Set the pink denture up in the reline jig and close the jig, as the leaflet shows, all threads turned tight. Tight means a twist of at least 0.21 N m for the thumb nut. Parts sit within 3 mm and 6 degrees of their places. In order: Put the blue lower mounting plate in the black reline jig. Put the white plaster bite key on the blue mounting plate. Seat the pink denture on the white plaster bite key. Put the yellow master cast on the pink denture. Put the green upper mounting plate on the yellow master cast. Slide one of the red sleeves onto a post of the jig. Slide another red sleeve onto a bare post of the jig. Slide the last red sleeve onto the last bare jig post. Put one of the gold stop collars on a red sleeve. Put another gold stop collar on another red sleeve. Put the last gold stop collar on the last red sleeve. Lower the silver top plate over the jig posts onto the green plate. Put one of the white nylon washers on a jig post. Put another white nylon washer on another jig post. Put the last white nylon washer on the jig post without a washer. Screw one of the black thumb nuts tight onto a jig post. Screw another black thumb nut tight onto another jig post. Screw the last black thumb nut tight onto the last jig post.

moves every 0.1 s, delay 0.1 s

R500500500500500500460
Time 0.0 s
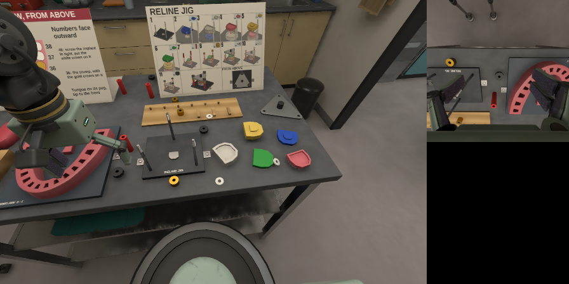C550 R438579302500600500401500487120e420540216

R507497502500503500460
R517492506500508500460e493502515
R531487511500514500460
R543483516500520500462e489496538
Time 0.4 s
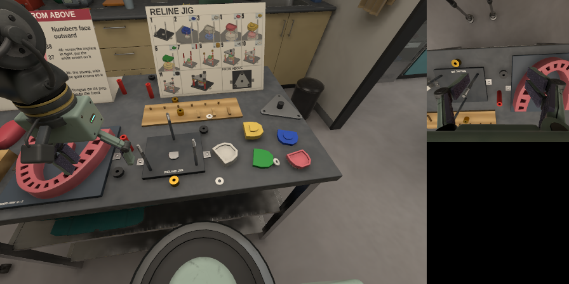C550 R442576304500600500400500494102e419540219

R550482518500523500500e490494548
R553483518500524500500e492494554
R555488519500525499500e494496561
R553494519500524499500
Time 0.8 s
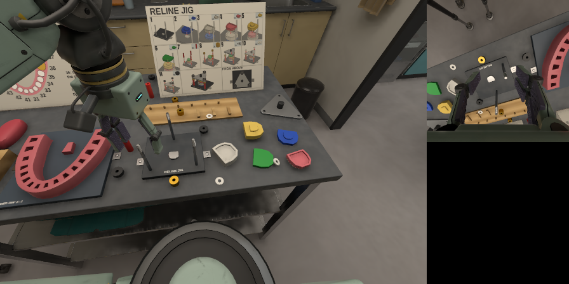C550 R463569311499600500404499527068e415538237

R554501520500525499500
R554506520500525499500
R555511519500525499500e515490556
R553514519500524499500e518494557
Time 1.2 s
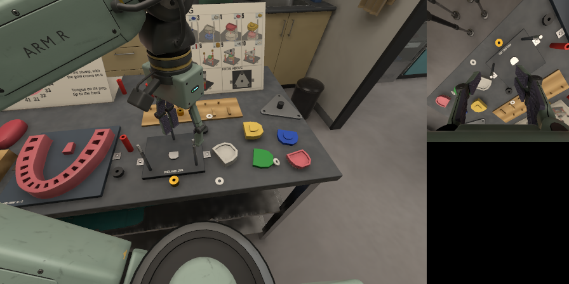C550 R486570319500600500420500560068e417534262

R552516519500524499500e519508566
R553517520500524499500e523512567
R554518520501524499500
R553517519501524499500
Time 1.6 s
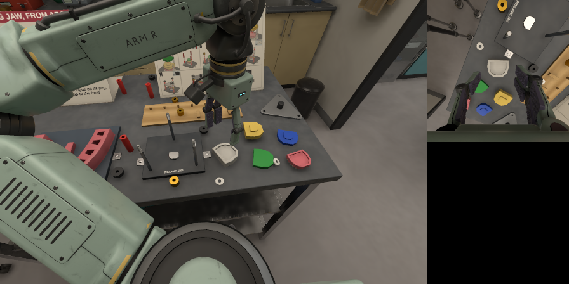C550 R508576326500600499445501583068e426535288

R553517519501524499500e537504549
R552518520501524499500e540505545
R553518520501524499500e543506542
R553518519501524499500e545509539
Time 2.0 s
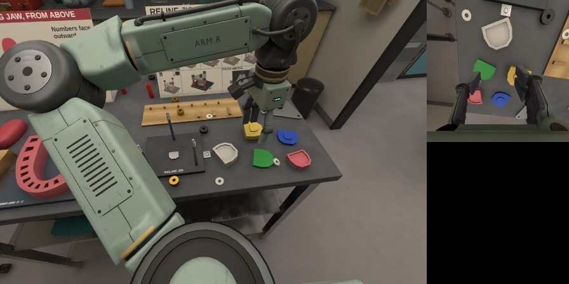C550 R530584334499600499477501597068e442536309

R553518519501524499500e546511536
R552518520501523499500e547513532
R542515517501519499500e539510523
R530511512501514499500
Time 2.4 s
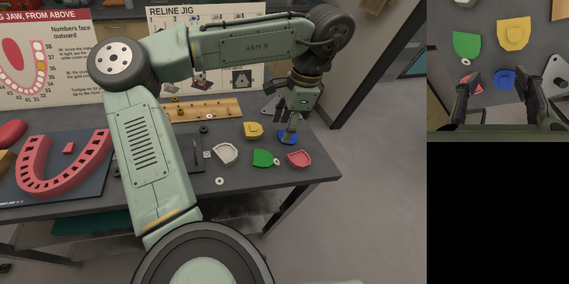C550 R552590341499600499510501599068e461540325

R517506508501508499500
R508503505501504499500
R503501503
R501501501500500500500
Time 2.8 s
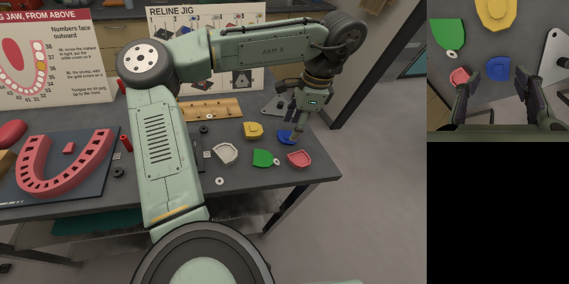C550 R558593344500600500521500598068e470543329

hold
R500501500500500500500
hold
hold
R499501500
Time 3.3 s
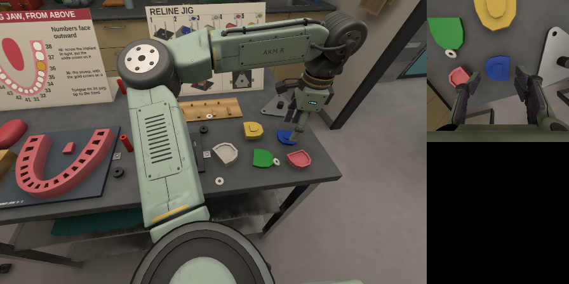C550 R559593344500600500521500598068e470543329

R498510499
R498519499500501500500
R499521499
R500517500
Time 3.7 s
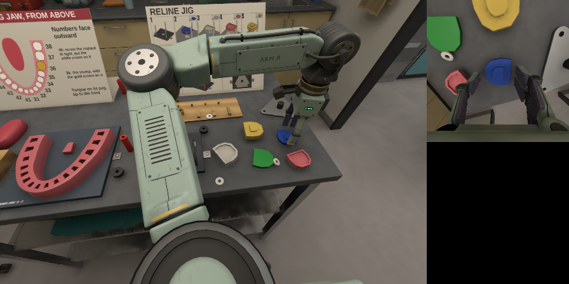C550 R558598344500600500522500598068e469545330

R500509500
hold
R500500500
R500500500500500500478
hold
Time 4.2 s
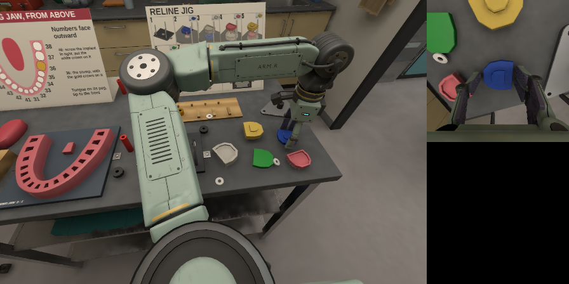C550 R558601344500600500522500598068e469548331

hold
hold
hold
hold
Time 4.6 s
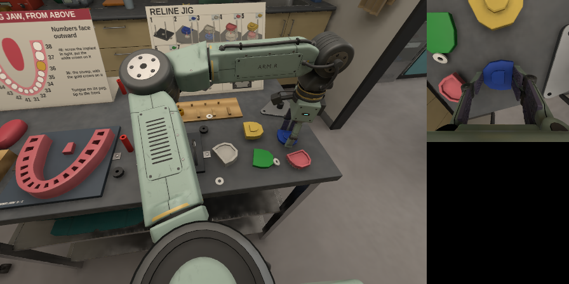C550 R558602344500600500522500598056e469548331

hold
hold
hold
hold
R497489499e498492496
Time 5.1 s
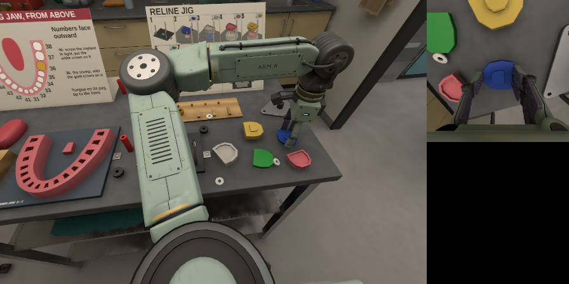C550 R558602344500600500522500598055e469548331

R492479498500499500500e494487493
R478472495500497500500e481486487
R463473492500496500500e467490482
R454476490500495500500e459493477
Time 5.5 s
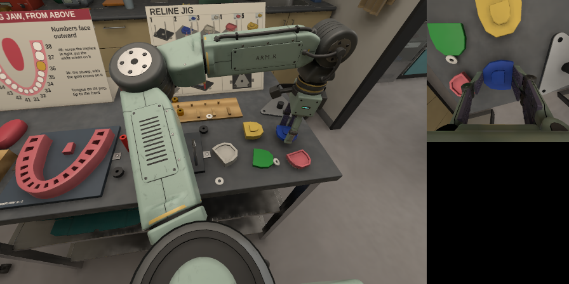C550 R554594343500600500520500598055e465544328

R452479490499494500500e459495475
R450480489499494501500e459496472
R450480489499495501500e461498470
R450480489499495501500e462500468
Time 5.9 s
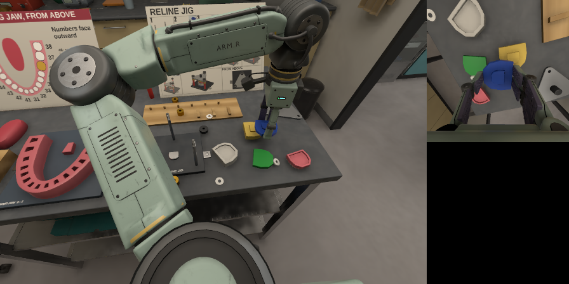C550 R534585339501600501512499599055e447542317

R450480489499494501500e464502467
R450480489499494501500e467502466
R450481489499495501500e470504466
R448482489500494501500e471504462
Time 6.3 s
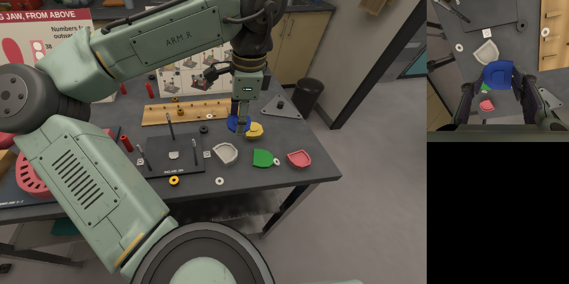C550 R514576334501600500505500600055e432542303

R449484489500494501500e473495453
R449487489499494501500e476492449
R448490488499494500500e479491444
R448495489499495500500e481500449
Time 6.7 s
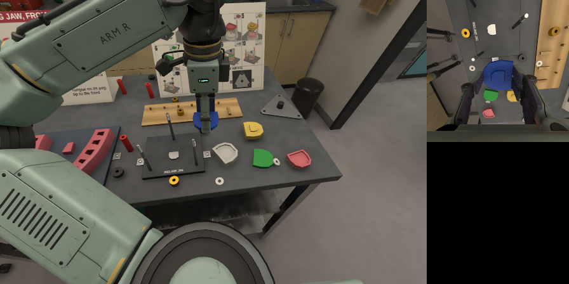C550 R492570330500600500496500600055e420541285

R450498489500495501500e486502453
R461500492500496501500e492498460
R475501495500497501500e497496473
R488500498e499498488
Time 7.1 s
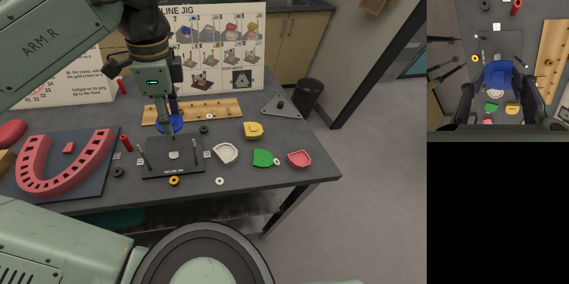C550 R472568325500600500489500599055e414541265

R495500499500499500500
R498500499
hold
hold
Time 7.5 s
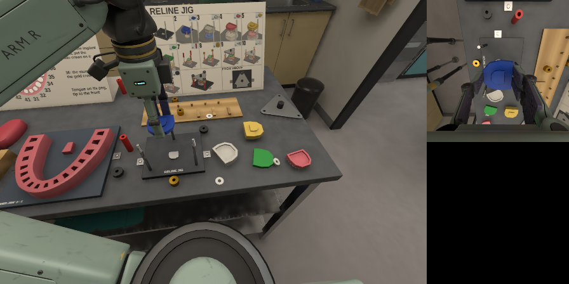C550 R469568325500600500487500599055e414541261

hold
hold
R502509501
R504518502
R505527502
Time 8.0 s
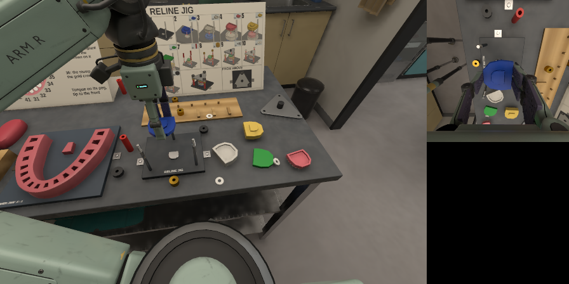C550 R469571325500600500487500599055e414541261

R504532501e495512500
R503536500e494515498
R501538500e494516497
R500537500
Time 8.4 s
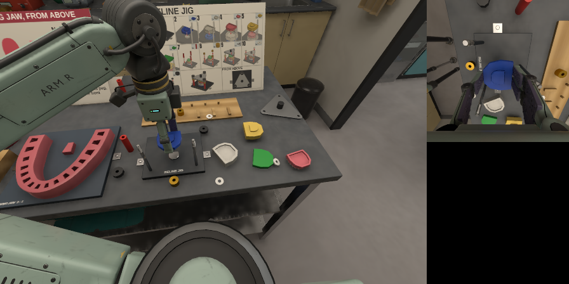C550 R471585325500600500487500599055e412547262

R500531500
R500521500
R500512500
R500508500
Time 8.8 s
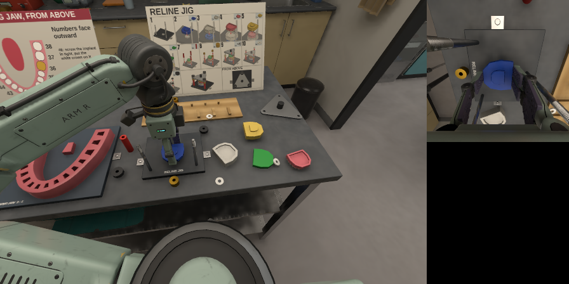C550 R471596325500600500487500599055e409554261

R500506500
R500504500
hold
hold
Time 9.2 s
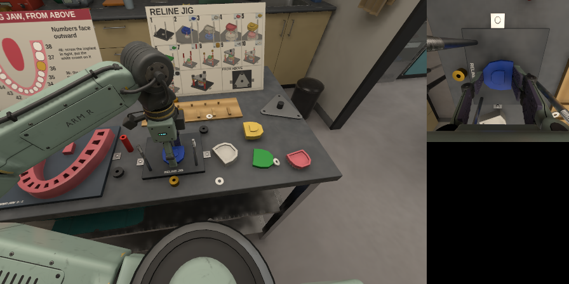C550 R471599325500600500487500599055e409555262

R500500500500500500511
hold
hold
hold
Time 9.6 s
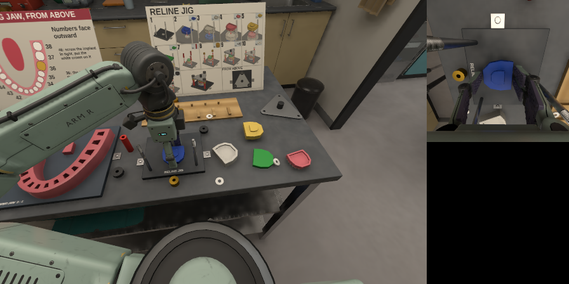C550 R471599325500600500487500599066e409555262

hold
hold
R500490500e502492499
R500477500e504486500
R499462500e506480501
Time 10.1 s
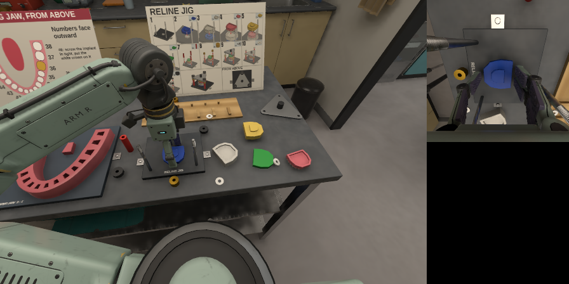C550 R471596325500600500487500599066e409554261

R500454500e507478502
R500448500e509475503
R504450500500499500516e511474505
R518464501499493500500e514470509
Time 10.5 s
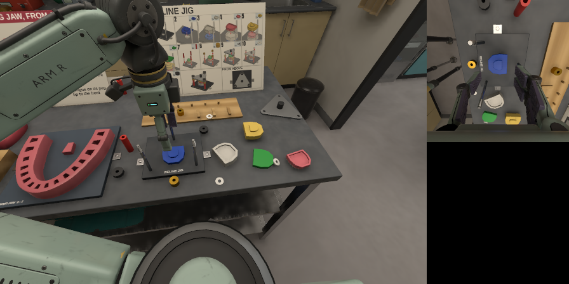C550 R471576325500600500487500599066e412545262

R535479502499487500500e518467514
R545499503500484500500e518472519
R547514503500483500500e513490531
R544527502500483500500e507509541
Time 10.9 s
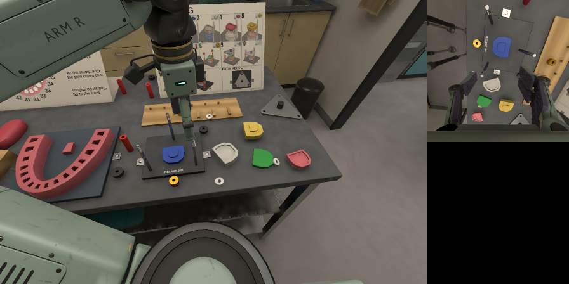C550 R483569326500600500472500596083e419533267

R540535502500485499500e506519544
R535538502500487499500e505519538
R530537501500489499500e507511529
R522530501500492499500e506512523
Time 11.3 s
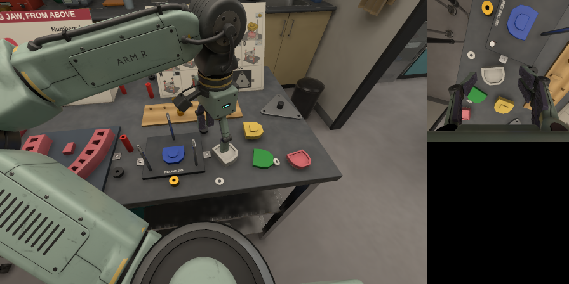C550 R500582327499600500452500588082e422537284

R514520500501495499500e503516519
R507511500501497499500e501514512
R503504500e501506505
R501501500500499500500
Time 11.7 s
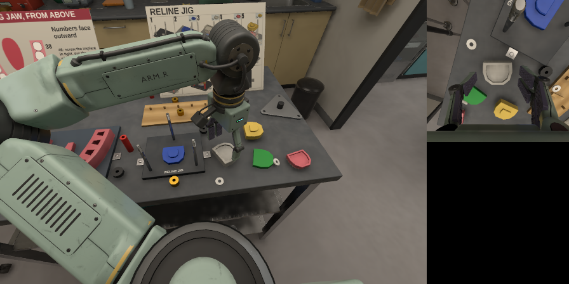C550 R507592327500600500444500583082e424542292

hold
R500501500
hold
hold
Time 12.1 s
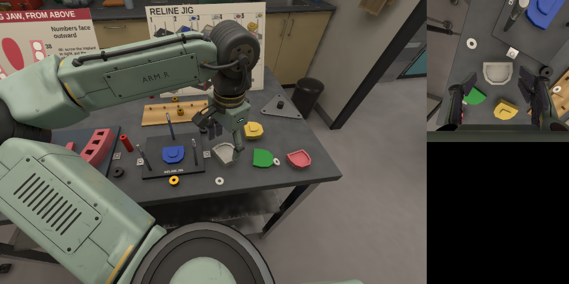C550 R507592327500600500444500583082e424542292

hold
R500509500
R500518500500501500500
R500521500
R500515500
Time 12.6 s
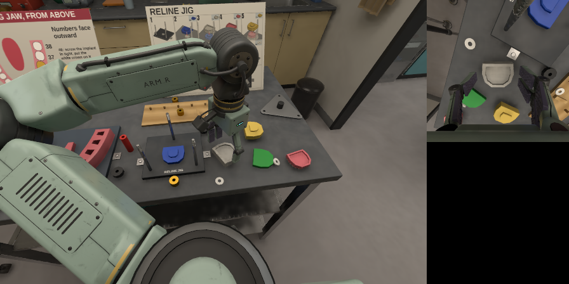C550 R507596327500600500444500583082e424544293

R500508499
hold
hold
R500500501500500500477
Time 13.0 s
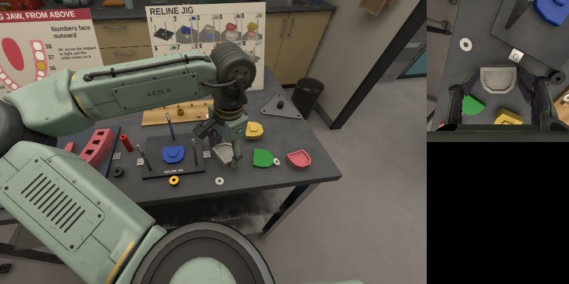C550 R507600327500600500444500583082e423546294

hold
hold
hold
hold
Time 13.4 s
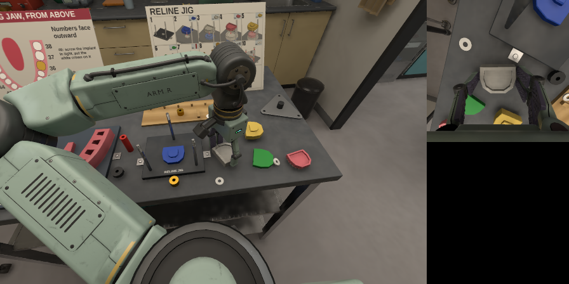C550 R507600327500600500444500583069e423546294

hold
hold
hold
hold
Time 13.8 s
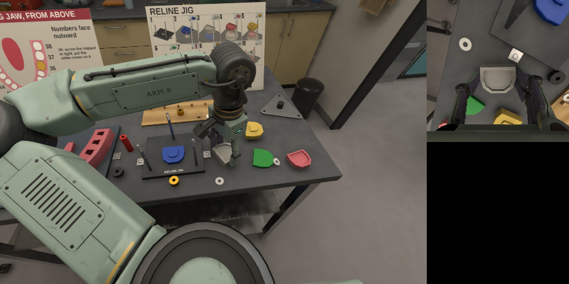C550 R507600327500600500444500583069e423546294

hold
R499488501500501500500
R497476503500505500500e501492497
R489470508500517500500e499499497
R482471513500529500500e496510500
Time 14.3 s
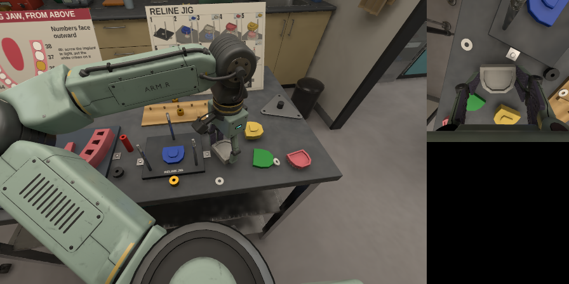C550 R507595327500600500447500585069e423545293

R477473515499536500500e494508496
R476476514500538501500e496497491
R477480511501538501500e496491486
R477484508501538500500e495491483
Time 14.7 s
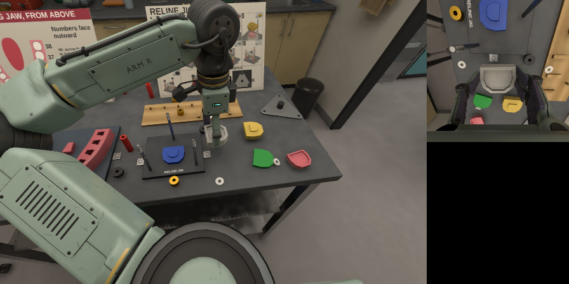C550 R498584333500600500491501600069e421547291

R476492505500538500500e493496482
R476500502500538501500e491500481
R477507498500538501500e491501480
R477510495500538500500e489504477
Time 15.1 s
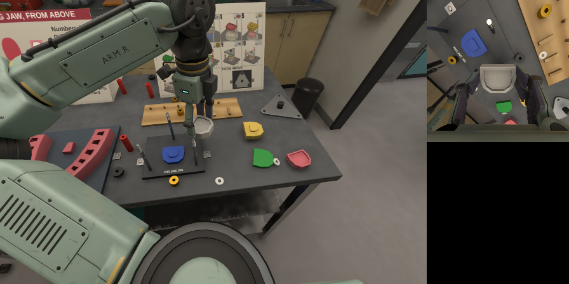C550 R488580335500600500545500589069e419545284

R476511492500539500500e489505474
R476511490500538500500e490504472
R477513487500537501500e489505470
R479512486500534500500e492502470
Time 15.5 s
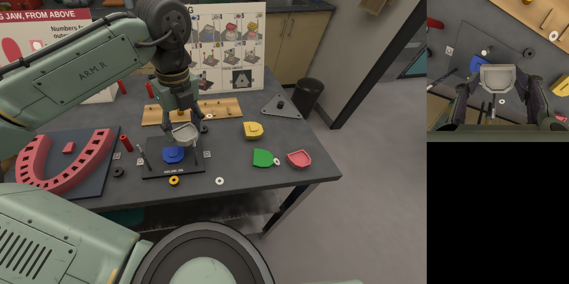C550 R478584332500600500585500552069e414547273

R484510488500526500500e494504477
R489506492500517500500e495507486
R495503496500509500500
R498501498500504500500
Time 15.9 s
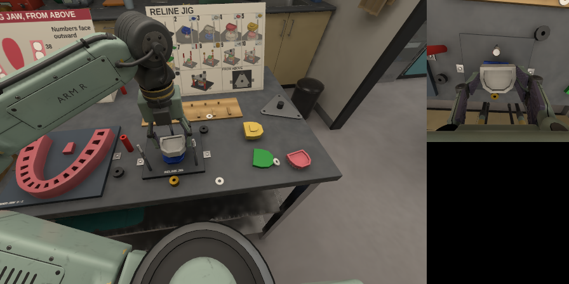C550 R471589328500600500599500517069e411550264

hold
R500500500500501501500
hold
R500500500500500500500
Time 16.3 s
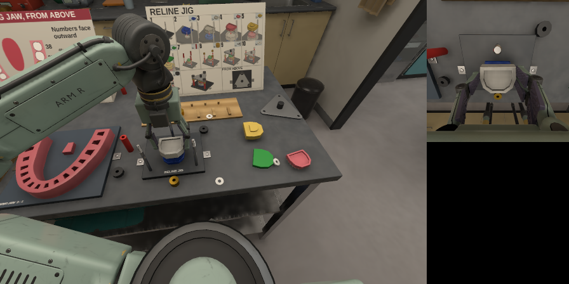C550 R471589327500600500599500513069e411551263

hold
hold
R500505500
R500510500
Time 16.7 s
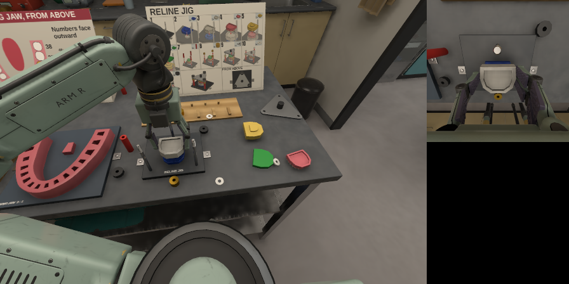C550 R471589327500600500599500513069e411551263

R499510500
R499507500
R500506500
R500505500
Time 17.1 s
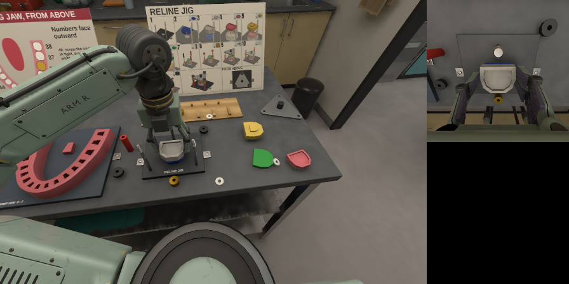C550 R470593327500600500599500513069e410553263

hold
R500501500
hold
hold
R500500500500501500511
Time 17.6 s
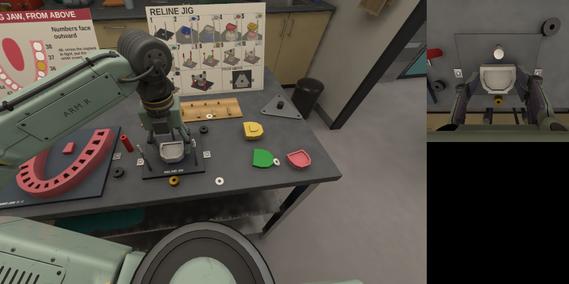C550 R470594327500600500599500513069e410554263

hold
R500500500500500500500
hold
hold
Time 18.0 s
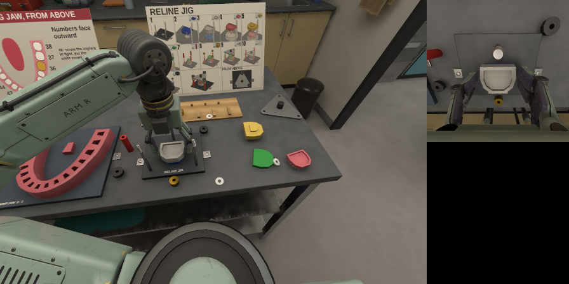C550 R470594327500600500599500512080e410554263

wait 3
R501488500e503489499
R504475500500498500482
R516463499500491500500
R528460498500484500500e516462511
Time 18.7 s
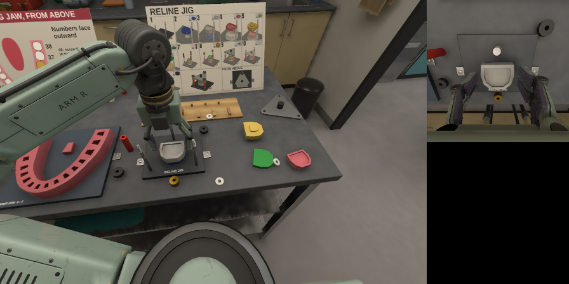C550 R471590327500600500599500513079e411550263

R537461498500478500500e522454511
R544464497500475500500e524460519
R550472497500472500500e522475532
R553482497500470499500e521487541
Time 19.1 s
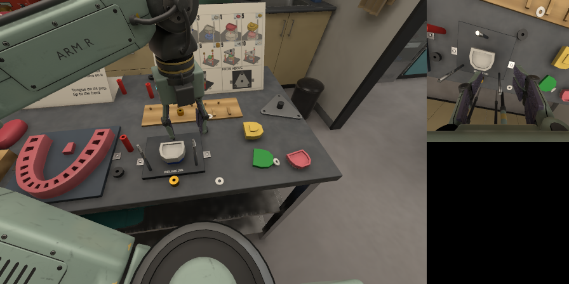C550 R485573326499600500591500541062e419534269

R555497497500468499500e521495546
R556510497500467499500e523499548
R554518497499468499500e526502548
R553521497500469499500e529505547
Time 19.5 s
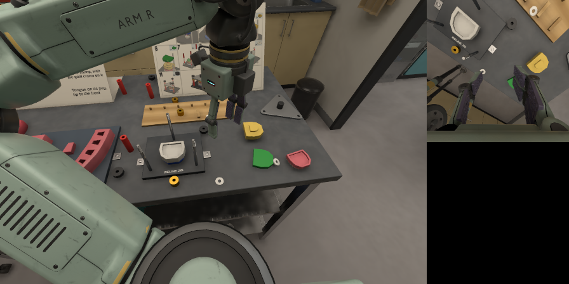C550 R508571325499600500564500577062e429530287

R554522497500469499500e533508548
R553522497500469499500e537511548
R553522497500469499500e541513547
R554523497500469499500e545517546
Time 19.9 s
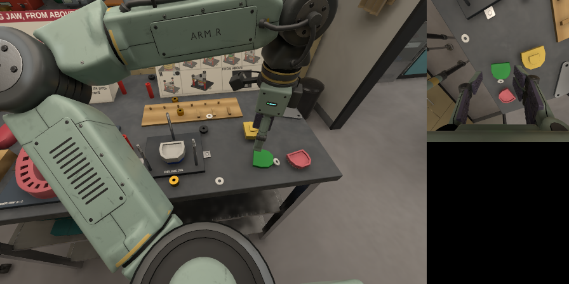C550 R530579323499600500525500597062e443532307

R553522497500469499500e547520542
R550521497501471499500e548524538
R540517498501477499500e539522529
R525511499500485499500e524512515
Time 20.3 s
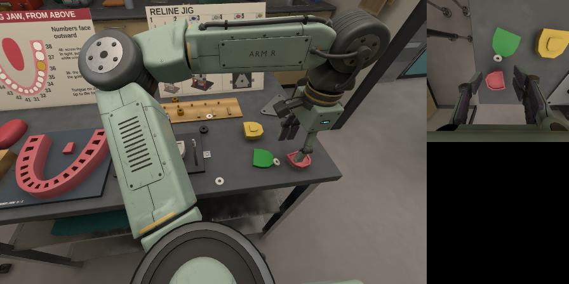C550 R552588322499600500481500598062e463539325

R513506500500492499500
R505503500500496499500
R502501500
hold
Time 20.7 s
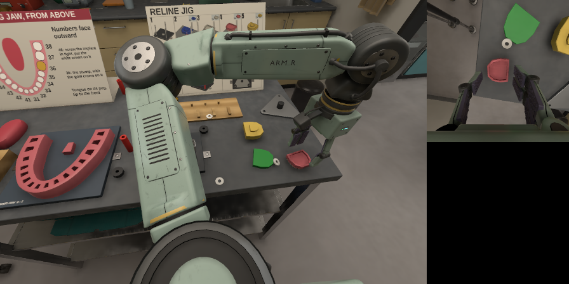C550 R560591321500600500467500594062e470542329

hold
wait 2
R500510500
R500519501
R500520500
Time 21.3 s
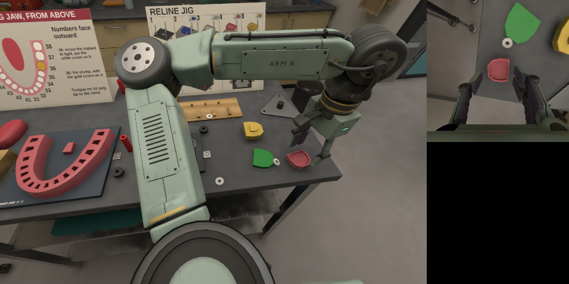C550 R560593321500600500466500594062e470543329

R500515500
R500508500
hold
hold
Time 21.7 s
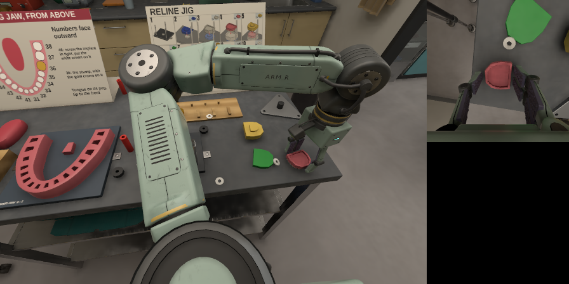C550 R560599321500600500466500594062e470546330

R500500500500500500478
hold
hold
hold
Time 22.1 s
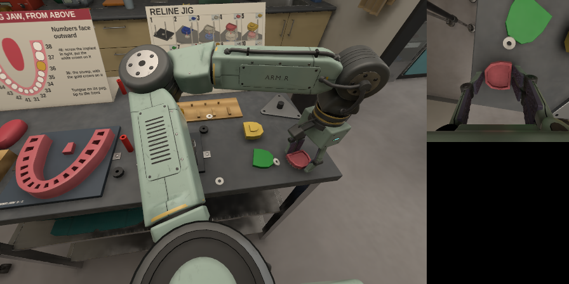C550 R560599321500600500466500594054e470546330

hold
hold
hold
hold
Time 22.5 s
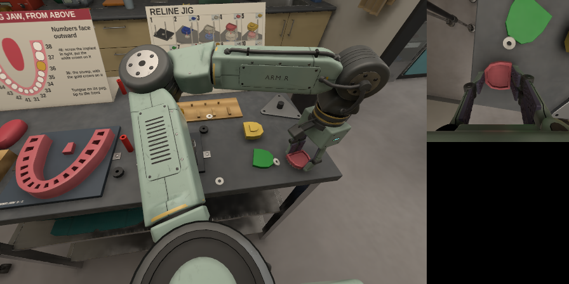C550 R560599321500600500466500594049e470546330

hold
hold
R500489500
R497477500500501500500e498489495
R483469500e485487489
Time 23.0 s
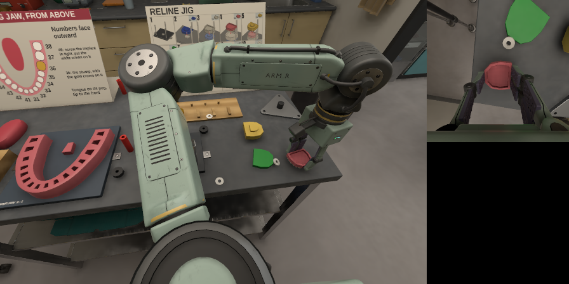C550 R560597321500600500467500594049e470546330

R468469501500502500500
R455473502500503500500
R450478502500504501500
R449480502500504501500e458506478
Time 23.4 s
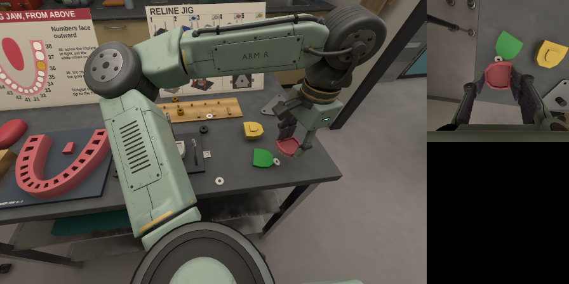C550 R546584322501600500470500595049e459543325

R449480502500503501500e459504474
R448480502499503501500e458495465
R447481502499504501500e460494461
R448480502500504501500e463491456
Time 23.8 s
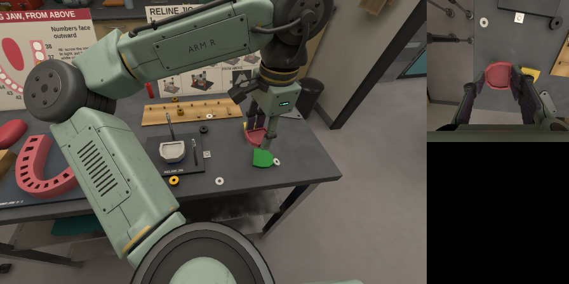C550 R527577323501600500474500596049e441544313

R449481502500503501500e467495458
R448481502500503501500e470494455
R447483502500504501500e473493452
R446488502499504501500e476494450
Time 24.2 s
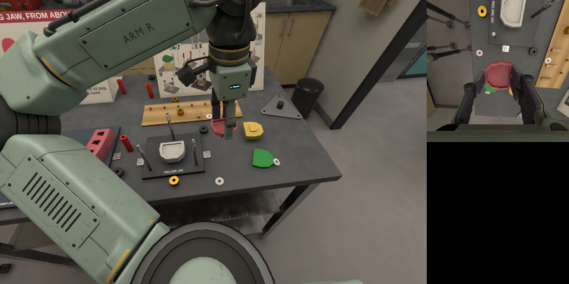C550 R503568324501600501479500598049e426542295

R447495502499504501500e480494449
R449508503500503501500e482497448
R451520502501503501500e484502449
R461533501e487509460
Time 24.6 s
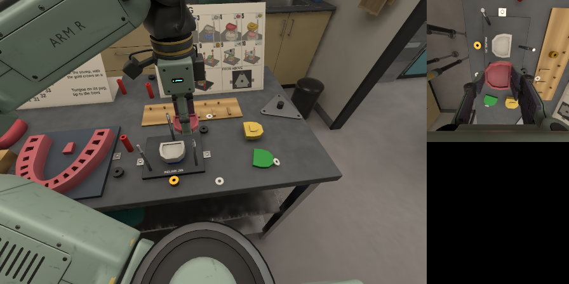C550 R484567325501600500484500599049e417540274

R472539501500502500500e488518475
R485535501e491518488
R494523501
R499512500
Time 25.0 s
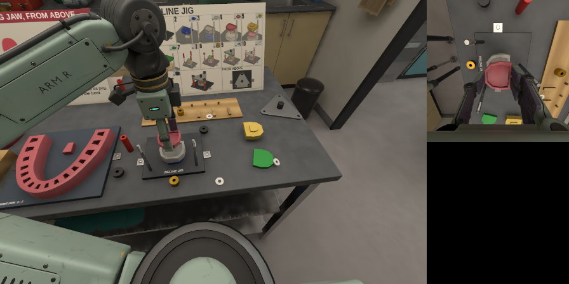C550 R471583325501600499487501599049e412547262

R500505500
R500502500
hold
hold
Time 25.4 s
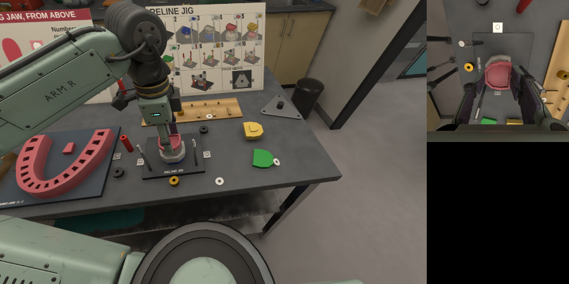C550 R471585325500600500487500599049e411549262

R500500500
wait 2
R501505500
R501510500
R500510500
R500508500
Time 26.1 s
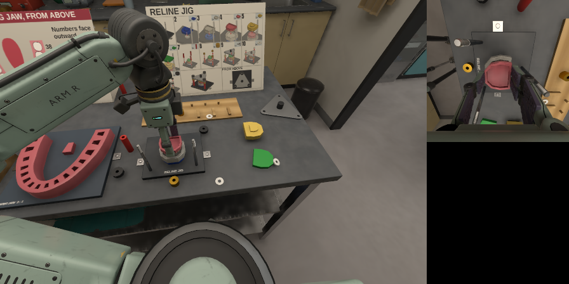C550 R471588325500600500487500599049e411550262

R500506500
R500506500
hold
hold
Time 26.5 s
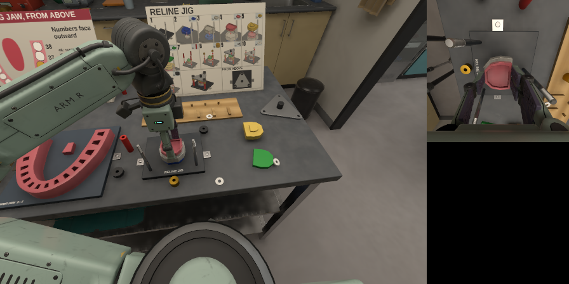C550 R471590325500600500487500599049e410552262

hold
R500500500500500500511
hold
hold
hold
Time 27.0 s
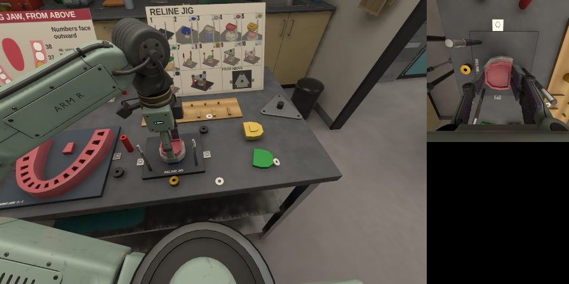C550 R471590325500600500487500599053e410552262

hold
hold
R500489500
R500476500e505486500
R500461500e507478500
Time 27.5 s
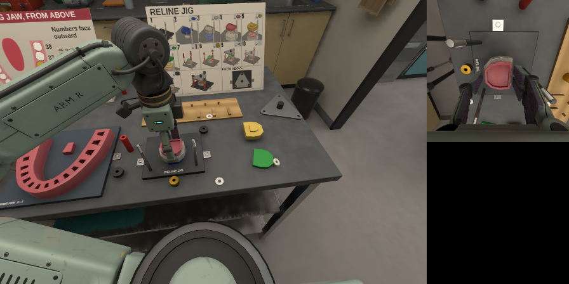C550 R471590325500600500487500599060e410551262

R502454501500498500509e510474503
R514457505500490500500e515467509
R528470511500481500500e521462515
R540489516500473500500e521469526
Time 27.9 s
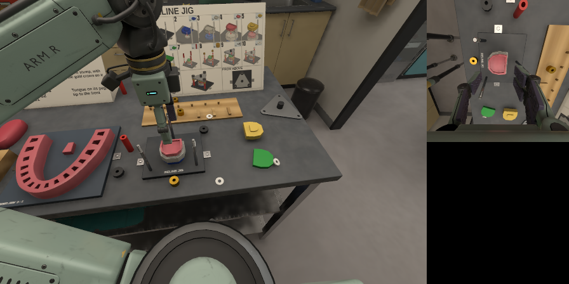C550 R473572326500600500481500598068e415540263

R546505519500468500500e518486540
R548515520500466500500e516501550
R548519520500465500500e517509554
R548520520500466499500e519514554
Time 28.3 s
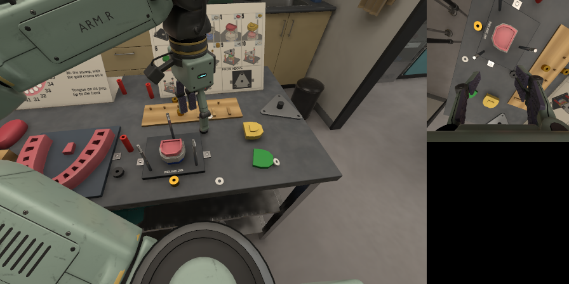C550 R491571333499600500442500581069e423532279

R548522519501466499500e523511550
R547523519501467499500e526510546
R546522519501467499500e528511543
R545521519501468499500e531512541
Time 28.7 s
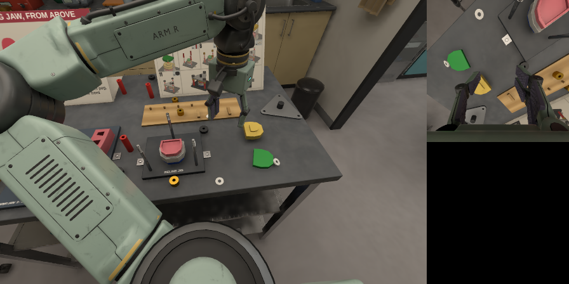C550 R511580341500600500410500544069e433536300

R543521517500469500500e531516539
R533516513500476499500e524512528
R522511509501484499500
R511505505501492499500
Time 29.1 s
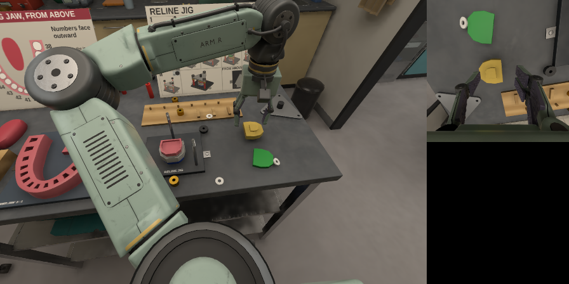C550 R528588348499600499400499503069e445541315

R505502501
R502501501500499500500
hold
hold
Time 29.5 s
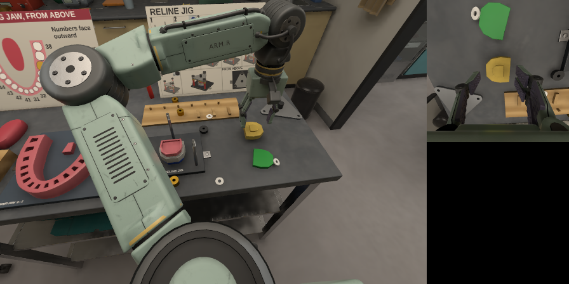C550 R531589349500600500400500495069e448541317

hold
hold
R500507500
R500514500
R500519501
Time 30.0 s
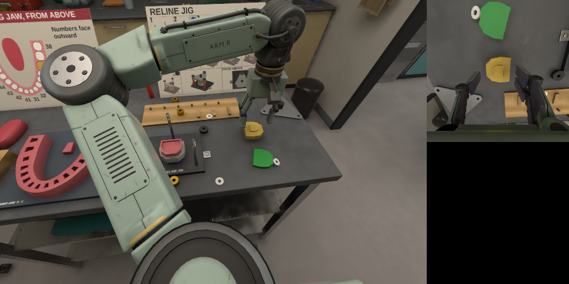C550 R531589349500600500400500495069e448541317

R500520501
R499516500
R500511500
R500505500
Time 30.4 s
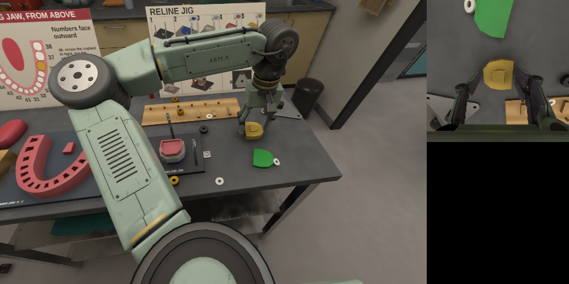C550 R531598350500600500400500495069e447545318

hold
hold
R500500500500500500477
hold
hold
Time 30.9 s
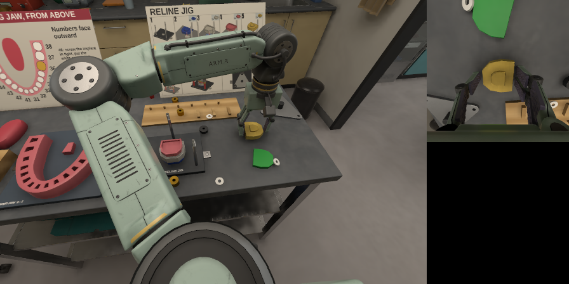C550 R531599350500600500400500495069e447546319

hold
hold
hold
hold
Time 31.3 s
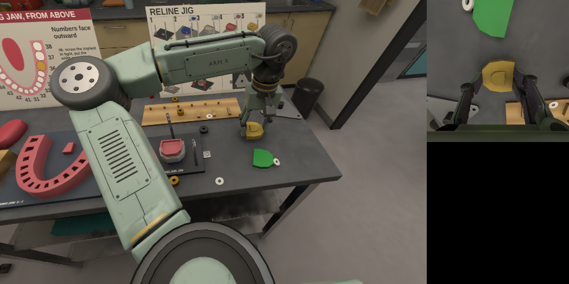C550 R531599350500600500400500495057e447546319

hold
hold
hold
R497489498500502500500
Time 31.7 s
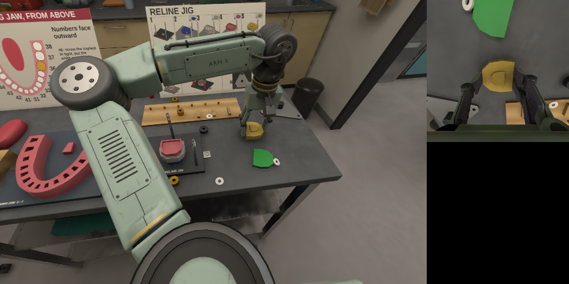C550 R531599350500600500400500495056e447546319

R491477496500506500500e494491491
R477470491500516500500e482494483
R463471485500526500500e472502477
R455473482500532500500e466510474
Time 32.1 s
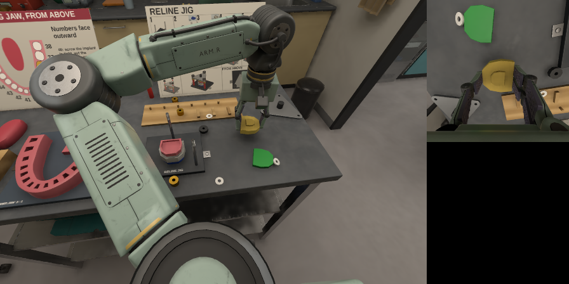C550 R525590347500600500401500511056e443543315

R452473481500534500500e467511472
R452473480499534501500e469502466
R452473480499534501500e472492459
R453474481499533501500e475485453
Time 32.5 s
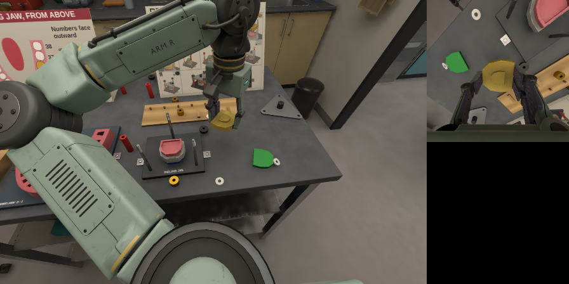C550 R505579339501600501417500556056e429547302

R452475480500534501500e477489452
R451479479500536501500e478494451
R451488480499535501500e481497450
R455507482499532501500e482500447
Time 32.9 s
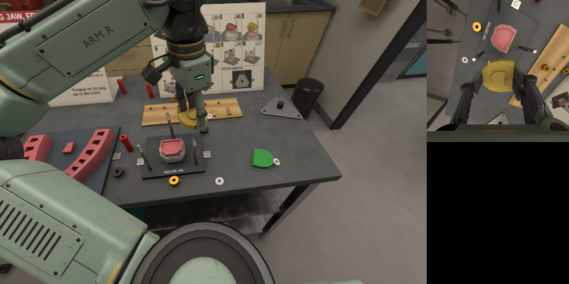C550 R485570331500600501454499589056e419543283

R463526485499527501500e484506451
R475530490500518500500e489509466
R488522495500509500500e495504480
R496513498e500495487
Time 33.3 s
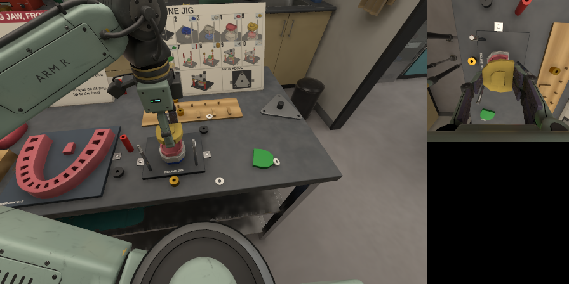C550 R472579326501600500485500599056e413545264

R499506499e502491490
R499501500500500500500e501495495
Re500499499
hold
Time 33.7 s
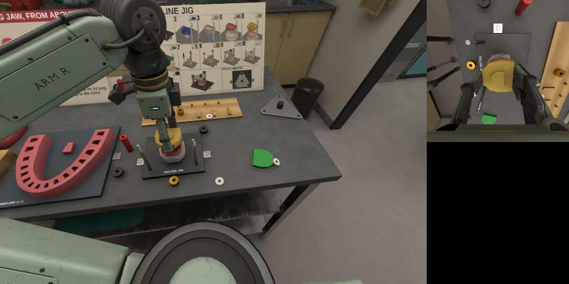C550 R471581325500600500487500599056e413543260

R500500500
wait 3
R500504500
R500509500
R500510500
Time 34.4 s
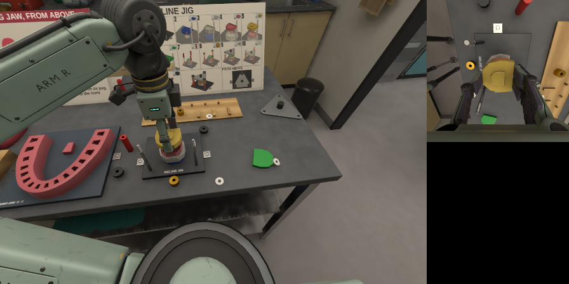C550 R471582325500600500487500599056e412544260

R500508500
R500506500
R500505500
hold
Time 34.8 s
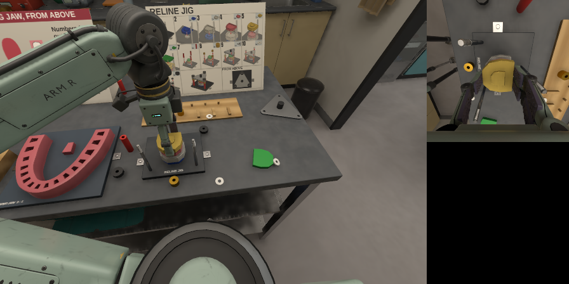C550 R471586325500600500487500599056e412546260

hold
hold
R500500500500500500511
hold
hold
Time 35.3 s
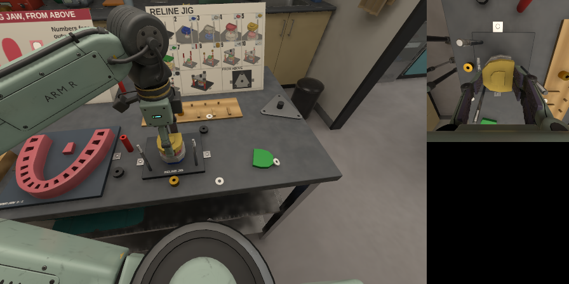C550 R471586325500600500487500599057e412546260

hold
hold
hold
R500490500e503492499
R501478500e505487499
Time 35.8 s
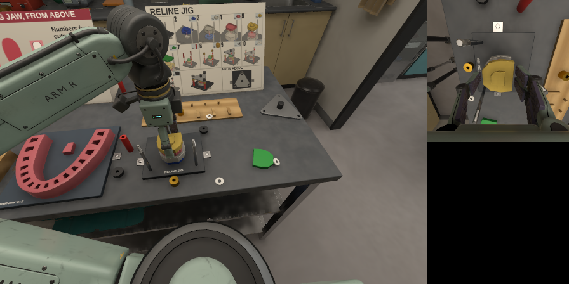C550 R471586325500600500487500599068e412546260

R501463500e507482501
R504457500500501500509e509480505
R520467500500503500500e512478513
R538481500500506500500e514479522
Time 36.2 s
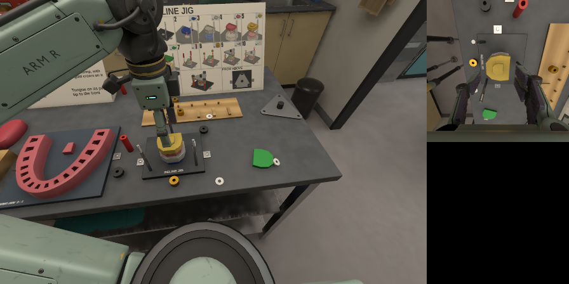C550 R471573325500600500487500599068e414540261

R548498500500507500500e515483528
R551507499499508500500e513494538
R550515498499508500500e512503544
R550520499500508499500e514505545
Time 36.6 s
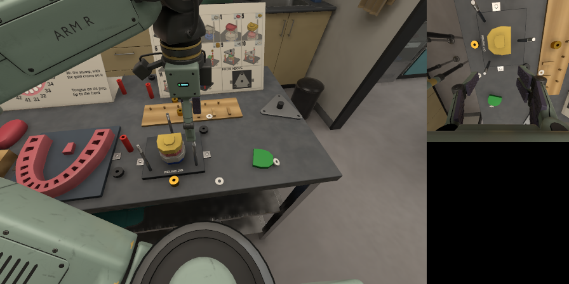C550 R489569325500600500496500600076e420533272

R547524500500507499500e515511547
R547527499500507499500e518511546
R546529500500507499500e522514548
R544527499500507500500e524515546
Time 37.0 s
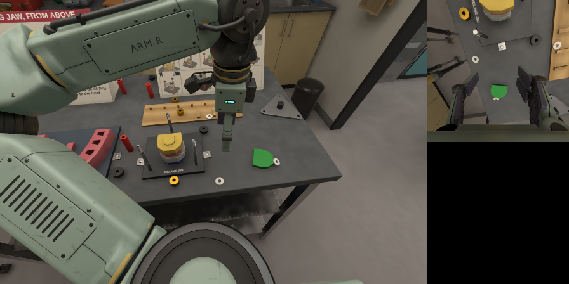C550 R509579325500600500508501600076e427536292

R543527499500506499500
R540525499501506499500e528512537
R531519500501505499500e523518533
R520513500e515515522
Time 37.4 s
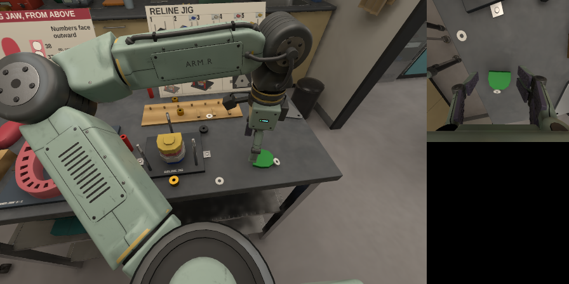C550 R527590324499600500517501599077e439540309

R509507500500501499500
R504503500
R502501500
hold
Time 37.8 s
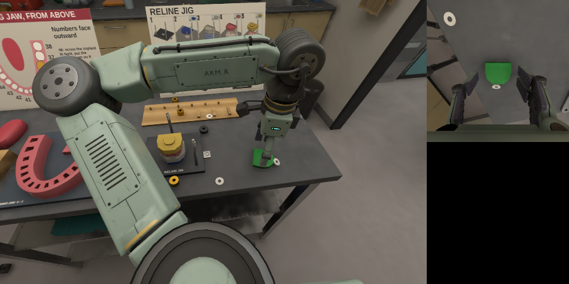C550 R533594324500600500520500598076e443544316

hold
hold
hold
R500509500
R500518500
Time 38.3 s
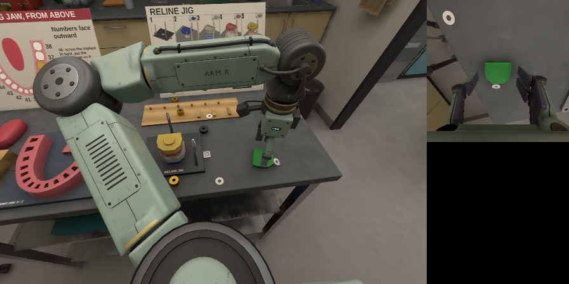C550 R533594324500600500520500598076e443544316

R501520500
R501516500
R500509499
hold
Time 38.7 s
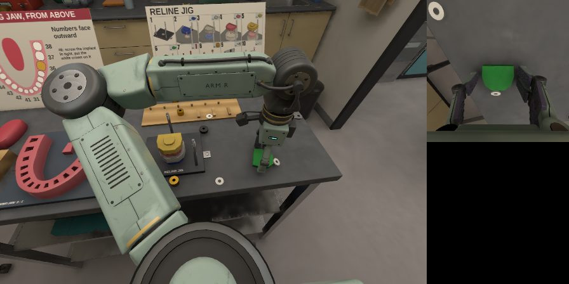C550 R533602324500600500520500598077e443548317

hold
R500500500500500500477
hold
hold
hold
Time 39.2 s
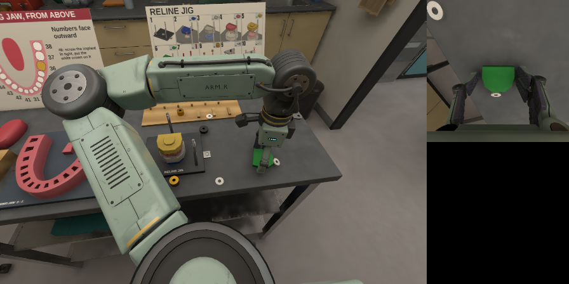C550 R533602324500600500520500598073e443548317

hold
hold
hold
hold
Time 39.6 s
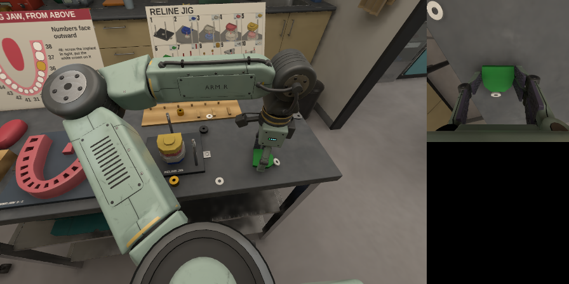C550 R533602324500600500520500598063e443548317

hold
hold
R496499501
R492497502
R491488502500501500500e493495492
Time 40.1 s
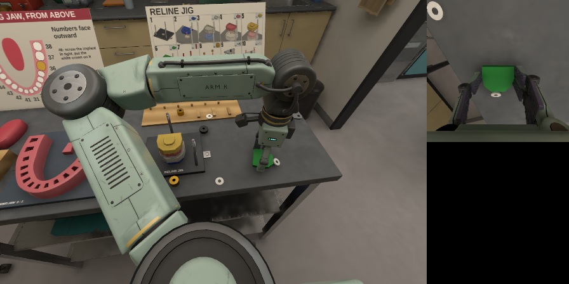C550 R533602324500600500520500598062e443548317

R490477501500502500500
R483467501500508501500
R473462501500515501500
R464462502500521500500e479504480
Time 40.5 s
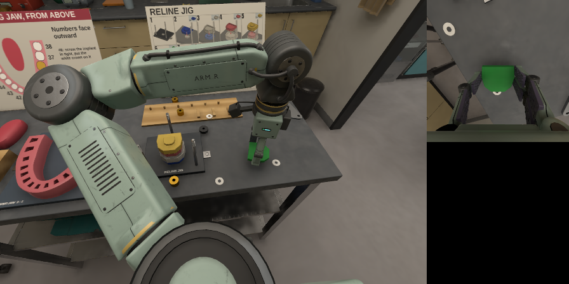C550 R527593325500600500525500597062e439547313

R459464502500524500500e475494469
R457466501500526501500e474485461
R455467501500527501500e477485460
R454473502499528501500e478489459
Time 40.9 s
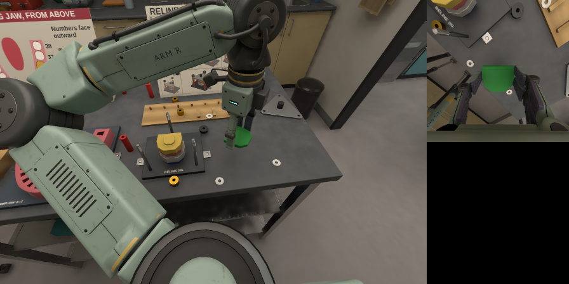C550 R511577325501600500555499584062e429545301

R451480502499529501500e479491456
R448488502500531501500e479495454
R447498502501532501500e480501454
R451511502500530501500e483504456
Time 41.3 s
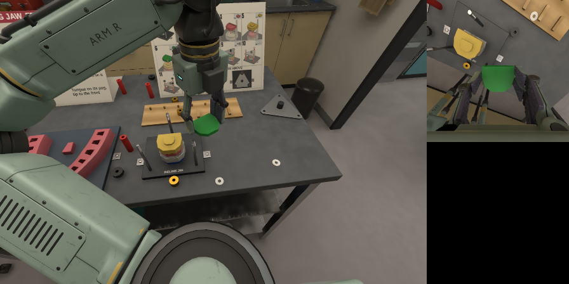C550 R491569326501600500584500554062e419542283

R456520502500527501500e487504458
R467520501500520501500e491502466
R480515500501512500500e494505481
R492509500500506500500e496505493
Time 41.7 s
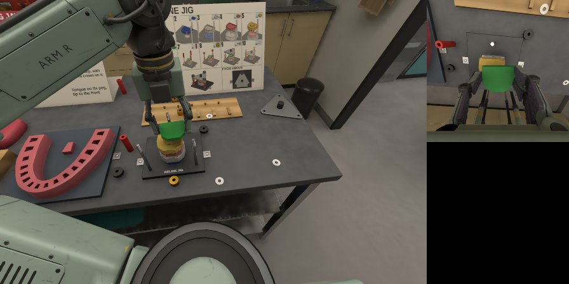C550 R473575327500600500598500519062e414544266

R497505501500503500500
hold
R499500500
hold
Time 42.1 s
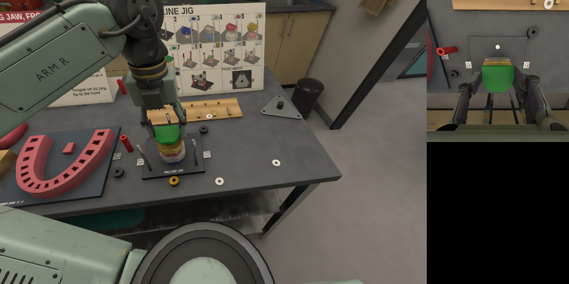C550 R471578327500600500599500513062e412546264

hold
hold
R501505500
R501510500
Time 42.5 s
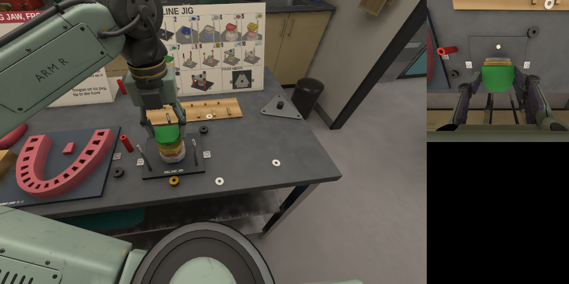C550 R470578327500600500599500513062e412546264

R500510500
R500507500
R500506500
R500506500
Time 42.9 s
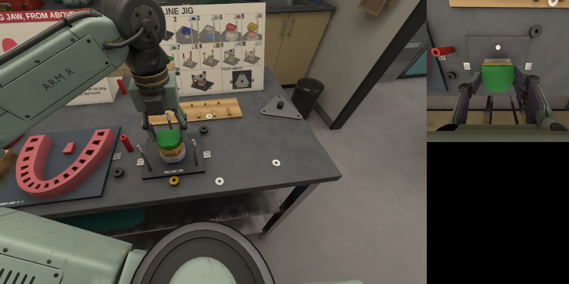C550 R471581327500600500599500513062e412548264

hold
hold
hold
R500500500500500500512
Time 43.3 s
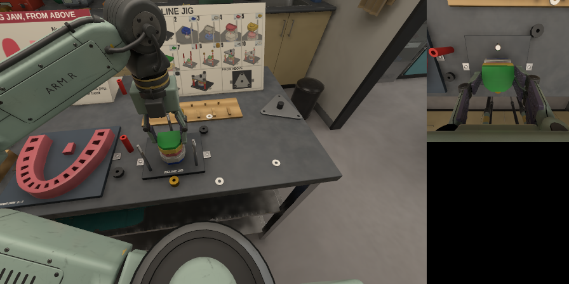C550 R471583327500600500599500513062e411549264

hold
hold
hold
hold
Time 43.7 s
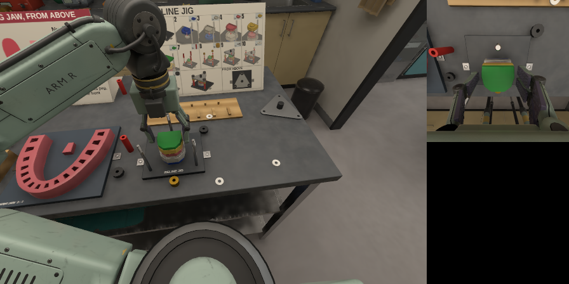C550 R471583327500600500599500513075e411549264

hold
R499488500e503492499
R495475501500499500460e505486498
R481467503500495500460e505483490
R465470506500490500460e506477478
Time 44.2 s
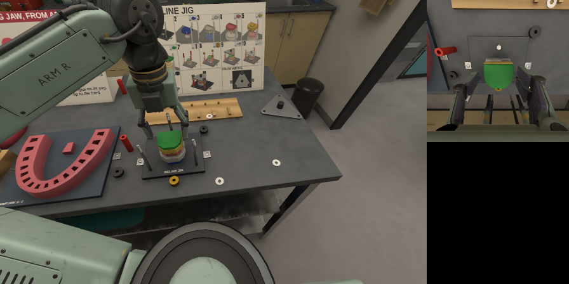C550 R470578327500600500599500514074e412546264

R454485507500487500460e504484474
R450503508500485501500e499498478
R450520509500485501500e494512484
R456527508500487501500e493516488
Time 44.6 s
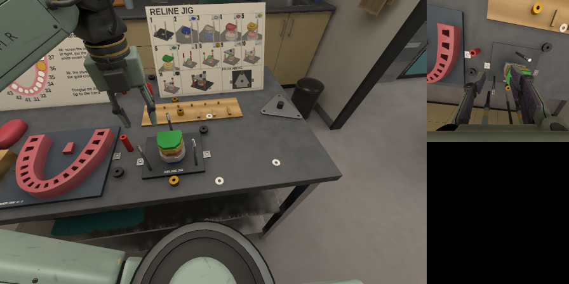C550 R453571330500600500595500531045e413541255

R465525506500490500500e494514490
R478516504501493501500
R488508502501496501500
R495504501
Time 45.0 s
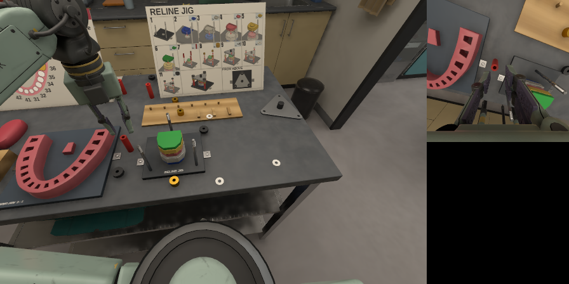C550 R438580333501600500589500545030e411546251

hold
R500501500
hold
hold
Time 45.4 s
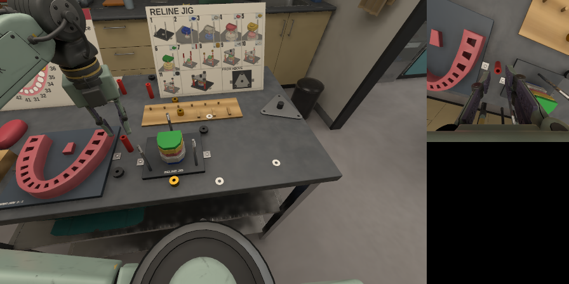C550 R437581333500600500589500546030e411547250

hold
R500508500
R500517500
R500524500
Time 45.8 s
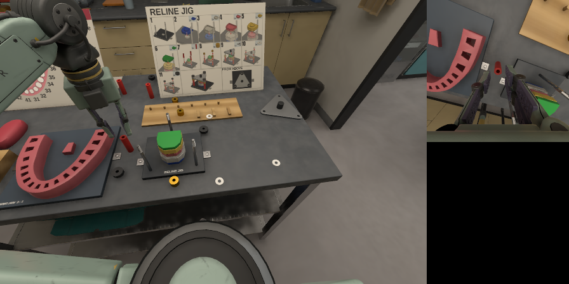C550 R437583333500600500589500546030e410548250

R500525500e497511498
R500520500e498508498
R500514500e499505498
R500507500
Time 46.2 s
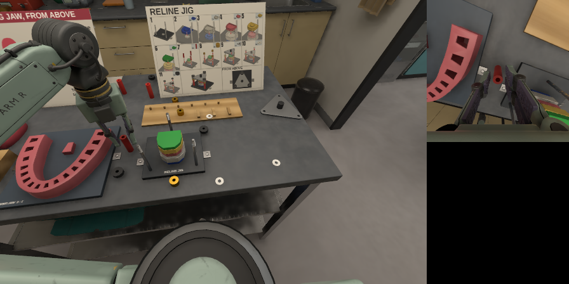C550 R437592333500600500589500546030e409552250

hold
hold
R500500500500500500479
hold
hold
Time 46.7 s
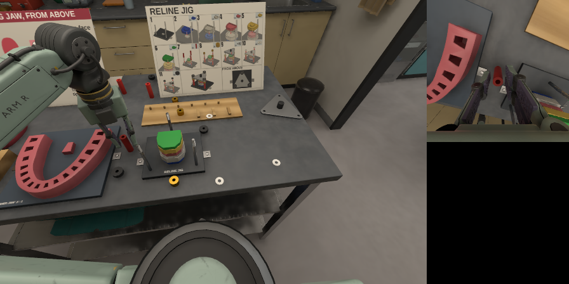C550 R437593333500600500589500546028e409553249

hold
hold
hold
hold
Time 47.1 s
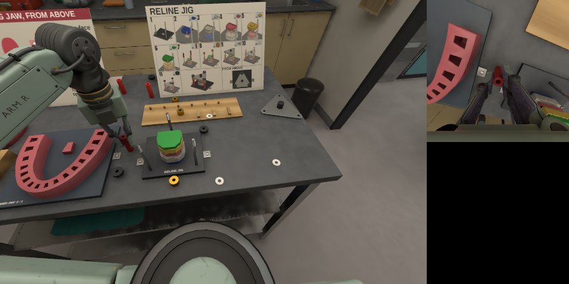C550 R437593333500600500589500546016e409553249

hold
hold
hold
R501488498
R504475495
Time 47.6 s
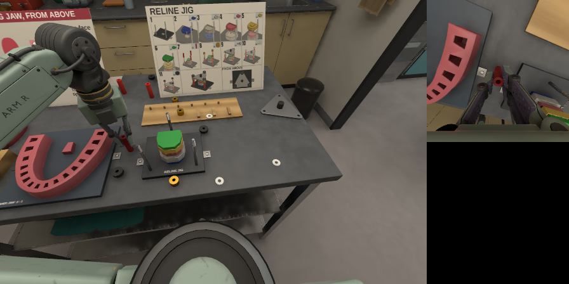C550 R437593333500600500589500546016e409553249

R512462488e506480496
R520457481e508475492
R525454476e510473490
R526456475e510476490
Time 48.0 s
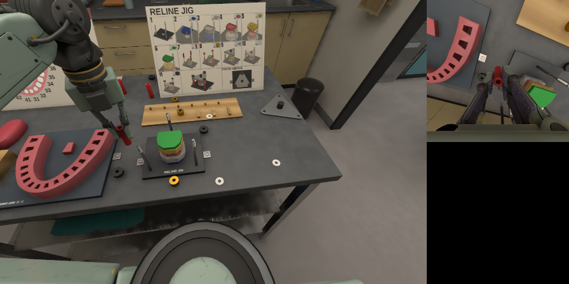C550 R442578327499600501589500546016e411546247

R529459472e509480491
R530465472e506487495
R525477476e504493497
R517489483e500501501
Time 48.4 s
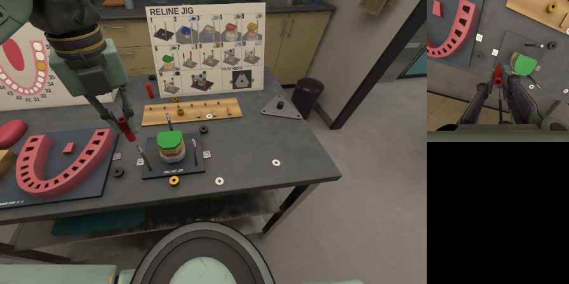C550 R454562316499600501589500546016e414538243

R509496490e498504503
R504499496
hold
R501500499
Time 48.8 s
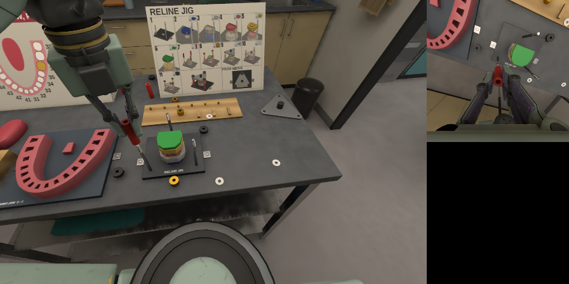C550 R458560312500600500589500546016e414538243

hold
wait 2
R498505503
R497510504
R497510504
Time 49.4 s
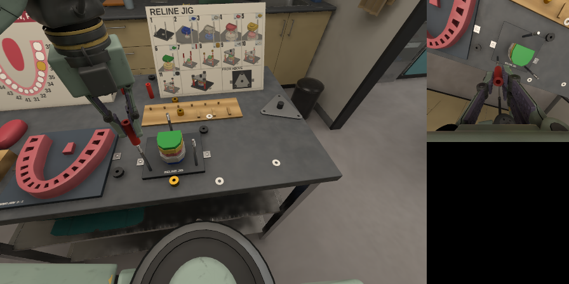C550 R457560313500600500589500546016e414539244

R499507502
R500506500
R500507500
R500512500e499503496
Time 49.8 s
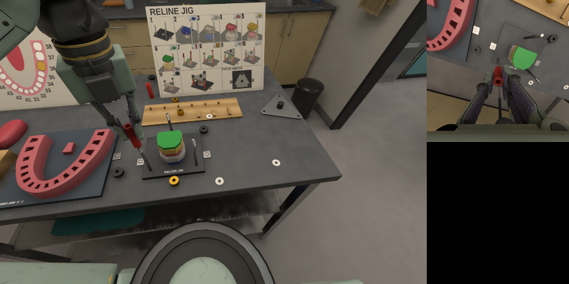C550 R457564313500600500589500546016e413541244

R500518500e502498490
R500524500e503496485
R500529500e501502488
R500531500e497510493
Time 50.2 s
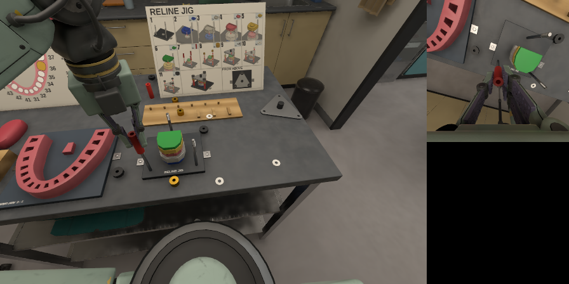C550 R457571314500600500589500546016e413541241

R500532500e495515496
R500531500e495515497
R500529500e495514498
R500522500
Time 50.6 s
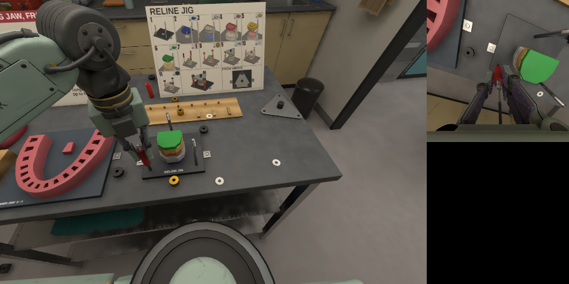C550 R457582314500600500589500546016e412546238

R500514500
R500507499
hold
hold
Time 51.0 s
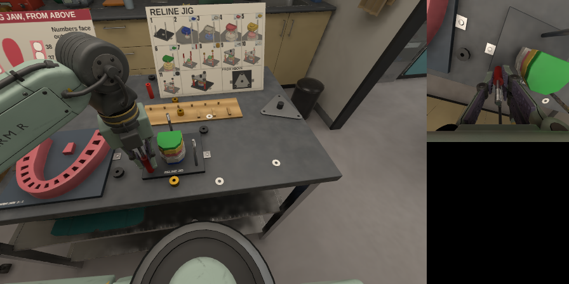C550 R457591314500600500589500546016e411549238

R500501500499500500510
hold
R500500500
hold
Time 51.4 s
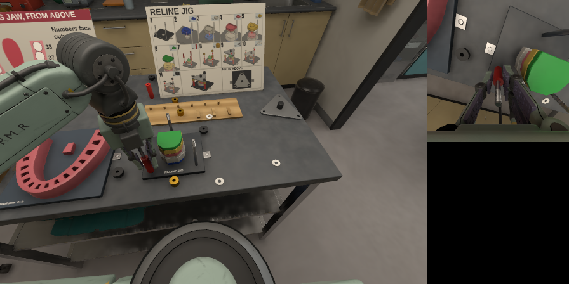C550 R457591314500600500589500546024e411549238

hold
hold
R500489500
R500476500e504488500
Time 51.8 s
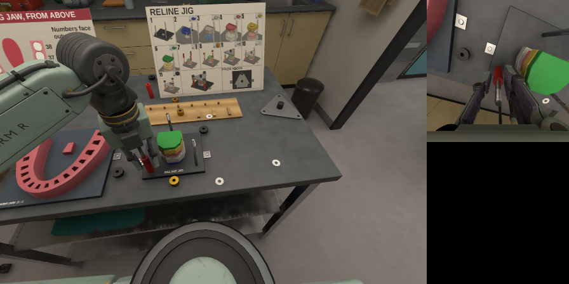C550 R457591313500600499589500546026e411549238

R500462500e507481501
R500454502500499500504e508477504
R498457512500495500500e508476511
R495467524500490500500e504484525
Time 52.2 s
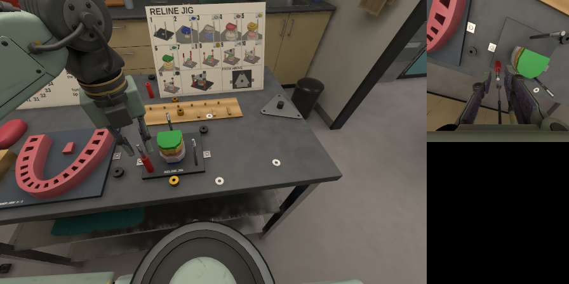C550 R457576314500600500589500546027e413542239

R491485538500485500500e501494537
R489502547500481500500e501498540
R489509552500479500500e502500542
R489509552500478500500e503502543
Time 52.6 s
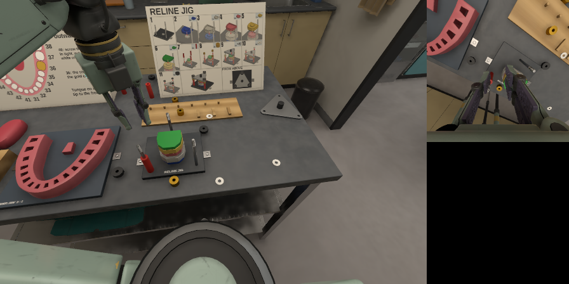C550 R453569330501600499575500566030e414538252

R489510552501478501500
R488511554501478501500
R489510553501479501500e512497539
R489510553501479501500e514497538
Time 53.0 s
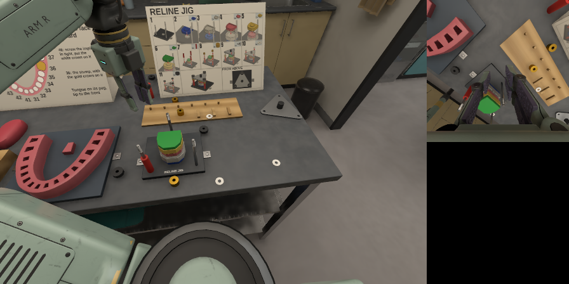C550 R448573352501600499552501585030e417538270

R488510554501478501500e516499540
R488510554501478500500e517502541
R488510553501478501500e520504543
R488510552501479501500e523506544
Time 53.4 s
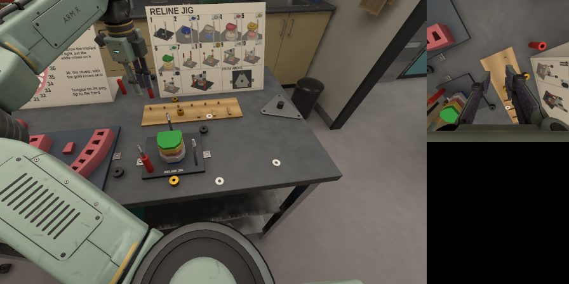C550 R444576374501600499524501597030e424538287

R489511552501479501500e526508544
R489510549501480501500e529510542
R492508538501484501500e526509535
R494506525501489501500
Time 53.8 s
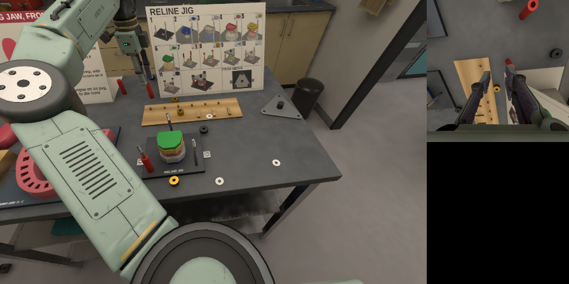C550 R439580394501600499495501600030e435541305

R497503513
R498502506501498501500
R499501503501499501500
hold
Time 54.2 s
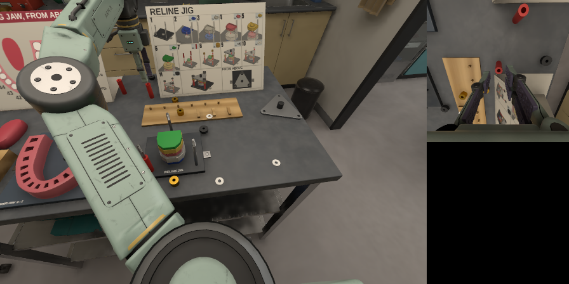C550 R438581399501600499488501599030e440543312

hold
hold
hold
R500509501
R501517501
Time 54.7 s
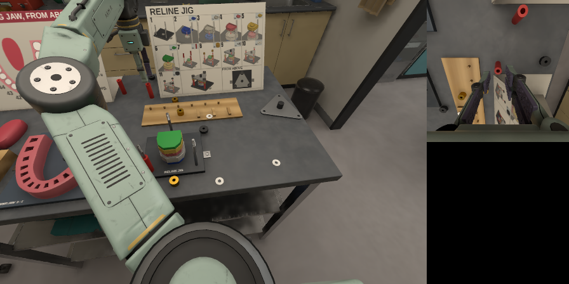C550 R438581400500600500487500599030e440543312

R500525500
R500525500
R500520500e494506497
R501513500
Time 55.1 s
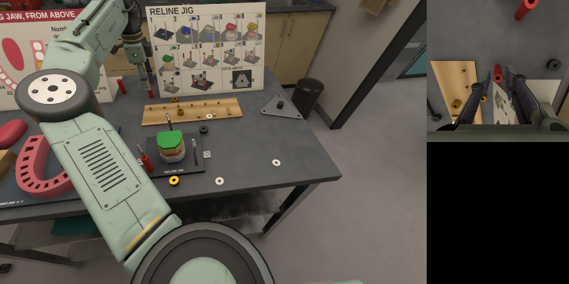C550 R438591400500600500487500599030e437547311

R500506500
hold
hold
R500500500500500500479
hold
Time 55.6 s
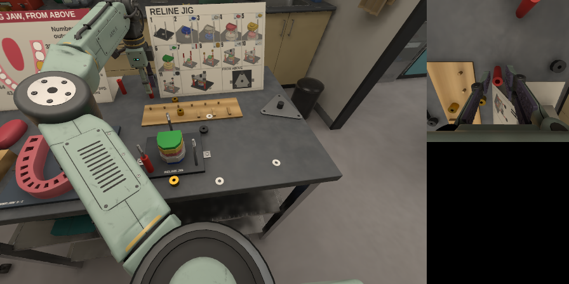C550 R438593400500600500487500599030e436548311

hold
hold
hold
hold
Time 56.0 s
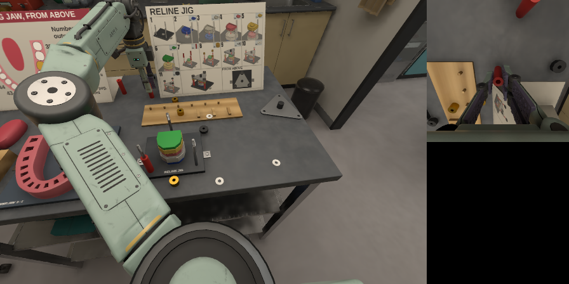C550 R438593400500600500487500599016e436548311

hold
hold
hold
hold
R500488499
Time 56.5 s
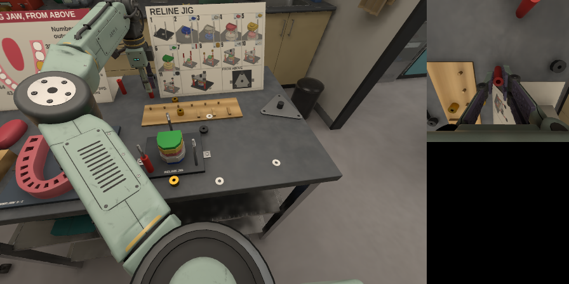C550 R438594400500600500487500599016e436548311

R503476495
R512469482
R520470468e486478472
R525473459e483477465
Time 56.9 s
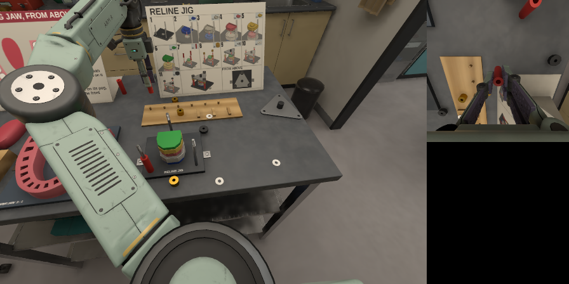C550 R442584395500600500487499599016e435544308

R528476455e485478465
R529479455e486484467
R530479454e486493472
R529479454e488496475
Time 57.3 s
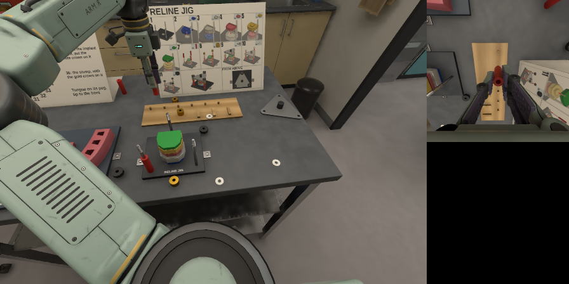C550 R453574377499600501487499599016e429535293

R530478453e491492474
R530478453e495487474
R529480454e497487475
R530483453e495496480
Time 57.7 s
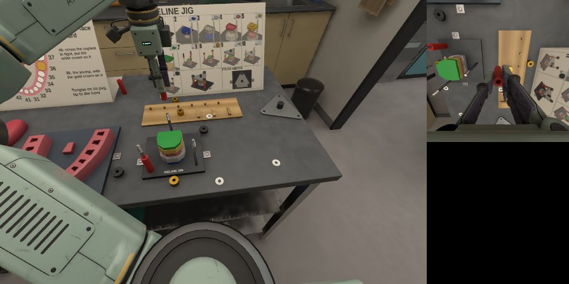C550 R465565357499600501487499599016e425532282

R531486452e493503486
R531491452e494501485
R531494451e496496482
R531497452
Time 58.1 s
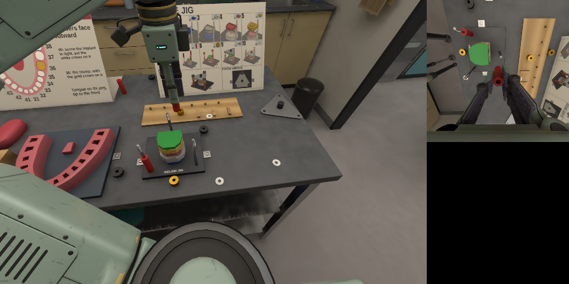C550 R478560337499600501487499599016e422530274

R530499454e495505495
R522500465e496508501
R515500476
R508500487
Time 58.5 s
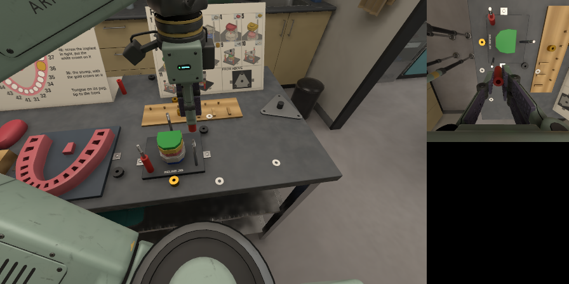C550 R488560320499600501487499599016e421531270

R504499494
R502500498
hold
hold
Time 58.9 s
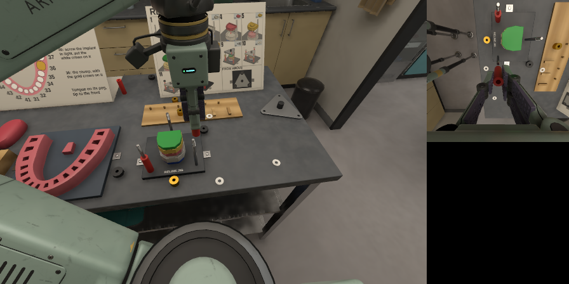C550 R490559318500600500487500599016e421531269

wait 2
R496505500
R493509499501500500500
R494510499
R497507499501500500500
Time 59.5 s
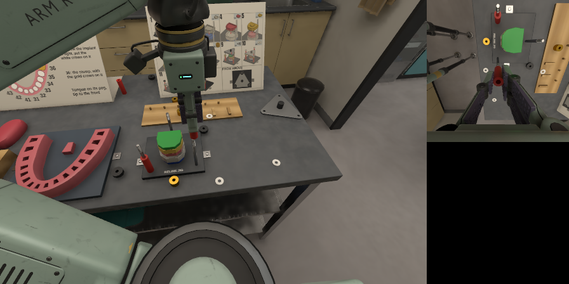C550 R488562318500600501487499599016e419533269

R500506500
R500507500
R500512500
R500517500e497505498
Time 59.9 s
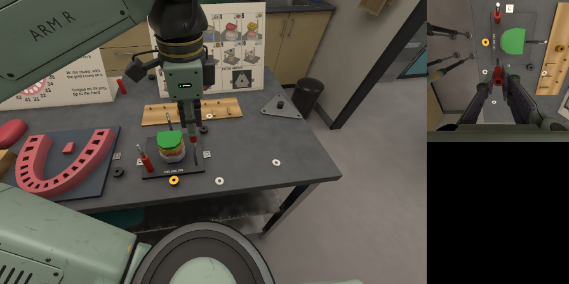C550 R488565318500600501487499599016e418535268

R500524500e495508497
R500528500e494511498
R500532500e493514500
R500531500e494513500
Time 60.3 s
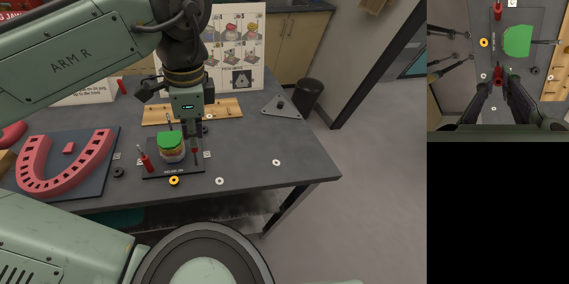C550 R488576318500600501487499599016e416538268

R500531500e495513500
R500529500
R500523500
R500515500
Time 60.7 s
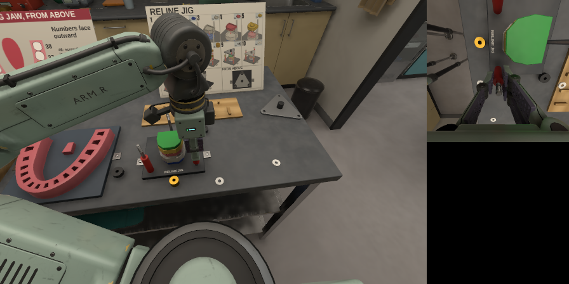C550 R488588318500600501487499599016e414544268

hold
R500501500
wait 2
R500501500500500500510
hold
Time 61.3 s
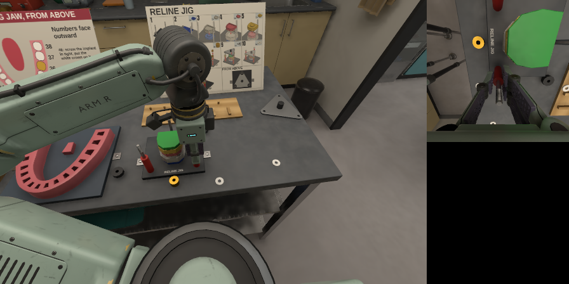C550 R488591318500600501487499599016e413546268

hold
hold
hold
hold
R500492500
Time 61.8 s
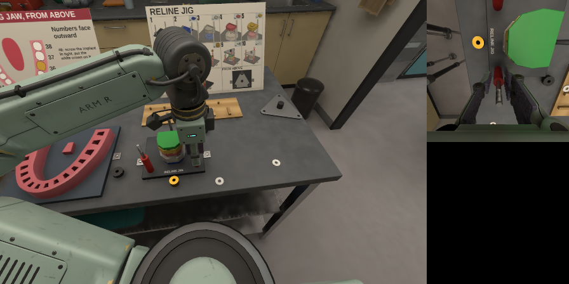C550 R488591318500600501487499599026e413546268

R500483500
R500471500e505486498
R500464500e507482498
R500461500e508482499
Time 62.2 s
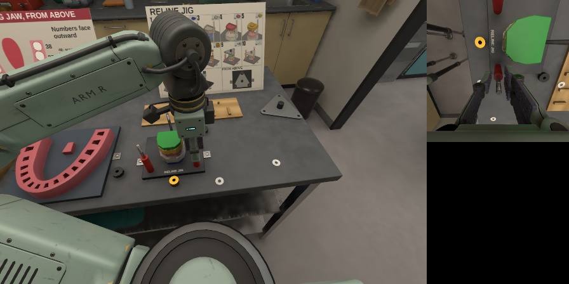C550 R488584318500600501487499599026e414543268

R500464500e508485501
R500472500e506488501
R500481500
R500491500
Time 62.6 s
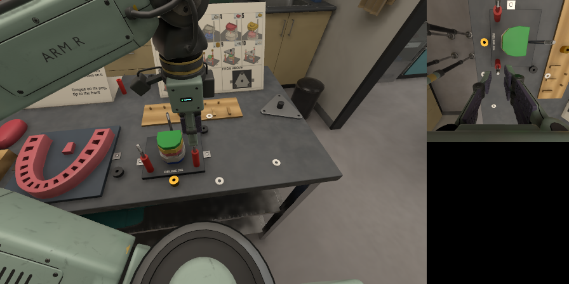C550 R488569318500600501487499599026e417536267

hold
hold
hold
B505506500
B513515500
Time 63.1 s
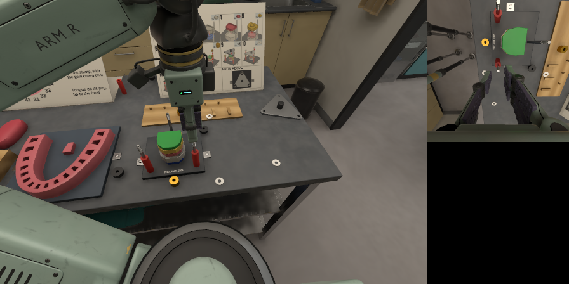C550 R488567318500600501487499599026e418535268

B522525500
B526530500
B526530500
B521525500
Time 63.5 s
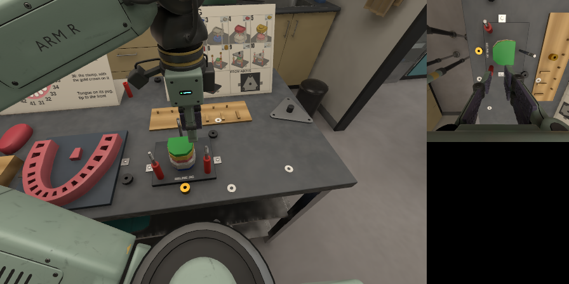C550 R488567318500600501487499599026e418535268

B512514500
hold
R502499499
hold
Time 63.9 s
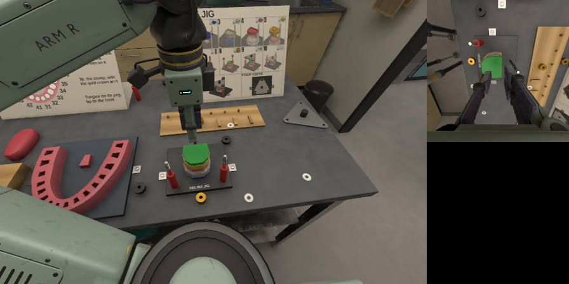C550 R488567318500600501487499599026e418536267

hold
hold
hold
R493502508500500500504
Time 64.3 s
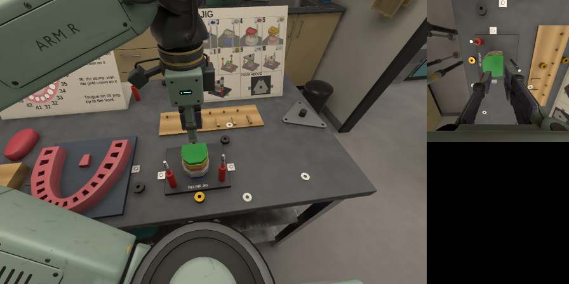C550 R488567318500600501487499599026e418535268

R485503518
R476505530e497510507
R471507537e497511509
R468508540e498511511
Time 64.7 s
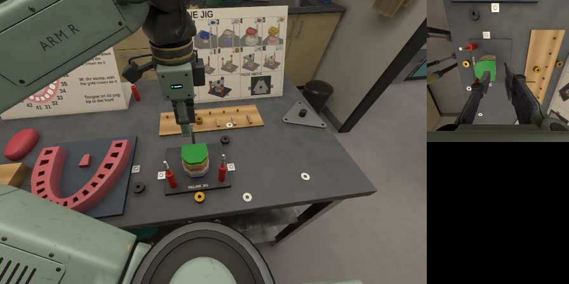C550 R482568325500600501487499599030e417538269

R466508542e499511513
R466507542e500510515
R465507543e501509516
R466508542e503507517
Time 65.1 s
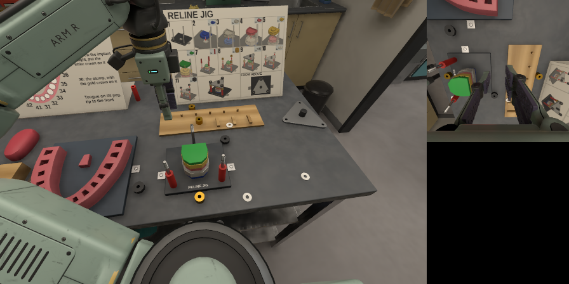C550 R468572342501600500487500599030e416543275

R467508542500500501500e506498514
R467508542e509491513
R466507542e509495517
R466507542e509503522
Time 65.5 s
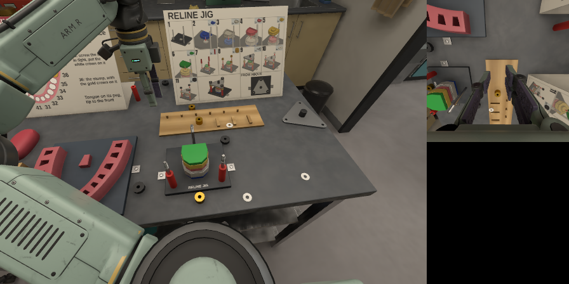C550 R454575359501600499487501599030e419543282

R466507543e511506526
R466508543e513507528
R467508542e516506530
R467507541e519506533
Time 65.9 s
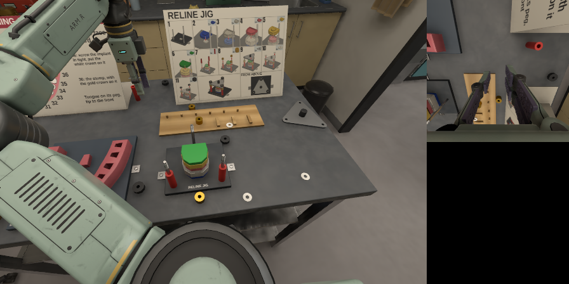C550 R440578377501600499487501599030e424545293

R469507539e523504534
R477505530
R485503519501500501500
R492501511
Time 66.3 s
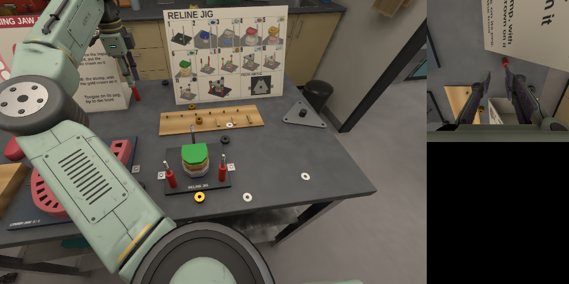C550 R428581392501600499487501599030e433547306

R496500506
hold
hold
R500500500
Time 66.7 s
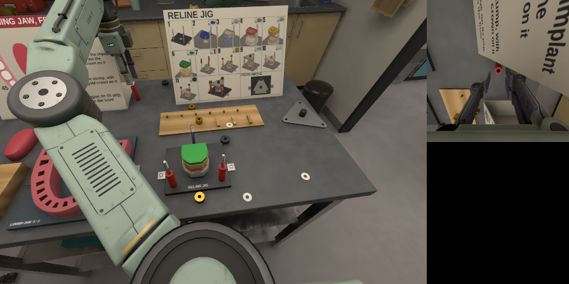C550 R426581395500600500487500599030e436547310

hold
hold
R500508501
R500517501
R500525500
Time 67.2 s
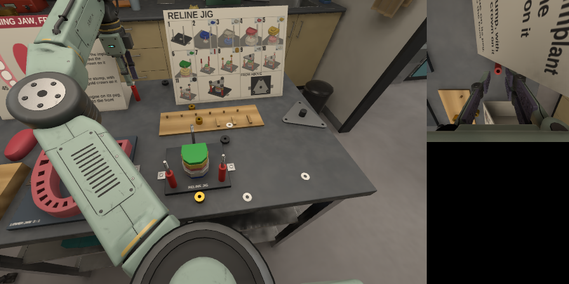C550 R426583395500600500487500599030e435548310

R500525500
R500520500
R500514500
R500507500
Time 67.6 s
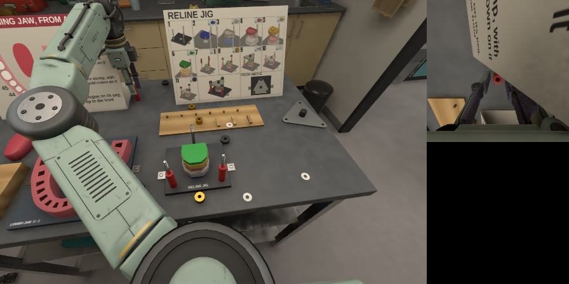C550 R426592395500600500487500599030e432553308

hold
hold
R500500500500500500479
Re500496499
hold
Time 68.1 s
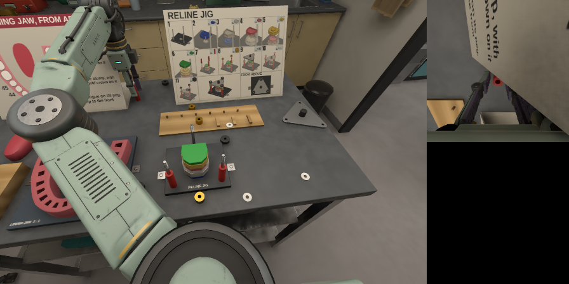C550 R426594395500600500487500599029e431554308

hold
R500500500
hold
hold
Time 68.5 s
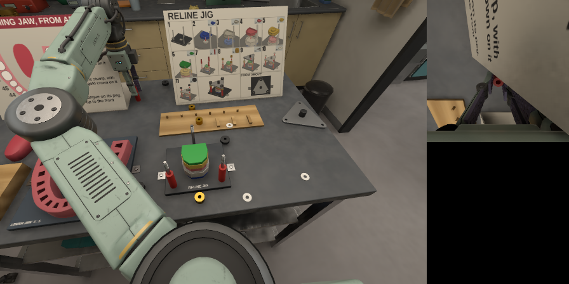C550 R426594395500600500487500599016e431553308

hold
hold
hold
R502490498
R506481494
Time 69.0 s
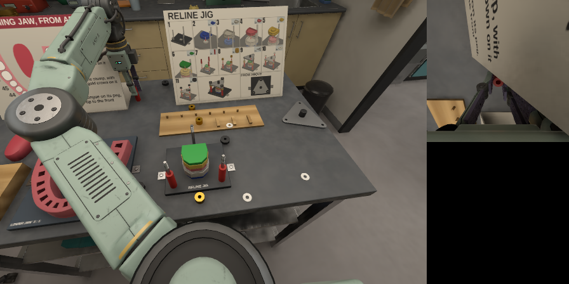C550 R426594395500600500487500599016e431553308

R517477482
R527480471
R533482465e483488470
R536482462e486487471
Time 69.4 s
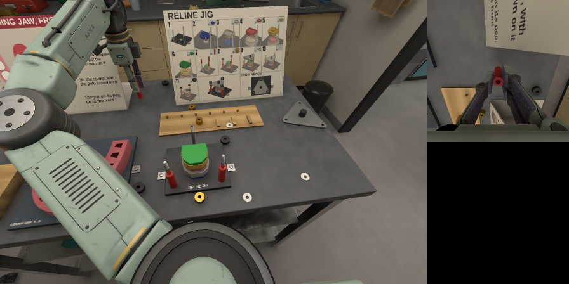C550 R434585387499600501487499599017e427550302

R536483463e489489475
R535484464e491490478
R536484463e493489479
R536484462e495489481
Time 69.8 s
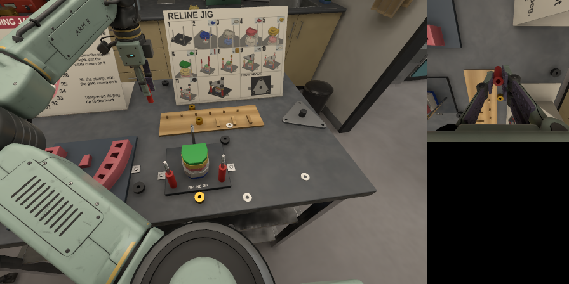C550 R449578371499600501487499599016e422545290

R535484463e497489483
R536483463e499488484
R535483464e500488486
R536483462e501487487
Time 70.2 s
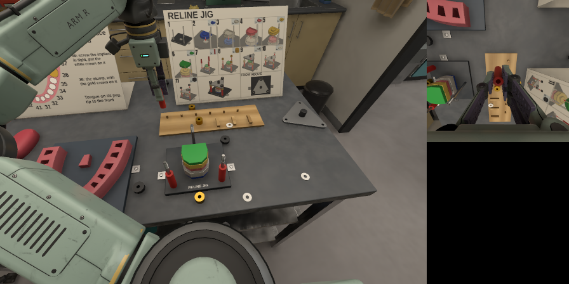C550 R463571356500600501487499599016e420539282

R537483462e502486488
R536484463e504486489
R535484465e505486491
R533485466e506486493
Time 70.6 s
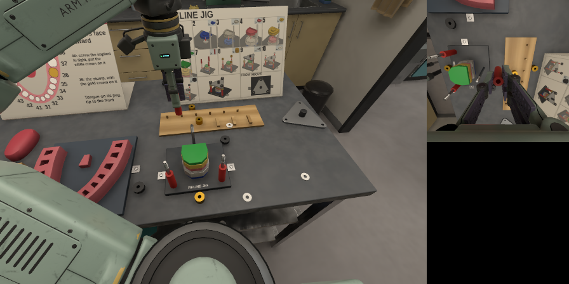C550 R478564340500600501487499599016e421534277

R525489474e505489495
R516493484
R509496492
R504498496
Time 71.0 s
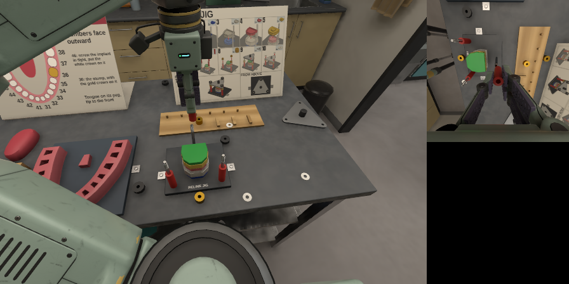C550 R487560331500600500487500599016e423529274

R502499498
hold
hold
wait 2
R497504500500500501500
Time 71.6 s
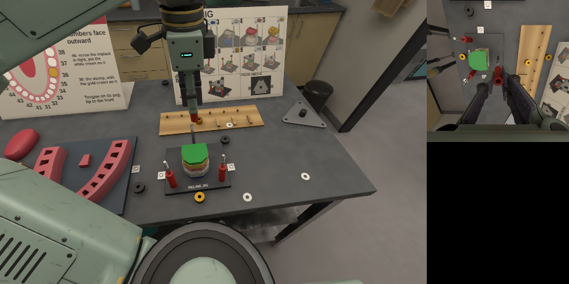C550 R488560330500600500487500599016e423529274

R494508499
R495509499501500501500
R497507500
R499507500
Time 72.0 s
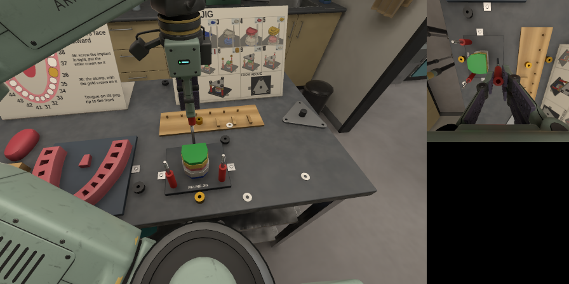C550 R486562330499600501487499599016e422530273

R500507500
R500512500e498503499
R500518500e497505498
R500525500e495508499
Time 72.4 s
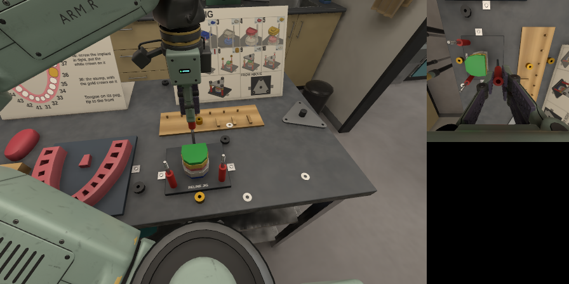C550 R486567330499600501487499599016e421532273

R500529500e494511500
R500531500e494512501
R500531500e494512501
R500531500e494513501
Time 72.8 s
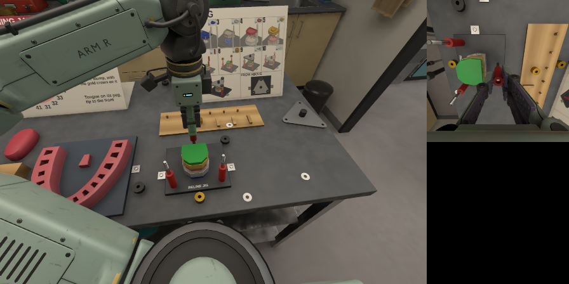C550 R486579330499600500487499599016e419536273

R500529500e495512501
R500522500e498508502
R500514500e498505501
R501506500
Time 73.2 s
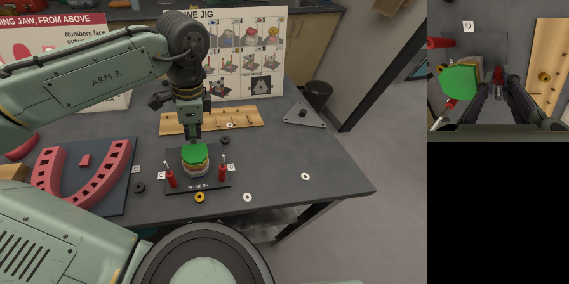C550 R486590330499600500487499599016e417540273

hold
hold
R500501500500500500510
hold
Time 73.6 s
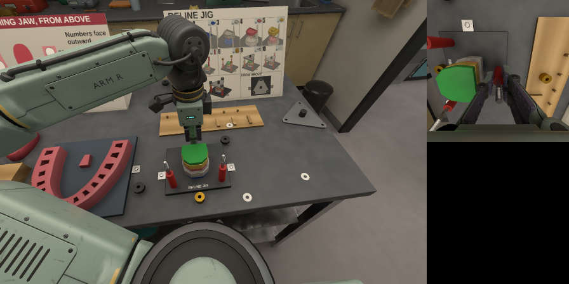C550 R486590330499600501487499599016e417541273

R500501500
hold
hold
hold
R500487500
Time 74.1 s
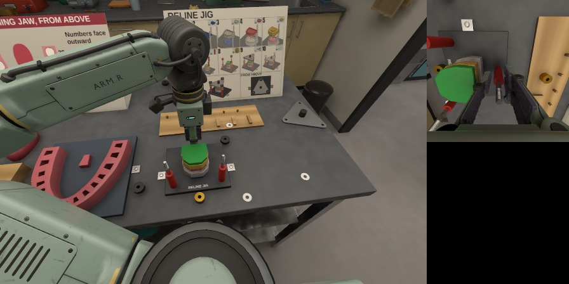C550 R486591330499600501487499599026e416541273

R500473500
R500459500e508484499
R500452500e510479498
R500458500e510481499
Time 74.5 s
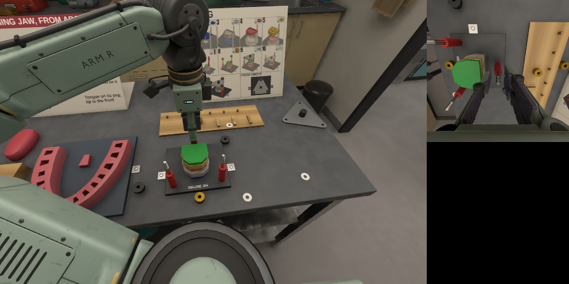C550 R486578330499600501487499599026e418538273

R500470500e508487501
R500485500
hold
hold
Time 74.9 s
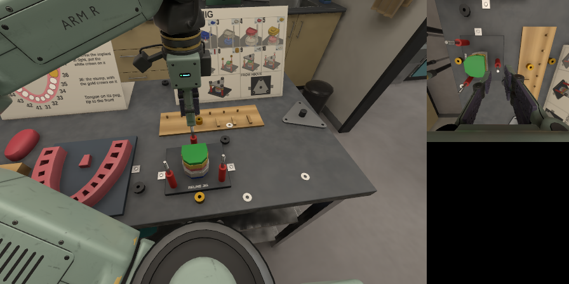C550 R486567330499600501487499599026e421532273

hold
B495500500
B483500500
B467500500
B454499500
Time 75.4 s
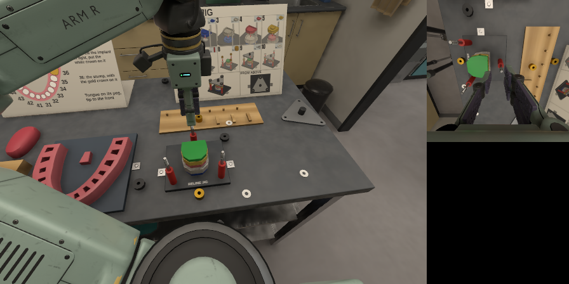C550 R486568330499600500487499599026e421532274

B450499500
B456500500
B469500500
B486500500
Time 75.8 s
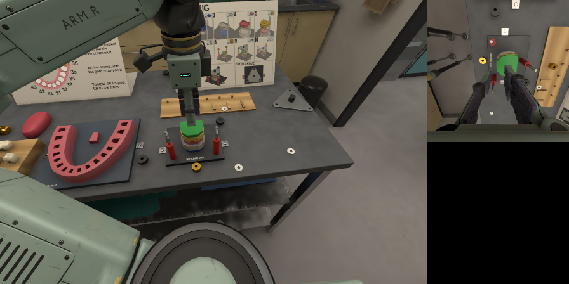C550 R486567330499600501487499599026e421532275

hold
hold
hold
hold
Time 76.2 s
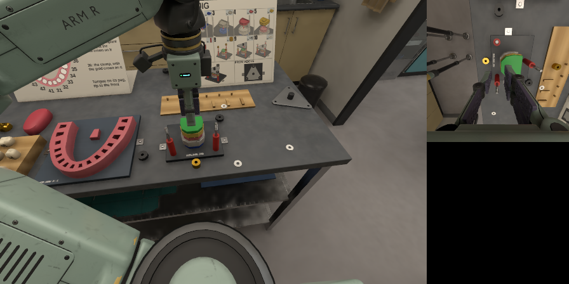C550 R486567330499600501487499599026e421532272

hold
hold
R500500511500506500510
R499500523500512500500
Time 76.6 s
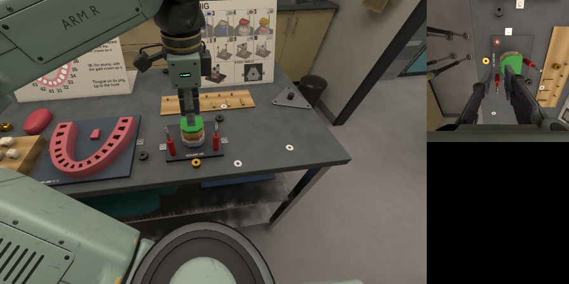C550 R486567330499600501488499599026e421532273

R498501537499520500500e506510532
R498502546500525500500e510512538
R498502552500528500500e513514541
R498504552500528500500e515515540
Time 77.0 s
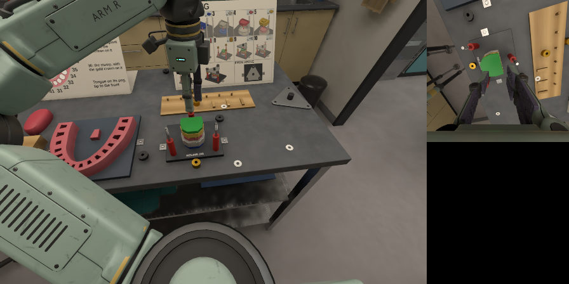C550 R485568346499600500518500598036e423536285

R498510552500528500500e515517538
R498517550501527500500e515518535
R498525547501525500500e513519529
R498531542501523500500e511513521
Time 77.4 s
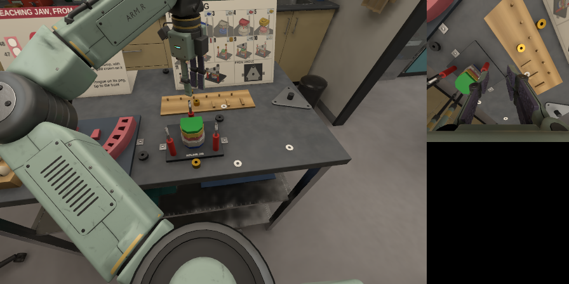C550 R484573367500600499554501584036e430543301

R498535537501520500500e509509515
R498536534502518500500e508512515
R499528526502514499500e506514513
R500518517501509499500e504510508
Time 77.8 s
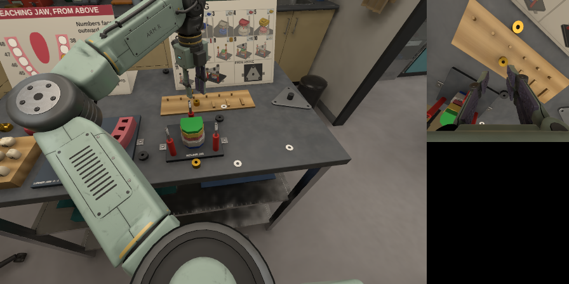C550 R484587382500600499575501566036e435548309

R499509508501504500500
R500504503501502500500
hold
hold
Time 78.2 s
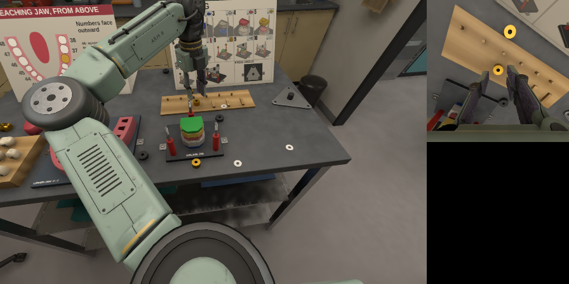C550 R484590386501600499579500561036e436551312

hold
R500500501
hold
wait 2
R500511500
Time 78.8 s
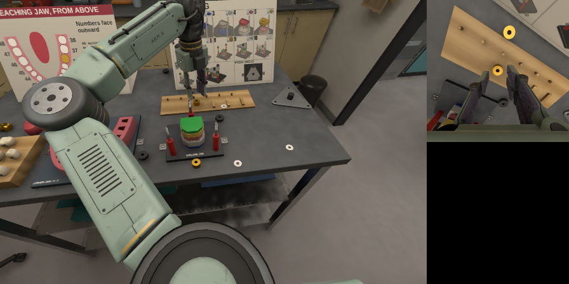C550 R484590386501600500579499561036e436551312

R500521501
R499523501
R500516500
R500509499
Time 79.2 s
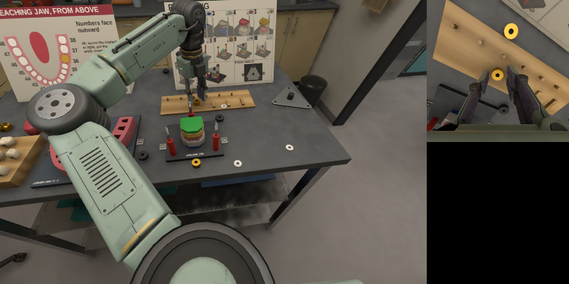C550 R484596386501600500579500561036e435555312

hold
hold
R500499500500500500478
hold
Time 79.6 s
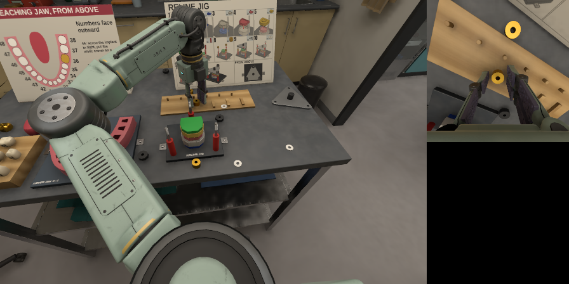C550 R484599386501600500579499561036e434556312

hold
hold
hold
hold
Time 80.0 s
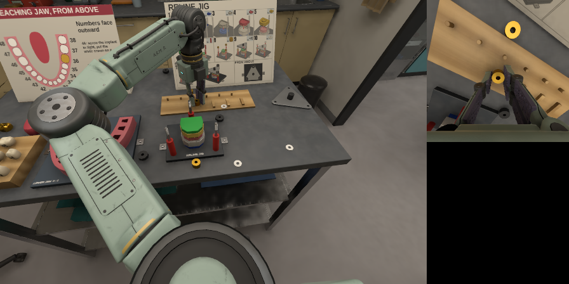C550 R484599386501600500579499561023e434556312

hold
hold
hold
hold
R500488499
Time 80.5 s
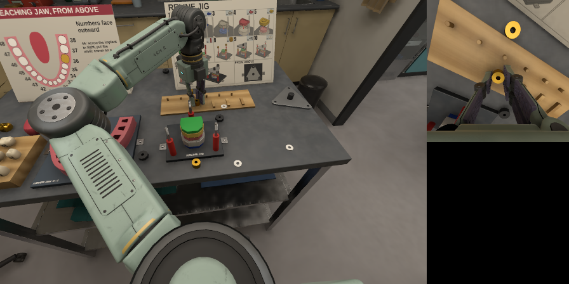C550 R484599386501600500579499561022e434556312

R502476494e502485497
R507468480e497481490
R512469464e492482484
R515471455e489483480
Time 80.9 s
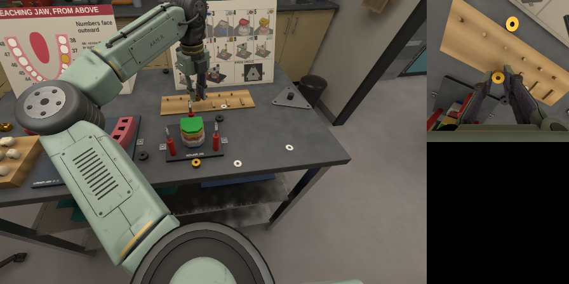C550 R486590380501600500579499561022e434552310

R516472451e490484480
R517474450499500500500e491485481
R517476451e493485482
R517477450e494485482
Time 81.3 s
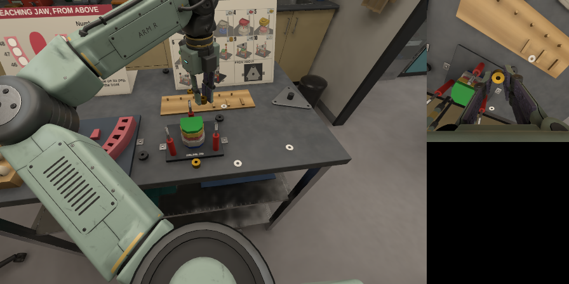C550 R492578360500600501579499561022e430545302

R517478449e495486482
R517481448e496487483
R517484450e497487484
R513489461e498490488
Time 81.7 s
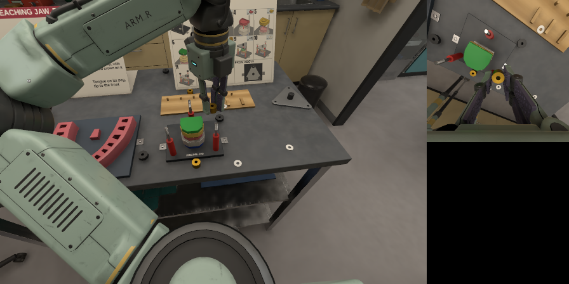C550 R499570339500600501579499561022e427539294

R508494474
R505497487
R502499495
R501499498
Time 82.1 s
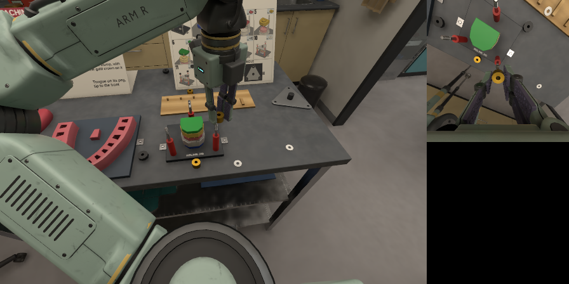C550 R502567330500600500579499561022e426536290

hold
hold
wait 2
R497505503
R494509506
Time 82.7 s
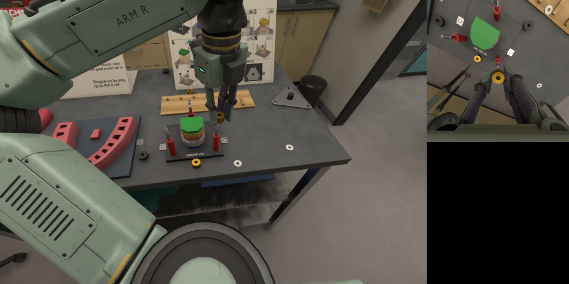C550 R502567330501600500579500561022e426536290

R495509505
R498507503
R500506501
R500506500
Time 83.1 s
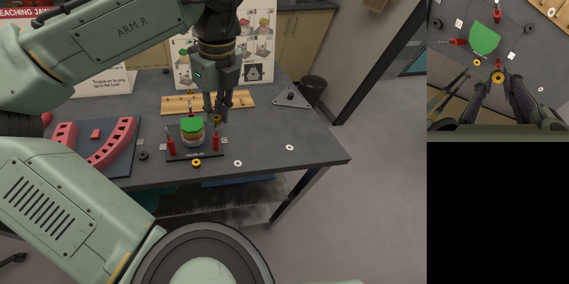C550 R501571331501600500579500561022e425538290

R500509500e498502498
R500513500e497504498
R500520500e496508500
R500524500e495511501
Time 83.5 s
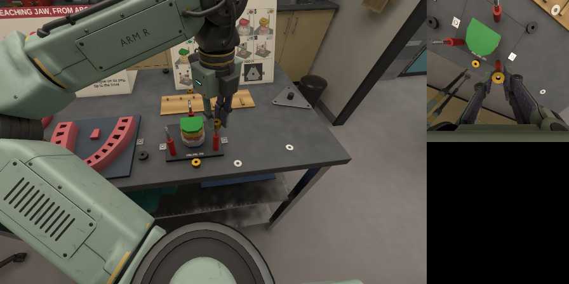C550 R501575331500600500579500561022e424540290

R500521500e496509500
R500515500
R500506499
hold
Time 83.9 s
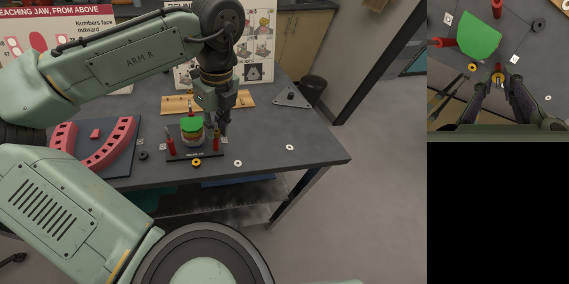C550 R501583331501600500579500561022e423543290

hold
R500500500500500500510
hold
hold
hold
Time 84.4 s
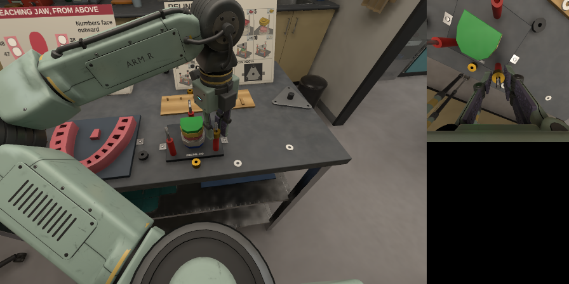C550 R501583331501600500579499561027e423544290

hold
hold
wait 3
R500490500
R500477499
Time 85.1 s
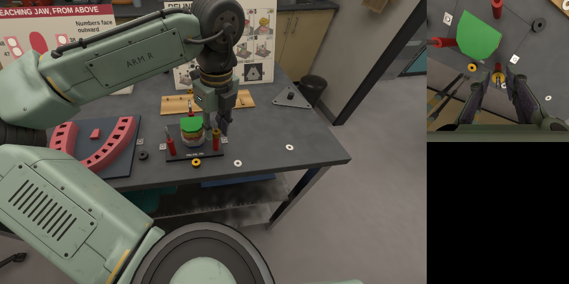C550 R501583331501600500579500561032e423544290

R499463499e506483497
R496458496502500498497e502485491
R484473485508500490500e479514470
R472496476512500484500e460539444
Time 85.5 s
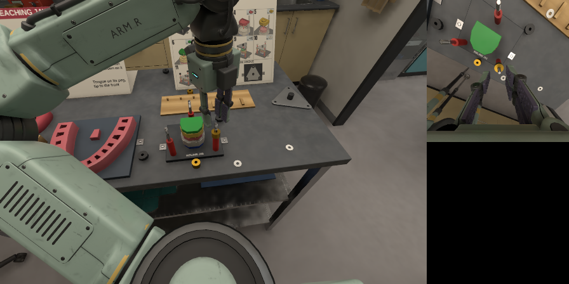C550 R500568330503600503579496561030e424539289

R472519477509500487500e464538439
R484533486e479528461
R494543494500500499500e489526482
R498545498e492525491
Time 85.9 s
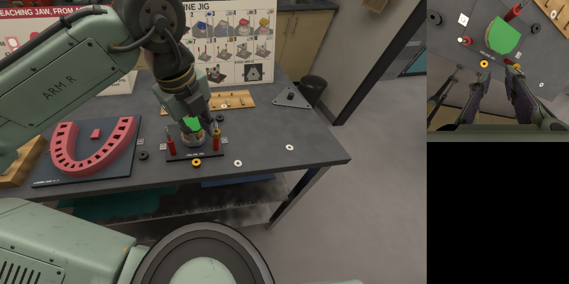C550 R490577323518598513578478559029e411552269

R499536499
R500523500
R500512500
R500506500
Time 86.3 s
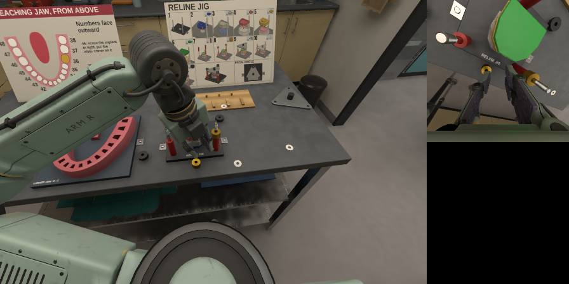C550 R490590322518598513577478559029e409561267

hold
hold
R500500500
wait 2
R500508500
R500515500
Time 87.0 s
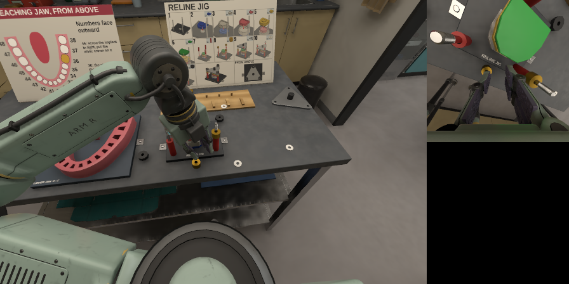C550 R490591322518598513577478559029e409562267

R501516500
R501510499e499503497
R501505495
R501502491
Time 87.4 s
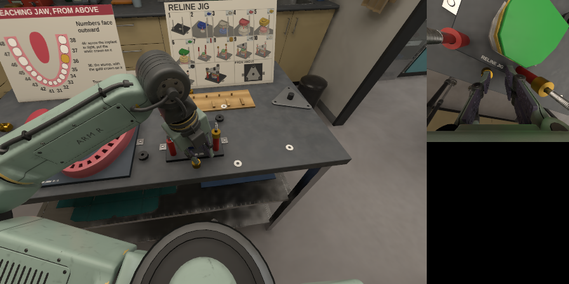C550 R490597322518597513577478559029e408565266

R501502489
R501502489
R501501492
hold
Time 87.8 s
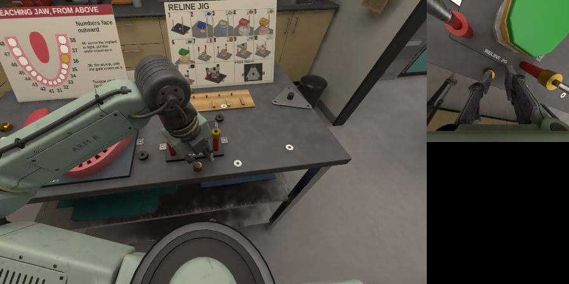C550 R491597318518597513577478560028e408565264

hold
R500501500
R500499500
R500490500500501500500
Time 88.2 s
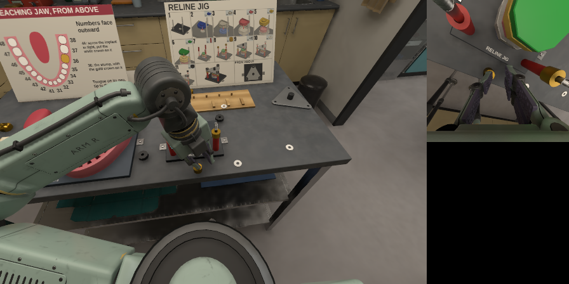C550 R491597318518598513577478559028e408565263

R499482500500503501507e502489503
R497485498500513504500e502492507
R495494497500524507500e504498514
R494499497497530511500e505488516
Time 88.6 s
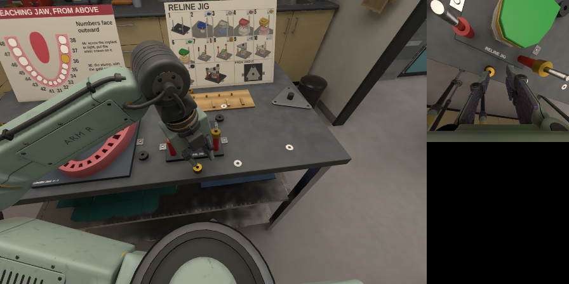C550 R490592317516598511585481549036e408562265

R494500497494528513500e509465510
R495501498494520511500e510459502
R497502498496512507500e507474501
R498502499498507503500
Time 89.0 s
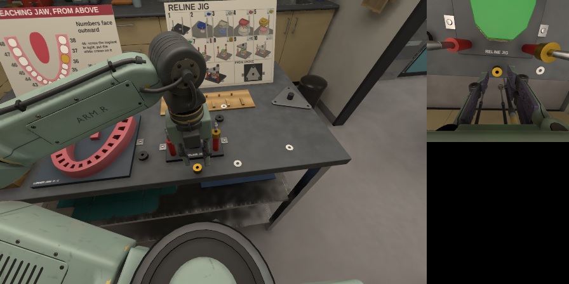C550 R488592316502600501598497518036e411552269

R499501500499503501500
R500501500500501501500
hold
R500500500500500500500
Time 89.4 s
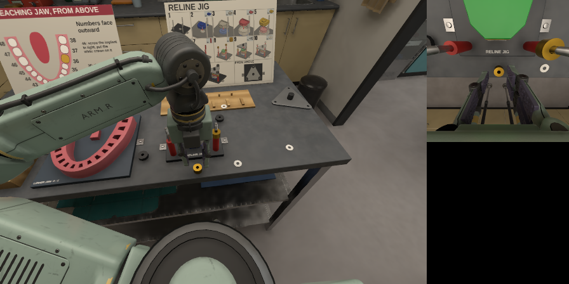C550 R488592316500600500599500513036e412550270

hold
hold
hold
R501511498
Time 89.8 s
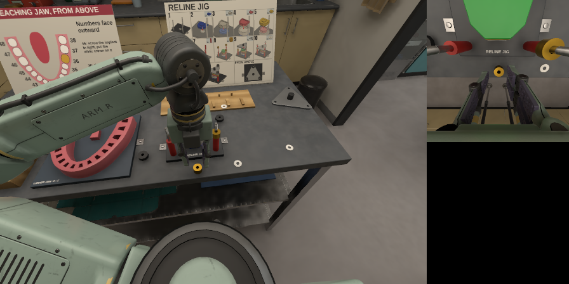C550 R488592316500600500599500513036e412550270

R502520497
R502522498e498508500
R501517500e499505500
R500509500
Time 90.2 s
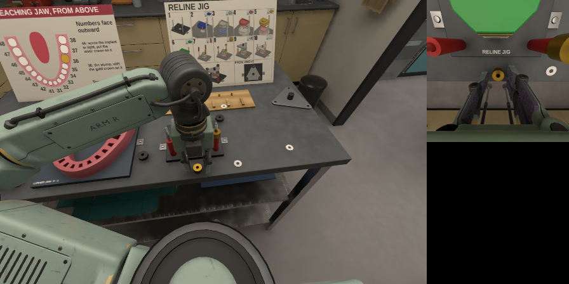C550 R488599315500600500599500513036e411553270

R500503500
hold
R500500500500500500477
hold
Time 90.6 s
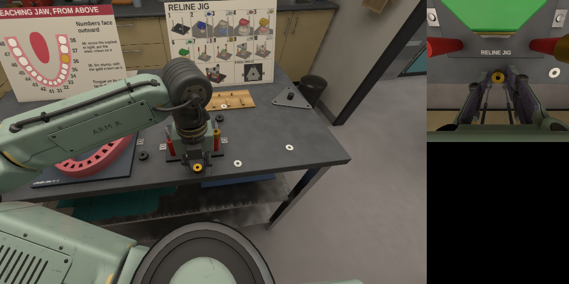C550 R488601315500600500599500513036e411554270

hold
hold
hold
hold
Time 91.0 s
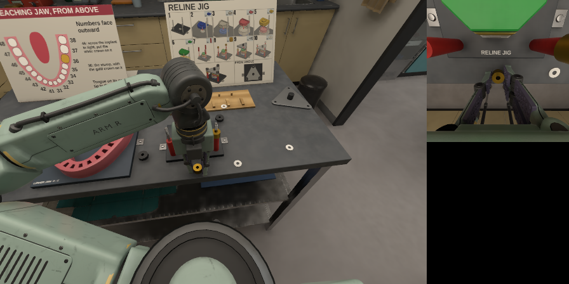C550 R488601315500600500599500513023e411554270

hold
hold
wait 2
R499490500
R497478501
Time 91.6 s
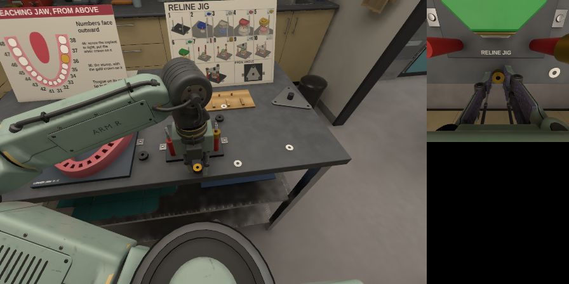C550 R488601315500600500599500513022e411554270

R491466505500498500500e503486495
R486459508500496500500e504483492
R482456511500494500500e504482491
R479455512500494500500e505483493
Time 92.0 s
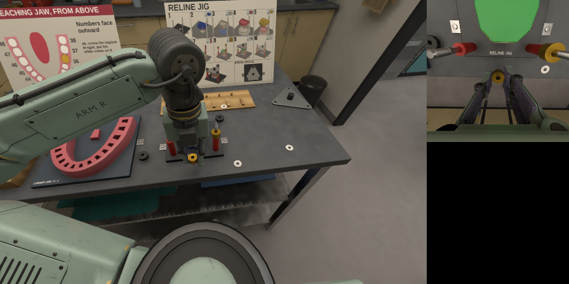C550 R485589317501600500599499516022e412549268

R477458513499493500500e505484495
R476463513499493501500e504486496
R480476511500494501500e503490497
R484486509500496501500e501495497
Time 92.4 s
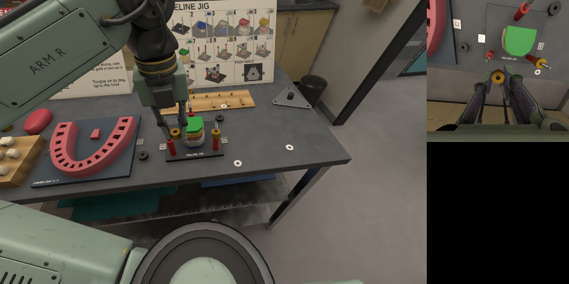C550 R476571322501600499597499525022e414543265

R491495505500497501500
R496498503
hold
R499500501
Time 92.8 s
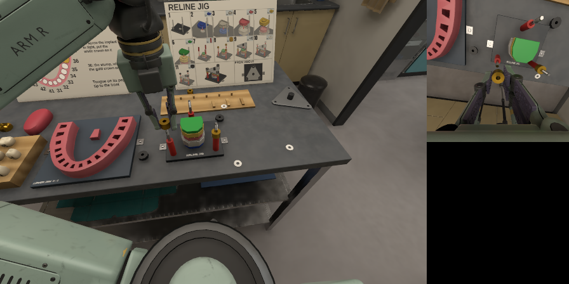C550 R471567325500600499595500530022e414541264

hold
hold
hold
R498504504
R496508508
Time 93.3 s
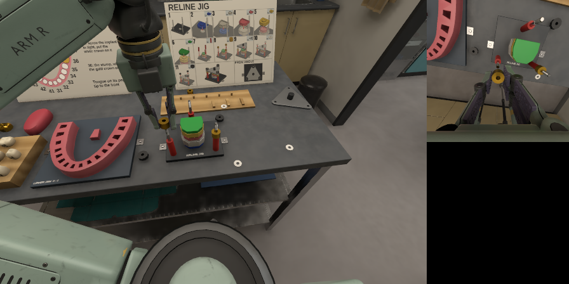C550 R471567325500600499595500530022e414542265

R497509507e499501499
R499507504e501495494
R500505501e502491491
R500506500e501494491
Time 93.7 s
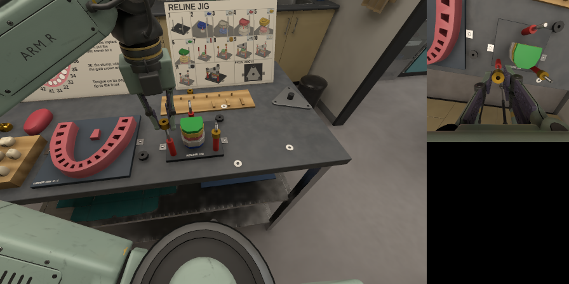C550 R470571328500600499595500530022e414542265

R499509500e499499494
R500513500e497505497
R500520500e496508498
R500525500e494512497
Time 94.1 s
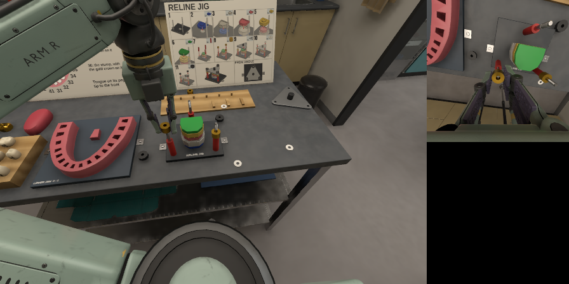C550 R470574328500600499595500530022e414541262

R500521500e495511498
R500514500e497507498
hold
hold
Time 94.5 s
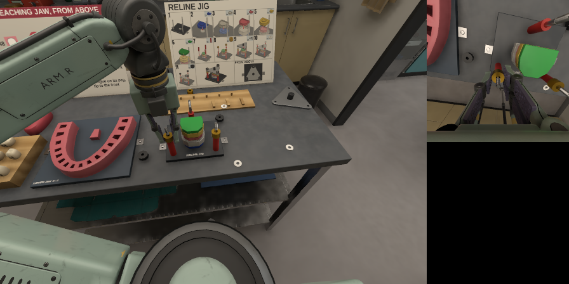C550 R470583328500600499595500530022e412545262

hold
R500501500500500500510
hold
hold
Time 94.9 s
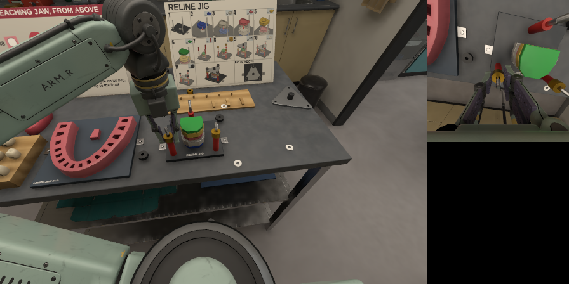C550 R470583328500600500595500530025e412545262

hold
hold
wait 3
R500489500
R500477501
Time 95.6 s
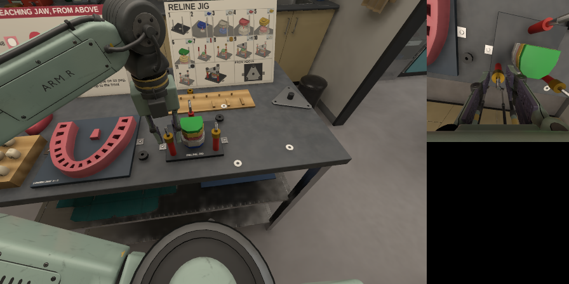C550 R470583328500600500595500530032e412545262

R500464504e507483504
R500459510500501500500e511478509
R502471526500502500500e512482523
R504488542500503500500e513490536
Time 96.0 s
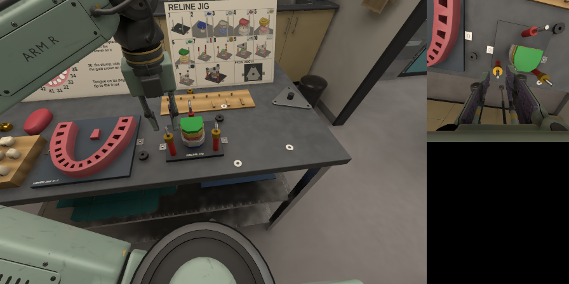C550 R470570330500600500596500530032e415539264

R504500552500503500500e514496542
R504503555500503500500e516499544
R504507553501503500500e517501542
R505510553501504501500e517504540
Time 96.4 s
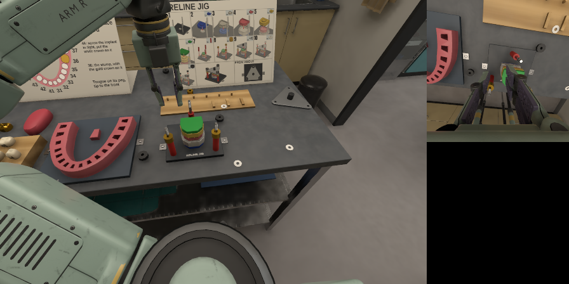C550 R471567349501600499597499526032e421536280

R504515551501504501500e517507538
R504519552501503500500e518510537
R504523549501503500500e518512534
R504525548501503500500e519514534
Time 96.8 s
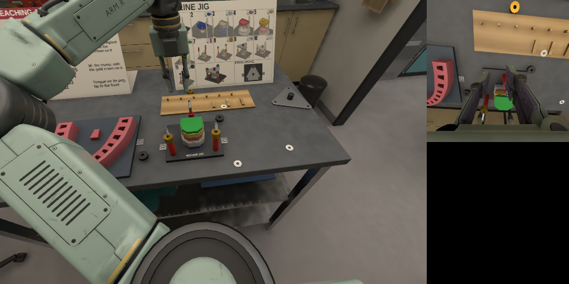C550 R473573370501600498598500521032e429539297

R504527548502503501500e520515533
R503527547502503501500e522516531
R503526547501503500500e526516532
R503525544501503500500e527515530
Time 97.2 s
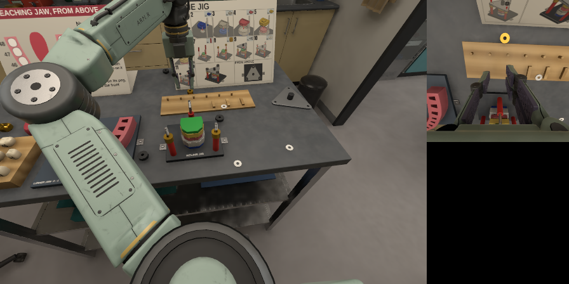C550 R475583389501600499599500516032e438544311

R503520534
R502513522
R501507512501501501500
R500504505
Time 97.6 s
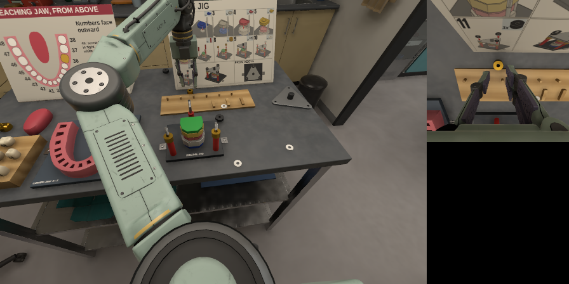C550 R476590404501600499599499514032e448549321

R500502502
R500501501501500500500
hold
hold
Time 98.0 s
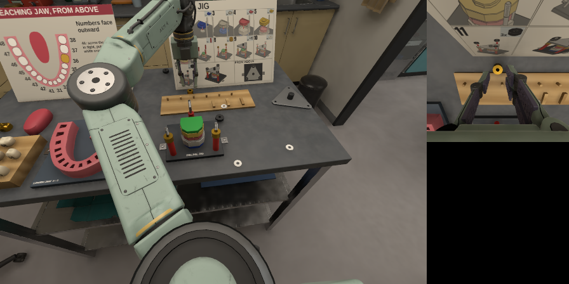C550 R476591405500600499599500513032e449550322

hold
R500510500
R500519501
R499521501
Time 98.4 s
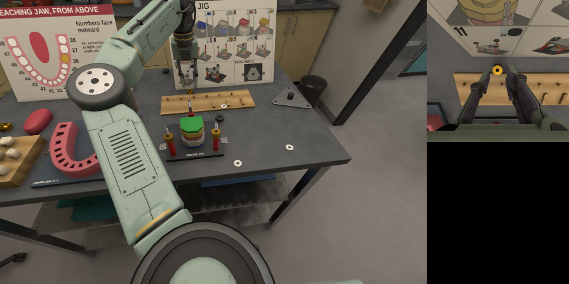C550 R476592405500600500599500513032e448551322

R499515501
R500508500
hold
hold
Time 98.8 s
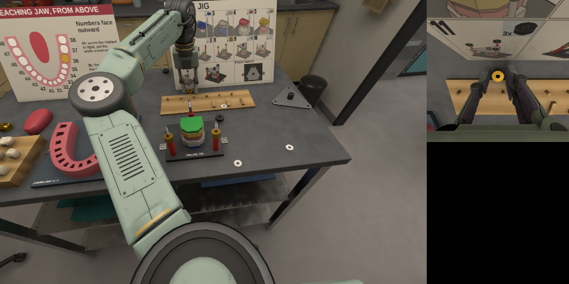C550 R476599405500600500599500513032e447554322

R500499500500500500482
hold
hold
hold
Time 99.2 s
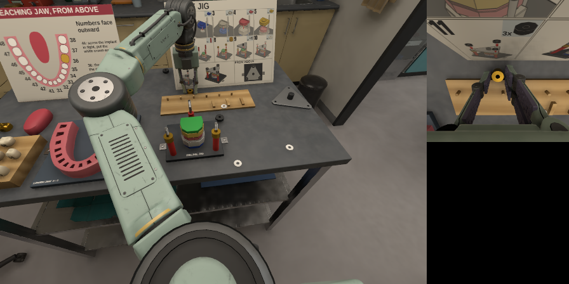C550 R476599405500600500599500513026e447554322

hold
hold
hold
R500500500500500500490
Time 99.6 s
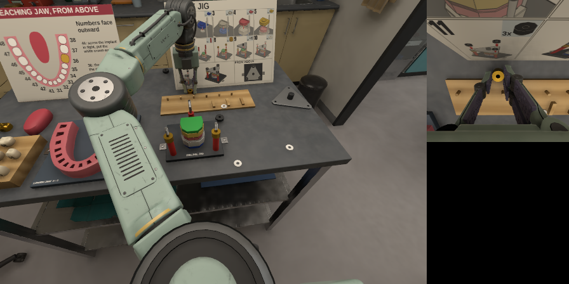C550 R476599405500600500599500513022e447554322

hold
hold
hold
hold
R500489498e501491498
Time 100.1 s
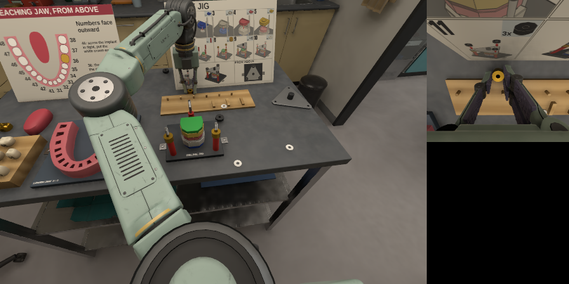C550 R476599405500600500599500513022e447554322

R501478495e501485496
R502469482e492482488
R504467468e483482480
R505468458e478481474
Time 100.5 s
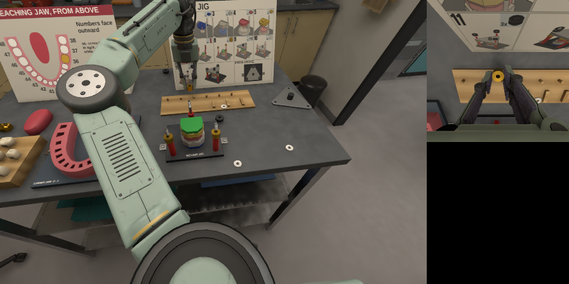C550 R477590400500600500599500513022e446550319

R506470454e478483472
R506471453e480484472
R505472454e483485473
R506472452e484484471
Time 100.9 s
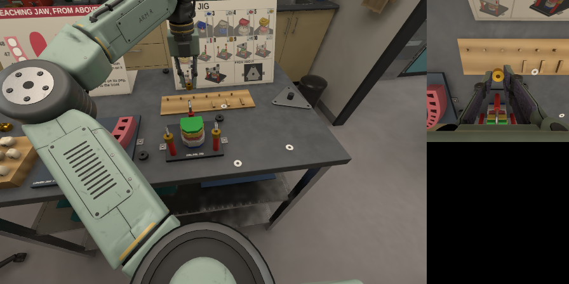C550 R479578382500600501599500513022e436542308

R506474452e485485471
R506477451e486487471
R506482453e487491473
R505489462e490494478
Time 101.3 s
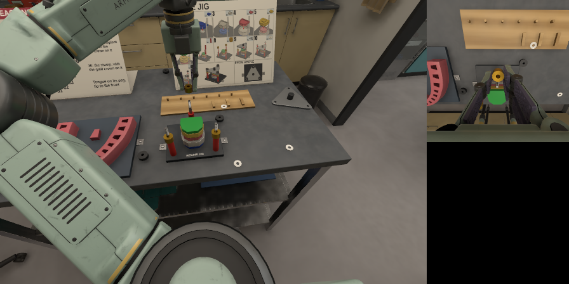C550 R481568362500600501599500513022e430536295

R503495476
R502498487
R501499494
hold
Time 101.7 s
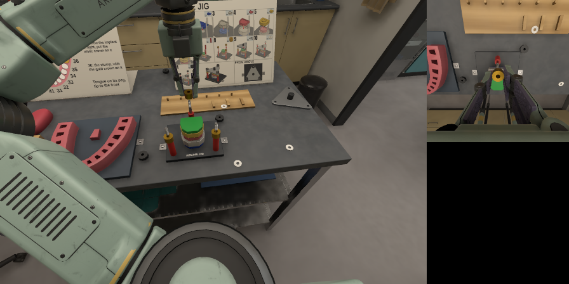C550 R483565353500600500599500513022e426534289

hold
R500500500
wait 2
R499505504
R498509508
R498509507
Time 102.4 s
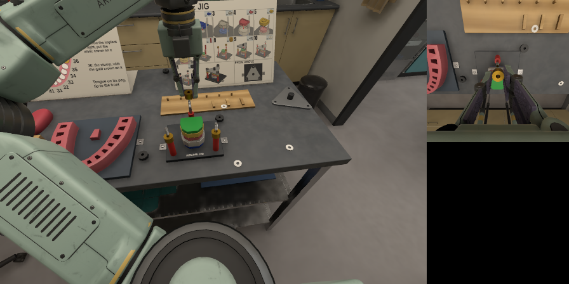C550 R482566353500600500599500513022e426535289

R499507504
R500506501
R500506500
R500509500e498502498
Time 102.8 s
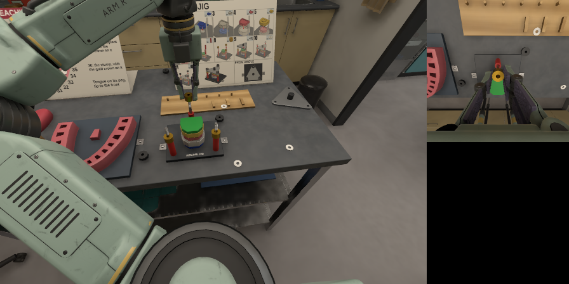C550 R482569355500600500599500513022e426537290

R500513500e497503498
R500520500e495507498
R500525500e494511499
R500521500e495510499
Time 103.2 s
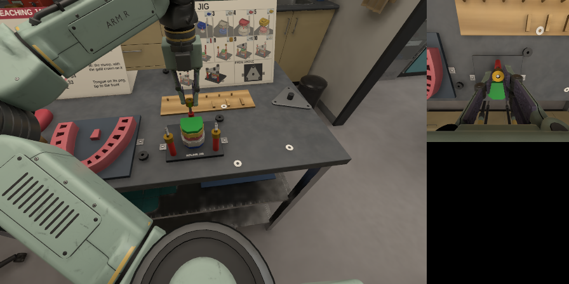C550 R482574355500600500599500513022e424539290

R500514500
hold
hold
hold
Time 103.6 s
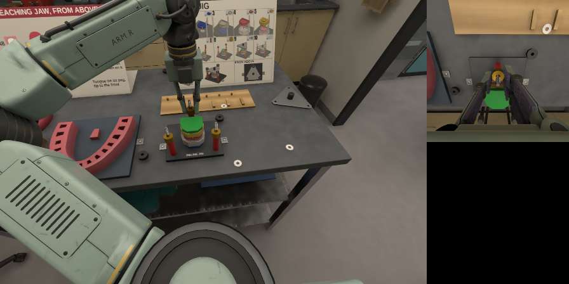C550 R482581355500600500599500513022e423542290

hold
R500501500500500500510
hold
hold
hold
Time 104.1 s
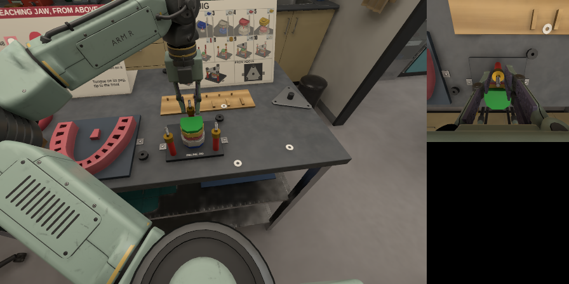C550 R482582355500600500599500513031e423542290

hold
hold
R500488500
R501476500500499500500
R507466503500494500500e512479503
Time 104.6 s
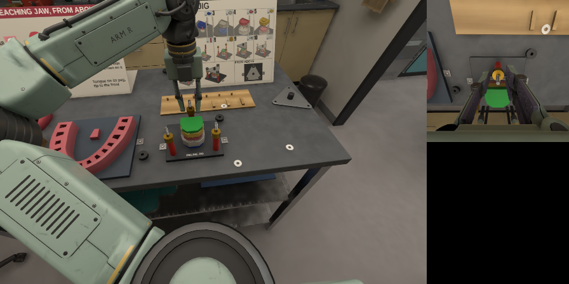C550 R482578355501600500599499513032e423541290

R515466506500487500503e518474507
R527478512500477500500e522482518
R536496516500469500500e523493526
R540507518500465500500e523501531
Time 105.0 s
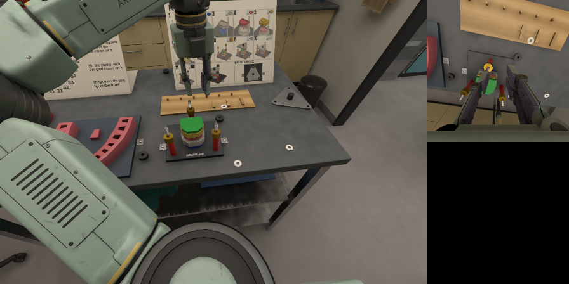C550 R490568358501600500593499537035e430533294

R541510518500464500500e524502532
R541510518500464500500e525505531
R541511518500464500500e527505530
R542511518501464500500e528508530
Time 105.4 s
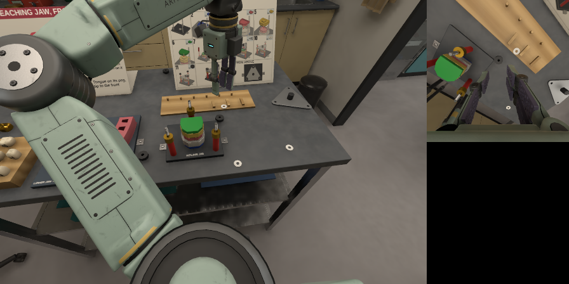C550 R507571366500600499563500578035e440534306

R542511518501464500500e530507528
R541511518501464500500
R541511518501464499500
R541510518501464499500e534506522
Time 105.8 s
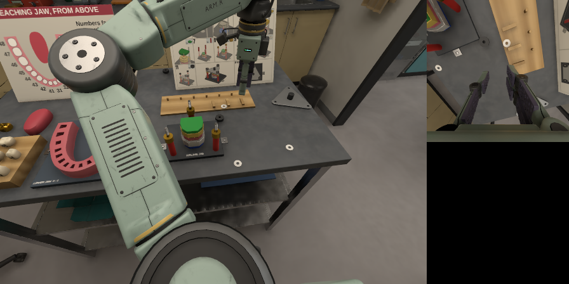C550 R525576373500600500516500599035e454536318

R542511518500463499500e536508522
R542512518500463500500
R540510517501464500500
R541510518501464500500
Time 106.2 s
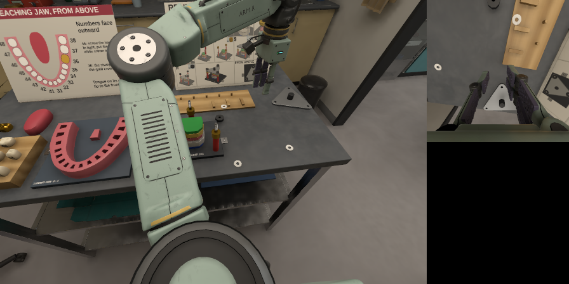C550 R540580380500600499470501595035e469538327

R541510518501464500500e543502510
R541511518501464500500e545502508
R541510518501464499500e547504507
R539510518501466499500
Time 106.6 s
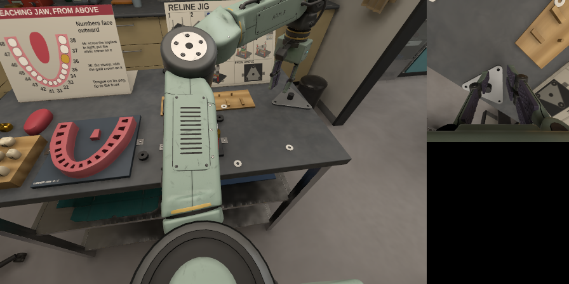C550 R559585388499600500422500563035e488539331

R537509516501468500500
R527507512501476500500
R516505507501485500500
R507502505501493500500
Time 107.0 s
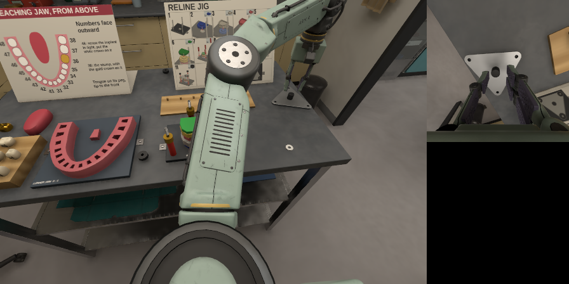C550 R573588394499600500404500527035e507543333

R503501502501497500500
R501500501
hold
R500500501500500499500
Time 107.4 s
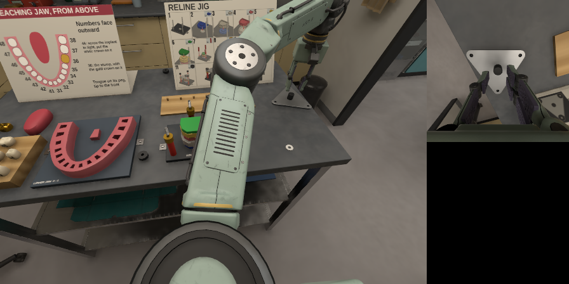C550 R574589394499600501403499522035e510544333

hold
hold
hold
R500506500
R501514500
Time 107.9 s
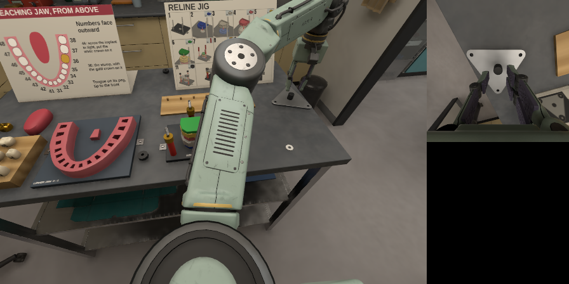C550 R574589395500600500403500522035e510544333

R501520500
R501521500e496505503
R500517500
R500512500
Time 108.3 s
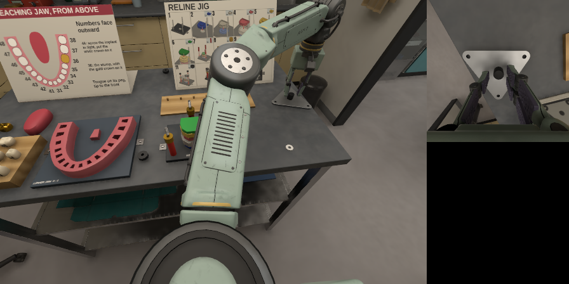C550 R574596395500600500403500522035e508547334

hold
hold
hold
R500500500500500500477
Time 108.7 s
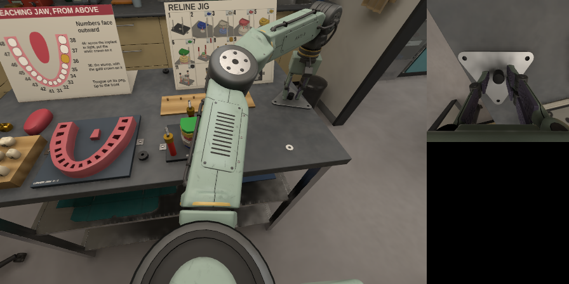C550 R574599395500600500403500522035e507548334

hold
hold
hold
hold
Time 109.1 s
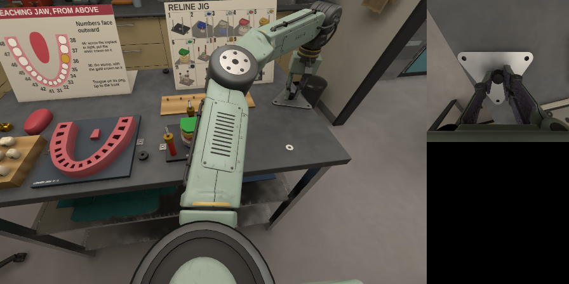C550 R574599395500600500403500522021e507548334

hold
hold
hold
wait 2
R497490498500501500500
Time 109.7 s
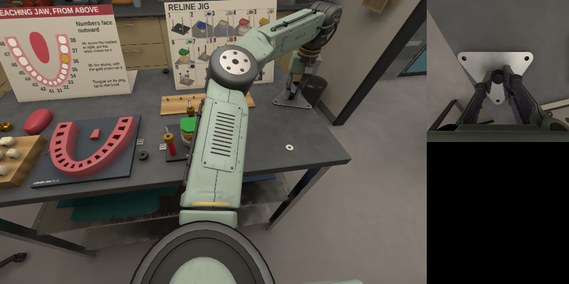C550 R574599395500600500403500522021e507548334

R492480495500504500500
R479474486500512500500
R467475477500520500500e454479494
R459478473500524500500e445485493
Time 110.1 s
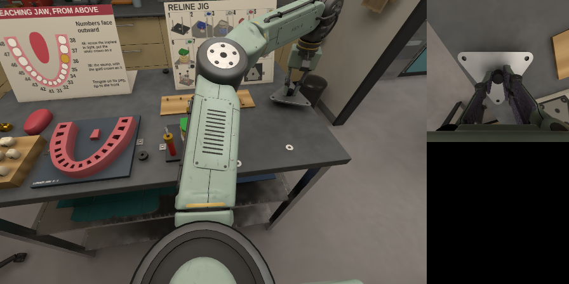C550 R569592391500600501406500534021e502544334

R457479471499525500500e445493492
R457480471499525500500
R457480472499525501500
R456479471499526501500
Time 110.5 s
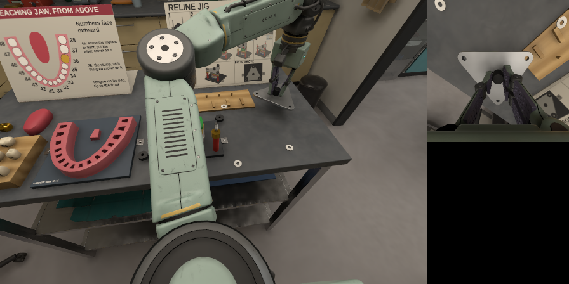C550 R551584379500600501423499564021e479540330

R456479471499526500500e456494481
R458480471499525500500e458495479
R457480471499526501500e460498478
R457480471499526501500e462501478
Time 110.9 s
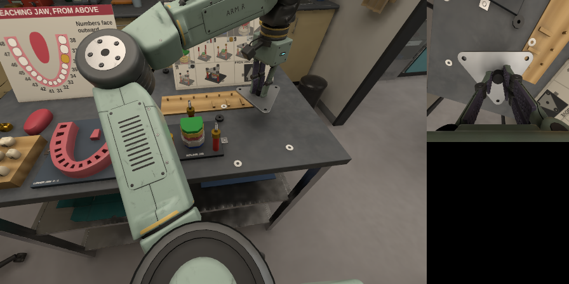C550 R535576369501600501448499585021e460537322

R456481471499526501500e463502476
R456483470499526500500e463500472
R455485470499526500500e463504471
R455488470499526500500e465509472
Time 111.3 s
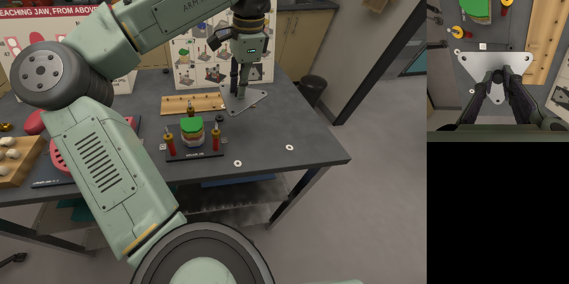C550 R517569356500600501483499599021e444538312

R455492470499527501500e466509468
R455495470499527501500e467502460
R458497471499525501500e470499457
R468498478499519500500e479497464
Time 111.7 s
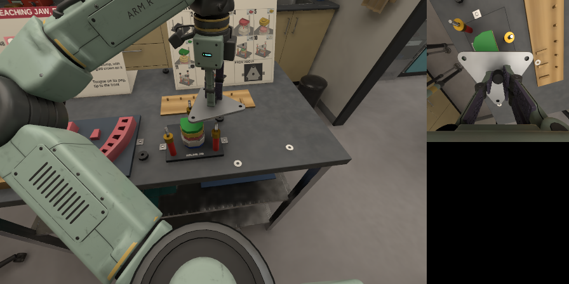C550 R496566343500600501525499597020e429540298

R478499486499513500500e486500476
R489499493499507500500e494501489
R495499497500503500500
R498499499
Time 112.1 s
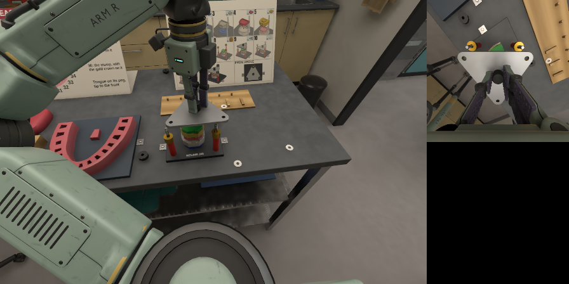C550 R489565337501600500541500591020e422540287

R499498500500501500500
hold
R500499500
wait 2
R494503502
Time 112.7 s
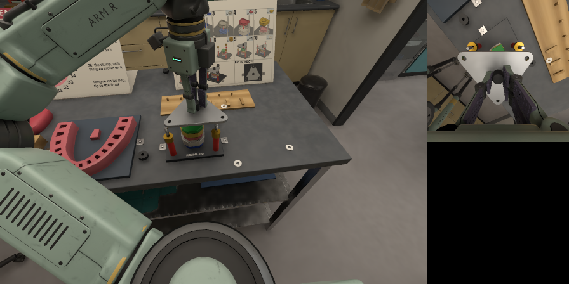C550 R488565337501600500542500591020e422541287

R489507504500499500500e496498490
R490507504e496494487
R494505502e499492489
R498504501e499497494
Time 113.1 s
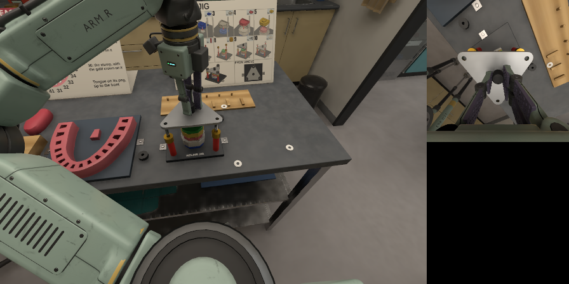C550 R485568339501600500541500591020e421540284

R499504500e499500498
R500504500e499501500
R500504500
R500505500
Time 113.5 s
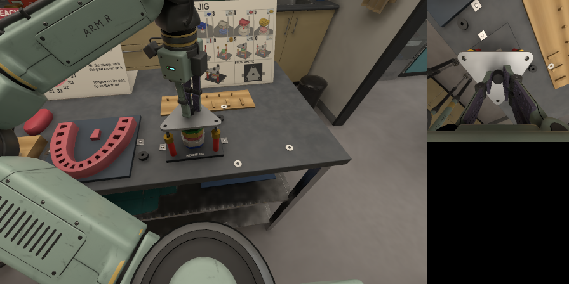C550 R484570339501600500541500591020e420540283

R500506500
R500507500
R500507500
R500505500
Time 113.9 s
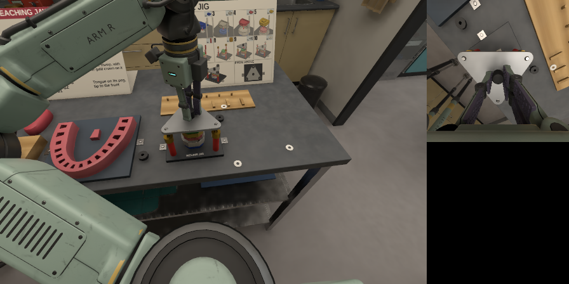C550 R484573339501600500541500591020e420541283

R500503500
hold
hold
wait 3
R500503500
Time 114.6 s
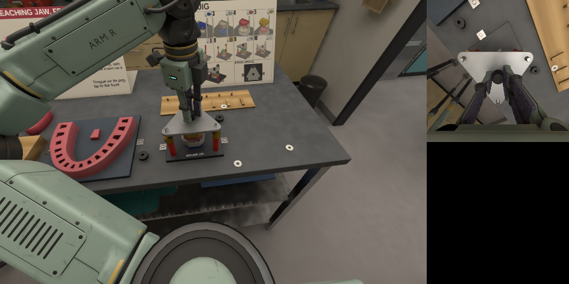C550 R484574339501600500541500591020e419542283

R500506499
R500507499
R500505500
R500503500
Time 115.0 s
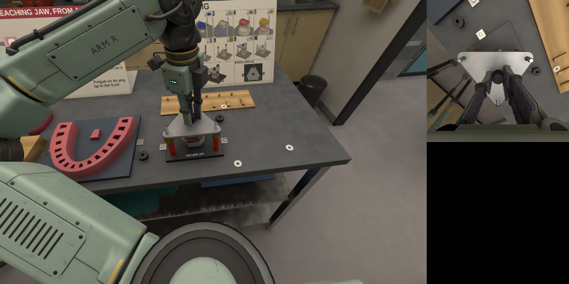C550 R484577339501600500541500591020e419544283

hold
hold
R500500500500500500510
hold
hold
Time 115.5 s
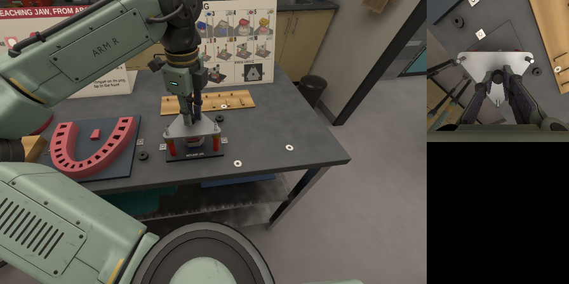C550 R484577339501600500541500591020e419544283

hold
hold
hold
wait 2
R500489500e503492498
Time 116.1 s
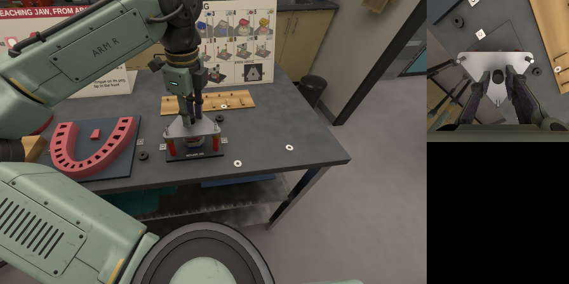C550 R484577339501600500541500591031e419544283

R503478498500499500500e506485498
R515474491500496500500
R529479484500493500500
R540489478500491500500e515475503
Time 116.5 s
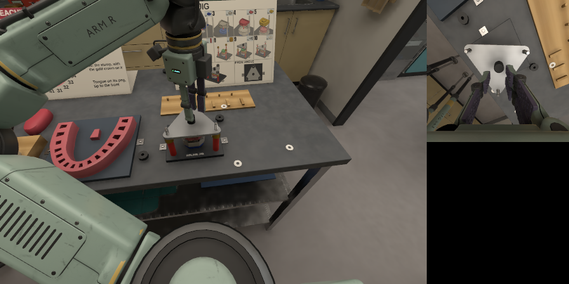C550 R488569336501600500537500593031e421539283

R546498474500490500500e516482511
R547505473500489500500e515493520
R547511474500489500500e515503530
R537524479499491499500e511508527
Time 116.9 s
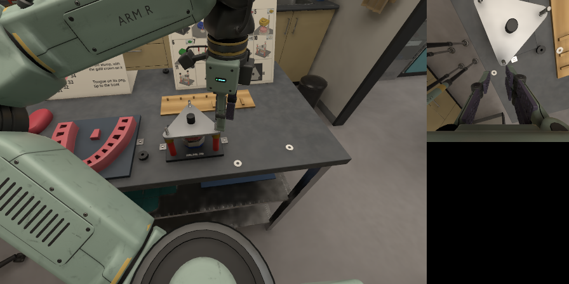C550 R507569326500600501523499597031e427532287

R527537485499494499500e505520528
R514547492500497499500e499527522
R505549497500499499500e495526513
R500538500e494517504
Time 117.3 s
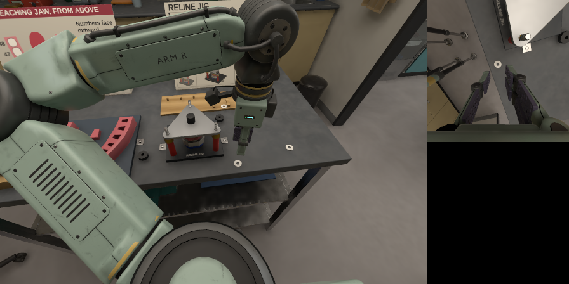C550 R517585320500600501516499599031e430538298

R499526500
R500513500
R500506500
hold
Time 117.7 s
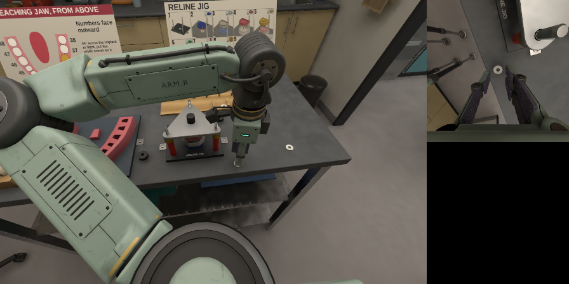C550 R517594320500600500515500599031e429543300

hold
hold
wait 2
R500504500500494500500
R500508500500489500500
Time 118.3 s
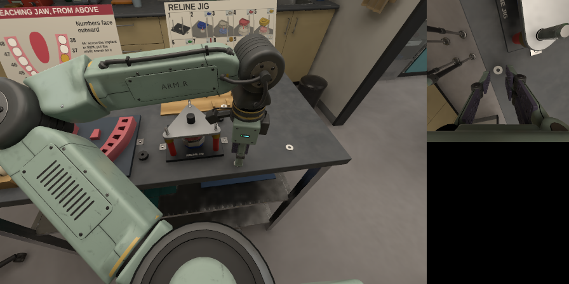C550 R516595320501600500515500599031e429544300

R500512500500485500500
R500513500500485500500e499504501
R499512500500490500500e498512505
R500511500500495500500e498515507
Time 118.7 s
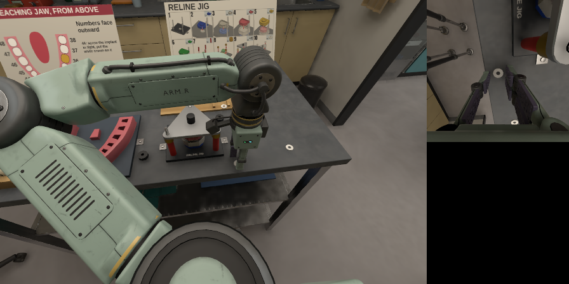C550 R516600320500600500495500600031e428543299

R500507500
R500504500
R500503500500500500497
R500503500500500500482
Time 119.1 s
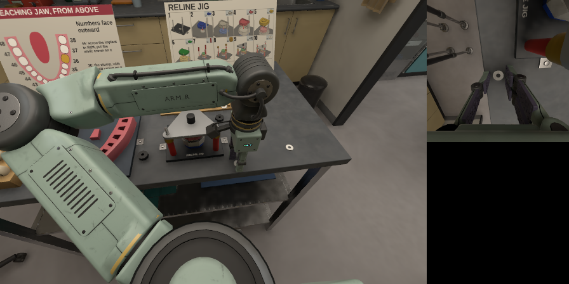C550 R516602320500600500492500600031e428547301

hold
hold
hold
hold
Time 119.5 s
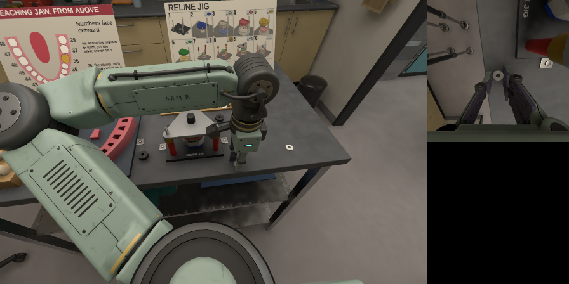C550 R516602320500600500492500600020e428547301

hold
R500503501500500500490
hold
hold
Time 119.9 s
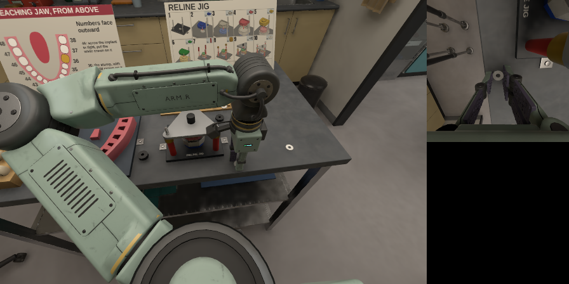C550 R516602320500600500492500600020e428547301

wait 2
R500492501
R500480501
R500465501
R500454500e504481495
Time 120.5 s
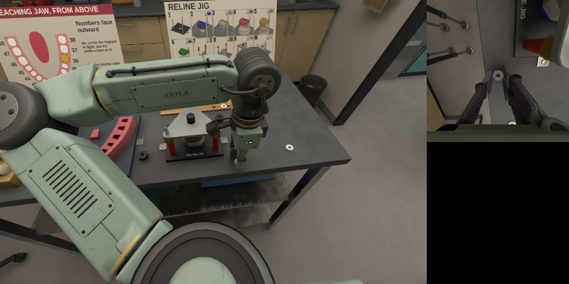C550 R516598320500600500492500600020e428546301

R499449500e506478494
R496449500500500500500e505480493
R484457503e497491488
R469467505e487501482
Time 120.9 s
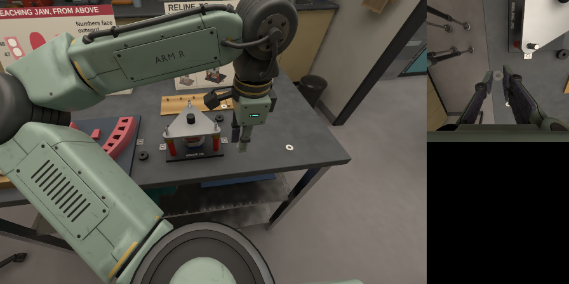C550 R516579320500600500492500600020e430539299

R457480507e479513478
R451490508e477510469
R448496508e477505459
R448498508e481497453
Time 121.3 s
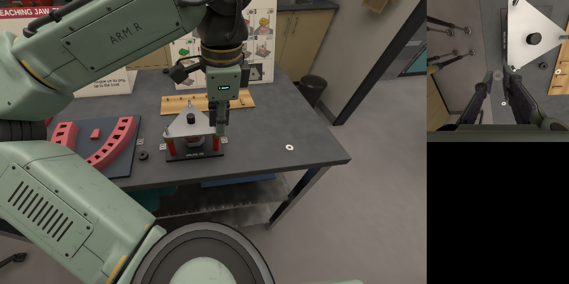C550 R500569323501600500492500600020e423542289

R449499508e485494452
R452500507e489495459
R464500505e493501475
R477500504e496504488
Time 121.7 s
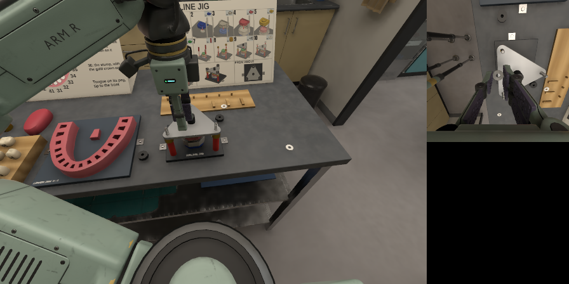C550 R479568326501600500492500600020e416541270

R488500503
R495500501
R498500500
hold
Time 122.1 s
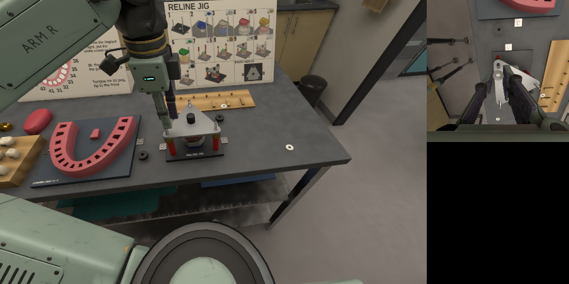C550 R472568327501600500492500600020e414542267

hold
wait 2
R496504500e499500495
R493509500e498499490
R494509500e499497489
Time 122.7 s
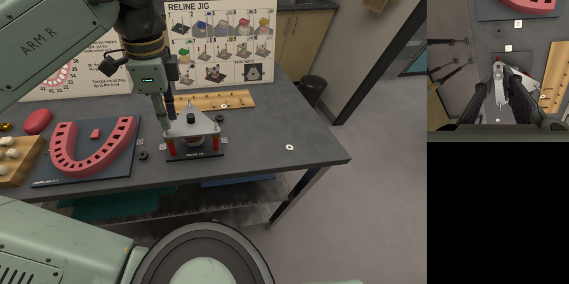C550 R471569327500600500492500600020e414542266

R498507500e501494491
R499506500e501496494
R500507500
R500510500
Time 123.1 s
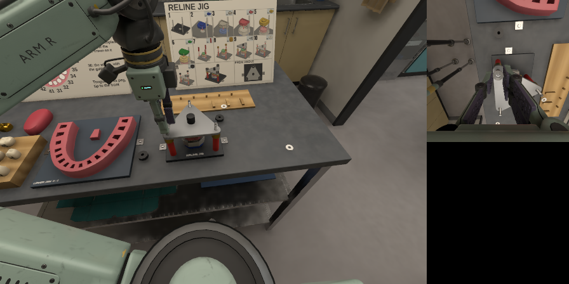C550 R470572327500600500492500600020e414540263

R500512500
R500512500
R500510500
R500506500
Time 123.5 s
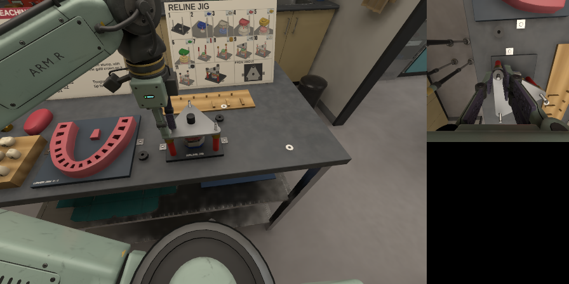C550 R470577327500600500492500600020e413543262

hold
hold
R500500500500500500510
hold
hold
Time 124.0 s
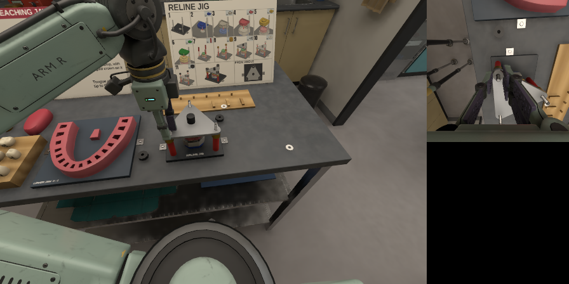C550 R470578327500600500492500600021e413544262

hold
hold
hold
R500489500
R501478501500498500500e506486501
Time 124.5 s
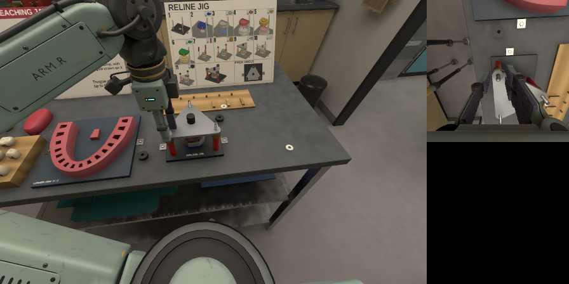C550 R470578327500600500492500600030e413544262

R505473507500489500500e511475503
R509476514500478500500e515472508
R513485520500469500500e513482518
R514496521500466500500e511489520
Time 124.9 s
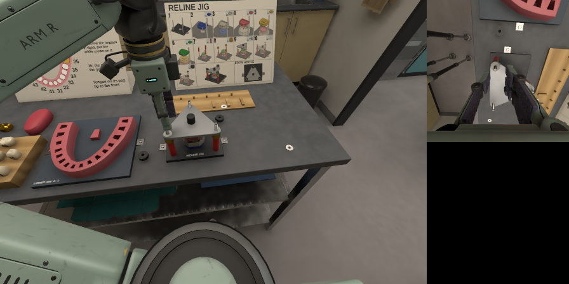C550 R472568330500600500476500597030e417535264

R515501522500464500500e509494523
R515501521500464500500e508498526
R515501521500464500500e509498524
R514501522501464500500e510498523
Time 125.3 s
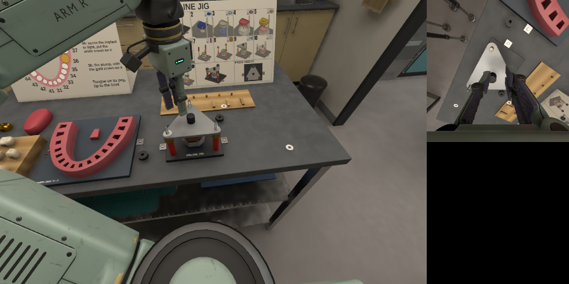C550 R478567339500600500432500573030e421532274

R515501522501463500500e510499524
R515501521501465500500e509503526
R514503521500465500500e511500523
R514504521500465500500e511503523
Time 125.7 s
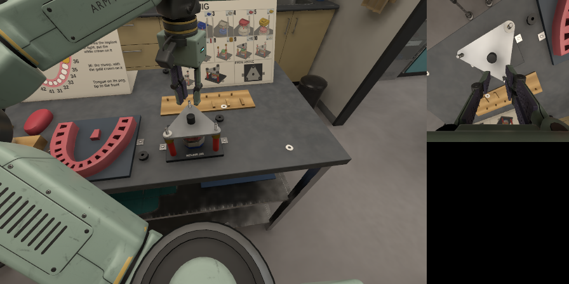C550 R484568348500600500404500529030e426532285

R515506522501464500500e512501521
R515508522501464500500e511506523
R515510522501463500500e511505521
R515513522500463499500e511510523
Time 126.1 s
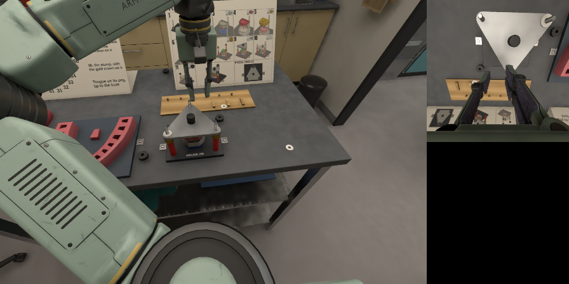C550 R490570357499600500402499479030e431533294

R515515521501464500500e512506520
R515518521501464500500e512504518
R515520522501464500500e511509520
R515522522500464500500e512511521
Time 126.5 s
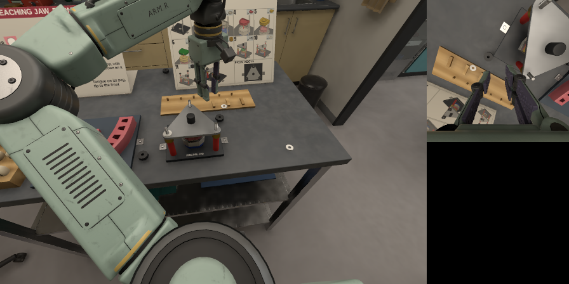C550 R497576366499600500426499433030e436535303

R515524522500464500500e514507518
R515522521501464500500e513509517
R514521521501465500500e511515518
R513520519501468500500
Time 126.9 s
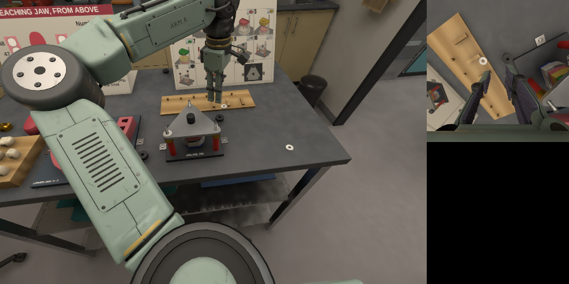C550 R502584374499600499463499407030e442539311

R510516514501477500500
R507510509501485500500
R502505504501492500500
R501502502500496499500
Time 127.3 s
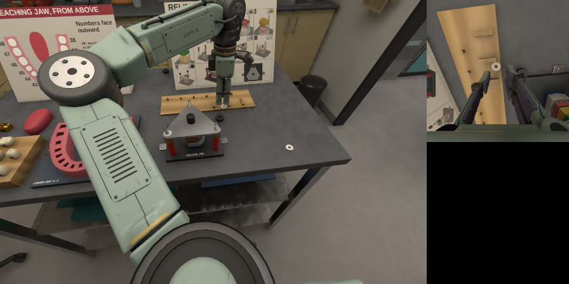C550 R507592381499600499504499400030e446543317

hold
hold
hold
hold
hold
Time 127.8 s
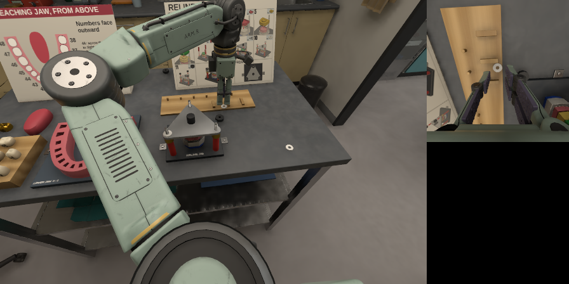C550 R508593382500600499508499400030e446543317

R500509500500495500500
R500518500500490500500
R500520500500491500500
R500514500
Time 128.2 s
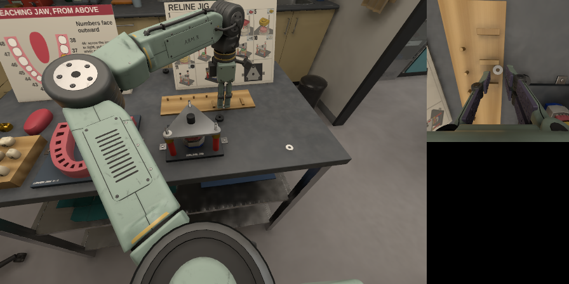C550 R508596382500600499515499401030e445544317

R500508500
R500505500
hold
hold
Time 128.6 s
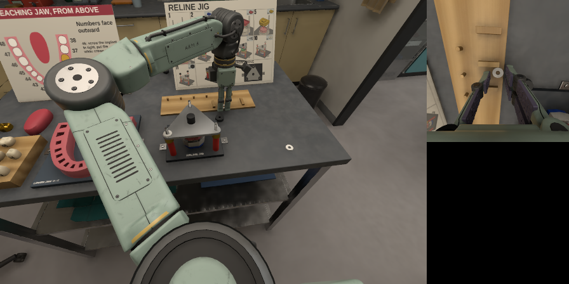C550 R508600382500600500518500402030e445546317

R500503500500500500482
hold
hold
hold
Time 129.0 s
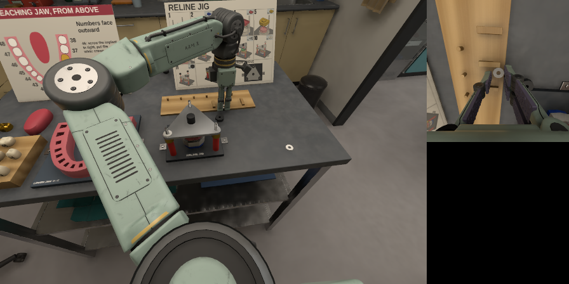C550 R508600382500600501518501402022e445546317

hold
hold
hold
hold
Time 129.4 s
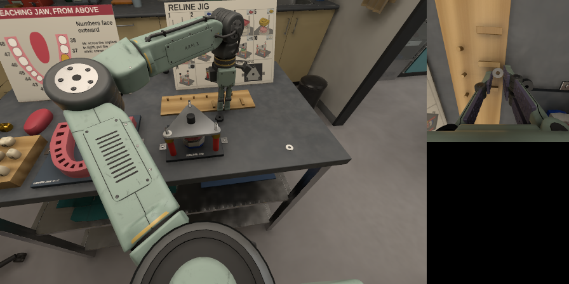C550 R508600382500600500518500402021e445546317

R499491499499501500500
R497480498499504500500e502489496
R493470494500515500500e498487492
R488469488500527500500e492490489
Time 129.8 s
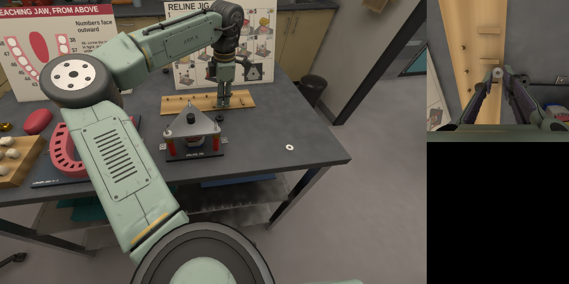C550 R507594381500600500514500401021e445544316

R484472485500534501500
R484477485500535501500
R484479485499536500500
R484480485499537500500e488501489
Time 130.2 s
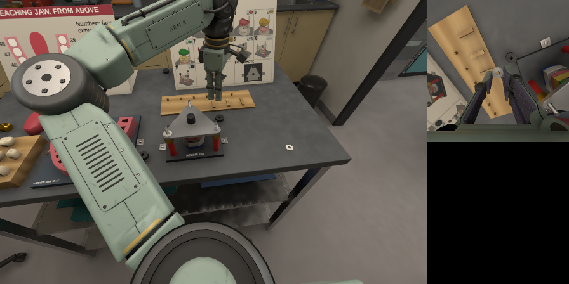C550 R501583375500600501465500406021e441542312

R484481485499536500500e489500489
R484480485500536501500e489501489
R484482485500536501500e489504491
R484484485499536500500e490503490
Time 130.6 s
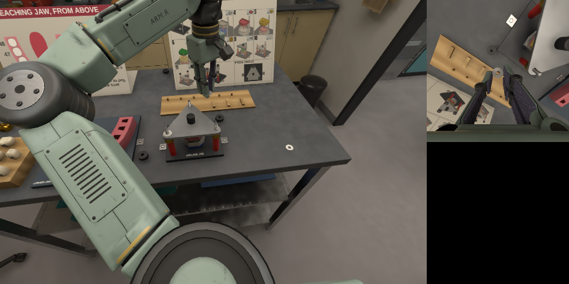C550 R494575369500600501423500436021e435542307

R484486485499537500500e490494484
R484488485500536500500e490494484
R484491485500535501500e489500486
R485494486500532500500e490497485
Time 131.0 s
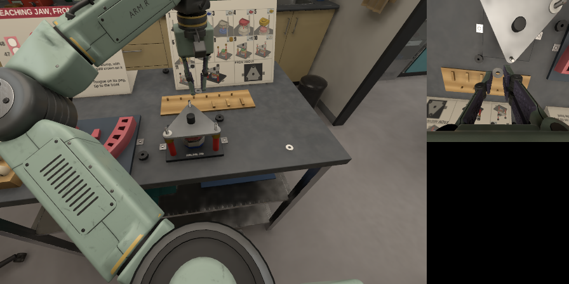C550 R487569363500600501401500483021e431541301

R489497490499524500500e493495487
R494498494499515500500e496498493
R497500497500508501500
R498500499500504500500
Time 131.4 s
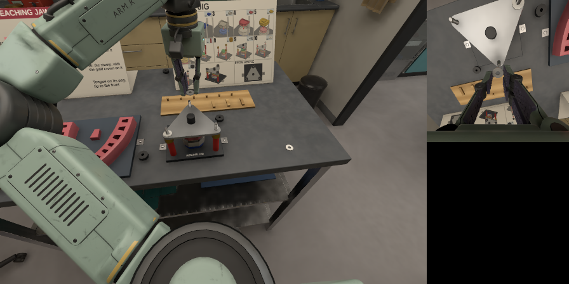C550 R483568359500600500401500514021e427541296

hold
hold
hold
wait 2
R500505496
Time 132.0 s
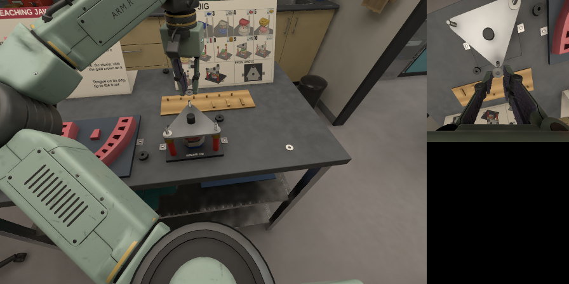C550 R483568359500600500401500516021e427541296

R499509493
R499509494
R499507497
R500506499
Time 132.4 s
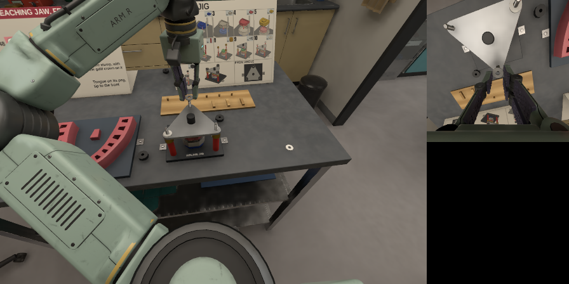C550 R483571357500600500401500516021e425543295

R500507500
R500509500
R500512500
R500513500
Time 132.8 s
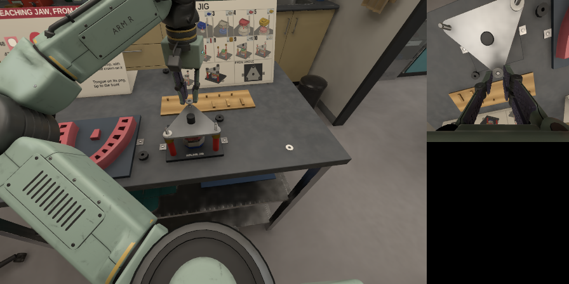C550 R482574356500600500401500516021e425545295

R500510500
R500506500
hold
hold
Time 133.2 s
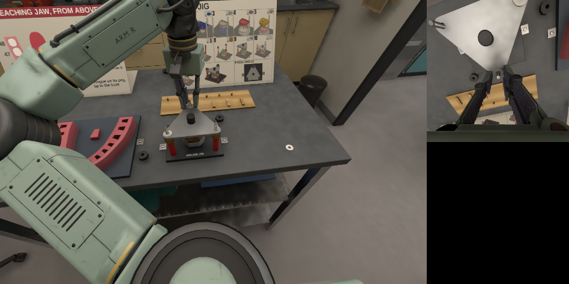C550 R483578356500600500401500516021e424547295

R500500500500501500510
R500500500500501500509
hold
hold
hold
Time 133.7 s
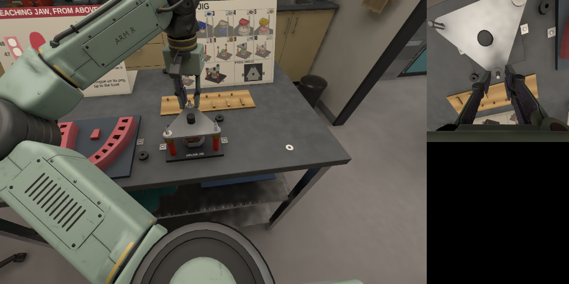C550 R482578356500600500401500517030e424547295

hold
R500489500e503490498
R502478499500499500497
R515475495
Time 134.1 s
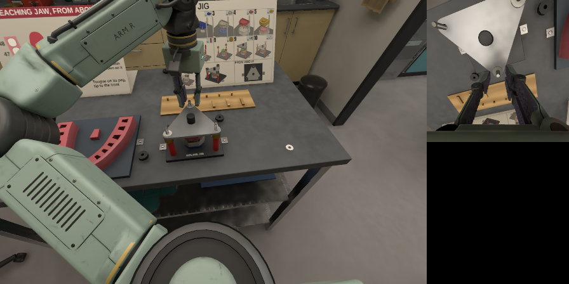C550 R482575356500600500401500517030e424546294

R531481492500500500500
R544496488
R549510486e516492516
R550518485e516493516
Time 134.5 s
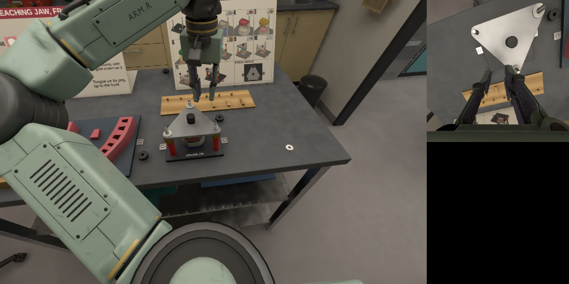C550 R496570352500600500401500516027e429540298

R550520486e518495518
R550520486500500499503e521497521
R551521485e524497522
R550520485e526499524
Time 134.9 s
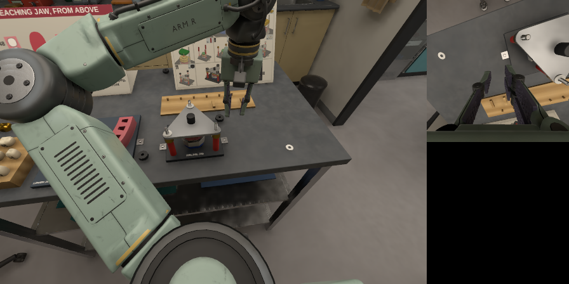C550 R517578346499600500401499516028e437538306

R551521485e529511532
R550520486e532513532
R549521487e535507527
R549520486e538503524
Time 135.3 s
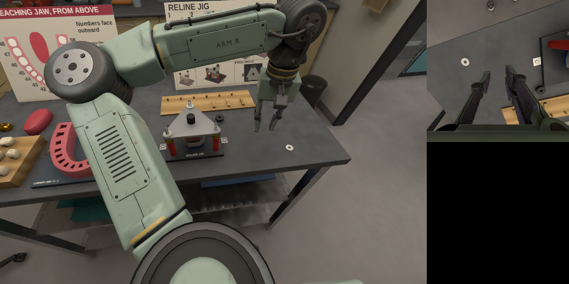C550 R538587340499600500401499516030e449540318

R547519486e539513526
R536514490e531516521
R523510494
R512504497
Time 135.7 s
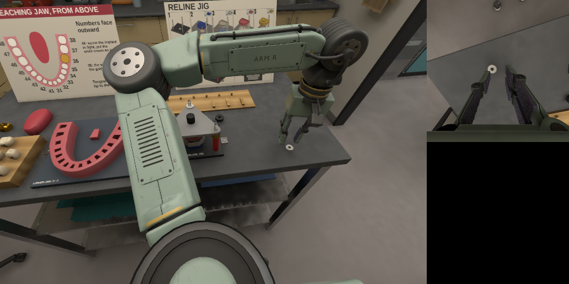C550 R555594335499600500401499516030e465544328

R505502498
hold
R500500500
hold
hold
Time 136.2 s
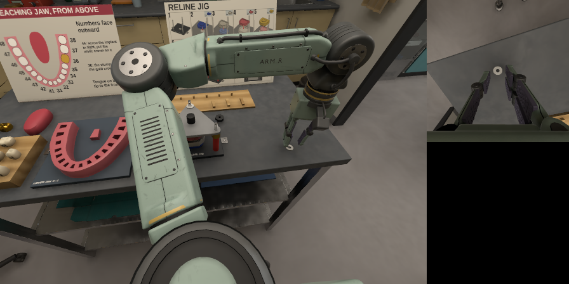C550 R557595334500600500401500516030e468544329

R500500500
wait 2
R500504500500495500500
R500509500500489500500
R500512501500486500500
R500514501500485500500
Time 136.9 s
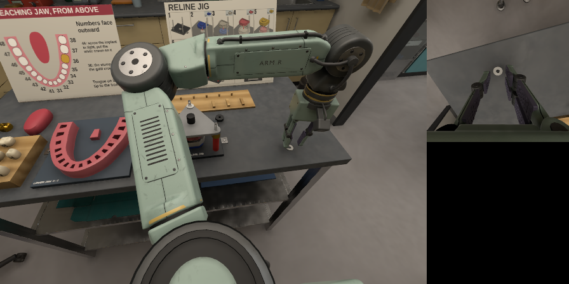C550 R557596334500600500401500512030e467545329

R500512500500490500500
R500510500500496500500
R500507500500499500500
R500505500
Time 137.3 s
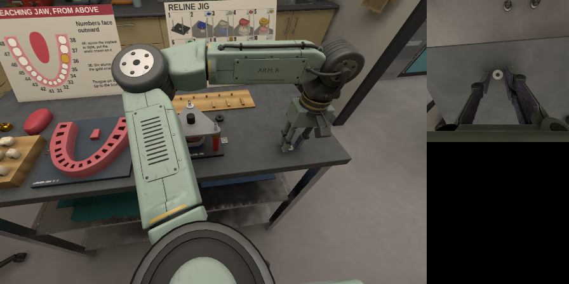C550 R557601335500600500400500494030e467545329

R500503500500500500497
R500503500500500500490
hold
R501503500500500500484
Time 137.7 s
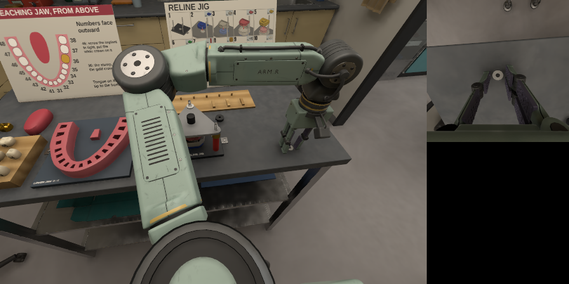C550 R557602335500600500400500494028e467546329

R501503500
hold
hold
hold
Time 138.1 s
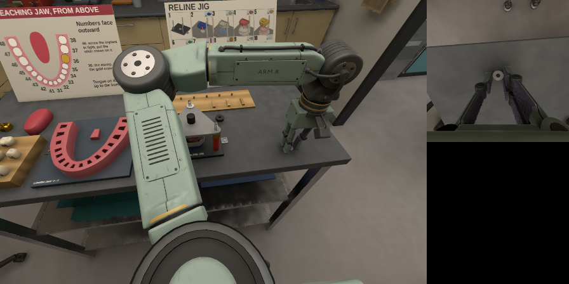C550 R557602335500600500400500494020e467546330

R500503500500500500490
hold
hold
R498492500
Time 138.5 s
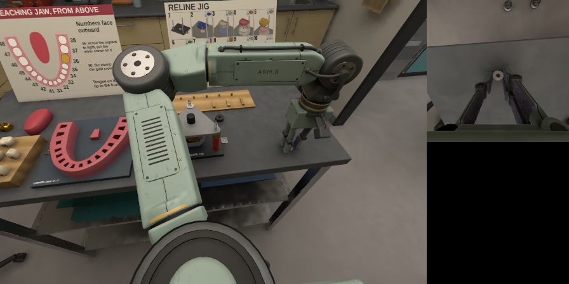C550 R557602335500600500400500494020e467546330

R493480500e494489493
R478471499e480486486
R463469499
R454470499
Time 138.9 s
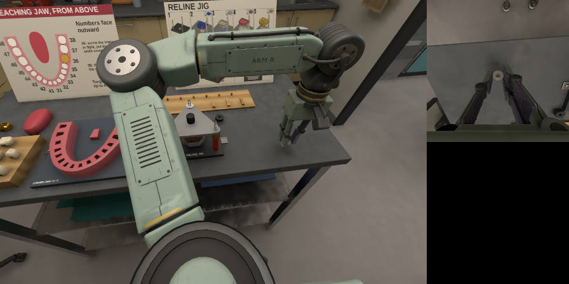C550 R551593334500600501400500494020e463542327

R452471499
R451471499
R451471499e465498473
R451472499e468498472
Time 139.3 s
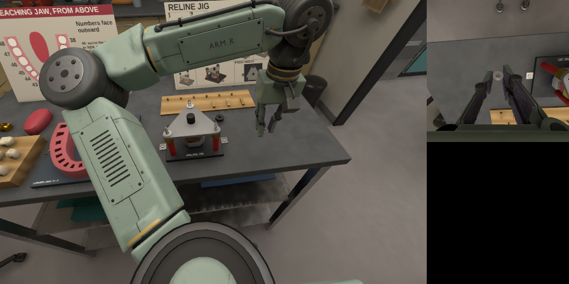C550 R531581334501600501400501494020e447542317

R451473499e470500472
R451477499e471502471
R451481500e472494463
R461488499e479493468
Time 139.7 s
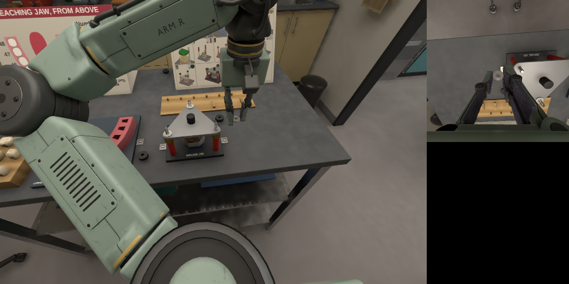C550 R511570334501600500400501494020e433542305

R475494499e487498481
R487499500
R494500501
R497500500
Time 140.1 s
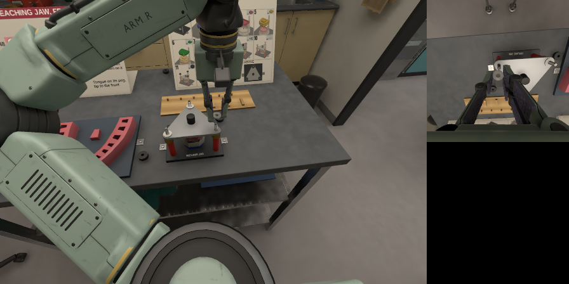C550 R501568334500600500400500494020e427541295

hold
hold
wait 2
R501505497
R501509494
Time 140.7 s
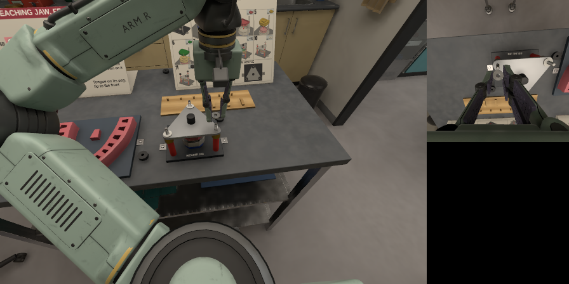C550 R501568334500600500400500494020e426541295

R500509494
R500507497
R501506499
R500507500
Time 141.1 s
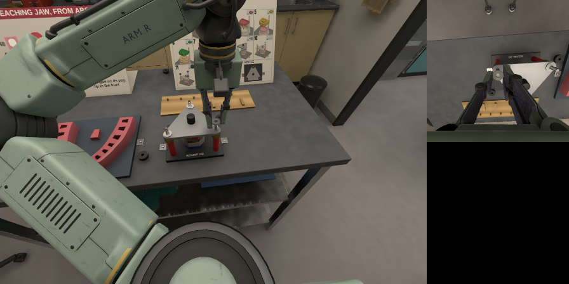C550 R501572332500600500400500494020e425543294

R500509500
R500512500
R500512500
R500510500
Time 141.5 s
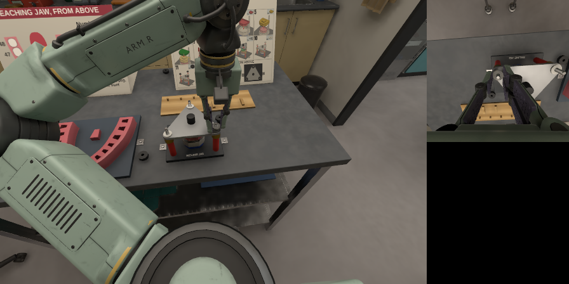C550 R501576332500600500400500494020e424545295

R500506500
hold
hold
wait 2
R500500500500500500510
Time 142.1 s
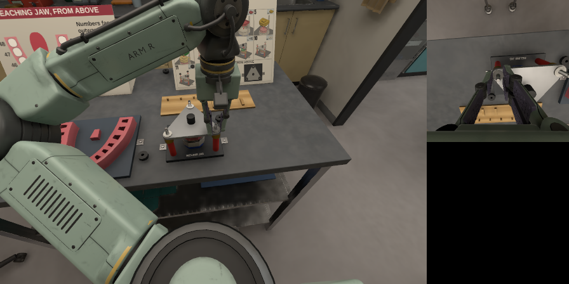C550 R501578332500600500400500494020e424546295

hold
hold
hold
hold
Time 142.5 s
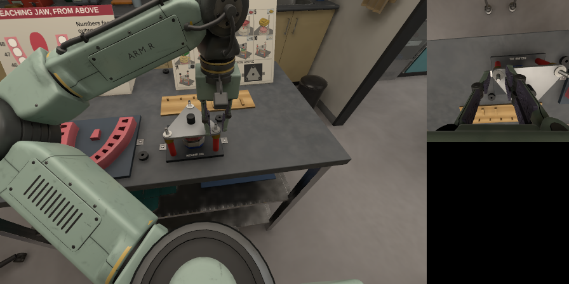C550 R501578332500600500400500494030e424546295

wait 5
R500501501
hold
hold
hold
R500490501
R500480503501502500511e504488498
R501477513500511500500e509481500
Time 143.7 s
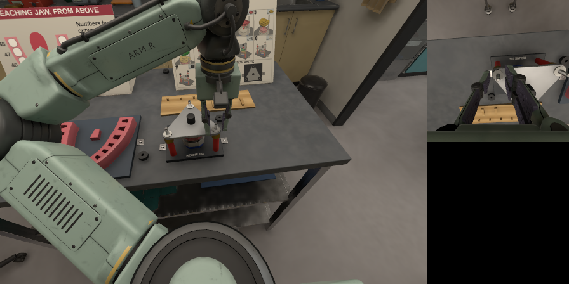C550 R501577332500600500400500494030e424546295

R503485525500521500500e512488509
R504500537500529500500e513503521
R505515542500533500500e512508522
R505527543500534500500e511514523
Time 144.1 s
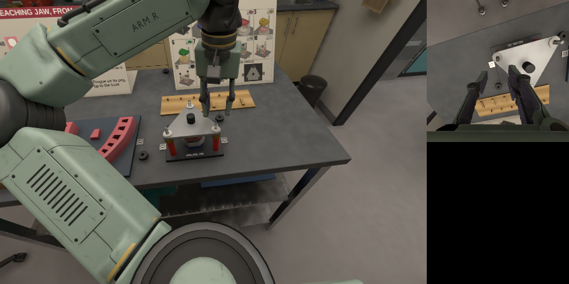C550 R502570341500600500402500520041e429542299

R505533542501534500500e510513520
R504537538501531500500e508513517
R503537533501527500500e507515515
R503530524502520500500
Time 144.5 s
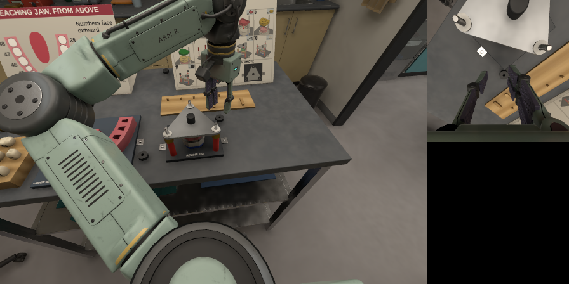C550 R504583358500600499422500563041e434547307

R502520516502513500500
R501510508501506500500
R500505504500503500500
hold
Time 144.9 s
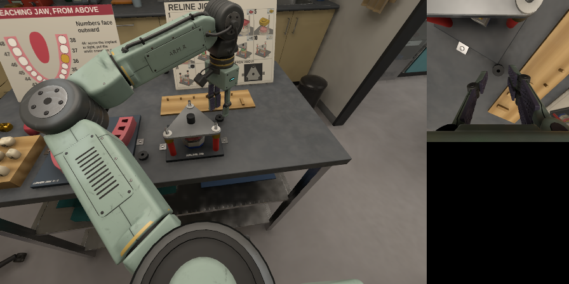C550 R505592366500600500437500578041e435552312

hold
hold
hold
hold
R500510500
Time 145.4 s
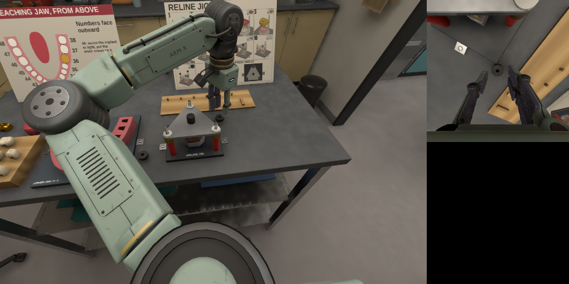C550 R505593366500600500438500578041e435552312

R500519499
R500521499
R501516500
R501509500
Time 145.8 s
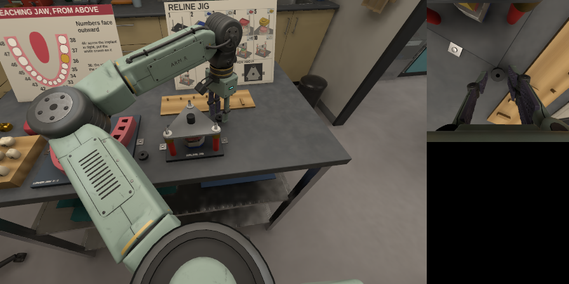C550 R505599366500600500438500578041e434556312

R500503500
hold
R500500500501500500477
R500500500
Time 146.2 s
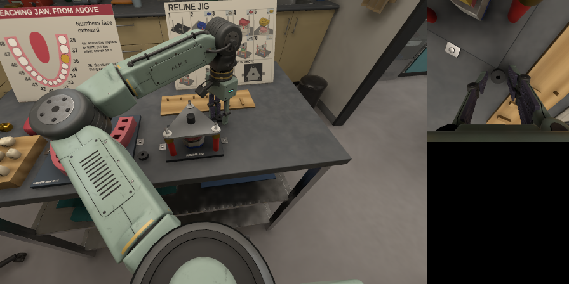C550 R505601366500600500438500578041e434557312

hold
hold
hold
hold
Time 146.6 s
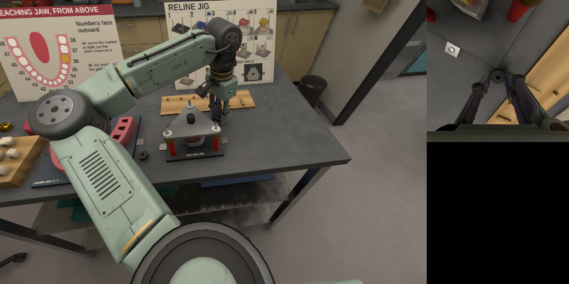C550 R505601366500600501438499578028e434557312

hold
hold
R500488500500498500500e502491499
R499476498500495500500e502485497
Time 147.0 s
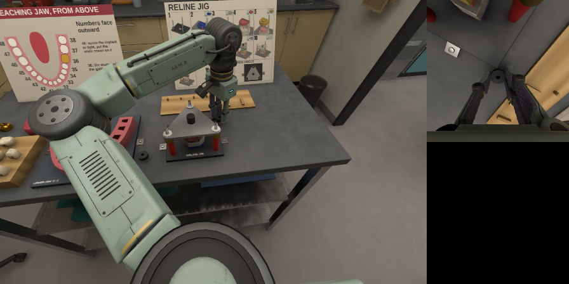C550 R505601366500600501438499578028e434557312

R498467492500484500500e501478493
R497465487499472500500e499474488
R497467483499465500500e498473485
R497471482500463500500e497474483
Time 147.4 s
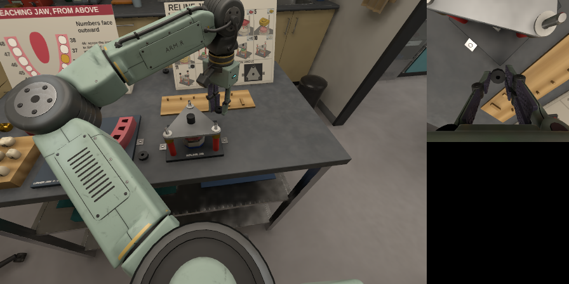C550 R504587362500600501418499557029e434549309

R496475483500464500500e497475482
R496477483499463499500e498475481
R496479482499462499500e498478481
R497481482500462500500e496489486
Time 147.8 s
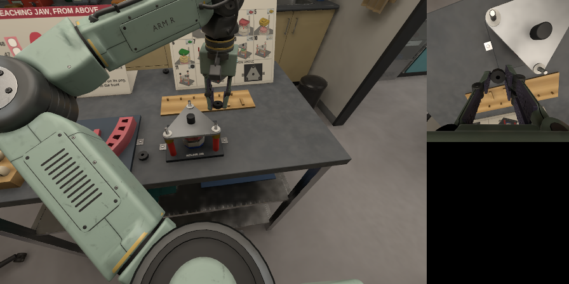C550 R502577355500600500400500507028e433538302

R497485482500464500500e497491488
R496488483499463500500e496494489
R496490482499463500500e495495488
R496493482499462500500e494500490
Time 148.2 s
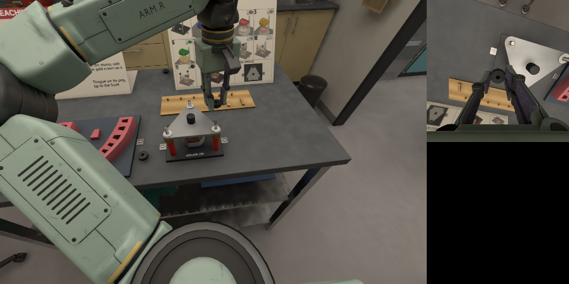C550 R501571347500600500410500456028e431533296

R496494483500463500500e494499489
R496496483500462500500e495494486
R497496483500463500500e494496487
R497497482499463500500e494497487
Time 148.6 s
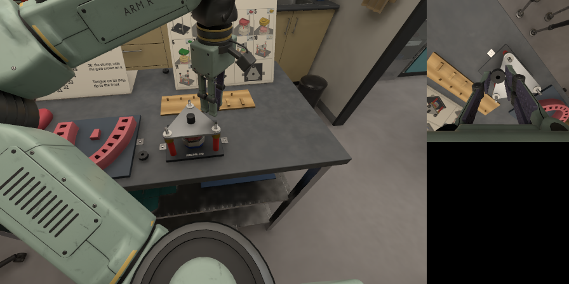C550 R499568340499600500446500416028e429532290

R496497483499464499500e493502490
R496497485500467500500e495498488
R498498488500475500500e497495487
R499499493499485500500e500492489
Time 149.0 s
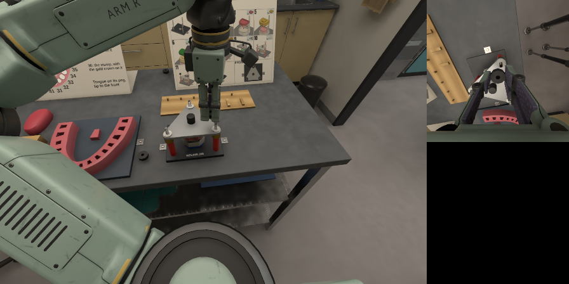C550 R498567333499600500493500400028e426531285

R499500496499492500500e500495493
R499500498500496500500
hold
hold
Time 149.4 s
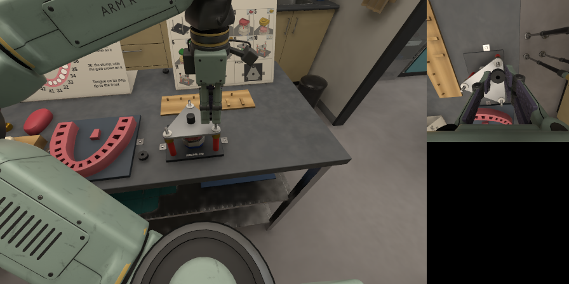C550 R497567332500600500504500400028e426529282

hold
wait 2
R506504500499500504500
R511507501499500508500
R510508501500500507500e512492513
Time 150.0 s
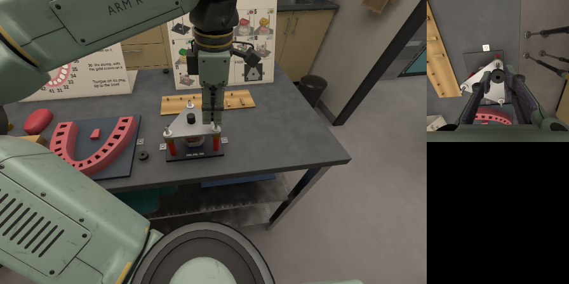C550 R499568332496600499504499400028e427528282

R505507500500500504500e504503512
R501506500e498510510
R501506501e497511509
R501507500
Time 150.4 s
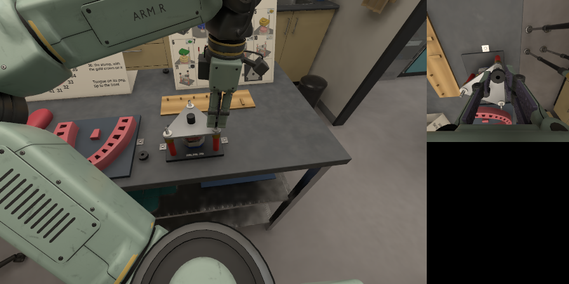C550 R501571332491600499504499400028e430527287

R500509500
R499509500
R500508500
R500505500
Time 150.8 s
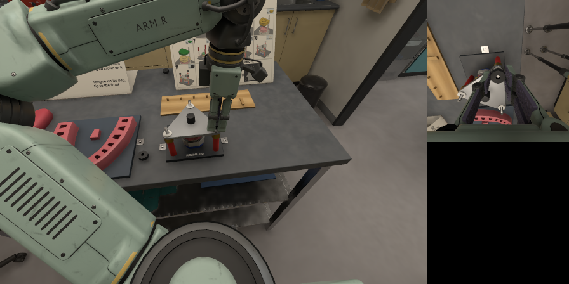C550 R501574332491600499504499400028e429530289

hold
hold
R500501500500524500500
R500501500500549500500
R500500500500560500500e491530515
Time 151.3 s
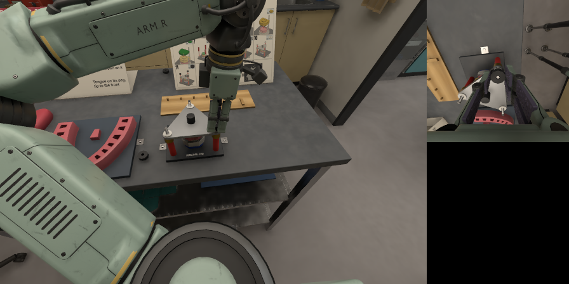C550 R501575332490600500493499400028e429532290

R500500500500561500500e492521506
R499500500500561500500e492513498
R499500500500562500500e492508493
R499500500500561500500e492504490
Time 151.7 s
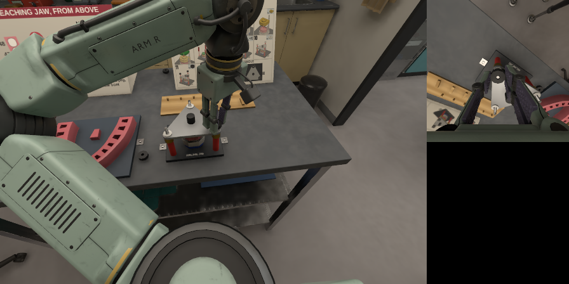C550 R501575332494600507419499441028e425542294

R499500500500561500500e493509494
R499500501500561500500e493511497
R499500501500562500500e494510497
R499500501500560500500e495505495
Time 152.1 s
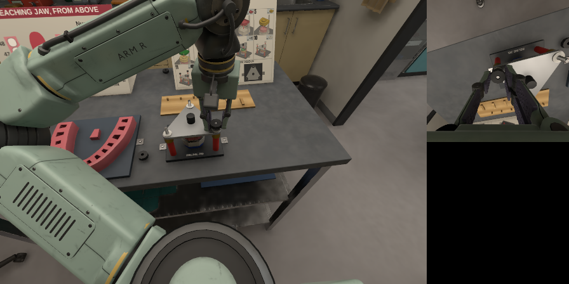C550 R501575331502600509403499525028e422545291

R499500501500560500500e497502496
R499500501501561500500e498501497
R500500501501561500500e500500500
R500500501500562500500e502499503
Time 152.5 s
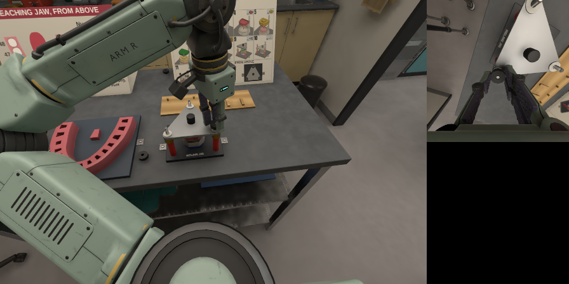C550 R501575331507600505447500585028e421547290

R500500501500560500500e503499505
R500500501501560500500e504499506
R500500501501560500500e506496507
R500500501500561500500e506493506
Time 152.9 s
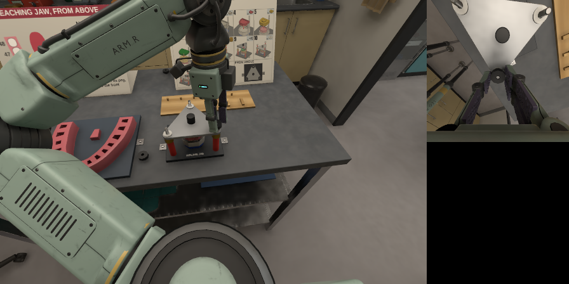C550 R501575332509600497542500591028e422547292

R500500501501561500500e507491505
R501500501501560500500e507491505
R501500501500560500500e507496508
R501500501500561500500e506498508
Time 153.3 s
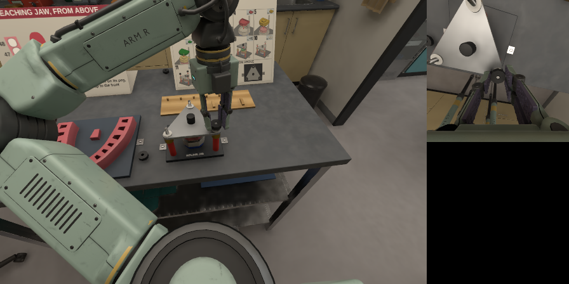C550 R501575332503600491597500526028e425544295

R501500500500561500500e505497506
R501500500501561500500e505507512
R500500500500556500500e503506509
R500500500500536500500e501500502
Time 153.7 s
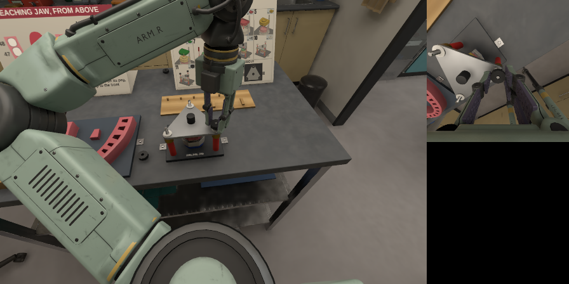C550 R501575332495600492581500442028e428544299

hold
hold
R500500500500500500500
R500500500500500500510
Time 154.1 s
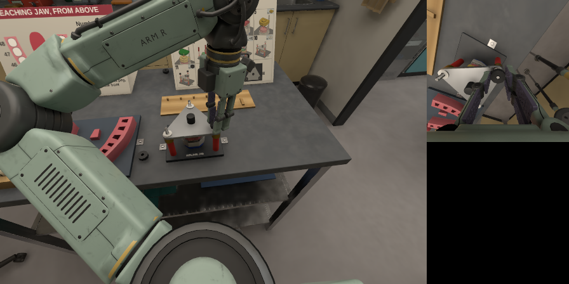C550 R501575332493600494559500419028e428544299

R500500500500500500508
hold
hold
R500500500501496499500
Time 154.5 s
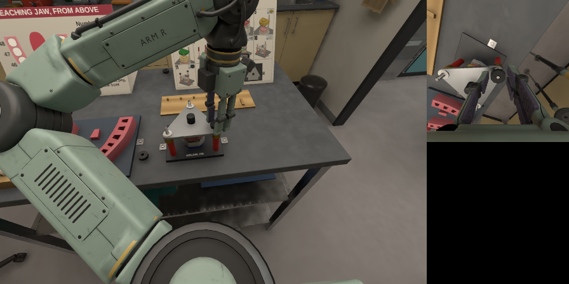C550 R501575332493600494559500419036e428544299

R500500500504477497500e493492484
R499500499507455495500e489482469
R499500499506442496500e492473464
R500500500502440498500e497481478
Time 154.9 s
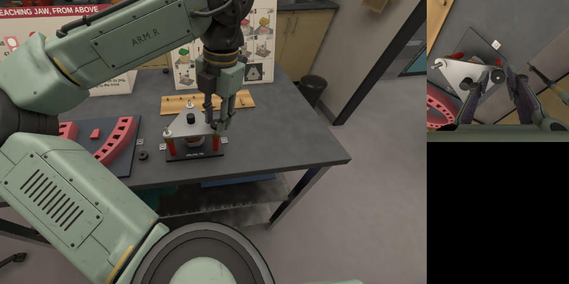C550 R501575332498600498582501443036e426540293

R500500501500440499500e500490490
R500500501500440499500e500497496
R500500499500440500500e500498498
R500500499500440500500e500500499
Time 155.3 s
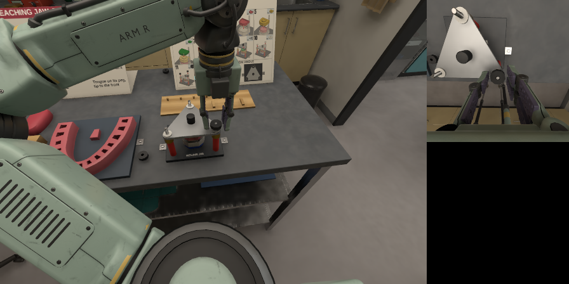C550 R501575332501600500597500526036e425535286

R500500500500439500500e500501500
R500500501500440500500e500502502
R500500500500440500500e500502502
R500500500500440500500e499502502
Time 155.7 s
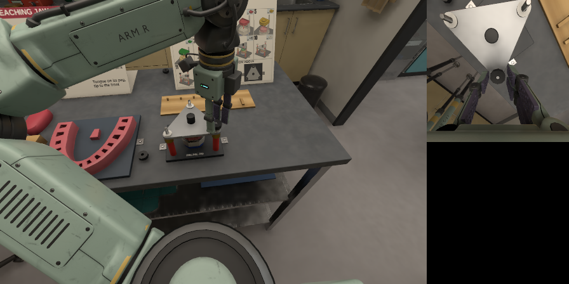C550 R501575332500600500543500590036e425535286

R500500500500439500500e500501501
R500500500500440500500e500500500
R500500500500440500500e500499499
R500499500500440500500e500499500
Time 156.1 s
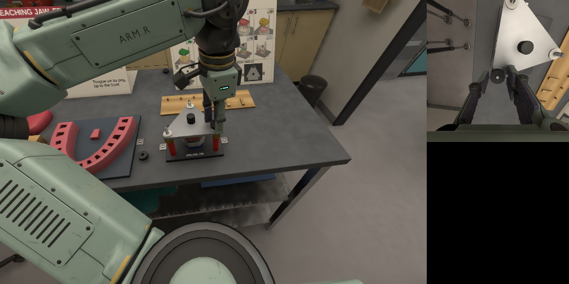C550 R501575332500600501469499595036e425535287

R500500500500440500500e500501501
R500500500500440499500e501499500
R500500500500440499500e501498499
R500500500500440500500e501497499
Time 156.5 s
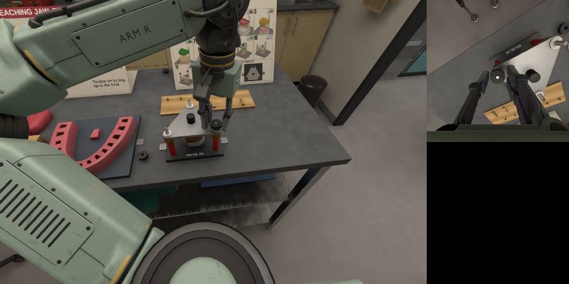C550 R501575332500600501404500527036e425535287

R500501500500440500500e501499500
R500500500500439500500e500500501
R500500500500440499500e500502501
R500500500500440499500e500503502
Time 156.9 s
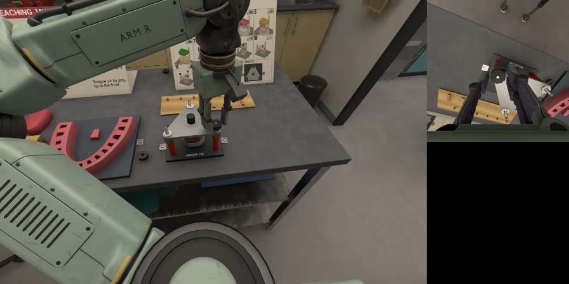C550 R501575332499600500418500443036e425534286

R500500500500440500500e500499499
R500500500500444500482e502494496
R500500500500464500500
R500500500500485500500
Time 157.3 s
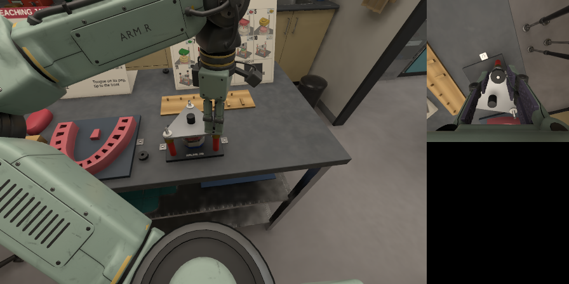C550 R501575332499600500487500401036e426533286

hold
hold
hold
R500500500500504500500
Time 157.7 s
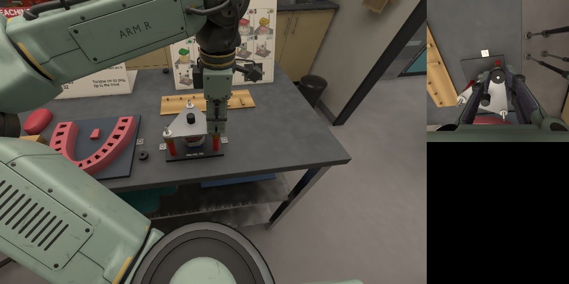C550 R501575332499600500500500400028e426532285

R500500500500524500500
R500500500500547500500
R500500500500559500500e496533525
R500500500500561500500e499519515
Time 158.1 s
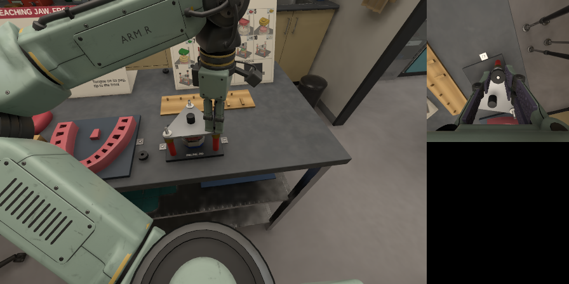C550 R501575332499600500467500406028e425538290

R500500500500562500500e500506505
R500500500500562500500e500499499
R499500500500561500500e500497497
R499500500500562500500e500502501
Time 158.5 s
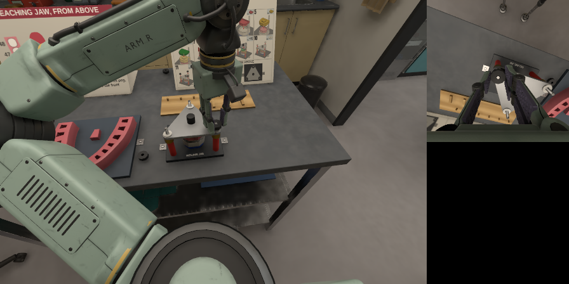C550 R501575332500600500406500465028e424543293

R499500500500561500500e500505503
R500500501500562500500e500502501
R500500501500561500500e500498499
R500500501500562500500e500497498
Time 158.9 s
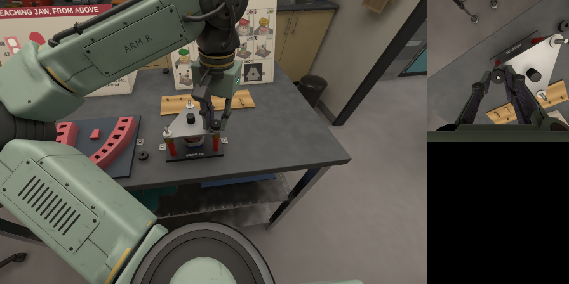C550 R501575332500600500414500550028e424544294

R499500501501562500500e500497497
R500500501501562500500e500502501
R500500501500562500500e500504503
R500500501500562500500e500502502
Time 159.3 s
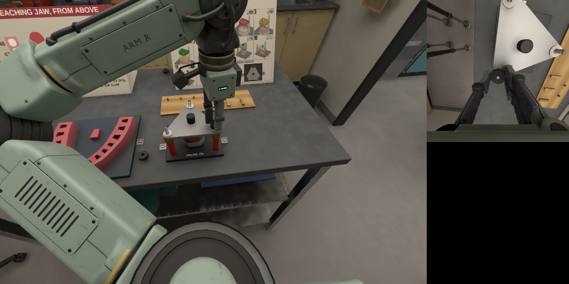C550 R501575332500600500484500599028e424544293

R500500501501562500500e500499499
R500500501501562500500e500497498
R500500501500561500500e500496497
R500500501500561500500e500497498
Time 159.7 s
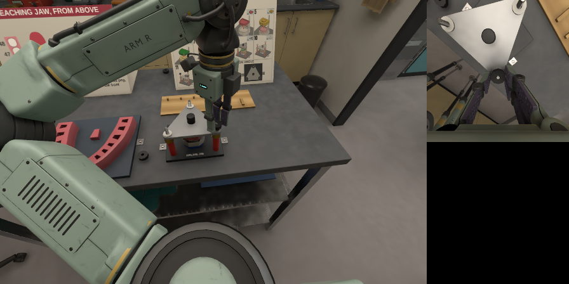C550 R501575332500600500567500574028e424544294

R500500501501560500500e500503502
R500500500501561500500e500504503
R500500500500561500500e500501501
R500500500500562500500e500506505
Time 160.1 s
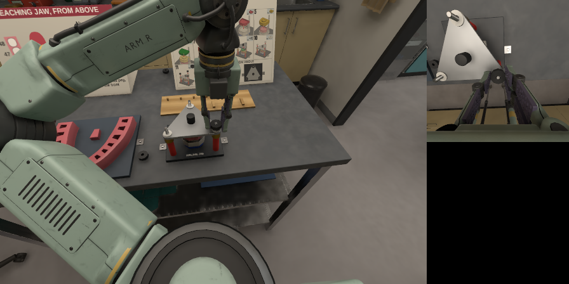C550 R501575332500600500600500496028e424544294

R500500500500561500500e500509507
R500500500500559500500e502516513
R500500500500536500500
R500500500500515500500
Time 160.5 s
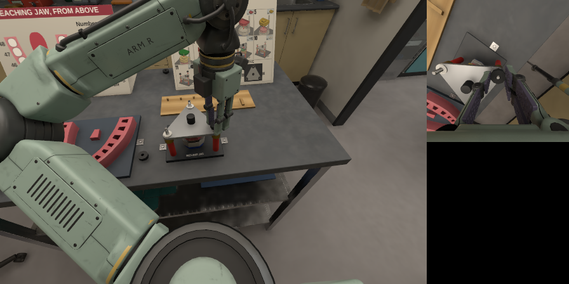C550 R501576332500600500561500421028e425548297

hold
hold
R500500500500500500510
R500500500500500500508
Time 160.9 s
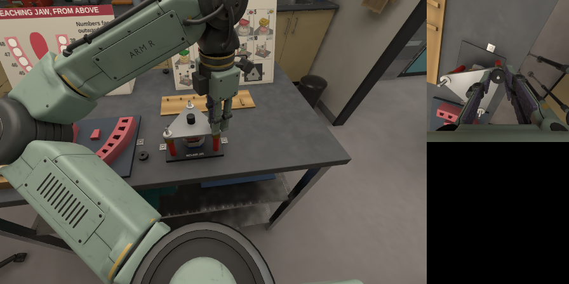C550 R501576332500600500550500413028e425550298

hold
hold
R500500500500495500500
R500500500500475500500e498485488
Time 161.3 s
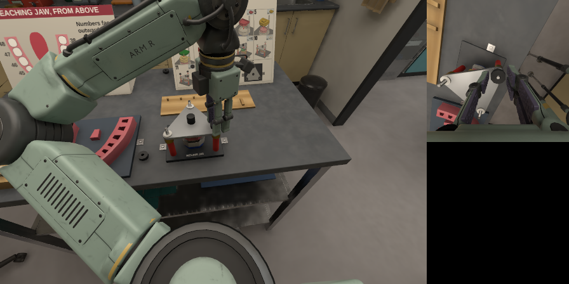C550 R501576332500600500550500413036e425550298

R500500500500453500500e498472479
R500499500500442500500e500465473
R500499500500440500500
R500500500500439499500e502480483
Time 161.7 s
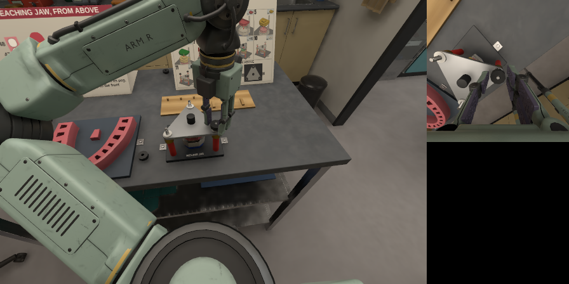C550 R501575332500600500588500452036e425541291

R500500500500440499500e500494494
R500500500500439500500e499501500
R500500500500439500500e500498498
R500500500500441500500e500496496
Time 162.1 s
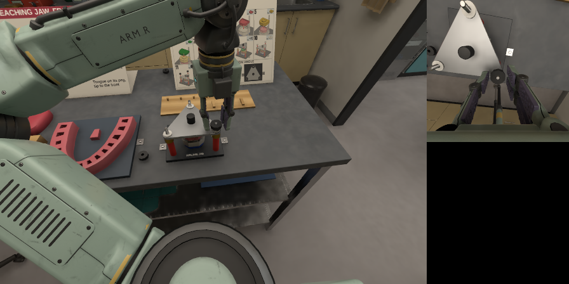C550 R501575332500600500593500538036e425535287

R500500500500440500500e500498498
R500500500500440500500e500501500
R500500500500440500500e499502501
R500500500500440500500e499502502
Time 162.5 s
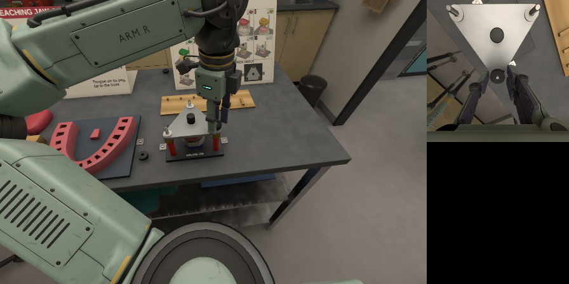C550 R501575332500600500531500595036e425534286

R500500500500440500500e500502502
R500500500500441500500e500501501
R500500500500440500500e500500500
R500500500500439500500e500499500
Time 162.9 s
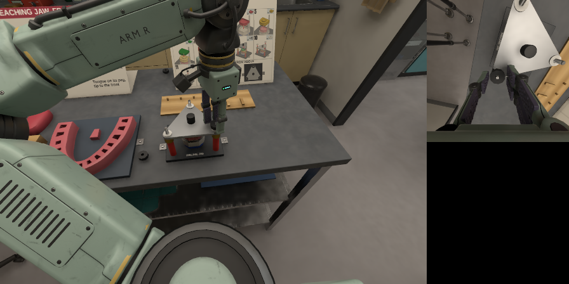C550 R501575332500600500449500586036e425535287

R500500500500440500500e500499500
R500500500500441500500e500499499
R500500500500440500500e500500500
R500500500500440499500e500500500
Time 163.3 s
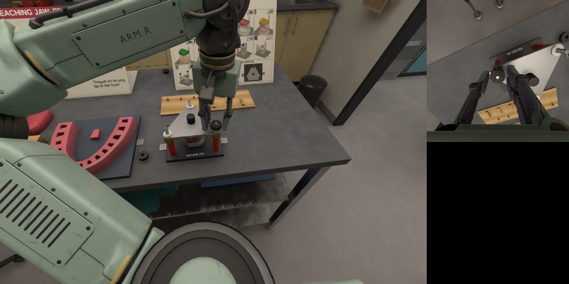C550 R501575332499600501401499516036e425535287

R500500500500439499500e501499500
R500500500500439500500e500499500
R500500500500440500500e501500501
R500500500500440500500e500501501
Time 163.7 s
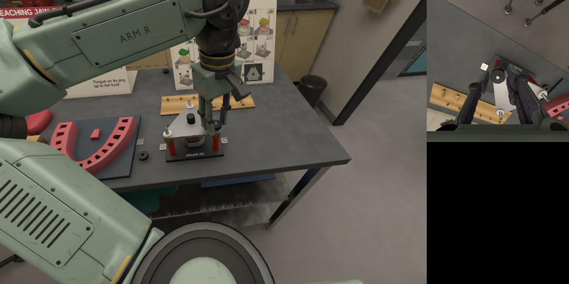C550 R501575332499600500425500434036e425534287

R500500500500444500482
R500500500500463500500
hold
hold
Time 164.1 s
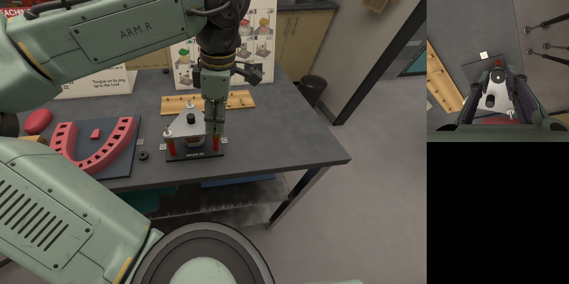C550 R501575332499600500488500401029e426531284

hold
R500500500500500500500
R500500500500504500500
R500500500500524500500
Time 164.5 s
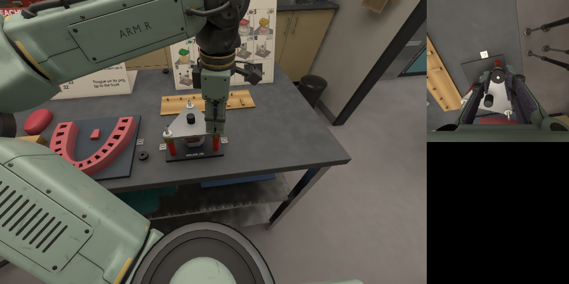C550 R501575332499600500490500401028e426531284

R500500500500546500500
R500500500500558500500
R500500500500559500500e498523517
R500500500500560500500e499508505
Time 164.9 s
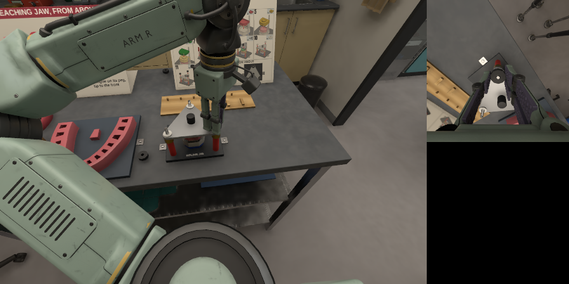C550 R501575332499600500439500421028e425541292

R500500500500562500500e500503502
R499500500500560500500e500504502
R499500500500560500500e500501500
R499500500500561500500e500498498
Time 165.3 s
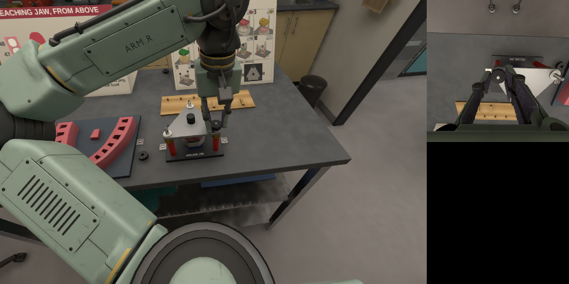C550 R501575332500600501400500494028e424544294

R499500500500560500500e500496497
R499500501500561500500e500500500
R499500501500561500500e500502501
R499500501500560500500e501501501
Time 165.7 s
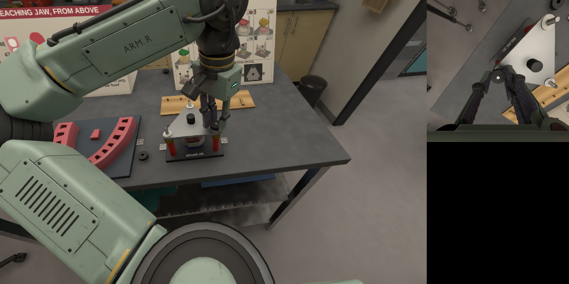C550 R501576332500600500432500573028e424544293

R499500501500560500500e500499499
R499500501500560500500e500498499
R500500501500561500500e500500500
R500500501501561500500e501501501
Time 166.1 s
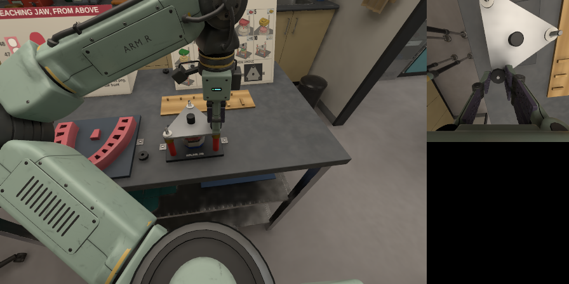C550 R501576332501600500512500599028e424544293

R500500501501561500500e500500500
R500500501501559500500e500499500
R500500501501560500500e500500500
R500500501500561500500e500500500
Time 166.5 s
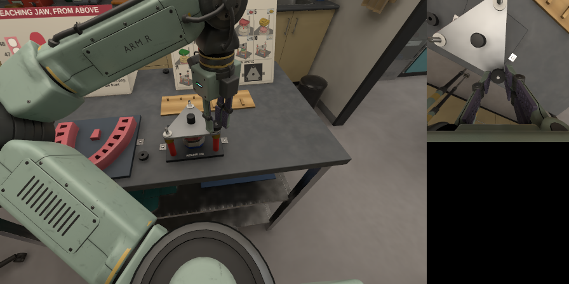C550 R501576332500600499583500555028e424544293

R500500501500561500500e500499499
R500500501500560500500e500502502
R500500501500560500500e500504504
R500500501500561500500e501515512
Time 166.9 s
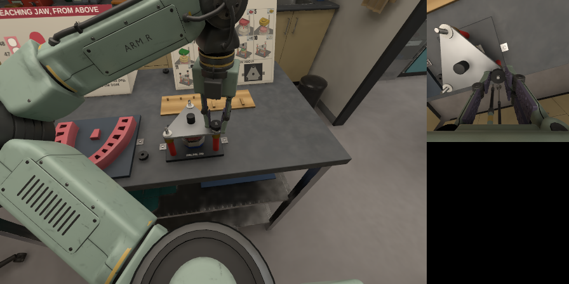C550 R501575332500600499598500482028e424544294

R500500501500557500500e502524518
R500500500500537500500
hold
hold
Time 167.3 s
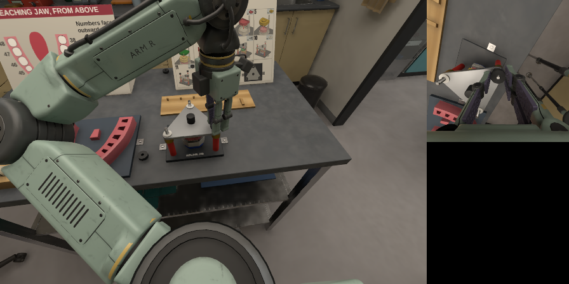C550 R501576332499600499551500414028e425551299

R500500500500500500500
R500500500500500500510
R500500500500500500508
hold
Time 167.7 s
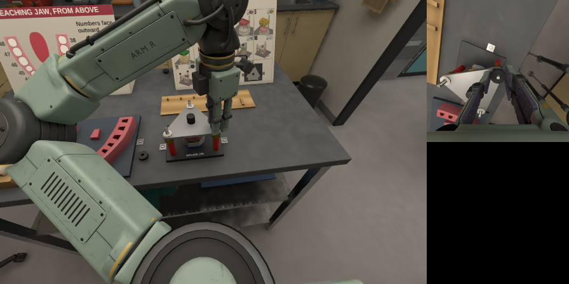C550 R501576332499600499550500413031e425551300

hold
R500500500500496500500
R500500500500476500500e498486489
R500500500500453500500e497473479
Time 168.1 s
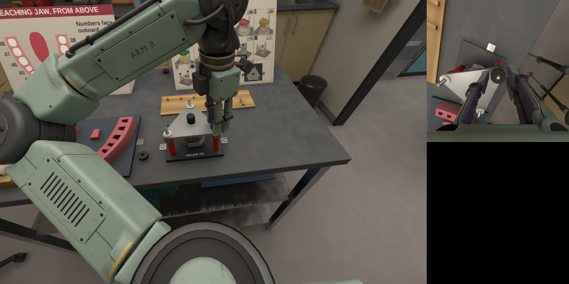C550 R501576332500600499554500416036e425551299

R500499500500441500500e498466474
R500500500501441499500e501466473
R500500500501441500500e501474478
R500500500500441500500e501487489
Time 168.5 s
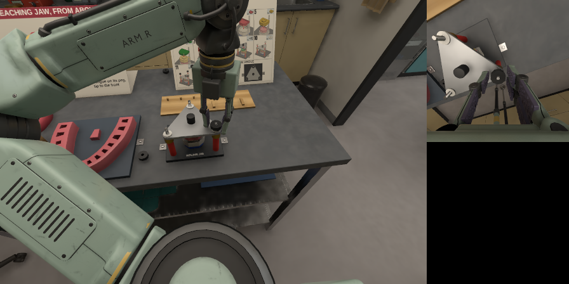C550 R501576332500600500598500483036e425538290

R500500500500440499500e500496496
R500500500500440499500e499501499
R500500500500440500500e499502501
R500500500500440500500e500503502
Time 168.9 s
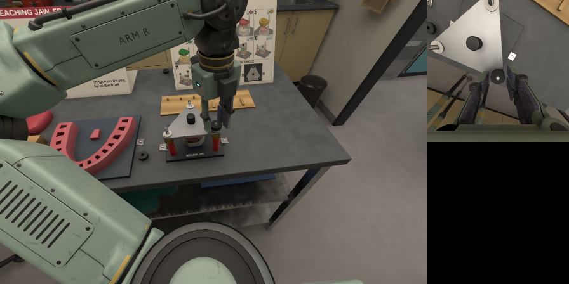C550 R501576332501600500577500564036e425535287

R500500500500439500500e500503502
R500500500500439500500e501497498
R500499500500440500500e501495497
R500499500500440500500e500497498
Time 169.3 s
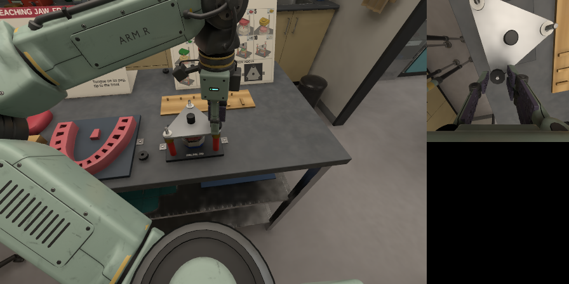C550 R501576332500600500501500600036e425535287

R500500500500440499500e500501501
R500501500500439499500e500502502
R500500500500440500500e500503503
R500500500500440500500e501502503
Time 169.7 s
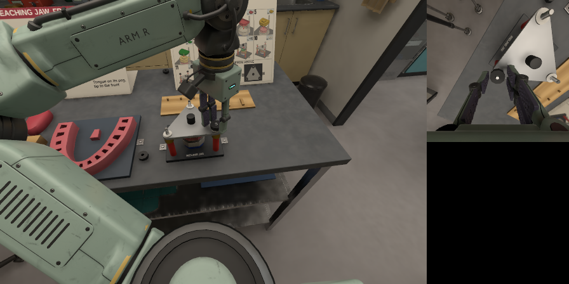C550 R501576332500600501424500565036e425535286

R500500500500440500500e501501502
R500500500500440500500e501499501
R500500500500439500500e501497498
R500500500500439499500e501497498
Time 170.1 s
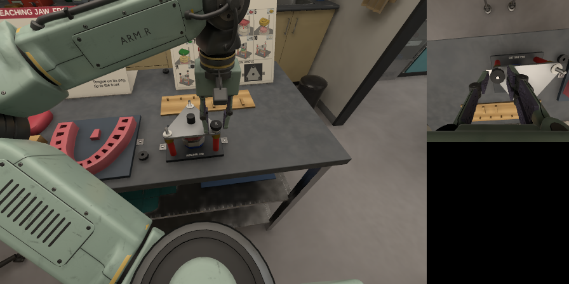C550 R501576332499600501401499483036e425535287

R500500500500441499500e500500500
R500500500500440500500e500501502
R500500500500439500500e501501502
R500500500500444500482e501498499
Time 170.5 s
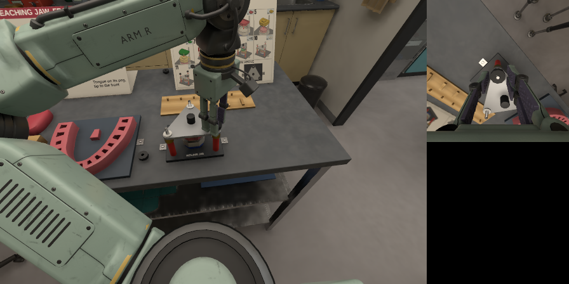C550 R501576332499600500440500420036e425535287

R500500500500464500500
hold
R500500500500498499500
hold
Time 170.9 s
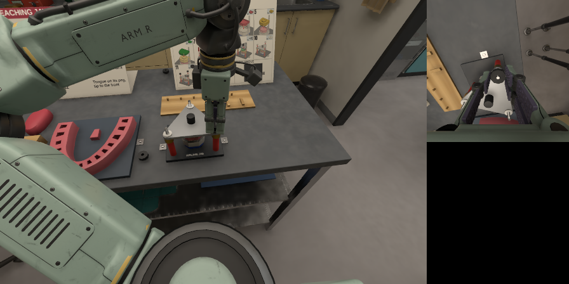C550 R501576332499600500489500401029e426533286

R500500500500500500500
R500500500500504500500
R500500500500524500500
R500500500500546500500
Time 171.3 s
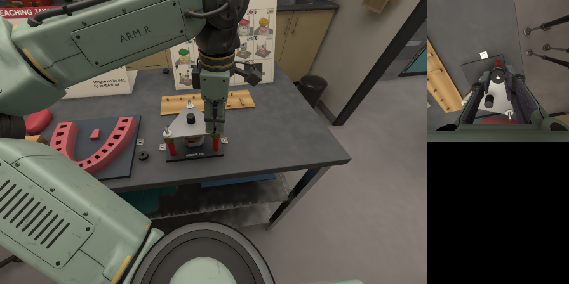C550 R501576332500600500484500401028e425534286

R500500500500558500500e498527521
R500500500500561500500e499518513
R500500500500560500500e500507505
R500500500500560500500e500500500
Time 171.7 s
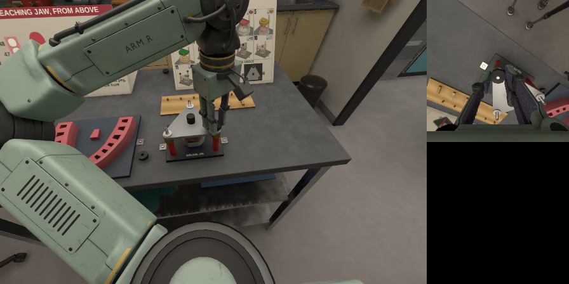C550 R501576332500600500416500445028e424543293

R500500500500560500500e500496497
R500500500500561500500e499497497
R499500500500561500500e499503501
R499500500500560500500e499505502
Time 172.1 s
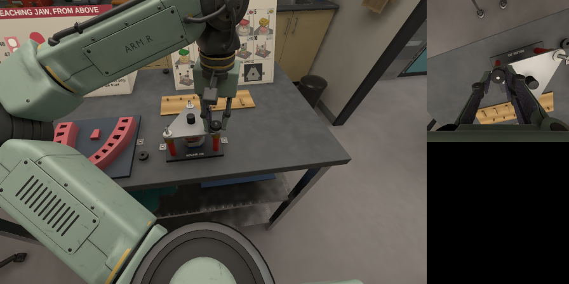C550 R501576332500600500404500528028e424543293

R499500500500561500500e500501500
R499500501500562500500e500497497
R499500501500561500500e500495496
R499500501500560500500e500502501
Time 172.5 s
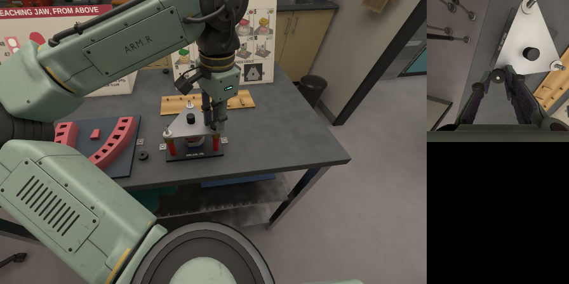C550 R501576332500600500460500592028e424543293

R499500501500560500500e500504503
R499500501500560500500e500502501
R499500501500560500500e500497498
R499500501500560500500e500496497
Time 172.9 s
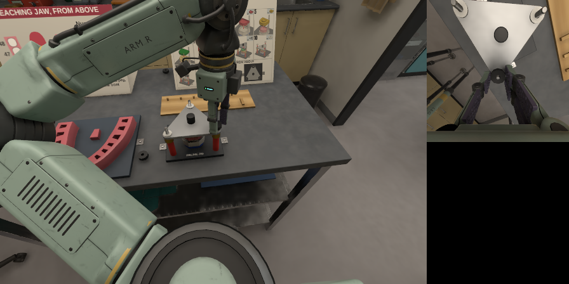C550 R501576332500600500544500590028e424544293

R500500501500562500500e500500501
R500500501500561500500e500502502
R500500501500561500500e500501501
R500500501500560500500e500500500
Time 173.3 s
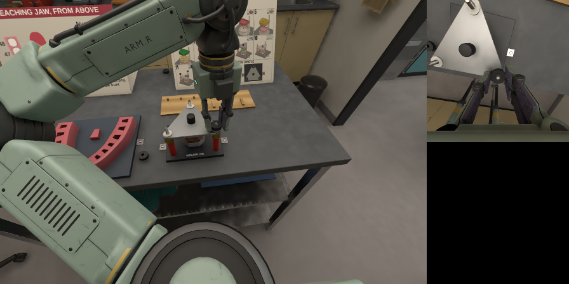C550 R501576332500600499597500523028e424544293

R500500501500560500500e500501501
R500500501500561500500e500509507
R500500501500560500500e500510508
R500500501500557500500e501512510
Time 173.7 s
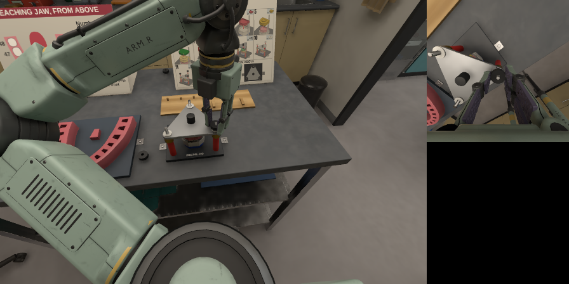C550 R501576332500600499581500441028e424545295

R500500501500537500500
hold
hold
hold
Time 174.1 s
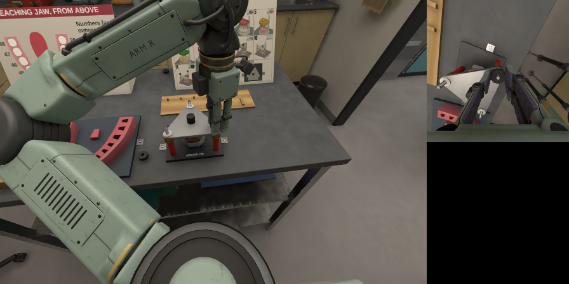C550 R501576332499600499548500412028e425549298

R500500501500500500510
R500500501500500500508
hold
hold
R500500499500487500500e498491492
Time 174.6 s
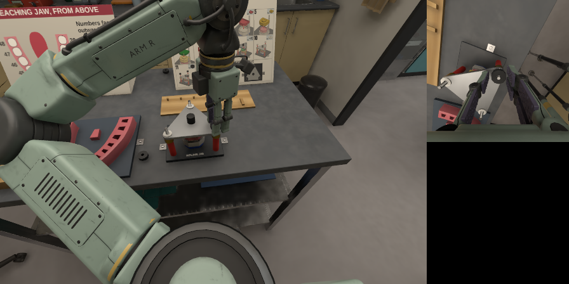C550 R501576332499600499548500412036e425549298

R500500499500463500500e498477482
R500500499500445500500e499468475
R500499500500439500500e501465473
R500500500501439500500e501478482
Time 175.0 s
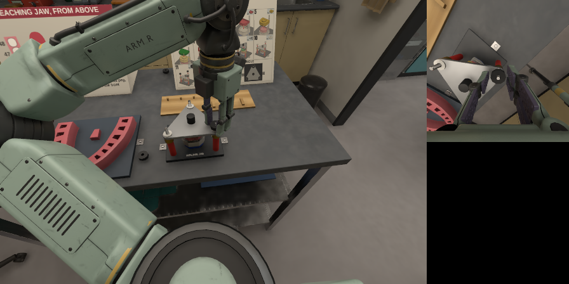C550 R501576332500600499581500442036e424541292

R500500500501440500500e500493493
R500500500500439499500e499501498
R500499501500439499500e499501499
R500500500500439500500e500500500
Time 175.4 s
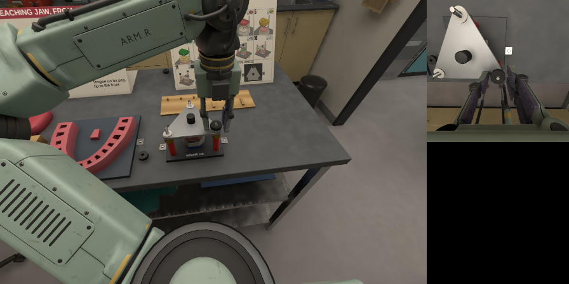C550 R501576332500600500597500525036e425536287

R500500500500439500500e500498498
R500500500500438500500e500498498
R500500500500440500500e500499499
R500500500500440500500e500500500
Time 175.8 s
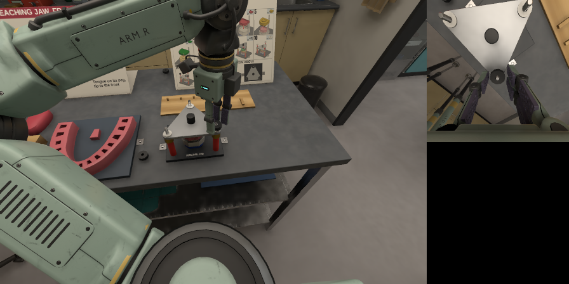C550 R501576332500600500542500591036e425535286

R500500500500439500500e500500500
R500500500500439500500e500499500
R500500500500439500500e500499500
R500500500500440499500e500500500
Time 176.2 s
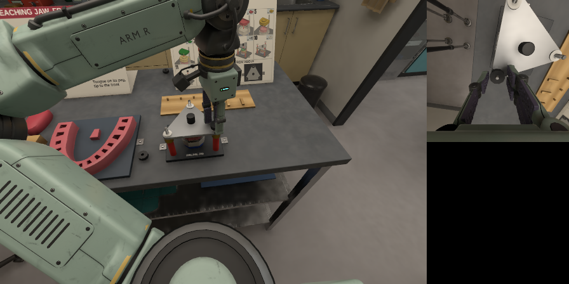C550 R501576332500600501456499590036e425535286

R500500500500439499500e500502501
R500500500500439500500e500502502
R500500500500440500500e500502503
R500500500500453500482e500500501
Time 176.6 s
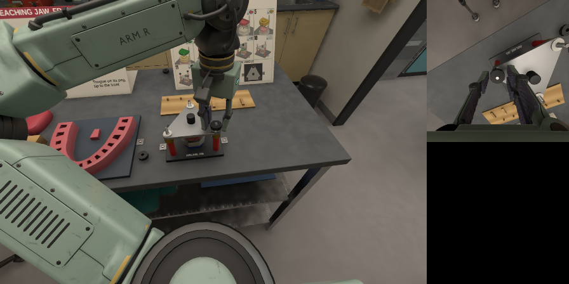C550 R501576332500600501403500524036e425535287

R500500500500476500500
hold
hold
hold
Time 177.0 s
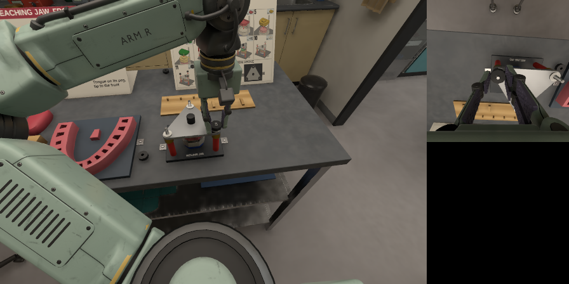C550 R501576332500600501402500481029e425535287

hold
hold
hold
R499500500500514500500
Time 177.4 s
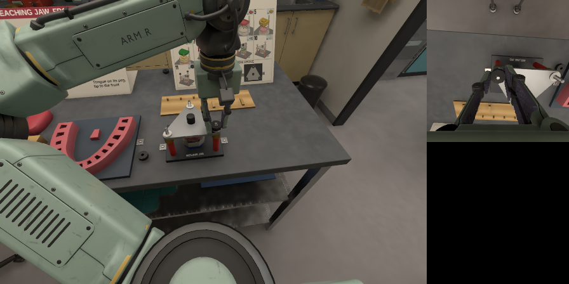C550 R501576332500600501402500481028e425535287

R499500500500537500500
R499500500500554500500e497530521
R499500500500560500500e499518513
R499500500500561500500e500505503
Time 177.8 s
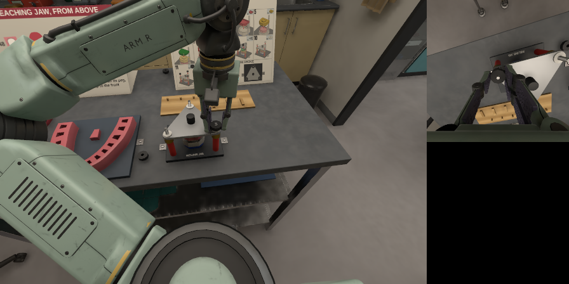C550 R501576332500600501401500515028e424542292

R499500500500561500500e500498498
R499500500500561500500e500501500
R499500501500563500500e500502501
R499500501500562500500e500501501
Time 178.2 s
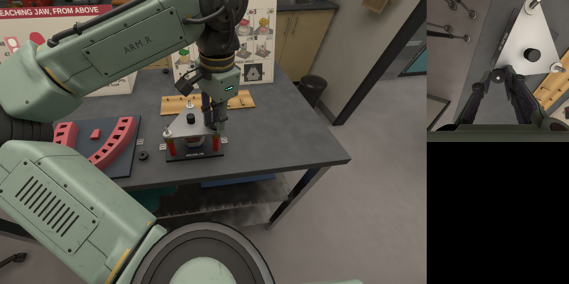C550 R501576332500600500457500590028e424544293

R499500501500561500500e500499499
R499500501500561500500e500499499
R499500501501561500500e500500500
R499500501501557500500e500502502
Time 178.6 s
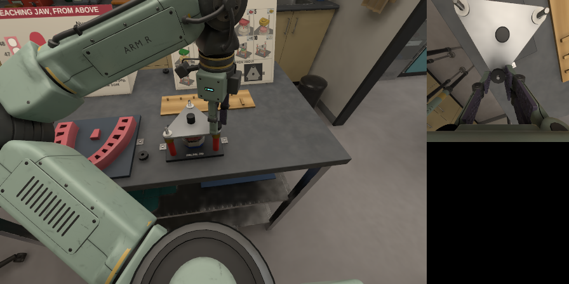C550 R501576332501600500542500591028e424544293

R499500501501546500500e500499499
R500500501500538500500e501500501
R500500501500536500500e501497499
R500500500500536500500e501500501
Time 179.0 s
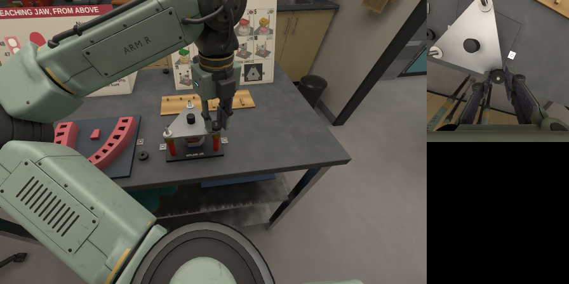C550 R501576332500600499590500543028e424544293

R500500500501535500500e500498498
R500500499500536500500e500504503
R500500499500537500500e500503502
R500500500500528500500e500498499
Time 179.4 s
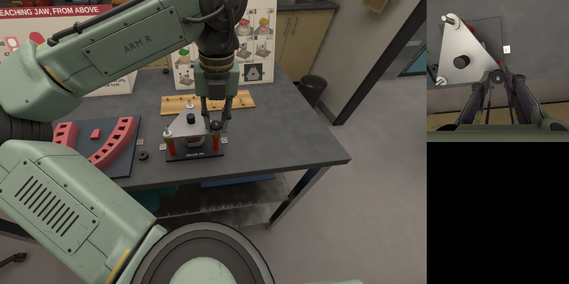C550 R501576332500600500600500494029e424544293

R500500500500515500500
R500500500
hold
hold
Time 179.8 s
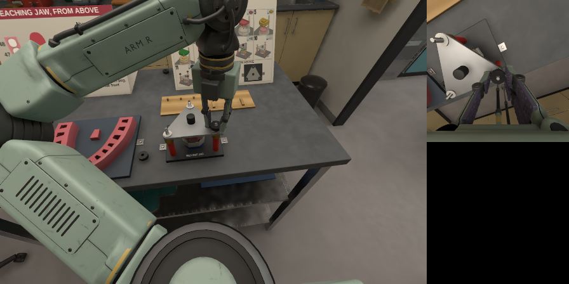C550 R501576332500600500595500470028e424543293

R500500500500510500500
R500500500500518500500e500510507
R500500500500522500500e500506504
R500500500500522500500e500496497
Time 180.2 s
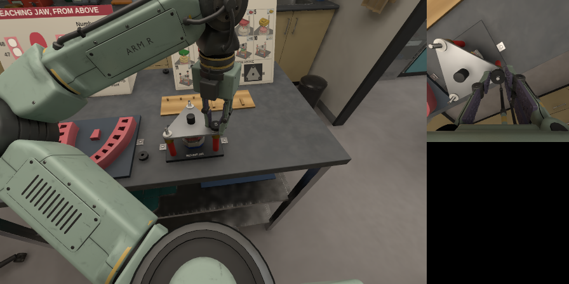C550 R501576332500600500591500458029e424545295

R500500501500515500500
hold
hold
R500500500500500500510
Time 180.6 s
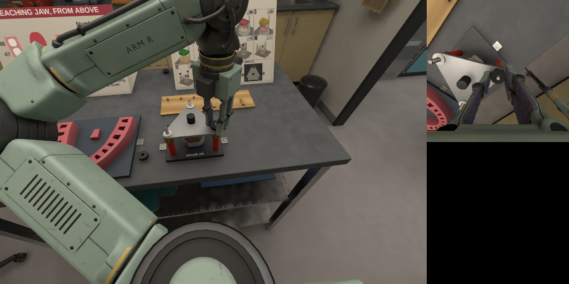C550 R501576332500600499581500441028e424544294

R500500500500500500509
hold
hold
hold
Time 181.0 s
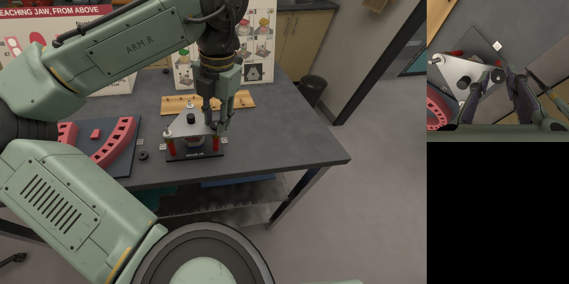C550 R501576332500600499581500441037e424544294

hold
R500489500e501492497
R497478500500497500504e502487494
R487476499501486500500e498485484
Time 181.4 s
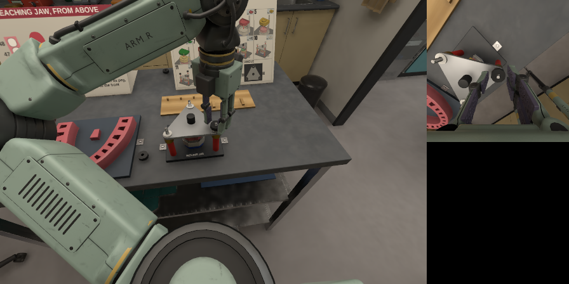C550 R501573332500600499581500441037e425543294

R476483497500475500500e491487472
R469490496500467500500e487489464
R467497496500465500500e488492463
R466501497500464500500e489493462
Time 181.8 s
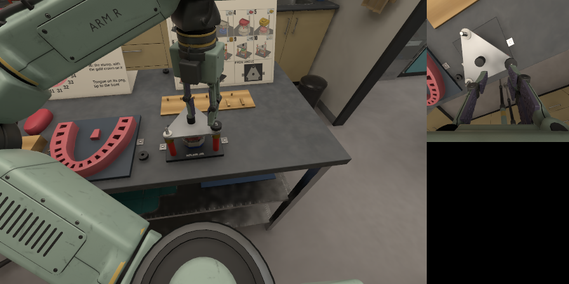C550 R491567331500600500597500475041e422538284

R467502497500465500500e492492463
R467501496500464500500e494492464
R467501496500464500500
R467501496500464500500e493505476
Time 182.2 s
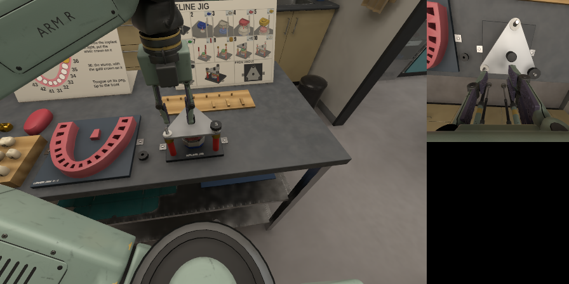C550 R477567329501600500596499526041e418535268

R467502496500465500500
R467504496500465501500e494507479
R467508496499465501500e496504477
R471521497499468500500e496505476
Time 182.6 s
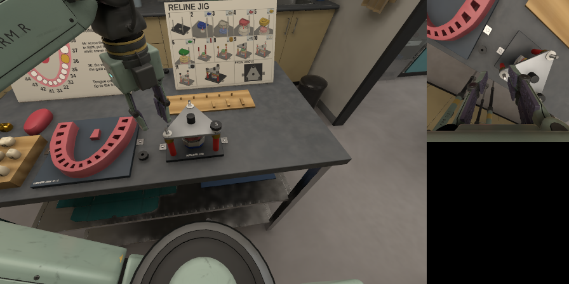C550 R463569328501600500570499571041e415537258

R474535498500472500500e495509476
R476545497500475500500e491520480
R480545498500479501500
R487534499500485501500
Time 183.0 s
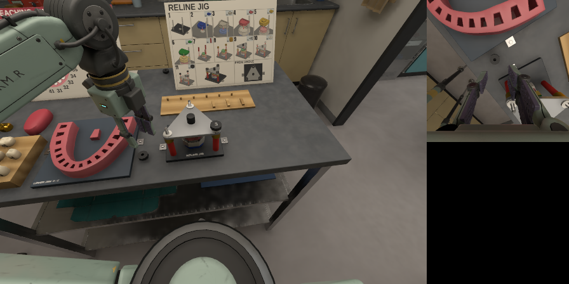C550 R453581327501600500540500591041e412542248

R492523499500491501500
R495511499501495500500
R497505499
hold
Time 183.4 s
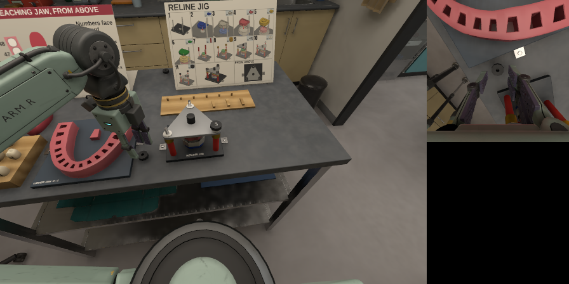C550 R448592326500600500525500597041e411547245

hold
R500500501
hold
hold
hold
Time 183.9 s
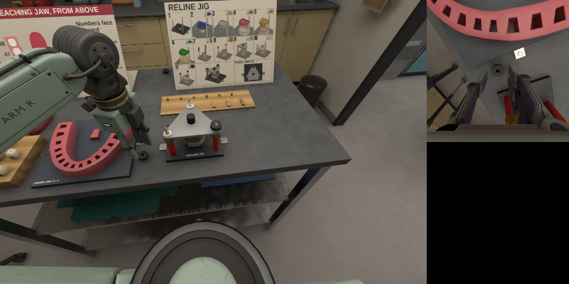C550 R448593326500600500525499597041e411547245

R500510500
R500519500
R500522500e498507499
R501516500
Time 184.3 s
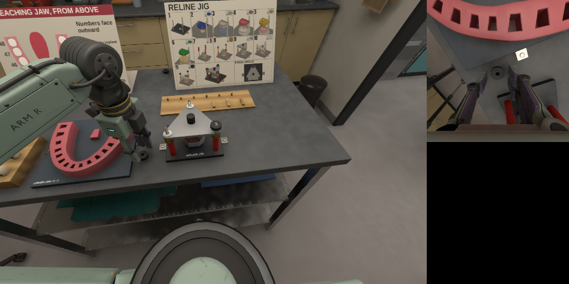C550 R448598326501600500525500597041e410549245

R500508500
R500503500
hold
R500500500500500500477
hold
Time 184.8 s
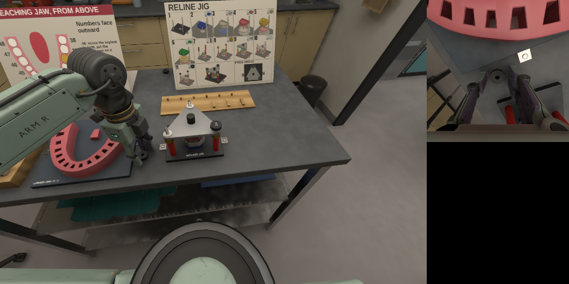C550 R448601326500600500525500597041e410551245

hold
hold
hold
hold
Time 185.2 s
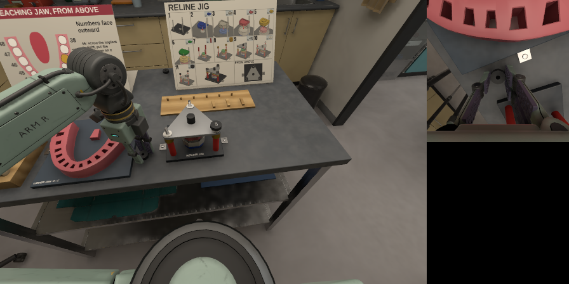C550 R448601326500600500525499597029e410551245

hold
hold
hold
hold
R501489500500497500500
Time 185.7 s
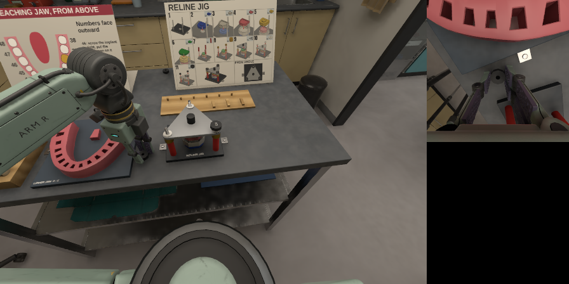C550 R448601326500600500525500597028e410551245

R501478500500492500500
R503473500500481500500e508478499
R505476500500471500500e511472497
R506480500500466500500e507481500
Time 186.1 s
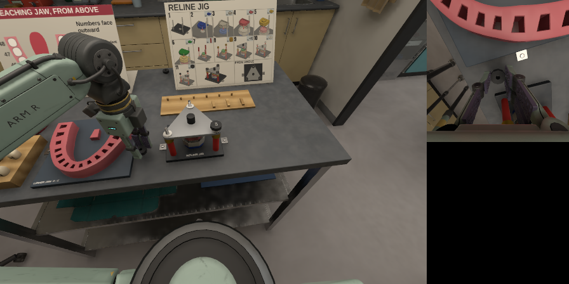C550 R449594326500600501512499599028e411546245

R506483500500464499500e503491502
R506485500500463499500e501497504
R507485500499463500500e501497506
R507485500499463500500e500500508
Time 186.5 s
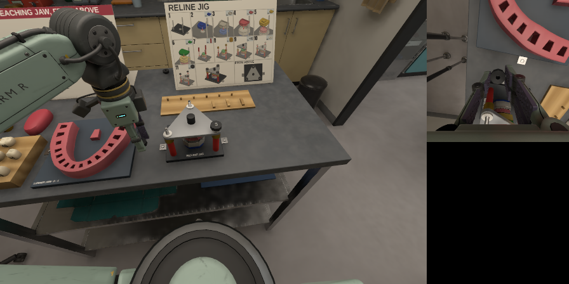C550 R451587326500600501468499595028e413540245

R506486500500464500500e499502508
R506486500500464500500e500499505
R506486500500464500500e501496504
R507486500500463500500e502495505
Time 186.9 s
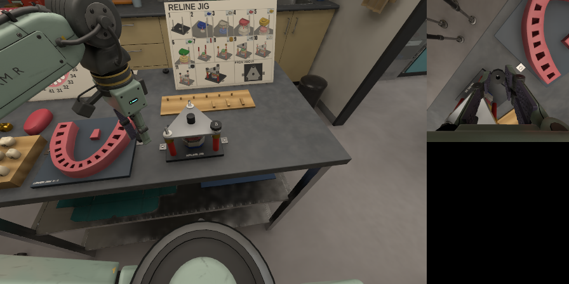C550 R454580326500600501420500560028e414540248

R506488500500463499500e500500507
R506489500500463499500e501499508
R506490500500464500500e501499507
R506490500500464500500e502497507
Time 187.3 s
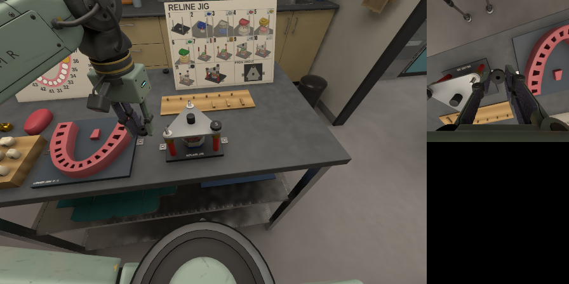C550 R457574326500600501401500510028e414539250

R506491500500463500500e500500508
R506492500500463500500e501498507
R507493500500463500500e501499507
R507494500500464499500e501499506
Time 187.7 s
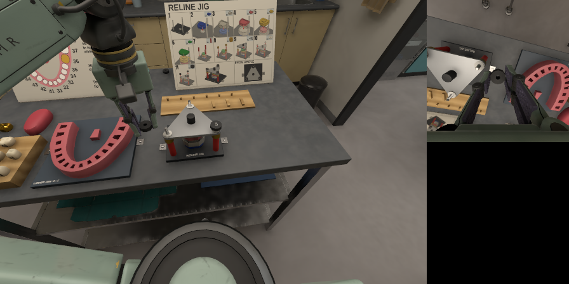C550 R459571326499600500409500458028e414538253

R506495500500463499500e501498504
R506496500500463500500e501499505
R506497500500464500500e501499505
R506498500500464500500e501498504
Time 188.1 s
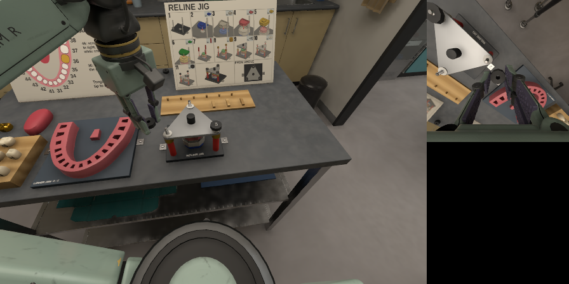C550 R462568326500600500443500418028e415537255

R506498500500463500500e501498504
R507498499500463500500e501499504
R506499500500464499500e501499503
R506499500500465499500e501498503
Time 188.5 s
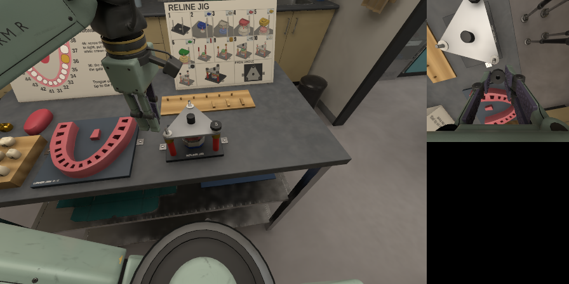C550 R465567326499600500492500400028e415536257

R506499500500466500500e502497503
R505499500500475500500e500501504
R502500500500485500500e500501502
R501500500500492500500
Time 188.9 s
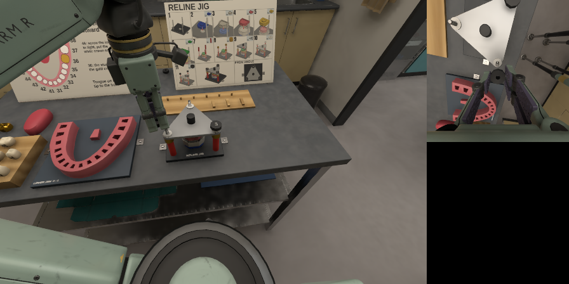C550 R467567326499600500534500406028e416536258

R500500500500496500500
hold
R500500500
hold
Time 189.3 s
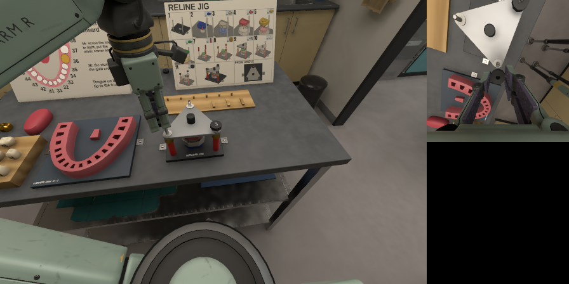C550 R467567326500600500544500410028e416535258

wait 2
R505504502
R509508505
R508509505
R504507502500499500500
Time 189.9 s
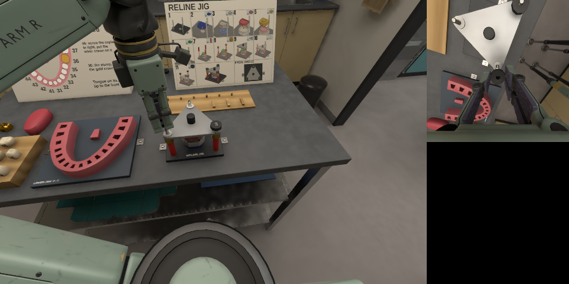C550 R469568327500600500544500410028e416535260

R501506500
R500506500
R500507500
R500508500
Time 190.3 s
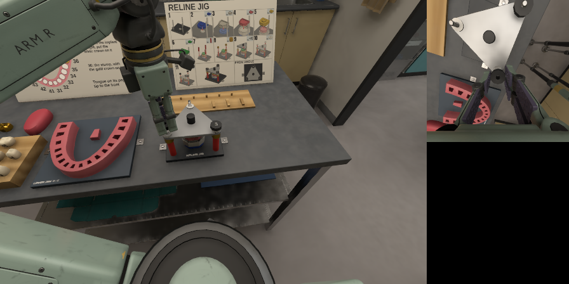C550 R470571328500600500545500411028e416536260

R500509500
R500508500
R500505500
hold
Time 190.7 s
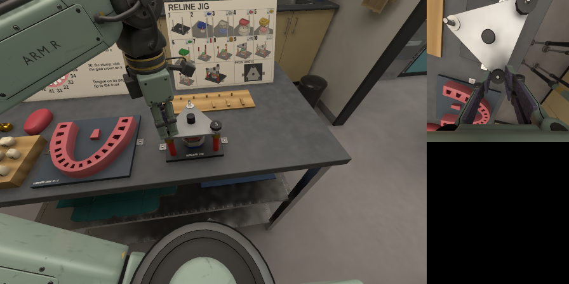C550 R470575328500600500545500411028e415537260

hold
R500501500500525500500
R500500500500550500500e494516510
R500500500500561500500e496511507
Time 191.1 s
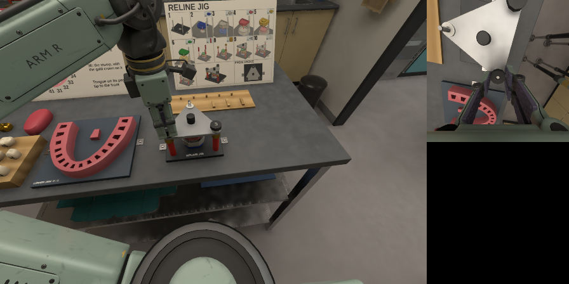C550 R470575328500600499523500403028e414540262

R500500500500560500500e498507505
R500500500500561500500e498506504
R500500500500562500500e499502500
R500500500500563500500e500498498
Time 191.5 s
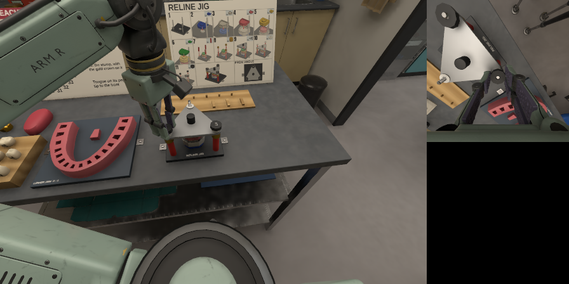C550 R470575328500600500440500420028e413543264

R500500500500562500500e500498497
R500500500500561500500e500499498
R500500500500562500500e500500499
R500500500500561500500e499503501
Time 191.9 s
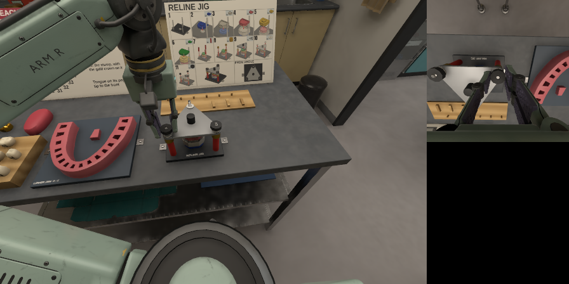C550 R470575328500600500400500496028e413543264

R500500500500561500500e499503501
R500500500500561500500e499501499
R500500500500560500500e500499498
R500500500500561500500e500499498
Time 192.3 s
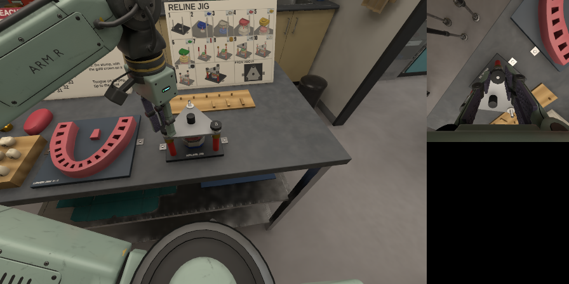C550 R470575327500600500433500574028e413544264

R500500500500562500500e500500499
R500500500500561500500e500500500
R500500500500561500500e500501502
R500500500500562500500e500500501
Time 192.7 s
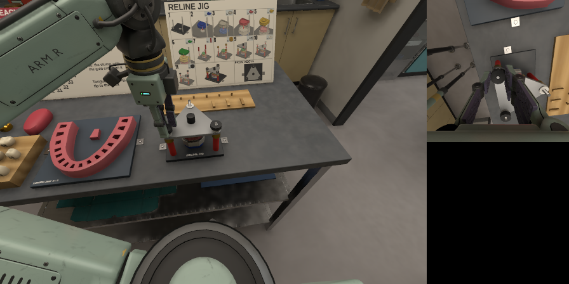C550 R470575328500600500516500599028e413543263

R500500500500561500500e500500500
R500500500500562500500e500500500
R500500500500561500500e501499501
R500500500500562500500e500501502
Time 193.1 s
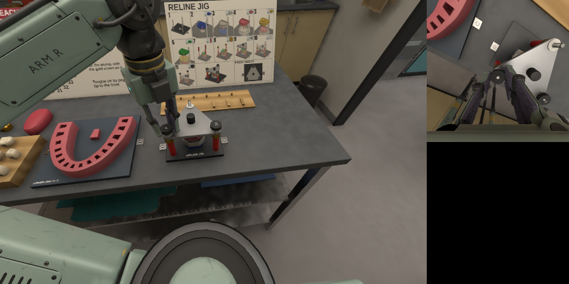C550 R470575328500600500586500550028e413544264

R500500500500561500500e500502503
R500500500500563500500e497512509
R500500500500558500500e497515512
R500500500500538500500e498510508
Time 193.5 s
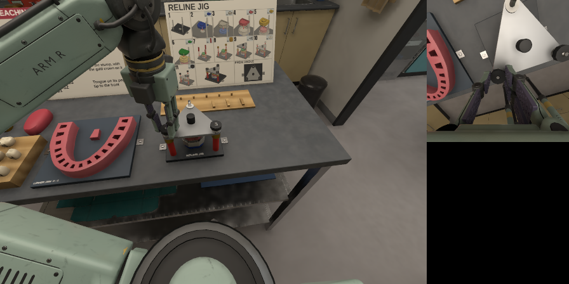C550 R470575328500600500594500466028e413546265

hold
R500500500500503500500
hold
hold
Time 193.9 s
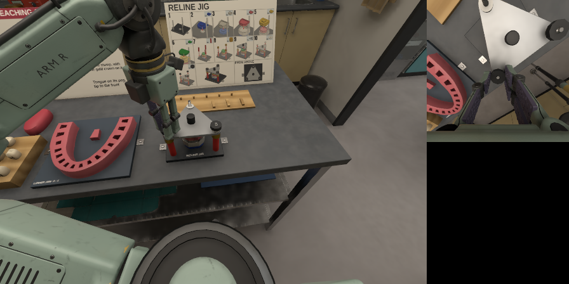C550 R470575328500600499584499445028e412548268

R500500500500500500510
R500500500500500500508
hold
hold
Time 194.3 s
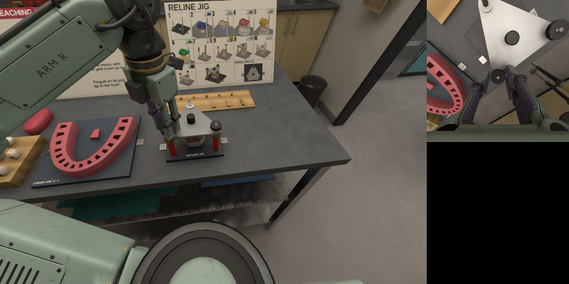C550 R470575328500600499584499445036e412549268

R500500500500496500500
R500500500500475500500e503485489
R500500500500453500500e507471479
R500500500500441500500e511465475
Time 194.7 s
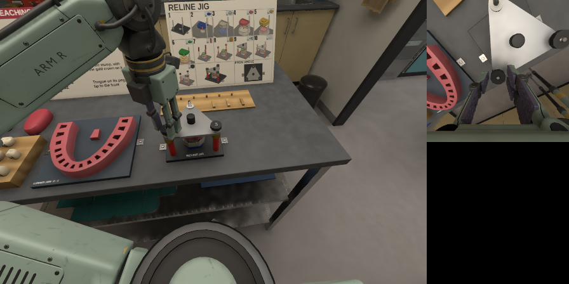C550 R470575328500600499594500466036e413546266

R500500500500439500500e508478484
R500500500500440500500e503493494
R500500500500441500500e499502500
R500500500500440500500e499502500
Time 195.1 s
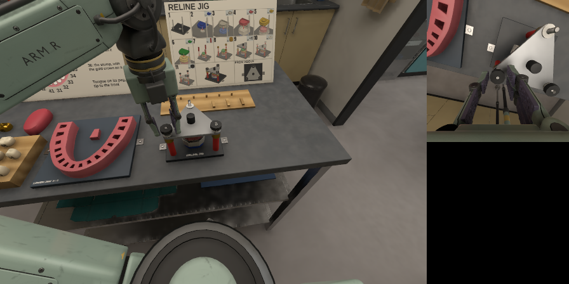C550 R470575328500600500587500550036e416537259

R500499500500440500500e499501499
R500500500500439500500e500498497
R500500500500441500500e500498498
R500500500500439500500e500499499
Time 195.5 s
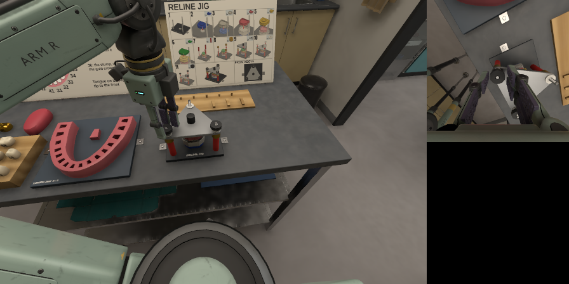C550 R470575328500600500519500598036e415537259

R500500500500439500500e499502500
R500500500500440500500e499502500
R500500500500440500500e499501500
R500500500500439500500e500499500
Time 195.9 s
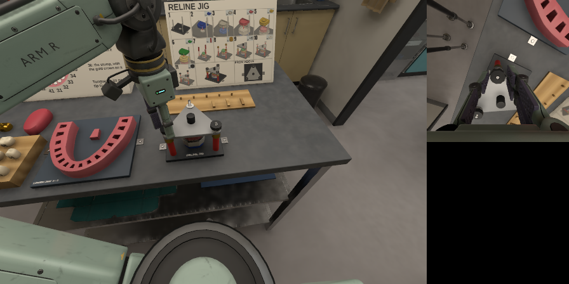C550 R470575328500600500437500578036e415537259

R500500500500439500500e500500500
R500500500500439500500e499502501
R500500500500440500500e499502502
R500500500500440500500e500499500
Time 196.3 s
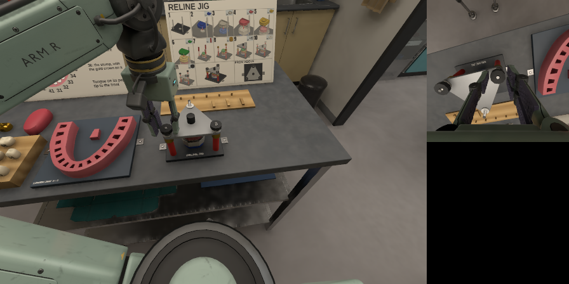C550 R470575328500600500400500502036e415537259

R500500500500439500500e501497499
R500500500500441500500e501498499
R500500500500439499500e500500500
R500500500500439499500e499502501
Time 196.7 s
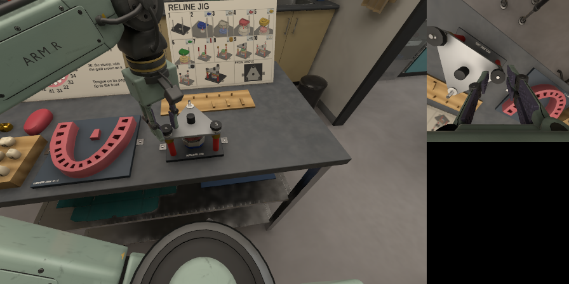C550 R470575328499600500434499425036e416536259

R500500500500440500500e499503502
R500500500500439500500e499504503
R500500500500444500482e499502501
R500500500500463500500
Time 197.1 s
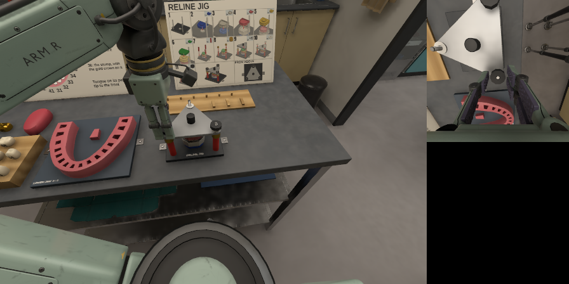C550 R470575328500600500515500401036e415537260

Re500500500
R500500500500497500500
R500500500500500500500
hold
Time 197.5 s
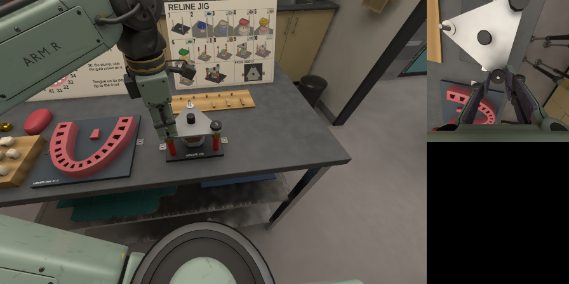C550 R470575328500600500536500407028e415537260

R500500500500505500500
R500500500500525500500
R500500500500547500500e494518512
R500500500500558500500e495515510
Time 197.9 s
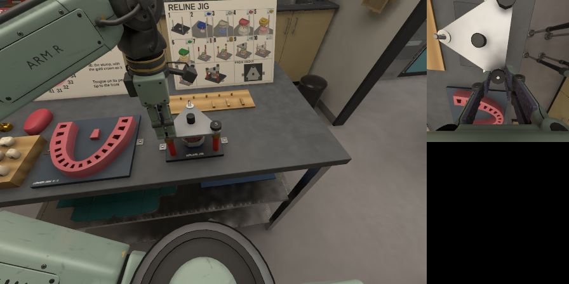C550 R470575328500600500512500401028e414540262

R500500500500560500500e498507505
R500500500500561500500e499502501
R500500500500561500500e500498497
R500500500500560500500e501497498
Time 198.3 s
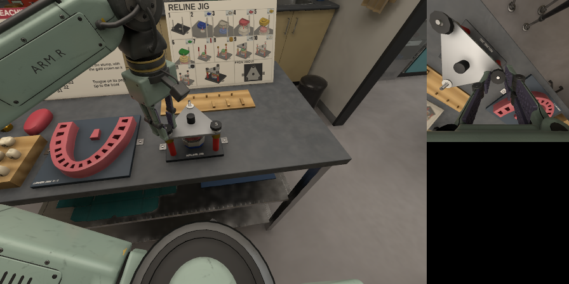C550 R470575328500600500433500426028e413544264

R499500500500562500500e501497497
R499500500500562500500e499503501
R499500500500562500500e499504502
R499500500500562500500e499502500
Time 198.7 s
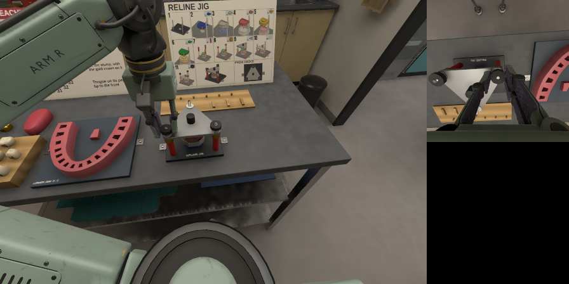C550 R470575328500600500400500506028e413543264

R500500500500561500500e500498498
R500500500500561500500e501496497
R500500501500562500500e500498497
R500500501500562500500e499503502
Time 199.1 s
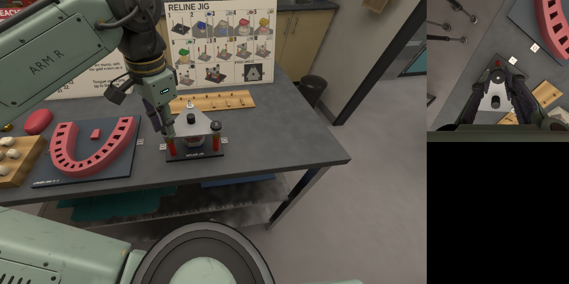C550 R470575327500600500440500580028e413543263

R500500501500562500500e498505503
R500500501500560500500e499502501
R500500501500561500500e500499499
R500500501500562500500e501497498
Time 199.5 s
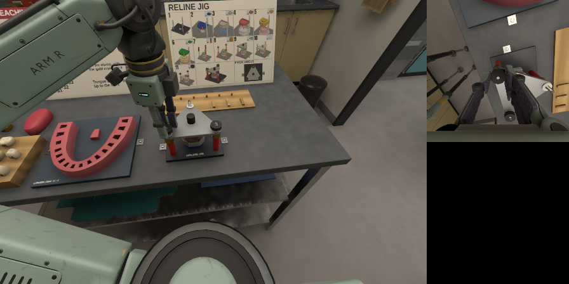C550 R470575328500600500524500597028e413544264

R500500501500562500500e501496498
R500500501500562500500e499502502
R500500501500562500500e499504504
R500500500500562500500e500502502
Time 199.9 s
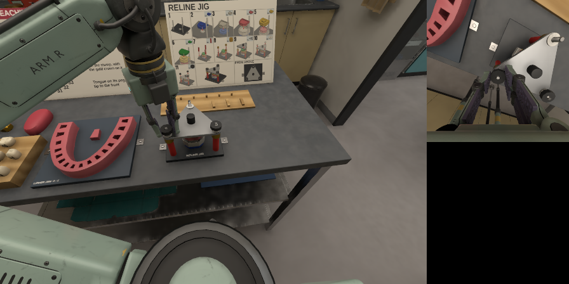C550 R470576328500600500591500542028e413544264

R501500500500561500500e499505504
R501500500500562500500e498508507
R500500500500557500500e497515512
R500500500500537500500
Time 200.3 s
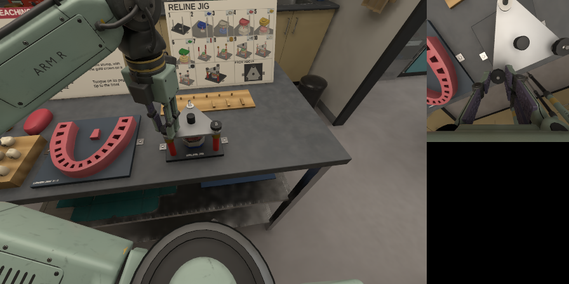C550 R470575328500600499591500457028e413546266

R500500500500514500500
hold
hold
R500500500500500500510
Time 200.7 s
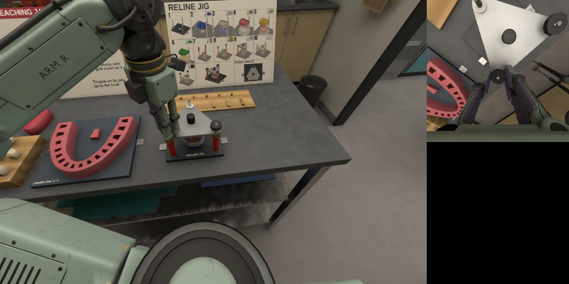C550 R470575328500600499579500439028e412550269

R500500500500500500508
hold
hold
R500500500500496500500
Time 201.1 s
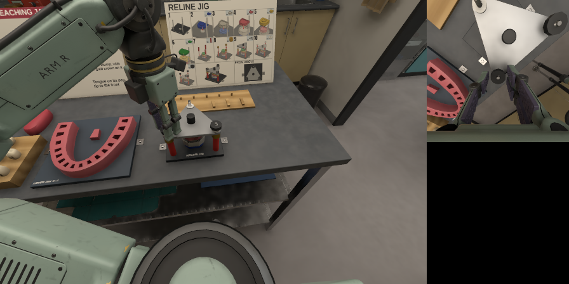C550 R470575328500600499579500439036e412550269

R500500500500476500500e503485489
R500500500500453500500e506472480
R500499500500442500500e509466476
R500499500500440500500e508475482
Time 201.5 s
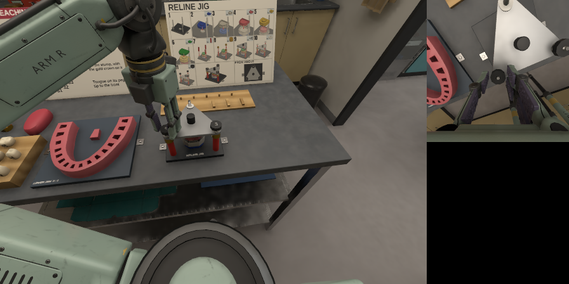C550 R470576328500600499598500478036e413544265

R500500500500440500500e506484488
R500500500501441500500e502494494
R500500500501439500500e500499497
R500500500500439500500e498504500
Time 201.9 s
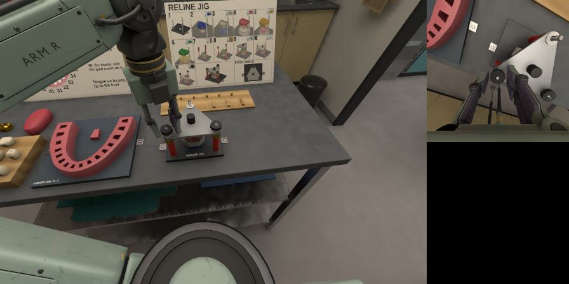C550 R470575328500600500580500560036e416536259

R499500500500440499500e499504502
R500500500500439500500e498503501
R500500500500439500500e499501501
R500500500500439500500e500500500
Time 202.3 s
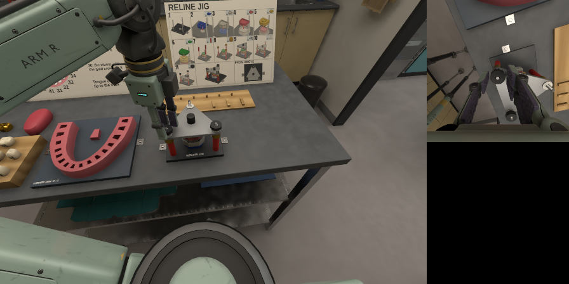C550 R470575328500600500505500600036e415537259

R500500500500440500500e501498498
R500500500500441500500e501498498
R500500500500440500500e500500500
R500500500500439499500e499501501
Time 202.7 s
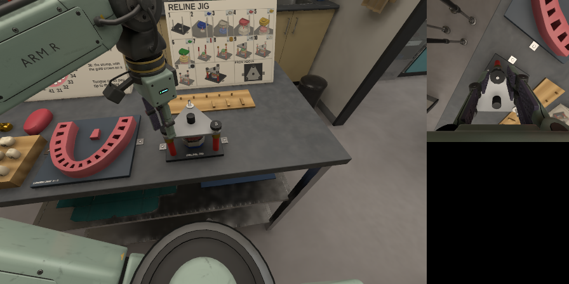C550 R470575328500600501427499569036e415536259

R500500500500440499500e499501501
R500500500500439500500e500500501
R500500500500439500500e501500501
R500500500500439500500e500500501
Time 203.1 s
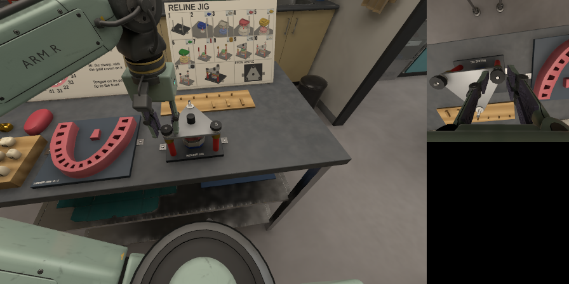C550 R470576328500600500401500488036e415537259

R500500500500440500500e499502502
R500500500500440500500e499503503
R500500500500439500500e501499500
R500500500500440500500e501497499
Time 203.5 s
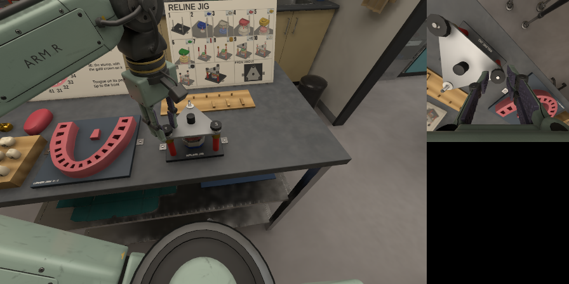C550 R470575328499600500445500416036e415537260

R500500500500440500500e501498499
R500500500500444499482e499502501
R500500500500463499500
R500500500500486500500e500501501
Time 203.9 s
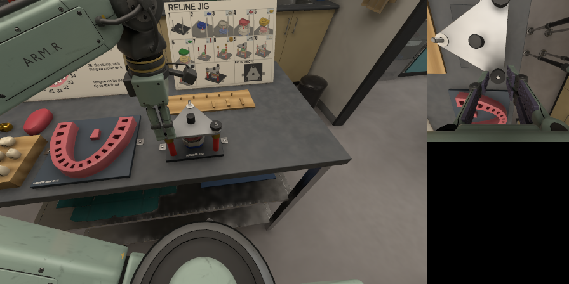C550 R470576328500600499523499403033e415537259

hold
hold
hold
R500500500500504500500
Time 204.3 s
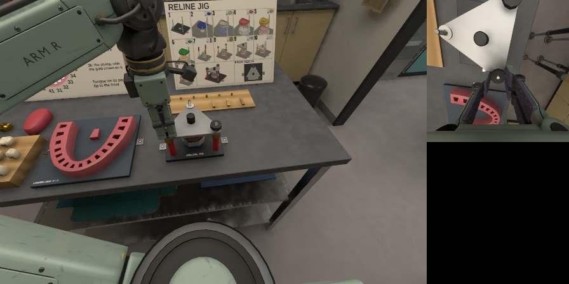C550 R470575328500600499528500404028e416537260

R500500500500524500500
R500500500500546500500e492522515
R500500500500559500500e495516511
R500500500500560500500e498505503
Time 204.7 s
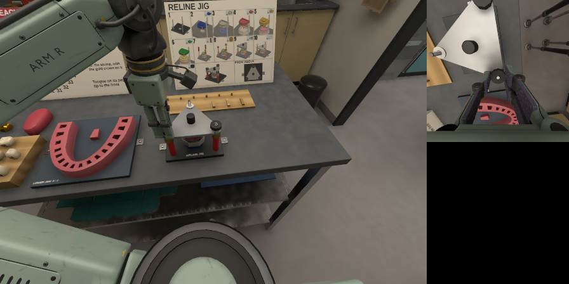C550 R470575328500600500485500401028e414542263

R500500500500561500500e499501500
R500500500500560500500e500500500
R500500500500561500500e500499498
R499500500500561500500e500499498
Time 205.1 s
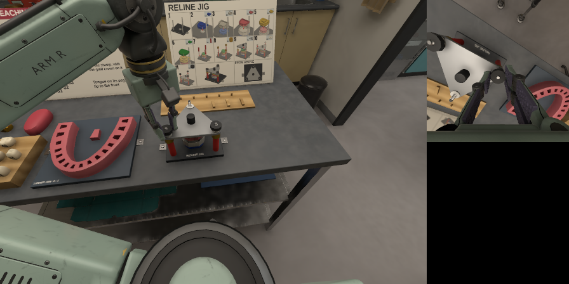C550 R470576328500600500414500448028e413543264

R499500500500560500500e499502500
R499500500500560500500e499503500
R499500500500560500500e500500499
R499500500500560500500e500498497
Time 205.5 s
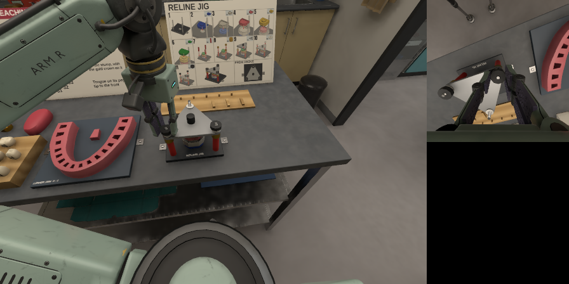C550 R470575328500600500406500533028e413544264

R499500500500560500500e500498498
R499500500500561500500e499503501
R499500501500561500500e499504502
R499500501500561500500e500501500
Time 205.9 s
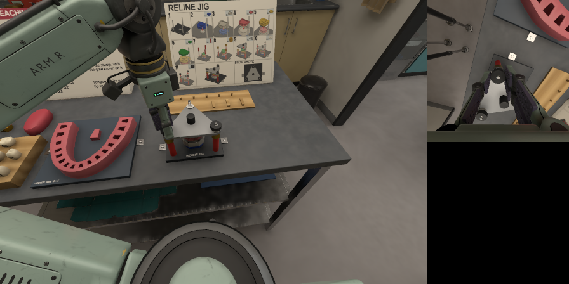C550 R470576327500600500464500593028e413544264

R499500501500561500500e501497498
R499500501500560500500e501496498
R499500501500561500500e499502502
R500500501500560500500e499503503
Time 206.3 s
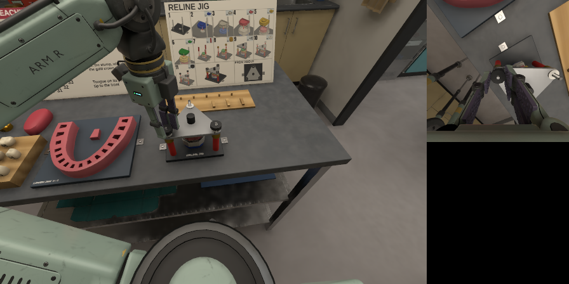C550 R470576328501600500548500588028e413543263

R500500501500561500500e500500501
R500500501500561500500e501497499
R500500501500561500500e500500501
R500500501500560500500e498507505
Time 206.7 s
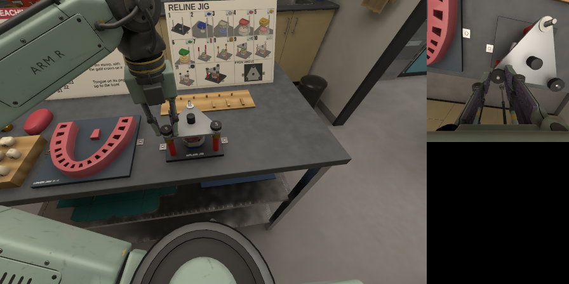C550 R470576328500600499595500530028e413544264

R500500501500561500500e496516512
R500500501500557500500e497511508
R500500500500536500500
hold
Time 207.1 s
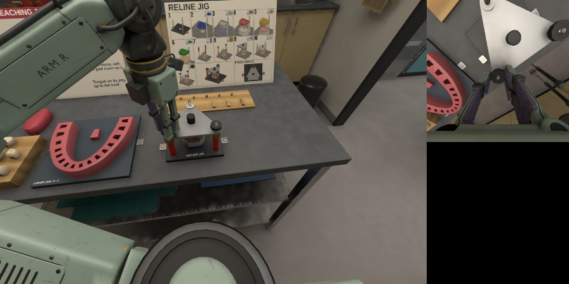C550 R470576328500600499581500441028e412548267

R500500500500502500500
hold
R500500500500500500510
R500500500500500500508
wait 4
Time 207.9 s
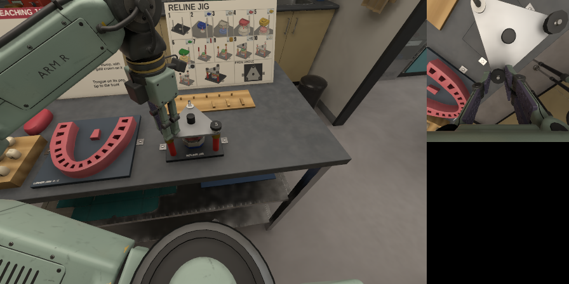C550 R470576328500600499578500438028e412548268

hold
hold
R500500500500496500500e501495496
R500500500500476500500e503484488
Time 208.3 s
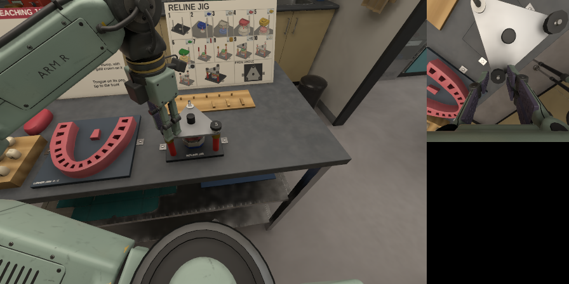C550 R470576328500600499578500438036e412548268

R500500500500454500500e507473480
R500500500500442500500e510467476
R500500500501439500500e508478483
R500499500501440500500e502493494
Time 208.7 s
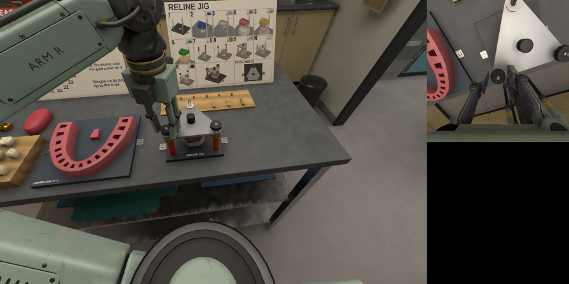C550 R470576328500600499599500488036e415538261

R500500500500440499500e499502500
R500500500500439499500e499503500
R500500500500439500500e499502500
R500500500500439500500e500500500
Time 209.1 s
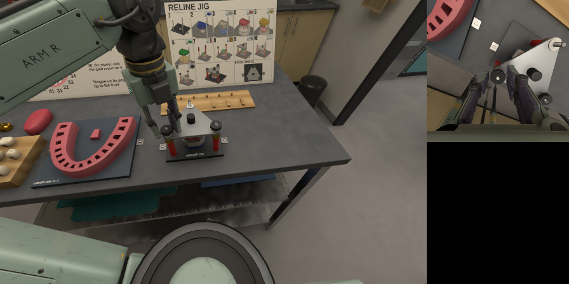C550 R470576328501600500574500567036e415537259

R500500500500439500500e500500500
R500500500500440500500e499502500
R500500500500440500500e500500500
R500500500500439500500e500499499
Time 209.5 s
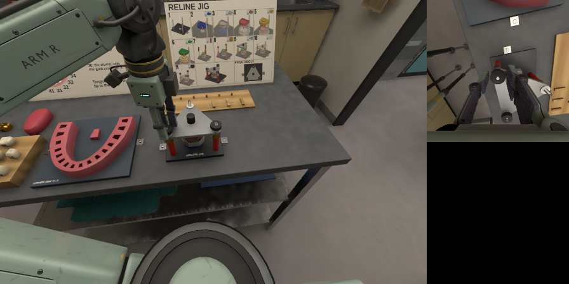C550 R470576328500600500496500600036e415537259

R500500500500440500500e501498499
R500500500500440500500e500499500
R500500500500440500500e500500501
R500500500500440500500e499502502
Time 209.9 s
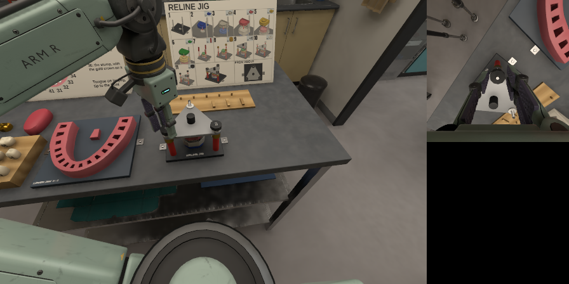C550 R470576328500600501421499561036e415537259

R500500500500440499500e499503502
R500500500500440499500e499503502
R500500500500440500500e501498499
R500500500500440500500e502496499
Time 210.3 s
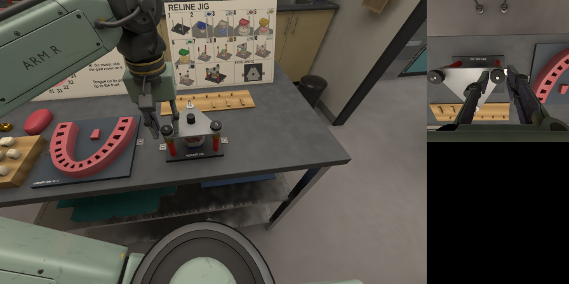C550 R470576328500600500402500479036e415538259

R500499500500439500500e501498500
R500500500500441500500e500501502
R500500500500440500500e499503502
R500500500500440500500e499503502
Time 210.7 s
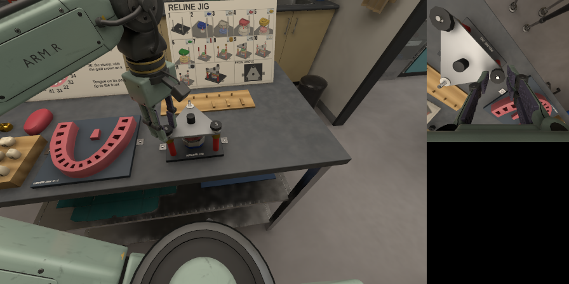C550 R470576328499600500453500412036e416537259

R500500500500444500482e499502501
R500500500500464500500
R500500500500486500500e499501500
R500500500
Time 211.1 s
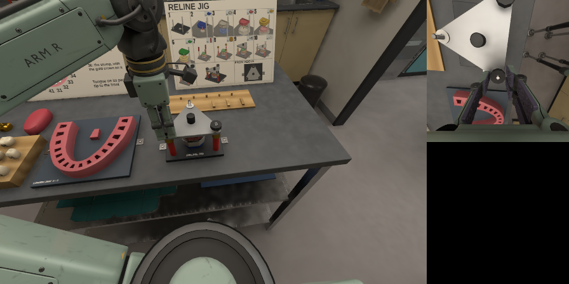C550 R470575328499600499524500403029e415537260

hold
hold
R500500500500504500500
R500500500500524500500
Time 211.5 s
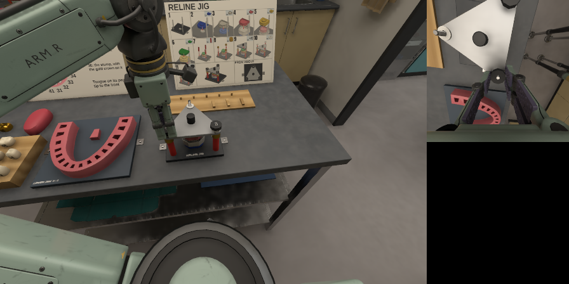C550 R470576328499600499526500404028e415537260

R500500500500546500500e492522514
R500500500500558500500e495515509
R500500500500560500500e499504502
R500500500500560500500e500499498
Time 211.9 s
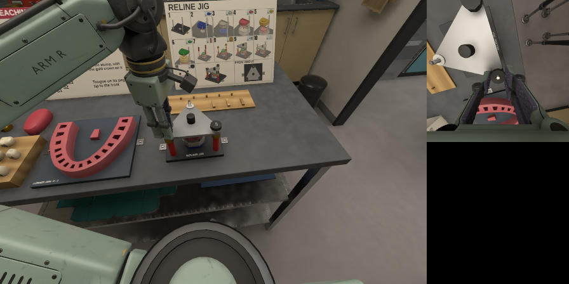C550 R470576328499600500472500404028e413543264

R500500500500560500500e499500498
R499500500500559500500e499501499
R499500500500561500500e500500499
R499500500500561500500e500500498
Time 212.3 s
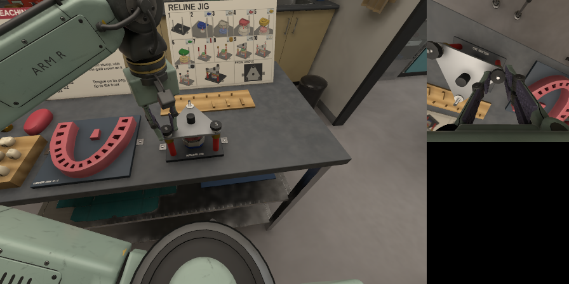C550 R470576328499600500414500449028e413544264

R499500500500559500500e500500499
R499500500500560500500e499501499
R499500500500561500500e500500499
R499500500500561500500e500500499
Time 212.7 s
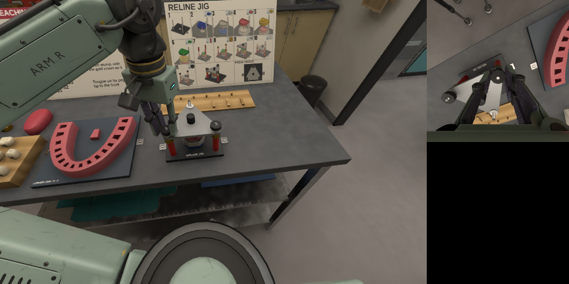C550 R470576328500600501409500542028e413544263

R499500500500561500500e499503501
R499500500500561500500e499503502
R499500500500561500500e500500500
R499500501500560500500e501496498
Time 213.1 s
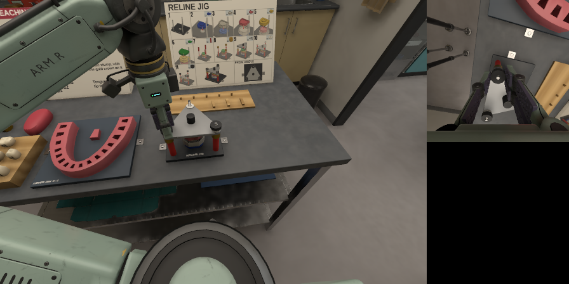C550 R470576327501600500475500597028e413544264

R499500501500561500500e501496497
R499500501500561500500e499502501
R499500501501560500500e500503503
R499500501501560500500e500501501
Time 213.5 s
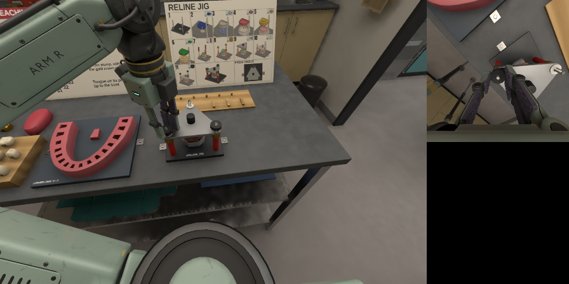C550 R470576328501600500557500582028e413544263

R500500501501560500500e501497498
R500500501501561500500e500500500
R500500501501561500500e499506505
R500500501500561500500e495519513
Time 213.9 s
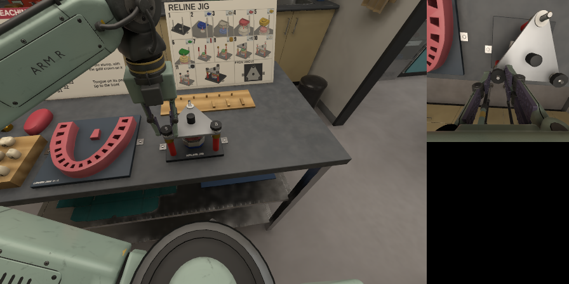C550 R470576328500600499600500510028e413544264

R500500501500557500500e497513510
R500500500500536500500e499503502
R500500500500514500500
hold
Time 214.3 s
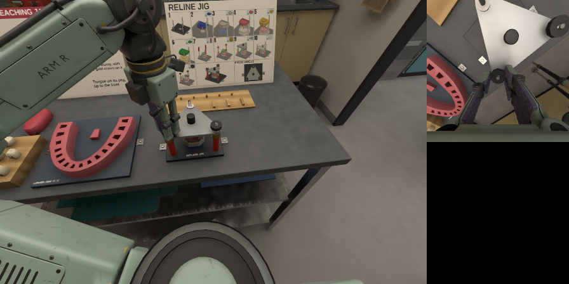C550 R470576328500600499580500440028e412548267

hold
R500500500500500500510
R500500500500500500508
hold
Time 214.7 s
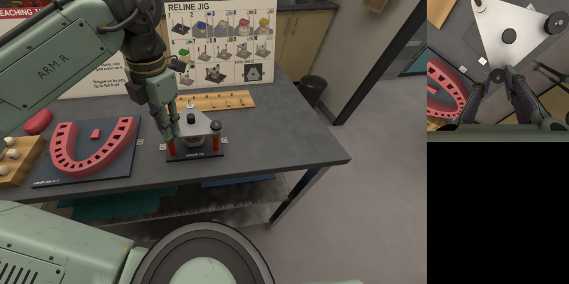C550 R470576328500600499579500438029e412548267

hold
R500500500500496500500
R500500500500476500500e503486489
R500500500500454500500e507472480
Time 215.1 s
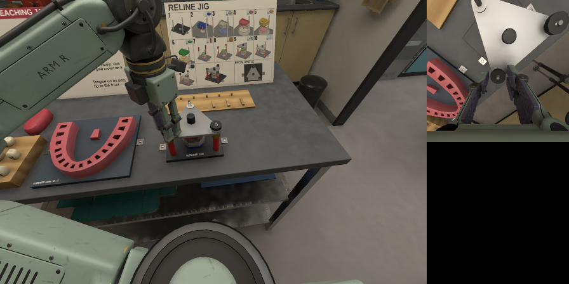C550 R470576328500600499580500440036e412548267

R500499500500441500500
R500500500500439500500e506481486
R500500500501438500500e502495494
R500500500501439500500e500499497
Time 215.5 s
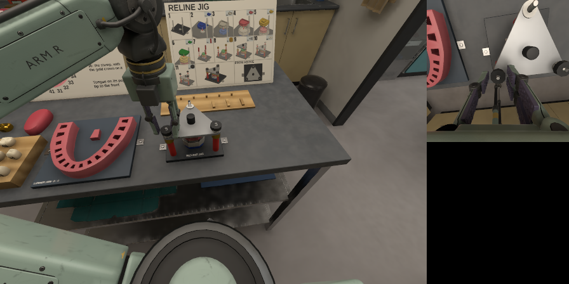C550 R470576328500600499599500511036e415537260

R500500500500439500500e500499497
R500500500500438499500e500499498
R500500500500439499500e500500499
R500500500500439500500e500500500
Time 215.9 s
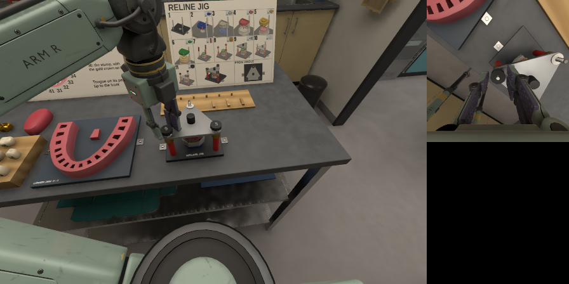C550 R470576328500600500555500584036e415537259

R500500500500439500500e500501501
R500500500500440500500e499503502
R500500500500438500500e499503502
R500500500500438500500e499502502
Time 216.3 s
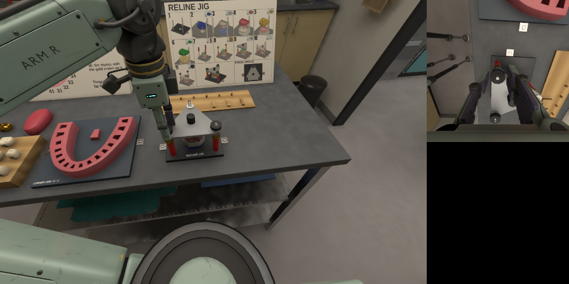C550 R470576328500600501471500596036e415537259

R500500500500439500500e500501501
R500500500500440500500e500500500
R500500500500439500500e501497499
R500499500500439499500e501497499
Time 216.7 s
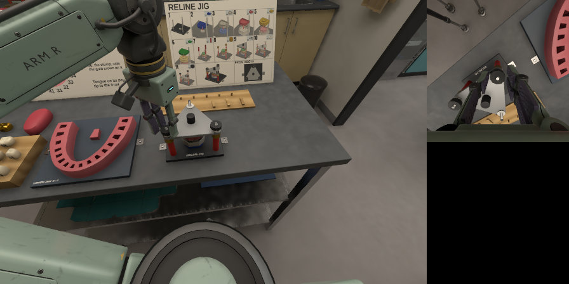C550 R470576328500600501408499538036e415537259

R500500500500439499500e500500500
R500500500500443500482e500500500
R500500500500464500500
R500500500500485500500e500500500
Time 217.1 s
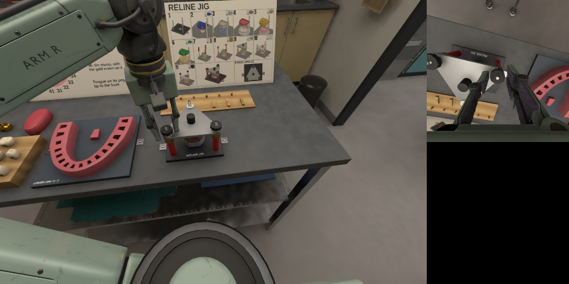C550 R470576328500600500411500455036e415537259

hold
hold
hold
R499500500500505500500
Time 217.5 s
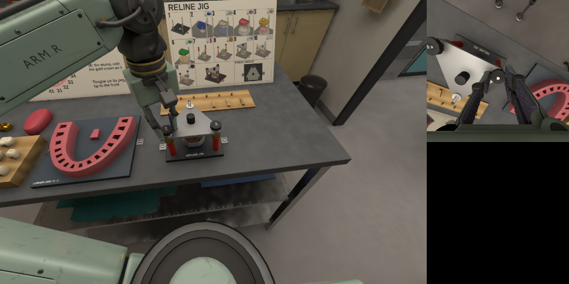C550 R470576328500600500417500444028e415537259

R499500500500525500500
R499500500500547500500e492523514
R499500500500559500500e494518511
R499500500500561500500e498507504
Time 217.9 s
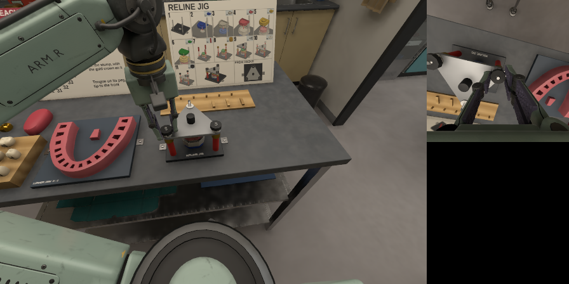C550 R470576328500600500403500474028e414542262

R499500500500561500500e499501500
R499500500500562500500e500498498
R499500500500562500500e500498498
R499500500500563500500e499503501
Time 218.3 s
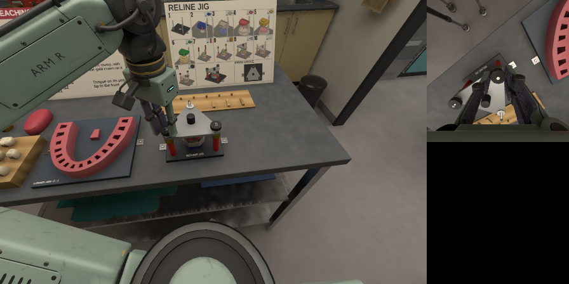C550 R470576328500600500418500557028e413544263

R499500500500562500500e499503501
R499500500501562500500e500501499
R499500501501561500500e501497497
R499500501500559500500e501497498
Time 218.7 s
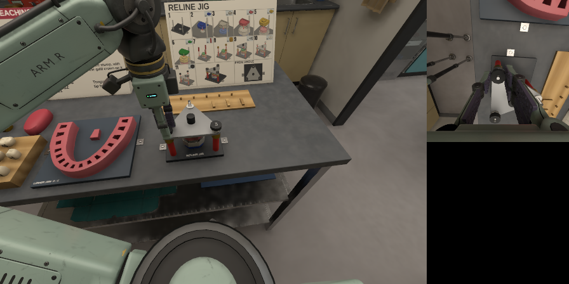C550 R470576327501600500492500600028e413544263

R499500501501551500500e501499500
R500500501501543500500e499504503
R500500501501538501500e500500501
R500500500500536500500e500501502
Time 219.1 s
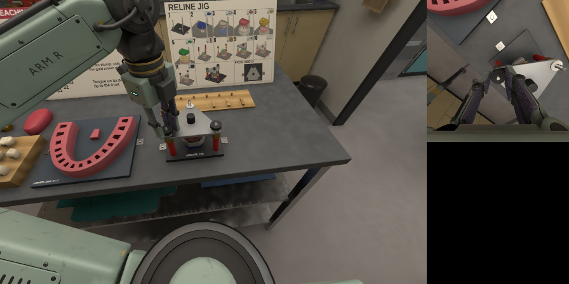C550 R470576328501600500560500580028e413544263

R500500500500536500500e500499499
R500500499500536500500e499502501
R500500499500536500500e501498499
R500500500500534500500e500502502
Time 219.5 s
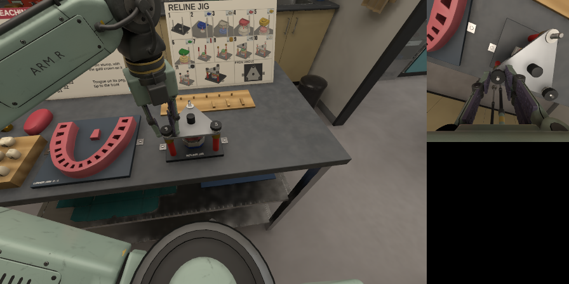C550 R470576328500600500591500542029e413544263

R500500501500522500500
hold
hold
hold
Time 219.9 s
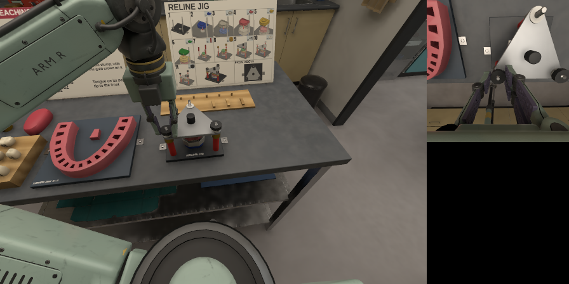C550 R470576328500600499599500511028e413544264

R500500500500510500500e500499499
R500500500500519500500e501495496
R500500499500523500500e500499499
R500500499500521500500
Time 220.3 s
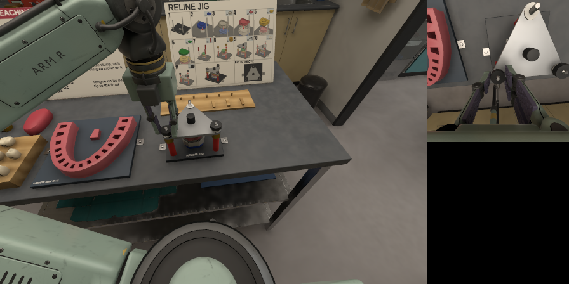C550 R470576328500600500600500499029e413543264

R500500500500514500500
hold
R500500501500502500500
hold
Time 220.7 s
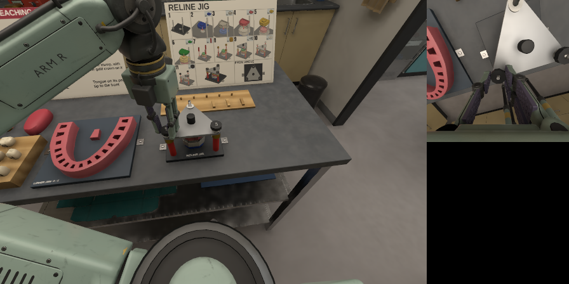C550 R470576328500600499598500480028e413546265

R500500500500501500510
R500500500500501500509
hold
hold
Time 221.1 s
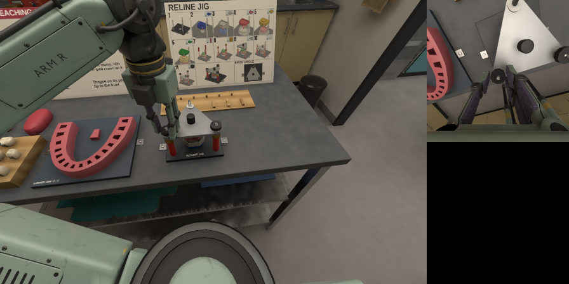C550 R470576328500600499598500479035e413546265

hold
hold
R500491500e502494499
R500482500e504489500
R500478500e505488500
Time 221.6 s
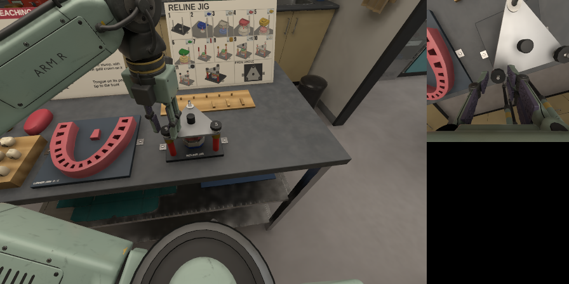C550 R470575328500600499598500478037e413545265

R500482500e504491501
R501489500
hold
hold
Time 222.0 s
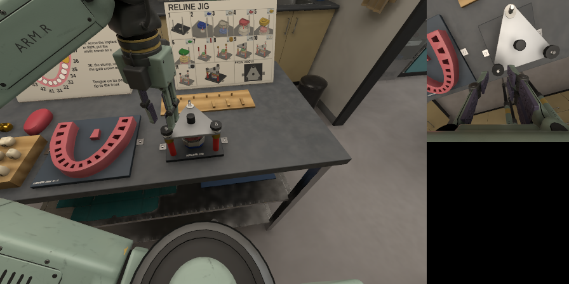C550 R470567328500600499598500478037e414541266

hold
B503502500
B512509500
B524518500
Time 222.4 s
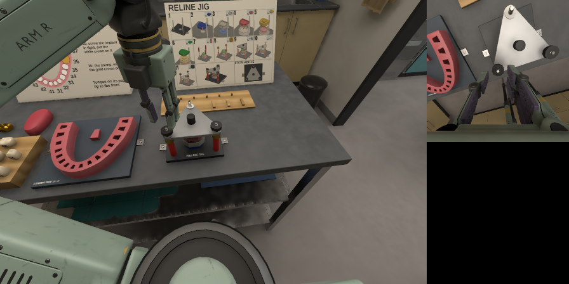C550 R470567328500600500598500478037e415541266

B535527499
B543533499
B547536499
B546536500
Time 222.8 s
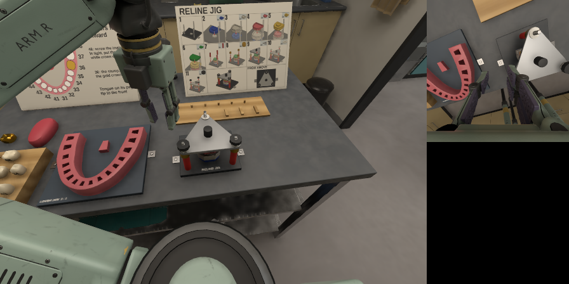C550 R470567328500600500598500478037e417541264

B541532500
B533525500
R501499499 B522517499
B509507499
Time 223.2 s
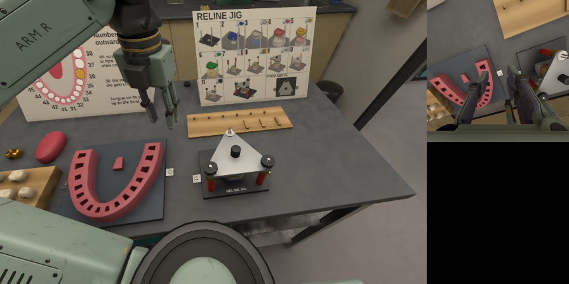C550 R470567328500600499598500478037e416541264

hold
hold
hold
hold
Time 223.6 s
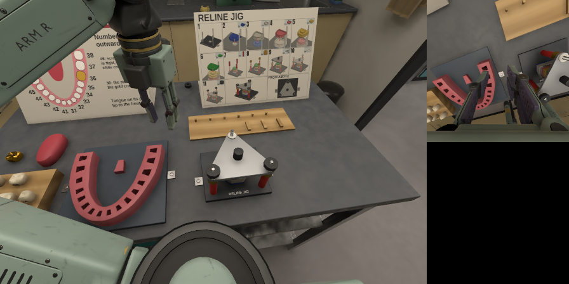C550 R470567328500600499598500478037e414541266

hold
hold
R500503512500494499504
R500505525500487498500
R501509540500479497500e509491519
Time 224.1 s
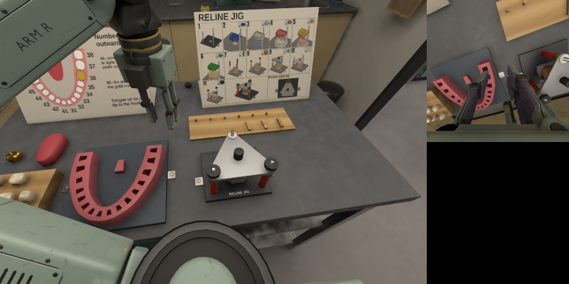C550 R470568329501600500598499481038e415541267

R501511549500474497500e512489524
R500513554500471497500e513491528
R501514554500471496500e513495531
R501515556500470496500e514498533
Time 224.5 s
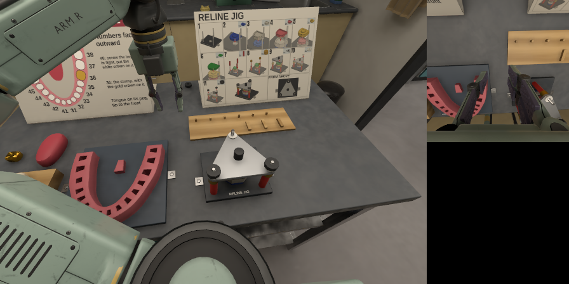C550 R470572348505600499599495515041e419537277

R501515555499470496500
R500515556499470496500e514515540
R500515555499471497500
R501516555498470497500
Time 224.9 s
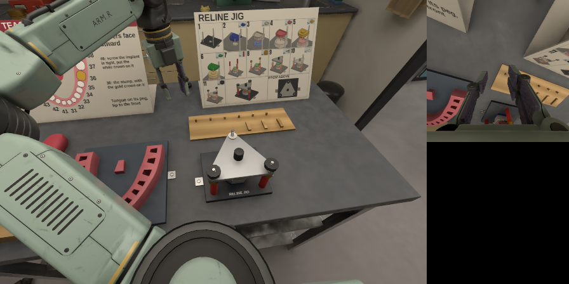C550 R471578371511599500583491555041e425539292

R502515554498471497500
R501515555498471497500e529508538
R500516555497471498500e535508539
R500516555497471500500e541511539
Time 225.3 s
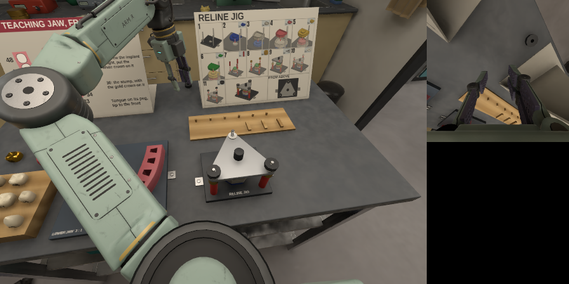C550 R471585394516599501553491584041e436545309

R501516551497473500500e546513538
R501513540498479500500
R500509526499486501500
R500505514500492501500
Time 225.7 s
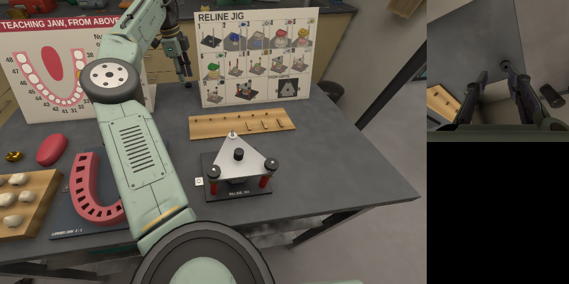C550 R472591414516599501518496598041e455549325

R500502507
hold
hold
hold
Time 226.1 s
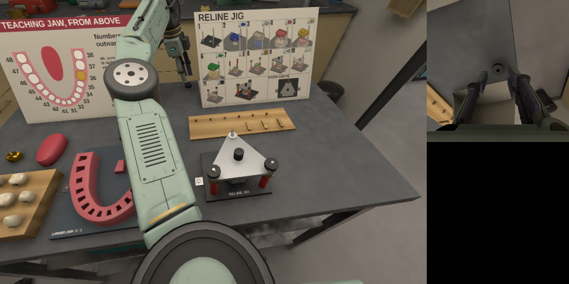C550 R472592417516599501511497599041e460551328

hold
hold
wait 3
R501500499
hold
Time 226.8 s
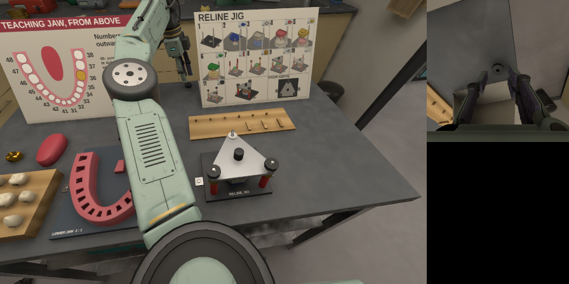C550 R472592418515599502511496599041e460551328

hold
hold
R502509500
R503518500500499500500
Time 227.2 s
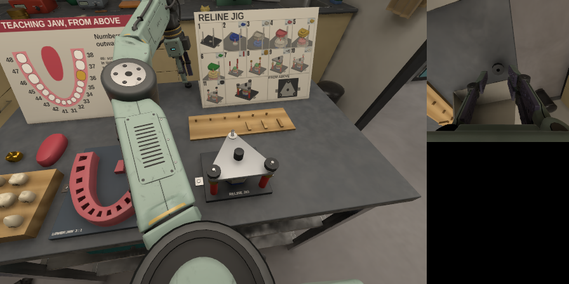C550 R472592417515599502511496599041e459551328

R503521499
R503516500
R501508500
R501503500
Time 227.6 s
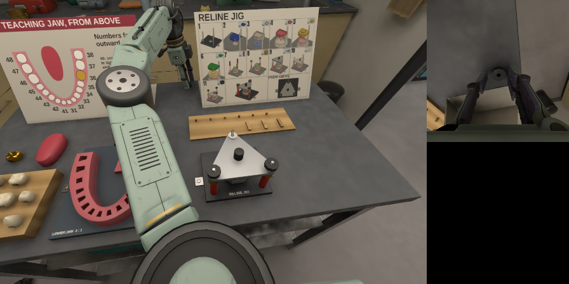C550 R473599417515599502511496599041e456554327

hold
R500500500500500500477
hold
hold
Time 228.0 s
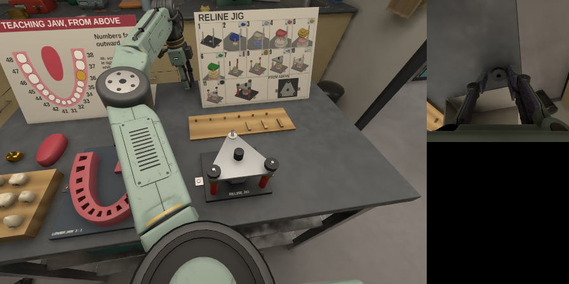C550 R473600417515599502510496599039e456554327

hold
hold
hold
hold
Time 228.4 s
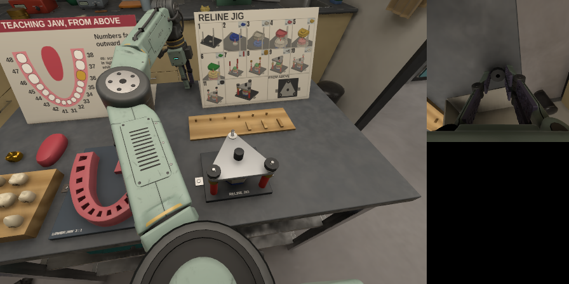C550 R473600417515599502511496599029e456554327

hold
hold
hold
R501489496500497500500
R501478491499492500500e494485492
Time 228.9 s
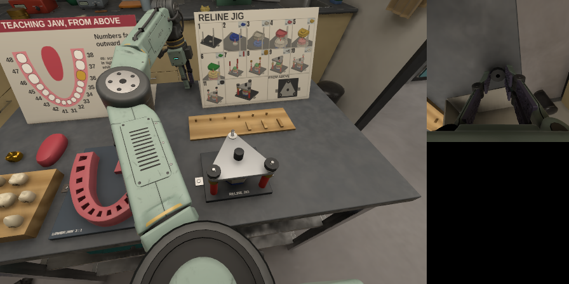C550 R473600417515599502510496599028e456554327

R502473478497481500500e481478481
R503477465495470500500e469476471
R504482459494464500500e468476467
R505484458494463500500e472482469
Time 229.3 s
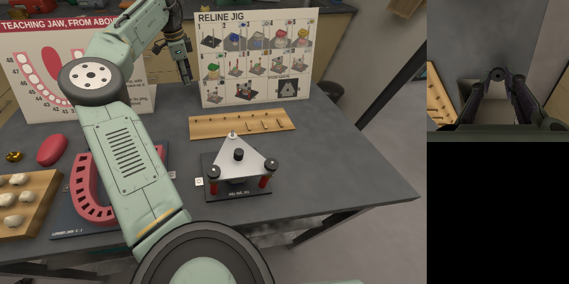C550 R474590407514599503478500598028e448547320

R507485458494462501500e475488471
R508487458494463503500e479494476
R509488459494463504500e483497480
R510489461495462504500e487494481
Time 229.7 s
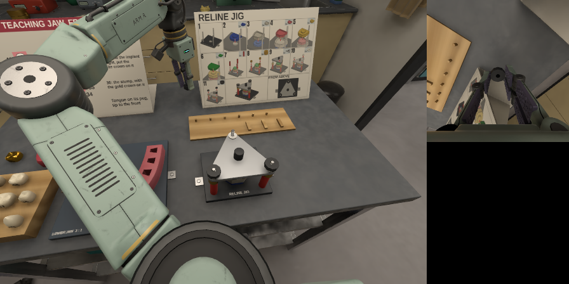C550 R477584389509600503431504572028e437540307

R511488461496462504500e489493482
R512488460497462504500e491494484
R514488460498461505500e492497487
R515489462498462505500e496493489
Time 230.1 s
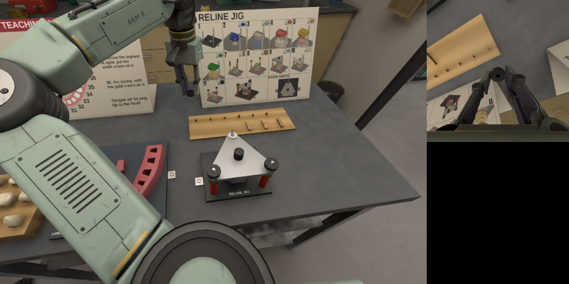C550 R481580375502600502405502532028e431538299

R516489463499462505500e498492491
R517488463500461505500e500488490
R518488463500462504500e501491493
R519488464501463505500e504487493
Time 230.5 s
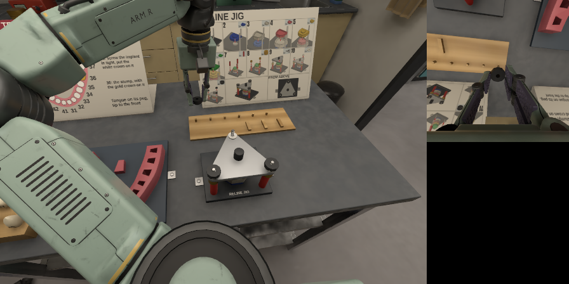C550 R488575357493600501405494471028e430534294

R520489465502463505500e506488496
R522489465502462505500e507489499
R524489465503462504500e506496506
R525489466504462503500e507495506
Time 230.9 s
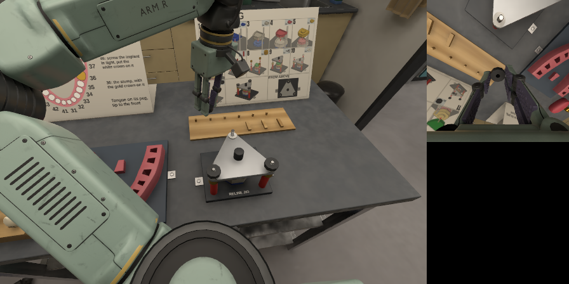C550 R497570342486599499434490426028e432529292

R525490467505463502500e508494505
R524491469504465501500e510486497
R519494476503474501500e510483493
R513496485502483500500e507488495
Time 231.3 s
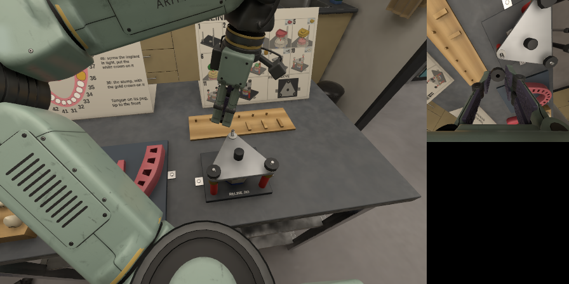C550 R505567330484599498474494404028e435525293

R507497492501491499500e502496499
R503498497500496499500e501500501
R501500499500498500500
hold
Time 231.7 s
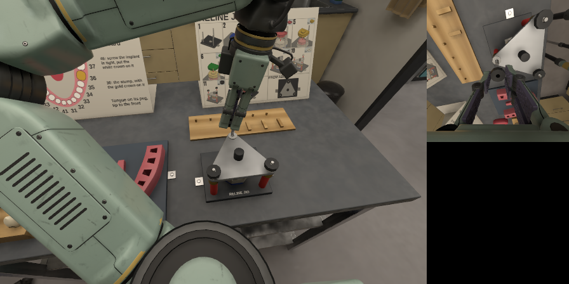C550 R509566326484599498490496401028e437522292

hold
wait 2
R504504500
R507508499499500500500
R506509499
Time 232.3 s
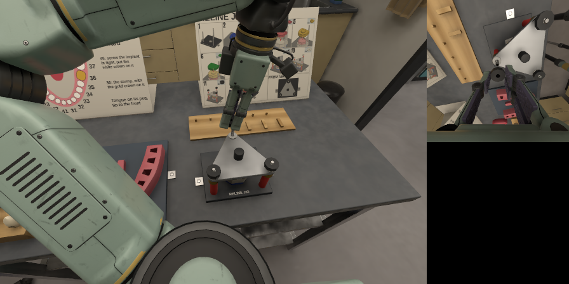C550 R510566326484599498491496400028e438522292

R503507500
R501506500
R500506500
R500507500
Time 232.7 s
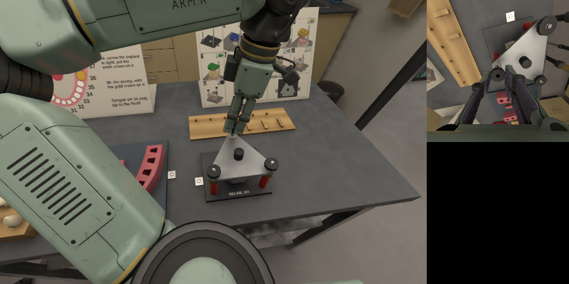C550 R511570326484599497491495401028e438522293

R500508500
R500509500e497508506
R500508500e496512509
R500505500
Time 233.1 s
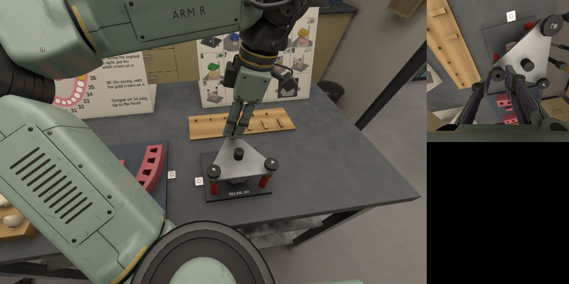C550 R511573326484599497491495401028e438524295

hold
hold
R500500500500525500500
R500500499500549500500
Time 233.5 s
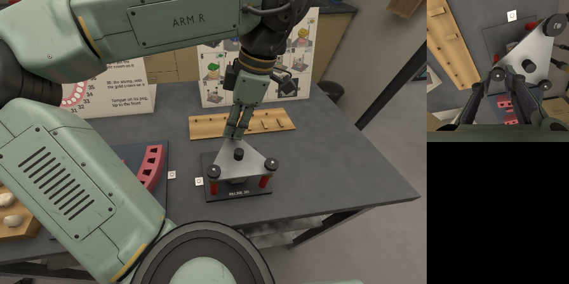C550 R511574326484599497491495401028e437526296

R500500499500560500500
R500500499499560500500e492526511
R500500500499562500500e489514497
R500500500499560500500e487509490
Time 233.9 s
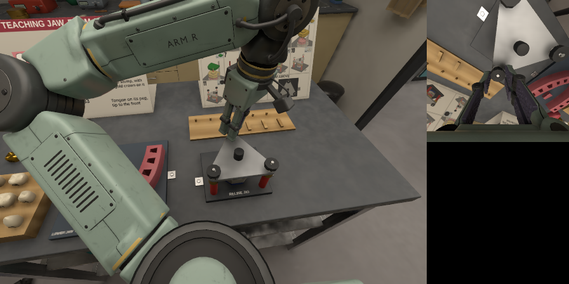C550 R511574325486599509424496436028e434538303

R500500500499560501500e485511490
R500500500500561501500e485514491
R500500500500559501500e487515493
R500500500500558501500e489515494
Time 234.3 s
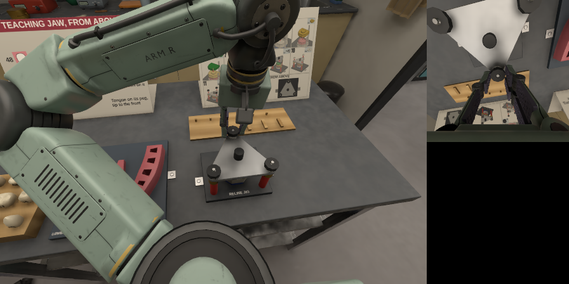C550 R511574325499599516402496517028e428543299

R500500500500558501500e491516497
R500500500500557501500e493515499
R500500500500558501500e495513501
R500500500500558500500e497506499
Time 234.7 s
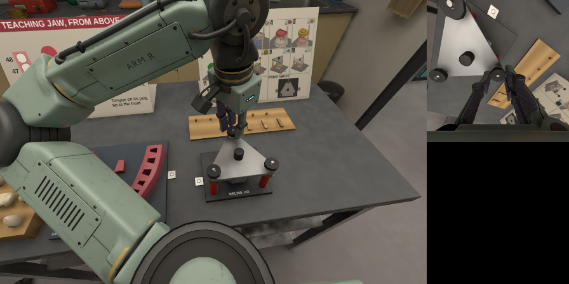C550 R511574325511599512447496585028e424550298

R500500500501559500500e498498496
R500500500501560500500e501496499
R500500500501560500500e504493502
R500500500501561500500e506489503
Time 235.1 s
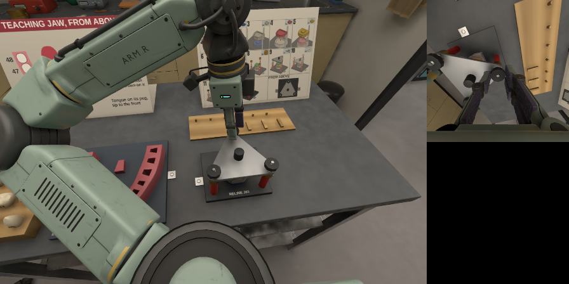C550 R511574325516599499529496596028e424551297

R500500500501562500500e509488506
R500500500500561500500e511492511
R500500500500562499500e512494513
R501500500500561499500e513491512
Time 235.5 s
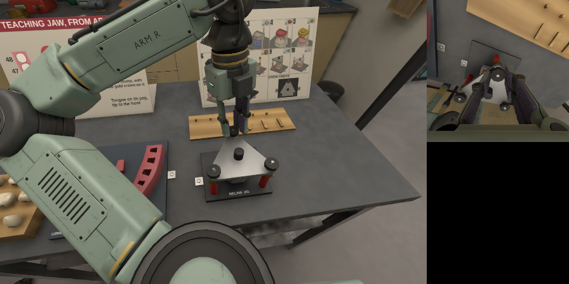C550 R511574326511599488587496549028e428547300

R501500500500561500500e513490511
R501500500500560499500e512490508
R500500500500560499500e512501514
R501500500500559499500e511508517
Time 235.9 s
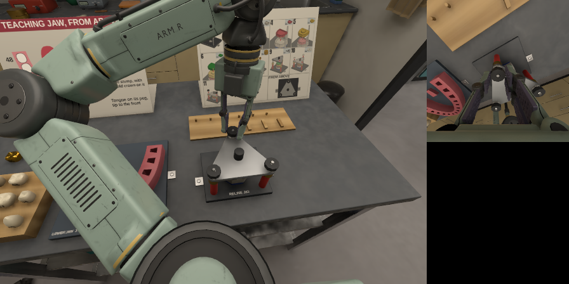C550 R511574326496599484588496454028e433543305

R501500500500543499500e508506512
R500500500500520500500
hold
hold
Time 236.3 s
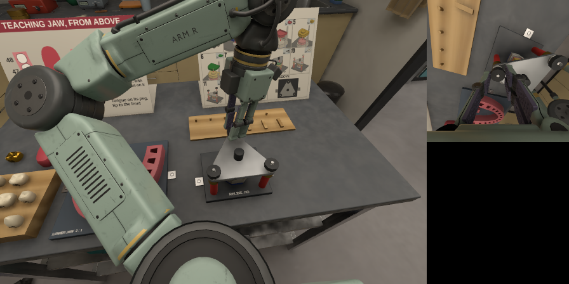C550 R511574326488599489547496412028e437545310

R500500500500500499510
R500500500500500499508
hold
hold
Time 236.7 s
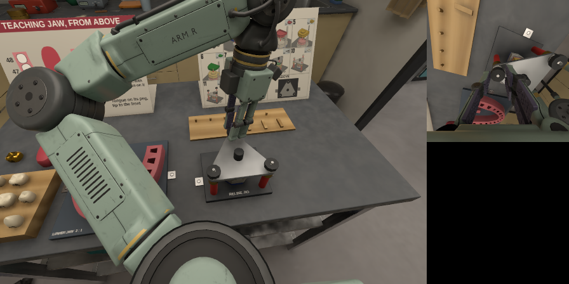C550 R511574326488599489546495411032e436545310

R500500499502494499500
R500501499509473494500e484492477
R500502499513453492500e475484461
R499501499510442495500e482474459
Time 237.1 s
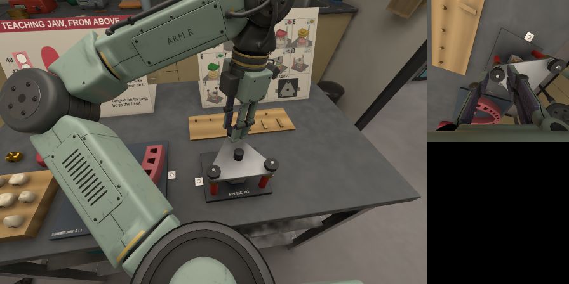C550 R511575325493599492559498419036e434544306

R500500500503441498500
R501500501501440499500e499481482
R500500500500439499500e499495494
R500500500500439500500e499502501
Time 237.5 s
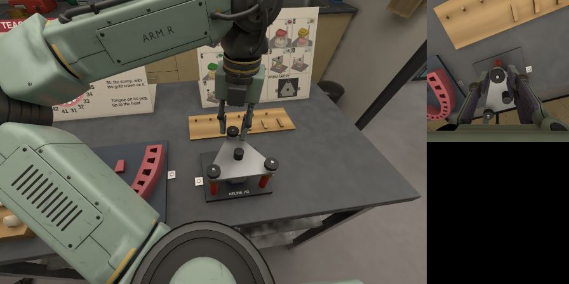C550 R511575325500600499600500490036e429534293

R500500500500440500500e499503501
R500500500500439500500e499501500
R500500500500438500500e499501500
R500500500500438500500e500500500
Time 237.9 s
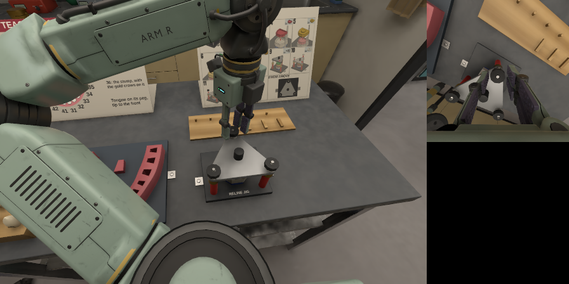C550 R511575325500600500572500570036e429535293

R500500500500439500500e500499499
R500500500500440500500e499498498
R500500500500440500500e500502502
R500500500500439500500e500503503
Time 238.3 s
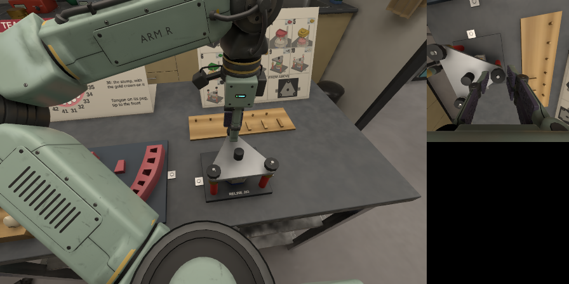C550 R511575325500600501492500600036e429534293

R500500500500439499500e500500500
R500500500500439499500e500498498
R500500500500440500500e501498499
R500500500499440500500e501499500
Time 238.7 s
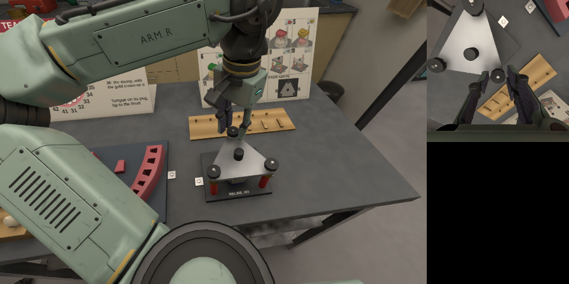C550 R511575325500600501418500557036e429535293

R500500500500439500500e501500501
R500500500500439500500e500503503
R500500500500439500500e500503503
R500500500500440500500e500501502
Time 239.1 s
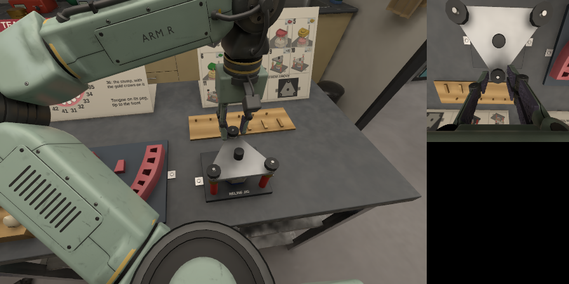C550 R511575325499600501401499484036e429534293

R500500500500439500500e500499500
R500500500500439500500e500493494
R500500500500447500482
R500500500500468500500
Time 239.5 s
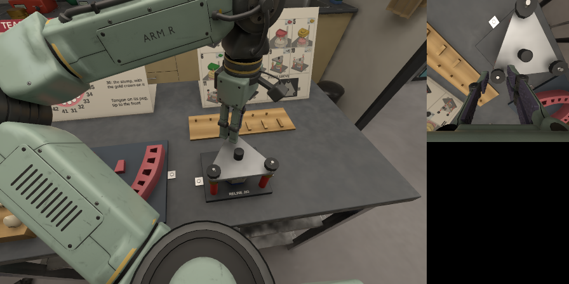C550 R511575325499600500457499410036e430533293

R500500500500490500500
hold
hold
hold
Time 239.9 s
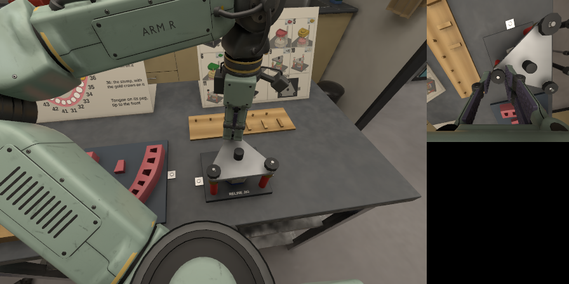C550 R511575325499600500485500401029e430529290

R500500500500507500500
R500500500500527500500
R500500500500547500500
R500500500500557500500
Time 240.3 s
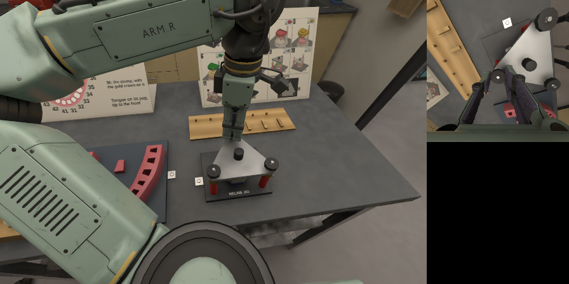C550 R511575326499600500470500405028e430532292

R500500500500557500500e500528522
R500500500500558500500e499512508
R500500500500556500500e499503501
R500500500500558500500e499500499
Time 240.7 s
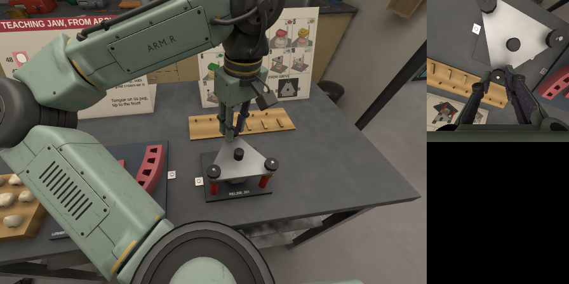C550 R511575325499600501410500457028e430543301

R500500500500558500500e499500499
R500500500500558500500e499499498
R500500500500558500500e500502500
R500500500500557500500e500500499
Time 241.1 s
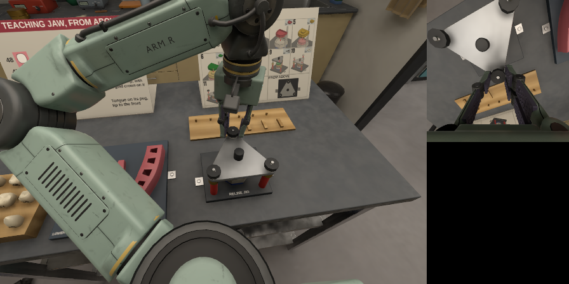C550 R511575325500600501408500538028e429543300

R500500500500557500500e500501501
R500500500500558500500e500500500
R501500500500558500500e500499500
R501500500500557500500e500498499
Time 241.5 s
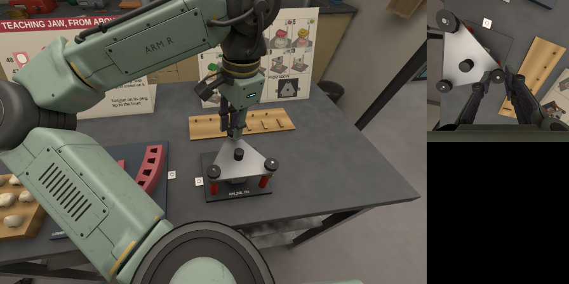C550 R511575325501600500465500594028e429544301

R501500500500557500500e501501502
R501500500500558500500e501499500
R501500500500557500500e501500501
R501500500500557500500e500500500
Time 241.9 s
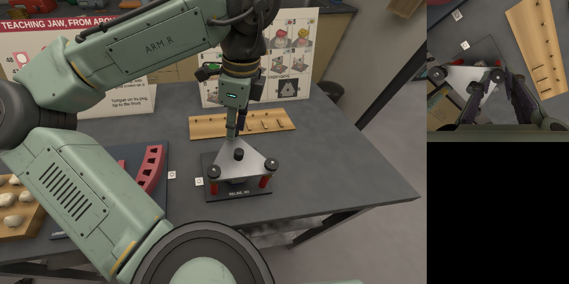C550 R511575325501600500545500589028e429544300

R501500500500557500500e500500500
R501500499500557500500e500499500
R501500499500558500500e500501502
R501500499500557500500e500499500
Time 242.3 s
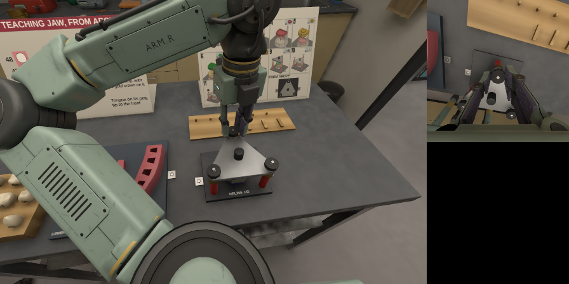C550 R511575326500600499596500527028e429543301

R501500499500559500500e501500501
R501500499500559500500e501502502
R500500499500557500500e502511509
R500500499500558500500e502511509
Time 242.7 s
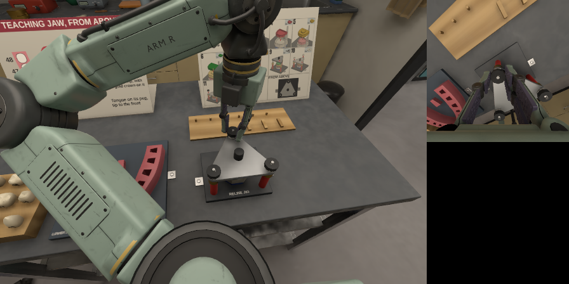C550 R511575326500600500585500448028e430544301

R500500499500552500500e503514511
R500500499500530500500
hold
hold
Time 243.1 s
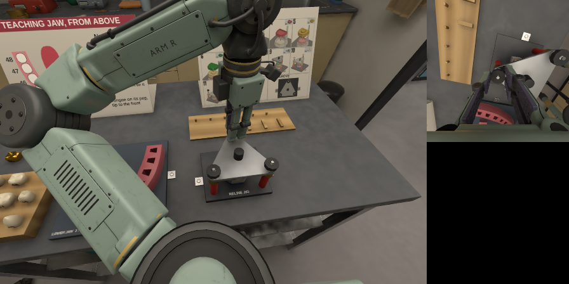C550 R511575325500600500534500406028e431549305

R500500499500500500510
R500500499500500500508
hold
hold
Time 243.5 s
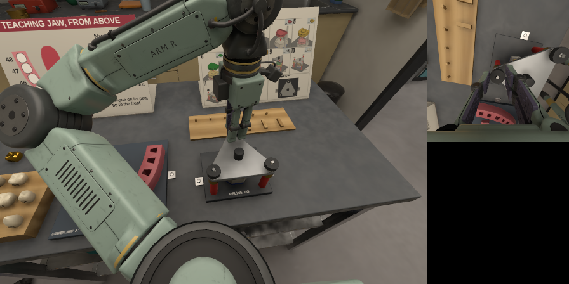C550 R511575325500600500532500405034e431549305

R500500501500499500500
R500500500500482500500e499488492
R500500500500459500500e496474480
R500500500500444500500e496465472
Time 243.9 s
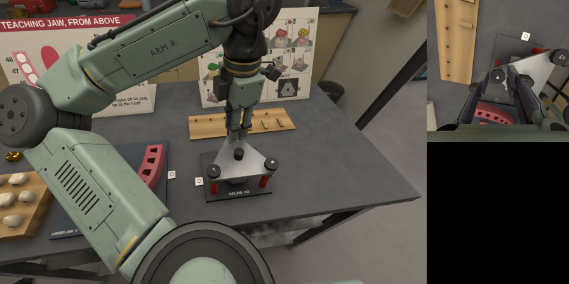C550 R511575325500600500541500409036e430548304

R500500500500439500500
R500500500500439500500e499477480
R500500500500440499500e499491491
R500499500500441499500e499500498
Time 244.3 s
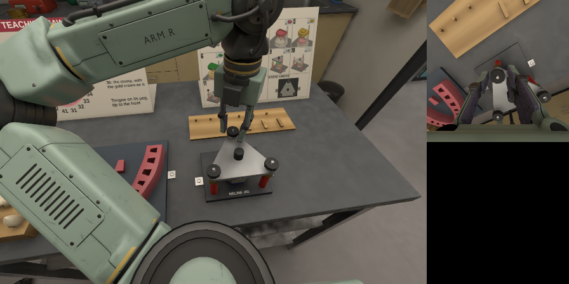C550 R511575326499600499595500470036e429535294

R500499500500440500500e499501500
R500500500500440500500e499500499
R500500500500441500500e500498498
R500500500500441500500e500498498
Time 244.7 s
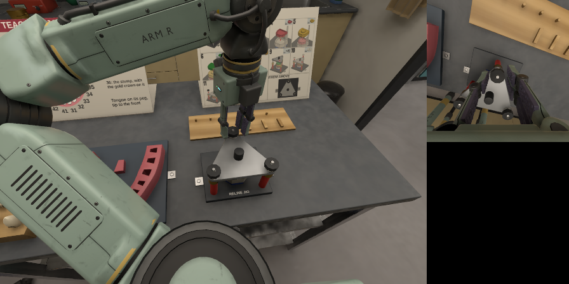C550 R511575325500600500585500553036e429535293

R500500500500439500500e500501501
R500500500500440500500e499503502
R500500500500440500500e500502502
R500500500500440500500e500500500
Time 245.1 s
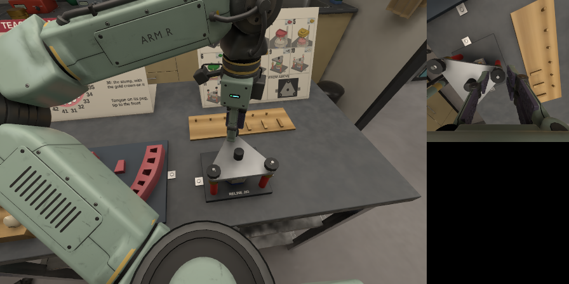C550 R511575325500600500515500599036e429535293

R500500500500440500500e500500500
R500500500500440500500e500500500
R500500500500440499500e500500500
R500500500500440499500e501499500
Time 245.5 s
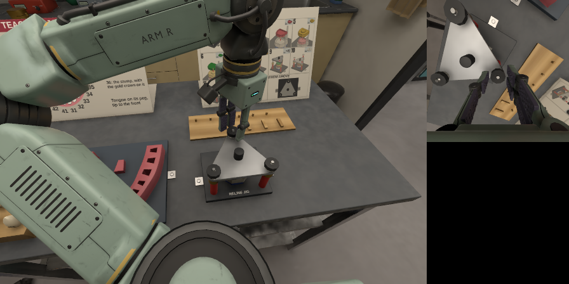C550 R511575326500600501434499575036e429535293

R500500500500440500500e501497499
R500500500500439500500e501497499
R500500500500440500500e500502502
R500500500500440499500e501503503
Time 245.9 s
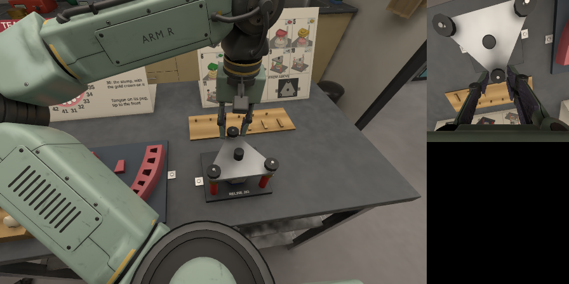C550 R511575325499600501400499498036e429534293

R500500500500441499500e501502502
R500500500500440500500e501499500
R500500500500439500482e501497499
R500500500500458500500e500500500
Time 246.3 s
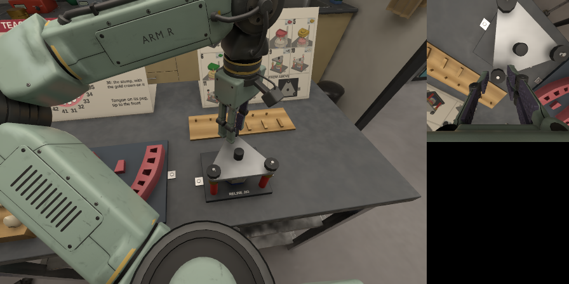C550 R511575325500600501429500430036e429534293

R500500500500480500500
hold
hold
hold
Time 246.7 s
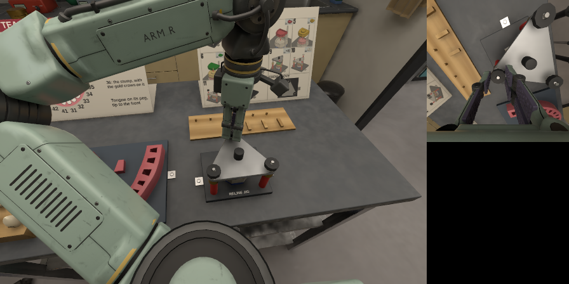C550 R511575326499600500472500404028e430534293

R500500500500501500500
R500500500500518500500
R500500500500541500500
R500500500499555500500e500528523
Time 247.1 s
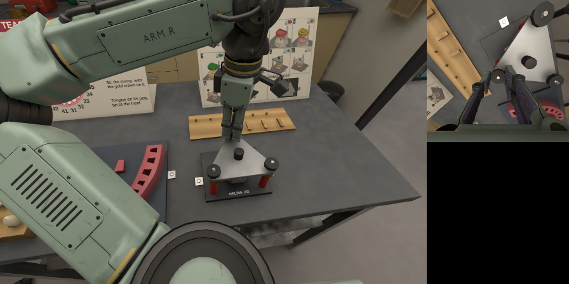C550 R511575326499600501463500407028e429536295

R500500500499559500500e501516513
R500500500500560500500e500506504
R500500500500560500500e500501500
R500500500500559500500e500499499
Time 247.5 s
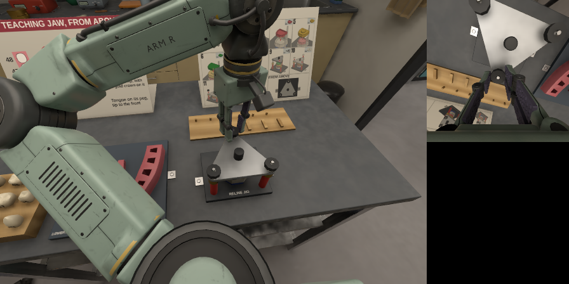C550 R511575325500600500406500466028e429544301

R500500500500559500500e499498498
R500500501500561500500e500498499
R500500501501561500500e500499499
R500500501501559500500e500501500
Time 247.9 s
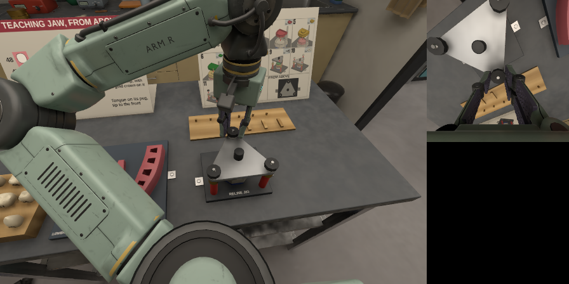C550 R511575325500600500413500549028e429543300

R501500501501560500500e500501501
R501500501501561500500e500501501
R501500501501561500500e500500500
R501500500500560500500e500500500
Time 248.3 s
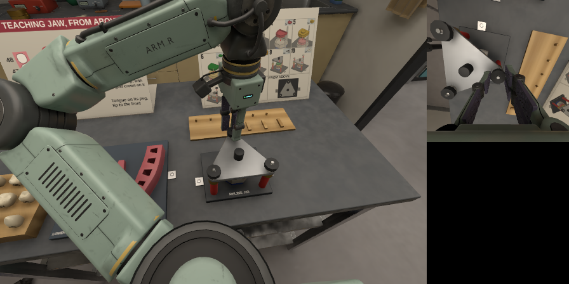C550 R511575325500600500470500595028e429544301

R501500500500560500500e500499499
R501500500500561500500e500498499
R501500500500560500500e500499500
R501500500500561499500e500500500
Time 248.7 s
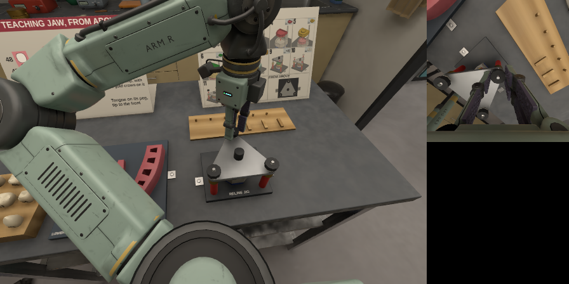C550 R511575325500600500562500579028e429543300

R501500500500561499500e500502501
R501500500500560500500e501501502
R501500499500560500500e500501501
R501500499500560500500e500499500
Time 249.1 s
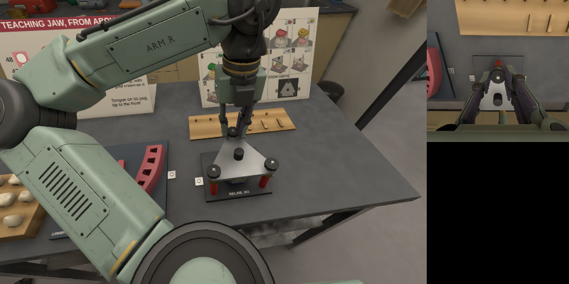C550 R511575326500600499600500503028e429544301

R501500499500560500500e501506505
R501500499500561500500e501510508
R501500499500560500500e504520516
R500500499500543500500
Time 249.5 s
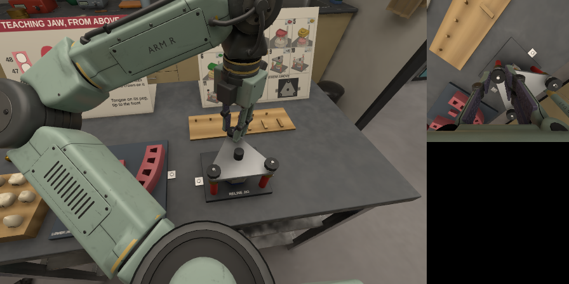C550 R511575326500600500567500426028e430546303

R500500499500520500500
R500500499500505500500
hold
R500500499500500500510
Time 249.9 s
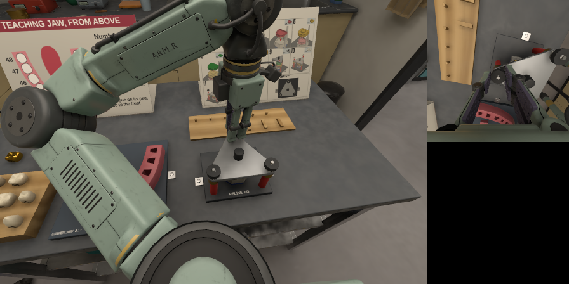C550 R511575326500600500534500406028e431551307

R500500499500500500508
hold
hold
R500500500500499500500
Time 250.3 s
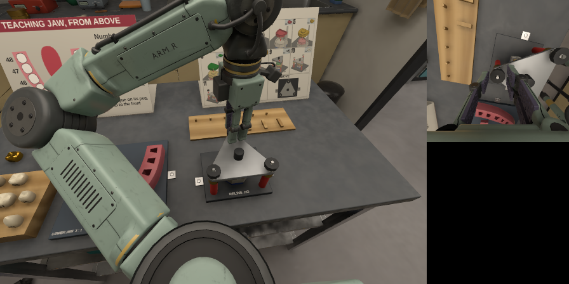C550 R511575325500600500534500406036e431551307

R500500500500482500500e497487490
R501500500500458500500e495472479
R500500500500444500500e495465473
R500500500500441500500e497464471
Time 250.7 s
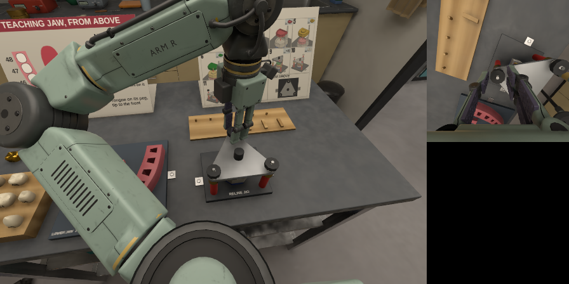C550 R511575325499600500559500419036e430546303

R500500501500441499500
R500500500500439499500e499484485
R500499500500439499500e499501499
R500500500500441500500e499505503
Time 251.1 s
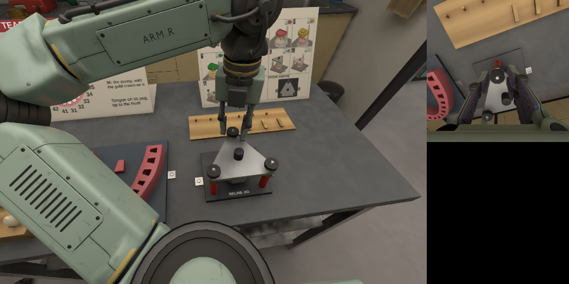C550 R511575326500600500598500481036e429534293

R500500500500440500500e500501500
R500500500500440500500e500499499
R500500500500440500500e500500500
R500500500500440500500e500500500
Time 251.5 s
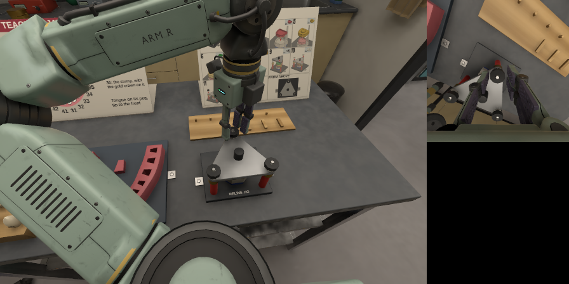C550 R511575326500600500570500571036e429535293

R500500500500440500500e500500500
R500500500500440500500e500500500
R500500500500441500500e500499499
R500500500500441500500e500498499
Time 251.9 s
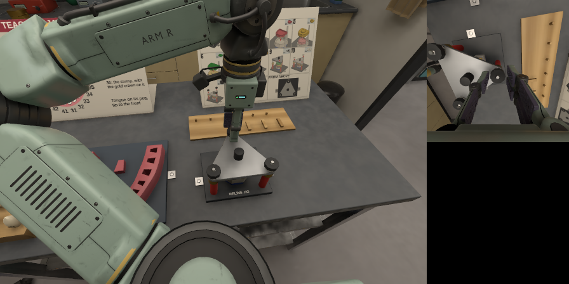C550 R511575326500600500491500600036e429535293

R500500500500439499500e500497498
R500500500500439499500e500502502
R500500500500440500500e500503503
R500500500500441500500e501501502
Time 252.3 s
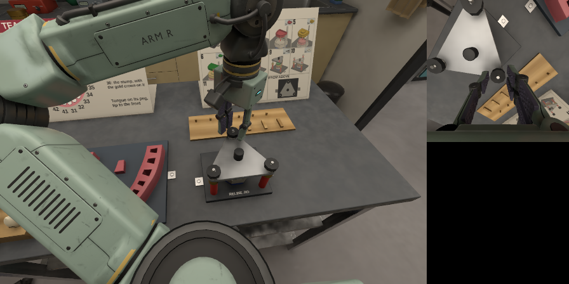C550 R511576326500600501418500557036e429535293

R500500500500439500500e501499500
R500500500500440500500e500500501
R500500500500440500500e500501501
R500500500500440499500e501501501
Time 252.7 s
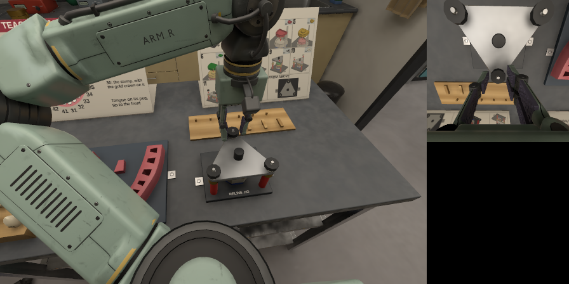C550 R511575326499600501401500486036e429534294

R500500500500441499500e500499499
R500499500500440500482e501493495
R500500500500457500500
R500500500500479500500
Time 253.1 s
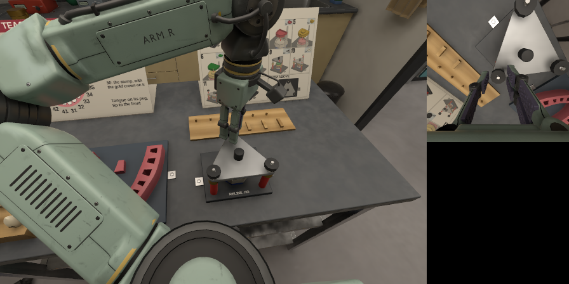C550 R511575326499600500455500411036e429533293

hold
hold
hold
R500500500500501500500
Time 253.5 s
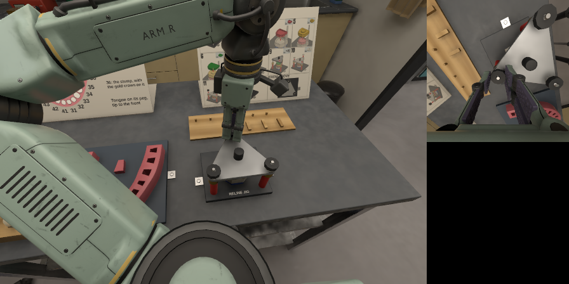C550 R511575326499600500473500404028e430531291

R500500500500518500500
R499500500500541500500
R499500500500556500500
R500500500500559500500e501524520
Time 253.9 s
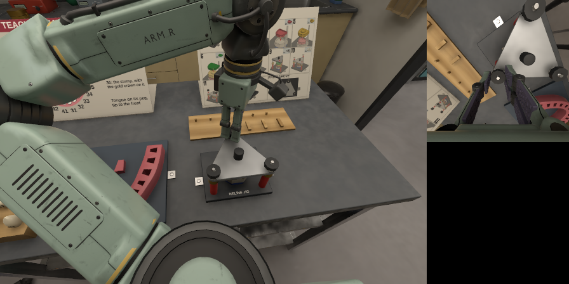C550 R511575325499600500447500415028e429537295

R500500501500560500500e500509507
R500500501500561500500e500500500
R500500501500560500500e500500499
R500500501500560500500e500500500
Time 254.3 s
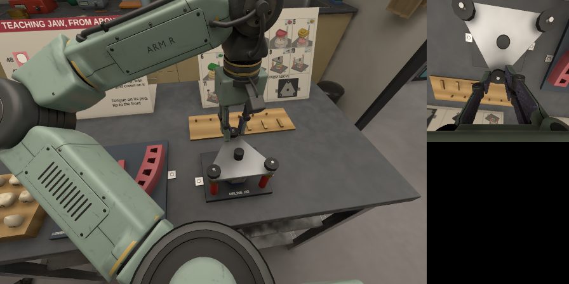C550 R511575325500600500401500485028e429543301

R500500501501560500500e500502501
R500500501501560500500e500500500
R501500501501560500500e500499499
R501500501501561500500e500498499
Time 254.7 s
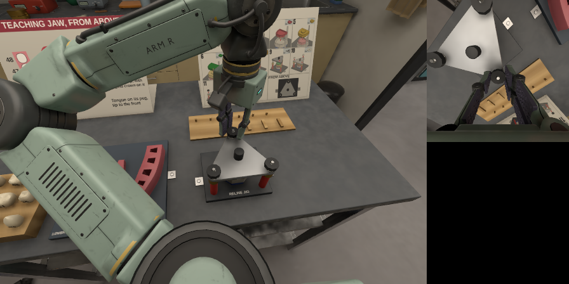C550 R511575325500600500424500566028e429544301

R501500501501560500500e500498499
R501500501501561500500e500498499
R502500501500561500500e500498499
R502500501500560500500e501500501
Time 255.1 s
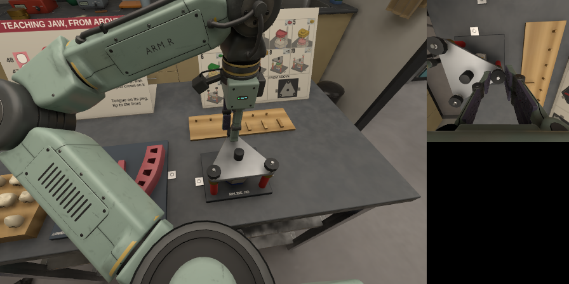C550 R511576325500600500491500600028e429544300

R502500500500561499500e500502501
R502500500500561499500e500501501
R502500500500561499500e500500500
R502500500500561499500e500499499
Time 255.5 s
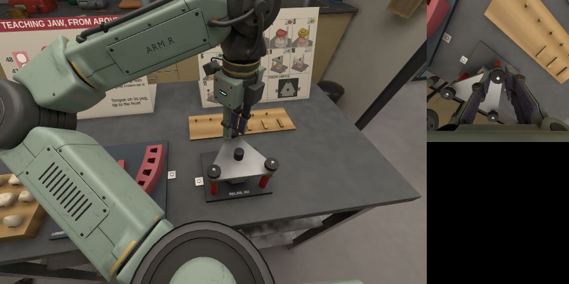C550 R511576326500600500578500563028e429544301

R502500499500561500500e500498499
R501500499500561500500e500498499
R501500499500562500500e500499500
R501500499499560500500e501505505
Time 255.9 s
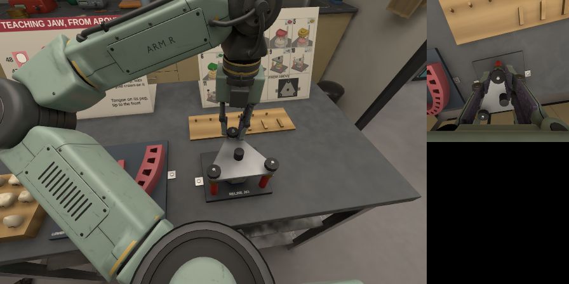C550 R511576326500600500598500481028e429543300

R501500499499562500500e504518515
R501500499500560500500e504517514
R500500499500542500500e502507506
R500500499500520500500
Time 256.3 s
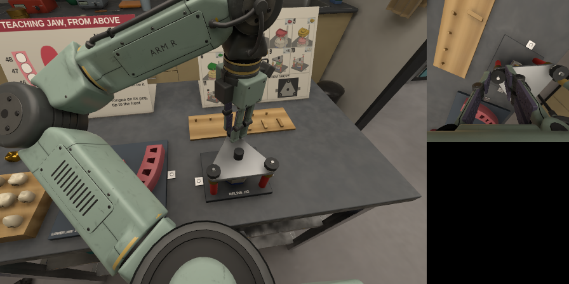C550 R511575326499600500549500413028e430548304

hold
hold
R500500499500500500510
R500500499500500500508
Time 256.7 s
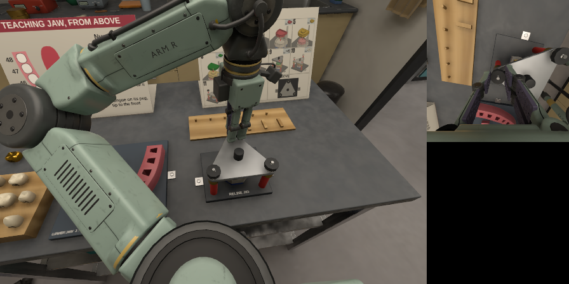C550 R511576326500600500532500405028e430549305

hold
hold
R500500500500499500500
R500500500500482500500e498488491
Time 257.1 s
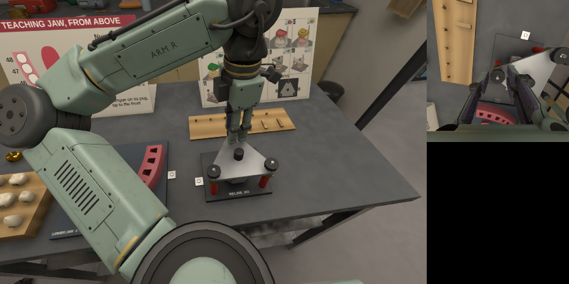C550 R511576325500600500532500405036e430549305

R500500500500459500500e496474480
R500499500500444500500e497465473
R500500500500440499500
R500500500500440499500e499483484
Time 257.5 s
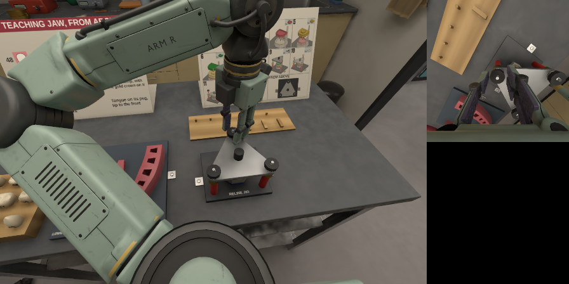C550 R511576325499600500573500432036e429540298

R500500500500440500500e500493494
R500500501500440500500e500499499
R500500500500439500500e499500499
R500500500500439499500e499501499
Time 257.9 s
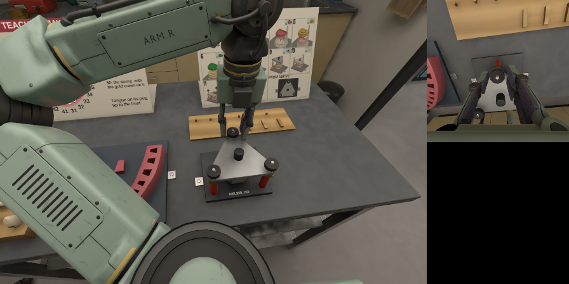C550 R511576326500600500599500512036e429535294

R500500500500439499500e500500499
R500500500500439500500e500499499
R500500500500440500500e501498499
R500500500500440500500e500502502
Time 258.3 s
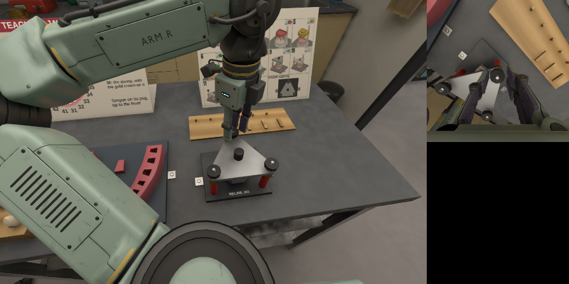C550 R511576326501600500553500585036e429535293

R500500500500438500500e500502502
R501500500500439500500e500500501
R500500500500439500500e500498499
R500500500500439499500e500499499
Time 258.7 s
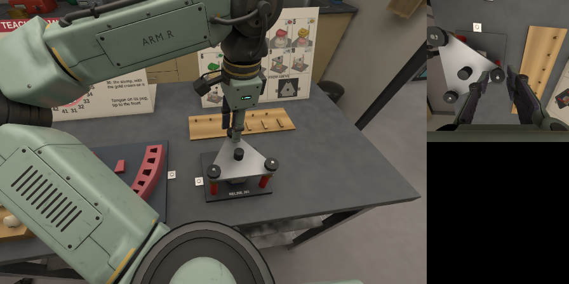C550 R511576326500600501480499598036e429535293

R500500500500439499500e501500500
R500500500500439500500e501500501
R500500500500440500482e501500501
R500500500500455500500e500502502
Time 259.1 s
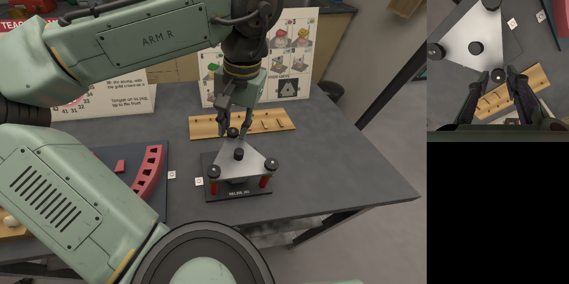C550 R511576326500600501407500538036e429535293

R500500500500479500500
hold
hold
hold
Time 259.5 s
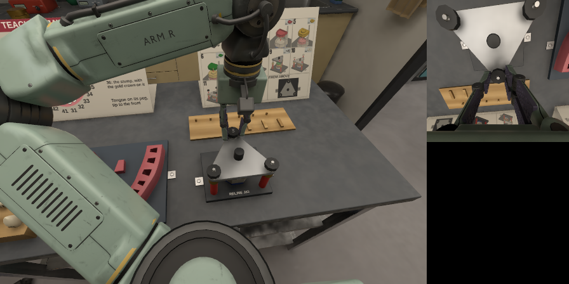C550 R511576326499600501400499498028e429535294

hold
R501500500500517500500
R501500500500541500500
R501500500500557500500e500525520
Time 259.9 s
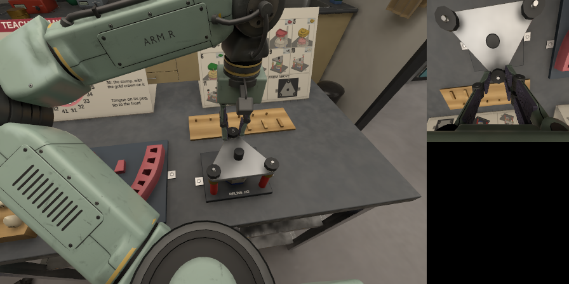C550 R511576326499600501400499506028e429536295

R501500500500560500500e500511508
R501500500500561500500e500503502
R501500501500561500500e500502501
R501500501500560500500e500501501
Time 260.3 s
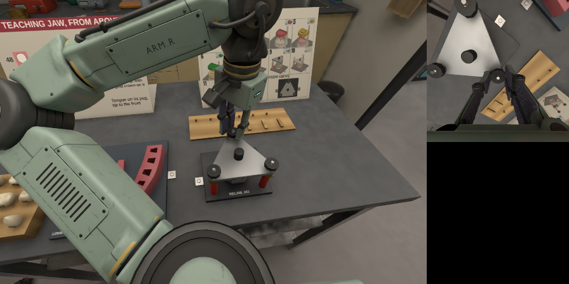C550 R511576325500600501438499578028e429543300

R501500501500561500500e500501501
R501500501500561500500e500500500
R501500501500560500500e501502502
R501500501500561500500e501503503
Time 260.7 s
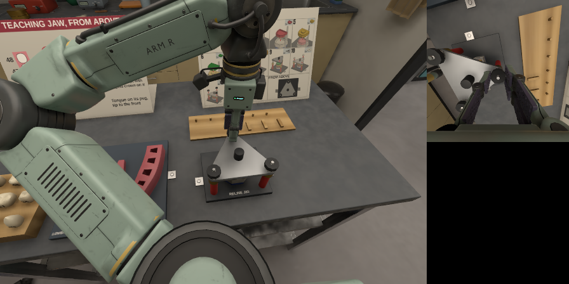C550 R511576325500600500520500598028e429544300

R501500501500562500500e501503503
R501500501500554500500e501500501
R501500501500545500500e500501502
R501500500500538499500e500500500
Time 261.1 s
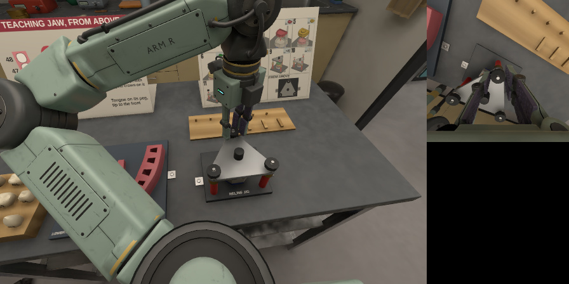C550 R511576326500600500585500552029e429544301

R501500500500537499500e500502501
R501500500500536500500e501500501
R502500501500536500500e501501502
R502500500500537499500e500500500
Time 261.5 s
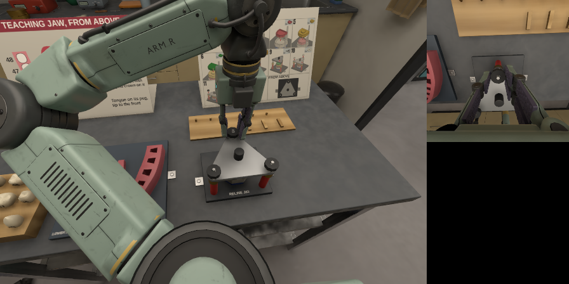C550 R511576325500600499600500504029e429544301

R501500500500536499500e500502501
R501500500500527499500e500501501
hold
hold
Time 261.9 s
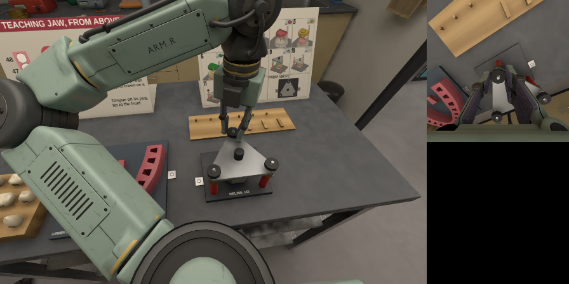C550 R511576326500600499592500462028e430544301

hold
R501500500500511500500e500500500
R501500500500520500500e500497498
R501500500500523500500e500500500
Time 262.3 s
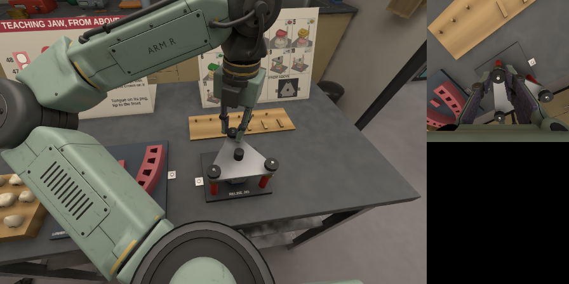C550 R511576326500600499588500453028e429544301

R501500499500521499500
R500500499500514499500
R500500500500507500500
R501500500
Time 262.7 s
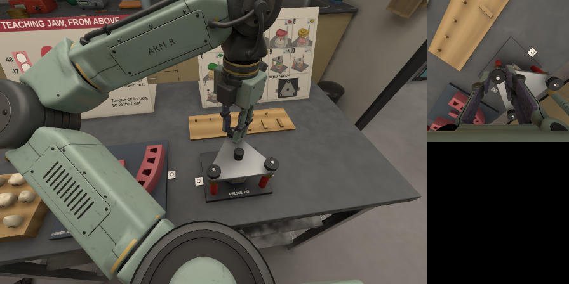C550 R511576325500600499573500432028e430545302

hold
R501500500500501500510
R501500500500501500509
hold
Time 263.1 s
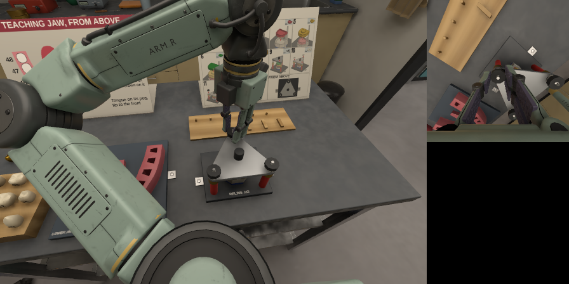C550 R511576326499600499572500430029e430546302

hold
hold
hold
R500489498e501492497
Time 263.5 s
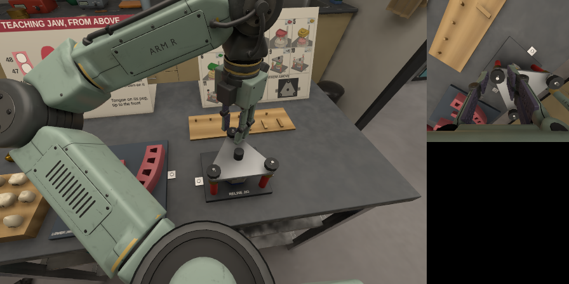C550 R511576326499600499571500430037e430546303

R500477496500500500538e503487496
R501465490e505481494
R502462485e507479494
R502467486e506481494
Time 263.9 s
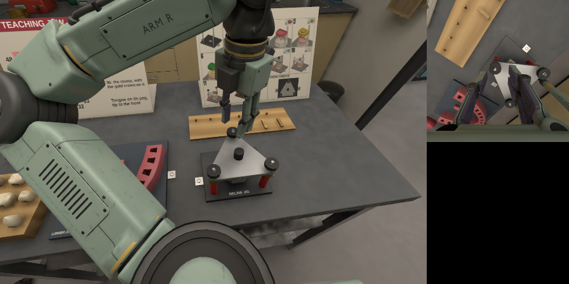C550 R511565323500600499571500430046e431541301

R502479491e504488497
R501489496
R500494499
R500498499
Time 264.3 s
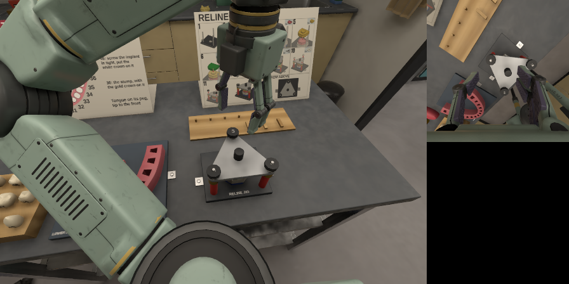C550 R512557319500600499571500430075e433535300

hold
hold
hold
hold
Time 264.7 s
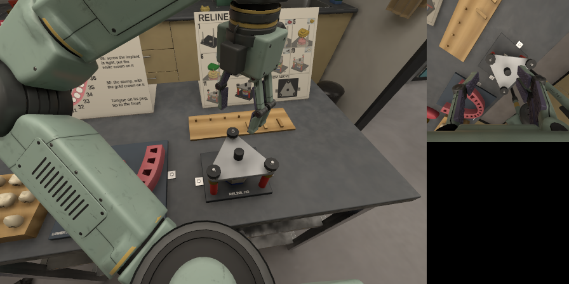C550 R512557319499600499571500430075e433535300

hold
hold
hold
hold
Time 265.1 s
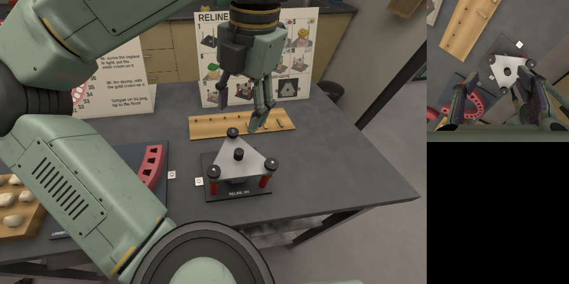C550 R512557319499600499571500430075e433535300

done
